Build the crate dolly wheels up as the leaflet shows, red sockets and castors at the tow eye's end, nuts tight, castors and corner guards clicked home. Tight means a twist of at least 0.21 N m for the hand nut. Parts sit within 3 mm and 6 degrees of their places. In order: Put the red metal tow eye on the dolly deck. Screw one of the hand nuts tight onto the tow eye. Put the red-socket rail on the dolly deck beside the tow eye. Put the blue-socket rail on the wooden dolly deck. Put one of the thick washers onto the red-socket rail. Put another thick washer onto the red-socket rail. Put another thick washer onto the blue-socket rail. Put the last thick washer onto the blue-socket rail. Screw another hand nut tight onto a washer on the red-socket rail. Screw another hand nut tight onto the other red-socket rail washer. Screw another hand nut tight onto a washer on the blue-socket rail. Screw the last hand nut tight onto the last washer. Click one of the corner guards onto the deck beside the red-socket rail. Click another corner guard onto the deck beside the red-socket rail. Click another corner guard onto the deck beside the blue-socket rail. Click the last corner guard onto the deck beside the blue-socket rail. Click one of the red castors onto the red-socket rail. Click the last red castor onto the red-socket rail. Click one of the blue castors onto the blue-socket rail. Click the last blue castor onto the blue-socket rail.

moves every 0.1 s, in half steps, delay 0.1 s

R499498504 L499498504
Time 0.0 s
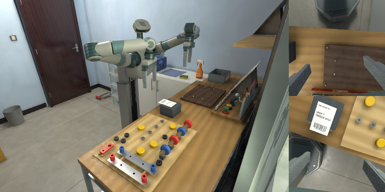C526 R508604515500600500453500412128e424543502 L584589578500600500547500588128e610539657

hold
Re503496497 L499500504e503500497
R500500502e503494495 Le505494497
Re502490492 Le507490497
Re502486490 Le509486498
Re503482488 Le511484496
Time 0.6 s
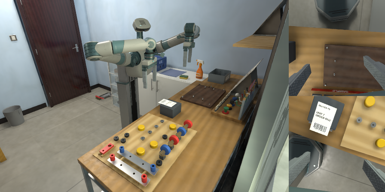C526 R508605515500600500453500412128e425542501 L584589578500600500547500588128e611538657

Re503480488 Le511480496
Re503480488 Le511480496
Re503480488 Le509480496
R497498503e503478488 Le509480496
Re504480491 Le509482496
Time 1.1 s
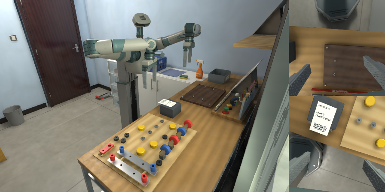C526 R508605515500600500453500412128e425539499 L584589578500600500547500588128e613533657

R499496504e504482493 Le507484496
R499496504e503486495 L499496504e505490497
Re503490497 Le503494497
hold
hold
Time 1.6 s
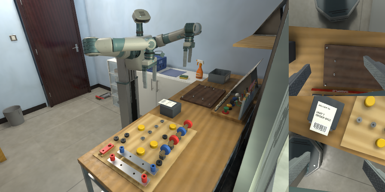C526 R508604515500600500453500412128e425535497 L584589578500600500547500588128e615530657

hold
hold
B501497496
B504492488
B507485477
L497500495 B510477466
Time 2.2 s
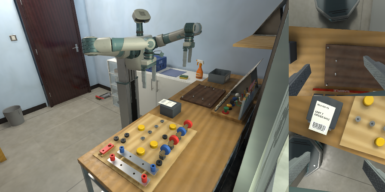C526 R506604514500600500452500412128e422535497 L583588576500600500548500588128e615530653

B513470457
B515464448
B517459440
B518454433
B519451428
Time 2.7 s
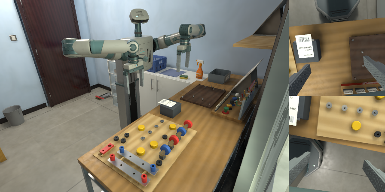C526 R479604492500600500438500422128e394536490 L566589540500600500562500578128e610530612

B520448423
B521446420
B521444419
B521445419
B521446421
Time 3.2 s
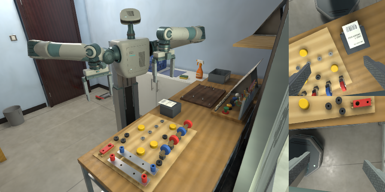C526 R428604469500600500418500443128e345536491 L524589490500600500582500557128e587530546

B520448424
B519451428
B518455433
B516460441
B514466449
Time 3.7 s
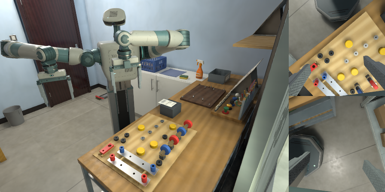C526 R373604461500600500405500467128e300535505 L471589455500600500594500533128e548530492

B512472458
B510478467
B507485478
B503493489
hold
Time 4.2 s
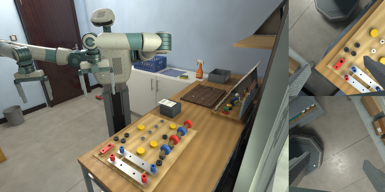C526 R344604463500600500402500481128e279535517 L441589443500600500598499519128e523530469

hold
hold
hold
hold
hold
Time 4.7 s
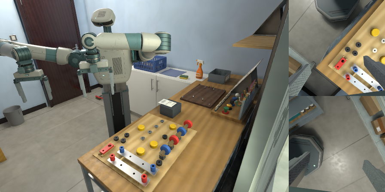C526 R344604464500600500402500482128e279535518 L441589443500600500598500518128e521530468

hold
hold
L507510497500486500460
R501498502 L507526489500468500460
L512552476500438500460
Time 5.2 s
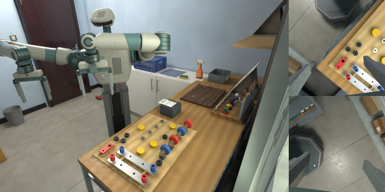C526 R344604464500600500402500482128e279535518 L440589443500600500598500520117e521530468

L517574463500410500460
L523594454500386502469
L527606449498372501500
L527612447498366500500e504544491
L527614449498364500500
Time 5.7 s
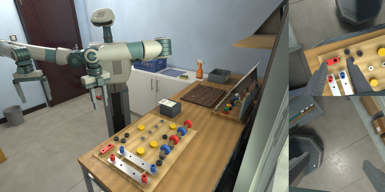C526 R344604464500600500402500482128e279535518 L444605435500600501567500575045e523537466

L524616452500364500500
L521618456498364501500
L519620461498364501500
L518620469498366500500
L513610480498380500500
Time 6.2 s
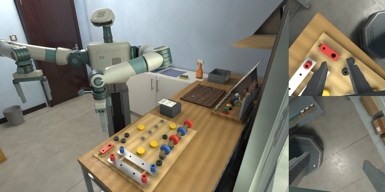C526 R344604464500600500402500482128e278535518 L448630425500600500474500597045e523548464

L507594489498400500500
L503568495498436501500
L502548500498468501500
L501526502
hold
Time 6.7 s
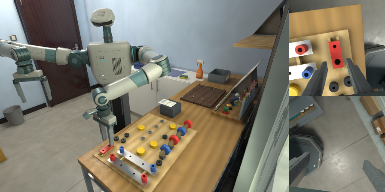C526 R344604464500600500402500482128e278535518 L450649421500600500421500561045e521558463

hold
L501498502500500500500
hold
hold
L500508502
L500518502
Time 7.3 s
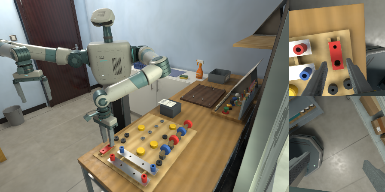C526 R344604464500600500402500482128e278535518 L450650422500600500420500561045e521559463

L498528501
L500528500
L500524502
L501518502
L501510502
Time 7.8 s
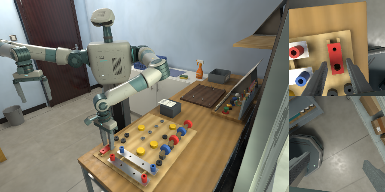C526 R344604464500600500402500482128e278535518 L449656421500600500420500561045e520563463

hold
hold
L501498502500500500460
L501498502500500500460
L501498502500500500471
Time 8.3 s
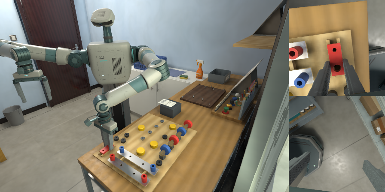C526 R344604464500600500402500482128e278535518 L449657421500600500420500561029e520563463

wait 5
L503496505e498492500
hold
hold
hold
hold
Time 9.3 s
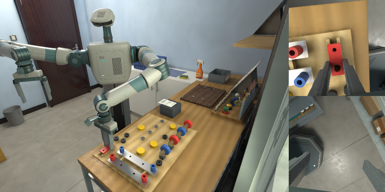C526 R344604464500600500402500482128e278535518 L449657422500600500420500561029e520562463

hold
L501486502
L503474503
L507452506
L515434514
L540422530
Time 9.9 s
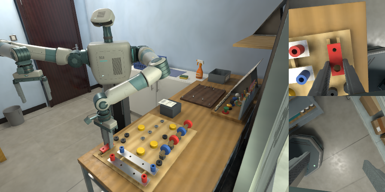C526 R344604464500600500402500482128e278535518 L450653422500600500420500561029e520560463

L566418551500502500500
L596426570
L617438585
L632454593
L637466596502500500500e634472575
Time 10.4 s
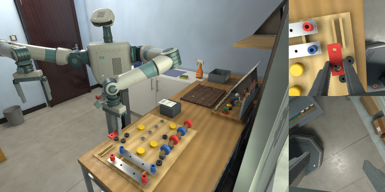C526 R344604464500600500402500482128e278535518 L463638432500600499421500561029e538549469

L639474597e632478585
L639480599e633482597
L638486601e629490607
L638488601e623498615
L640490601e618504627
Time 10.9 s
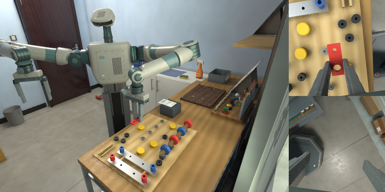C526 R344604464500600500402500482128e278536518 L489633449499600499421500561029e567544488

L638492601e613508638
L638494603502502499500e607514649
L638496605e599522661
L635494606e590528674
L635496608e578536683
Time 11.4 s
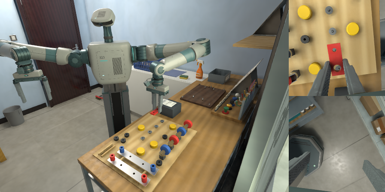C526 R344604464500600500402500482128e278536518 L520631472499600499421500562029e590546518

L632496610e562542689
L632496611e547548698
L629496613e532558703
L627494614
L625494616
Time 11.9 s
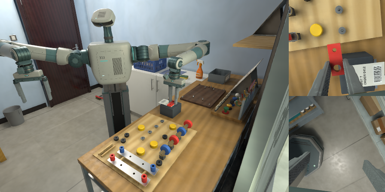C526 R344604464500600500402500482128e278536518 L547630494499600499422500562029e603555559

L624496620502502499500
L621494621
L621494623
L618492627
L616494628e437530645
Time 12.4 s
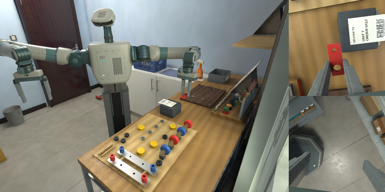C526 R344604464500600500402500482128e279535518 L573629518499600499422500563029e598571600

L613492630e435490637
L615492630e433470628
L615488630e434456614
L615488630e436466598
L613488632e442478579
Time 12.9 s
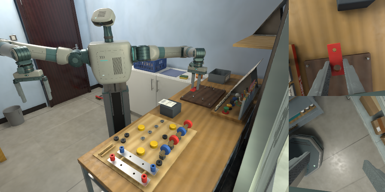C526 R344604464500600500402500482128e279535518 L596627544498600499422499563029e585572628

L613488632500502498500e445492569
L610490633e451472558
L610488633e460460546
L610488633e469464534
L610490633e478478524
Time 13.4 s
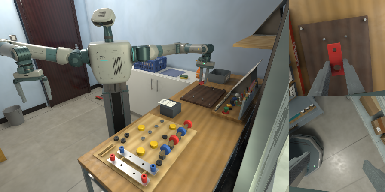C526 R344604464500600500402500482128e279535518 L619625571498600499423499563029e573567642

L610492633e489484512
L610498635e497488503
L610504633e508494492
L608512633e519496482
Re500498500 L605530628e527506472
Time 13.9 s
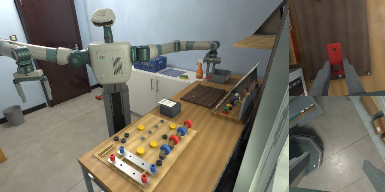C526 R344604464500600500402500482128e279535518 L642624598498600498423500563029e571564644

L597550620503502497500e533514465
L575574592e531524466
L549592561e523534473
L525594533e510540484
L510586517e507538489
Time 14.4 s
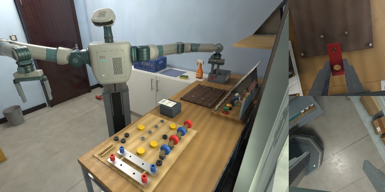C526 R344604464500600500402500482128e279535518 L659636620498600498423500564029e577568638

L503564507e501530494
L500544502e503520495
L498524500e503514497
hold
hold
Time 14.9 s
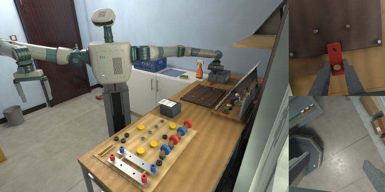C526 R344604464500600500402500482128e279535518 L661650622499600500423500564029e578574636

hold
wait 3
L496496499
hold
hold
hold
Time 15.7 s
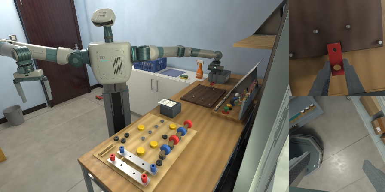C526 R344604464500600500402500482128e279535518 L661650621500600500423500564029e578574636

L496498499
L497500497
L495500497
L495500497
L496502499
L498506500
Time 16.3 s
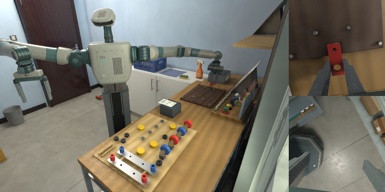C526 R344604464500600500402500482128e279535518 L660650621500600500423500564029e578574637

L498514500
L498518500
L498522501
L500522502
L500520500
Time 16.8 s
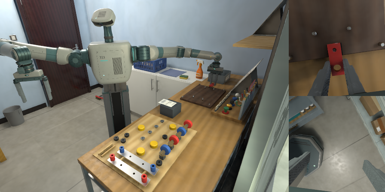C526 R344604464500600500402500482128e279535518 L660653621499600500423500564029e578575636

L498516500
L498510500
hold
hold
hold
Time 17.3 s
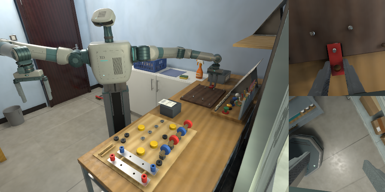C526 R344604464500600500402500482128e279535518 L660657621500600500423500564029e578577636

L498498501500500500517
hold
hold
hold
L500496500
L500484500
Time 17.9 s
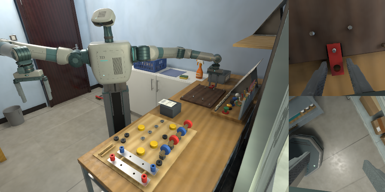C526 R344604464500600500402500482128e279535518 L660657621499600500423500564046e578577636

L500468500
L498438500e498474508
L498412500e493466511
L494384499500498500500e497450512
L488370491500494500496e495446513
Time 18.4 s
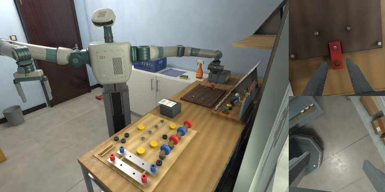C526 R344604464500600500402500482128e279535518 L660647621500600500423500564046e578573637

L468380462502488500500e483450521
L447400430502482500500e478462525
L423434400500478500500e475476529
L407460379500476502500e476492525
L398482369500474502500e481502518
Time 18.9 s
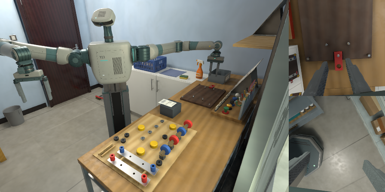C526 R344604464500600500402500482128e279535518 L651626608500600500417500555042e574564641

L395496364500474502500e495510505
L393504362498474501500
L393508362498476501500
L393508362498476501500e522506476
L393508362497474503500e530504468
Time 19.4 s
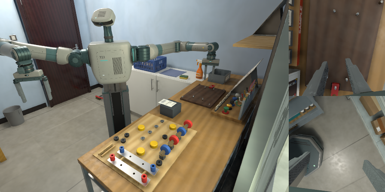C526 R344604464500600500402500482128e279535518 L631625580501600501408501540042e573564643

L393508362497474503500e539508456
L393508364498474501500e546504445
L393508362498474501500e556500427
Re500504502 L393508362498474501500e561500416
L393508362500474502500e567498401
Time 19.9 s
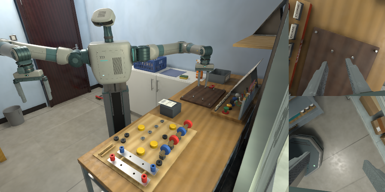C526 R344604464500600500402500482128e279535518 L609627551501600500402501522042e581565633

L393508364500474502500e566500386
L393508364500474502500
L395508364498476501500
L395508364498476501500
L394508366498476501500
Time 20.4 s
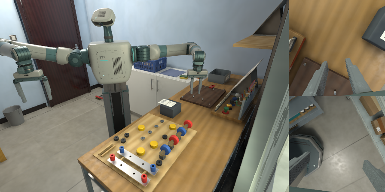C526 R344604464500600500402500482128e279534518 L588629522501600501400501503042e595564609

L394506366498474501500
L394506366498474501500
L397506364498474501500
L397506364498476501500
Re500500500 L396506366498476501500e489496314
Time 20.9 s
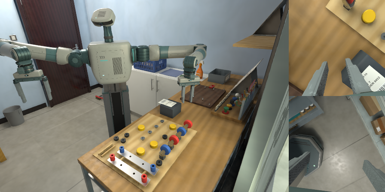C526 R344604464500600500402500482128e279535518 L566631493500600500401500485042e604562573

L396506366498476500500e474492315
L396506366498474500500
L396508366498474500500
L396516368500474502500
L399526371500476502500
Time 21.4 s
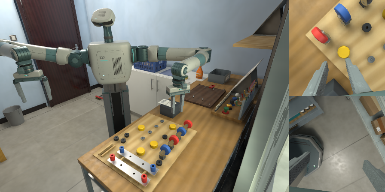C526 R344604464500600500402500482128e279535518 L545633464500600501406500467042e599561534

L409542382498476501500
L423558400498478500500
L447570430498482500500
L467572457498486500500
L486562480e483524477
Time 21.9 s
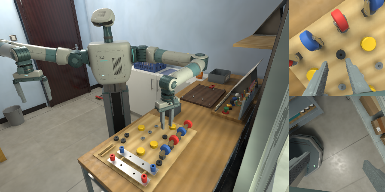C526 R344604463500600500402500482128e278535518 L529642443500600501412501453042e585566507

L497546495e494516492
L502524500e497512497
L501510502e498510500
Le500502500
hold
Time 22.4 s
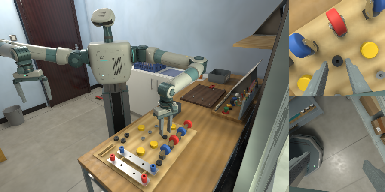C526 R344604464500600500402500482128e278535518 L527651441500600501413500450042e583570504

hold
hold
L500510502
L498522500
L498534500
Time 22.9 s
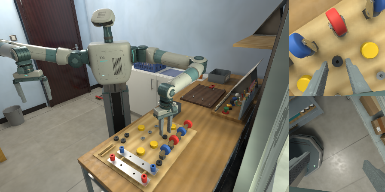C526 R344604464500600500402500482128e278536518 L527652441500600500413500450042e583570504

L500536500
L500530502
L500522502
hold
hold
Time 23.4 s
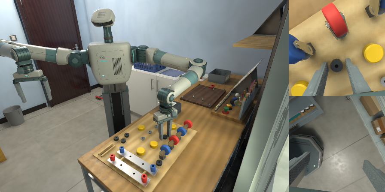C526 R344604464500600500402500482128e278536518 L527658440500600501413500450042e582574503

hold
L501498502500500500460
L501498502500500500460
L501498502500500500469
hold
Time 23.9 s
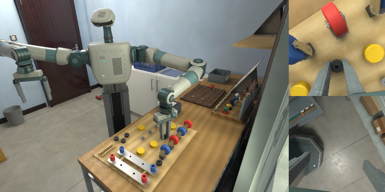C526 R344604464500600500402500482128e278536518 L527659440500600501413500450028e582574503

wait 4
L503500505
hold
hold
L501498502
hold
hold
L500488502
L500474502
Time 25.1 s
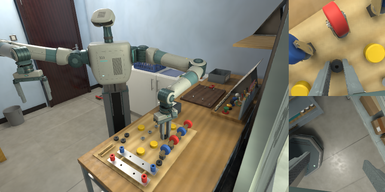C526 R344604464500600500402500482128e278536518 L527659441500600501413500450028e582574503

L501452502498496500500
L504432509500492500500
L513414530500476500500
L527404558500460500500
L551410590500446500500
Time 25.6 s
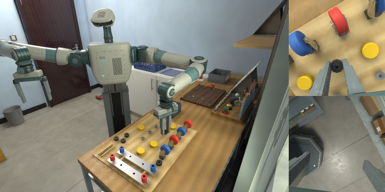C526 R344604463500600500402500482128e278536518 L527649442500600500416500446028e584569505

L568422613502438500500e566462610
L584440629502434500500e568470631
L591454635502432500500e561478648
L597468636502432500500e557488659
L597478636502432500500
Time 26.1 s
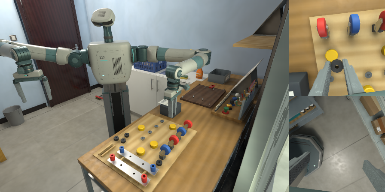C526 R344604464500600500402500482128e278535518 L539634461500600499442499418028e597562529

L601484637502432500500
L602488635502432500500
L603492636502432500500
L602494635502432500500
L602496635502432500500
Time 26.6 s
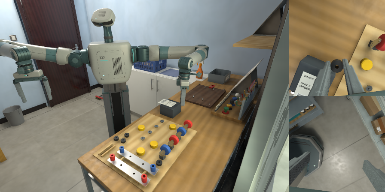C526 R344604464500600500402500482128e278535518 L562630492500600499493499400028e604562566

L602498635502432500500
Re503496497 L602500635502432499500e460508667
L602500633502432499500e452510659
L602502633502432499500e445512647
L602502633502432500500e439508636
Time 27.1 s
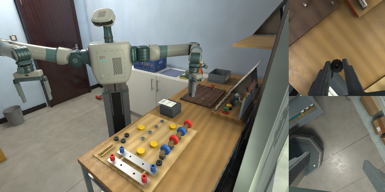C526 R344604464500600500402500482128e279535518 L583630520499600500541500409028e598563604

L602504635500432498500e436504624
L602504635500432498500e432502611
L602504635500432498500e436502596
L600502633500432498500e439504582
L600506635502434499500e444506571
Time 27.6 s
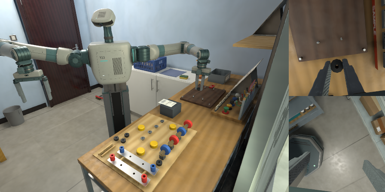C526 R344604464500600500402500482128e279535518 L602631545499600500577500436028e584564630

L600506635502434499500
L600508635502432499500
L600510635500432498500e464502539
L600510635500432498500e473504528
L600512635500432498500e484506517
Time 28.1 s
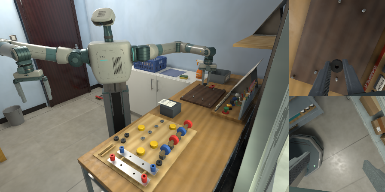C526 R344604464500600500402500482128e279535518 L625632575499600500599501485028e574565642

L600514635502432499500e489504510
L596520632502434499500e500504500
L591532618503438497500e509512490
L581542601503444497500e517520481
L562554574503452497500
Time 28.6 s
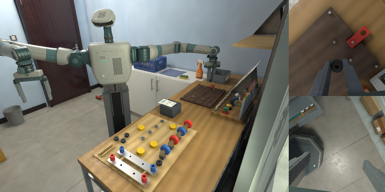C526 R344604464500600500402500482128e279535518 L645636603498600499594502533028e572567644

L542562549502462499500
L525552524502476499500
L512540509502486499500
L503522503
L498510500500498498500
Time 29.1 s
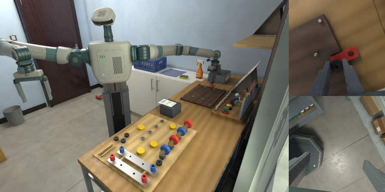C526 R344604464500600500402500482128e279534517 L654648614499600500583501556028e575571640

hold
hold
hold
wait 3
L499498498
hold
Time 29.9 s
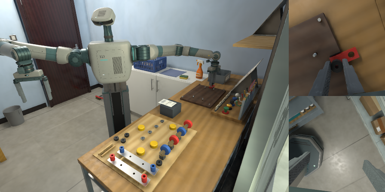C526 R344604464500600500402500482128e279534517 L654649614500600500582500557028e575572640

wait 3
L498498501
L497502503
L497506503
L498510501
L498516501
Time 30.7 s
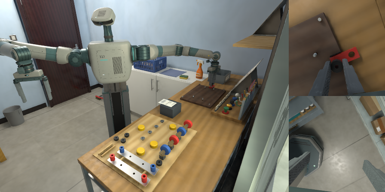C526 R344604464500600500402500482128e279534517 L654649613500600500582500557028e575572640

L498522501
L498518501
hold
hold
hold
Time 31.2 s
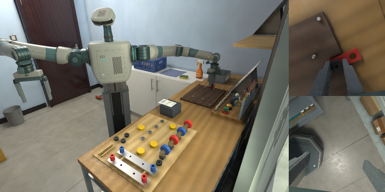C526 R344604464500600500402500482128e279534517 L654653614500600500582500557028e575573640

L500504502500546500500
L500504502500594500500e500502500
L500504502500630500500
L500504502500642500500e500502500
L500504500500644500500
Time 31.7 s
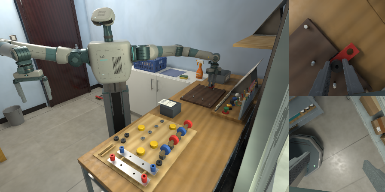C526 R344604464500600500402500482128e279534517 L654653614500600500598500520028e575573640

L500504500500646500500e500500500
L500504500500646500500
L500504500500646500500e500500500
L500504500500646500500
L500504500500648500500e502504499
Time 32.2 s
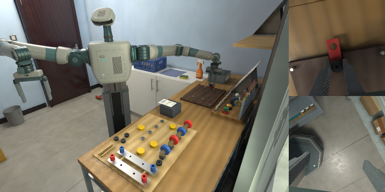C526 R344604464500600500402500482128e279534517 L654653614500600500567500425027e575572640

L500504500500648502500
L500504502500646502500
L500504502500646500500e498500501
L500504500500646500500
L500504500500646500500e500504500
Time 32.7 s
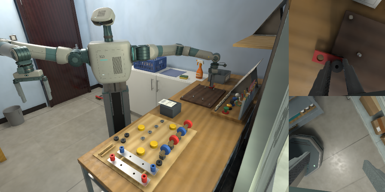C526 R344604464500600500402500482128e279534518 L654653613500600500468500405027e575571640

L500504500500646500500
L498504501500646500500e502500500
L498504501500646500500
L500504502500646500500e500502500
L500504502500646500500
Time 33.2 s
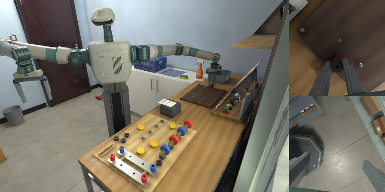C526 R344604464500600500402500482128e279534518 L654653613500600500402500480027e575570640

L500504502500646500500e500506500
L500504502500648500500
L500504502500648500500e498504501
L500504502500646500500
L500504502500646500500e502506499
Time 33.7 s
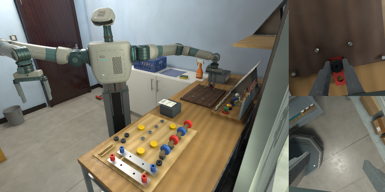C526 R344604464500600500402500482128e279534518 L654653613500600500434500575027e575570640

L500504502500638500500
L500504502500600500500
hold
L500504502500522500500
hold
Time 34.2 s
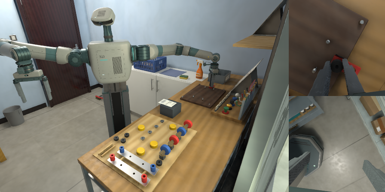C526 R344604464500600500402500482128e279534517 L654653613500600500511500599027e575570640

hold
hold
L500504502500452500510e500504500
L500504502500404500509
L500502502500368500500e500504500
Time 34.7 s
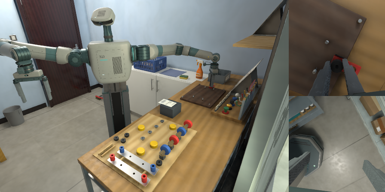C526 R344604464500600500402500482128e279534518 L654653613500600500513500599027e575570640

L500498500500358500500
L498496500500354500500e502504499
L498496500500352500500
L498498500500352500500e498508500
L498498500500352500500
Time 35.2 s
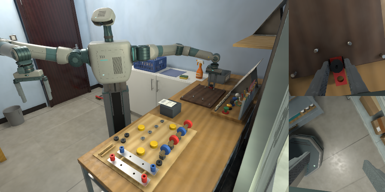C526 R344604464500600500402500482128e279535518 L654654614500600500428500569036e575570640

L500498500500352500500
L500498502500354500500e500504500
L500498502500354500500
L498498501500354498500e497508503
L498498501500352498500
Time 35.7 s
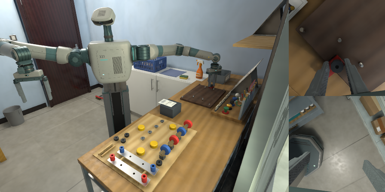C526 R344604464500600500402500482128e279534517 L654654614499600500408499460036e575571640

L498498500500352498500e500502502
L498498500500352500500
L500498500500352500500e498508500
L500498500500352500500
L500498502500352500500e496508501
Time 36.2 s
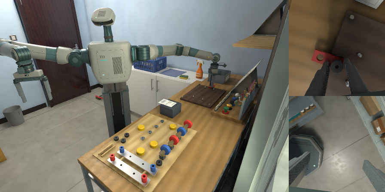C526 R344604464500600500402500482128e279534518 L654654613500600500480500402036e575571640

L498498501500354500500
L498498501500354500500e498504501
L498498500500352500500
L498498500500352500500e498506501
L498498500502352500500
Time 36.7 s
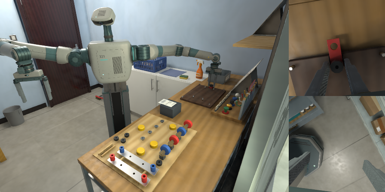C526 R344604464500600500402500482128e279534517 L654653614500600500576500435036e575572640

L498498501502352500500e498510500
L500498502500352500500
L500498502500360500500
L500498500500400500500
L498498500500454500481
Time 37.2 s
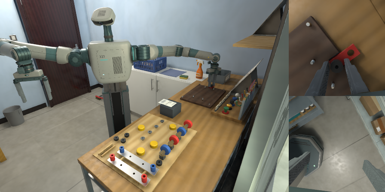C526 R344604464500600500402500482128e279534517 L654653614500600500589500545036e575573640

L498498500500528500500e500504500
L498498501500588500500
L500498502500628500500e500500500
L500498502500642500500
L500498502500646500500e502498499
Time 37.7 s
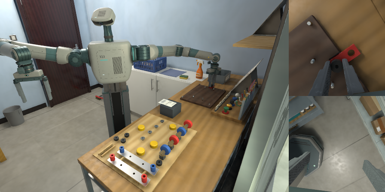C526 R344604464500600500402500482128e279534518 L654653613500600500596500529027e575573640

L500498502500648500500
L500498502500648500500e500500500
L500498502500648500500
L500498502500648500500e500498500
L500498502500648500500
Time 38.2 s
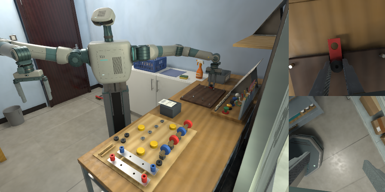C526 R344604464500600500402500482128e279534518 L654653613500600500579500438027e575572640

L500498502500648500500e502500499
L500498502500648500500
L500498502500648500500e500500500
L500498500500648500500
L500498500500648500500e502498499
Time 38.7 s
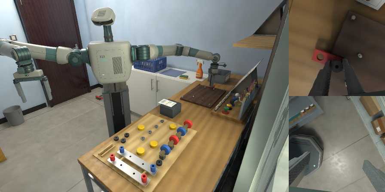C526 R344604464500600500402500482128e279534517 L654653614500600500473500404027e575571640

L500498500500648500500
L500498500500648502500e503502497
L500498500500648502500
L500498500500646502500e503502497
L500498500500646500500
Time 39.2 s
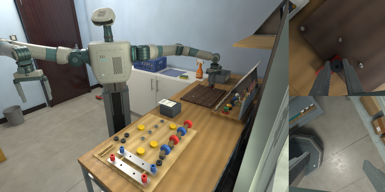C526 R344604464500600500402500482128e279534518 L654654614500600500403500478027e575571640

L500498500500648500500e502500499
L500498500500648500500
L498498500500648500500e500502500
L498498500500648500500
L498498501500648500500e500504500
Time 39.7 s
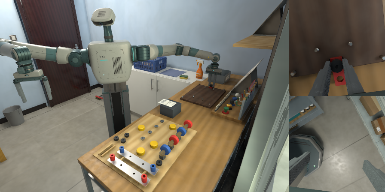C526 R344604464500600500402500482128e279534518 L654654614500600500426500567027e575570640

L498498501500640500500
L498498501500600500500
L498498501500554500500
hold
hold
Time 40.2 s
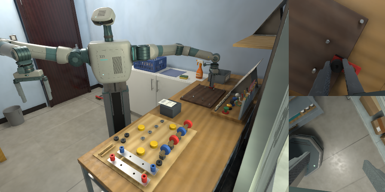C526 R344604464500600500402500482128e279534517 L654654613500600500512500599027e575570640

hold
hold
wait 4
L497498503500452500510e498504501
L497498503500406500500
L498498501500368500500e500506500
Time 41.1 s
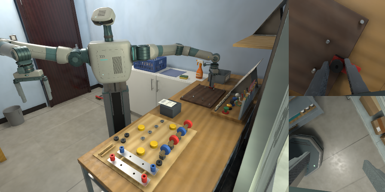C526 R344604464500600500402500482128e279534517 L654654614500600500501500600037e575570640

L498498500500358500500
L498498500500354500500
L500498500500354500500e505502497
L500498500500352500500
L500498500500352500500e498508500
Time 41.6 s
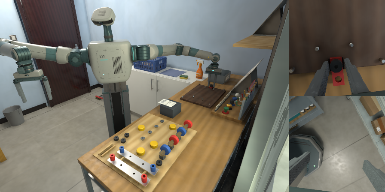C526 R344604464500600500402500482128e279534517 L654654614500600500421500562037e575570640

L498498500500352500500
L498498500500352500500e496506501
L498498501500352500500
L500498502500352500500e500504500
L500498502500354500500
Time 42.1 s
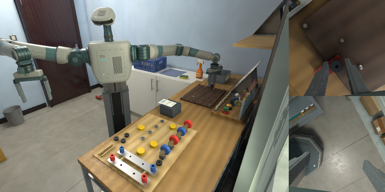C526 R344604464500600500402500482128e279534517 L654654614499600500413500450037e575571640

L498498500500354498500e497502503
L498498500500354498500
L498498501500352498500e497506503
L498498501500352500500
L500498502500352500500e498510500
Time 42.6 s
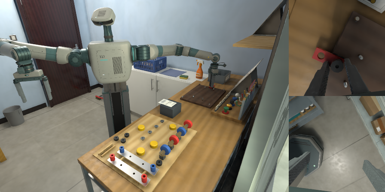C526 R344604464500600500402500482128e279534517 L654654614500600500490500400037e575571640

L500498500500352500500
L500498500500352500500
L498498501500352500500e498504501
L498498501500354500500
L498498500500354500500e500508500
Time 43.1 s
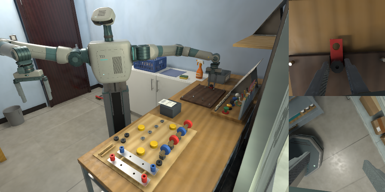C526 R344604464500600500402500482128e279534517 L654654614500600500583500444037e575572640

L498498500500352500500
L498498500500352500500e500508500
L498498501500360500500
L498498501500400500500
L500498502500454500480
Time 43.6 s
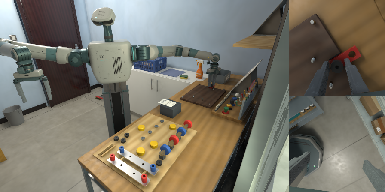C526 R344604464500600500402500482128e279534518 L654654614500600500589500545037e574573640

L500498500500528502500e501504496
L500498500500588502500
L500498500500628500500e502500499
L498500500500642500500
L498500500500646500500e498498501
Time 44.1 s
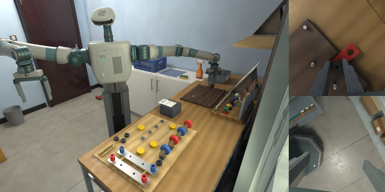C526 R344604464500600500402500482128e279534517 L654654614500600500596500528027e575573640

L498500500500648500500
L498500500500648500500e500498500
L496498501500648500500
L496498501500648500500e502500500
L496498501500648500500
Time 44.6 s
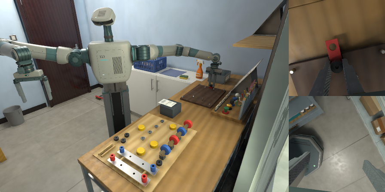C526 R344604464500600500402500482128e279534517 L654654614500600500563500423027e575572640

L496498501500648502500e498502500
L496498501500648502500
L496498501500646500500e498500501
L496498501500646500500
L495498503500648500500e502502500
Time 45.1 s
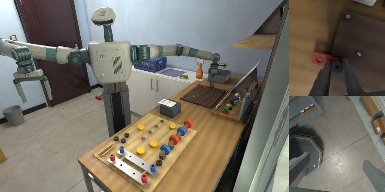C526 R344604464500600500402500482128e279534517 L654654613500600500463500407027e575571640

L495500503500648500500
L497500503500648500500e498500501
L497500503500648500500
L497500503500648500500e500500500
L497500503500648500500
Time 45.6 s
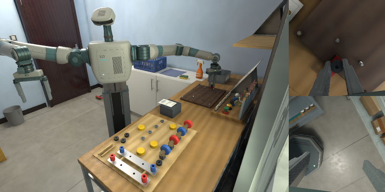C526 R344604464500600500402500482128e279534517 L654654613500600500401500488027e575571640

L497498503500646500500e498502501
L497498503500646500500
L499498504500646500500e502502499
L499498504500648500500
L499498504500648500500e500502500
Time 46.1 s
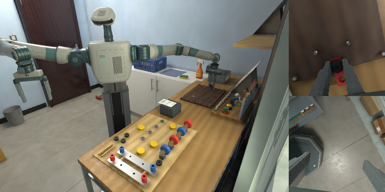C526 R344604464500600500402500482128e278534517 L654654613500600500441500581027e575570640

L499498504500640500500
L500498502500600500500
L500498502500554500500
L500498502500520500500
hold
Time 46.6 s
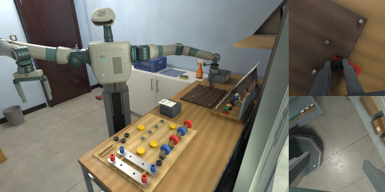C526 R344604464500600500402500482128e279534518 L654654614500600500513500599027e575570640

hold
hold
L500498502500452500510e502506499
L500498502500404500500
L500498500500368500500e498506500
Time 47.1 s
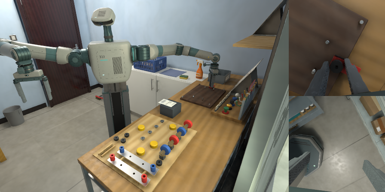C526 R344604464500600500402500482128e279534518 L654654614500600501502499600037e575570640

L498498500500356500500
L498498500500354500500e496508501
L498500500500352500500
L500498500500352500500
L500498502500352498500e502500500
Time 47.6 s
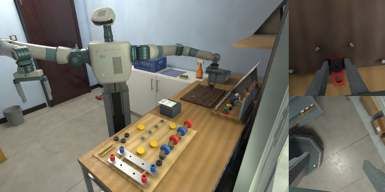C526 R344604464500600500402500482128e279534517 L654654614499600500415499552037e575571640

L500498502500354498500
L498498501500354498500e497506503
L498498500500354500500
L498498500500352500500e496506501
L498498500500352500500
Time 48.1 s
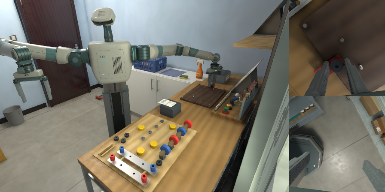C526 R344604464500600500402500482128e279534518 L654654614500600500413500451037e575571640

L498498501500352500500e495506503
L498498501500352500500
L500498502500352498500e500504502
L500498500500352498500
L500498500500354500500e502506499
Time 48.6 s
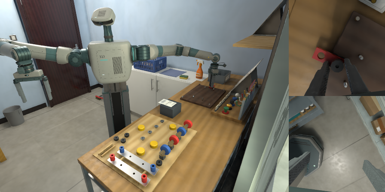C526 R344604464500600500402500482128e279534517 L654654614499600500491500400037e575571640

L498498500500354500500
L498498500500352500500e502508499
L498498501502352500500
L498498501500352500500e500506500
L498498501500352500500
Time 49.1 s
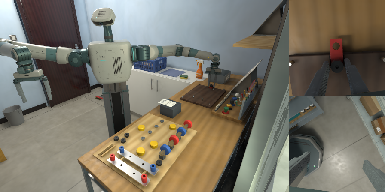C526 R344604464500600500402500482128e279534518 L654654614500600500588500453037e575572640

L498498500500352500500e498510500
L498498501500354500500
L500498502500362500500
L500500502500400500500e502504499
L500498500500452500480
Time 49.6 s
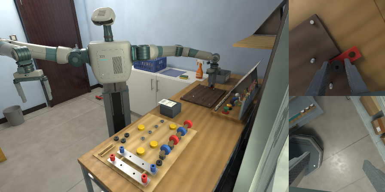C526 R344604464500600500402500482128e279534517 L654654614500600500589500545037e574573640

L498498500500528500500
L498498500500588500500e500498500
L498498500500628500500
L498498500500642500500e502498499
L498498500500648500500
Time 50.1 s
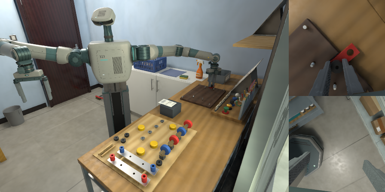C526 R344604464500600500402500482128e279534517 L654654614500600500596500529027e575573640

L498498500500648500500e502500499
L496498499500648500500
L496498499500648500500e498500501
L496498501500648500500
L496498501500648500500e498500501
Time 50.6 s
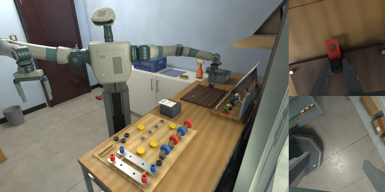C526 R344604464500600500402500482128e279534518 L654654614500600500563500423027e575572640

L496498501500648500500
L496498501500648500500e502498500
L496498501500648500500
L496498501500648500500e502502500
L495498503500648500500
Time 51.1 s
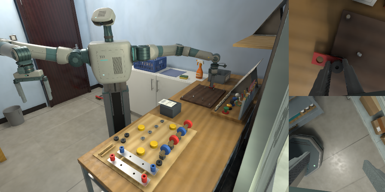C526 R344604464500600500402500482128e279535518 L654654613500600500463500407027e575571640

L495498503500648500500e498502501
L495498503500646500500
L495498503500646500500e498500501
L497498503500648500500
L497498503500648500500e498502501
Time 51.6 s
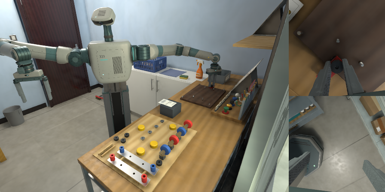C526 R344604464500600500402500482128e278534517 L654654613500600500401500488027e575571640

L497498503500648500500
L497498503500648500500e498502501
L499498504500648500500
L499498504500648500500e500500500
L499498504500646500500
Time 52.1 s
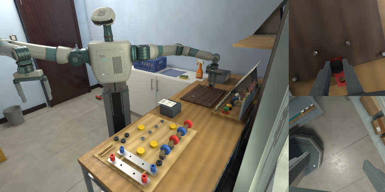C526 R344604464500600500402500482128e278534517 L654654613500600500442500581027e575571640

L499498504500640500500e500502500
L500498502500600500500
L500498502500554500500
hold
hold
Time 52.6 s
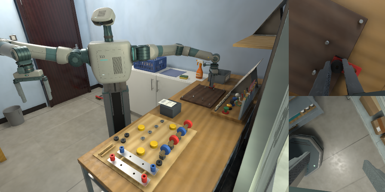C526 R344604464500600500402500482128e279534518 L654654614500600500513500599027e575570640

hold
hold
L500498502500454500510
L500498502500408500500e500502500
L500498502500374500500
L500498500500362500500e498506500
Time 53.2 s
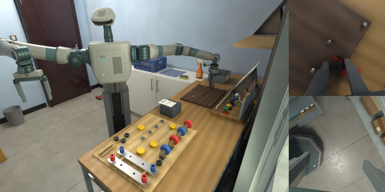C526 R344604464500600500402500482128e279534517 L654654614500600500493500600037e575570640

L498498500500358500500
L498498500500358500500e500504500
L498498501500358500500
L498498500500358500500e498504501
L500496500500358500500
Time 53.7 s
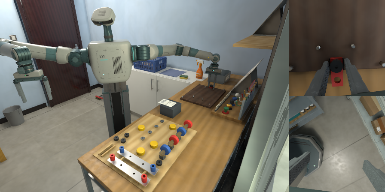C526 R344604464500600500402500482128e279534517 L654654614500600500412500547037e575571640

L500498500500358500500e498506500
L500498502500358500500
L498498501500356500500e495504503
L498498501500356500500
L498498500500358500500e498504501
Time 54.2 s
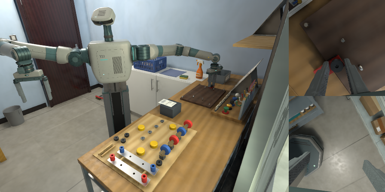C526 R344604464500600500402500482128e279534517 L654654614500600500409500458037e575571640

L500498500500358500500
L500498500500358500500e500506500
L500498500502358500500
L498498500502358500500e498508500
L498498500502358500500
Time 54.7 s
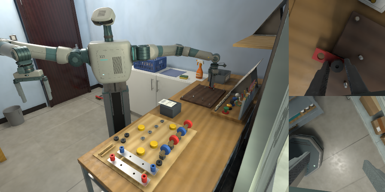C526 R344604464500600500402500482128e279534517 L654654614500600500490500400037e575572640

L498498501500358498500
L498498501500358500500e500502502
L498498501500356500500
L500498500500362500500e498510500
L500498500500398500500
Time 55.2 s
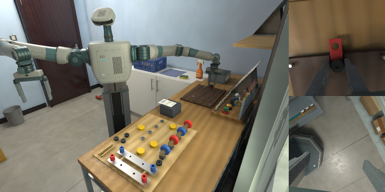C526 R344604464500600500402500482128e279534518 L654654614500600500586500449037e575572640

L498498500500448500480
L498500501502522500500
L498498501500584500500e500498500
L498498501500626500500
L498498501500642500500e500500500
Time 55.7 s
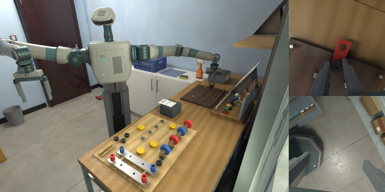C526 R344604464500600500402500482128e279534517 L654654614500600500598500480027e575573640

L498498501500648500500
L498498501500648500500e500500500
L498498501500648500500
L498498501500648500500e500500500
L498498501500648500500
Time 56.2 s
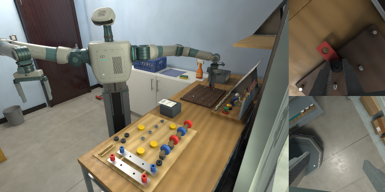C526 R344604464500600500402500482128e279534517 L654654614500600500524500403027e575572640

L498498501500648500500
L498498501500648500500e500496500
L498498501500650500500
L498498501500650500500e498502501
L498498501500650500500
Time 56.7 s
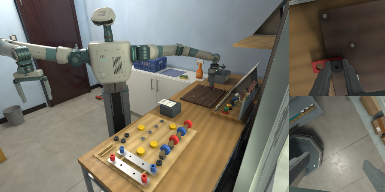C526 R344604464500600500402500482128e279534517 L654654614500600500426500433027e575571640

L498498501500648500500e498502501
L498498501500648500500
L498498501500648502500e498502500
L498498501500644502500
L498498501500606502500
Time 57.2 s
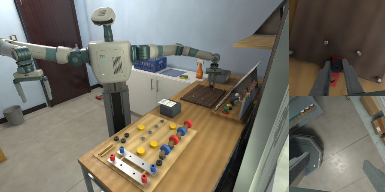C526 R344604464500600500402500482128e278534517 L654654614500600500403500523027e575571640

L498498501500562500500
hold
hold
hold
hold
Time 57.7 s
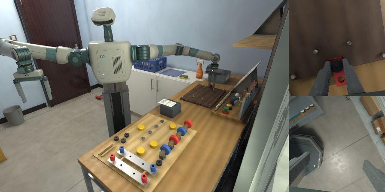C526 R344604464500600500402500482128e279534517 L654654614500600500430500572028e575570640

L498498501500502500514
hold
L498498501500502500500
hold
L500492500
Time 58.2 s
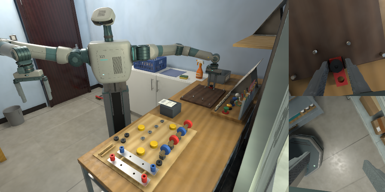C526 R344604464500600500402500482128e279534517 L654654614500600500431500572042e575570640

L500480500
L497456497500498500500e494486507
L490428489500494500500e496474509
L474412471500486500510e486468517
L446408440500480500500
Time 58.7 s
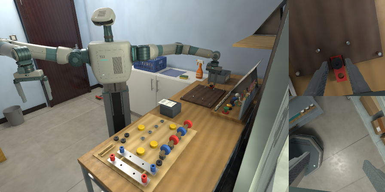C526 R344604464500600500402500482128e279534517 L654649613500600500430500572042e574568641

L421420407500476500500
L404444385500474502500
L394464374500472502500e491486510
L389480369500472502500e500496500
L385490368500472502500e508502492
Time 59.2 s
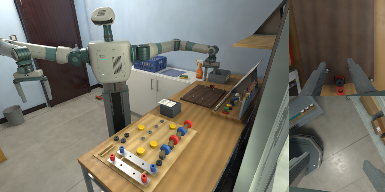C526 R344604464500600500402500482128e279534517 L637633592501600501418500557052e571561645

L386494366498470501500e519500480
L386496366498470501500e530500468
L386496364498470501500e541502456
L386496364497472503500e550504444
L386496364497472503500e558504429
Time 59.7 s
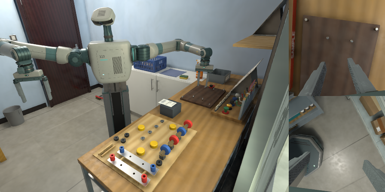C526 R344604464500600500402500482128e279534517 L616632567501600501409501541052e575560641

L386498366497472503500e565504417
L386496366500472502500e571504402
L386496366500472502500e573504384
L386496366500472502500e575504368
L386496366498472501500
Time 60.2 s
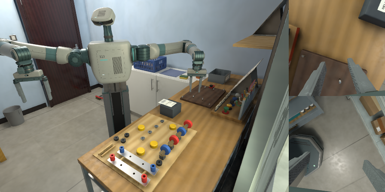C526 R344604464500600500402500482128e279534517 L591631536501600501402500519052e588561623

L387496368498470501500
L387494368498470501500
L387494368498472501500
L387494368500472502500
L387496368500472502500
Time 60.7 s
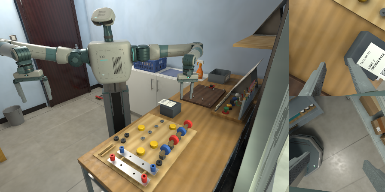C526 R344604464500600500402500482128e279534518 L570631510500600500400500500052e602561589

L387496368500472502500e501500299
L387496368498472500500e484498299
L387494370498472500500e470496306
L387494370498470500500e454498312
L387494370498470501500e442498320
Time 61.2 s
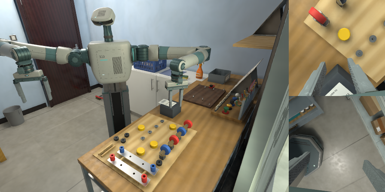C526 R344604464500600500402500482128e278534518 L544630479500600501402500478052e602561546

L387494368498472501500e430496329
L389494369498472500500
L389494369498472500500
L389494369498472500500
L389496369498472501500
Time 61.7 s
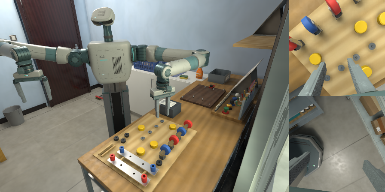C526 R344604464500600500402500482128e278535518 L521629451500600501409501458052e587561510

L391496369498472501500
L391496371498472501500
L391494369498472500500e372496391
L391494369496472499500e360496399
L392498367496472499500e351494407
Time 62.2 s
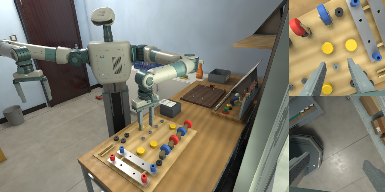C526 R344604464500600500402500482128e278535518 L498629423500600502420501440052e563561483

L393506370496472499500
L398518375496472499500
L410536386496474501500
L427554409496476501500
L451566437496480501500
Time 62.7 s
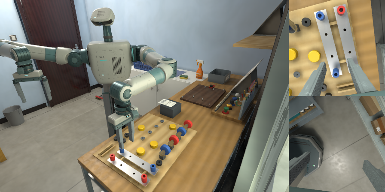C526 R344604463500600500402500482128e278535518 L476632397500600502433501425052e530562465

L474566463496486499500
L494556484
L501538494
L506522501
L503508503
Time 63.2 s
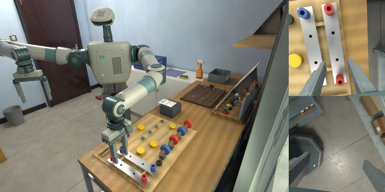C526 R344604464500600500402500482128e278535518 L471643390500600501439501420052e516569462

hold
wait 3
L503498503
L505498503
hold
hold
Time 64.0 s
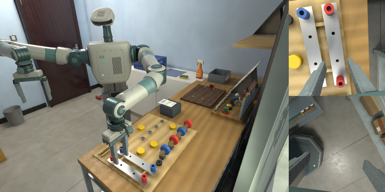C526 R344604464500600500402500482128e278535518 L471645390500600500439500421052e517569462

hold
L501508502
L501520502
L501536502
L501546502
L501546502
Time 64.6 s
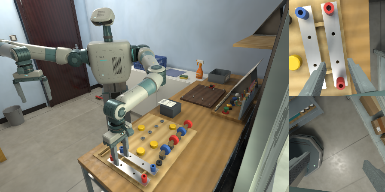C526 R344604464500600500402500482128e278535518 L471648390500600500439500421052e516571462

L501540502
L501528502
L501520504
hold
hold
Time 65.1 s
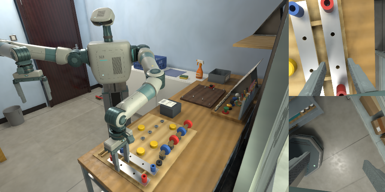C526 R344604464500600500402500482128e278535518 L471655390500600500439500420052e515576463

hold
L501498502500500500460
L501498502500500500460
L501498504500500500461
hold
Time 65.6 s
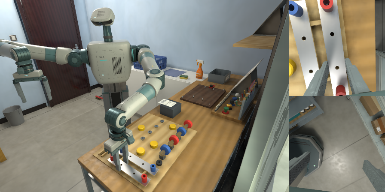C526 R344604464500600500402500482128e278535518 L471656390500600500439500421039e515576463

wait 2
L501498502
L501496502
L501488502
L501474502
L503448505
L506424510
L520400527
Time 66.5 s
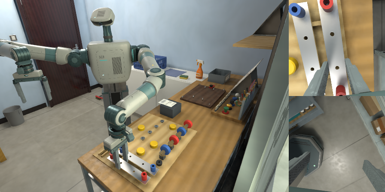C526 R344604463500600500402500482128e278535518 L471652390500600500439500421039e515574462

L538388548
L564398579
L584418606
L600446626
L605468636
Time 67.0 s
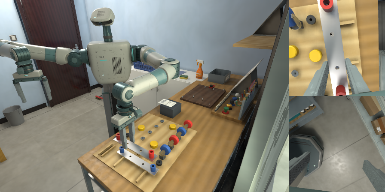C526 R344604464500600500402500482128e278535518 L482632403500600499439499420039e534563467

L606484640504502501500
L608492641
L608498641
L608500641
L608502643
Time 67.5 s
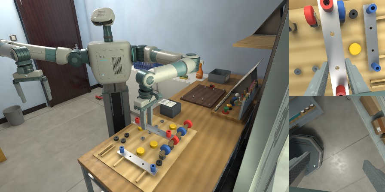C526 R344604464500600500402500482128e278535518 L501629428500600499439499421039e566561485

L608500643e610500625
L608500643e602498635
L608500641e595498644
L608502641502502500500e587500654
L608502641e576500664
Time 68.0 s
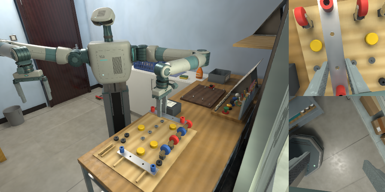C526 R344604464500600500402500482128e278535518 L525630460500600499439499421039e589561512

L608502641
L608500641
L606500640
L606500640
L606500640
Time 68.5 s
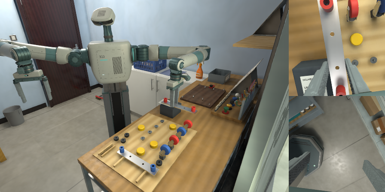C526 R344604464500600500402500482128e278535518 L546630486499600499438499422039e602561550

L606500640
L606500640500502498500
L605500640e462500696
L605498638e449502689
L605498638e437504678
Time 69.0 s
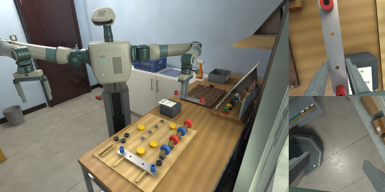C526 R344604464500600500402500482128e278535518 L568631515499600499437499422039e600561594

L605498638e426502663
L605500640e419502649
L605500638e417500632
L605500638e419498614
L605498638e422498597
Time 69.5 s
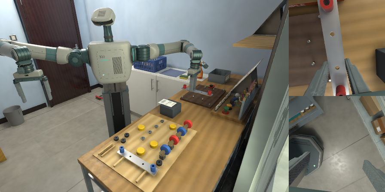C526 R344604464500600500402500482128e278535518 L592631546499600499437499422039e585561629

L605498640500502498500e429498582
L605498640e436498569
L605500638e446498555
L605500638e455498541
L605502638e466500529
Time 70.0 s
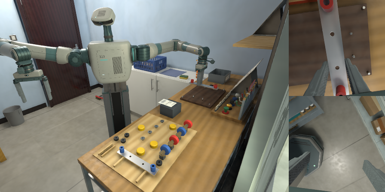C526 R344604464500600500402500482128e279534517 L612631573499600499436499423039e570561646

L605508636e477502519
L602518633e489506510
Re500502500 L593536621e500514500
L580554603503500497500e503522497
L559566574e508528492
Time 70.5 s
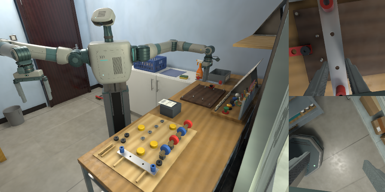C526 R344604464500600500402500482128e279535518 L634636603498600499436498423039e565563650

L538572546e511530490
L520560521e508526492
L509544506500502498500
L502522499
hold
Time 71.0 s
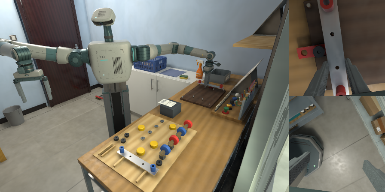C526 R344604464500600500402500482128e279535518 L641648611499600500436500423039e566568649

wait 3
L500498500
hold
L498500500
L498504500500498500500
L498508500
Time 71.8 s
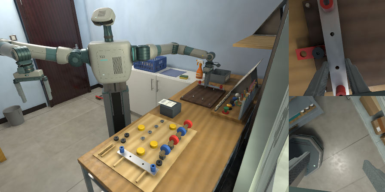C526 R344604464500600500402500482128e279535517 L641650611500600500436500423039e566569648

L498514500
L498518501
L498522501
L499524504
L500522502
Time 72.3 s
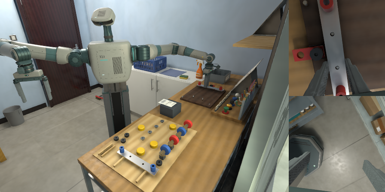C526 R344604464500600500402500482128e279535517 L641653611499600500436500423039e567570648

L500518502
L500514502
hold
hold
hold
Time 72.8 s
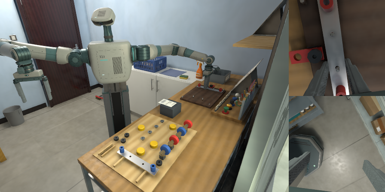C526 R344604464500600500402500482128e279535517 L641657611500600500436500423039e567572648

L500500502500500500512
hold
hold
hold
L498496500
L498486500e498504501
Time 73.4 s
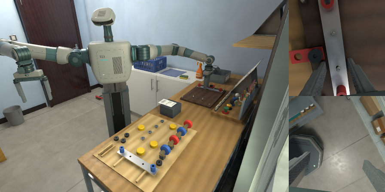C526 R344604464500600500402500482128e279535517 L641657611500600500436500423051e567572648

L498470500
L499442498
L494416492
L475398467e494458509
L453396439
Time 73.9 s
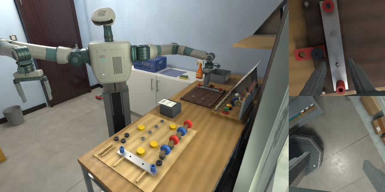C526 R344604464500600500402500482128e279534517 L641649611500600500436500423051e566569649

L430414407
L414440385
L405464371e513486491
L400480365e523496481
L399490363500498502500e531502472
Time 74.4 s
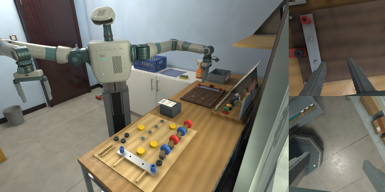C526 R344604464500600500402500482128e278534517 L628633592501600500436501423051e566561650

L397494362e542502461
L397496362e554502447
L397498362e560504438
L397498362e569500424
L397496362e575500409
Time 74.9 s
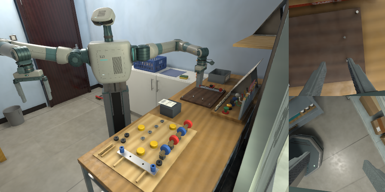C526 R344604464500600500402500482128e279534517 L607631563501600501437501422051e575561641

L397496362e579502393
L397496362e579504377
L397496362e578504362
L399496363e575502349
L398496365
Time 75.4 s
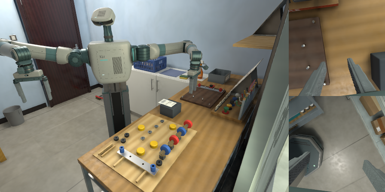C526 R344604464500600500402500482128e279534517 L586631534501600501437501422051e591561618

L398496367498498501500
L398494367
L398494367
L398494365
L398494365
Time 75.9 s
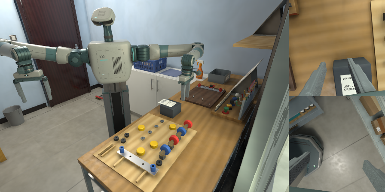C526 R344604464500600500402500482128e278535518 L566630505500600500438501422051e603561581

L398494365e487498304
L398494365e472496306
L400494365e458496315
L400494367e445498325
L400494367e436496335
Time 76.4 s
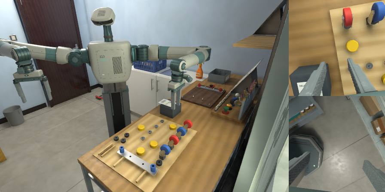C526 R344604464500600500402500482128e278535518 L547630479500600501438501422051e600561540

L400494367498498501500e426496343
L400496365e413496346
L400496365
L400494365498500500500
L400494365
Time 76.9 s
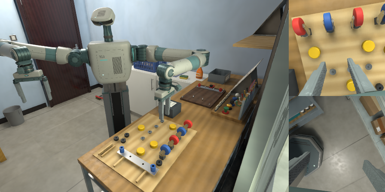C526 R344604464500600500402500482128e278535518 L524629447500600501439501421051e585560507

L400496365
L402498366
L402506366
L406514369
L415532381496498501500
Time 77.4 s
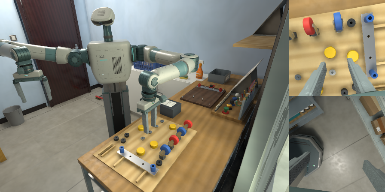C526 R344604464500600500402500482128e278535518 L503628419500600501438501421051e560560481

L429550399
L451564429
L471570456
L491560479
L500544492498500500500
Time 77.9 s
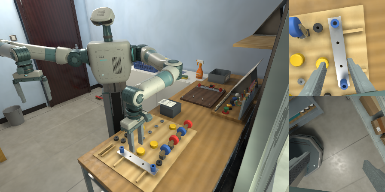C526 R344604463500600500402500482128e278535518 L488639399500600501439501421051e538566468

L504524499
L504510501
hold
hold
hold
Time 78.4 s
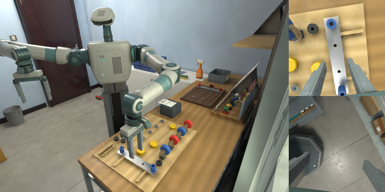C526 R344604464500600500402500482128e278535518 L488645397500600500439500421051e536570468

L501510502
L501522502
L500538502
L500546502
L501546502
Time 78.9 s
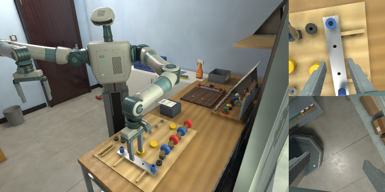C526 R344604464500600500402500482128e278535518 L488649397500600500439500421051e535571468

L501538502
L501528502
L501518502
L501510502
hold
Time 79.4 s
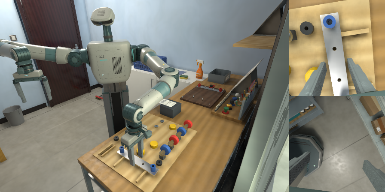C526 R344604464500600500402500482128e278535518 L488656397500600500439500421051e534576468

hold
L501498504500500500460
L501498504500500500460
L501498504500500500460
L501498502
L501498502500500500460
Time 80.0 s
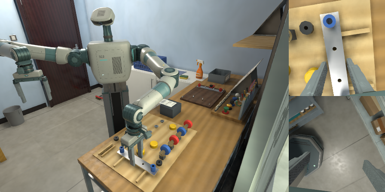C526 R344604464500600500402500482128e278535518 L488657397500600500439500421039e534576468

L501498502500500500490
L501498502500500500490
L501498502500500502490
hold
hold
L501498502500500500500
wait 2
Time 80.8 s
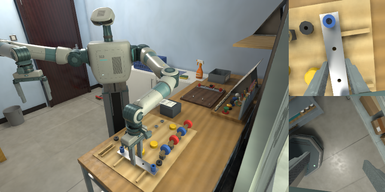C526 R344604464500600500402500482128e278535518 L488657397500600500439500421039e534576468

L501486502
L501474502
L503448505
L506426508
L517402523
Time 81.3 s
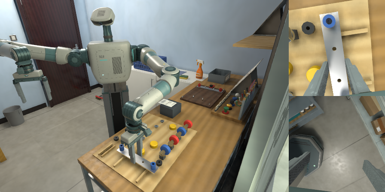C526 R344604463500600500402500482128e278535518 L488654397500600500439500421039e535575468

L531390542
L555394573e588438537
L575410600
L593436621
L600458633502502500500
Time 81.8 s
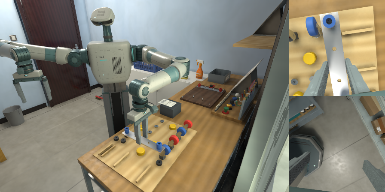C526 R344604464500600500402500482128e278535518 L497632409500600499439499421039e549563474

L605478638
L605490640
L605498640
L605502640
L604502642
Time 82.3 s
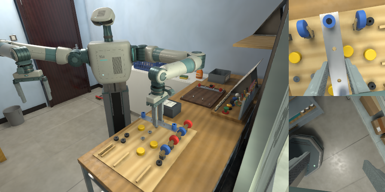C526 R344604464500600500402500482128e278535518 L518628437500600499438499421039e576560496

L604502642504502501500e592502639
L605502640e584500647
L605502640e574500655
L605504640e564502663
L603502639e553504673
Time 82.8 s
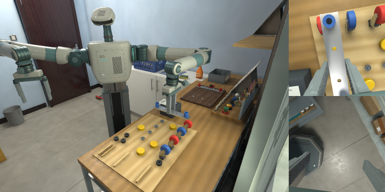C526 R344604464500600500402500482128e278535518 L537629463500600500438499422039e595561526

L603502639e541504680
L603502639e528502685
L603502639500502500500
L603502639
L601500639
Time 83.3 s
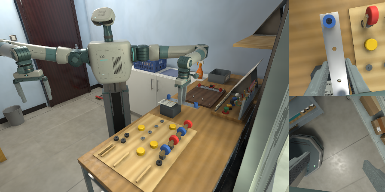C526 R344604464500600500402500482128e278535518 L561630495499600499437499422039e604561564

L601500639e473500683
L601500637502500499500e462502676
L601500637e450504667
L601502637e442502657
L599504637e430506646
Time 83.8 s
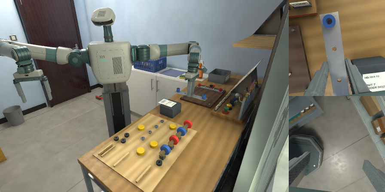C526 R344604464500600500402500482128e278535518 L582630523499600500437499423039e597561604

L599514637500502498500
L596524632
L587544619
Re500498500 L573560600e454506565
L551572570e471514536
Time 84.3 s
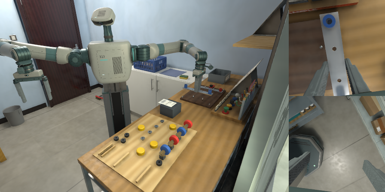C526 R344604464500600500402500482128e278535517 L602636550499600500436499423039e583561631

L531572542
L513560522
L504542509
L499524504500500500500
hold
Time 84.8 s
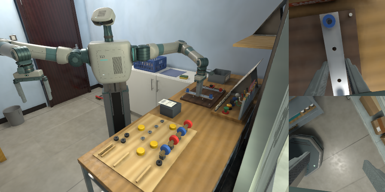C526 R344604464500600500402500482128e279534517 L608649557500600500436500423039e579563635

hold
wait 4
L496498499
hold
hold
hold
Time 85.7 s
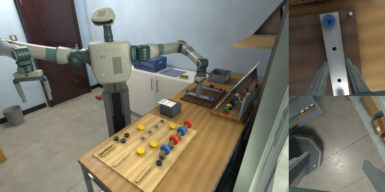C526 R344604464500600500402500482128e279534517 L607650557500600500436500423039e580563635

hold
L498500501
L500506502
L500510502
L500516502
L500520502
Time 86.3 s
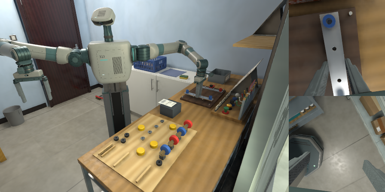C526 R344604464500600500402500482128e279534517 L607651557500600500436500423039e580563635

L500522502
L500522502e500512500
L498518501e500512500
L498516501e500510500
Le500502500
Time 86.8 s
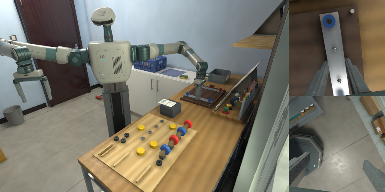C526 R344604464500600500402500482128e279534517 L607656557500600500436500423039e581565634

hold
hold
hold
hold
hold
L500500502500500500512
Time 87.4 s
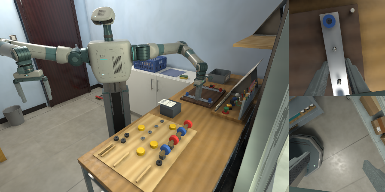C526 R344604464500600500402500482128e278534517 L607657557500600500436500423039e581565634

hold
hold
hold
L500492502
L500480502
L496458499500504500490
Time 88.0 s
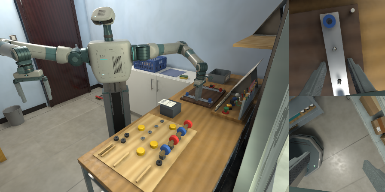C526 R344604464500600500402500482128e278534517 L607657557500600500436500423051e581565634

L491432494500508500500e494492509
L478408478500512500500
L462390460500516500500
Re500500502 L441392437500520500500e524486469
L421406416500522500500e542490444
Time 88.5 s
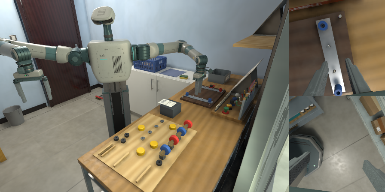C526 R344604464500600500402500482128e278534517 L603641553500600500431500428041e580563634

L407430398500522502500e554496420
L395456389501522502500e566496396
L390476381501522502500e570498377
L388490381500522502500
L387496381500522500500
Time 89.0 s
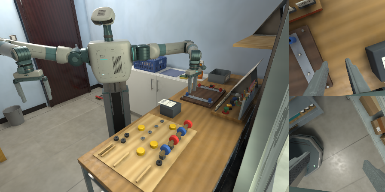C526 R344604464500600500402500482128e279533517 L586629533500600500421500439041e591561618

L386498384500522502500
L381500385500522502500
L381502387498522501500
L378504389498522501500
L377506393498522501500e504498302
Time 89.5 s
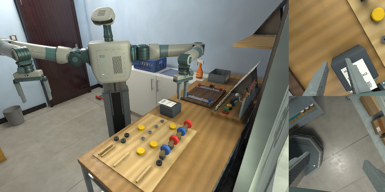C526 R344604464500600500402500482128e278534517 L560629506500600501412500453041e603560582

L375508394500522502500e488498300
L375512396500522502500e473496302
L374520398498522501500
L377532403498522500500
L388546410498522500500
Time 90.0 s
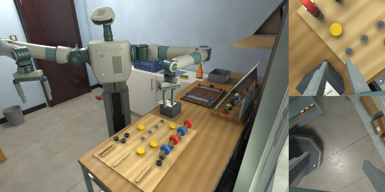C526 R344604464500600500402500482128e278534518 L537631485500600501406500467041e600560541

L402560419498520501500
L426570439500518502500e446536399
L450572457498514501500
L475564478498510501500
L490550491
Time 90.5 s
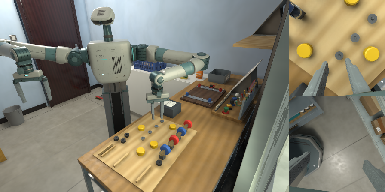C526 R344604463500600500402500482128e278534518 L517645468500600501402500481041e589567513

L498532500
L500516500
hold
hold
hold
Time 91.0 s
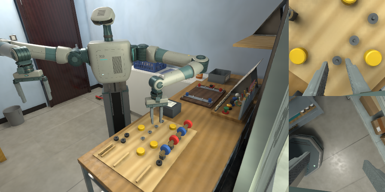C526 R344604464500600500402500482128e278534518 L516651467500600500402500482041e588571512

hold
hold
hold
L501498502
L503498503
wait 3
L500510502
L498520500
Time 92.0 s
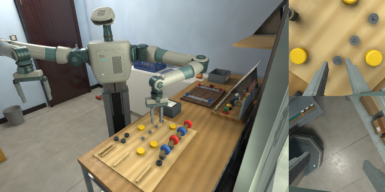C526 R344604464500600500402500482128e278534518 L516651467500600500402500482041e588571512

L498530501
L498532501
L500526502
L500520502
hold
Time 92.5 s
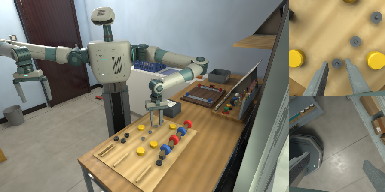C526 R344604464500600500402500482128e278534518 L516656467500600500402500482041e587574511

hold
hold
L501500502500500500460
hold
hold
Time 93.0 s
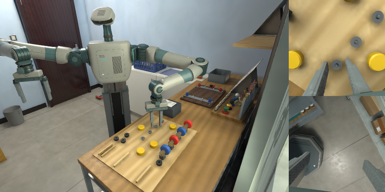C526 R344604464500600500402500482128e278534518 L516658467500600500402500482040e587574511

hold
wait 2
L501488502
L501474502
L505450505500498500500
L510430511500496500500
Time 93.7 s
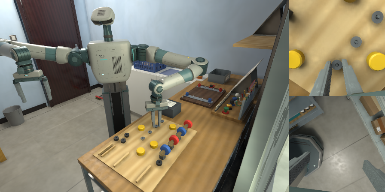C526 R344604464500600500402500482128e278534518 L516657467500600500402500482025e587574511

L531412526500490500500
L555404546500484500500
L585410567500478500500
L605422585502476500500e560456636
L619442598502476500500e557466659
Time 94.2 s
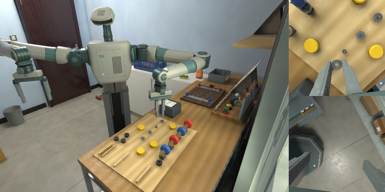C526 R344604463500600500402500482128e278534518 L523640473500600499403500474025e594566522

L625458606502476499500e552478679
L626472610502476499500e539490690
L625482614502476499500e523496697
L622488619502474499500
L618492625500474498500
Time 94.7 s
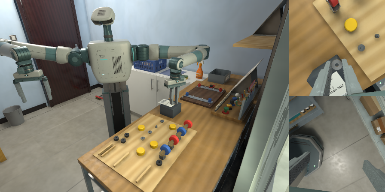C526 R344604464500600500402500482128e278534518 L549631495499600500409499458025e604561560

L614496628500474498500
Re503496497 L609498631500476498500e460500694
L606500634500476498500e446504685
L603502636500476500500e434506675
L601502637502474500500e426500663
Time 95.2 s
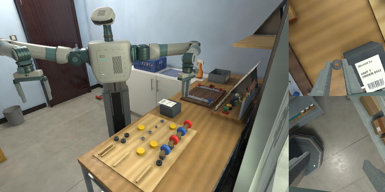C526 R344604464500600500402500482128e278534518 L571630518500600500418500443025e598560602

L599504639502474500500e420500647
L596504640502476499500e417496632
L596506642500476498500e412500621
L596506642500476498500e416500603
L596506642500474498500e421500588
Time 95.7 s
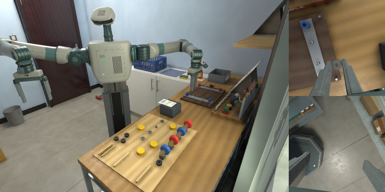C526 R344604464500600500402500482128e278534517 L591631547499600500429499430025e581560634

L596506640502474499500e432500570
L598508640502476499500e439500559
L599510639502476499500e450500546
L601514637500476498500e459502535
L602518633501474496500e475508521
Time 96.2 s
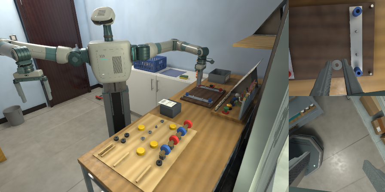C526 R344604464500600500402500482128e278534517 L614633579499600500444499417025e566561649

L603526629501474496500e485510513
Re500504500 L596538617503476497500e500516500
L585548602502480499500
L564558575502484499500
L546562550502486499500
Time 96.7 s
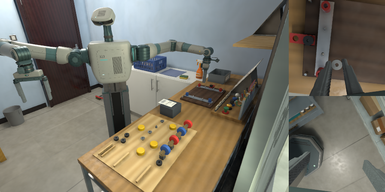C526 R344604464500600500402500482128e278534517 L633639605499600499460499408025e563564651

L525554524
L512540509
L504524501500498498500
hold
hold
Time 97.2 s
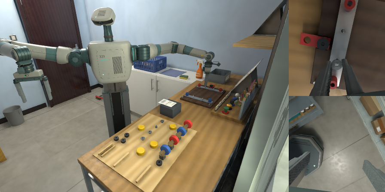C526 R344604464500600500402500482128e278534517 L639650612499600500466500406025e565567649

hold
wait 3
L498498500e496510501
Le496510501
hold
L498500500
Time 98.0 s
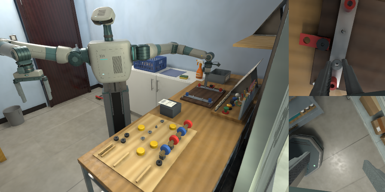C526 R344604464500600500402500482128e278534517 L640650612500600500466500406025e565568649

hold
hold
L498500500
L498502500
L500506500
L500510502
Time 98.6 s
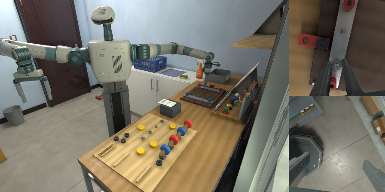C526 R344604464500600500402500482128e278534517 L639651612500600500466500406025e565569649

L500516502
L498520500
L498522500
L500518500
L500512500
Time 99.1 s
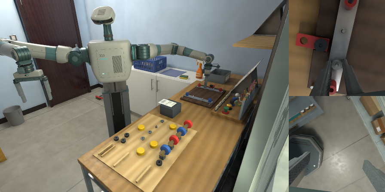C526 R344604464500600500402500482128e278534517 L639655612500600500466500406025e565570649

hold
hold
hold
hold
L498498501500500500517
hold
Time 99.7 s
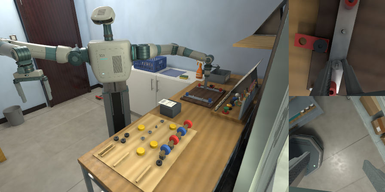C526 R344604464500600500402500482128e278534517 L639656612500600500466500406027e566571649

hold
hold
L500490500
L500478500
L492456490500504500500
L479434475500512500500e491476510
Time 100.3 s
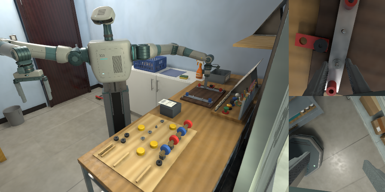C526 R344604464500600500402500482128e278534517 L639655612500600500466500406042e565570649

L459422447498518500500e489470514
Re501500502 L435422417498524500500e489468510
L415432391500526500500e500470502
L402444374500528500500e510476492
L398460367500530502500e518482486
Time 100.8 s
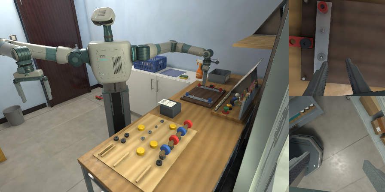C526 R344604464500600500402500482128e279534517 L630640600501600500454500411042e564564651

L395470362500530502500e531488474
L393476362500530502500e542492463
L391478361500530502500e553498451
L391480363500530502500e561498441
L391482363497530503500e569498426
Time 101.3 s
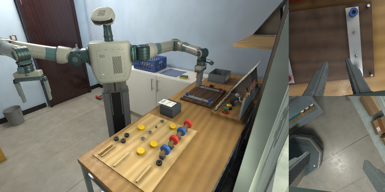C526 R344604464500600500402500482128e279533517 L609634571501600501437501423042e570561646

L391486361497530503500e577498409
L394488360498530501500e584500390
L394490360500530502500e589504369
L394490360500530502500e588504352
L394492360500530502500
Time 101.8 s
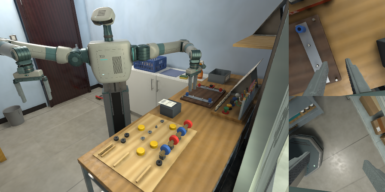C526 R344604464500600500402500482128e279534517 L587631542501600501421501438042e586561626

L393492362500530502500
L388494365498530501500
L385494370498530501500
L380496375498530501500
L374500382500530502500e516500292
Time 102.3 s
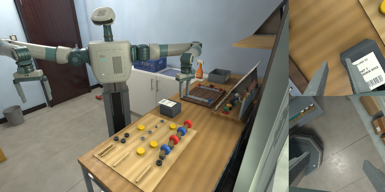C526 R344604464500600500402500482128e279534517 L565629512501600501410501457042e602560589

L368510389500530502500e499500288
L364522396500530502500e480502292
L371542410498530501500e467510311
L386562426498528501500e458528338
L414578447498524501500e464538383
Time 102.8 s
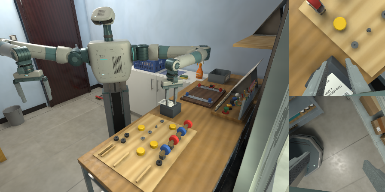C526 R344604464500600500402500482128e278534518 L538633489500600501403501477042e601561545

L442586468498520501500e469546421
L471576483498514501500e481540459
L489558495e488528481
L498538500
hold
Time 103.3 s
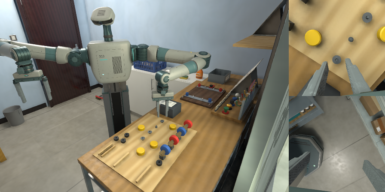C526 R344604464500600500402500482128e278534518 L526648481500600501400500491042e596569527

hold
hold
hold
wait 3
L501498504
hold
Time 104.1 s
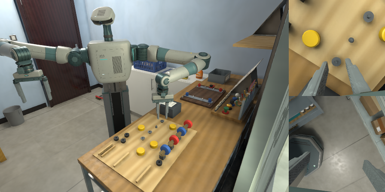C526 R344604464500600500402500482128e278534518 L526651481500600500400500491042e596570528

hold
hold
L501510502e500516500
L501520502e499516498
L501530502e499520498
L501528502
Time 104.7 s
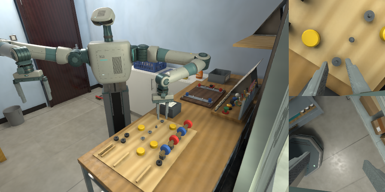C526 R344605464500600500402500482128e278535518 L526653481500600500400500491042e596571528

L501526502
L501520502
hold
L500504502
hold
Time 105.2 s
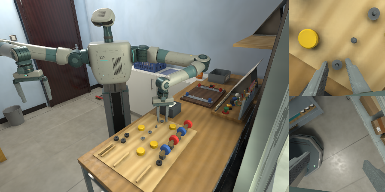C526 R344604464500600500402500482128e279535518 L527658481500600500400500491042e596574528

L500498502500500500460
L500498502500500500460
L500498502500500500466
hold
hold
hold
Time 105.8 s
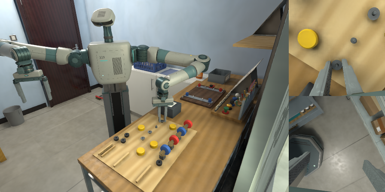C526 R344604464500600500402500482128e279535518 L526658481500600500400500491025e595574528

L501488502
L501474502
L503450503500498500500
L507428504500494500500
L525406514500488500500
L547392526500482500500
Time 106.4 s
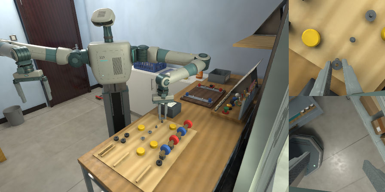C526 R344604464500600500402500482128e279535518 L527651481500600500401500490025e596571529

L577394549500476500500
L601408569502472500500
L618432590502472500500
L628454600502472500500
L630476609502470499500
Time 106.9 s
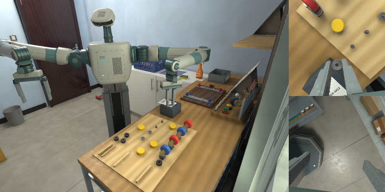C526 R344604464500600500402500482128e278535518 L542631491499600500404499474025e603563552

L630488611500470498500
L627496614500470498500
Re500496498 L627500614500472498500e465506681
L627504616500472498500e454510668
L625508616500472498500e447510656
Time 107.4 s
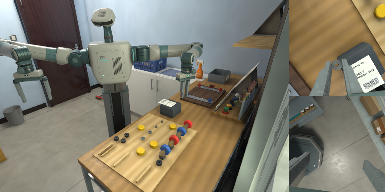C526 R344604464500600500402500482128e279535518 L570628514499600500411499454025e601562593

L624510618500472498500e441508638
L624508620502470499500e442502624
L621508621502470499500e440504607
L621508621500470498500e440504597
L621506621500472498500e446502580
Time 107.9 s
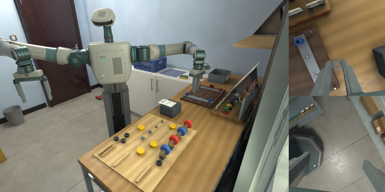C526 R344604464500600500402500482128e279535518 L596630538499600500423499436025e588564623

L621506623500472498500e451500567
L619508623500472498500e459504552
L619508623500472498500e465502543
L619510623500472498500e474500531
L619512623503472497500e483504519
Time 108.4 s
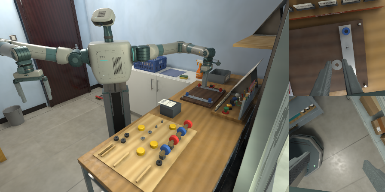C526 R344604464500600500402500482128e279534518 L618632561499600499436499423025e578564637

L619518621503470497500
L616524618503470497500
L608538608502472499500e509510488
L595550594500476498500e517520479
L572560569501480496500
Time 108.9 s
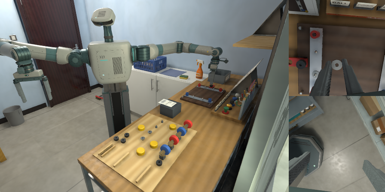C526 R344604464500600500402500482128e279535518 L645637589499600500456499410025e577565639

L549564546501484496500
L527556523503490497500
L512540509
L504522501
hold
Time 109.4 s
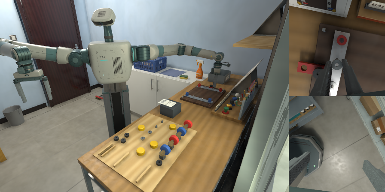C526 R344604464500600500402500482128e279534518 L655649599500600500465500406025e579569635

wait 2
L498498500
hold
L496498499
L496498499
hold
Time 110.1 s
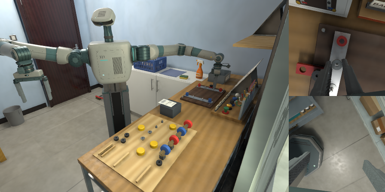C526 R344604464500600500402500482128e279534518 L655650599500600500466500406025e579570635

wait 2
L498500500
L498502500
L498506500
L500510500
L500514502
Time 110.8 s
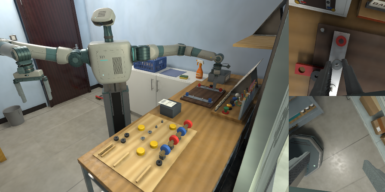C526 R344604464500600500402500482128e279534518 L655651599500600500466500406025e579570635

L498518501
L498520501e500516498
L498518500
L500512500
hold
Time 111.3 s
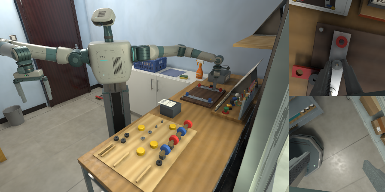C526 R344604464500600500402500482128e279534518 L655655599500600500466500406025e580572635

hold
hold
L498498501498498500517
hold
hold
L498498501500500500500
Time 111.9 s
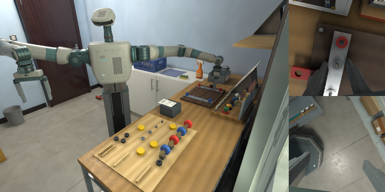C526 R344604464500600500402500482128e279534518 L655656599500600500466500406042e580572635

L498496501
L498484501
L498468500
L497438497500504500500
L488414491500508500500e493468513
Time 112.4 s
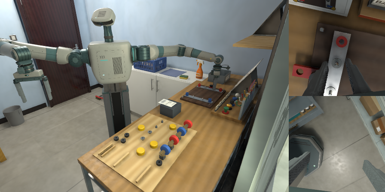C526 R344604464500600500402500482128e279534518 L655653599500600500466500406042e579572635

L465398467500514500500e488468518
L436398442500518500500
L408416412500520500500
L389442396500522502500e486482517
L379468385500524502500e494494507
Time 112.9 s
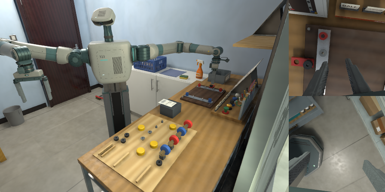C526 R344604464500600500402500482128e279534518 L644634588501600500456500410042e577565639

L374484380500524502500e506502493
L372496379500524502500e514498485
L373500377500522502500e522498475
L372500379499524504500e532500462
L371500377499524504500e544502445
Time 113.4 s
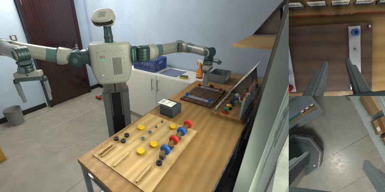C526 R344604464500600500402500482128e279535518 L619631563501600501442501419042e577563638

L371500377499524504500e548502435
L371502377500524502500e558500419
L373500377500522502500e560500401
L372502379500522502500e566500388
L372500379499522504500e564498367
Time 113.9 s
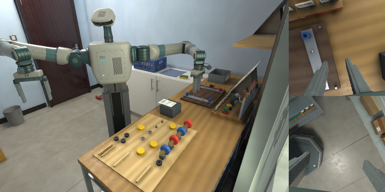C526 R344604464500600500402500482128e279535518 L593631537501600501429501430042e588563624

L372500379499524504500e562498352
L372500379498524501500
L372498379498524501500
L372500381498524501500
L372500381500524502500
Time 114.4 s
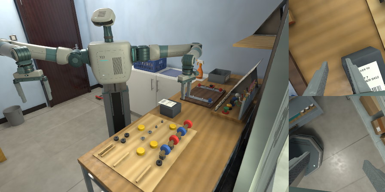C526 R344604464500600500402500482128e279534518 L568632511501600500418501443042e601563592

L372500381500524502500
L374500382500524502500
Re500500500 L374500382500524502500e472494296
L374498382498522501500e457494301
L374498380498522501500e442492310
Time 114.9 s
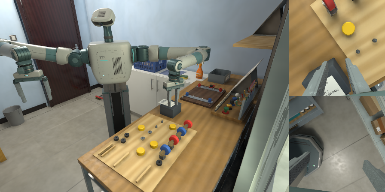C526 R344604464500600500402500482128e279535518 L541632486500600501409501458042e602562549

L374498380498524501500e430496319
L376500380498524501500e414498325
L376502382498524500500e409502339
L378510383498522500500e398506350
L379520385498522501500e393512364
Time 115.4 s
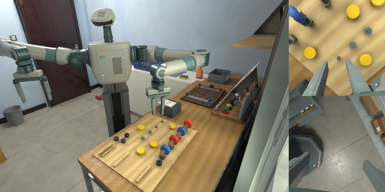C526 R344604464500600500402500482128e278535518 L518632462500600501404500472042e588561511

L391540396498522501500
L410558413498520501500
L439574438498518501500
L464576463498514501500
L486566482
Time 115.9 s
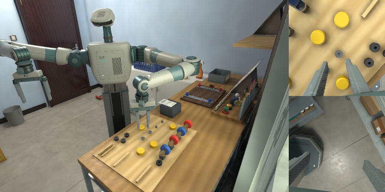C526 R344604463500600500402500482128e278535518 L496641441500600501401500487042e567566487

L497548495
L502528500498502500500
hold
hold
hold
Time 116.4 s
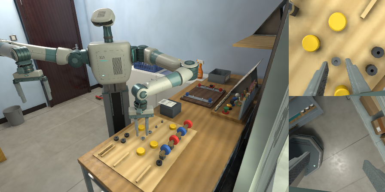C526 R344604464500600500402500482128e278535518 L494651439500600501400500491042e564572485

hold
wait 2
L503498505
L505498505
hold
hold
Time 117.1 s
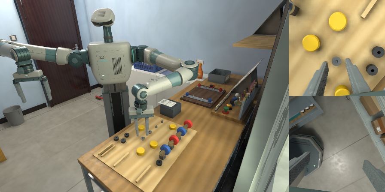C526 R344604464500600500402500482128e278535518 L494651439500600500400500491042e565572485

L503498503
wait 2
L501510502
L501520504
L501530504
L501530502
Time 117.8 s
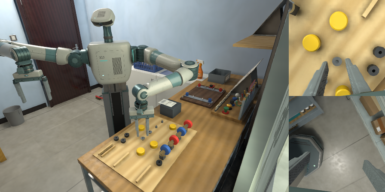C526 R344604464500600500402500482128e278535518 L495652439500600500400500491042e565573485

L501526502
L501518502
hold
hold
hold
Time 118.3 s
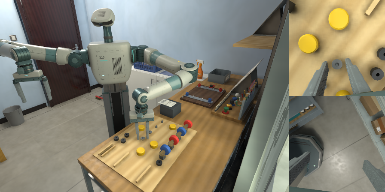C526 R344604464500600500402500482128e278535518 L495658440500600501400500491042e565576486

L501500502500500500460
L501500502500500500460
L502500500500500500466
hold
hold
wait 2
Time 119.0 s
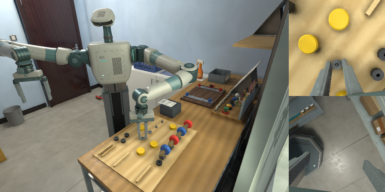C526 R344604464500600500402500482128e278535518 L495658439500600501400500491025e564576485

hold
L501488502
L501474504
L505450505498498501500
L511430513500496502500
L533416535500492500500e539448528
L556412559500490500500
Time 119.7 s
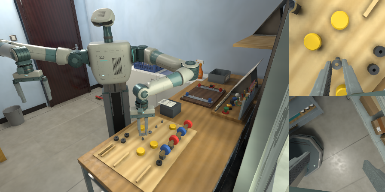C526 R344604463500600500402500482128e278535518 L495651440500600500400500490025e566572486

L583422585500486500500
L601436604502484500500
L614452616502484500500
L619466621502484499500
L621476621502482499500e592486649
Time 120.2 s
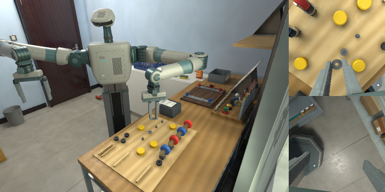C526 R344604464500600500402500482128e278535518 L514635459500600499402499480025e583563503

L621480621502482499500e581488661
L623484622502482500500e572492673
L623488624502484500500e559496685
L623490624502484500500
L620490625502484499500
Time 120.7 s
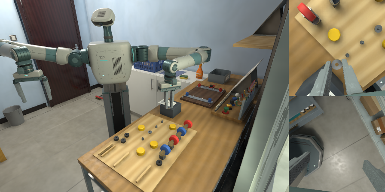C526 R344604464500600500402500482128e278535518 L539632484500600499405499468025e600561539

L618490627502484499500
L616490628502482499500
L613492630502482499500
L611494631500482498500
L606494634500484498500e450510694
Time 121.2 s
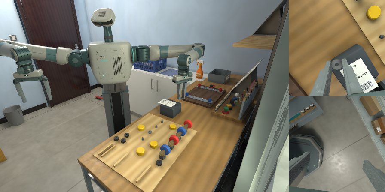C526 R344604464500600500402500482128e278535518 L563630510500600500410500456025e603562582

L603496638500484498500e439510687
L598500640502484500500e428514674
L594506641502482500500e419512658
L590518643502482500500e415506642
L586532640500482498500e413504625
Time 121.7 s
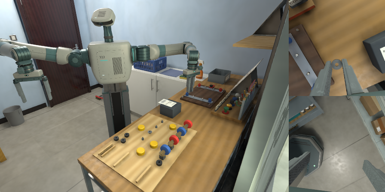C526 R344604464500600500402500482128e279535518 L585630539499600500416499446025e590564621

L575552625500484498500e420506604
L563566605500486498500e434512579
L546574577500488498500e455512549
L531576553500490498500e473514527
L518562529e487510513
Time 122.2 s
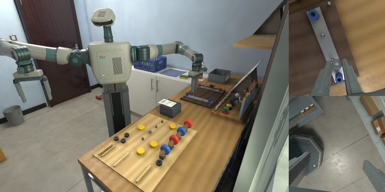C526 R344604464500600500402500482128e279534518 L598642561499600500422499437025e574566641

L507544514e495510503
L501524504
hold
hold
hold
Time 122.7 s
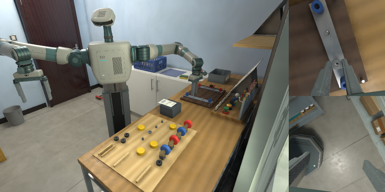C526 R344604464500600500402500482128e279534518 L600650564500600500423500436025e573568643

hold
L500498502
L498498501
hold
hold
L498498500
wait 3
L500502502
L500504502
L500508502
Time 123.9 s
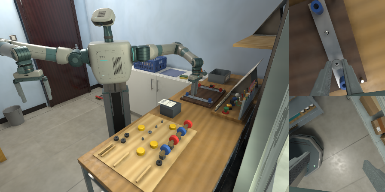C526 R344604464500600500402500482128e279534518 L599650564500600500423500436025e573568643

L498512501
L498516501
L500520502
L500522502
L500520502
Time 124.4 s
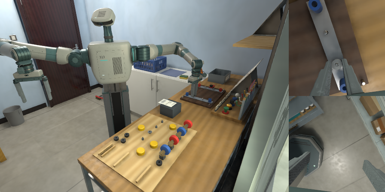C526 R344604464500600500402500482128e279534518 L599653564500600500423500436025e573568642

hold
L500506500
hold
hold
hold
L500498502500500500517
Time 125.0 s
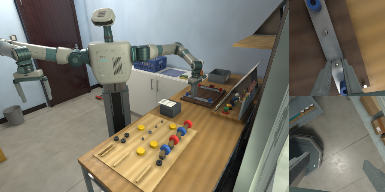C526 R344604464500600500402500482128e279534518 L599656564500600500423500436025e573569642

hold
hold
hold
L500496502
L500486500
L498470500e498500501
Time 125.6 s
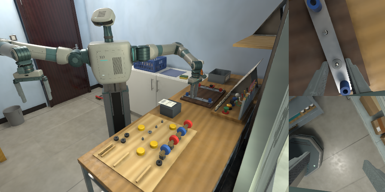C526 R344604464500600500402500482128e279534518 L599655564500600500423500436042e573568642

L494446492500504500500e500492500
L486422482500510500500e502490499
L472402461500514500500e519480480
L456392436500518500500e536482461
L440406408500518500500e560482430
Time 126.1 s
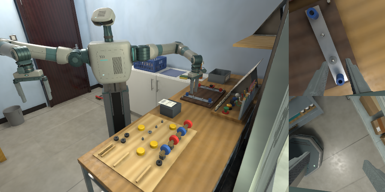C526 R344604464500600500402500482128e279534518 L597642560500600500420500440042e574567642

L426424386500520500500e575488401
L417452371502520500500e589494377
L413470364500520502500
L409490365500520502500
L404498366500520502500
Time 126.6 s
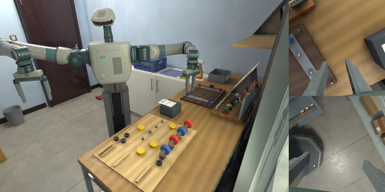C526 R344604464500600500402500482128e279534518 L581629535500600500412500452042e589564622

L399502369500520502500
L395506372500520500500
L389506377500520500500
L387506381498522501500
L384508384498520501500e506496302
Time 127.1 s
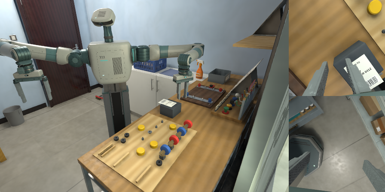C526 R344604464500600500402500482128e279534518 L560630507501600501406501465042e603562584

L381508387498520501500e492496301
L378508389498520501500e475498301
L378510391498520501500e460500305
L378512391500520502500e446502312
L378514391500520502500e433504322
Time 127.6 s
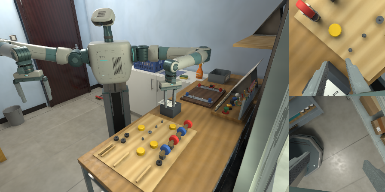C526 R344604464500600500402500482128e278535518 L536632483500600501402500479042e601562542

L380520391498520501500e421508331
L385530395498520500500
L397544404498518500500
L413554418498518501500
L438564440498514501500
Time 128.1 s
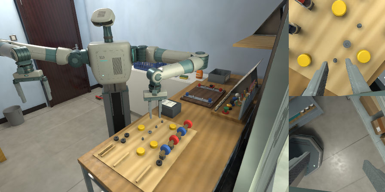C526 R344604463500600500402500482128e279535518 L512638460501600501400501493042e585564507

L462566462498512501500
L482556481
L496542493
L500524500
hold
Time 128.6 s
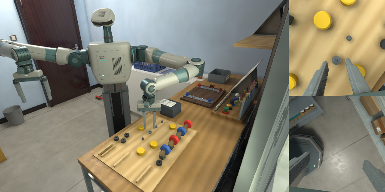C526 R344604464500600500402500482128e278535518 L505650453500600501400500500042e577571497

hold
hold
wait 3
L503498503
hold
hold
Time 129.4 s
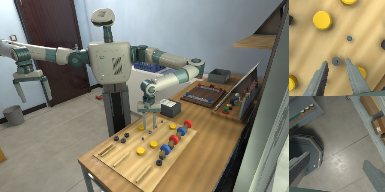C526 R344604464500600500402500482128e278535518 L505651453500600500400500500042e577572497

hold
L501510502
L501520502
L501530504
L501530502
L501526502
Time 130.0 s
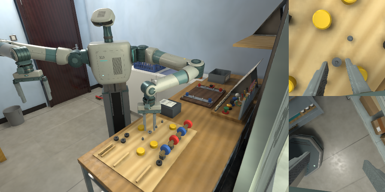C526 R344604464500600500402500482128e278535518 L505654453500600500400500500042e577574497

L501518502e497504497
L501510502
hold
hold
hold
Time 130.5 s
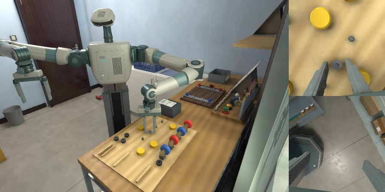C526 R344604464500600500402500482128e278535518 L505658453500600500400500500042e577575497

L501498502500500500460
L501498502500500500460
L501498502500500500466
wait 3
L501488502
L501474502
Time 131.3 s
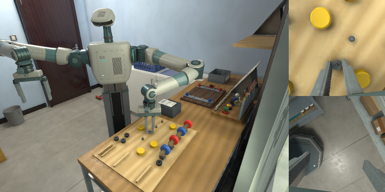C526 R344604464500600500402500482128e278535518 L505658453500600500400500500024e576575497

L501450502500498500500
L506428508500496500500
L522406522500492500500
L544394539500486500500
L573402567500482500500
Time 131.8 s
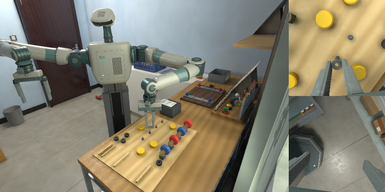C526 R344604464500600500402500482128e278535518 L506649454500600500400500498024e578570498

L600420590500480500500e580456614
L619448606502480500500e586472642
L627470612502480500500e582482663
L629486615502480500500
L628496617502478499500
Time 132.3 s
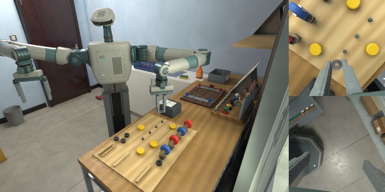C526 R344604464500600500402500482128e278535518 L526632471500600499401500484024e594561523

L628498617502478499500
L628498617502480499500
L630498617502480500500
L630498617500480500500
L628498617500478498500
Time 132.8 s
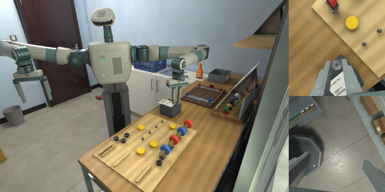C526 R344604464500600500402500482128e278535518 L553631495499600500405499469024e604562564

L628498617500478498500e475504681
Re503498497 L629498615502480499500e462508668
L629498615500480498500e453512655
L627498614500480498500
L627502616500478498500
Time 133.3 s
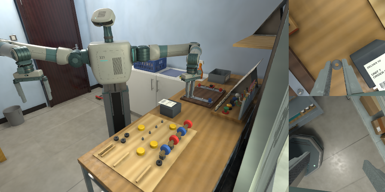C526 R344604464500600500402500482128e279535518 L580631519499600500411499455024e598563603

L627512616500478498500e446502608
L625522614500480498500e450502589
L612542601500482498500e457506570
L595560584500482498500e470504546
L566574561500484498500e482508524
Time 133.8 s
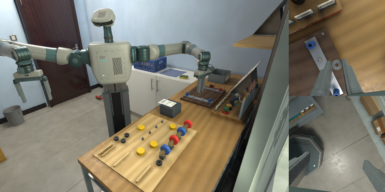C526 R344604464500600500402500482128e279535518 L606635543499600500418499442024e587564625

L540576538500488498500e494506509
Re498502500 L520562519500492498500e500508502
L506546508
L501524502
hold
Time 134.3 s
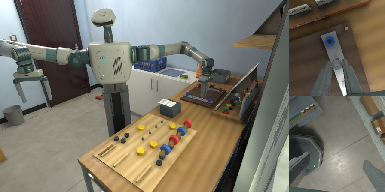C526 R344604464500600500402500482128e279535518 L615649551499600500423500436024e585565628

L498502501
hold
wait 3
L496498499
hold
hold
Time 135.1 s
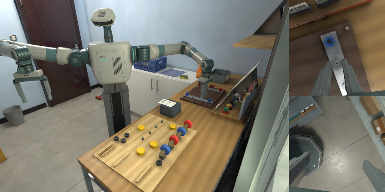C526 R344604464500600500402500482128e279535517 L615650551500600500424500436024e585565628

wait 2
L500500502
L500502502
L500506502
L500510502
L500516502
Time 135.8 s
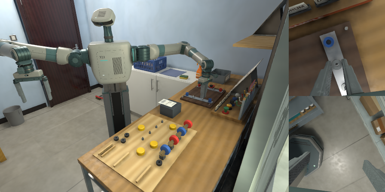C526 R344604464500600500402500482128e279535517 L615651551500600500423500436024e585565628

L500520502
L500522502
L500520502
hold
hold
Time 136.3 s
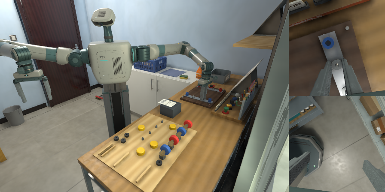C526 R344604464500600500402500482128e279535517 L615655551500600500424500436024e586565627

hold
hold
L498498500500500500517
hold
hold
hold
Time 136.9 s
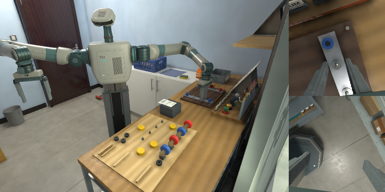C526 R344604464500600500402500482128e279535517 L615656551500600500424500436041e586565627

L500492502
L500480502
L494458499e493504511
L485434492
L468410478500502500500
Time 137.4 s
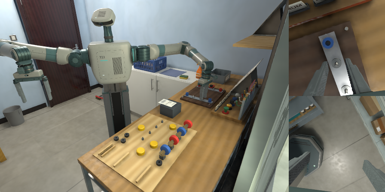C526 R344604464500600500402500482128e279535517 L614652550500600500423500436041e586565627

L450394461500504500500
L426396441e519490474
Re502494500 L403412424500504500500e530496452
L388438410500504500500e541498432
L378464401500504500500e548498409
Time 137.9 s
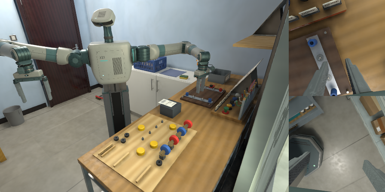C526 R344604464500600500402500482128e279535518 L601632539500600500422500437041e587564625

L374484398501504502500e555494390
L372496398500504502500e553494373
L370502399500504502500e548494359
L368506399500506502500e545496346
L367508401
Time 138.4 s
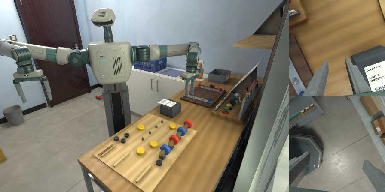C526 R344604464500600500402500482128e279534518 L575630518501600500420501439041e598563602

L367508401500504502500
L367508401500504502500
L367506401
L367506403498504501500e485498301
L367504403498504501500e470498304
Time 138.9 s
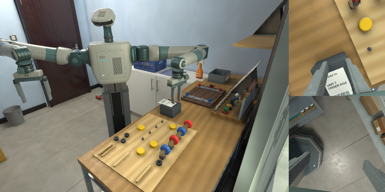C526 R344604464500600500402500482128e279535518 L551631498500600501419501442041e604562564

L366504405498506501500e454496306
L366506405e438500311
L366506405500504502500e426500318
L367506403500504502500e413502329
L366506405500504502500
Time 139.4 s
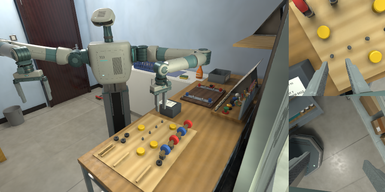C526 R344604464500600500402500482128e279535518 L523633477500600500417501444041e594562523

L368506405498504501500
L368506405498504500500
L369508403498504500500
L371514404498504501500e379506387
L373520404498504501500e374510398
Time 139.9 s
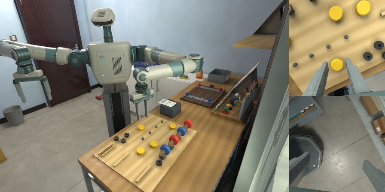C526 R344604464500600500402500482128e278535518 L496634456501600501415501447041e572563491

L382530410498504501500
L393542421498504501500
L414554438498504501500
L440562457
L467560474
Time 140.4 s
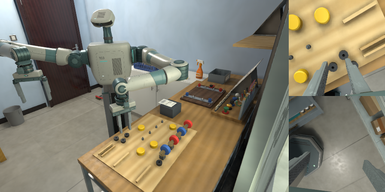C526 R344604463500600500402500482128e279535518 L469643437500600502414501449041e548567473

L488548489
L499532498
L502516500
hold
hold
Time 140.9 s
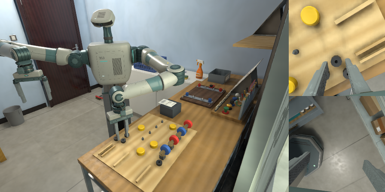C526 R344604464500600500402500482128e279535518 L467651434500600501414500449041e543573471

hold
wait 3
L503498505
L505498505
hold
L503498503
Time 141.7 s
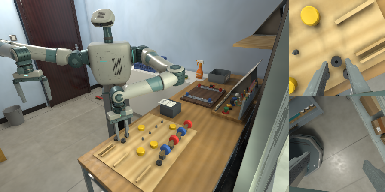C526 R344604464500600500402500482128e279536518 L467652434500600500414500449041e543574471

hold
hold
L501510502
L501522502
L501532502
L501532502
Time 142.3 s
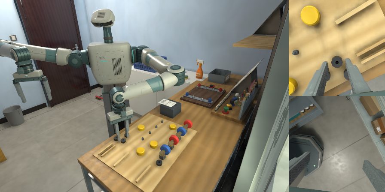C526 R344604464500600500402500482128e279536518 L467653435500600500414500449041e543575471

L501528502
L501520502
L501512502
hold
hold
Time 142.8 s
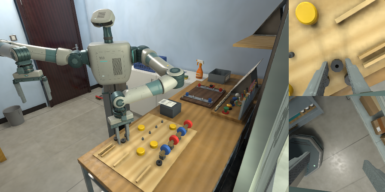C526 R344604464500600500402500482128e279536518 L467659435500600501414500449041e543578472

hold
L501498502500500500460
L501498502500500500460
L501498502500500500462
hold
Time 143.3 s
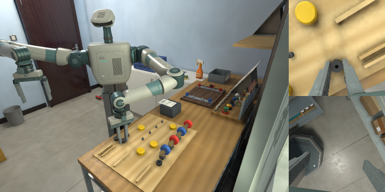C526 R344604464500600500402500482128e279536518 L467659435500600501414500449028e542578472

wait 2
L501486502500502500500
L501472502
L501448502
L509430506498498500500
L529414523500490500500
L557408544500482500500
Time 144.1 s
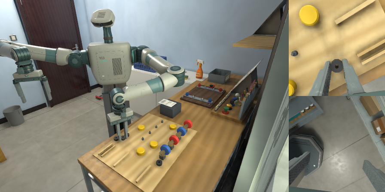C526 R344604464500600500402500482128e279536518 L467652435500600500413500450028e543574471

L591416567500474500500
Re503494497 L616430583502468500500e614458572
L632450593502462500500e625468589
L637462598502460500500e626474602
L638474601502458500500e624484618
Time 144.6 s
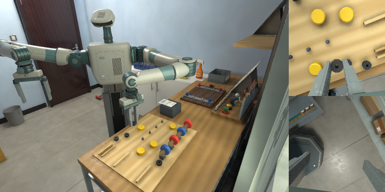C526 R344604464500600500402500482128e279535518 L485636447500600499424499435028e563565483

L640478601502458499500e616488626
L640484603502456499500e613494640
L642488604502454499500e606498653
L641492606502450500500e596500667
L640494605502448500500e584498676
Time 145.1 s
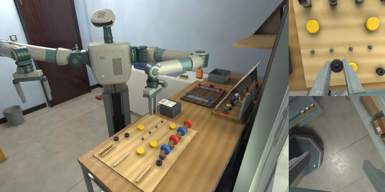C526 R344604464500600500402500482128e278536518 L514632468500600499448499415028e588562511

L637496607502446499500
L635496608502444499500
L634496612502442499500
L631496613502442500500
L626496618502440499500
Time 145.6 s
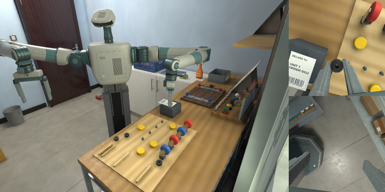C526 R344604464500600500402500482128e279536518 L542631490500600500484500401028e602563550

L624496620500440498500
L618498625500438498500
L616500628500438498500e462506694
Re500500498 L611500631502436499500e448508685
L606498634502434499500e438508674
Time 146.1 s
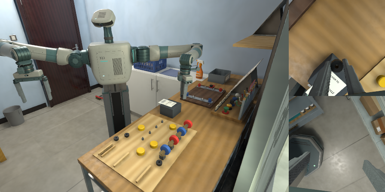C526 R344604464500600500402500482128e279535518 L568631515500600500528500404028e601563594

L603498636502434500500e428508664
L601500639500434498500e420508647
L599500639500434498500e416508636
L599500639500434498500e416504620
L598500640502434499500e420500602
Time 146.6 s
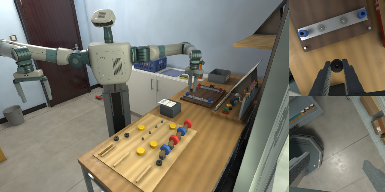C526 R344604464500600500402500482128e279535518 L590631543499600500569500428028e585565628

L601500639502434499500e426502585
L601500639502434499500e434498571
L601502639500434498500e441498558
L603506639500432498500e450504546
L603510639500432498500e461506534
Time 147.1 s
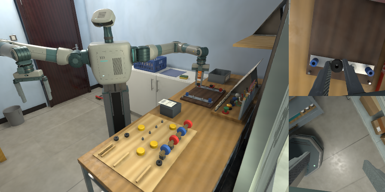C526 R344604464500600500402500482128e279536518 L611631572499600500595501469028e570566646

L601518637502434499500e472504524
L598528632502436499500e482508514
L590540622502440499500e495514503
L580552605503444497500e500522498
L562562578503454497500
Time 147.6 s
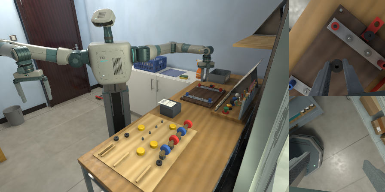C526 R344604464500600500402500482128e279535518 L631636600499600499599501516028e564568651

L543564553503464497500
L524554528502478499500
L510540511
L503524503
hold
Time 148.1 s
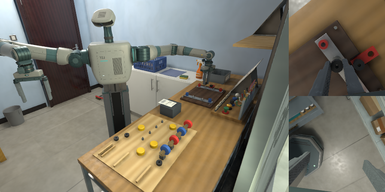C526 R344604464500600500402500482128e279535518 L640648612499600500592500539028e565572650

hold
hold
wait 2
L497498497
hold
hold
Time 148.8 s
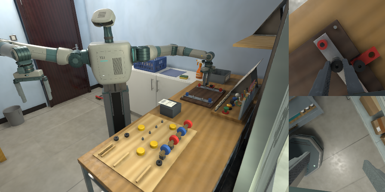C526 R344604464500600500402500482128e279535518 L640649612500600500592500540028e565573650

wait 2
L498500500
L500504500498500500500
L500508500
L500512502
L500518502
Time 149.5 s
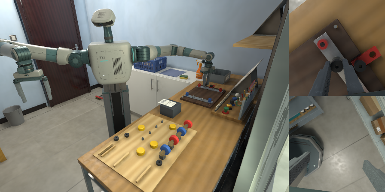C526 R344604464500600500402500482128e279535518 L640650611500600500592500540028e565573650

L500522502
L500518500
hold
hold
hold
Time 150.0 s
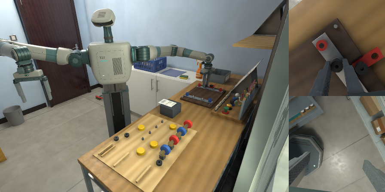C526 R344604464500600500402500482128e279535518 L640653612500600500592500540028e565574649

L498504500500546500500e498504501
L498504500500592500500
L498504500500628500500e500500500
L498504500500640500500
L498504501500642498500e500496502
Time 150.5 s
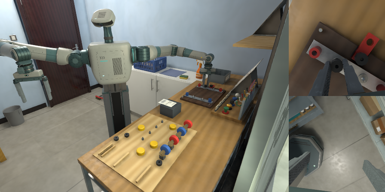C526 R344604464500600500402500482128e279535518 L640653612500600500600500501028e565574649

L498504501500644498500
L498504501500644500500e498496501
L498504501500644500500
L498504501500644500500e500498500
L498504501500646500500
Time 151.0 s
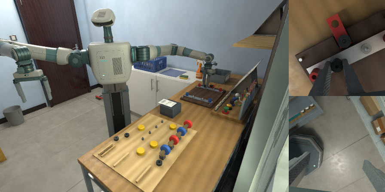C526 R344604464500600500402500482128e279535518 L639653612500600500543500410027e565572650

L498504501500646500500e502494500
L500504502500646500500e504494499
L500504502500644500500e500498500
L500504502500644500500e502498499
L500504502500644500500e502496499
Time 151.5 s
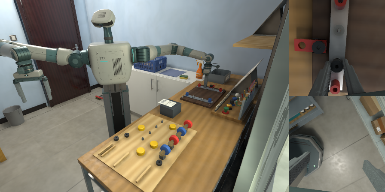C526 R344604464500600500402500482128e279536518 L639653612500600500444500417027e565571650

L500504502500646500500e502498499
L500504500502646500500
L500504500502644500500e503500497
L500504500500644500500
L500504500500644500500e500502500
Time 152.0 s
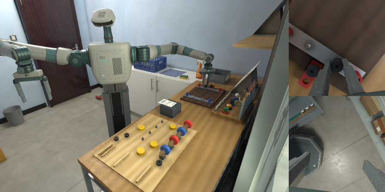C526 R344604464500600500402500482128e279535518 L640653612500600500400500496027e566569649

L500504500500646500500
L500504500500646500500e500502500
L500504500500644500500
L500504500500644500500e500498500
L500504500500644500500e502498499
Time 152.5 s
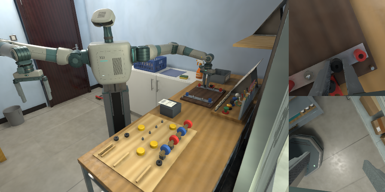C526 R344604464500600500402500482128e279535518 L640653612500600500454500589027e566569649

L498504500500638500500
L498504500500600500500
hold
hold
hold
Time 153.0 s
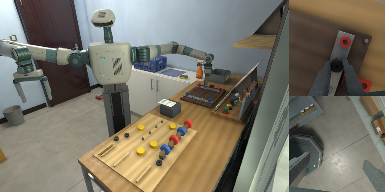C526 R344604464500600500402500482128e279535518 L640653612500600500525500597027e566568649

hold
hold
L500502500500454500510e500510500
L500502500500406500500
L500502500500370500500e500508500
L498498501500358500500e500504500
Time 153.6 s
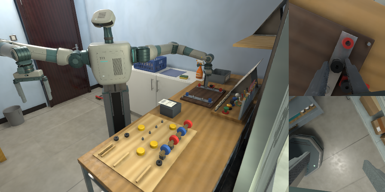C526 R344604464500600500402500482128e279536518 L640654612500600500506500600037e566568649

L498498500500354500500
L498498501500352500500e500504500
L500498500500352500500
L500498500500352500500e496512501
L500498500500352500500
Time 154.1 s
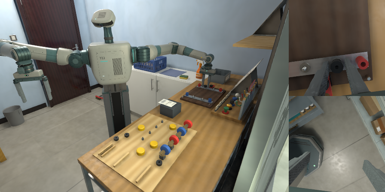C526 R344604464500600500402500482128e279536518 L640654612500600500416500555037e566569649

L498498500498352500500
L498500501500352500500e498506501
L498498501500354500500
L500498502500354500500e498512501
L500498502500352500500
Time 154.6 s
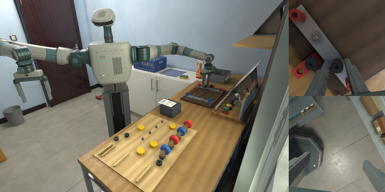C526 R344604464500600500402500482128e279535518 L640654612500600500412500453037e566570649

L500498500500352500500e498508501
L498498500500352500500
L498498500500354500500e498508501
L498498500500352500500
L500498500500352500500e496512501
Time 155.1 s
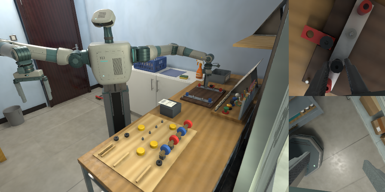C526 R344604464500600500402500482128e279535518 L640654612500600500499500400037e565571649

L500498502500352500500
L500498502500354500500e498508501
L498500501502354500500e500508500
L498498500502352500500
L498498500500352500500e498514500
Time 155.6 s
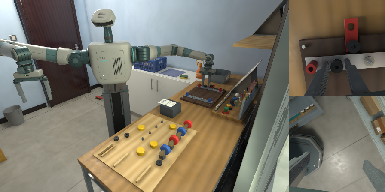C526 R344604464500600500402500482128e279535518 L640654612500600500587500450037e565573650

L500498500500352500500
L500500500500360500500e498512500
L498500501500400500500
L498498500500454500480
L498498501500528500500e500500500
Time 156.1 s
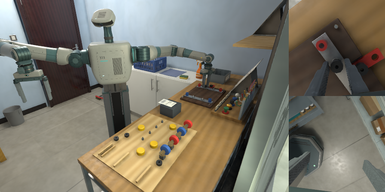C526 R344604464500600500402500482128e279535518 L640654612500600500588500547037e565575650

L500498500500588500500
L498498500500628500500e502494499
L498498500500644500500
L498498500500648500500e504490499
L498498500500648500500e504490499
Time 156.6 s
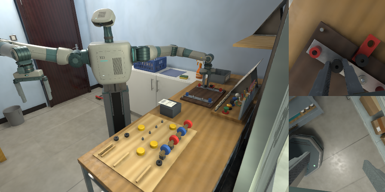C526 R344604464500600500402500482128e279535518 L640654612500600500600500494027e565574650

L498498500500648500500
L500498500500648500500e502494499
L500498502500648500500
L500498502500648500500e502496499
L500498500500648500500
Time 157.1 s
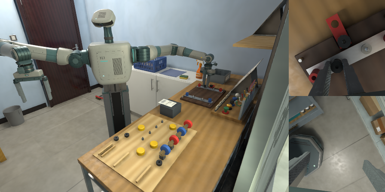C526 R344604464500600500402500482128e279535518 L640654612500600500542500409027e565572650

L500498500500648500500e500494500
L500498500500648498500e500498500
L500498500500648498500
L500498500500648500500e502496499
L500498500500648500500
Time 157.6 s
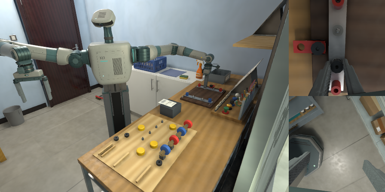C526 R344604464500600500402500482128e279535518 L640654612500600500441500419027e565571649

L500498500500648500500e500496500
L500498500500648500500
L500498500500648500500e498496501
L500498500500648498500
L500498500498648500500e498500501
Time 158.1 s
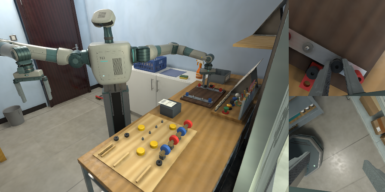C526 R344604464500600500402500482128e279535518 L640654612499600500400499503027e566569649

L500498500498648500500
L498498500500648500500e498500501
L498498500500648498500
L498498500500648500500e498500501
L498498500500640500500
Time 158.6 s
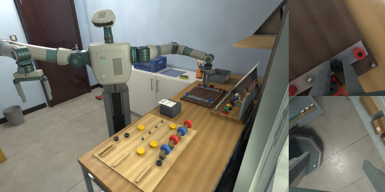C526 R344604464500600500402500482128e279536518 L640654612500600500455500589027e566568649

L498498500500600500500
L498498500500554500500
L498498500500520500500
hold
hold
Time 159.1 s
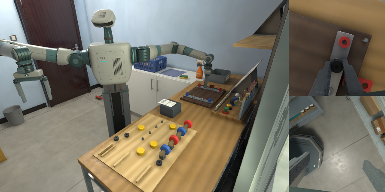C526 R344604464500600500402500482128e279536518 L640654612500600500528500596027e566568649

hold
L498498500500452500510e500508500
L498498500500406500500
L500498502500368500500e500508500
L500498502500358500500
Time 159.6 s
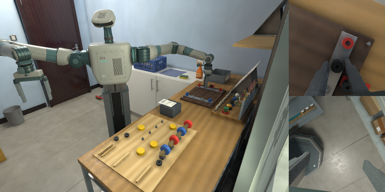C526 R344604464500600500402500482128e279536518 L639654611500600500508500600037e566568649

L500498502500354500500e500504500
L500498502500352500500e500504500
L500498500500352500500
L500498500498352500500e498506501
L498498500500352500500e498508500
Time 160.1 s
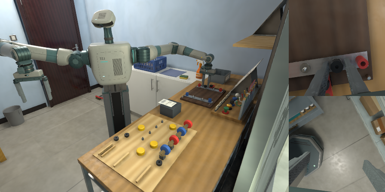C526 R344604464500600500402500482128e279536518 L640654612500600500417500556037e566569649

L498500501500352500500
L498500500500352500500e498506501
L500500502500354500500
L500498500500354500500e498508501
L500496502500354500500
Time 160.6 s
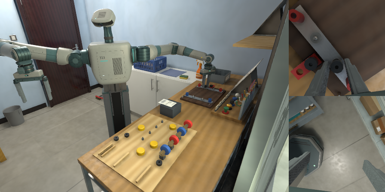C526 R344604464500600500402500482128e279536518 L639654612500600500411500454037e566570649

L498498500500352500500e498508501
L498500501500352500500e498510501
L498498500500352500500
L500498500500352500500e498506501
L500498500500352500500e500508500
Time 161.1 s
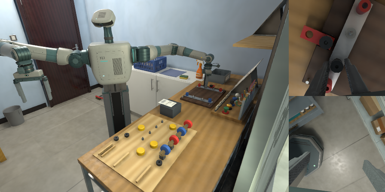C526 R344604464500600500402500482128e279535518 L639654612500600500497500400037e565571649

L500500500502352500500e498512500
L500498502502354500500
L498500501502354500500e498510500
L498498501500352500500
L498498500500352500500e496516501
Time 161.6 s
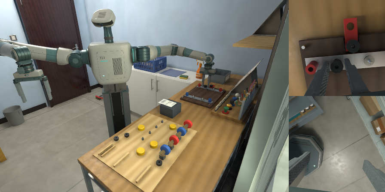C526 R344604464500600500402500482128e279535518 L640654612500600500586500449037e565573649

L500498500500352500500
L500500500500360500500
L500500502500400500500e500506500
L498498500500454500480
L498498500500528500500
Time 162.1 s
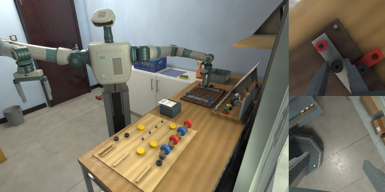C526 R344604464500600500402500482128e279535518 L640654612500600500589500545037e565575650

L498498500500588500500e500496500
L500498500500628500500
L500498500500642500500e502492499
L498498500500646500500
L498498500500648500500e500496500
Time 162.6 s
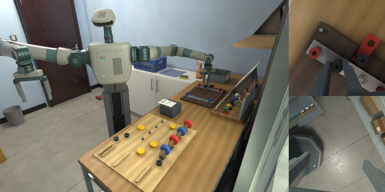C526 R344604464500600500402500482128e279535518 L640654612500600500600500503027e565573649

L498498500500648500500
L498498500500648500500e500496500
L498498500500648500500
L498498500500648500500e500496500
L498498500500648500500
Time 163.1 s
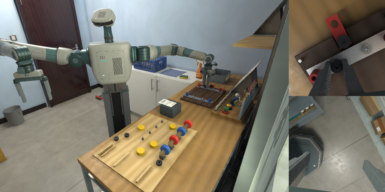C526 R344604464500600500402500482128e279535518 L640654612500600500542500409027e565572649

L498498500500648500500e500498500
L498498500500648500500
L498498500500646500500e500498500
L498498500500646500500
L498498500500648500500e500498500
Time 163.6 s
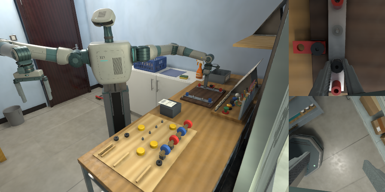C526 R344604464500600500402500482128e279535518 L640654612500600500449500414027e565570649

L498498500500648500500
L498498500500648500500e500496500
L500498500500648500500
L500498500500648500500e500500500
L500498500500648500500
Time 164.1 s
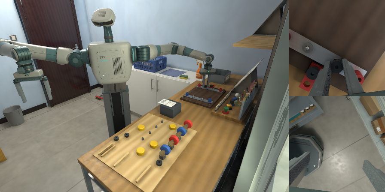C526 R344604464500600500402500482128e279535518 L640654612500600500401500514027e566569649

L500498500500648500500e500502500
L498498500500648500500
L498498500500646500500e500496500
L498498500500646500500e500498500
L498498500500640500500
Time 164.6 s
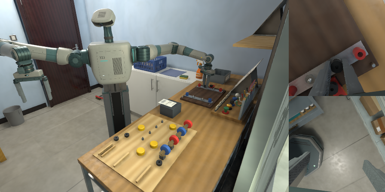C526 R344604464500600500402500482128e279535518 L640654612500600500465500594027e566568649

L498498500500600500500
L500498500500556500500
hold
hold
hold
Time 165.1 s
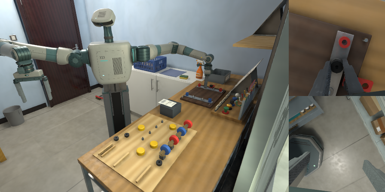C526 R344604464500600500402500482128e279535518 L640654612500600500529500596027e566568649

hold
L500498500500452500510e500508500
L500498500500404500500
L498498501500368500500e498506501
L498498501500356500500
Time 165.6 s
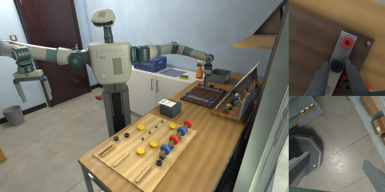C526 R344604464500600500402500482128e279535518 L640654612500600500508500600037e566568649

L498498501500354500500e498506501
L498498500500352500500
L498498500498352500500e498510501
L500498500498352500500
L500500500498352500500e498510501
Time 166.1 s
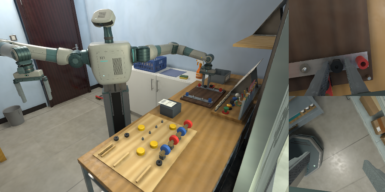C526 R344604464500600500402500482128e279535518 L639654612500600500417500556037e566569649

L500500502500354500500
L498498501500354500500e500510500
L498496501500354500500
L500498500500352500500e500506500
L500500502500352500500
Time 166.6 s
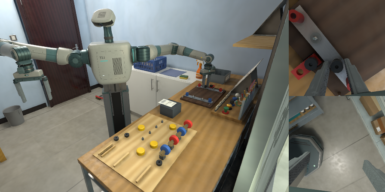C526 R344604464500600500402500482128e279535518 L639654612500600500411500455037e565570649

L500500500500352500500e500506500
L500498500500352500500e496510501
L498498500500352500500
L498498501500352500500e498506501
L498500501500352500500e498508501
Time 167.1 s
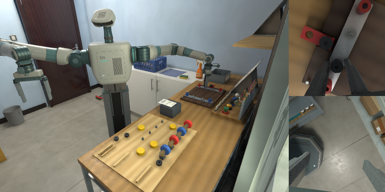C526 R344604464500600500402500482128e279535518 L640654612500600500497500400037e565571649

L500498502500354500500
L500498500500354500500e500508500
L500498500500352500500e498512500
L498498500500352500500
L498498500500352500500e498512500
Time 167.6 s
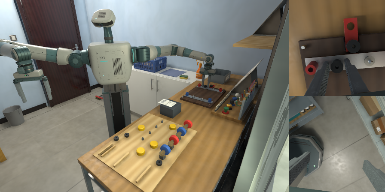C526 R344604464500600500402500482128e279536518 L640654612500600500586500449037e565573650

L498500501500354500500
L500500500500360500500e498514500
L500498500500400500500
L500498500500454500480
L500498502500528500500
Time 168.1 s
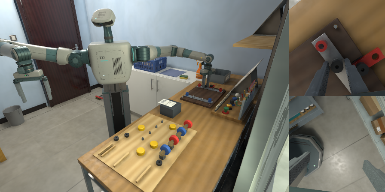C526 R344604464500600500402500482128e279535518 L640654612500600500589500545037e564575650

L498498501500588500500e504492499
L498498501500626500500
L498498500500642500500e504490499
L498498500500646500500e502494499
L500498500500648500500
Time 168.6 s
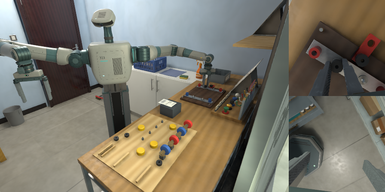C526 R344604464500600500402500482128e279535518 L640654612500600500600500503027e565573650

L500498502500648500500e502492499
L500498502500648500500
L500498502500648500500e500496500
L500498500500648500500
L500498500500646500500e500496500
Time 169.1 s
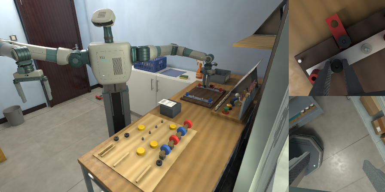C526 R344604464500600500402500482128e279535518 L639654612500600500542500409027e565572649

L500498500500646498500
L500498500500646498500e500496502
L500498500500648498500
L500498500500648500500e500496500
L500498500500648500500
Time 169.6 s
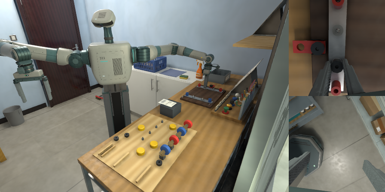C526 R344604464500600500402500482128e279536518 L639654612500600500441500419027e566570649

L500498500500648500500e498502500
L500498500500648500500
L500498500498648500500e498498501
L498498500498648500500
L498498500500648500500e498500501
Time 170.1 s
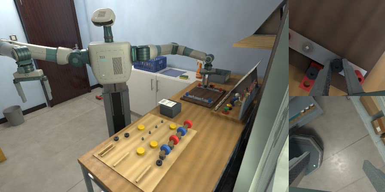C526 R344604464500600500402500482128e279535518 L640654612500600500401500513027e566569649

L498498500500646500500
L498498500500646500500e500502500
L498498500500646500500
L498498500500648500500e500502500
L498498500500640500500
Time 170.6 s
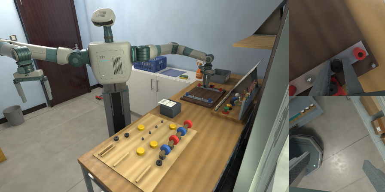C526 R344604464500600500402500482128e279535518 L640654612500600500464500593027e566569649

L498498500500600500500
L498498500500554500500
hold
L498498500500506500500
hold
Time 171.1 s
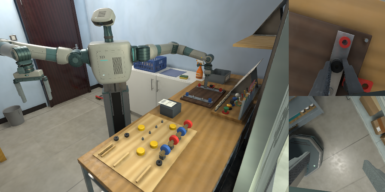C526 R344604464500600500402500482128e279535518 L640654612500600500528500596027e566568649

hold
hold
L498498500500452500510
L498498500500404500500e500502500
L498498501500368500500
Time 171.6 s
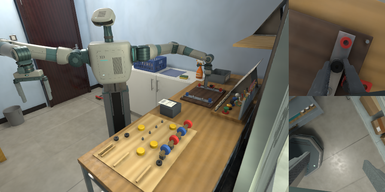C526 R344604464500600500402500482128e279535518 L640654612500600500523500597031e566568649

L500498502500358500500e500506500
L500498502500354500500
L500500500498352500500e500508500
L500500500498352500500e498506501
L500500502500352500500e498512500
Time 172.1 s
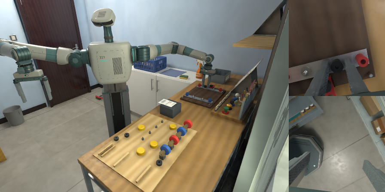C526 R344604464500600500402500482128e279535518 L640654612500600500423500564037e566568649

L498498501500354500500
L498498501500354500500e498508501
L500498500500352500500
L500498500500352500500e498508501
L500498500500352500500
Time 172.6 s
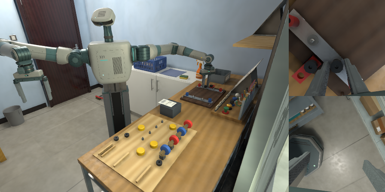C526 R344604464500600500402500482128e279535518 L639655612500600500403500474037e566570649

L500498500500352500500e498508501
L500498502500352500500e498508501
L498498501500352500500e498510501
L498498501500354500500e498508501
L498500500500354500500e496512501
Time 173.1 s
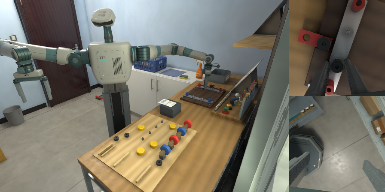C526 R344604464500600500402500482128e279535518 L640654612500600500487500401037e565571649

L500500500500354500500
L500498500500352500500e498512500
L500498502502352500500
L498498501502352500500e498514500
L498498501500352500500
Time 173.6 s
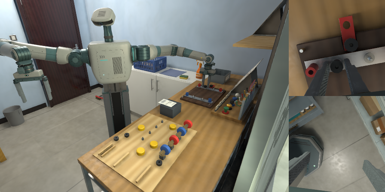C526 R344604464500600500402500482128e279535517 L640654612500600500581500441037e565573649

L498500500500352500500e496516501
L500498500500352500500
L500498500500360500500e500514498
L500498500500400500500
L500500500500454500480
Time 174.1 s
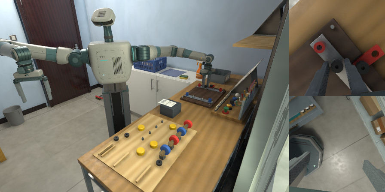C526 R344604464500600500402500482128e279535518 L640654612500600500592500540037e564575649

L498498500500528500500
L498498500500586500500e502490500
L498498500500624500500
L498498500500638500500e502490500
L498498500500642500500
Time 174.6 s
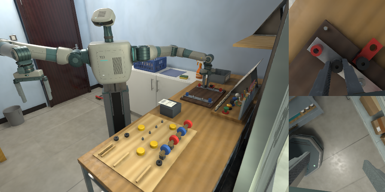C526 R344604464500600500402500482128e279535518 L640654612500600500600500505027e565575649

L498498500500642500500e502496499
L498498500500642500500
L498498500500642500500e502494499
L498498500500644500500
L498498500500644500500e500494500
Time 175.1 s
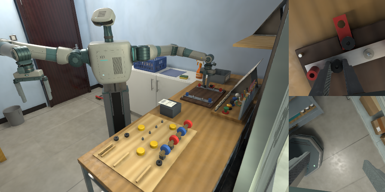C526 R344604464500600500402500482128e279535518 L640655612500600500556500417027e565573649

L498498500500644500500
L498498500500642500500e500496500
L498498500500642500500
L498498500500644500500e500496500
L498498500500644500500
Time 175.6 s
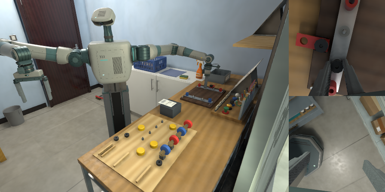C526 R344604464500600500402500482128e279535517 L640655612500600500457500410027e565571649

L498498500500644500500e500498500
L498498501500644500500
L498498501500644500500e502494500
L498498501500634500500
L500498500500594500500
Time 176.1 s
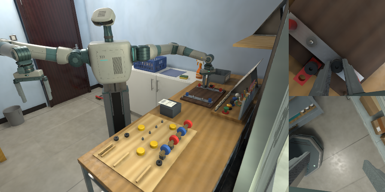C526 R344604464500600500402500482128e279535518 L640655612500600500400500490027e566569649

L500498500500552500500
hold
hold
hold
L498498500500502500514
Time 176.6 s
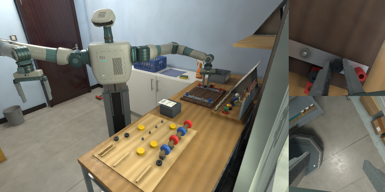C526 R344604464500600500402500482128e279535518 L640655612500600500402500520028e566568649

hold
hold
L500500502
hold
L500490502
L498476500e495500503
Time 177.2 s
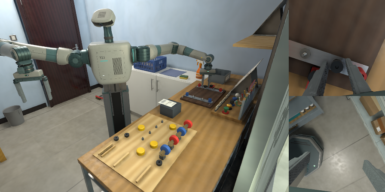C526 R344604464500600500402500482128e279535518 L640655612500600500402500521042e566568649

L495452497
L490430489500498500500
L473416465500494500500
L448412432500490500500e491460510
Re502500500 L425422402500488500500e492466506
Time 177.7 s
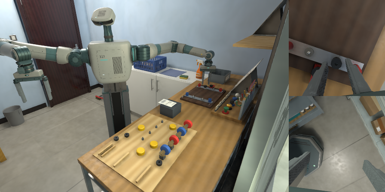C526 R344604464500600500402500482128e279534517 L639647611500600500402500521042e565564650

L411440382500488500500e500478500
L403460372500488500500
L398474367500488502500
L397484364498486501500e534496469
L397488362498486501500e545498457
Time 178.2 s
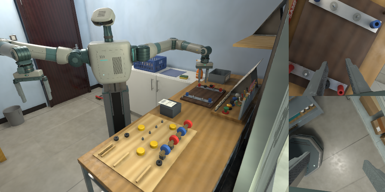C526 R344604464500600500402500482128e279534518 L621633586501600501401501512042e565559650

L397492362498486501500e553504449
L397494364500486502500e565500433
L395498364499486504500e572504422
L395500364499486504500e580508406
L395500364498486501500e581512392
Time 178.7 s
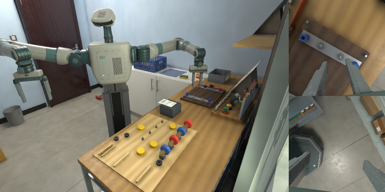C526 R344604464500600500402500482128e279535518 L600631558501600501400501501042e577558639

L397500362498488501500
L396502366498488501500
L394500366498488501500
L391500369500486502500
L389500371500486502500
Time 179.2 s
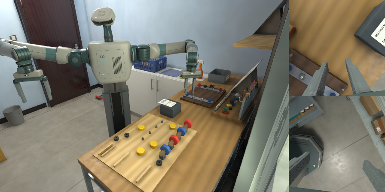C526 R344604464500600500402500482128e279534517 L581631532501600500400501493042e594560612

L386500374500486502500
L381500379498486501500
L375500386498486500500
L369498393498486500500
L364498398498488501500e479514294
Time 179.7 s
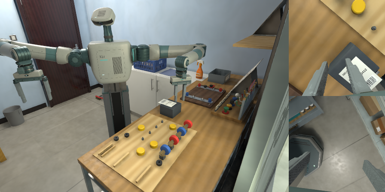C526 R344604464500600500402500482128e279534518 L555632502500600501402500482042e604562571

L361498403500488502500e466506299
L360500407500486502500
L359500409498486500500
L356502412498486500500
L354504414498486501500
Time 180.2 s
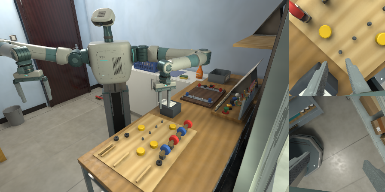C526 R344604464500600500402500482128e278535518 L526632481501600501404501472042e596564528

L353508416500486502500e396512340
L355512416500486502500e387508352
L355518416498488501500
L357524417498488501500
L366536423498488501500
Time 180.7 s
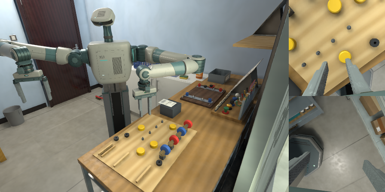C526 R344604464500600500402500482128e278535518 L496634462501600501407501463042e574566494

L381548431498488501500
L408560445498490501500
L437566460498492501500
L466562478498494501500
L486550490
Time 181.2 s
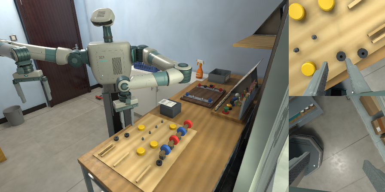C526 R344604463500600500402500482128e278535518 L472644448500600501411501455042e552574476

L497532497
hold
hold
hold
hold
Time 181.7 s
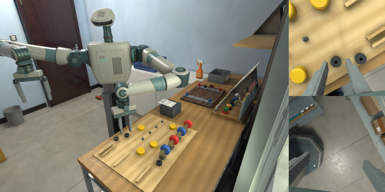C526 R344604464500600500402500482128e278535518 L470651446500600500411500454042e550579476

hold
hold
L503498503
L505498505
hold
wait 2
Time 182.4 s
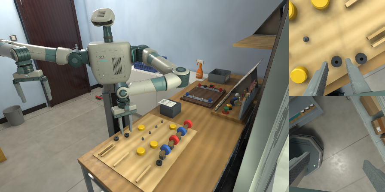C526 R344604464500600500402500482128e278535518 L471651447500600500411500454042e550579476

L501500502
L501510502
L501522502
L501530502e494510499
L501534502e496516501
L501528502e496514501
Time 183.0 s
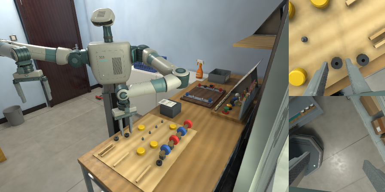C526 R344604464500600500402500482128e278535518 L471654447500600500411500454042e550580476

L501522502
hold
hold
hold
L501498502500500500460
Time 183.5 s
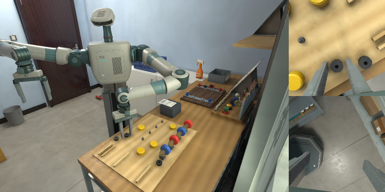C526 R344604464500600500402500482128e278535518 L471659447500600500411500454042e550582477

L501498502500500500460
L501498502500500500469
hold
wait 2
L501488502
L501474502
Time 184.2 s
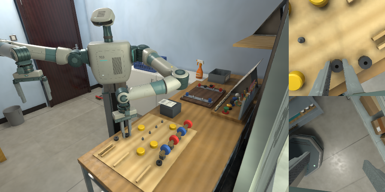C526 R344604464500600500402500482128e278535518 L471659447500600500411500454027e550582477

L503448503
L511428507500494500500
L536412523500482500500
L564406542500470500500
L601418561500458500500
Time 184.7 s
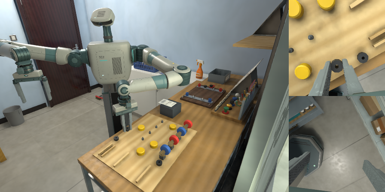C526 R344604463500600500402500482128e278535518 L474646448500600500414500449027e552576477

L626432575500452500500e616458585
L642452585502446500500e621468605
L648464588502444499500e625474622
L649474591504444499500e618478635
L649480591502442499500
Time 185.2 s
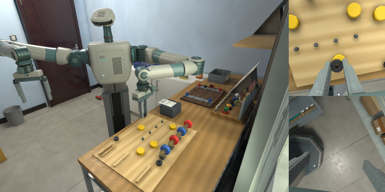C526 R344604464500600500402500482128e278535518 L500634464500600499437499422027e576568495

L649484593502442500500
L648486595502440500500
L647490599502440500500
L647492601502438499500
L644494602500438498500
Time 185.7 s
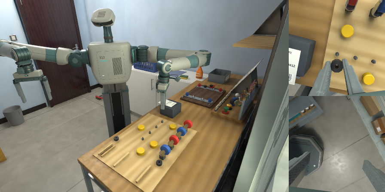C526 R344604464500600500402500482128e278536518 L531631483499600500475499403027e597566531

L640494603500436498500
L637494607500436498500
L636494610502436499500
L634496612502434499500
L631496613500434498500
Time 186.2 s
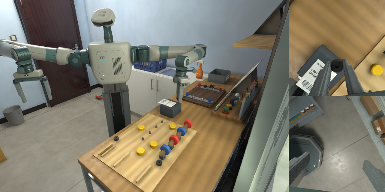C526 R344604464500600500402500482128e278535518 L560630505499600500522500402027e604563574

L628498617500434498500e458486675
L628498619500434498500
L625500622500434500500
L623502624500434500500e437494635
L623502624500434498500
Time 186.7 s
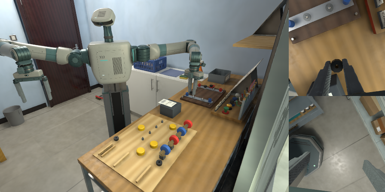C526 R344604464500600500402500482128e279535518 L587630530499600500565500424027e594559611

L623500624500434498500
L621502623502434499500e446494582
L620502625502432499500e448494572
L620502625502432499500e458500554
L622502626500434498500e465502543
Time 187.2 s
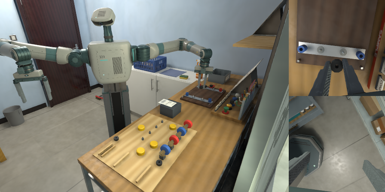C526 R344604464500600500402500482128e279534518 L612631555499600500593501463027e582558633

L623504624500434498500e474500531
L623510624500434498500e486500517
L623516622503434497500e494506507
L620522619503434497500
L609536610503438497500
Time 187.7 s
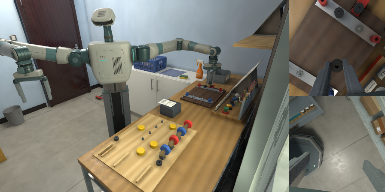C526 R344604464500600500402500482128e279534518 L638633581499600499599501510027e576559639

L596548597500444498500
L573560573500452498500e519524480
L550564549501462496500e515530481
L527556525503476497500e509526488
L512542511
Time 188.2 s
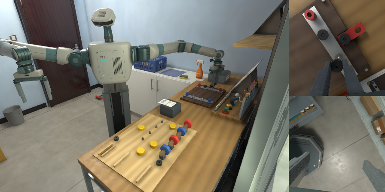C526 R344604464500600500402500482128e279535518 L654643598499600499590501544027e579563636

L503524503
L500510500500498500500
hold
hold
hold
hold
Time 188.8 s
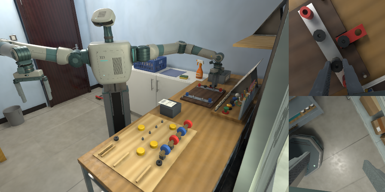C526 R344604464500600500402500482128e279535518 L655649599500600500587500549027e580565635

L498496500
L497496497
L495498497
hold
hold
hold
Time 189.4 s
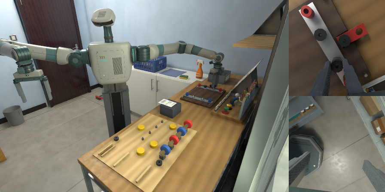C526 R344604464500600500402500482128e279535518 L655649599500600500587500549027e580565635

hold
L500502502
L500506502
L498510501
L498516500
L498520500
L498516500
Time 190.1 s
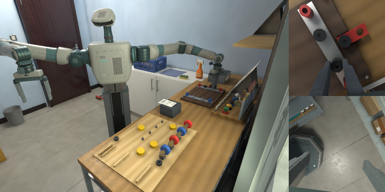C526 R344604464500600500402500482128e279535518 L655652599500600500587500549027e580565634

hold
L498502501
hold
hold
L498502501500546500500e500508500
L498502501500594500500
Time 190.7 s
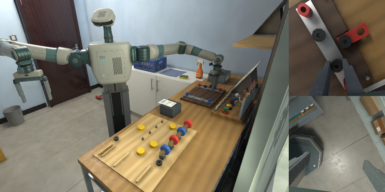C526 R344604464500600500402500482128e279535518 L655653599500600500588500548027e581566634

L498502501500630500500e498510501
L498502501500642500500
L498502501500646500500e495506505
L498502501500648500500
L498502501500648500500e497508503
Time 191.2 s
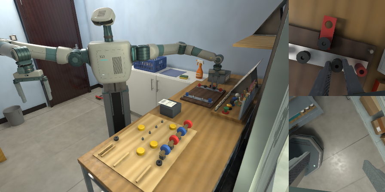C526 R344604464500600500402500482128e279534517 L655653599500600500591500460027e580567634

L498502501500646500500
L498502501500646500500
L498502501500646500500e502504499
L498502501500648500500
L498502501500648500500e502508499
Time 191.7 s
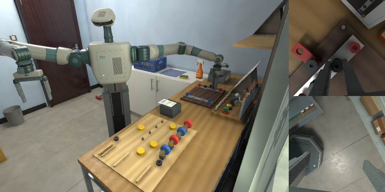C526 R344604464500600500402500482128e279535518 L655653599500600500521500402027e580567635

L498502501500648500500
L498502501500646500500e502508499
L498502501500646500500
L498502501500648500500e502506499
L500502502500648500500
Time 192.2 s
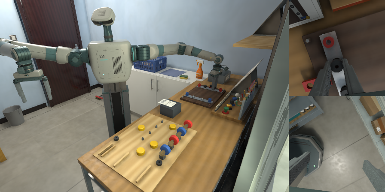C526 R344604464500600500402500482128e279534517 L655653599500600500419500442027e580568635

L500502502500648500500e500506500
L500502502500646500500
L500502502500646500500e498506501
L500502502500646500500
L498502501500648500500e500506500
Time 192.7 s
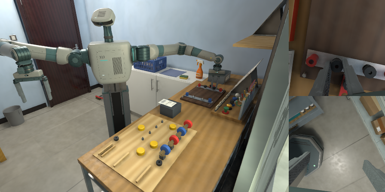C526 R344604464500600500402500482128e279535518 L655653599500600500409500542027e580568635

L498502501500648500500
L498502500500648500500e500506500
L498502500500646500500
L498502500500638500500e500502498
L498502501500600500500
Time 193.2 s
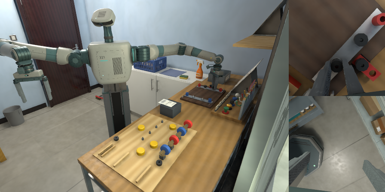C526 R344604464500600500402500482128e279535518 L655653599500600500492500600027e580568634

L498502501500556500500
hold
hold
hold
hold
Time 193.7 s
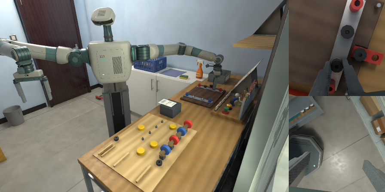C526 R344604464500600500402500482128e279534517 L655653599500600500526500597027e580568634

L498502501500452500510e500502502
L498502501500406500500e497504503
L500502502500368500500
L500496500500356500500e498500501
L500498500500354500500
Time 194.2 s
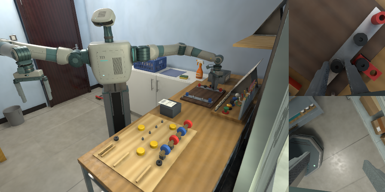C526 R344604464500600500402500482128e279535518 L655654599500600500475500597037e580569635

L498498501500354500500e502502499
L498498501500352500500
L498498501500352500500e502502499
L498498501500352500500
L498498500500352500500e502502499
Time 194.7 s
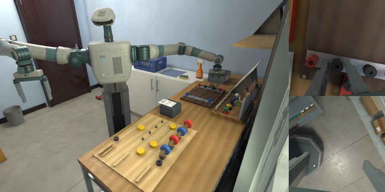C526 R344604464500600500402500482128e279534518 L655654599500600500403500524037e580568634

L498498501500352500500
L500498500500354500500e498502501
L500496502500354500500
L500496502500352500500e500502500
L498496501500352500500
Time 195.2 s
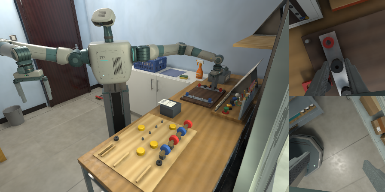C526 R344604464500600500402500482128e279535518 L655654599500600500432500427037e580568634

L498498500500352500500e498502501
L498500501500354500500
L498498501500352500500e502500499
L498498501500352500500
L498498500500352500500e502498499
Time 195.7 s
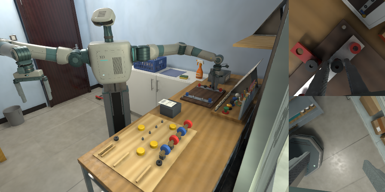C526 R344604464500600500402500482128e279534518 L655653599500600500532500405037e580567634

L498498501500354500500
L500498500500354500500e500500500
L500496502500352500500
L500498500500352500500e498502501
L498498500500352500500
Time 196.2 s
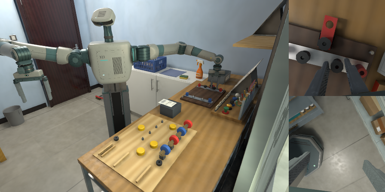C526 R344604464500600500402500482128e279534518 L655653599500600500596500472037e580567634

L498498500500360500500e500502500
L498496501500400500500
L498498501500454500480
L498498501500528500500
L498498501500588500500e502500499
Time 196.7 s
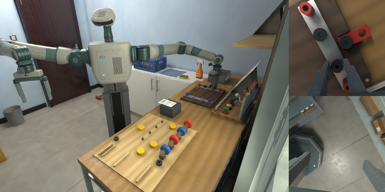C526 R344604464500600500402500482128e279534518 L655653599500600500585500552027e580566635

L498498501500628500500e502502499
L498498501500642500500e502506499
L498498501500646500500
L498498501500648500500e500506500
L498498500500648500500
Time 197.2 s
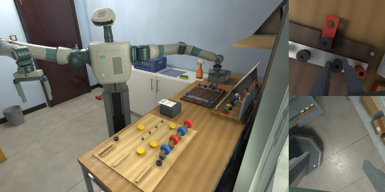C526 R344604464500600500402500482128e279534518 L655653599500600500594500465027e580567635

L498498500500648500500e500510500
L498498501500648500500
L498498501500648500500
L498498501500648500500e498502501
L498498501500646500500
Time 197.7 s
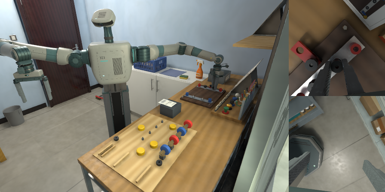C526 R344604464500600500402500482128e279535518 L655653599500600500514500401027e580567634

L498498501500646500500e495506503
L498498501500646500500
L498498501500648500500e495504503
L498498501500648500500
L498498501500648500500e495504503
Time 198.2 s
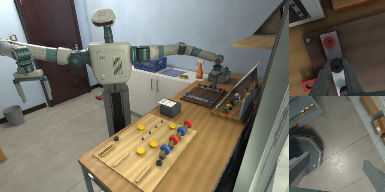C526 R344604464500600500402500482128e279535518 L655654599500600500427500432027e580568634

L498498501500648500500
L498498501500648500500e498504501
L498498501500648500500
L498498501500648500500e500504500
L498498501500648500500
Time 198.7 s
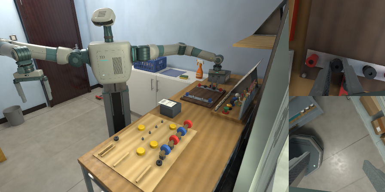C526 R344604464500600500402500482128e279534518 L655654599500600500409500541027e580568635

L500498502500648500500e498504501
L500498502500646500500
L500498502500646500500e500504500
L500498502500640500500
L500498502500600500500
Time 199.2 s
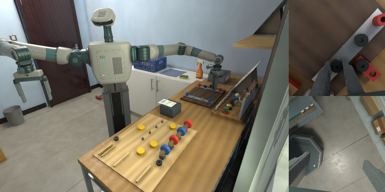C526 R344604464500600500402500482128e279535518 L655654599500600500482500598027e580568635

L500498502500554500500
hold
hold
hold
hold
L498498501500454500510e502506499
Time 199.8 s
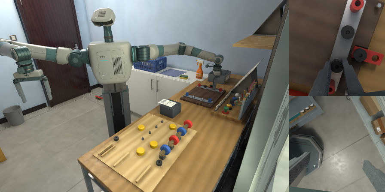C526 R344604464500600500402500482128e279535518 L655654599500600500525500597027e580568635

L500498502500406500500
L498498500498368500500e500504502
L498498500498356500500
L498498500500354500500e500502498
L498496501500354500500
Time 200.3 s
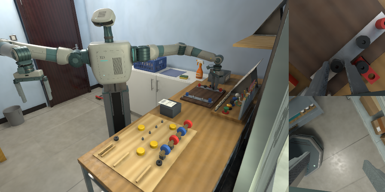C526 R344604464500600500402500482128e279535518 L655654599500600500464500593037e580568635

L498498500500352500500e500502498
L500500502500352500500
L500498500498352500500e497504503
L500498500500352500500
L498498501500352500500e500502500
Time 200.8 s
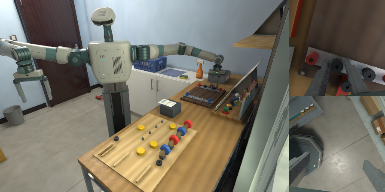C526 R344604464500600500402500482128e279534518 L655654599500600500403500524037e580568634

L498496501500354500500
L498498501500354500500e498502501
L498500501500354500500
L498498501500352500500e497502503
L500498500500352498500
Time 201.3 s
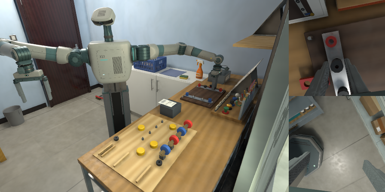C526 R344604464500600500402500482128e279534517 L655654599500600500432500427037e580568634

L500498500500352500500e500500500
L498498500500352500500
L498498500500352500500e500502500
L498498501500352500500
L498498501500354500500e502500499
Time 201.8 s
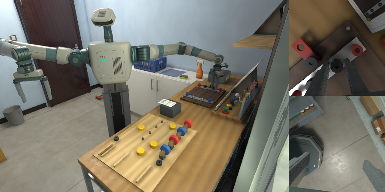C526 R344604464500600500402500482128e279535518 L655654599500600500542500409037e580567634

L498498501500354500500
L500498502500354500500e500502500
L500498500500352500500
L500498500500352500500e498500501
L498496500500360500500
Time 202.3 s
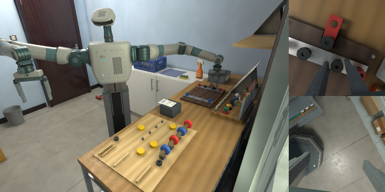C526 R344604464500600500402500482128e279535518 L655654599500600500600500493037e580567634

L498498501500400500500
L498498501500454500480
L498498501500528500500e500506500
L498498501500588500500
L498498501500626500500e502508499
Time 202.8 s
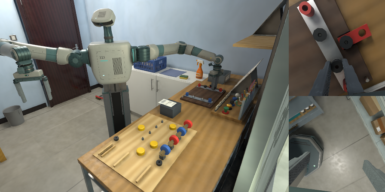C526 R344604464500600500402500482128e279535518 L655654599500600500587500549027e580566634

L498498501500642500500
L498498501500646500500e502506499
L498498500500648500500
L498498500500648500500e498508501
L498498501500648500500
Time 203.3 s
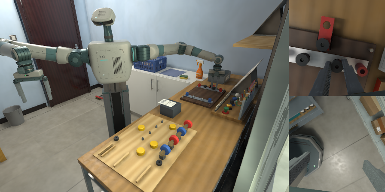C526 R344604464500600500402500482128e279534518 L655654599500600500589500455027e580567634

L498498501500648500500e500506500
L498498501500648500500
L498498501500648500500e498504501
L498498501500648500500
L498498501500648500500e498506501
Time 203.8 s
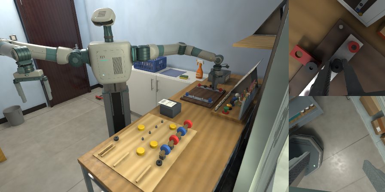C526 R344604464500600500402500482128e279534518 L655654599500600500503500400027e580567634

L498498501500648500500
L498498501500648500500e498504501
L498498501500648500500
L498498501500648500500e498504501
L498498501500648500500
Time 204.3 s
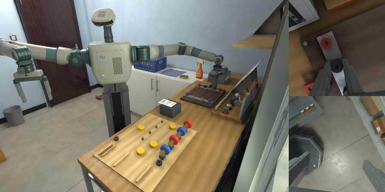C526 R344604464500600500402500482128e279535518 L655654599500600500414500449027e580568634

L498498501500648500500e498504501
L498498501500648500500
L498498501498648500500e498504501
L498498501498648500500
L500498502498648500500e500504500
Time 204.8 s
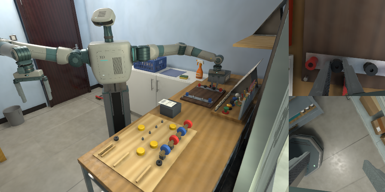C526 R344604464500600500402500482128e279534518 L655654599500600500409500542027e580568634

L500498502498648500500
L500498502498648500500e497508503
L500498502500640500500
L500498502500600500500
L498498501500554500500
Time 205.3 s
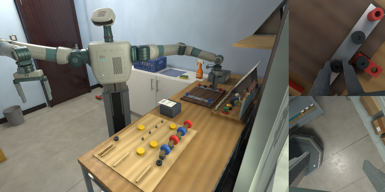C526 R344604464500600500402500482128e279535518 L655654599500600500493500600027e580568634

hold
hold
hold
hold
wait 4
L497498503498452500510e500506502
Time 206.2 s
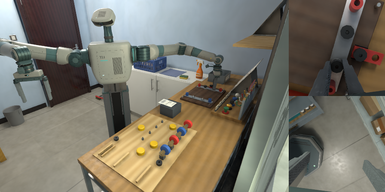C526 R344604464500600500402500482128e279535518 L655654599500600500527500596027e580568635

L497498503498406500500
L498498501500368500500e500504500
L500498500500358500500
L500498500500354500500e500506498
L500498500500352500500
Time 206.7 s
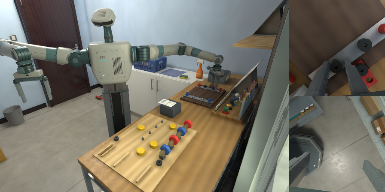C526 R344604464500600500402500482128e279535518 L655654599500600500455500590037e580568635

L498498501498352500500
L498498500498352500500e497500503
L498498501500352500500
L498498501500354500500e502504499
L500496502500354500500
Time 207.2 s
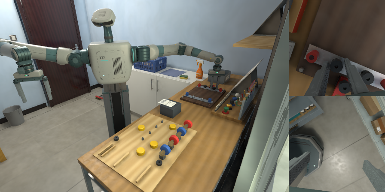C526 R344604464500600500402500482128e279535518 L655654599500600500400500504037e580568635

L500498500500352500500e500502498
L500500502500352500500
L498498500500352500500e500504500
L498498501500352500500
L498498500500352500500e500498500
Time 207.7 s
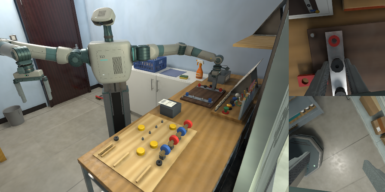C526 R344604464500600500402500482128e279534518 L655654599500600500440500420037e580568634

L498498501500354500500e500498502
L498498501500354500500
L498498501500354500500e497500503
L500496500500352500500
L500498500500352500500e500498498
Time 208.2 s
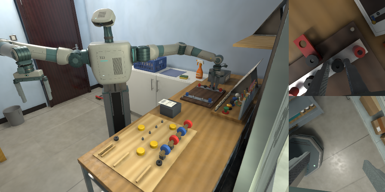C526 R344604464500600500402500482128e279535518 L655654599500600500550500413037e580567635

L500498500500352500500e500500500
L498498500500352500500
L498500501502352500500e500498498
L498496501500352500500
L500498502500362500500e500500500
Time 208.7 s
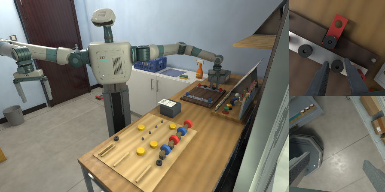C526 R344604464500600500402500482128e279535518 L655654599500600500600500503037e580567635

L498500501500400500500
L498498500500454500480
L498496500500528500500
L500496500500588500500e500502498
L500496500500628500500
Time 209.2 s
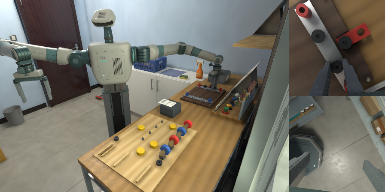C526 R344604464500600500402500482128e279535518 L655654599500600500588500548027e580567635

L498496500500642500500e498506501
L498496500500646500500
L498496500500646500500e500506500
L498496501500648500500
L496496501500648500500e502504499
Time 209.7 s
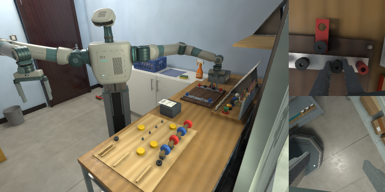C526 R344604464500600500402500482128e279535518 L655654599500600500584500445027e580567635

L496496501500648500500
L496496501500648500500e500504500
L496496501500648500500
L495496503500648500500e500504500
L495496503500648500500
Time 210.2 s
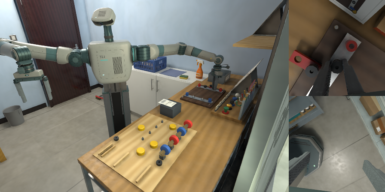C526 R344604464500600500402500482128e279534518 L655654599500600500492500400027e580568634

L495496503500648500500e498506501
L495496503500646498500
L495496503500646498500e497504505
L497496505500648498500
L497496505500648498500e500504502
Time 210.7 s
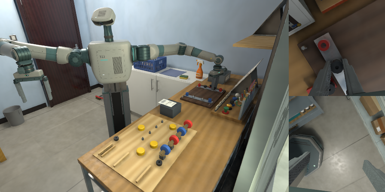C526 R344604464500600500402500482128e279534518 L655654599500600500409500459027e580568634

L497496505500648498500
L497496505500646498500e500502502
L499496506500648498500
L499496506500648498500e500506502
L499496504500648498500
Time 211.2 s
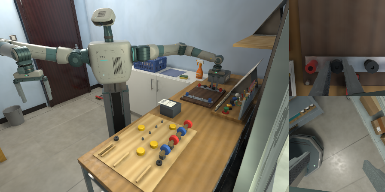C526 R344604464500600500402500482128e279534518 L655654599500600500420500561027e580568634

L499496504500646500500e498504501
L499496504498646500500
L499496504498640500500e497504503
L499496504498600500500
L500496502498554500500
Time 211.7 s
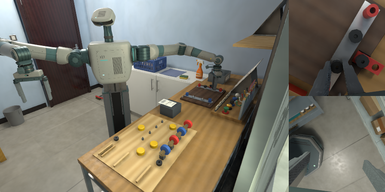C526 R344604464500600500402500482128e279534518 L655654599500600500512500599027e580568635

hold
L500496502
hold
hold
L500496502500454500510
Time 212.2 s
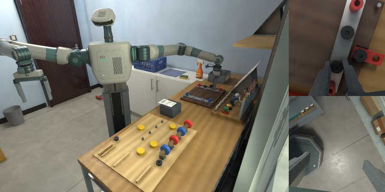C526 R344604464500600500402500482128e279534518 L655654599500600500527500596027e580569635

L500496502500408500500e498502501
L500498502500372500500
L500498502498360500500e497504503
L500498502498358500500
L498498501500358500500e498502501
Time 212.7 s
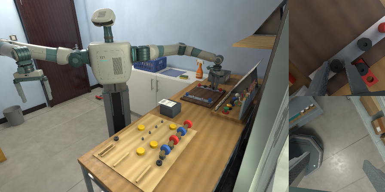C526 R344604464500600500402500482128e279535518 L655654599500600500457500590037e580568635

L498498501500358500500
L498498500500358500500e500502500
L500498500500358500500
L498498500500358500500e498502501
L498498501500358500500
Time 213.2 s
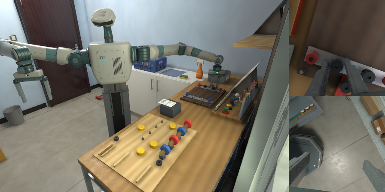C526 R344604464500600500402500482128e279535518 L655654599500600500400500510037e580568635

L498498501500358500500e498502501
L500498502500358500500
L500498502500358500500e500502500
L500498502500358500500
L498498501500356500500e500500500
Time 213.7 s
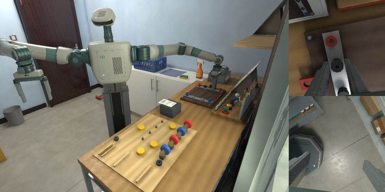C526 R344604464500600500402500482128e279534518 L655654599500600500440500420037e580568634

L498498500500356500500
L498498500500358500500e500500500
L498498500500358500500
L500498500500358500500e500502500
L500496502500358500500
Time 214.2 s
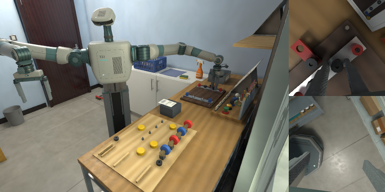C526 R344604464500600500402500482128e279534518 L655654599500600500539500408037e580568634

L500498502500358500500e500498500
L498498501502362500500e498500501
L498498501500398500500
L498498501500448500480
L498498501500522500500
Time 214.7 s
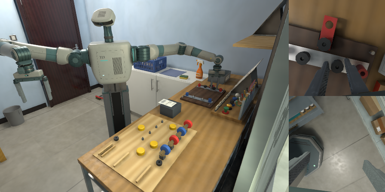C526 R344604464500600500402500482128e279535518 L655654599500600500597500475036e580568635

L498498500500584500500e500500498
L498498500500624500500
L498498500500642500500e500502498
L498498500500646500500
L496498501500648500500e500504502
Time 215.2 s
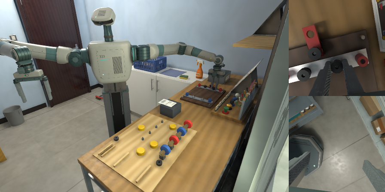C526 R344604464500600500402500482128e279534517 L655654599500600500561500421027e580567634

L496498501500648500500
L496498501500648500500e500508500
L496498501500648500500
L495498503500648500500e498506501
L495498503500648500500
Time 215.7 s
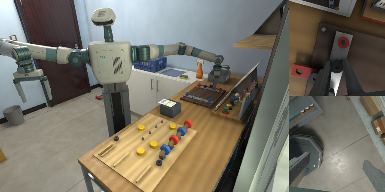C526 R344604464500600500402500482128e279534518 L655654599500600500460500408027e580568634

L497498503500648500500e498506501
L497498503500648498500
L497498503500648498500e497502503
L497498503500648498500
L499498504500648498500e497504503
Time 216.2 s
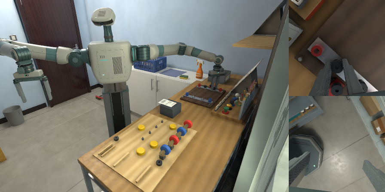C526 R344604464500600500402500482128e279534518 L655654599500600500400500490027e580568634

L499498504500646500500
L499498504500642500500e498506501
L499498504498606500500
hold
L501498504500526500500
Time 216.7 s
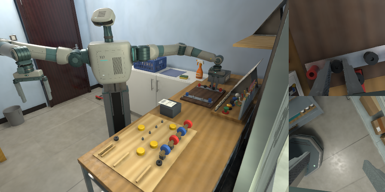C526 R344604464500600500402500482128e279534518 L654654599500600500433500574027e580569634

hold
hold
hold
L499498504500502498514
hold
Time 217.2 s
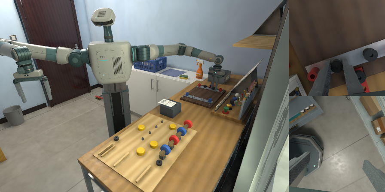C526 R344604464500600500402500482128e279534518 L655654599499600500437500578027e580569634

hold
hold
L498492500
L498480500
L497458497
L490432491500496500500
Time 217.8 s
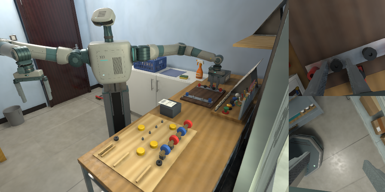C526 R344604464500600500402500482128e279534518 L655653599500600500438500578041e580568635

L471414475500492500500e488468518
L443410447500488500500e485470521
L415420418500484500500e482476523
L395438397500482500500e484476517
L383458386500482502500e492484508
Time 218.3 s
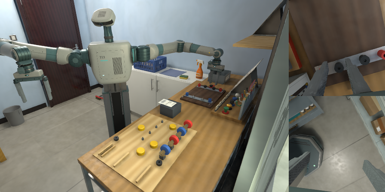C526 R344604464500600500402500482128e279534518 L647638592501600500433500575041e577562638

L378474383500482502500e500490500
L376484380500480502500e511494486
L374490380500480502500e520496478
L375494378497480503500e529500466
L374494380497482503500e538504452
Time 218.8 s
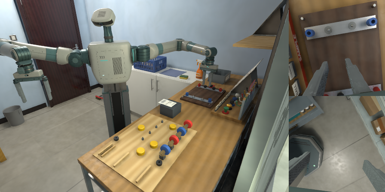C526 R344604464500600500402500482128e279535518 L623632567501600501424500565041e577560638

L374498380497480503500e545506439
L374498380498480501500e552506426
L374500380500480502500e558504411
L372500379500480502500e564506394
L372500381500482502500e564504376
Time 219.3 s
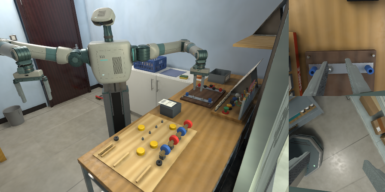C526 R344604464500600500402500482128e279534518 L600631544501600500416501554041e587560626

L372500383498482501500e563508365
L371500385498482501500
L371500387498480501500
L369500387500480502500
L368500389500480502500
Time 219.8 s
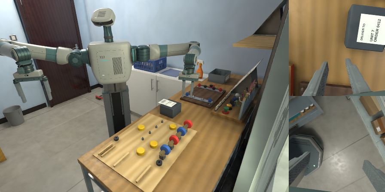C526 R344604464500600500402500482128e279534518 L574632519501600500409501543041e600561596

L365500392500482502500
L364500396498482501500e499508296
L362500397498482501500e481506294
L362498399498480501500e463502294
L359498403500480502500e446504296
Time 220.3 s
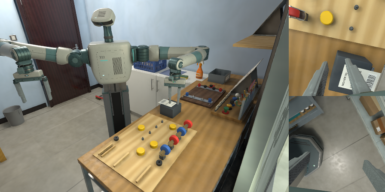C526 R344604464500600500402500482128e279535518 L544632493501600500404501528041e603563554

L358498407500480502500e433508307
L355500410498482501500e420504317
L354500412498482501500
L354502414498480501500
L353502416498480501500
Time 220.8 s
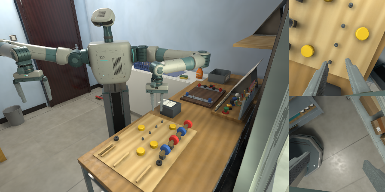C526 R344605464500600500402500482128e279535518 L515632473500600501401500514041e589564513

L351504417498480501500
L351508419498482501500
L350514421498482501500e363512385
L352522424498482501500e363512400
L361534426498482501500
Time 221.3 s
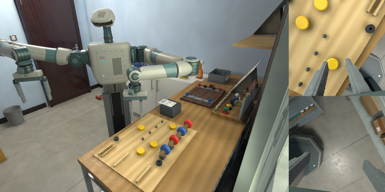C526 R344604463500600500402500482128e279535518 L483634455500600501400500500041e563566483

L376548434498482501500
L400558443498484501500
L429566461498488501500
L457564473498490501500
L482554488
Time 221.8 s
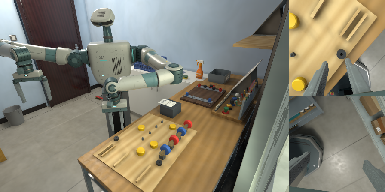C526 R344604463500600500402500482128e279535518 L458643441500600501401501488041e538572469

L495536495
L502518500
L501506502
hold
hold
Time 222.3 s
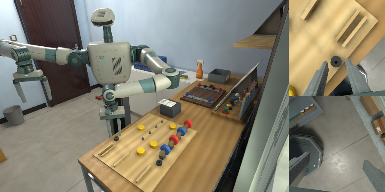C526 R344604464500600500402500482128e278535518 L456651439500600500401500485041e535577468

hold
hold
hold
L505498503
hold
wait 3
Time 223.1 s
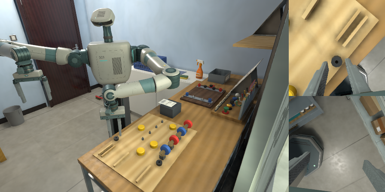C526 R344604464500600500402500482128e278535518 L456651440500600500401500485041e536577469

L501510502
L501522502
L503532503
L502534500
L502530500
L501522502
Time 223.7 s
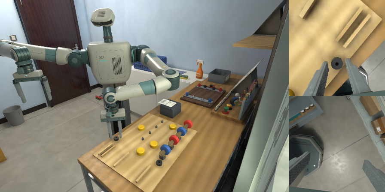C526 R344604464500600500402500482128e278535518 L456656440500600500401500485041e536580469

hold
hold
hold
L501498502500500500460
L501498502500500500460
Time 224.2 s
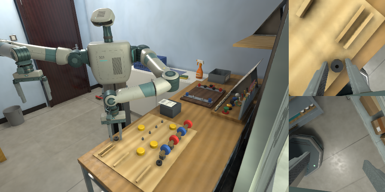C526 R344604464500600500402500482128e278535518 L456659440500600500401500485041e536582469

L501498502500500500466
hold
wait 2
L502488500
L501474502
L501448502
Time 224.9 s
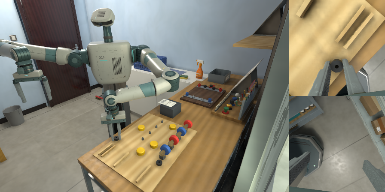C526 R344604464500600500402500482128e278535518 L456658439500600500401500485028e536581469

L509428506500494500500
L532410520500478500500
L563406538500462500500
L599416560500450500500
L624434577502444500500e617458561
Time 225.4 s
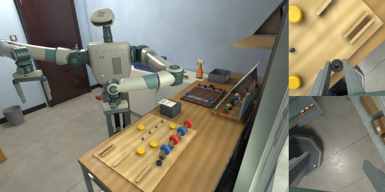C526 R343604463500600500402500482128e278535518 L460644442500600499403500476028e541574470

L640452587502440500500
L645466590502440499500
L649478591502438499500
L649484593502438499500
L651488591502438500500
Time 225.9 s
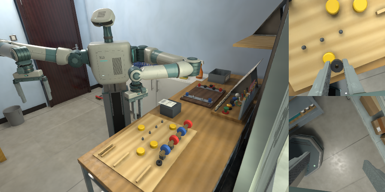C526 R344604464500600500402500482128e278535518 L488634458500600499421499438028e568567487

L651490591502438500500e618492651
L653492592502438500500e611488666
L651490591502438499500e595486671
L651490591502438499500e586488685
L649490593502438499500e570490691
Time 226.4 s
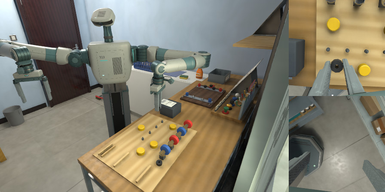C526 R344604464500600500402500482128e278535518 L522632479500600499460499408028e593565520

L646490596502438499500e556488698
L642490602502440499500e537488700
L637490607500440498500
L632490611500440498500
L624492620500438498500
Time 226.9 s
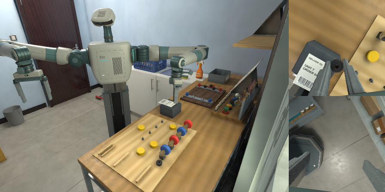C526 R344604464500600500402500482128e278535518 L552630499500600500504500400028e604563562

L618490627500438500500
L610492633500438500500e454490693
L605496638502440500500e441492687
L598502642502440499500e429494676
L593508643502440499500e420490664
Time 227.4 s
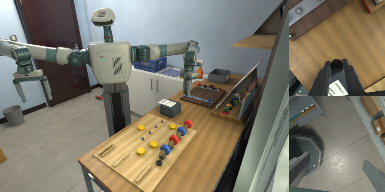C526 R344604464500600500402500482128e278535518 L576629526499600499547500412028e597560605

L589518644500438498500e411490650
L585530644500440498500e411496631
L576548629500442498500e419502608
L566564610500448498500e437504575
L551576580502456499500e460510548
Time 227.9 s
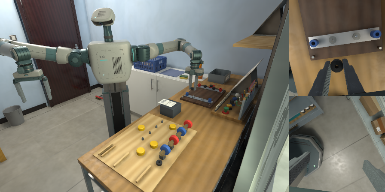C526 R344604464500600500402500482128e279534518 L592633552499600499577500436028e579559636

L537572554502464499500
L520560527500476498500
L507544512
L501524504
L500510502500498500500
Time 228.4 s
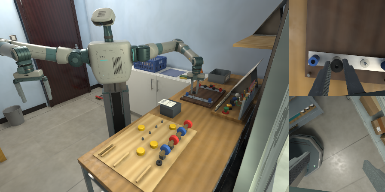C526 R344604464500600500402500482128e279534518 L600648564500600500590500457028e574561642

hold
hold
hold
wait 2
L496500499
hold
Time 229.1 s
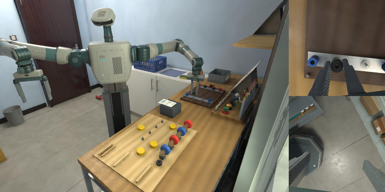C526 R344604464500600500402500482128e279534518 L600649564500600500591500458028e574561642

hold
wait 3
L498502501
L498506501
L498510501
L500518502
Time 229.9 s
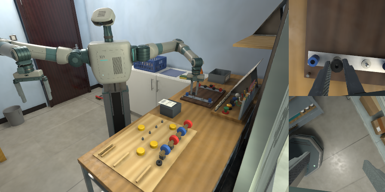C526 R344604464500600500402500482128e279534518 L599650564500600500591500458028e574561642

L500522502
L500518502
hold
hold
hold
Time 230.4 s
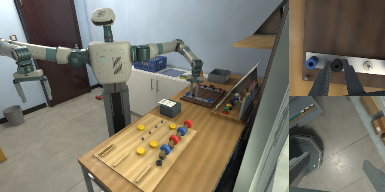C526 R344604464500600500402500482128e279534518 L599653564500600500591500458028e575562641

L500502502500546500500e500502502
L500502502500592500500
L500502502500626500500e503486497
L500502502500638500500
L500502502500642500500e503482497
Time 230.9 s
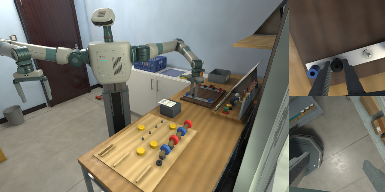C526 R344604464500600500402500482128e279534518 L599653564500600500560500420028e575561641

L500502502500644500500
L500502502500644500500e503482497
L500502502500644500500
L500502502500644500500e503486495
L500502502500644500500
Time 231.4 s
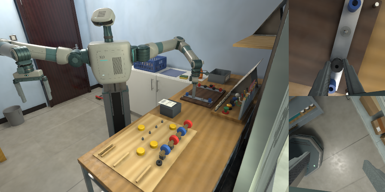C526 R344604464500600500402500482128e279534518 L599653564500600500472500404028e576556640

L500502502500644500500e503486495
L500502502500644500500
L500502502500642500500e503486495
L500502502500642500500
L500502502500642500500e504490493
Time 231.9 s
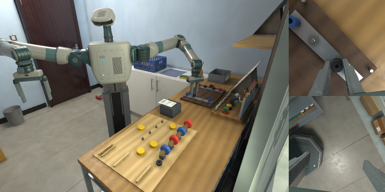C526 R344604464500600500402500482128e279534518 L599653564500600500401500485028e576552639

L500502502500644500500
L500502500500644500500e507488489
L500502500500644500500
L500502500500644500500e507488489
L500502500500644500500
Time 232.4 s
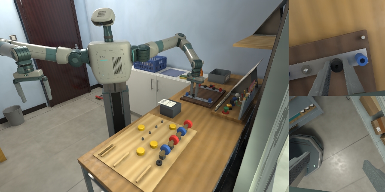C526 R344604464500600500402500482128e279534518 L599653564500600500436500577028e577549637

L500502500500644500500e504490493
L500502500500644500500
L500502500500644500500e504490493
L500502500500644500500
L500502500500642500500e503490495
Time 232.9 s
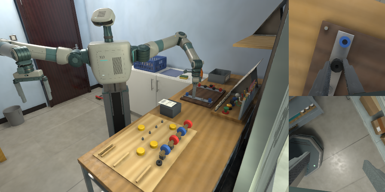C526 R344604464500600500402500482128e279534518 L599653564500600500524500597028e578546635

L500502500500636500500
L500502500500598500500
hold
hold
hold
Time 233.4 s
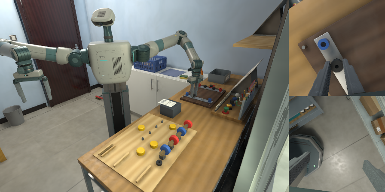C526 R344604464500600500402500482128e279534518 L599653564500600500588500548028e579544634

hold
hold
L500502500500454500510e499510506
L500502500500406500509
L500502502500370500500e495516511
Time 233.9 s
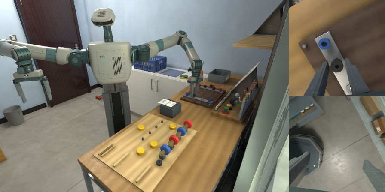C526 R344604464500600500402500482128e279534518 L599653564500600500586500552039e579544634

L500500502500358500500
L500498502500354500500e496514509
L500498502500352500500
L500498502500352500500e496516509
L500498502500352500500
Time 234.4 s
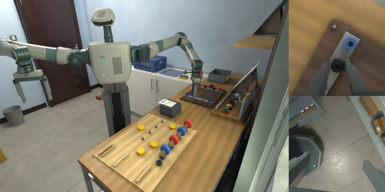C526 R344604464500600500402500482128e279534518 L600654564500600500492500600037e578547636

L500498502500352500500e496518507
L500498502500352500500
L498498501500352500500e493520511
L498498501500352500500
L498498501500354500500e493522511
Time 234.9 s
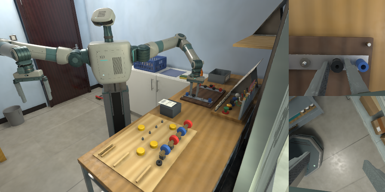C526 R344604464500600500402500482128e279534518 L599653564500600500409500541037e577550637

L500498502500354500500
L500500502500352500500e497522505
L500500502500352500500
L500498500500352500500e497520505
L500498502500354498500
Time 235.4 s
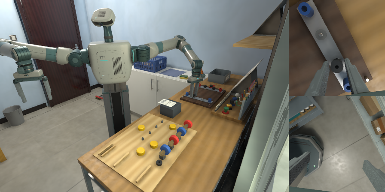C526 R344604464500600500402500482128e279535518 L599653564499600500414499449037e576554639

L500498500500354498500e497522505
L500498502500352500500
L500498502500352500500e494524509
L500500502500352500500
L498500501500352500500e497524505
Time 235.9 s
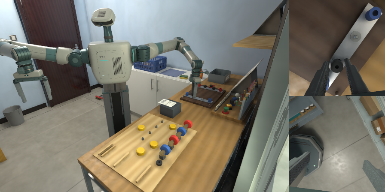C526 R344604464500600500402500482128e279535518 L600653564500600500514500401037e575558640

L498498501500352500500
L500498502500352500500e497520505
L500500502500362500500
L500498502500400500500e498518501
L500498500500454500480
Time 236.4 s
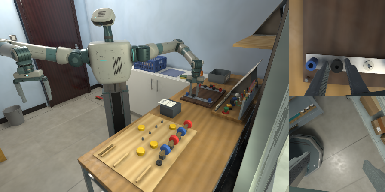C526 R344604464500600500402500482128e279534518 L599653564500600500593500462037e574562641

L500498500500528500500
L500500500500590500500e505490497
L500500500500628500500
L500500500500644500500e506482493
L500500502500646500500
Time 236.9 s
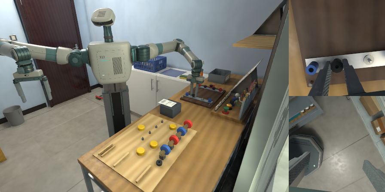C526 R344604464500600500402500482128e279534518 L599653564500600500573500431028e575561641

L500500502500648500500e503480497
L500500502500648500500e503480497
L500500502500650500500e503484495
L500500502500648500500
L500500502500648500500e506480491
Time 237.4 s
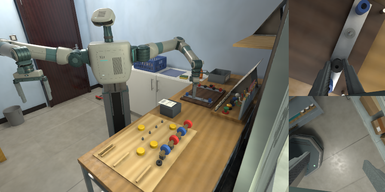C526 R344604464500600500402500482128e279535518 L599653564500600500485500401028e575557640

L500500502500648500500e503486495
L500500502500650500500
L500500502500650500500e503486495
L500500502500648500500
L500500502500648500500e503486495
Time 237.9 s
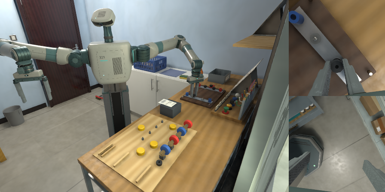C526 R344604464500600500402500482128e279535518 L599653564500600500403500477028e576553638

L500500502500648500500
L500500502500648500500e503486495
L500500502500648500500
L500500502500648500500e503486495
L500500502500650500500
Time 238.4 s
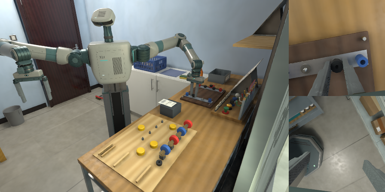C526 R344604464500600500402500482128e279534518 L599653564500600500426500567028e577550637

L500500502500650500500e504488493
L500500502500650500500
L500500500500648500500e503488495
L500500500500648500500
L500500500500648500500e504490493
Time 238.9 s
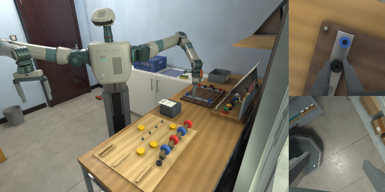C526 R344604464500600500402500482128e279534518 L599654564500600500534500594028e578546635

L500500500500640500500
L500500502500602500500
hold
hold
hold
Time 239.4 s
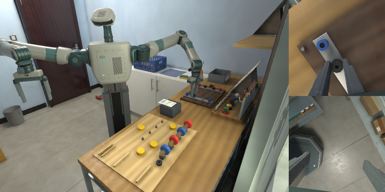C526 R344604464500600500402500482128e279534518 L599654564500600500589500545028e579544634

hold
hold
L500498500500454500510e499510504
L500498500500406500509
L500498500500368500500e495516511
L500500502500356500500
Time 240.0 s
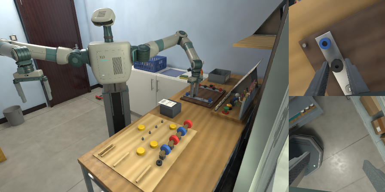C526 R344604464500600500402500482128e279534518 L599653564500600500579500562037e579544634

L500500502500354500500e495518511
L500500502500354500500
L500498502498352500500e496516507
L500498502500352500500
L498498501500352500500e496516509
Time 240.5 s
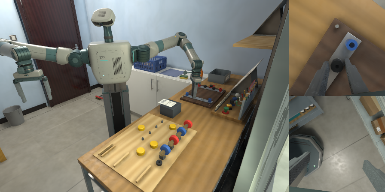C526 R344604464500600500402500482128e279535518 L600654564500600500486500599037e578547636

L498500501500352500500
L500500502500352500500e493522513
L500498502498352500500
L500498500498354500500e493522511
L500498502500354500500
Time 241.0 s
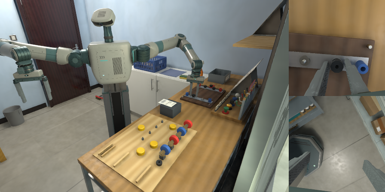C526 R344604464500600500402500482128e279535518 L600654564500600500406500534037e577551637

L500500502500352500500e496518507
L500500502500352500500
L500498500500352500500e496518507
L498498501500354500500e497518505
L500498502500352500500e497520505
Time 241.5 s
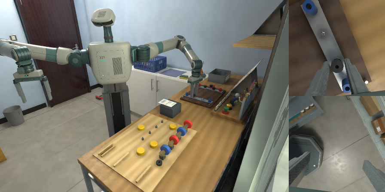C526 R344604464500600500402500482128e279535518 L599654564500600500425500434037e576554639

L500500502500352500500e494522509
L500500502500352500500
L500500502500354500500e497520503
L500498500500354500500e497520503
L500498500500352500500e497524505
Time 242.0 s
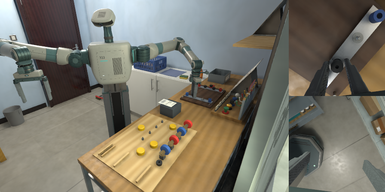C526 R344604464500600500402500482128e279535518 L599654564500600500521500402037e575558640

L500500502500352500500
L498498501500360500500e495522505
L498498501500400500500
L498498501500454500480
L500498502500528500500e500498500
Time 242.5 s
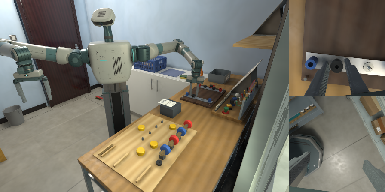C526 R344604464500600500402500482128e279534518 L599654564500600500591500459037e574563641

L500500502500588500500
L500500502500626500500e506482491
L500500502500642500500e506478493
L500500502500646500500e506480491
L500500502500648500500e506480491
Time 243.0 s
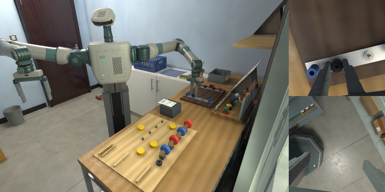C526 R344604464500600500402500482128e279534518 L599654564500600500562500422028e575560641

L500500502500648500500
L500500502500648500500e506480491
L500500502500648498500e503484495
L500500500500648498500
L500500500500648500500e506484491
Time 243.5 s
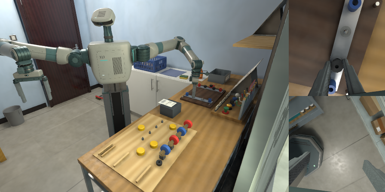C526 R344604464500600500402500482128e279534518 L599654564500600500472500404028e576556639

L500500500500648500500
L500500500500648500500e506484491
L500500500500648500500
L500500500500648500500e503486497
L500500500500648500500
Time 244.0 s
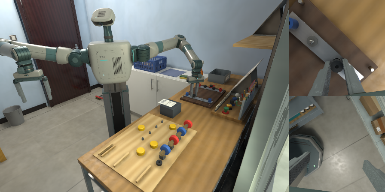C526 R344604464500600500402500482128e279534518 L599654564500600500401500490028e577552638

L500500500500648500500e503488495
L500500500500648500500
L500500500498648500500e501488496
L500500500498648500500
L500500502500646500500e500488498
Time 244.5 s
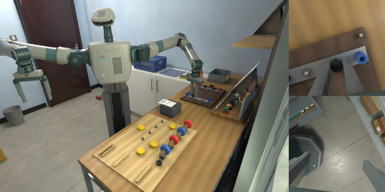C526 R344604464500600500402500482128e279534518 L599654564500600500435500576028e578549636

L500500502500646500500
L500500500500648500500e503488495
L500500502500648500500
L500500502500648500500e504488493
L500500502500640500500
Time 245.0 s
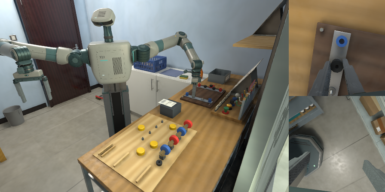C526 R344604464500600500402500482128e279534518 L599654564500600500545500589028e578546635

L500500502500600500500
L500500502500554500500
hold
hold
hold
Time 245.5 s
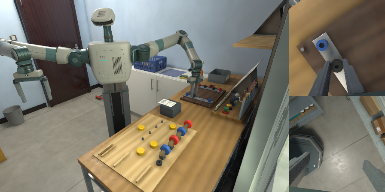C526 R344604464500600500402500482128e279534518 L599654564500600500590500544028e579543634

hold
L500500502500454500510e496512507
L500500502500406500509
L500500502500368500500e495518511
L500498502500356500500
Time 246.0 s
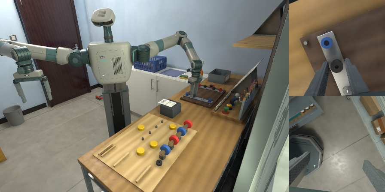C526 R344604464500600500402500482128e279535518 L599654564500600500572500569037e579545634

L500498500500354500500e498516508
L500498500500352500500
L498498500498352500500e496516507
L498500501498352500500
L498500501498352500500e493518513
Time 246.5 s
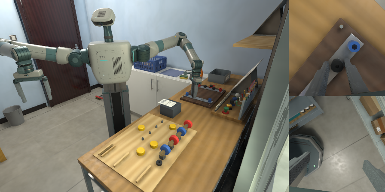C526 R344604464500600500402500482128e279534518 L600654564500600500475500597037e578547636

L500498502500354500500
L500498502500354500500e496522507
L500498502500352500500
L500500502500352500500e496522507
L500498502500352500500
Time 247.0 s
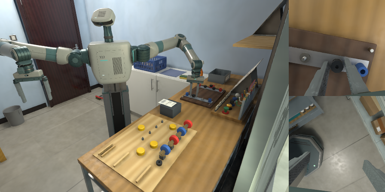C526 R344604464500600500402500482128e279535518 L599654564500600500406500535037e577551637

L500498502500352500500e496518507
L500498502498352500500
L500500500498354500500e494520509
L500500502500354500500
L500500502500354500500e497520505
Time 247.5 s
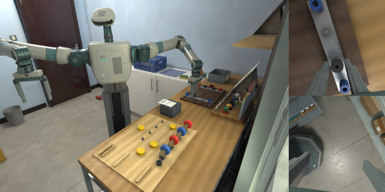C526 R344604464500600500402500482128e279534518 L599654564500600500424500434037e576554639

L500498502500352500500e494522509
L500498502500352500500
L498498501500352500500e494524507
L498498500500352500500
L500498500500352500500e497526505
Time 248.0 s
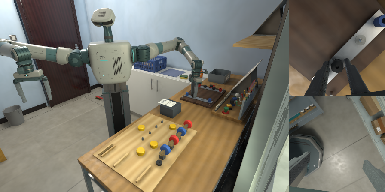C526 R344604464500600500402500482128e279535518 L599654564500600500531500405037e575558640

L500500502500352500500
L500500502500360500500e495526505
L500500502500400500500
L500498502500454500480
L500498502500528500500
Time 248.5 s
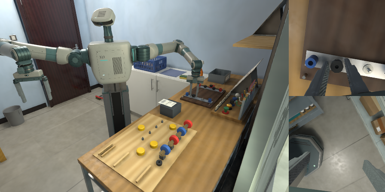C526 R344604464500600500402500482128e279534518 L599654564500600500594500465037e574563641

L500498500500588500500e505488495
L500498500500628500500
L500498500500644500500e506480493
L500498500500646500500
L500498502500648500500e506478491
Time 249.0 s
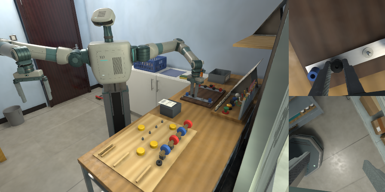C526 R344604464500600500402500482128e279534518 L599654564500600500562500422028e575560641

L500498502500648500500e506478491
L500498502500648500500e506480491
L500498502500648500500e503486495
L500498502500648500500
L500498502500648500500e503486495
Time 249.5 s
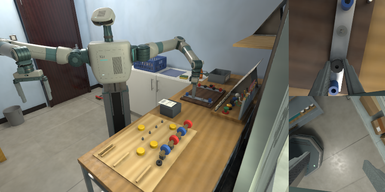C526 R344604464500600500402500482128e279534518 L599654564500600500451500413028e576556639

L500498502500646500500
L500498502500646500500e503484495
L500498502500648500500
L500498502500648500500
L500498502500648500500e503482495
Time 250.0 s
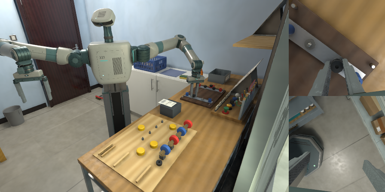C526 R344604464500600500402500482128e279535518 L599654564500600500401500490028e577552638

L500498502500648500500
L500498502498648500500e500488498
L500498502498648500500
L500498502500648500500e504488493
L500498502500648500500
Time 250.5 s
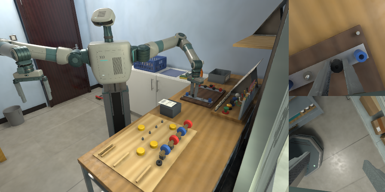C526 R344604464500600500402500482128e279534518 L599654564500600500453500588028e578549636

L500498502500648500500e504488493
L500498500500648500500
L500498500500646500500e504488493
L500498500498646500500
L500498500498640500500e501490494
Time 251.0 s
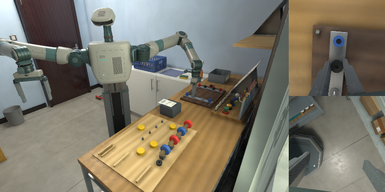C526 R344604464500600500402500482128e279534518 L599654564500600500554500584028e579545635

L500498500500600500500
L500498500500554500500
L500498500500520500500
hold
hold
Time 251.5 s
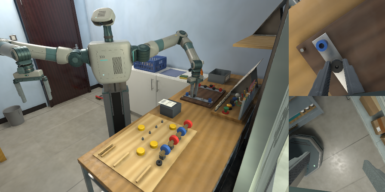C526 R344604464500600500402500482128e279534518 L599654564500600500590500544028e579544634

hold
L500498500500452500510e496508507
L500498500500404500509
L500500502500368500500e496514509
L500498502500356500500
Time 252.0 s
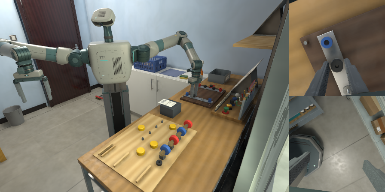C526 R344604464500600500402500482128e279535518 L599654563500600500573500569037e579545634

L500500502500354500500e498516508
L500500502500352500500
L498500501498352500500e493518513
L498498501498352500500
L498498501500352500500e496518509
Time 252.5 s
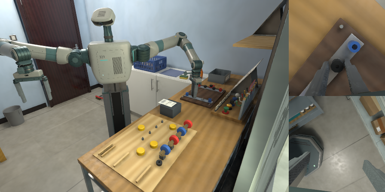C526 R344604464500600500402500482128e279534518 L600654564500600500475500597037e578547635

L500498502500352500500
L500498502500352500500e496516509
L500500502500352500500
L500498502500354500500e493522511
L500498502500354500500
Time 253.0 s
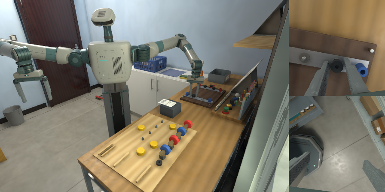C526 R344604464500600500402500482128e279534518 L599654564500600500403500525037e577550637

L500498502500352500500e493524511
L500498502500352500500
L500500502500352500500e496518507
L500500500500354500500e496520507
L500500500500354500500
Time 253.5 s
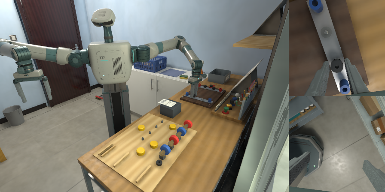C526 R344604464500600500402500482128e279535518 L599654564499600500432500427037e576554639

L500500500500352498500e497522505
L500498502500352498500
L498498501500352500500e494520509
L498498501500352500500e494524509
L500498502500352500500
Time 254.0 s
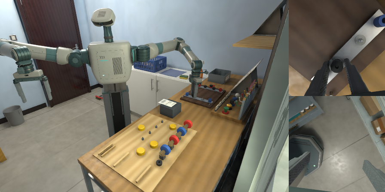C526 R344604464500600500402500482128e279535518 L599654564500600500531500405037e575558640

L500500502500354500500e496522507
L500498502500362500500
L500500502500400500500e498516501
L500498502500454500480
L500500500500528500500e501502496
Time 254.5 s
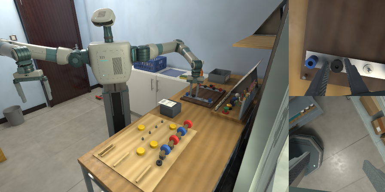C526 R344604464500600500402500482128e279535518 L599654564500600500595500468032e574562641

L500498500500590500500
L500498500500628500500e506480493
L500498500500640500500
L500498500500642500500e506482493
L500498502500644500500
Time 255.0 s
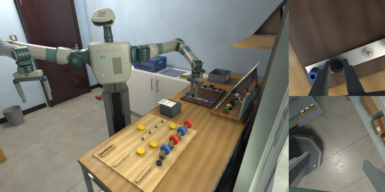C526 R344604464500600500402500482128e279534518 L599654564500600500553500415028e575560641

L500498502500644500500e503482497
L500498502500644500500
L500498502500642500500e504488493
L500498502500644500500
L500498502500644500500e503486495
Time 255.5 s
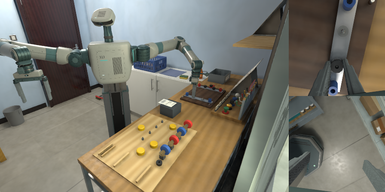C526 R344604464500600500402500482128e279534518 L599654564500600500454500411028e576556639

L500498502500644500500
L500498502500644500500e503484495
L500498502500644500500
L500498502500644500500e503484495
L500498502500642500500
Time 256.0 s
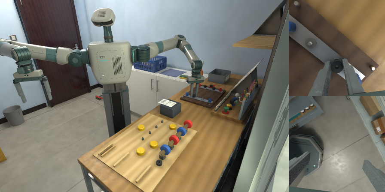C526 R344604464500600500402500482128e279535518 L599654564500600500400500495028e577552638

L500498502500642500500e503486495
L500498502500644500500
L500498502500632500500e504488493
L500498502500590500500
L500498500500548500500
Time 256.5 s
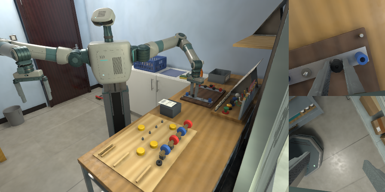C526 R344604464500600500402500482128e279534518 L599654564500600500440500580029e578549636

hold
hold
hold
L500500502500538500500
L500500502500576500500e500492500
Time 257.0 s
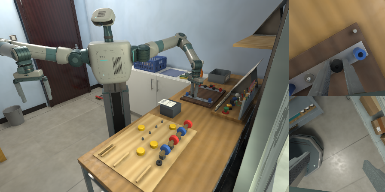C526 R344604464500600500402500482128e279534518 L599654564500600500452500587029e578548636

L500500502500604500500
L498498501500606500500
L500498502500576500500e500494498
L498498501500542500500
hold
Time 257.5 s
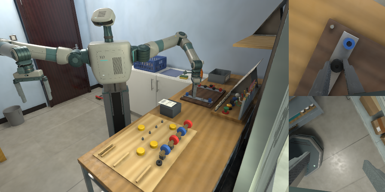C526 R344604464500600500402500482128e279534518 L600654564500600500511500599028e578546635

hold
hold
L500498502500504500500
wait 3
L500498502500502500514
hold
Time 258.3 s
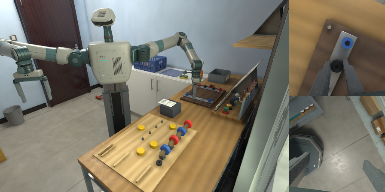C526 R344604464500600500402500482128e279534518 L599654564500600500515500599028e578547635

hold
hold
L498492500
L498480500
L498458500500498500500
L497430497500492500500
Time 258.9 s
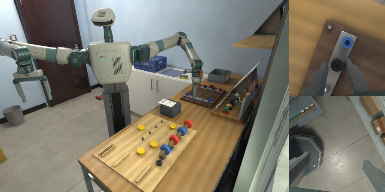C526 R344604464500600500402500482128e279534518 L599653564500600500515500599042e578546636

L485408476500484500500e490482508
L470396446500476500500e507488489
L453406411500472500500e532498458
L439426383500468500500e558510428
L431450365500466502500e576522395
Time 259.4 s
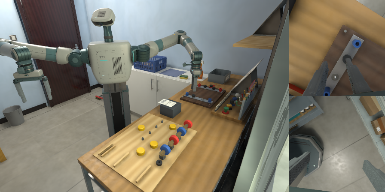C526 R344604464500600500402500482128e279534518 L594634554501600500501500600042e578543635

L426468355500464502500e585536374
L424482352500464502500e586548356
L422488352500466500500e581558340
L422490352500466500500e571562330
L422492352498466500500
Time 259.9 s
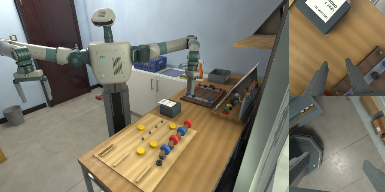C526 R344604464500600500402500482128e279534518 L580628523500600501476499597042e595551609

L422492354498466501500
L422492352498466501500
L422490352498464500500e511560305
L422492352498464500500
L424490352498466500500
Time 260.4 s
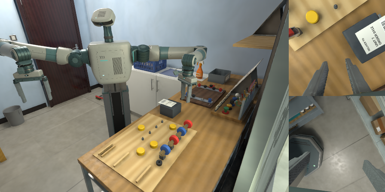C526 R344604464500600500402500482128e279535518 L565627495500600500455499589042e604565570

L424490354498466500500
L422490354498466500500
L422490352498466500500
L424492352498466500500
L424492354498466500500
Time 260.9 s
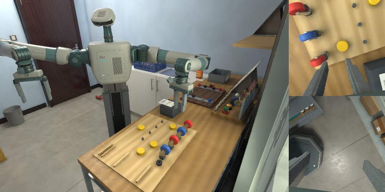C526 R344604464500600500402500482128e278535518 L550626463500600500434499575042e597573532

L424492354498466500500
L424492354498466500500e410492359
L424492352498466500500e406472369
L426492353498466500500e398464375
L426496353496464499500
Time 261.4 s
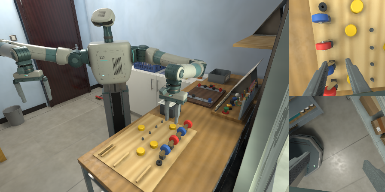C526 R344604464500600500402500482128e278535518 L534624432499600501417499556042e580573501

L428504353496464499500
L430522360496466499500
L438544372497468497500
L453572403497472497500
L473596440496480499500
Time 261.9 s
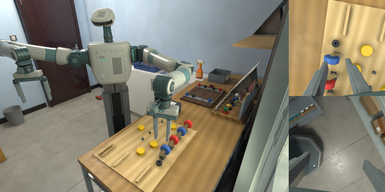C526 R344604463500600500402500482128e278535518 L517628399500600502405499532042e555570478

L490606473496486499500
L502600492
L506582499
L506558501
L503536503
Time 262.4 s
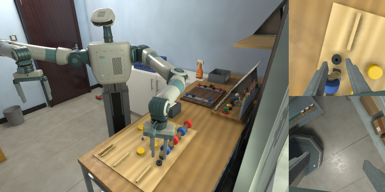C526 R344604464500600500402500482128e278535518 L515646394500600501403500524042e545579473

L501518502
hold
hold
hold
hold
hold
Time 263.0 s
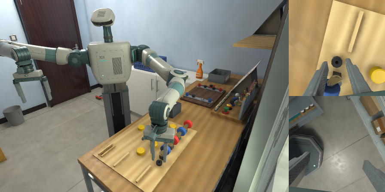C526 R344604464500600500402500482128e278535518 L515651393500600500403500524042e545581473

hold
L503498505
hold
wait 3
L501510502
L501520504
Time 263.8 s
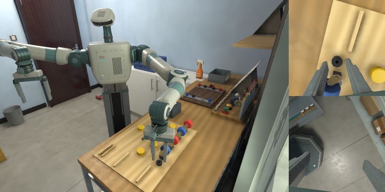C526 R344604464500600500402500482128e278535518 L515651394500600500403500524042e545581474

L501532504
L501534502
L501528502
L500520502
hold
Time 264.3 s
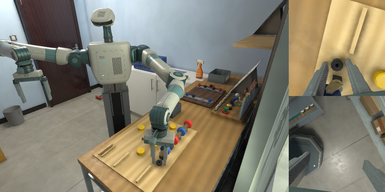C526 R344604464500600500402500482128e278535518 L515657394500600500403500524042e544584474

hold
L501500502
L501500502500500500460
L501498502500500500460
L501498502500500500462
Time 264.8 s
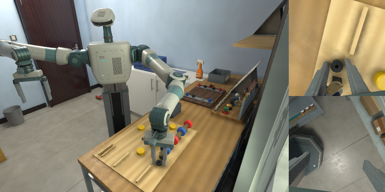C526 R344604464500600500402500482128e278535518 L515659394500600500403500524029e544585474

hold
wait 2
L501488502
L501474504
L501450502
L501428504
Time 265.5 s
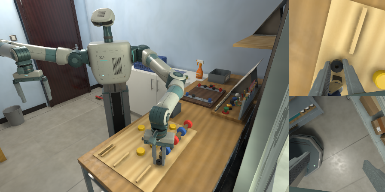C526 R344604463500600500402500482128e278535518 L515657394501600500403500524028e544584474

L501400502
L504382507500494500500
L517378525500480502500
L533390551500462502500
L557416588502446500500
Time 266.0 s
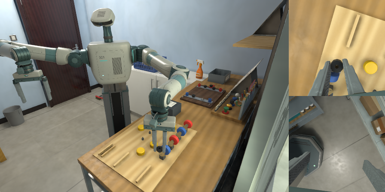C526 R344604463500600500402500482128e278535518 L516635395500600499402501518028e548575474

L575442616502436500500
L587468636502430500500
L591486643501430502500
L592496647503430503500
L592502647503428503500
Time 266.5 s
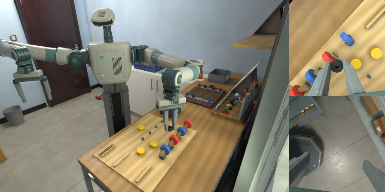C526 R344604464500600500402500482128e278535518 L531626420500600498404500472028e571572491

L592506647504428501500
L592506647502428500500
L592506647502428500500
L593506645502428500500
L592506647504428501500
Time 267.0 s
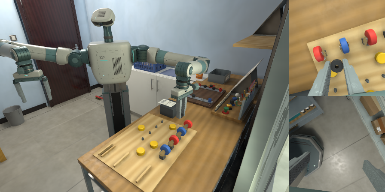C526 R344604464500600500402500482128e278535518 L550627450500600499431499428028e592573519

L593506645502430500500
L591506645502430500500
L591504645502430500500
L591504645502428500500
L591504645501428502500
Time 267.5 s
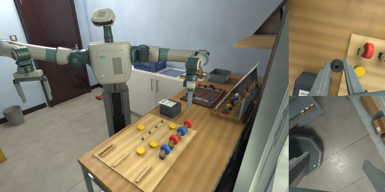C526 R344604464500600500402500482128e278535518 L570628479500600499475500403028e603569554

L589504644502430500500
L591502645500430500500
L589502644500430500500
L591502643500430500500e460438651
L590504643500430500500e452448641
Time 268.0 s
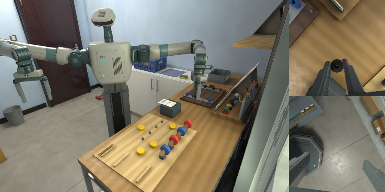C526 R344604464500600500402500482128e279535518 L587629506500600500521500402028e601557591

L590506643500430500500
L590516643500430500500
L587526638502432500500
L578544623502436499500e455474576
L564560604502440499500e470488550
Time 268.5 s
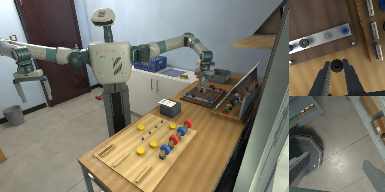C526 R344604464500600500402500482128e279535518 L607633539499600500570500428028e590546618

L546572575500450498500e483500529
L528572548500460498500
L513560524500474498500
L504542511500486498500
L501524504500494500500
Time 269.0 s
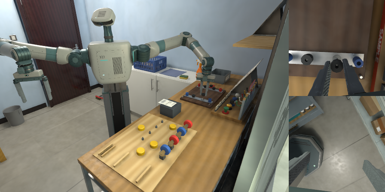C526 R344604464500600500402500482128e279534518 L615646551500600500588500452028e586545624

hold
hold
hold
L498498501
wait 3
L496498499
hold
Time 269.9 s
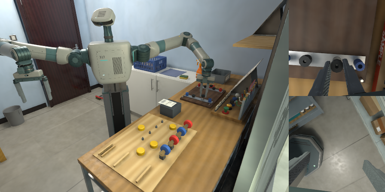C526 R344604464500600500402500482128e279534518 L615649551500600500589500455028e587546623

hold
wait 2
L500500502
L500502502
L500506502
L497512503
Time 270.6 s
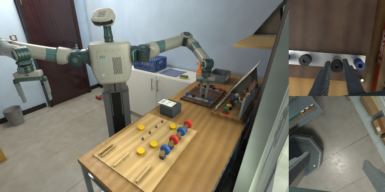C526 R344604464500600500402500482128e279534518 L615649551500600500589500455028e587546623

L497518503
L500522502
L500516502
hold
hold
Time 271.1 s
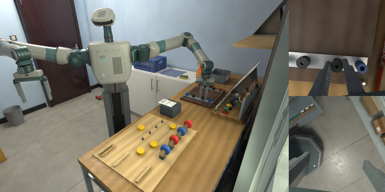C526 R344604464500600500402500482128e279534518 L615653551500600500589500455028e588546621

hold
L498504501500546500500e499506504
L498504501500592500500
L498504501500628500500
L498504501500642500500e500500502
L498504501498646500500
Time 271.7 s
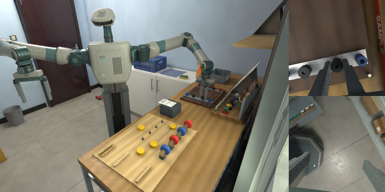C526 R344604464500600500402500482128e279534518 L615653551500600500565500424028e588547621

L498504501498646500500
L498504501500646500500e500502502
L498504501500646500500
L498504501500646500500
L500504502500646500500e500500502
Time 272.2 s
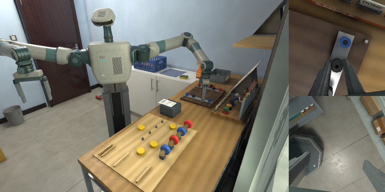C526 R344604464500600500402500482128e279535518 L615653551500600500467500406028e588547621

L500504502500646500500
L500504502500646500500e499504504
L500504502500646500500
L500504502500646500500e500502502
L500504502500646500500
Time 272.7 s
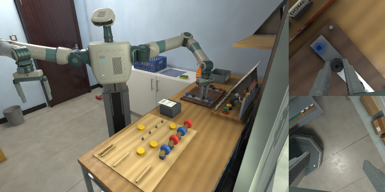C526 R344604464500600500402500482128e279534518 L615653551500600500402500482028e588547622

L500504502500646500500e500502502
L500504502500646500500
L500504502500646500500e500504502
L500504502500646500500
L500504502500646500500
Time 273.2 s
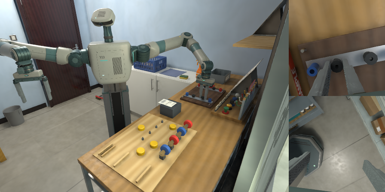C526 R344604464500600500402500482128e279535518 L615653551500600500427500569028e588547622

L500504502500646500500e503504497
L500504502500646500500
L500504502500646500500
L500504502500646500500e500500500
L500504502500642500500
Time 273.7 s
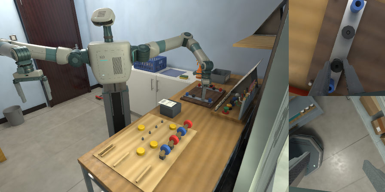C526 R344604464500600500402500482128e279534518 L615653551500600500533500594028e588547621

L500504502500608500500
L500504502500564500500
hold
hold
hold
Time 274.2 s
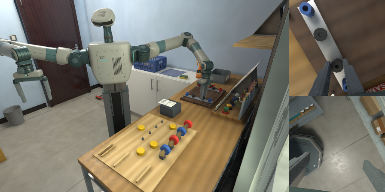C526 R344604464500600500402500482128e279535518 L615653551500600500585500553028e588546621

hold
L500502502500452500510e499504504
L500502502500406500509
L500502502500368500500e499502504
L498500500500358500500
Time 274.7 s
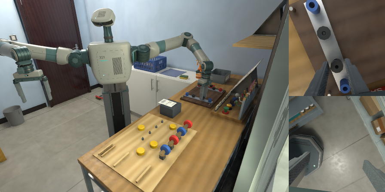C526 R344604464500600500402500482128e279535518 L615653551500600500573500569038e588547621

L498498501500354500500e499504504
L498498501500352500500
L500496502500352500500
L500498502500352500500e500500502
L500498502500352500500
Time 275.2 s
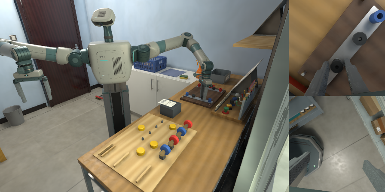C526 R344604464500600500402500482128e279534518 L615654551500600500487500599037e588547621

L498498501500352500500e500506502
L498498501500354500500
L498498501500354498500
L500498502500354498500e500500500
L500498502500352500500
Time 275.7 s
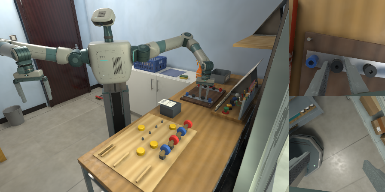C526 R344604464500600500402500482128e279534518 L615654551500600500407500536037e588547621

L500498502498352500500e500506502
L500498502500352500500
L500498502500352500500e500502500
L498498501500352500500
L498498501500352500500e500502500
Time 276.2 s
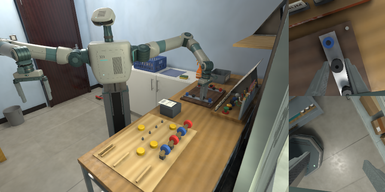C526 R344604464500600500402500482128e279534518 L615653551500600500423500436037e588547621

L498496501500354500500
L500498502500354500500e500502500
L500498502500352500500
L500498502500352500500e500506500
L500498502500352500500
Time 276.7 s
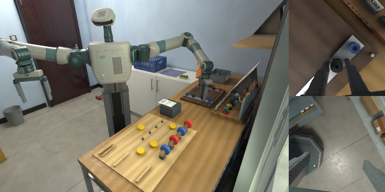C526 R344604464500600500402500482128e279534518 L615653551500600500530500404037e588547621

L500498502500354500500e500504502
L499498504500360500500
L497498503500400500500
L498498501500454500480
L498498501500528500500e500504500
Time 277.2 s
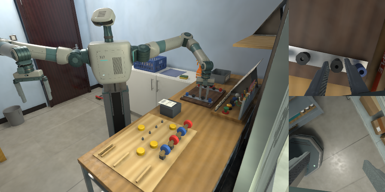C526 R344604464500600500402500482128e279534518 L615653551500600500594500467037e588547622

L500498502500588500500
L500498502500626500500
L500498502500642500500e500500500
L500498502500646498500
L500498502500648500500e499502504
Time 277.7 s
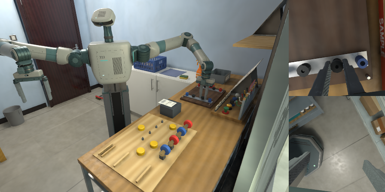C526 R344604464500600500402500482128e279535518 L615653551500600500569500428028e588547621

L500498502500648500500
L500498502500648500500e500500502
L500498502500648500500
L500498502500648500500e500502502
L500498502500648500500
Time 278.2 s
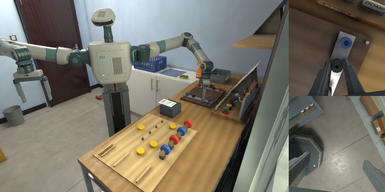C526 R344604464500600500402500482128e279535518 L615653551500600500480500402028e588547621

L500498502498648500500e500502502
L500498502498648500500
L500498502500648500500e500502502
L500498502500648500500
L500498502500648500500
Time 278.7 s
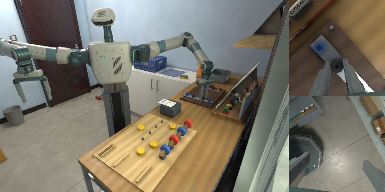C526 R344604464500600500402500482128e279534518 L615653551500600500402500481028e588547621

L500498502500646500500e500502502
L500498502500646500500
L500498502500648500500
L500498502500648500500e500500500
L500498502500648500500
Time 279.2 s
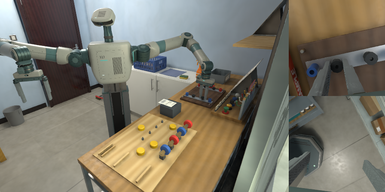C526 R344604464500600500402500482128e279534518 L615653551500600500436500577028e588547621

L500498502500648500500e500504502
L500498502500648500500
L500498502500648500500
L500498502500648500500e500502500
L500498502500640500500
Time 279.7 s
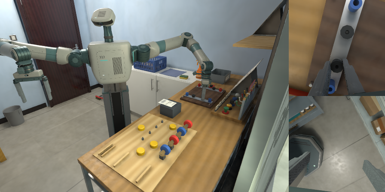C526 R344604464500600500402500482128e279534518 L615653551500600500537500593028e588546621

L500498502500600500500
L500498502500554500500
hold
hold
hold
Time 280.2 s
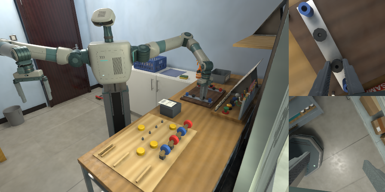C526 R344604464500600500402500482128e279535518 L615653551500600500586500552028e588547621

hold
L500498502500454500510
L500498502500406500509e499504504
L500498502500368500500
L498500501500356500500
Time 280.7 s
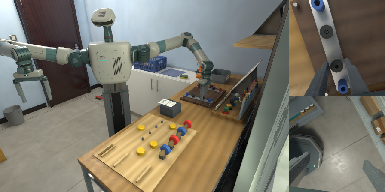C526 R344604464500600500402500482128e279534518 L615653551500600500566500575037e588546621

L498498501500354500500e500502502
L498498501500352500500
L500498502498352500500
L500498502500352500500e500502502
L500498502500354500500
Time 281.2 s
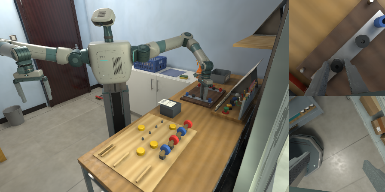C526 R344604464500600500402500482128e279534518 L615654551500600500466500594037e588547621

L498498501500354500500
L500498502500352500500e500502502
L498498501498352500500
L500498502498352500500
L500498502500352500500e500502502
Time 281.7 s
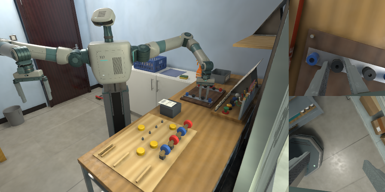C526 R344604464500600500402500482128e279534518 L615653551500600500401500516037e588547621

L500498502500352500500
L498498501500354500500
L498500501500354500500e500502500
L498498501500354500500
L500498502500352500500e500506502
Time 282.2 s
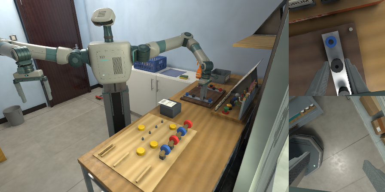C526 R344604464500600500402500482128e279534518 L615654551500600500438500421037e588547621

L500498502500352500500
L500498502500352500500e500502502
L500498502500352500500
L500498502500352500500e500502500
L500498502500352500500
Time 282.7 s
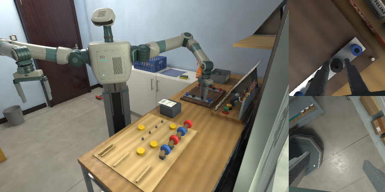C526 R344604464500600500402500482128e279534518 L615653551500600500540500408037e588547622

L498498501500354500500e500504500
L498498501500362500500
L498498501500400500500
L499500504500452500480
L500498502500528500500e500502500
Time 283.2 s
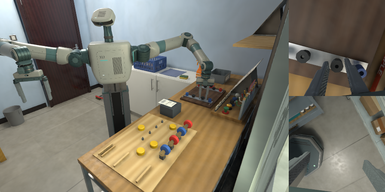C526 R344604464500600500402500482128e279534518 L615653551500600500597500477035e588547622

L500500502500588500500
L500500502500628500500e500502502
L500500502500642500500
L500500502500646500500e500500502
L500500502500648500500
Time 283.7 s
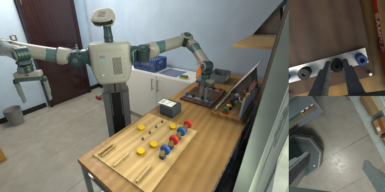C526 R344604464500600500402500482128e279534518 L615653551500600500569500427028e588547621

L500500502500648500500e500500502
L500500502500648500500
L500500502500648500500e499502504
L500500502500648500500
L500500502500648500500e499502504
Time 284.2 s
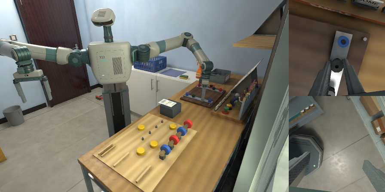C526 R344604464500600500402500482128e279534518 L615654551500600500469500405028e588547621

L500500502500648500500
L500500502500648500500e500502502
L500500502500648500500
L500500502500648500500
L500500502500648500500e500500502
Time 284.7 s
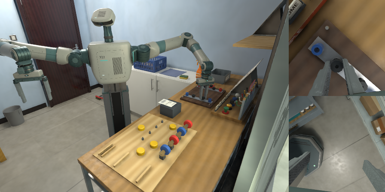C526 R344604464500600500402500482128e279535518 L615654551500600500400500492028e588547621

L500500502500648500500
L500500502500648500500e500504502
L500500502500648500500
L500500502500648500500
L500500502500646500500e500502502
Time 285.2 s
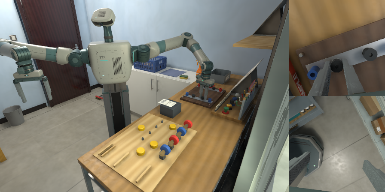C526 R344604464500600500402500482128e279535518 L615654551500600500445500584028e588547621

L498500501500646500500
L498500501500648500500
L498500501500648500500e500500502
L498500501500648500500
L500500502500640500500e500504502
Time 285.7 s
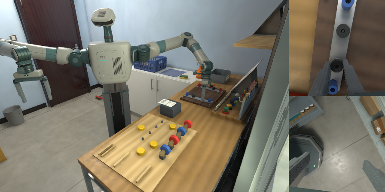C526 R344604464500600500402500482128e279534518 L615654551500600500547500588028e588546621

L500500502500600500500
L500498502500554500500
L500498502500520500500
hold
hold
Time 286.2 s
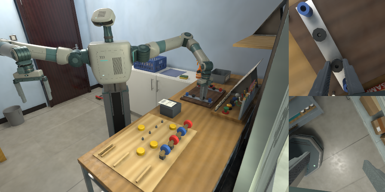C526 R344604464500600500402500482128e279535518 L615654551500600500586500551028e588547621

hold
L500498502500452500510
L500498502500404500509e500500502
L500498502500368500500
L498500501500358500500e499502504
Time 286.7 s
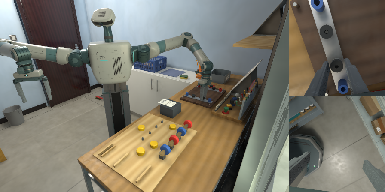C526 R344604464500600500402500482128e279534518 L615654551500600500566500575037e588547621

L498500501500354500500
L498498501500354500500
L500498502500352500500e500502502
L500498502498352500500
L500498502498352500500
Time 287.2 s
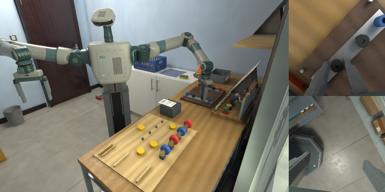C526 R344604464500600500402500482128e279534518 L615654551500600501478500598037e588546621

L500498502498352500500e500502500
L498498501500352500500
L498498501500354500500e499504504
L498498501500354500500
L500498502498354500500
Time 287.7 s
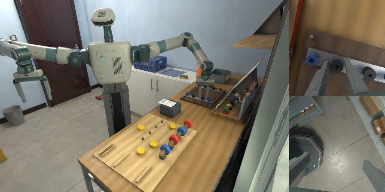C526 R344604464500600500402500482128e279534518 L615654551500600500404500527037e588547621

L500498502500352500500e500502502
L500498502500352500500
L498498501500352500500
L500500502500352500500e500502502
L498498501500352500500
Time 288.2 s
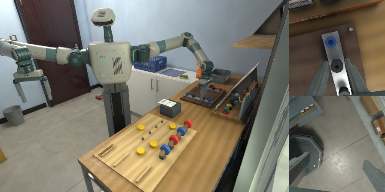C526 R344604464500600500402500482128e279534518 L615654551500600500430500429037e588547621

L500498502500352500500e500504502
L499498504500354500500
L500498502500354500500e500502502
L500498502500352500500
L498498501500352500500e500504502
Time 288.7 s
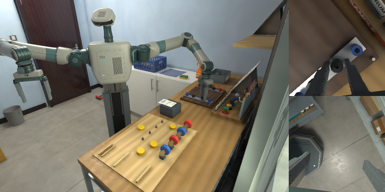C526 R344604464500600500402500482128e279534518 L615654551500600500539500408037e588547621

L498500501500352500500
L498498501500360500500
L500498502500400500500e500502500
L500498502500454500480
L500498502500528500500
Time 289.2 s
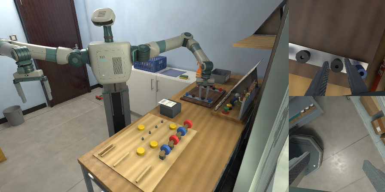C526 R344604464500600500402500482128e279534518 L615654551500600500596500473037e588547621

L499498504500588500500
L499500504500628500500e500500500
L500500502500642498500
L500500502500646498500e500502502
L500500502500648500500
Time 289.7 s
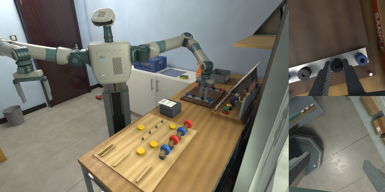C526 R344604464500600500402500482128e279534518 L615654551500600500560500420028e588547621

L500500502500648500500e500500502
L500498502500648500500
L500498502500648500500e500504502
L500498502500648500500
L500498502500648500500
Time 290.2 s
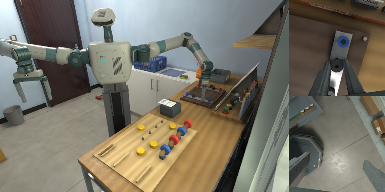C526 R344604464500600500402500482128e279534518 L615654551500600500469500405028e588547621

L500498502500648500500e500500502
L500498502500648500500
L500500502500646500500
L500500502500646500500e500500502
L500500500500648500500
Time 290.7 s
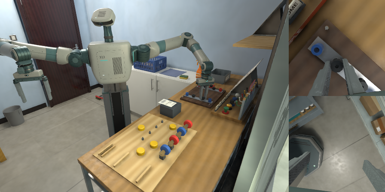C526 R344604464500600500402500482128e279534518 L615654551500600500402500482028e588547621

L500500500500648500500e499502504
L498500501500648500500
L498500501500648500500e500502502
L498500501500648500500
L498500501500648500500e500502502
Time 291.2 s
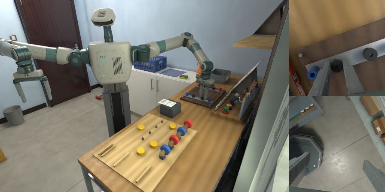C526 R344604464500600500402500482128e279534518 L615654551500600500445500584028e588547621

L498498501500648500500
L498498501500648500500e500502502
L498498501500648500500
L498498501500648500500e500502502
L498498501500640500500
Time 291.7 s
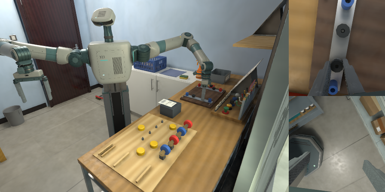C526 R344604464500600500402500482128e279534518 L615654551500600500547500588028e588547621

L498498501500600500500
hold
hold
hold
hold
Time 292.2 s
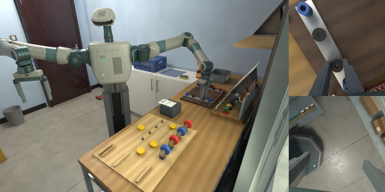C526 R344604464500600500402500482128e279534518 L615654551500600500586500551028e588546621

hold
L497498503500454500510e500506500
L497498503500406500509
L500498502500368500500
L500498502500356500500e500502502
L500498502500354500500
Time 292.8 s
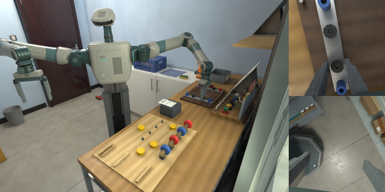C526 R344604464500600500402500482128e279534518 L615654551500600500567500575037e588547621

L500500502500354500500
L500498502498352500500e500504500
L500498502498352500500
L500498502498352500500
L500498502500354500500e500502500
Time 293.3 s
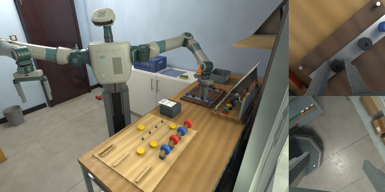C526 R344604464500600500402500482128e279534518 L615654551500600500457500590037e588547621

L498498501500352500500
L498498501500352500500
L498498501500352500500e500502502
L500498502498354500500
L500498502498354500500
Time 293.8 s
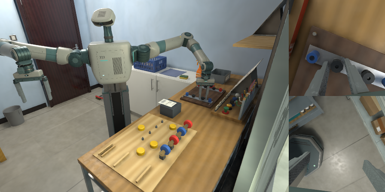C526 R344604464500600500402500482128e279535518 L615654551500600500401500517037e588547621

L500498502500352500500e500502502
L498498501500352500500
L498500501500352500500e499506504
L500500502500354500500
L500498502500352500500
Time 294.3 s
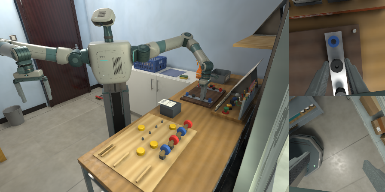C526 R344604464500600500402500482128e279534518 L615654551500600500447500415037e588547621

L500498502500352500500e500500500
L498498501500352500500
L498498501500354500500e500504502
L500498502500354500500
L500498502500352500500e500504502
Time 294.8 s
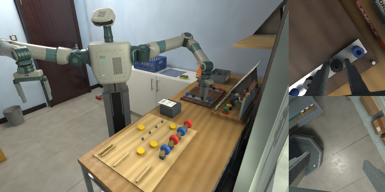C526 R344604464500600500402500482128e279534518 L615654551500600500548500412037e588547621

L500498502500360500500
L500498502500400500500
L499498504500454500480
L500498502500524500500
L500498502500582500500e500500502
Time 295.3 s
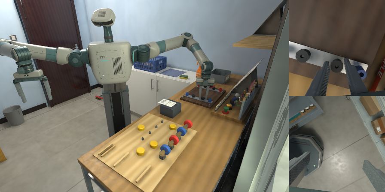C526 R344604464500600500402500482128e279535518 L615654551500600500597500478028e588547621

L500498502500620500500
L500498502500634500500e499504504
L500498502500638500500
L500498502500640500500
L500498502500640500500e500500500
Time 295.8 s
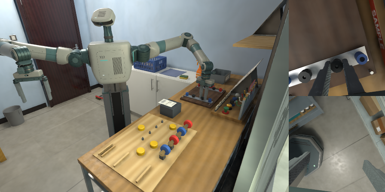C526 R344604464500600500402500482128e279534518 L615654551500600500555500417028e588547621

L500498502500640500500
L500498502500640500500
L500498502500640500500e500500502
L500498502500640500500
L500498502500638500500e499502504
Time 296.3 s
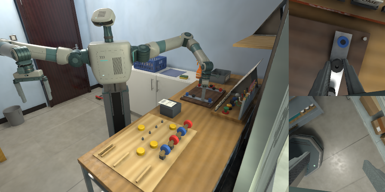C526 R344604464500600500402500482128e279534518 L615654551500600500458500409028e588547621

L500498502500638500500
L500498502500640500500e500502502
L500498502500640500500
L500498502500640500500
L500498502500640500500e500500502
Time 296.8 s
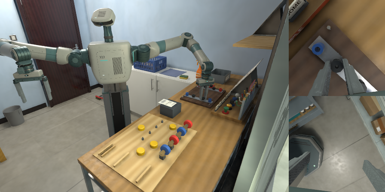C526 R344604464500600500402500482128e279535518 L615654551500600500401500487028e588547621

L500498502498640500500
L500498502498640500500
L500498502500632500500e500502502
L500498502500596500500
hold
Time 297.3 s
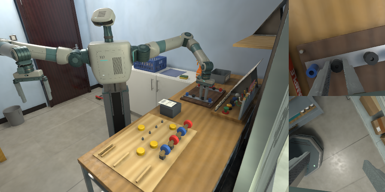C526 R344604464500600500402500482128e279534518 L615654551500600500428500570028e588547621

hold
L498500501
hold
hold
hold
L498500501500540500500
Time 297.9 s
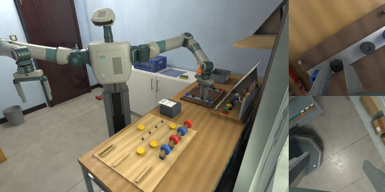C526 R344604464500600500402500482128e279534518 L615654551500600500453500588029e588547621

L498500501500576500500
L498500501500604500500e500500502
L500498502500606500500
L500498502500576500500
L500498502500544500500
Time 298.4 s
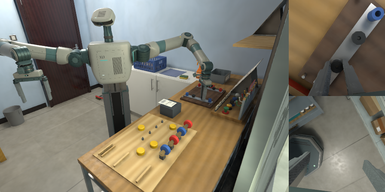C526 R344604464500600500402500482128e279534518 L615654551500600500500500600027e588547621

hold
hold
hold
hold
L500498502500502500514
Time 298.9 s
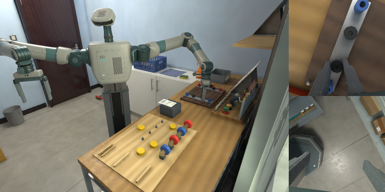C526 R344604464500600500402500482128e279534518 L615654551500600500518500598028e588547621

hold
hold
hold
L498492501
L498480501
L494456499500502500516
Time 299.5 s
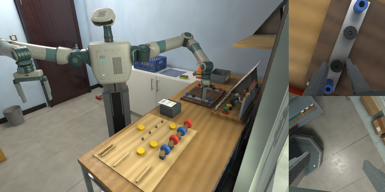C526 R344604464500600500402500482128e279534518 L615654551500600500519500598042e588547621

L489428495500504500500
L472408481500508500500e488488518
L446396460500512500500e494494507
L419404434500516500500
L397426414500518500500
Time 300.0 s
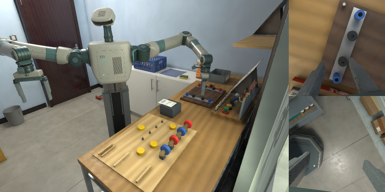C526 R344604464500600500402500482128e279534518 L609638546500600500523500597058e586544624

L382452400500518500500
L375476394500518502500
L371490393500518502500e554546394
L369498395500518502500
L366502396500518502500
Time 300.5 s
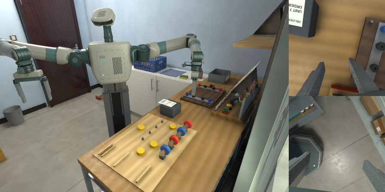C526 R344604464500600500402500482128e279534518 L585630525501600500536500593058e594548611

L366502396500518502500
L366504398500518502500
L363504400500518502500
L363504402498518501500
L362504406498518500500e492570301
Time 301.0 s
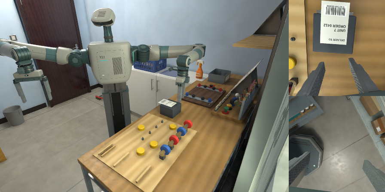C526 R344604464500600500402500482128e279535518 L557631503500600501548499588058e603563578

L359504409498518500500e476562299
L356506412500518500500
L355508416500518502500
L353512418500518502500
L352518422500518502500
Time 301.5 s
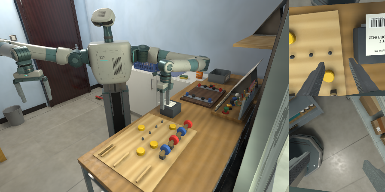C526 R344604464500600500402500482128e279535518 L531632485500600500558499582058e598576535

L351524426500518500500
L359534434498518500500
L374546441498516501500e402544386
L400558456498514501500e420544421
L431566469498512501500e443540454
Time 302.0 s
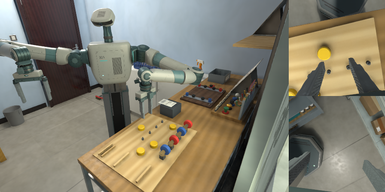C526 R344604463500600500402500482128e279535518 L499639468501600501568499573058e578586501

L461562483
L483550492
L496534499
hold
hold
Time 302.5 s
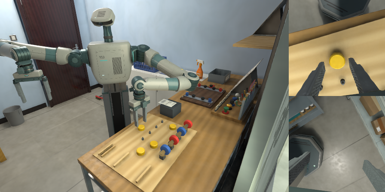C526 R344604464500600500402500482128e278535518 L491650465500600500571500570058e570593495

hold
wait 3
L503498503
L505498503
hold
hold
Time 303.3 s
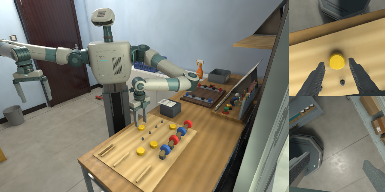C526 R344604464500600500402500482128e278535518 L492651465500600500571500570058e570594496

L501500502
hold
hold
L501510502
L502520500
L502530500
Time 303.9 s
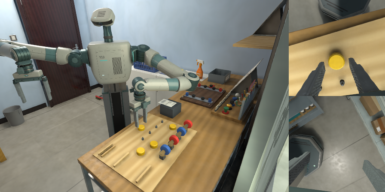C526 R344604464500600500402500482128e278535518 L492652465500600500571500570058e570594496

L502534500
L500530502500502500500
L500520502
L501510502
L501504502
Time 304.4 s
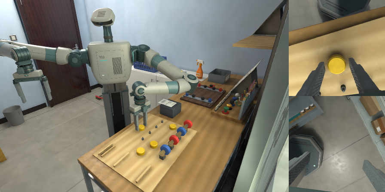C526 R344604464500600500402500482128e278535518 L492657464500600500572500570058e570597497

hold
hold
L501500502500500500460
L501498502500500500460
L501498502500500500460
L501498502500500500490
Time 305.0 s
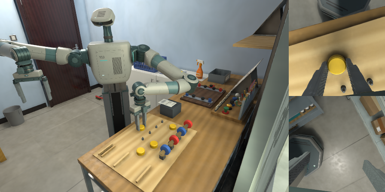C526 R344604464500600500402500482128e278535518 L492658464500600500572500569043e570598498

L501498502500500500490
L501498502500500500490
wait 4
L501488502
L501476502
L501452502500498500500
L507432504500496500500
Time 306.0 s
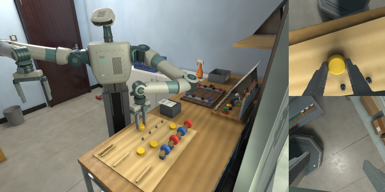C526 R344604464500600500402500482128e278535518 L492656465500600500572500570043e570597497

L527414515500490500500
L557406530500482500500
L591410548500474500500
L617422561502470500500
L636442569502470500500
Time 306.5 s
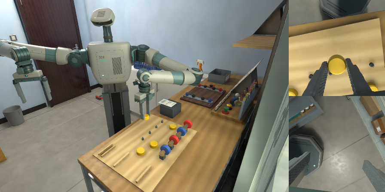C526 R344604463500600500402500482128e278535518 L502639469500600499564500577043e577587501

L643456573502470500500
L646468578500470500500
L645476582500468500500
L644484588500468498500
L641488591500468498500
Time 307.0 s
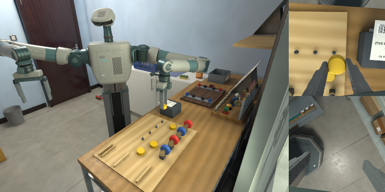C526 R344604464500600500402500482128e278535518 L528631483499600500547501588043e597577532

L637490596500468498500
L632492603502468500500
L626494612500468500500
L618496618500470500500
L609496629500470498500e463416691
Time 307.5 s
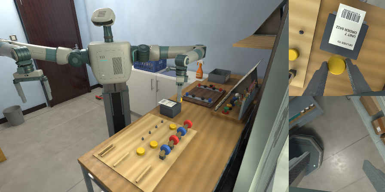C526 R344604464500600500402500482128e278535518 L557629503499600500525500597043e604564575

L600496633500470498500e448426683
L592498639500468498500e434432675
L588498642500468500500
L585500645500468500500
L580500647500468500500
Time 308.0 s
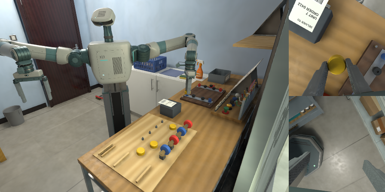C526 R344604464500600500402500482128e279535518 L580629534500600499501501600043e592547614

L578500648502468499500
L578500648502468499500e404464611
L580500648502470499500e407476599
L580500648500470500500e412488586
L580502648500470500500e422490570
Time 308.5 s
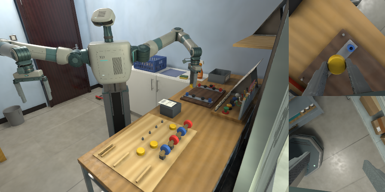C526 R344604464500600500402500482128e279535518 L596630565500600500478500598043e572537640

L580504647500468498500e431496558
L582506647502468499500e444502546
L583508645502468499500
L582510647502468499500
L580516647502470499500
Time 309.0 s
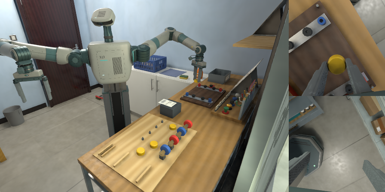C526 R344604464500600500402500482128e279534518 L613631595499600499457500590043e558537652

L579524644500470498500e483528519
L575532641500470498500e495538513
L566544629502470499500e502546509
L556556610502474499500e510546502
L541566580502478499500
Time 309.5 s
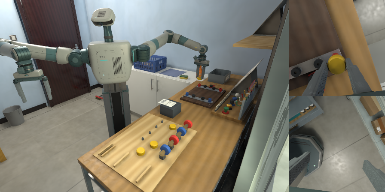C526 R344604464500600500402500482128e279534518 L629637625499600499438500578043e554543656

L527566550502482499500
L515556524
L506542508502494499500
hold
L498510500
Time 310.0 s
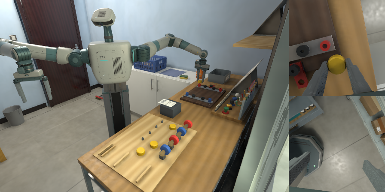C526 R344604464500600500402500482128e279534518 L633649633500600500431500572043e557551655

hold
hold
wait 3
L499498498
hold
hold
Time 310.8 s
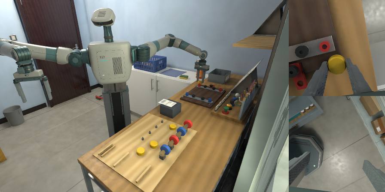C526 R344604464500600500402500482128e279534518 L633650633500600500430500572043e557552655

hold
L498500500
L498504500
L500508500
L500512500
L500516500
L498520501
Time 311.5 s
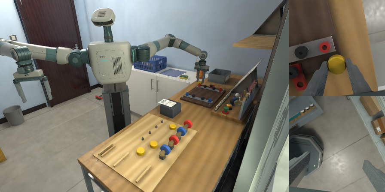C526 R344604464500600500402500482128e279534518 L633652633500600500430500572043e558552655

L498520501
L500518500
L500512500
hold
hold
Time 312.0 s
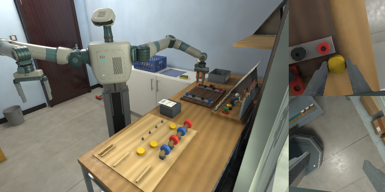C526 R344604464500600500402500482128e279534518 L633655633500600500430500572043e558554655

hold
L498508500
L498514500
L500518500
L500522500
hold
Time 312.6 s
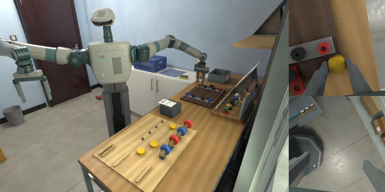C526 R343604464500600500402500482128e279534518 L633655633501600500430500572043e559554655

L498518500
L498508500e497512503
L498496500e497504503
L498494500
hold
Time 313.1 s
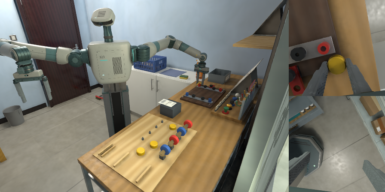C526 R344604464500600500402500482128e279534518 L633656633501600500430500572043e558555655

hold
hold
L498494500500500500515
hold
hold
hold
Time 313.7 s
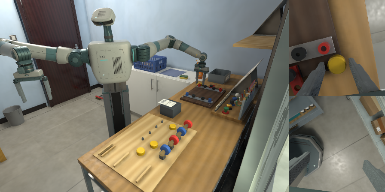C526 R344604464500600500402500482128e279534518 L633655633500600500430500572058e558555655

L500492500
L500480500
L497456497500502500500
L494430490500504500500
L481412469500510500500
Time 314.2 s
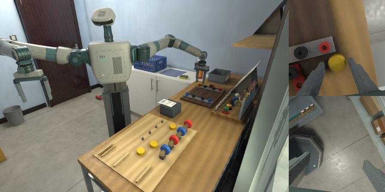C526 R344604464500600500402500482128e279534518 L633652633500600500430500572058e557553655

L462404434500514500500e481442504
L444416400500516502500e481444502
L431438375500518502500
L424460363500518502500
L419480355498518501500
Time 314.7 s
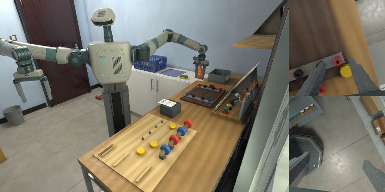C526 R344604464500600500402500482128e279534518 L624634616500600501438500579058e554541656

L418490353498518501500e524480477
L416496353498518501500e536488469
L416498351498518501500e548494462
L416498351498518501500e559498452
L416498351498518501500e570506440
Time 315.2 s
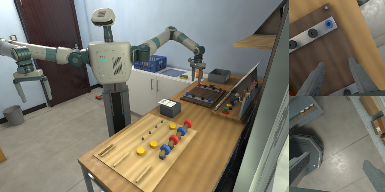C526 R344604464500600500402500482128e279534518 L607632585501600501449500586058e559536650

L416498351498518501500e578514430
L416498351498518501500e585520419
L416498353498518501500e590526406
L417498355500518502500e596534391
L417498355500518502500e597546377
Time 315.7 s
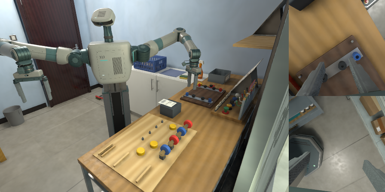C526 R344604464500600500402500482128e279534518 L590632554500600500461500592058e576538635

L418498353498518501500e594558364
L418498353498518500500
L417496355498520500500
L417496355500520500500
L417496355498518501500
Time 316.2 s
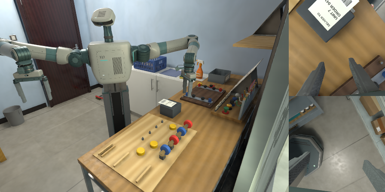C526 R344604464500600500402500482128e279534518 L573631522500600501474500596058e596550606

L417496355498518501500
L415498355498518500500
L415498355498518500500
L417506355500518500500e485570303
L419518357500518500500e470562314
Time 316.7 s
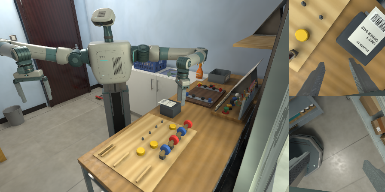C526 R344604464500600500402500482128e279535518 L556631491500600500486500599058e604567566

L424536369498518500500e461554337
L434556388498516500500
L452572417498514500500
L471578448498512500500
L486572474
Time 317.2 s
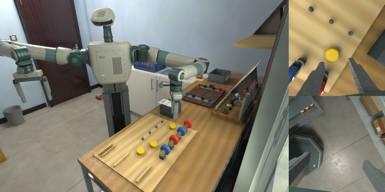C526 R344604463500600500402500482128e278535518 L543641467500600501498499600058e597579533

L496556493498506500500
L498536500
L501518502
hold
hold
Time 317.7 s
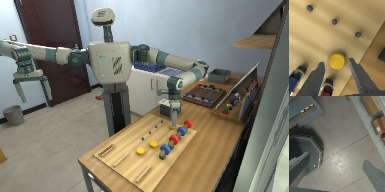C526 R344604464500600500402500482128e278535518 L541651464500600501502499600058e594585530

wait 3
L499500504
L501500504
L501498504
hold
hold
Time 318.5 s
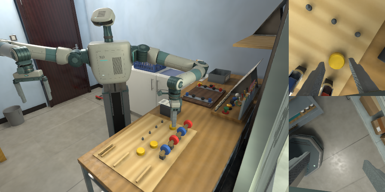C526 R344604464500600500402500482128e278535518 L542651465500600500502500600058e595585531

hold
L500510502
L500522502
L500532502
L502534500
L502528500
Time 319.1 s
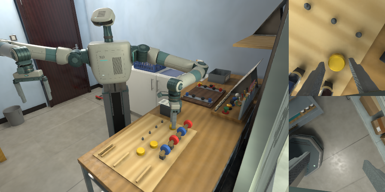C526 R344604464500600500402500482128e278535518 L542654465500600500502500600058e594586531

L501520502
hold
hold
L500500502
L500500502500500500460
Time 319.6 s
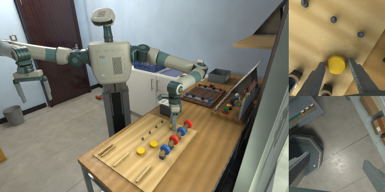C526 R344604464500600500402500482128e278535518 L542658465500600500502500600058e594588531

L500500502500500500460
L501498502500500500460
L501498502500500500490
L501498502498500500490
L500498502498500500490
hold
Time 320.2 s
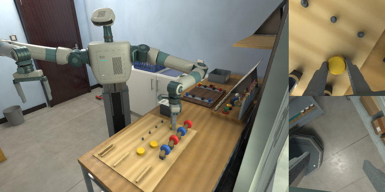C526 R344604464500600500402500482128e278535518 L542658465500600500502500600042e594588531

hold
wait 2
L500488502
L501474502
L501448502500498502500
L503426505500494502500
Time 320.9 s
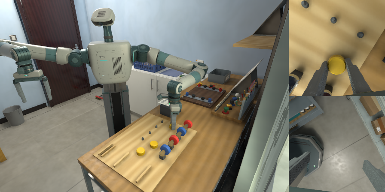C526 R344604464500600500402500482128e278535518 L542657465501600500502500600042e594587531

L513398513500488500500
L530384530502482500500
L558386557502474500500
L585404584502470500500
L605432605500470500500
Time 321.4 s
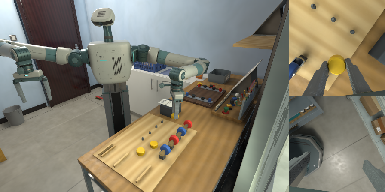C526 R344604463500600500402500482128e278535518 L546637468500600500492500600042e598579536

L616456616500470500500
L621480621502470500500
L623492622502468500500
L623500622502468500500
L623502622500468498500e484436663
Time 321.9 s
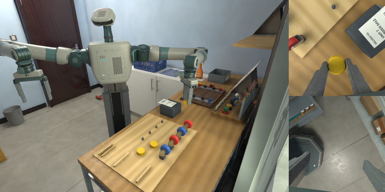C526 R344604464500600500402500482128e278535518 L569628492499600500470500595042e604565570

L623502622500470498500e472434654
L623504622500468498500e465444640
L625504622500468500500
L623504622500468500500
L625504622500470498500
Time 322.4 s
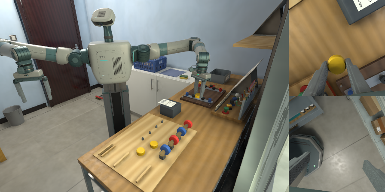C526 R344604464500600500402500482128e279535518 L595629517499600500449500586042e598552601

L623502624500470498500
L623502622500470498500e460472573
L623502624500468498500e465482560
L623504622500468498500e472492547
L625504624500468498500e480494534
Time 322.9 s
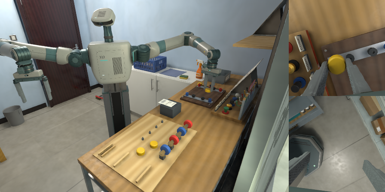C526 R344604464500600500402500482128e279535518 L621630542499600500431500573042e589544619

L625504622500470498500e486500523
L623504622500468498500e493504513
L623504622500468498500e502510500
L621506621502468499500e509514488
L621512621502470499500e518526476
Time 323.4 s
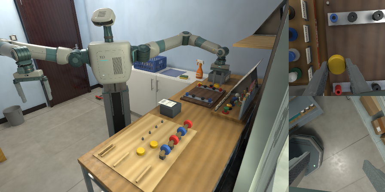C526 R344604464500600500402500482128e279535518 L645631565499600499418500557042e586545623

L620524617503470497500
L608540606501472496500
L593556592503474497500
L567568565503478497500
L544570541502482499500
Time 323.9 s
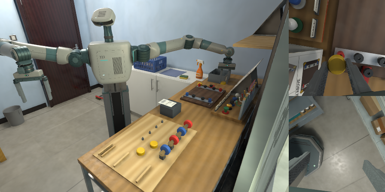C526 R344604464500600500402500482128e279535518 L671638592499600499407499536042e592552615

L522560520502488499500
L509544506
L501524502
hold
hold
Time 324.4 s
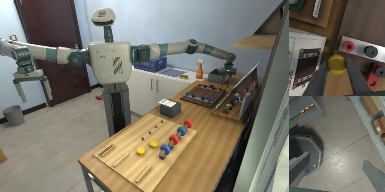C526 R344604464500600500402500482128e279534518 L677650597500600500404500528042e596559607

hold
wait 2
L496496499
L494496499
hold
hold
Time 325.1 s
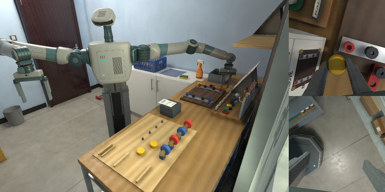C526 R344604464500600500402500482128e279534518 L677650596500600500404500528042e596559607

hold
L497500503
L499502504
L499506504
L498508501
L498514500
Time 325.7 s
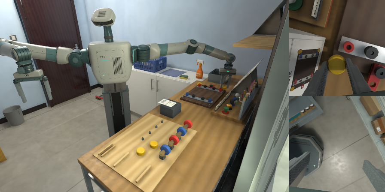C526 R344604464500600500402500482128e279534518 L677651597500600500404499528042e596559607

L498518501
L498518501
L498518501
hold
hold
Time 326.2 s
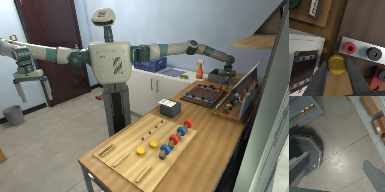C526 R344604464500600500402500482128e279534518 L677655597500600500404500528042e597561606

hold
hold
L498506501
L498512501
L498516501
L498520501500500500500
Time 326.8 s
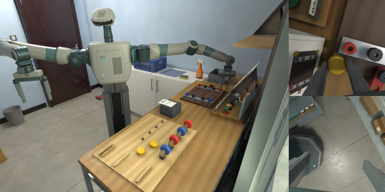C526 R344604464500600500402500482128e279534518 L677655597500600500404500527042e597561605

hold
hold
L496506501
L496494501
L496492501
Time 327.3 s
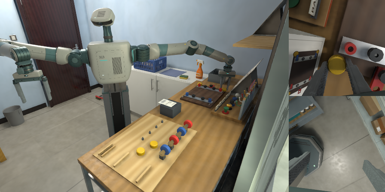C526 R343605464500600500402500482128e279534518 L677656597501600500404501527042e597562605

hold
hold
hold
L496492501500500502515
hold
hold
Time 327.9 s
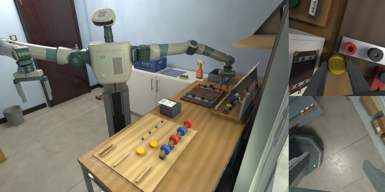C526 R344604464500600500402500482128e279534518 L677655597501600500404501527053e596561607

hold
L500496502
L500486502e494500509
L498470501
L492442498500502500500
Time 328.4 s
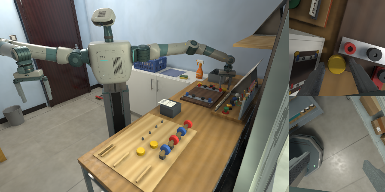C526 R344604464500600500402500482128e279534518 L677654597500600500404500527057e597561606

L482418490500506500500
L459404466500512500500
L434404439500516500500
L408420412500518500500e460444566
L393442398500518500500e464454555
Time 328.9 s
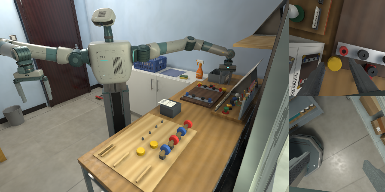C526 R344604464500600500402500482128e279534518 L672640592500600500405500532057e592552615

L383466388498518500500
L377484385498518501500
L376494382498518501500
L373498384499518504500e498488500
L375498384500518502500e504496491
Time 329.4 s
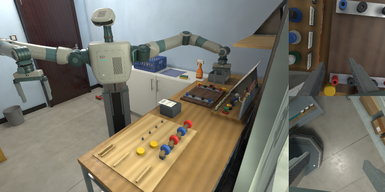C526 R344604464500600500402500482128e279534518 L651632571501600501410501543057e586544623

L375500384497518503500e513504478
L376500382498518501500e520510468
L376500382497518503500
L376500382500518502500
L377500385500518502500
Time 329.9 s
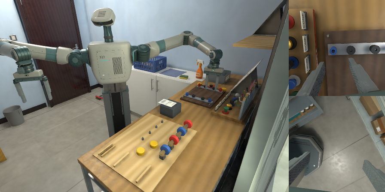C526 R344604464500600500402500482128e279534518 L624632544501600500417501556057e589544619

L377500385500518502500
L377498387500518502500
L377498387500518502500
L377498387498518501500
L379498385498518501500
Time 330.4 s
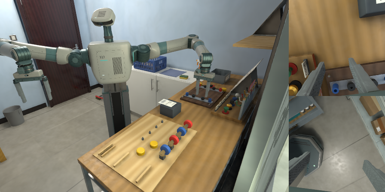C526 R344604464500600500402500482128e279534518 L599632519501600501425500566057e597550603

L379498385500518502500
L379498385500518502500
L377498385500518502500
L379498385498518500500e499568329
L379498385498520500500e488560326
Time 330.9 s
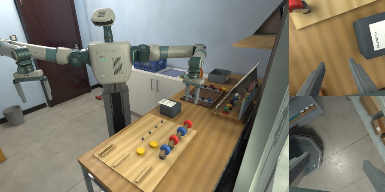C526 R344604464500600500402500482128e279535518 L574632495500600500434500575057e604564574

L379496385498520500500
L379496385500518500500
L379498387500518500500
L379498387500518500500
L379498387498518500500
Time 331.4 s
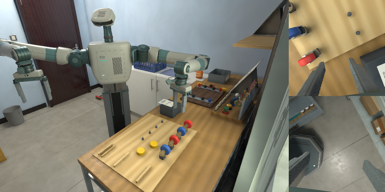C526 R344604464500600500402500482128e279535518 L549632470500600501445500584057e598576537

L379496385498518501500
L379498387498518501500e411504354
L379498385498518500500e408482361
L381500385498518500500e401478370
L381502385498518500500
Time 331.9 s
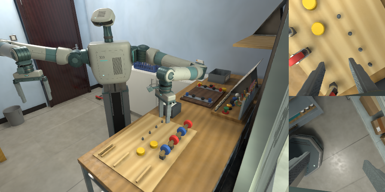C526 R344604464500600500402500482128e278535518 L523632445500600501456499590057e582580505

L383512388498518501500
L386524391498518501500
L401544405498518501500
L418562421498516500500
L445574446498514500500
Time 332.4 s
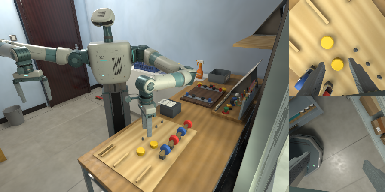C526 R344604463500600500402500482128e278535518 L499635421500600501468499595057e558579481

L469576468496510501500
L489564487496506501500
L500548498
hold
L501512502
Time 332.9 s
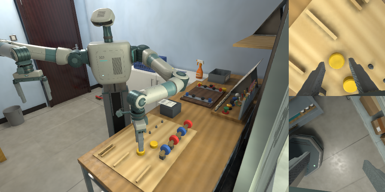C526 R344604464500600500402500482128e278535518 L491649414500600500475500597057e549585477

L501502502
hold
hold
hold
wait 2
L503498503
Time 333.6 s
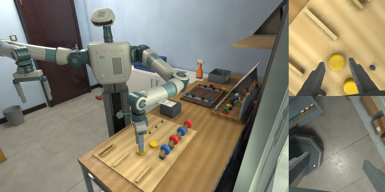C526 R344604464500600500402500482128e278535518 L492651414500600500475500597057e549586477

L505498503
hold
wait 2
L501510502
L501520502
L501530502
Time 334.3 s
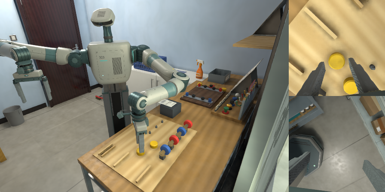C526 R344604464500600500402500482128e278535518 L492651414500600500475500597057e549586477

L501532502
L501528502
L501522502
hold
hold
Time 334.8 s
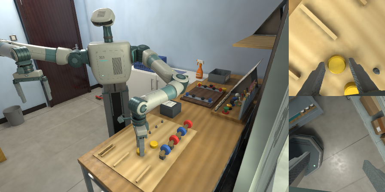C526 R344604464500600500402500482128e278535518 L492657414500600500475500597057e549589478

hold
L501498502500500500460
L501498502500500500460
L501498502500500500460
L501500502500500500490
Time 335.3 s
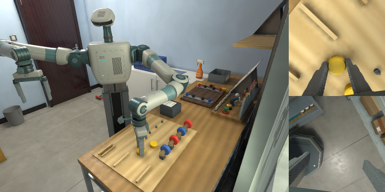C526 R344604464500600500402500482128e278535518 L492658414500600500475500597043e549590478

L501498502500500500490
L501498502500500500490
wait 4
L501488502
L501474502
L503448503
L506426510
L523412534500496500500
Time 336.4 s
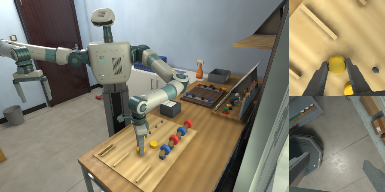C526 R344604463500600500402500482128e278535518 L492655414500600500475500597043e549588477

L544406566500492500500
L567418598502490500500
L584432623502490500500
L593452637502488500500
L595464646502488500500
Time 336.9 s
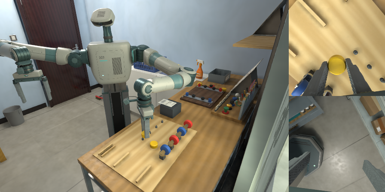C526 R344604464500600500402500482128e278535518 L501637427501600499471501596043e563580485

L596476648504488501500
L596482648504488501500
L598486649504488501500
L598488651502488500500
L598490651502488500500
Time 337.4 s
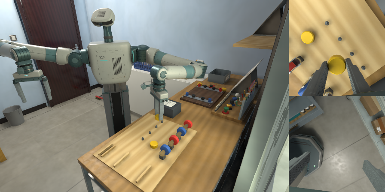C526 R344604464500600500402500482128e278535518 L519632454500600499463501593043e586578510

L598490651502490500500
L596490650504488501500
L596488650504488501500
L596486650502488499500
L594486650502488499500
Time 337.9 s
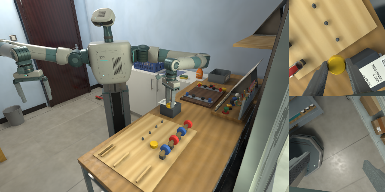C526 R344604464500600500402500482128e278535518 L541630488500600499455501589043e601572547

L592484651502488500500
L588484650502488500500
L585484652500490500500e453422723
L583488653500490500500
L576496656500488500500
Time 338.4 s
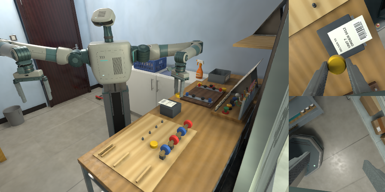C526 R344604464500600500402500482128e279535518 L558627516500600500448500586043e600556594

L571504659502488500500
L561520660500488498500e380444677
L551536656500488498500e379462654
L538562636500490498500e398482618
L526582609500490500500e426498579
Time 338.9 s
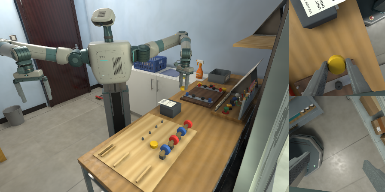C526 R344604464500600500402500482128e279535518 L573628548500600500442500581043e578543634

L514592569e467512533
L508588537502494500500e498522508
L503568515
L501548504
L500526502
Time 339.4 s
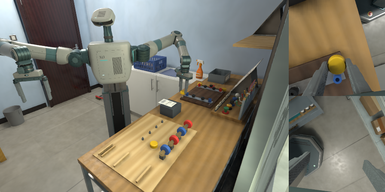C526 R344604464500600500402500482128e279534518 L577647566499600500437500578043e570545643

hold
hold
hold
hold
L500500500
hold
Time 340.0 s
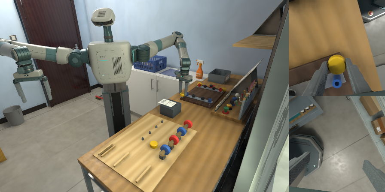C526 R344604464500600500402500482128e279534518 L577650566500600500437500577043e572546643

L500500500
L499500498
hold
L498500500
hold
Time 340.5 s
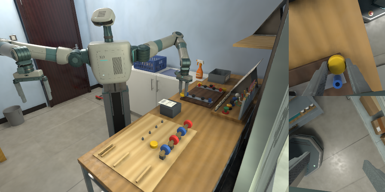C526 R344604464500600500402500482128e279534518 L577650566500600500437500577043e572547642

hold
L501500504
L501504504
L501508504
L500512502
L500516502
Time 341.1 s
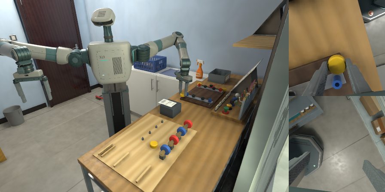C526 R344604464500600500402500482128e279534518 L577651566500600500437500577043e572547642

L500520502
L500520502
L500518502
L500512502
hold
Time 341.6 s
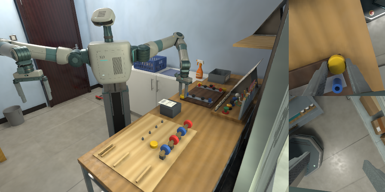C526 R344604464500600500402500482128e279534518 L577655566500600500437500577043e573548641

hold
L500506502500500500500
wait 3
L500510502
L500516502
L500520502
L500522502
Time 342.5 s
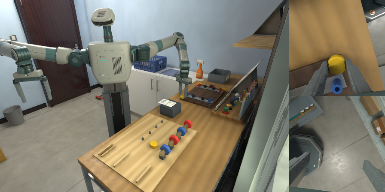C526 R344604464500600500402500482128e279534518 L577655566500600500437500577043e573548641

L500522502
L500518502
L500504502e500506502
L500492502e494502507
L500490502
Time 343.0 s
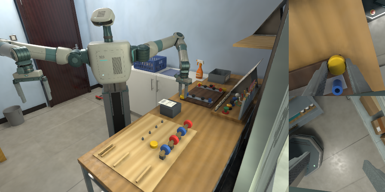C526 R344604464500600500402500482128e279534518 L577656566501600500437500577043e574548641

hold
hold
hold
L500492502
hold
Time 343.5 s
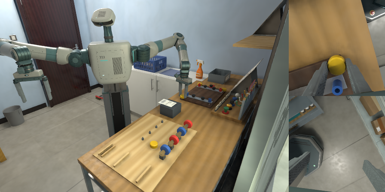C526 R344604464500600500402500482128e279534518 L577656566500600500437500577043e573549641

L500492502500500500515
hold
hold
hold
L500494502
L500482502
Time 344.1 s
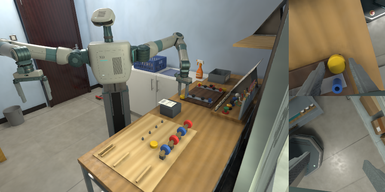C526 R344604464500600500402500482128e279534518 L577655566500600500437500577058e573548642

L500460500
L499434498500502500500
L494410482e489474504
L488392454500506500500e510480486
L478396419500506500500e545496451
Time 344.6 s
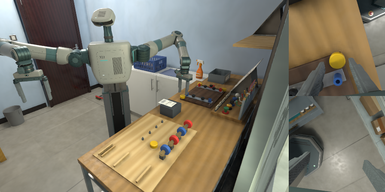C526 R344604464500600500402500482128e279534518 L577645565500600500437500578058e570544643

L470416386500508500500e579510408
L458446365500508500500e604530373
L446468354500508500500
L437484351500508500500
L426496353500506502500
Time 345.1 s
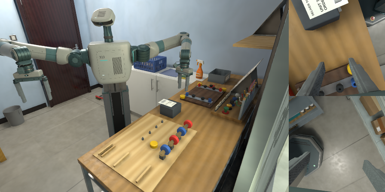C526 R344604464500600500402500482128e279534518 L571629543501600500441500581058e586547625

L419504355500506502500
L414508358500506502500
L414510360498508500500
L416510361498508500500
L416508361498508500500
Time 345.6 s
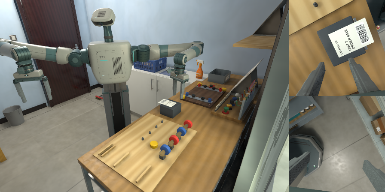C526 R344604464500600500402500482128e279534518 L555630512500600501445499584058e603561582

L418506359498508500500e481556296
L418506359498508500500e468546307
L418506359498508500500e457534319
L420508360498508500500e442536328
L421508358498506500500e434530338
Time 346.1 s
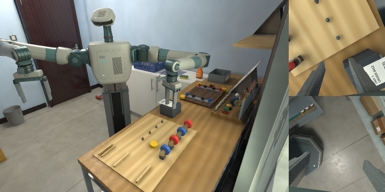C526 R344604464500600500402500482128e279535518 L538632482500600501450499587058e600573540

L423510358498506500500
L423512358498506501500
L425516359498508501500
L427524359498508500500
L434534369498508500500
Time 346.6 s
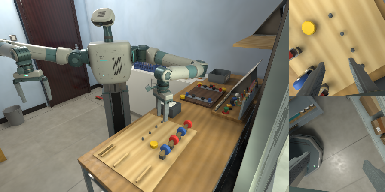C526 R344604464500600500402500482128e278535518 L522634452500600501454499589058e584578508

L444546382496506499500
L459556406496506499500
L474564434
L488560462
L498550483498502501500
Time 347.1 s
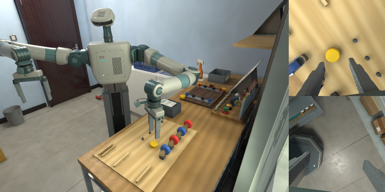C526 R344604463500600500402500482128e278535518 L510644428501600501458499591058e568583490

L501532494
L502518500
hold
hold
hold
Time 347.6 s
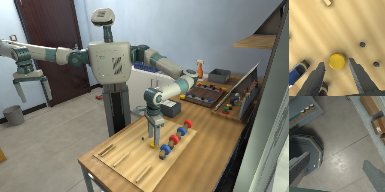C526 R344604464500600500402500482128e278535518 L510651426500600501459500591058e566587489

hold
hold
L503498505
L505496505
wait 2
L501498502
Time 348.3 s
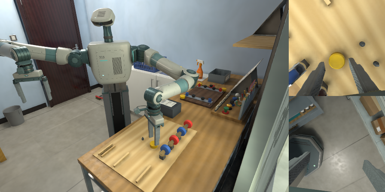C526 R344604464500600500402500482128e278535518 L510651426500600500459500591058e566587490

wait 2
L501510502
L500520502
L499532504
L499532504
L501528504
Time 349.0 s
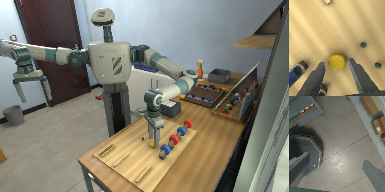C526 R344604464500600500402500482128e278535518 L510654426500600500459500591058e566588490

L501520502
hold
L501504502
hold
L501500502498500500460
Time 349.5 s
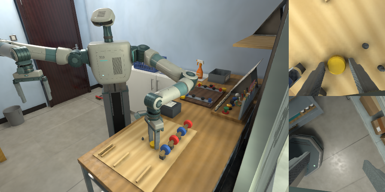C526 R344604464500600500402500482128e278535518 L510658426500600500459500591058e566590490

L501498502500500500460
L501498502500500500460
L501498502500500500490
L502498500500500500490
L501498502500500500490
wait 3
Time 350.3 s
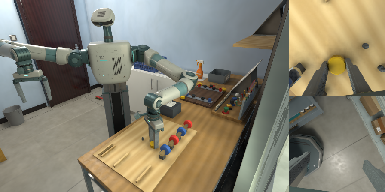C526 R344604464500600500402500482128e278535518 L510658426500600500459500591043e566590490

hold
L501488502
L501474502
L502450500
L503428503500498500500
L517404516500494500500
L535390535500490500500
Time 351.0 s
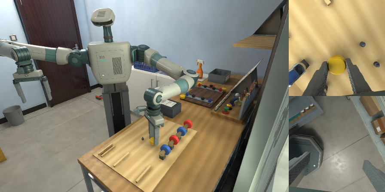C526 R344604464500600500402500482128e278535518 L510650426500600500459500591043e566587490

L564394560500486500500
L589410583500484500500
L609438602502482500500
L621458613502482500500
L624478618502482500500e592474633
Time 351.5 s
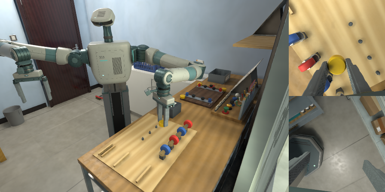C526 R344604464500600500402500482128e278535518 L526631440501600499449501586043e580577501

L626488618502482500500
L626492618502482500500
L626494620502482500500
L626494620502482500500
L626494620502484500500
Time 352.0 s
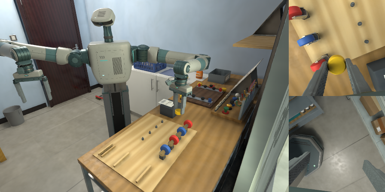C526 R344604464500600500402500482128e278535518 L552629465500600499438501579043e597572532

L626492618502484500500
L624492618500484500500
L624492618500482500500
L625492616500482498500
L624492618502482499500
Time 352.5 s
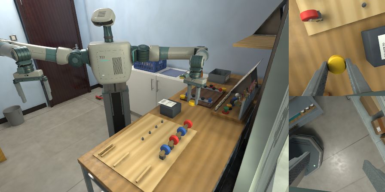C526 R344604464500600500402500482128e278535518 L575628487500600499430500572043e604565567

L624492618502482499500
L624496618500482500500e475460630
L625502616500482500500
L621518613500484500500
L616538610500484498500
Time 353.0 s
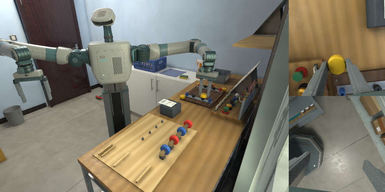C526 R344604464500600500402500482128e279535518 L601627511499600500422499562043e600556596

L597564593500484498500
L573582573500484498500
L545590546500488498500
L523584524500492498500e503510495
L508566510
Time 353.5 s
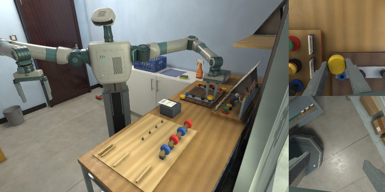C526 R344604464500600500402500482128e279534518 L621642530499600500415499552043e596552607

L501546504
L499526504
hold
hold
hold
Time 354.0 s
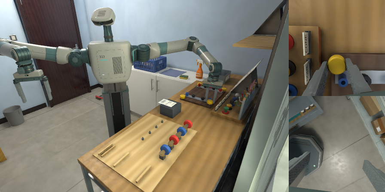C526 R344604464500600500402500482128e279534518 L621650530500600500414500551043e596553606

hold
hold
L496496499
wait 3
L498498501
hold
hold
L500500502
L500502502
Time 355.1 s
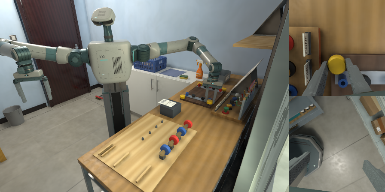C526 R344604464500600500402500482128e279534518 L621650530500600500414500551043e596553606

L500506502
L500510502
L500516502
L498518501
L498520501
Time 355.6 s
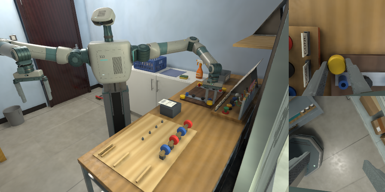C526 R344604464500600500402500482128e279534518 L621652530500600500414500551043e597554605

L498518501
hold
hold
hold
L498508501
L498512501
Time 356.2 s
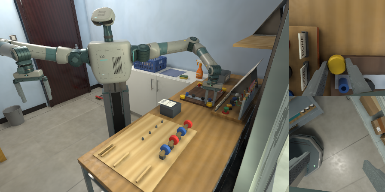C526 R344604464500600500402500482128e279534518 L621655530500600500414500551043e597554604

L498516501
L498520501500500500500
L498522501
L498518501
L498506501
L497496503
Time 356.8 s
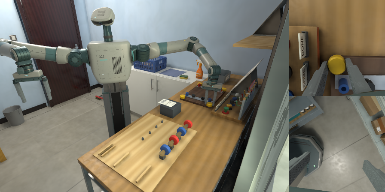C526 R344604464500600500402500482128e279534517 L621656530501600500414501551043e597554604

L498492501
hold
hold
hold
L498492501
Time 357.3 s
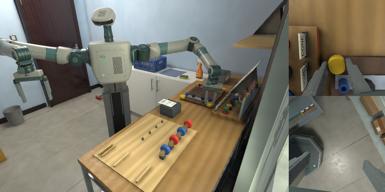C526 R344604464500600500402500482128e279534518 L621656530501600500414501551043e597554604

hold
L498492501500500502515
hold
hold
hold
L500494502
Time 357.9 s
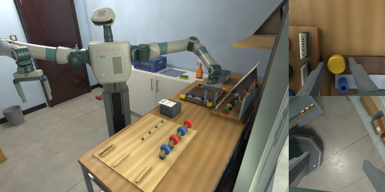C526 R344604464500600500402500482128e278534518 L621655530500600500414500551058e597554604

L500482502
L499458504
L497432503
L491412494500494500489e491494520
L480402479500486500500e496500507
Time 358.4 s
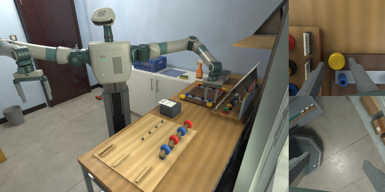C526 R344604464500600500402500482128e279534518 L621647530500600500414500551057e596553606

L458410453500474500500e505508487
L434424423502464500500e518518457
L413444397502458500500
L403462382500454500500
L397474379500454500500
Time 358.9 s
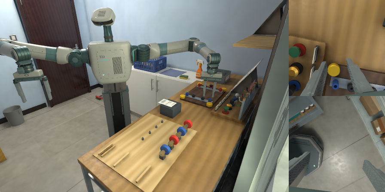C526 R344604464500600500402500482128e279534518 L610631516500600500405500531047e598554602

L395482379500454500500
L396484377500454500500
L396486377500454500500
L396486377500454500500
L396488377500454502500
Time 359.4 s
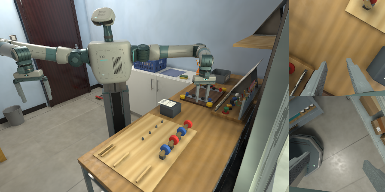C526 R344604464500600500402500482128e279534518 L589628490500600500400500498047e603562576

L396486377498454501500
L396486377498454500500
L394486376498454500500
L394486376500452500500
L396488377500452500500
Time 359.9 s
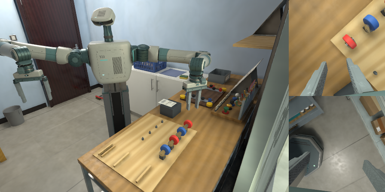C526 R344604464500600500402500482128e278534518 L567625463500600500406500465047e601569544

L396488377498454500500e438506347
L395492379498454500500e429506356
L397494379498454500500e420504360
L402502384498456500500
L410516394498460500500
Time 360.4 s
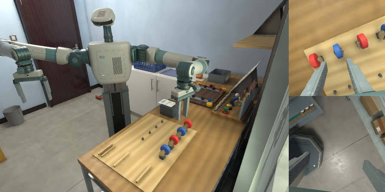C526 R344604464500600500402500482128e278535518 L546624437500600501423500436047e588572512

L428532415498466500500
L450546441498472500500
L471552464498480500500
L489546485498488500500
L497530495
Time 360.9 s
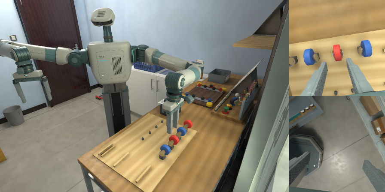C526 R344604463500600500402500482128e278535518 L533632421500600501439501421047e575576495

L502514500
L501506502
hold
hold
L501498502
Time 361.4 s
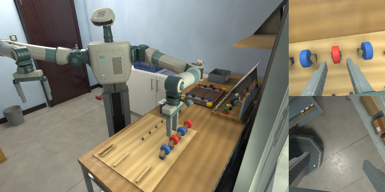C526 R344604464500600500402500482128e278535518 L533635421500600500440500420047e574578495

hold
hold
L503498505
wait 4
L502514500
L502530500
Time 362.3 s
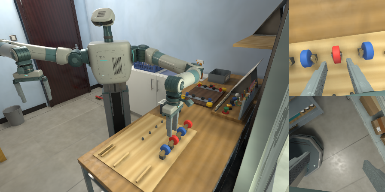C526 R344604464500600500402500482128e278535518 L533635421500600500440500420047e574578495

L500550500500502500500
L500560500
L500562502
L501554502
L501540502
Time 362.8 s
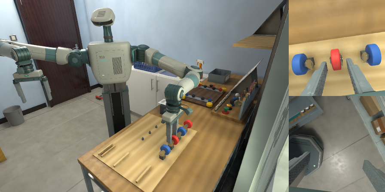C526 R344604464500600500402500482128e278535518 L533646421500600501440501420047e573582496

L501528502
L500514502
hold
hold
L501500502500500500460
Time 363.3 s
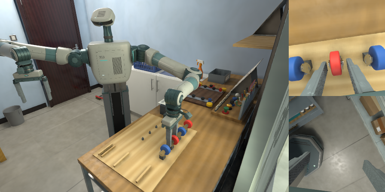C526 R344604464500600500402500482128e278535518 L533651421500600500440500420047e573585496

L501498502500500500460
L501498502500500500467
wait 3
L501488502
L501474504
L501448504498502501500
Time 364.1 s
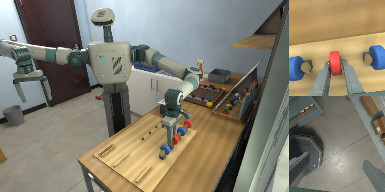C526 R344604464500600500402500482128e278535518 L533650421500600501440501420027e573585496

L501428513498506501500
L507410539500514500500
L514402571502522500500
L528408605500528500500
L541422631502530500500
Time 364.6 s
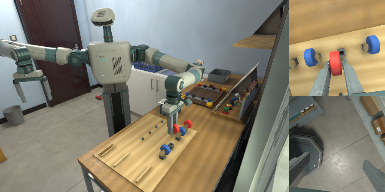C526 R344604463500600500402500482128e278535518 L534634428500600499433500426027e577579499

L555442649502532500500
L564458655502534500500
L569474658502534500500
L573484659504534501500e569470652
L573490659504534501500
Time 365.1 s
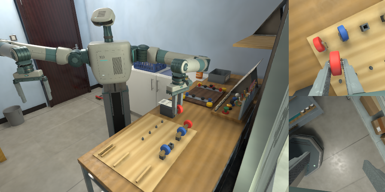C526 R344604464500600500402500482128e278535518 L546624458501600498417500444027e594573523

L576494658504534501500
L576496658502534500500
L578498658502534500500
L578498656502534500500
L578498656502534500500
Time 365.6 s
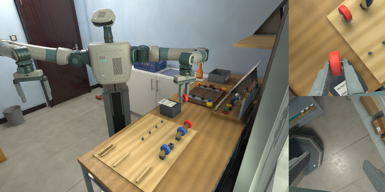C526 R344604464500600500402500482128e278535518 L562623490500600499406500466027e603566560

L577498654502534500500
L577498654500534500500
L577498654500534500500
L577498654500532500500
L577496654500532500500e417450669
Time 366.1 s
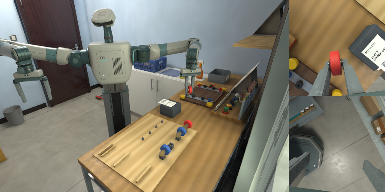C526 R344604464500600500402500482128e279535518 L578623522500600499401500490027e598555602

L577496654500534498500e410462655
L577496654500534498500e405472642
L578498654502534499500e404480627
L577498654502534500500e403484613
L577498654502534500500e407492597
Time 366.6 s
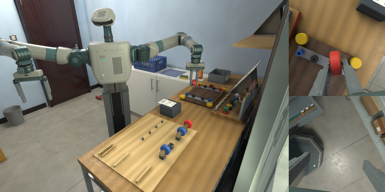C526 R344604464500600500402500482128e279534518 L594623554500600499401500514027e579546634

L577498654500534498500e413500582
L577500654500534498500e419504571
L577502654500534498500e428506559
L577506654502534499500e439510547
L577510654502534499500e450512537
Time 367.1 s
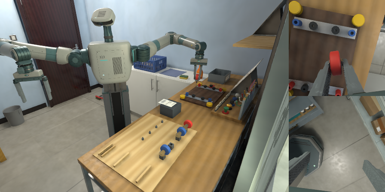C526 R344604464500600500402500482128e279534518 L609623583499600499406500535027e560546652

L575518651502534499500e462518528
L570530638502532499500e475526521
L562544622502530499500
L549554590502526499500
L535560562502520499500
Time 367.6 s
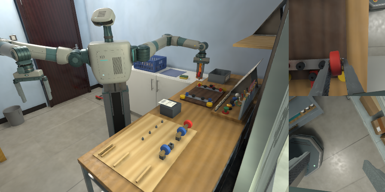C526 R344604464500600500402500482128e279534518 L624630615499600499418500558027e553551658

L521552532502514499500
L509540513
L501522502
L500510500
hold
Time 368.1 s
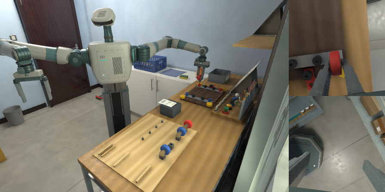C526 R344604464500600500402500482128e279534518 L628639621500600500423500564027e553556658

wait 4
L498498500
L499498498
hold
hold
L498498500
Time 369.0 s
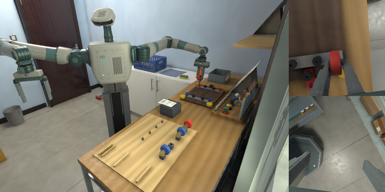C526 R344604464500600500402500482128e279534518 L628639621500600500423500564027e554556658

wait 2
L500500500
L500502500
L500506500
L500510500
L500516500e498514501
L498520500e500518502
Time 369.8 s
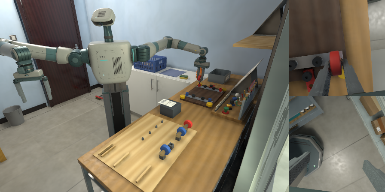C526 R344604464500600500402500482128e279534518 L628641621500600500423500564027e554557658

Re498504500 L498522500
L498520501
L500522502
L498516501
hold
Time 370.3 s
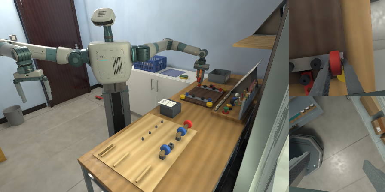C526 R344604464500600500402500482128e279535518 L628645621500600500423500564027e554561658

L498506500
hold
hold
L498508501
L498514501
L498518501
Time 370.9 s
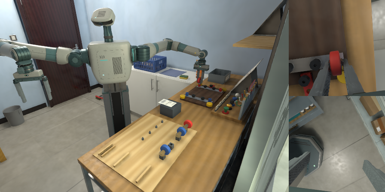C526 R344604464500600500402500482128e279535517 L628646621500600500423500564027e554561658

L500522502
hold
L498518501
L498506501
L498496501
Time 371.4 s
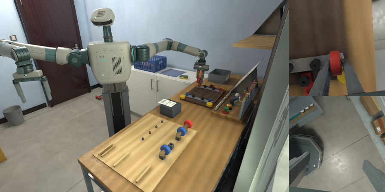C526 R343605464500600500402500482128e279535517 L628647621500600500423500564027e554561658

L498494501
hold
hold
hold
L498494501500500500520
hold
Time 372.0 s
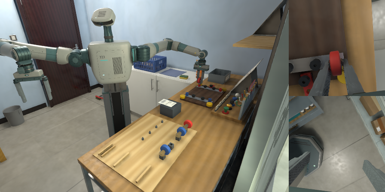C526 R344604464500600500402500482128e279535518 L628647621500600500423500564027e554561658

hold
hold
L500492500
L500480500
L500454500
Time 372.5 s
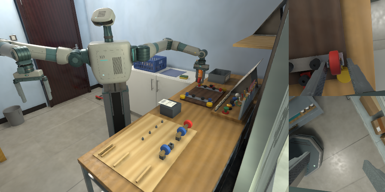C526 R344604464500600500402500482128e279535517 L628645621500600500423500564047e554560658

L500424500
L495402488500494500500e494454501
L484392465500484500500e494448499
L469400431500474502500e502448492
L455418395500466502500e511450486
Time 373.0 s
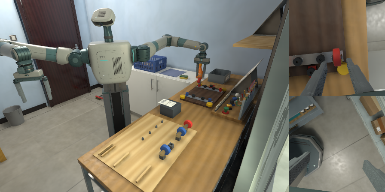C526 R344604464500600500402500482128e279535518 L627628618501600500420500560047e553553658

L444444365500462502500e524460479
L435466349500458500500e536472471
L430484344500458502500
L429494341498458501500
L428500343498458501500
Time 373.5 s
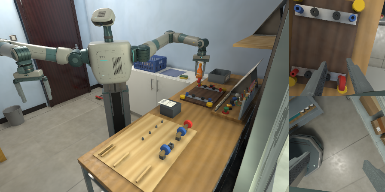C526 R344604464500600500402500482128e279535518 L615619590501600501406500535047e558544654

L426504343498458501500e576492432
L427504341498458501500e585502419
L425506340498458501500e590508408
L426506343498458500500e593512393
L426506343498458500500e594520381
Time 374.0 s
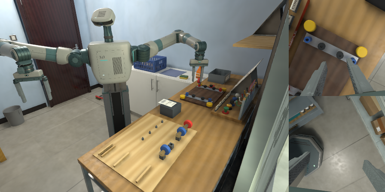C526 R344604464500600500402500482128e279535517 L601619560500600501400500508047e574542639

L426506343498458501500e595534368
L424506342498456501500e591542351
L426506345498456501500e583552339
L426506345498458500500e574564326
L428504345498458500500e561574319
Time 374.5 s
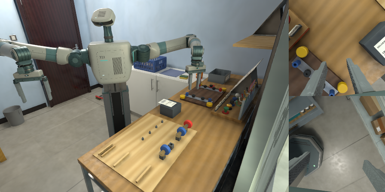C526 R344604464500600500402500482128e279535518 L587621526500600501403500477047e594548610

L428504343498458500500
L430502344498458500500
L431502342498458501500
L433502340498458501500
L437506341500458500500
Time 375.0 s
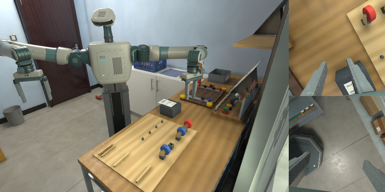C526 R344604464500600500402500482128e278535518 L571622490500600500416500446047e604564571

L442512346500458500500e470548324
L447524358498462500500e462540347
L458538383499466498500e463530378
L471552415499472498500e468536416
L484554447498480500500e479532452
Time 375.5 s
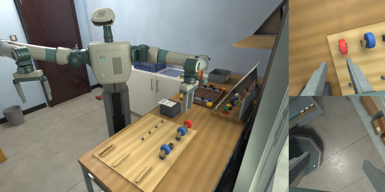C526 R344604463500600500402500482128e278535518 L561626461499600501432500426047e598574536

L496548474496488499500e490526483
L499534494e497516497
Le500508502
L500506502
L501502502500500500500
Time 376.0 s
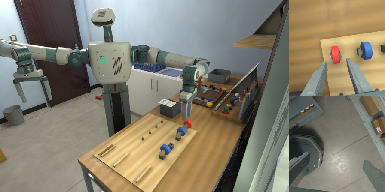C526 R344604464500600500402500482128e278536518 L559635454500600500439500420047e596579530

L501500502
hold
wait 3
L499498504
hold
hold
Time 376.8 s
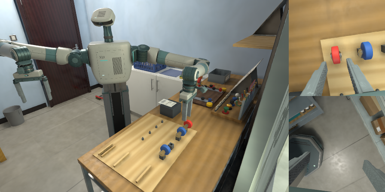C526 R344604464500600500402500482128e278535518 L559635455500600500439500420047e596579530

hold
L501512502
L501530502
L501550502
L501562502
L500562502500502500500
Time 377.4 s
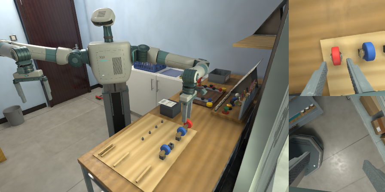C526 R344604464500600500402500482128e278535518 L559639455500600500440500420047e596581531

L500554502
L500540502
L500526502
L501514502
hold
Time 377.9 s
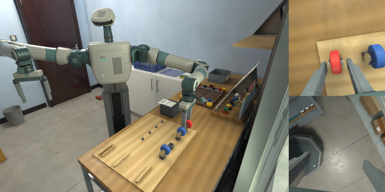C526 R344604464500600500402500482128e278536518 L559650455500600500439500421047e595585532

hold
hold
L500498502500500500460
L500498502500500500460
L500498502500500500467
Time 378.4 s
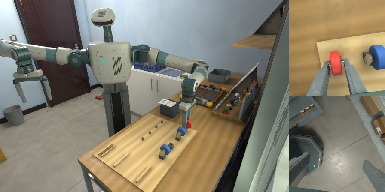C526 R344604464500600500402500482128e278536518 L559651455500600500439500421033e595585532

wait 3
L500488502
L500474502
L499450504498502500500
L502428509498506500500
L508406529500516500500
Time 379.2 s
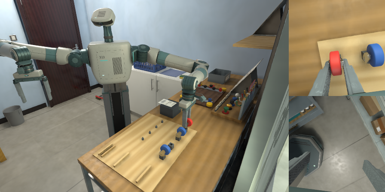C526 R344604464500600500402500482128e278536518 L559647455500600500439500421027e595584532

L516392553500524500500
L531392585500532500500
L548402610500538500500
L566426629502540500500
L581448636502542500500
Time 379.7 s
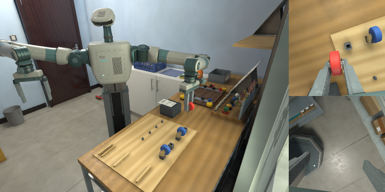C526 R344604464500600500402500482128e278536518 L563627466501600499426500433027e600574542

L592472639502542500500
L599486639502542500500
L603496636502540500500
L606500634502540500500
L606502632500540500500e472440654
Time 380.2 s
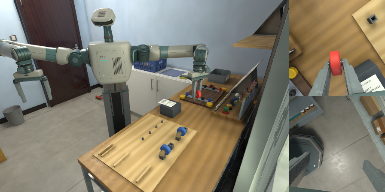C526 R344604464500600500402500482128e278535518 L582621495500600500409500458027e603562577

L606502632500542500500
L606502632500542500500
L609502631500542498500
L609502631500542498500
L609502631500542498500e454468592
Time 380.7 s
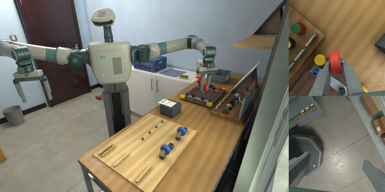C526 R344604464500600500402500482128e278535518 L607622525499600500401499490027e596550606

L611502631500542498500e456478580
L611502629500542498500e462488567
L611502629500540498500e470492550
L612502627500540498500e473498543
L612502627500542498500e483502529
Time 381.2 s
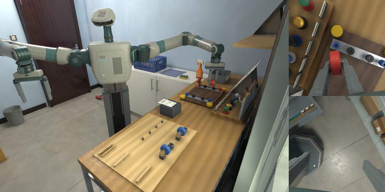C526 R344604464500600500402500482128e278535518 L628623549499600499401500517027e587545623

L612506625500542498500e489510520
L615510624500542498500
L613518621500542498500
L603530611502538499500
L590544595503536497500
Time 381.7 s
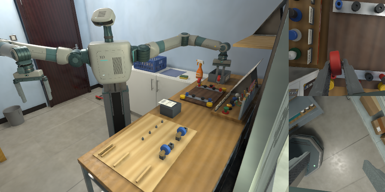C526 R344604464500600500402500482128e279535518 L654626578499600499412499548027e585547626

L568554570503530497500
L546558548503524497500e517536479
L525552524500516498500e512528484
L510540511e509520490
L501522502e503508495
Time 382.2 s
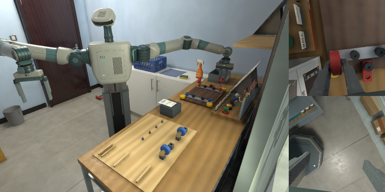C526 R344604464500600500402500482128e279535518 L666637590500600500422500563027e588553622

L498508501e500504500
hold
hold
hold
hold
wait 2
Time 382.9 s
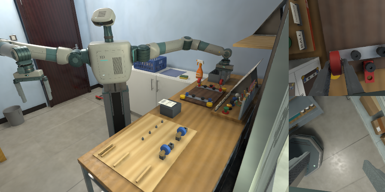C526 R344604464500600500402500482128e279535518 L666639590500600500423500563027e589554622

L496496499
hold
L496496499
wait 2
L498498501
L498500501
L498504501
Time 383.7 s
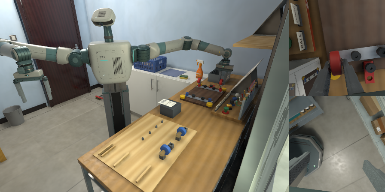C526 R344604464500600500402500482128e279535518 L666639590500600500423500563027e589554622

L498510501
L498514501
L498518501
L498520501
L498522501
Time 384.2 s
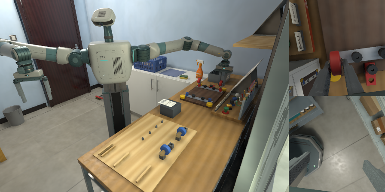C526 R344604464500600500402500482128e279535518 L666643590500600500423500563027e589555621

L498520501
L498516501
hold
L498502501
hold
hold
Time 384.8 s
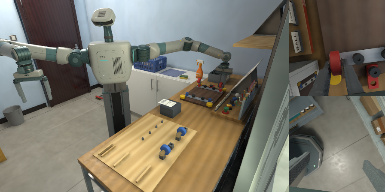C526 R344604464500600500402500482128e279535518 L666646590500600500423500563027e590556620

L498506501
L498512501
L498516501
L498520501
hold
L498516501
L498506501
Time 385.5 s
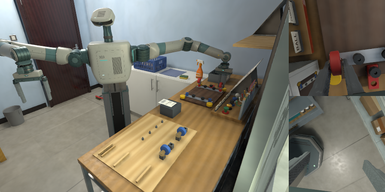C526 R344604464500600500402500482128e279535518 L666647590500600500423501563027e590556620

L498494501
L498492501
hold
L498492501500502500500
hold
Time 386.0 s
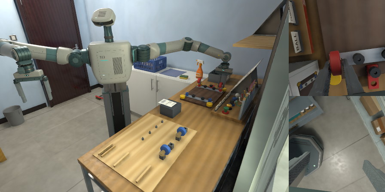C526 R344604464500600500402500482128e279535518 L666647590500600500423500563027e590556620

hold
L498492501500502500520
hold
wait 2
L498496501
L498486501
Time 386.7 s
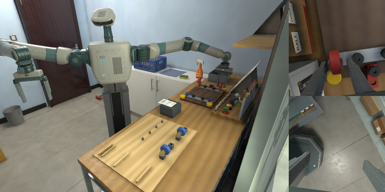C526 R344604464500600500402500482128e279535518 L666646590500600500423500564047e590556620

L498468501
L498438501e493488511
L494412501500498500500
L480396489500492500500
L459396472500484500500
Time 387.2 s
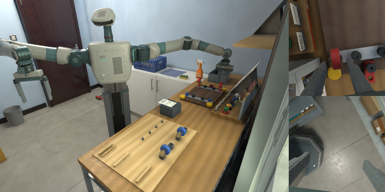C526 R344604464500600500402500482128e279535517 L666638589500600500423500564047e589554622

L430412440500478500500
L404432411500472500500e477466527
L389458389500470502500e484474517
L383478378500468502500e495486503
L384494372500468502500e505488489
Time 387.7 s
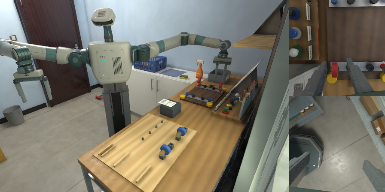C526 R344604464500600500402500482128e279535517 L654622579501600500415501553047e584545627

L385504370500466502500e517496473
L387510368498466501500e523502464
L388512366498466501500e532512450
L390512365498468501500
L390512365498468501500
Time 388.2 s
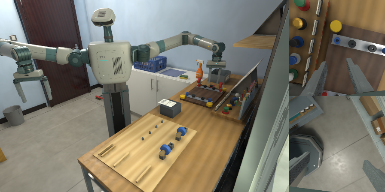C526 R344604464500600500402500482128e279535518 L629621549501600501404501529047e587544622

L390512365498468501500
L392510365498468501500
L392508365500468502500
L392506365500468502500
L394506366500468502500
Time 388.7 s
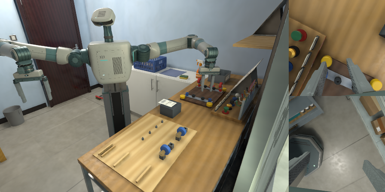C526 R344604464500600500402500482128e279535518 L609623523501600500400501508047e597550604

L395504364498466501500
L394502366498466501500
L395500364498468500500
L395500364500468500500e502564328
L395498364500468500500
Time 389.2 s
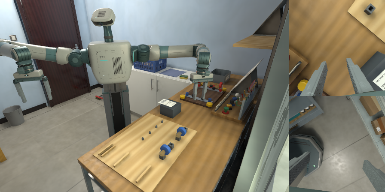C526 R344604464500600500402500482128e278535518 L585625491500600500402500482047e604563574

L395496364500468500500
L397496364498468500500
L396494366498468500500
L396494366498466500500
L394492366498468500500e433508340
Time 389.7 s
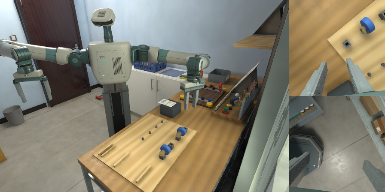C526 R344604464500600500402500482128e278535518 L566625465500600501407500462047e599574537

L394492366498468500500e425488347
L394490366498468500500e416484353
L394490366498468500500e410472361
L396494366498468500500e400472367
L398498367498468500500e392474376
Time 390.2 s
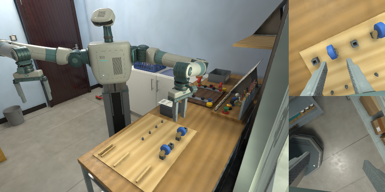C526 R344604464500600500402500482128e278535518 L542623433500600501421501439047e583573505

L406510377498470500500
L417524390496472499500
L438544415496476499500
L458554443496480499500
L481554469
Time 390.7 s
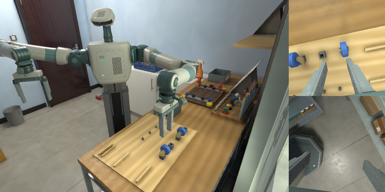C526 R344604463500600500402500482128e278536518 L522626408500600501435501424047e561571482

L495544488
L502526499
hold
hold
hold
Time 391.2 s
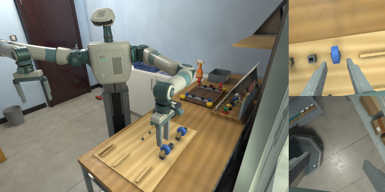C526 R344604464500600500402500482128e278536518 L520635404500600500440500420047e557575480

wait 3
L503498503
L505498505
hold
hold
L501500502
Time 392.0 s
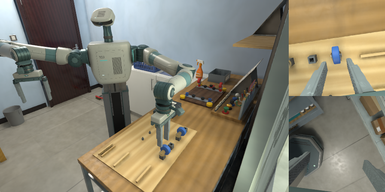C526 R344604464500600500402500482128e278536518 L520635404500600500439500420047e558575480

hold
hold
L501512502
L501530502
L501550502
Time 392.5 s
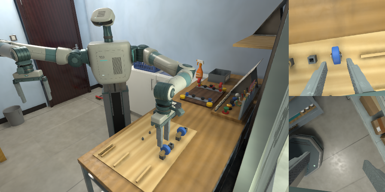C526 R344604464500600500402500482128e278536518 L520636404500600500439500420047e558575480

L501562502
L501562502
L501554502
L501538502
L501528502
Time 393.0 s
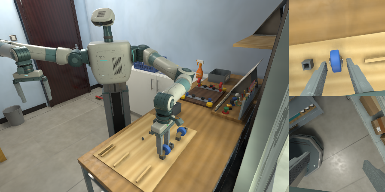C526 R344604463500600500402500482128e278536518 L520648404500600500439500420047e557581481

hold
hold
hold
L501498502500500500460
L501498502500500500460
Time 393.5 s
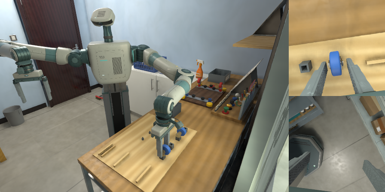C526 R344604464500600500402500482128e278536518 L520651404500600500439500420047e557583481

L501498502500500500460
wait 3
L501488502
L503474505500502502500
L503448507500504502500
L507428514500508500500
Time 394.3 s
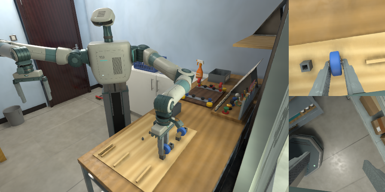C526 R344604463500600500402500482128e278536518 L520649404500600500439500421027e557582481

L519412541500516500500
L534410574500526500500
L552420609500534500500
L562436636502538500500
L569454652502540500500
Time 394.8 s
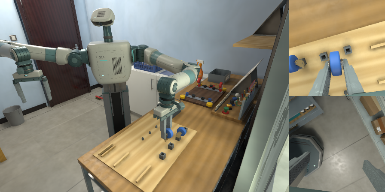C526 R344604464500600500402500482128e278536518 L526632416501600499427500431027e567575488

L569466658504542501500
L571474661504542501500
L571480661504542501500
L573484661504540501500
L573488661502540500500
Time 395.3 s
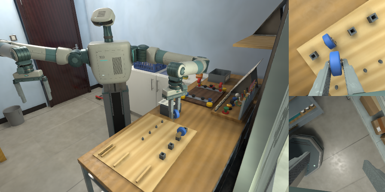C526 R344604464500600500402500482128e278536518 L539626445501600499412500453027e589572513

L573488661502542500500
L571490661502542500500
L571490661502542500500
L571492661502540500500
L571492661502540500500
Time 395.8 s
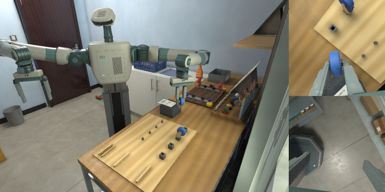C526 R344604464500600500402500482128e278536518 L555624481500600499401500484027e602568548

L573492661502542500500
L571492661502542500500
L569494660502542500500e467452700
L567496660502540500500e449456698
L565498659502540500500e433460698
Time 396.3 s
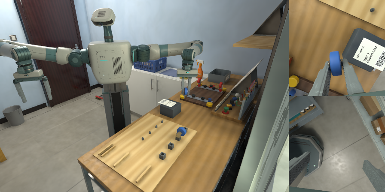C526 R344604464500600500402500482128e278535518 L570623514500600499401500514027e601558590

L562500663502540500500e415460692
L560502662500542500500e400464680
L551510664500542498500e388470669
L546518663500540498500e382482649
L536534650500538498500
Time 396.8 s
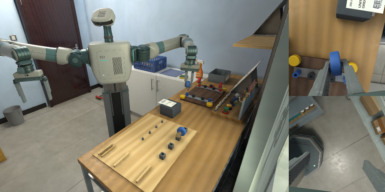C526 R344604464500600500402500482128e278535518 L583624548500600499409500542027e583550630

L528548632502536500500
L519560601502530500500
L512562571502524500500e455514541
L507554539500516498500
L504542517
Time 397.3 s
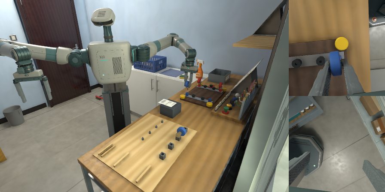C526 R344604464500600500402500482128e279535518 L587635571499600500421500562027e564549650

L501524506
L500510502500502500500
hold
hold
hold
hold
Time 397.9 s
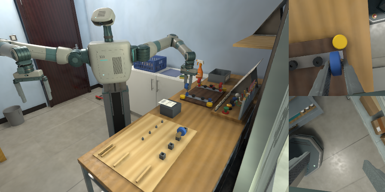C526 R344604464500600500402500482128e279535517 L588639573500600500423500564027e563551651

hold
L498498500
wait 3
L500500500
L500504502
L500508502
L500512502
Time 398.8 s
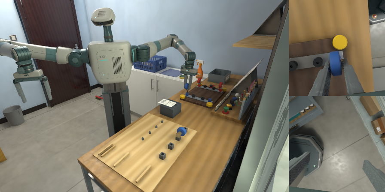C526 R344604464500600500402500482128e279535517 L588640572500600500423500564027e563551651

L500516502
L500520502
L500522500
L500522500
L498520500
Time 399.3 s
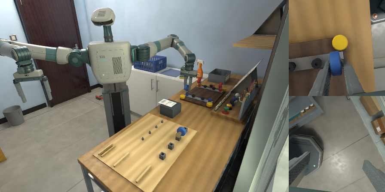C526 R344604464500600500402500482128e279535517 L588643572500600500423500564027e564552650

L498516501
L500510502
hold
hold
hold
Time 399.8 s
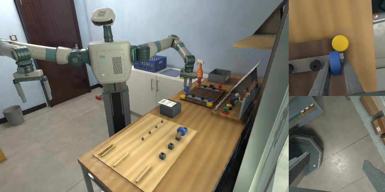C526 R344604464500600500402500482128e279535517 L587646572500600500423500564027e565553650

L500508500
L500514500e502512499
L500518500
L500522502
hold
L500518500
L500506500
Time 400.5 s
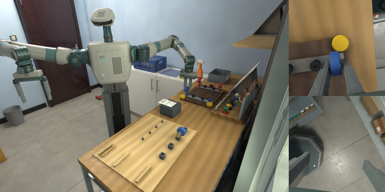C526 R343604464500600500402500482128e279535518 L588647572500600500423500564027e565554650

L500496500
L500492500
hold
hold
hold
L498492500500500500520
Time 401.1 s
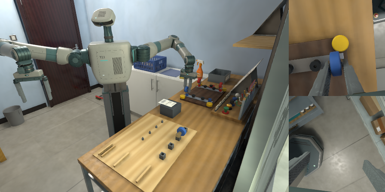C526 R344604464500600500402500482128e279535518 L588647572500600500423500564027e565554650

hold
L498496501
hold
L500500502
L500488502
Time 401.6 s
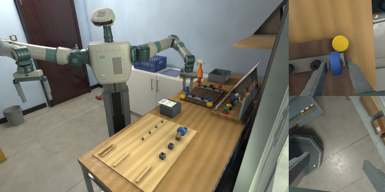C526 R344604464500600500402500482128e279535518 L587646572500600500423500564047e565553650

L500472502
L500444502e487484509
L498418500500498500500e486478509
L498400483500490500500e499474498
L493394461500478500500e516470483
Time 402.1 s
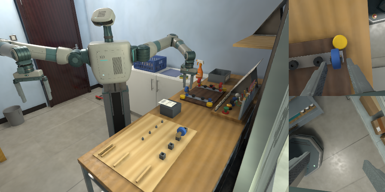C526 R344604464500600500402500482128e279535518 L587636572500600500423500563047e563551651

L485406423500466502500e553474449
L475426387500458502500e586482414
L468452359500452502500e611494380
L463476345500450500500e620508358
L458494340500448500500e619522337
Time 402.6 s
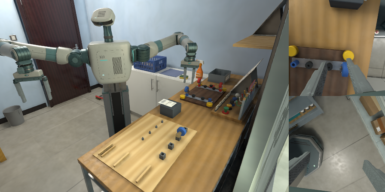C526 R344604464500600500402500482128e279535518 L584620553500600500409500541047e574546640

L454504339500448500500e611532329
L451508342498450501500e594544321
L449510344498450501500e579554315
L444510345498450500500
L442508346498448500500
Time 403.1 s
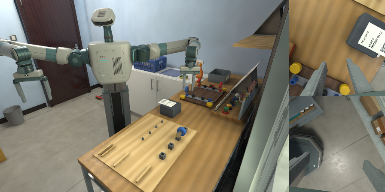C526 R344604464500600500402500482128e279535517 L574621519500600501400500505047e597553604

L439508348498448500500
L439504348498448500500
L438504347498450500500
L438500347498450500500
L439500348498450500500
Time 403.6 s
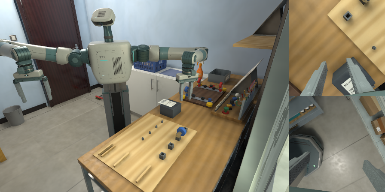C526 R344604464500600500402500482128e278535518 L562622486500600500405500468047e604566564

L441500348498450500500e460532330
L444502347498450500500e450524338
L447506350499450498500e442518346
L455516360499452498500
L461530378499458498500
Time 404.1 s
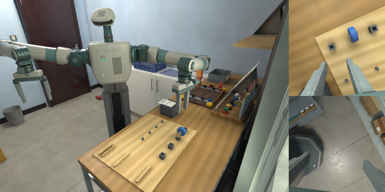C526 R344604464500600500402500482128e278535518 L551623454500600501423500436047e596573528

L472544409498464500500
L483552441496472499500
L493550470496482499500
L498540489
L502524499
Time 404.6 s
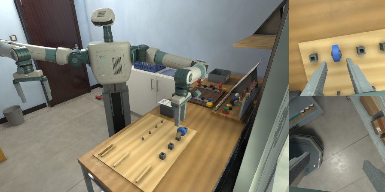C526 R344604463500600500402500482128e278536518 L546632438500600501438501421047e587578511

hold
L501502502500500500500
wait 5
L501498504
hold
hold
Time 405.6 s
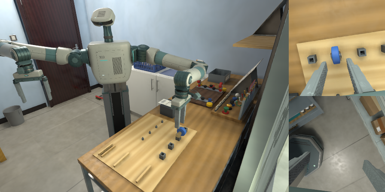C526 R344604464500600500402500482128e278536518 L546635438500600500439500421047e586579511

hold
L501514502
L501530502
L501552502
L501562502
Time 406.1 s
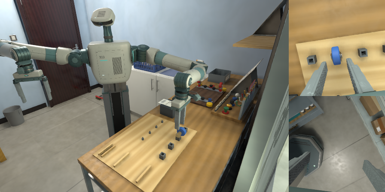C526 R344604464500600500402500482128e278536518 L546638438500600500439500421047e587580512

L500562502
L500554502
L500540502
L501528502
hold
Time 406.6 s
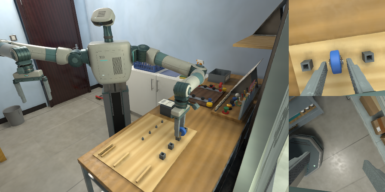C526 R344604464500600500402500482128e278536518 L546649438500600500439501421047e586585513

hold
L500500502
L500500502500500500460
L500498502500500500460
L500498502500500500472
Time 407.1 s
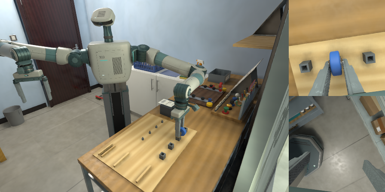C526 R344604464500600500402500482128e278536518 L546651438500600500439500421027e586586513

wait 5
L501488502
L501474502
L503452503500502500500
L506432510500508500500
L520412527500520500500
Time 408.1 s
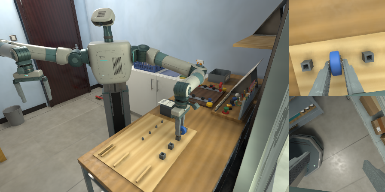C526 R344604464500600500402500482128e278536518 L546648438500600500439500421027e586585513

L541404553500532500500
L563408581500542500500
L580422603500550502500
L593440621502552500500
L597456630502554500500
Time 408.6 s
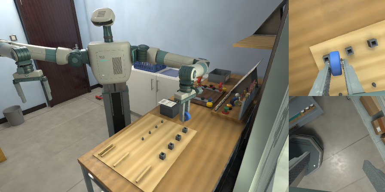C526 R344604464500600500402500482128e278536518 L555630449501600499423500437027e594576524

L600470635502554500500
L600480635502554500500
L600486635502554500500
L599490637502554500500
L599494637500552500500
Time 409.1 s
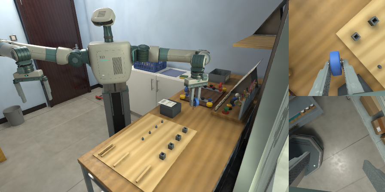C526 R344604464500600500402500482128e278535518 L573624473500600500405500468027e603568556

L599494637500552500500
L597496636500552500500
L598498634500554500500e476454644
L600500633500554500500
L602502631500554500500
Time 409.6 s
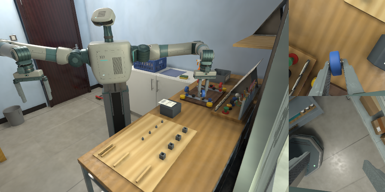C526 R344604464500600500402500482128e278535518 L596623504500600500400500509027e601557589

L602508633500554498500
L599518628500554498500
L590534616500550498500
L579548599500546498500e473488555
L559558574500538498500e484500531
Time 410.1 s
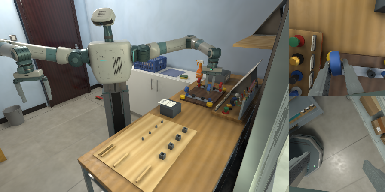C526 R344604464500600500402500482128e278535518 L617626531499600500411500546027e593550612

L539560550500530498500
L520552527500520498500
L509540514
L503522507
hold
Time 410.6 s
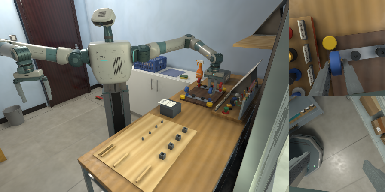C526 R344604464500600500402500482128e279535518 L626638541500600500423500563027e591550616

L498500501
hold
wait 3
L496496499
hold
hold
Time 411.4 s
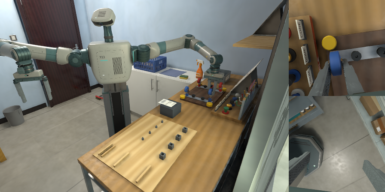C526 R344604464500600500402500482128e279535518 L626639541500600500423500564027e591550616

hold
hold
L498500501
L498502501500502500500
L498506501
L498508501
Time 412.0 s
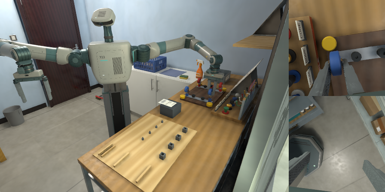C526 R344604464500600500402500482128e279535518 L625640541500600500423500564027e591550616

L498514501
L500518502
L500522502
L498522501
L498520501
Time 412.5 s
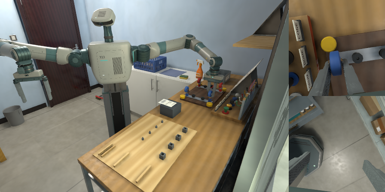C526 R344604464500600500402500482128e279535518 L625643541500600500423500564027e592550615

L498516501
hold
L498504501
hold
hold
L498506501
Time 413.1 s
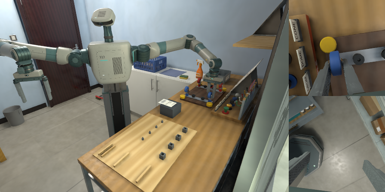C526 R344604464500600500402500482128e279535518 L625646541500600500423500564027e592550614

L498512501
L498516501
L498520501
hold
hold
L498506501
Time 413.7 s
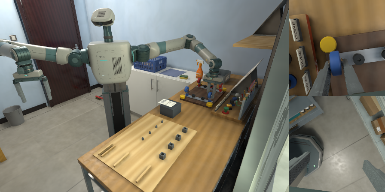C526 R344604464500600500402500482128e279535518 L625647541500600500423500564027e593550614

L498496501
L498492501
hold
hold
hold
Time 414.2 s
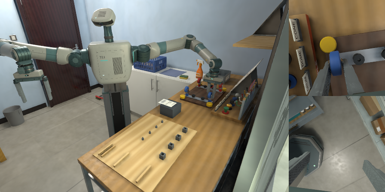C526 R344604464500600500402500482128e279535518 L625647541500600500423500564027e592550614

L498494501500500500520
hold
hold
L498498501
L500496502e499506504
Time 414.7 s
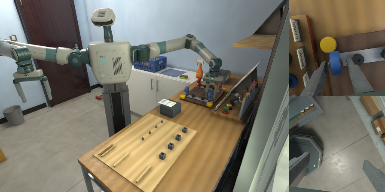C526 R344604464500600500402500482128e278535518 L625646541500600500423500564047e592550614

L500486502e499508504
L500472502
L498446501
L498420501500500500540
L495388505500500500540
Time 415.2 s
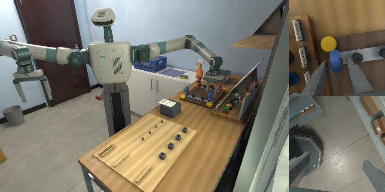C526 R344604464500600500402500482128e279535518 L625643541500600500423500564047e592550615

L491366512500500500540e483484527
L479356530500500500540e477484538
L466356549500500502539
L452368573
L440382587
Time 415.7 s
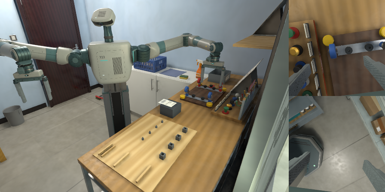C526 R344604464500600500402500482128e279535518 L623616545501600500423501564127e587547622

L437402592
L438416588e437480574
L447434578
L456448564
L466462547
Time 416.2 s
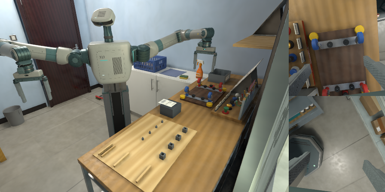C526 R344604464500600500402500482128e279535518 L611595562501600499423501564127e575541638

L478474532
L485486519
L494494509
hold
hold
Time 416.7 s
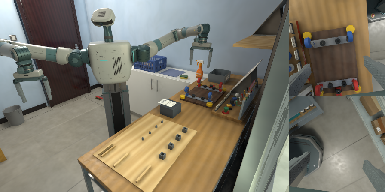C526 R344604464500600500402500482128e279535518 L606590568500600500423500564127e569540643

hold
hold
hold
hold
hold
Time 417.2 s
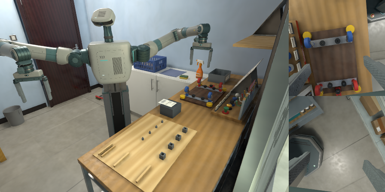C526 R344604464500600500402500482128e279535518 L606590568500600500423500564127e569540643

hold
hold
hold
hold
hold
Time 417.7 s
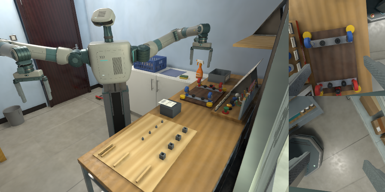C526 R344604464500600500402500482128e279535518 L606590568500600500423500564127e569540643

done
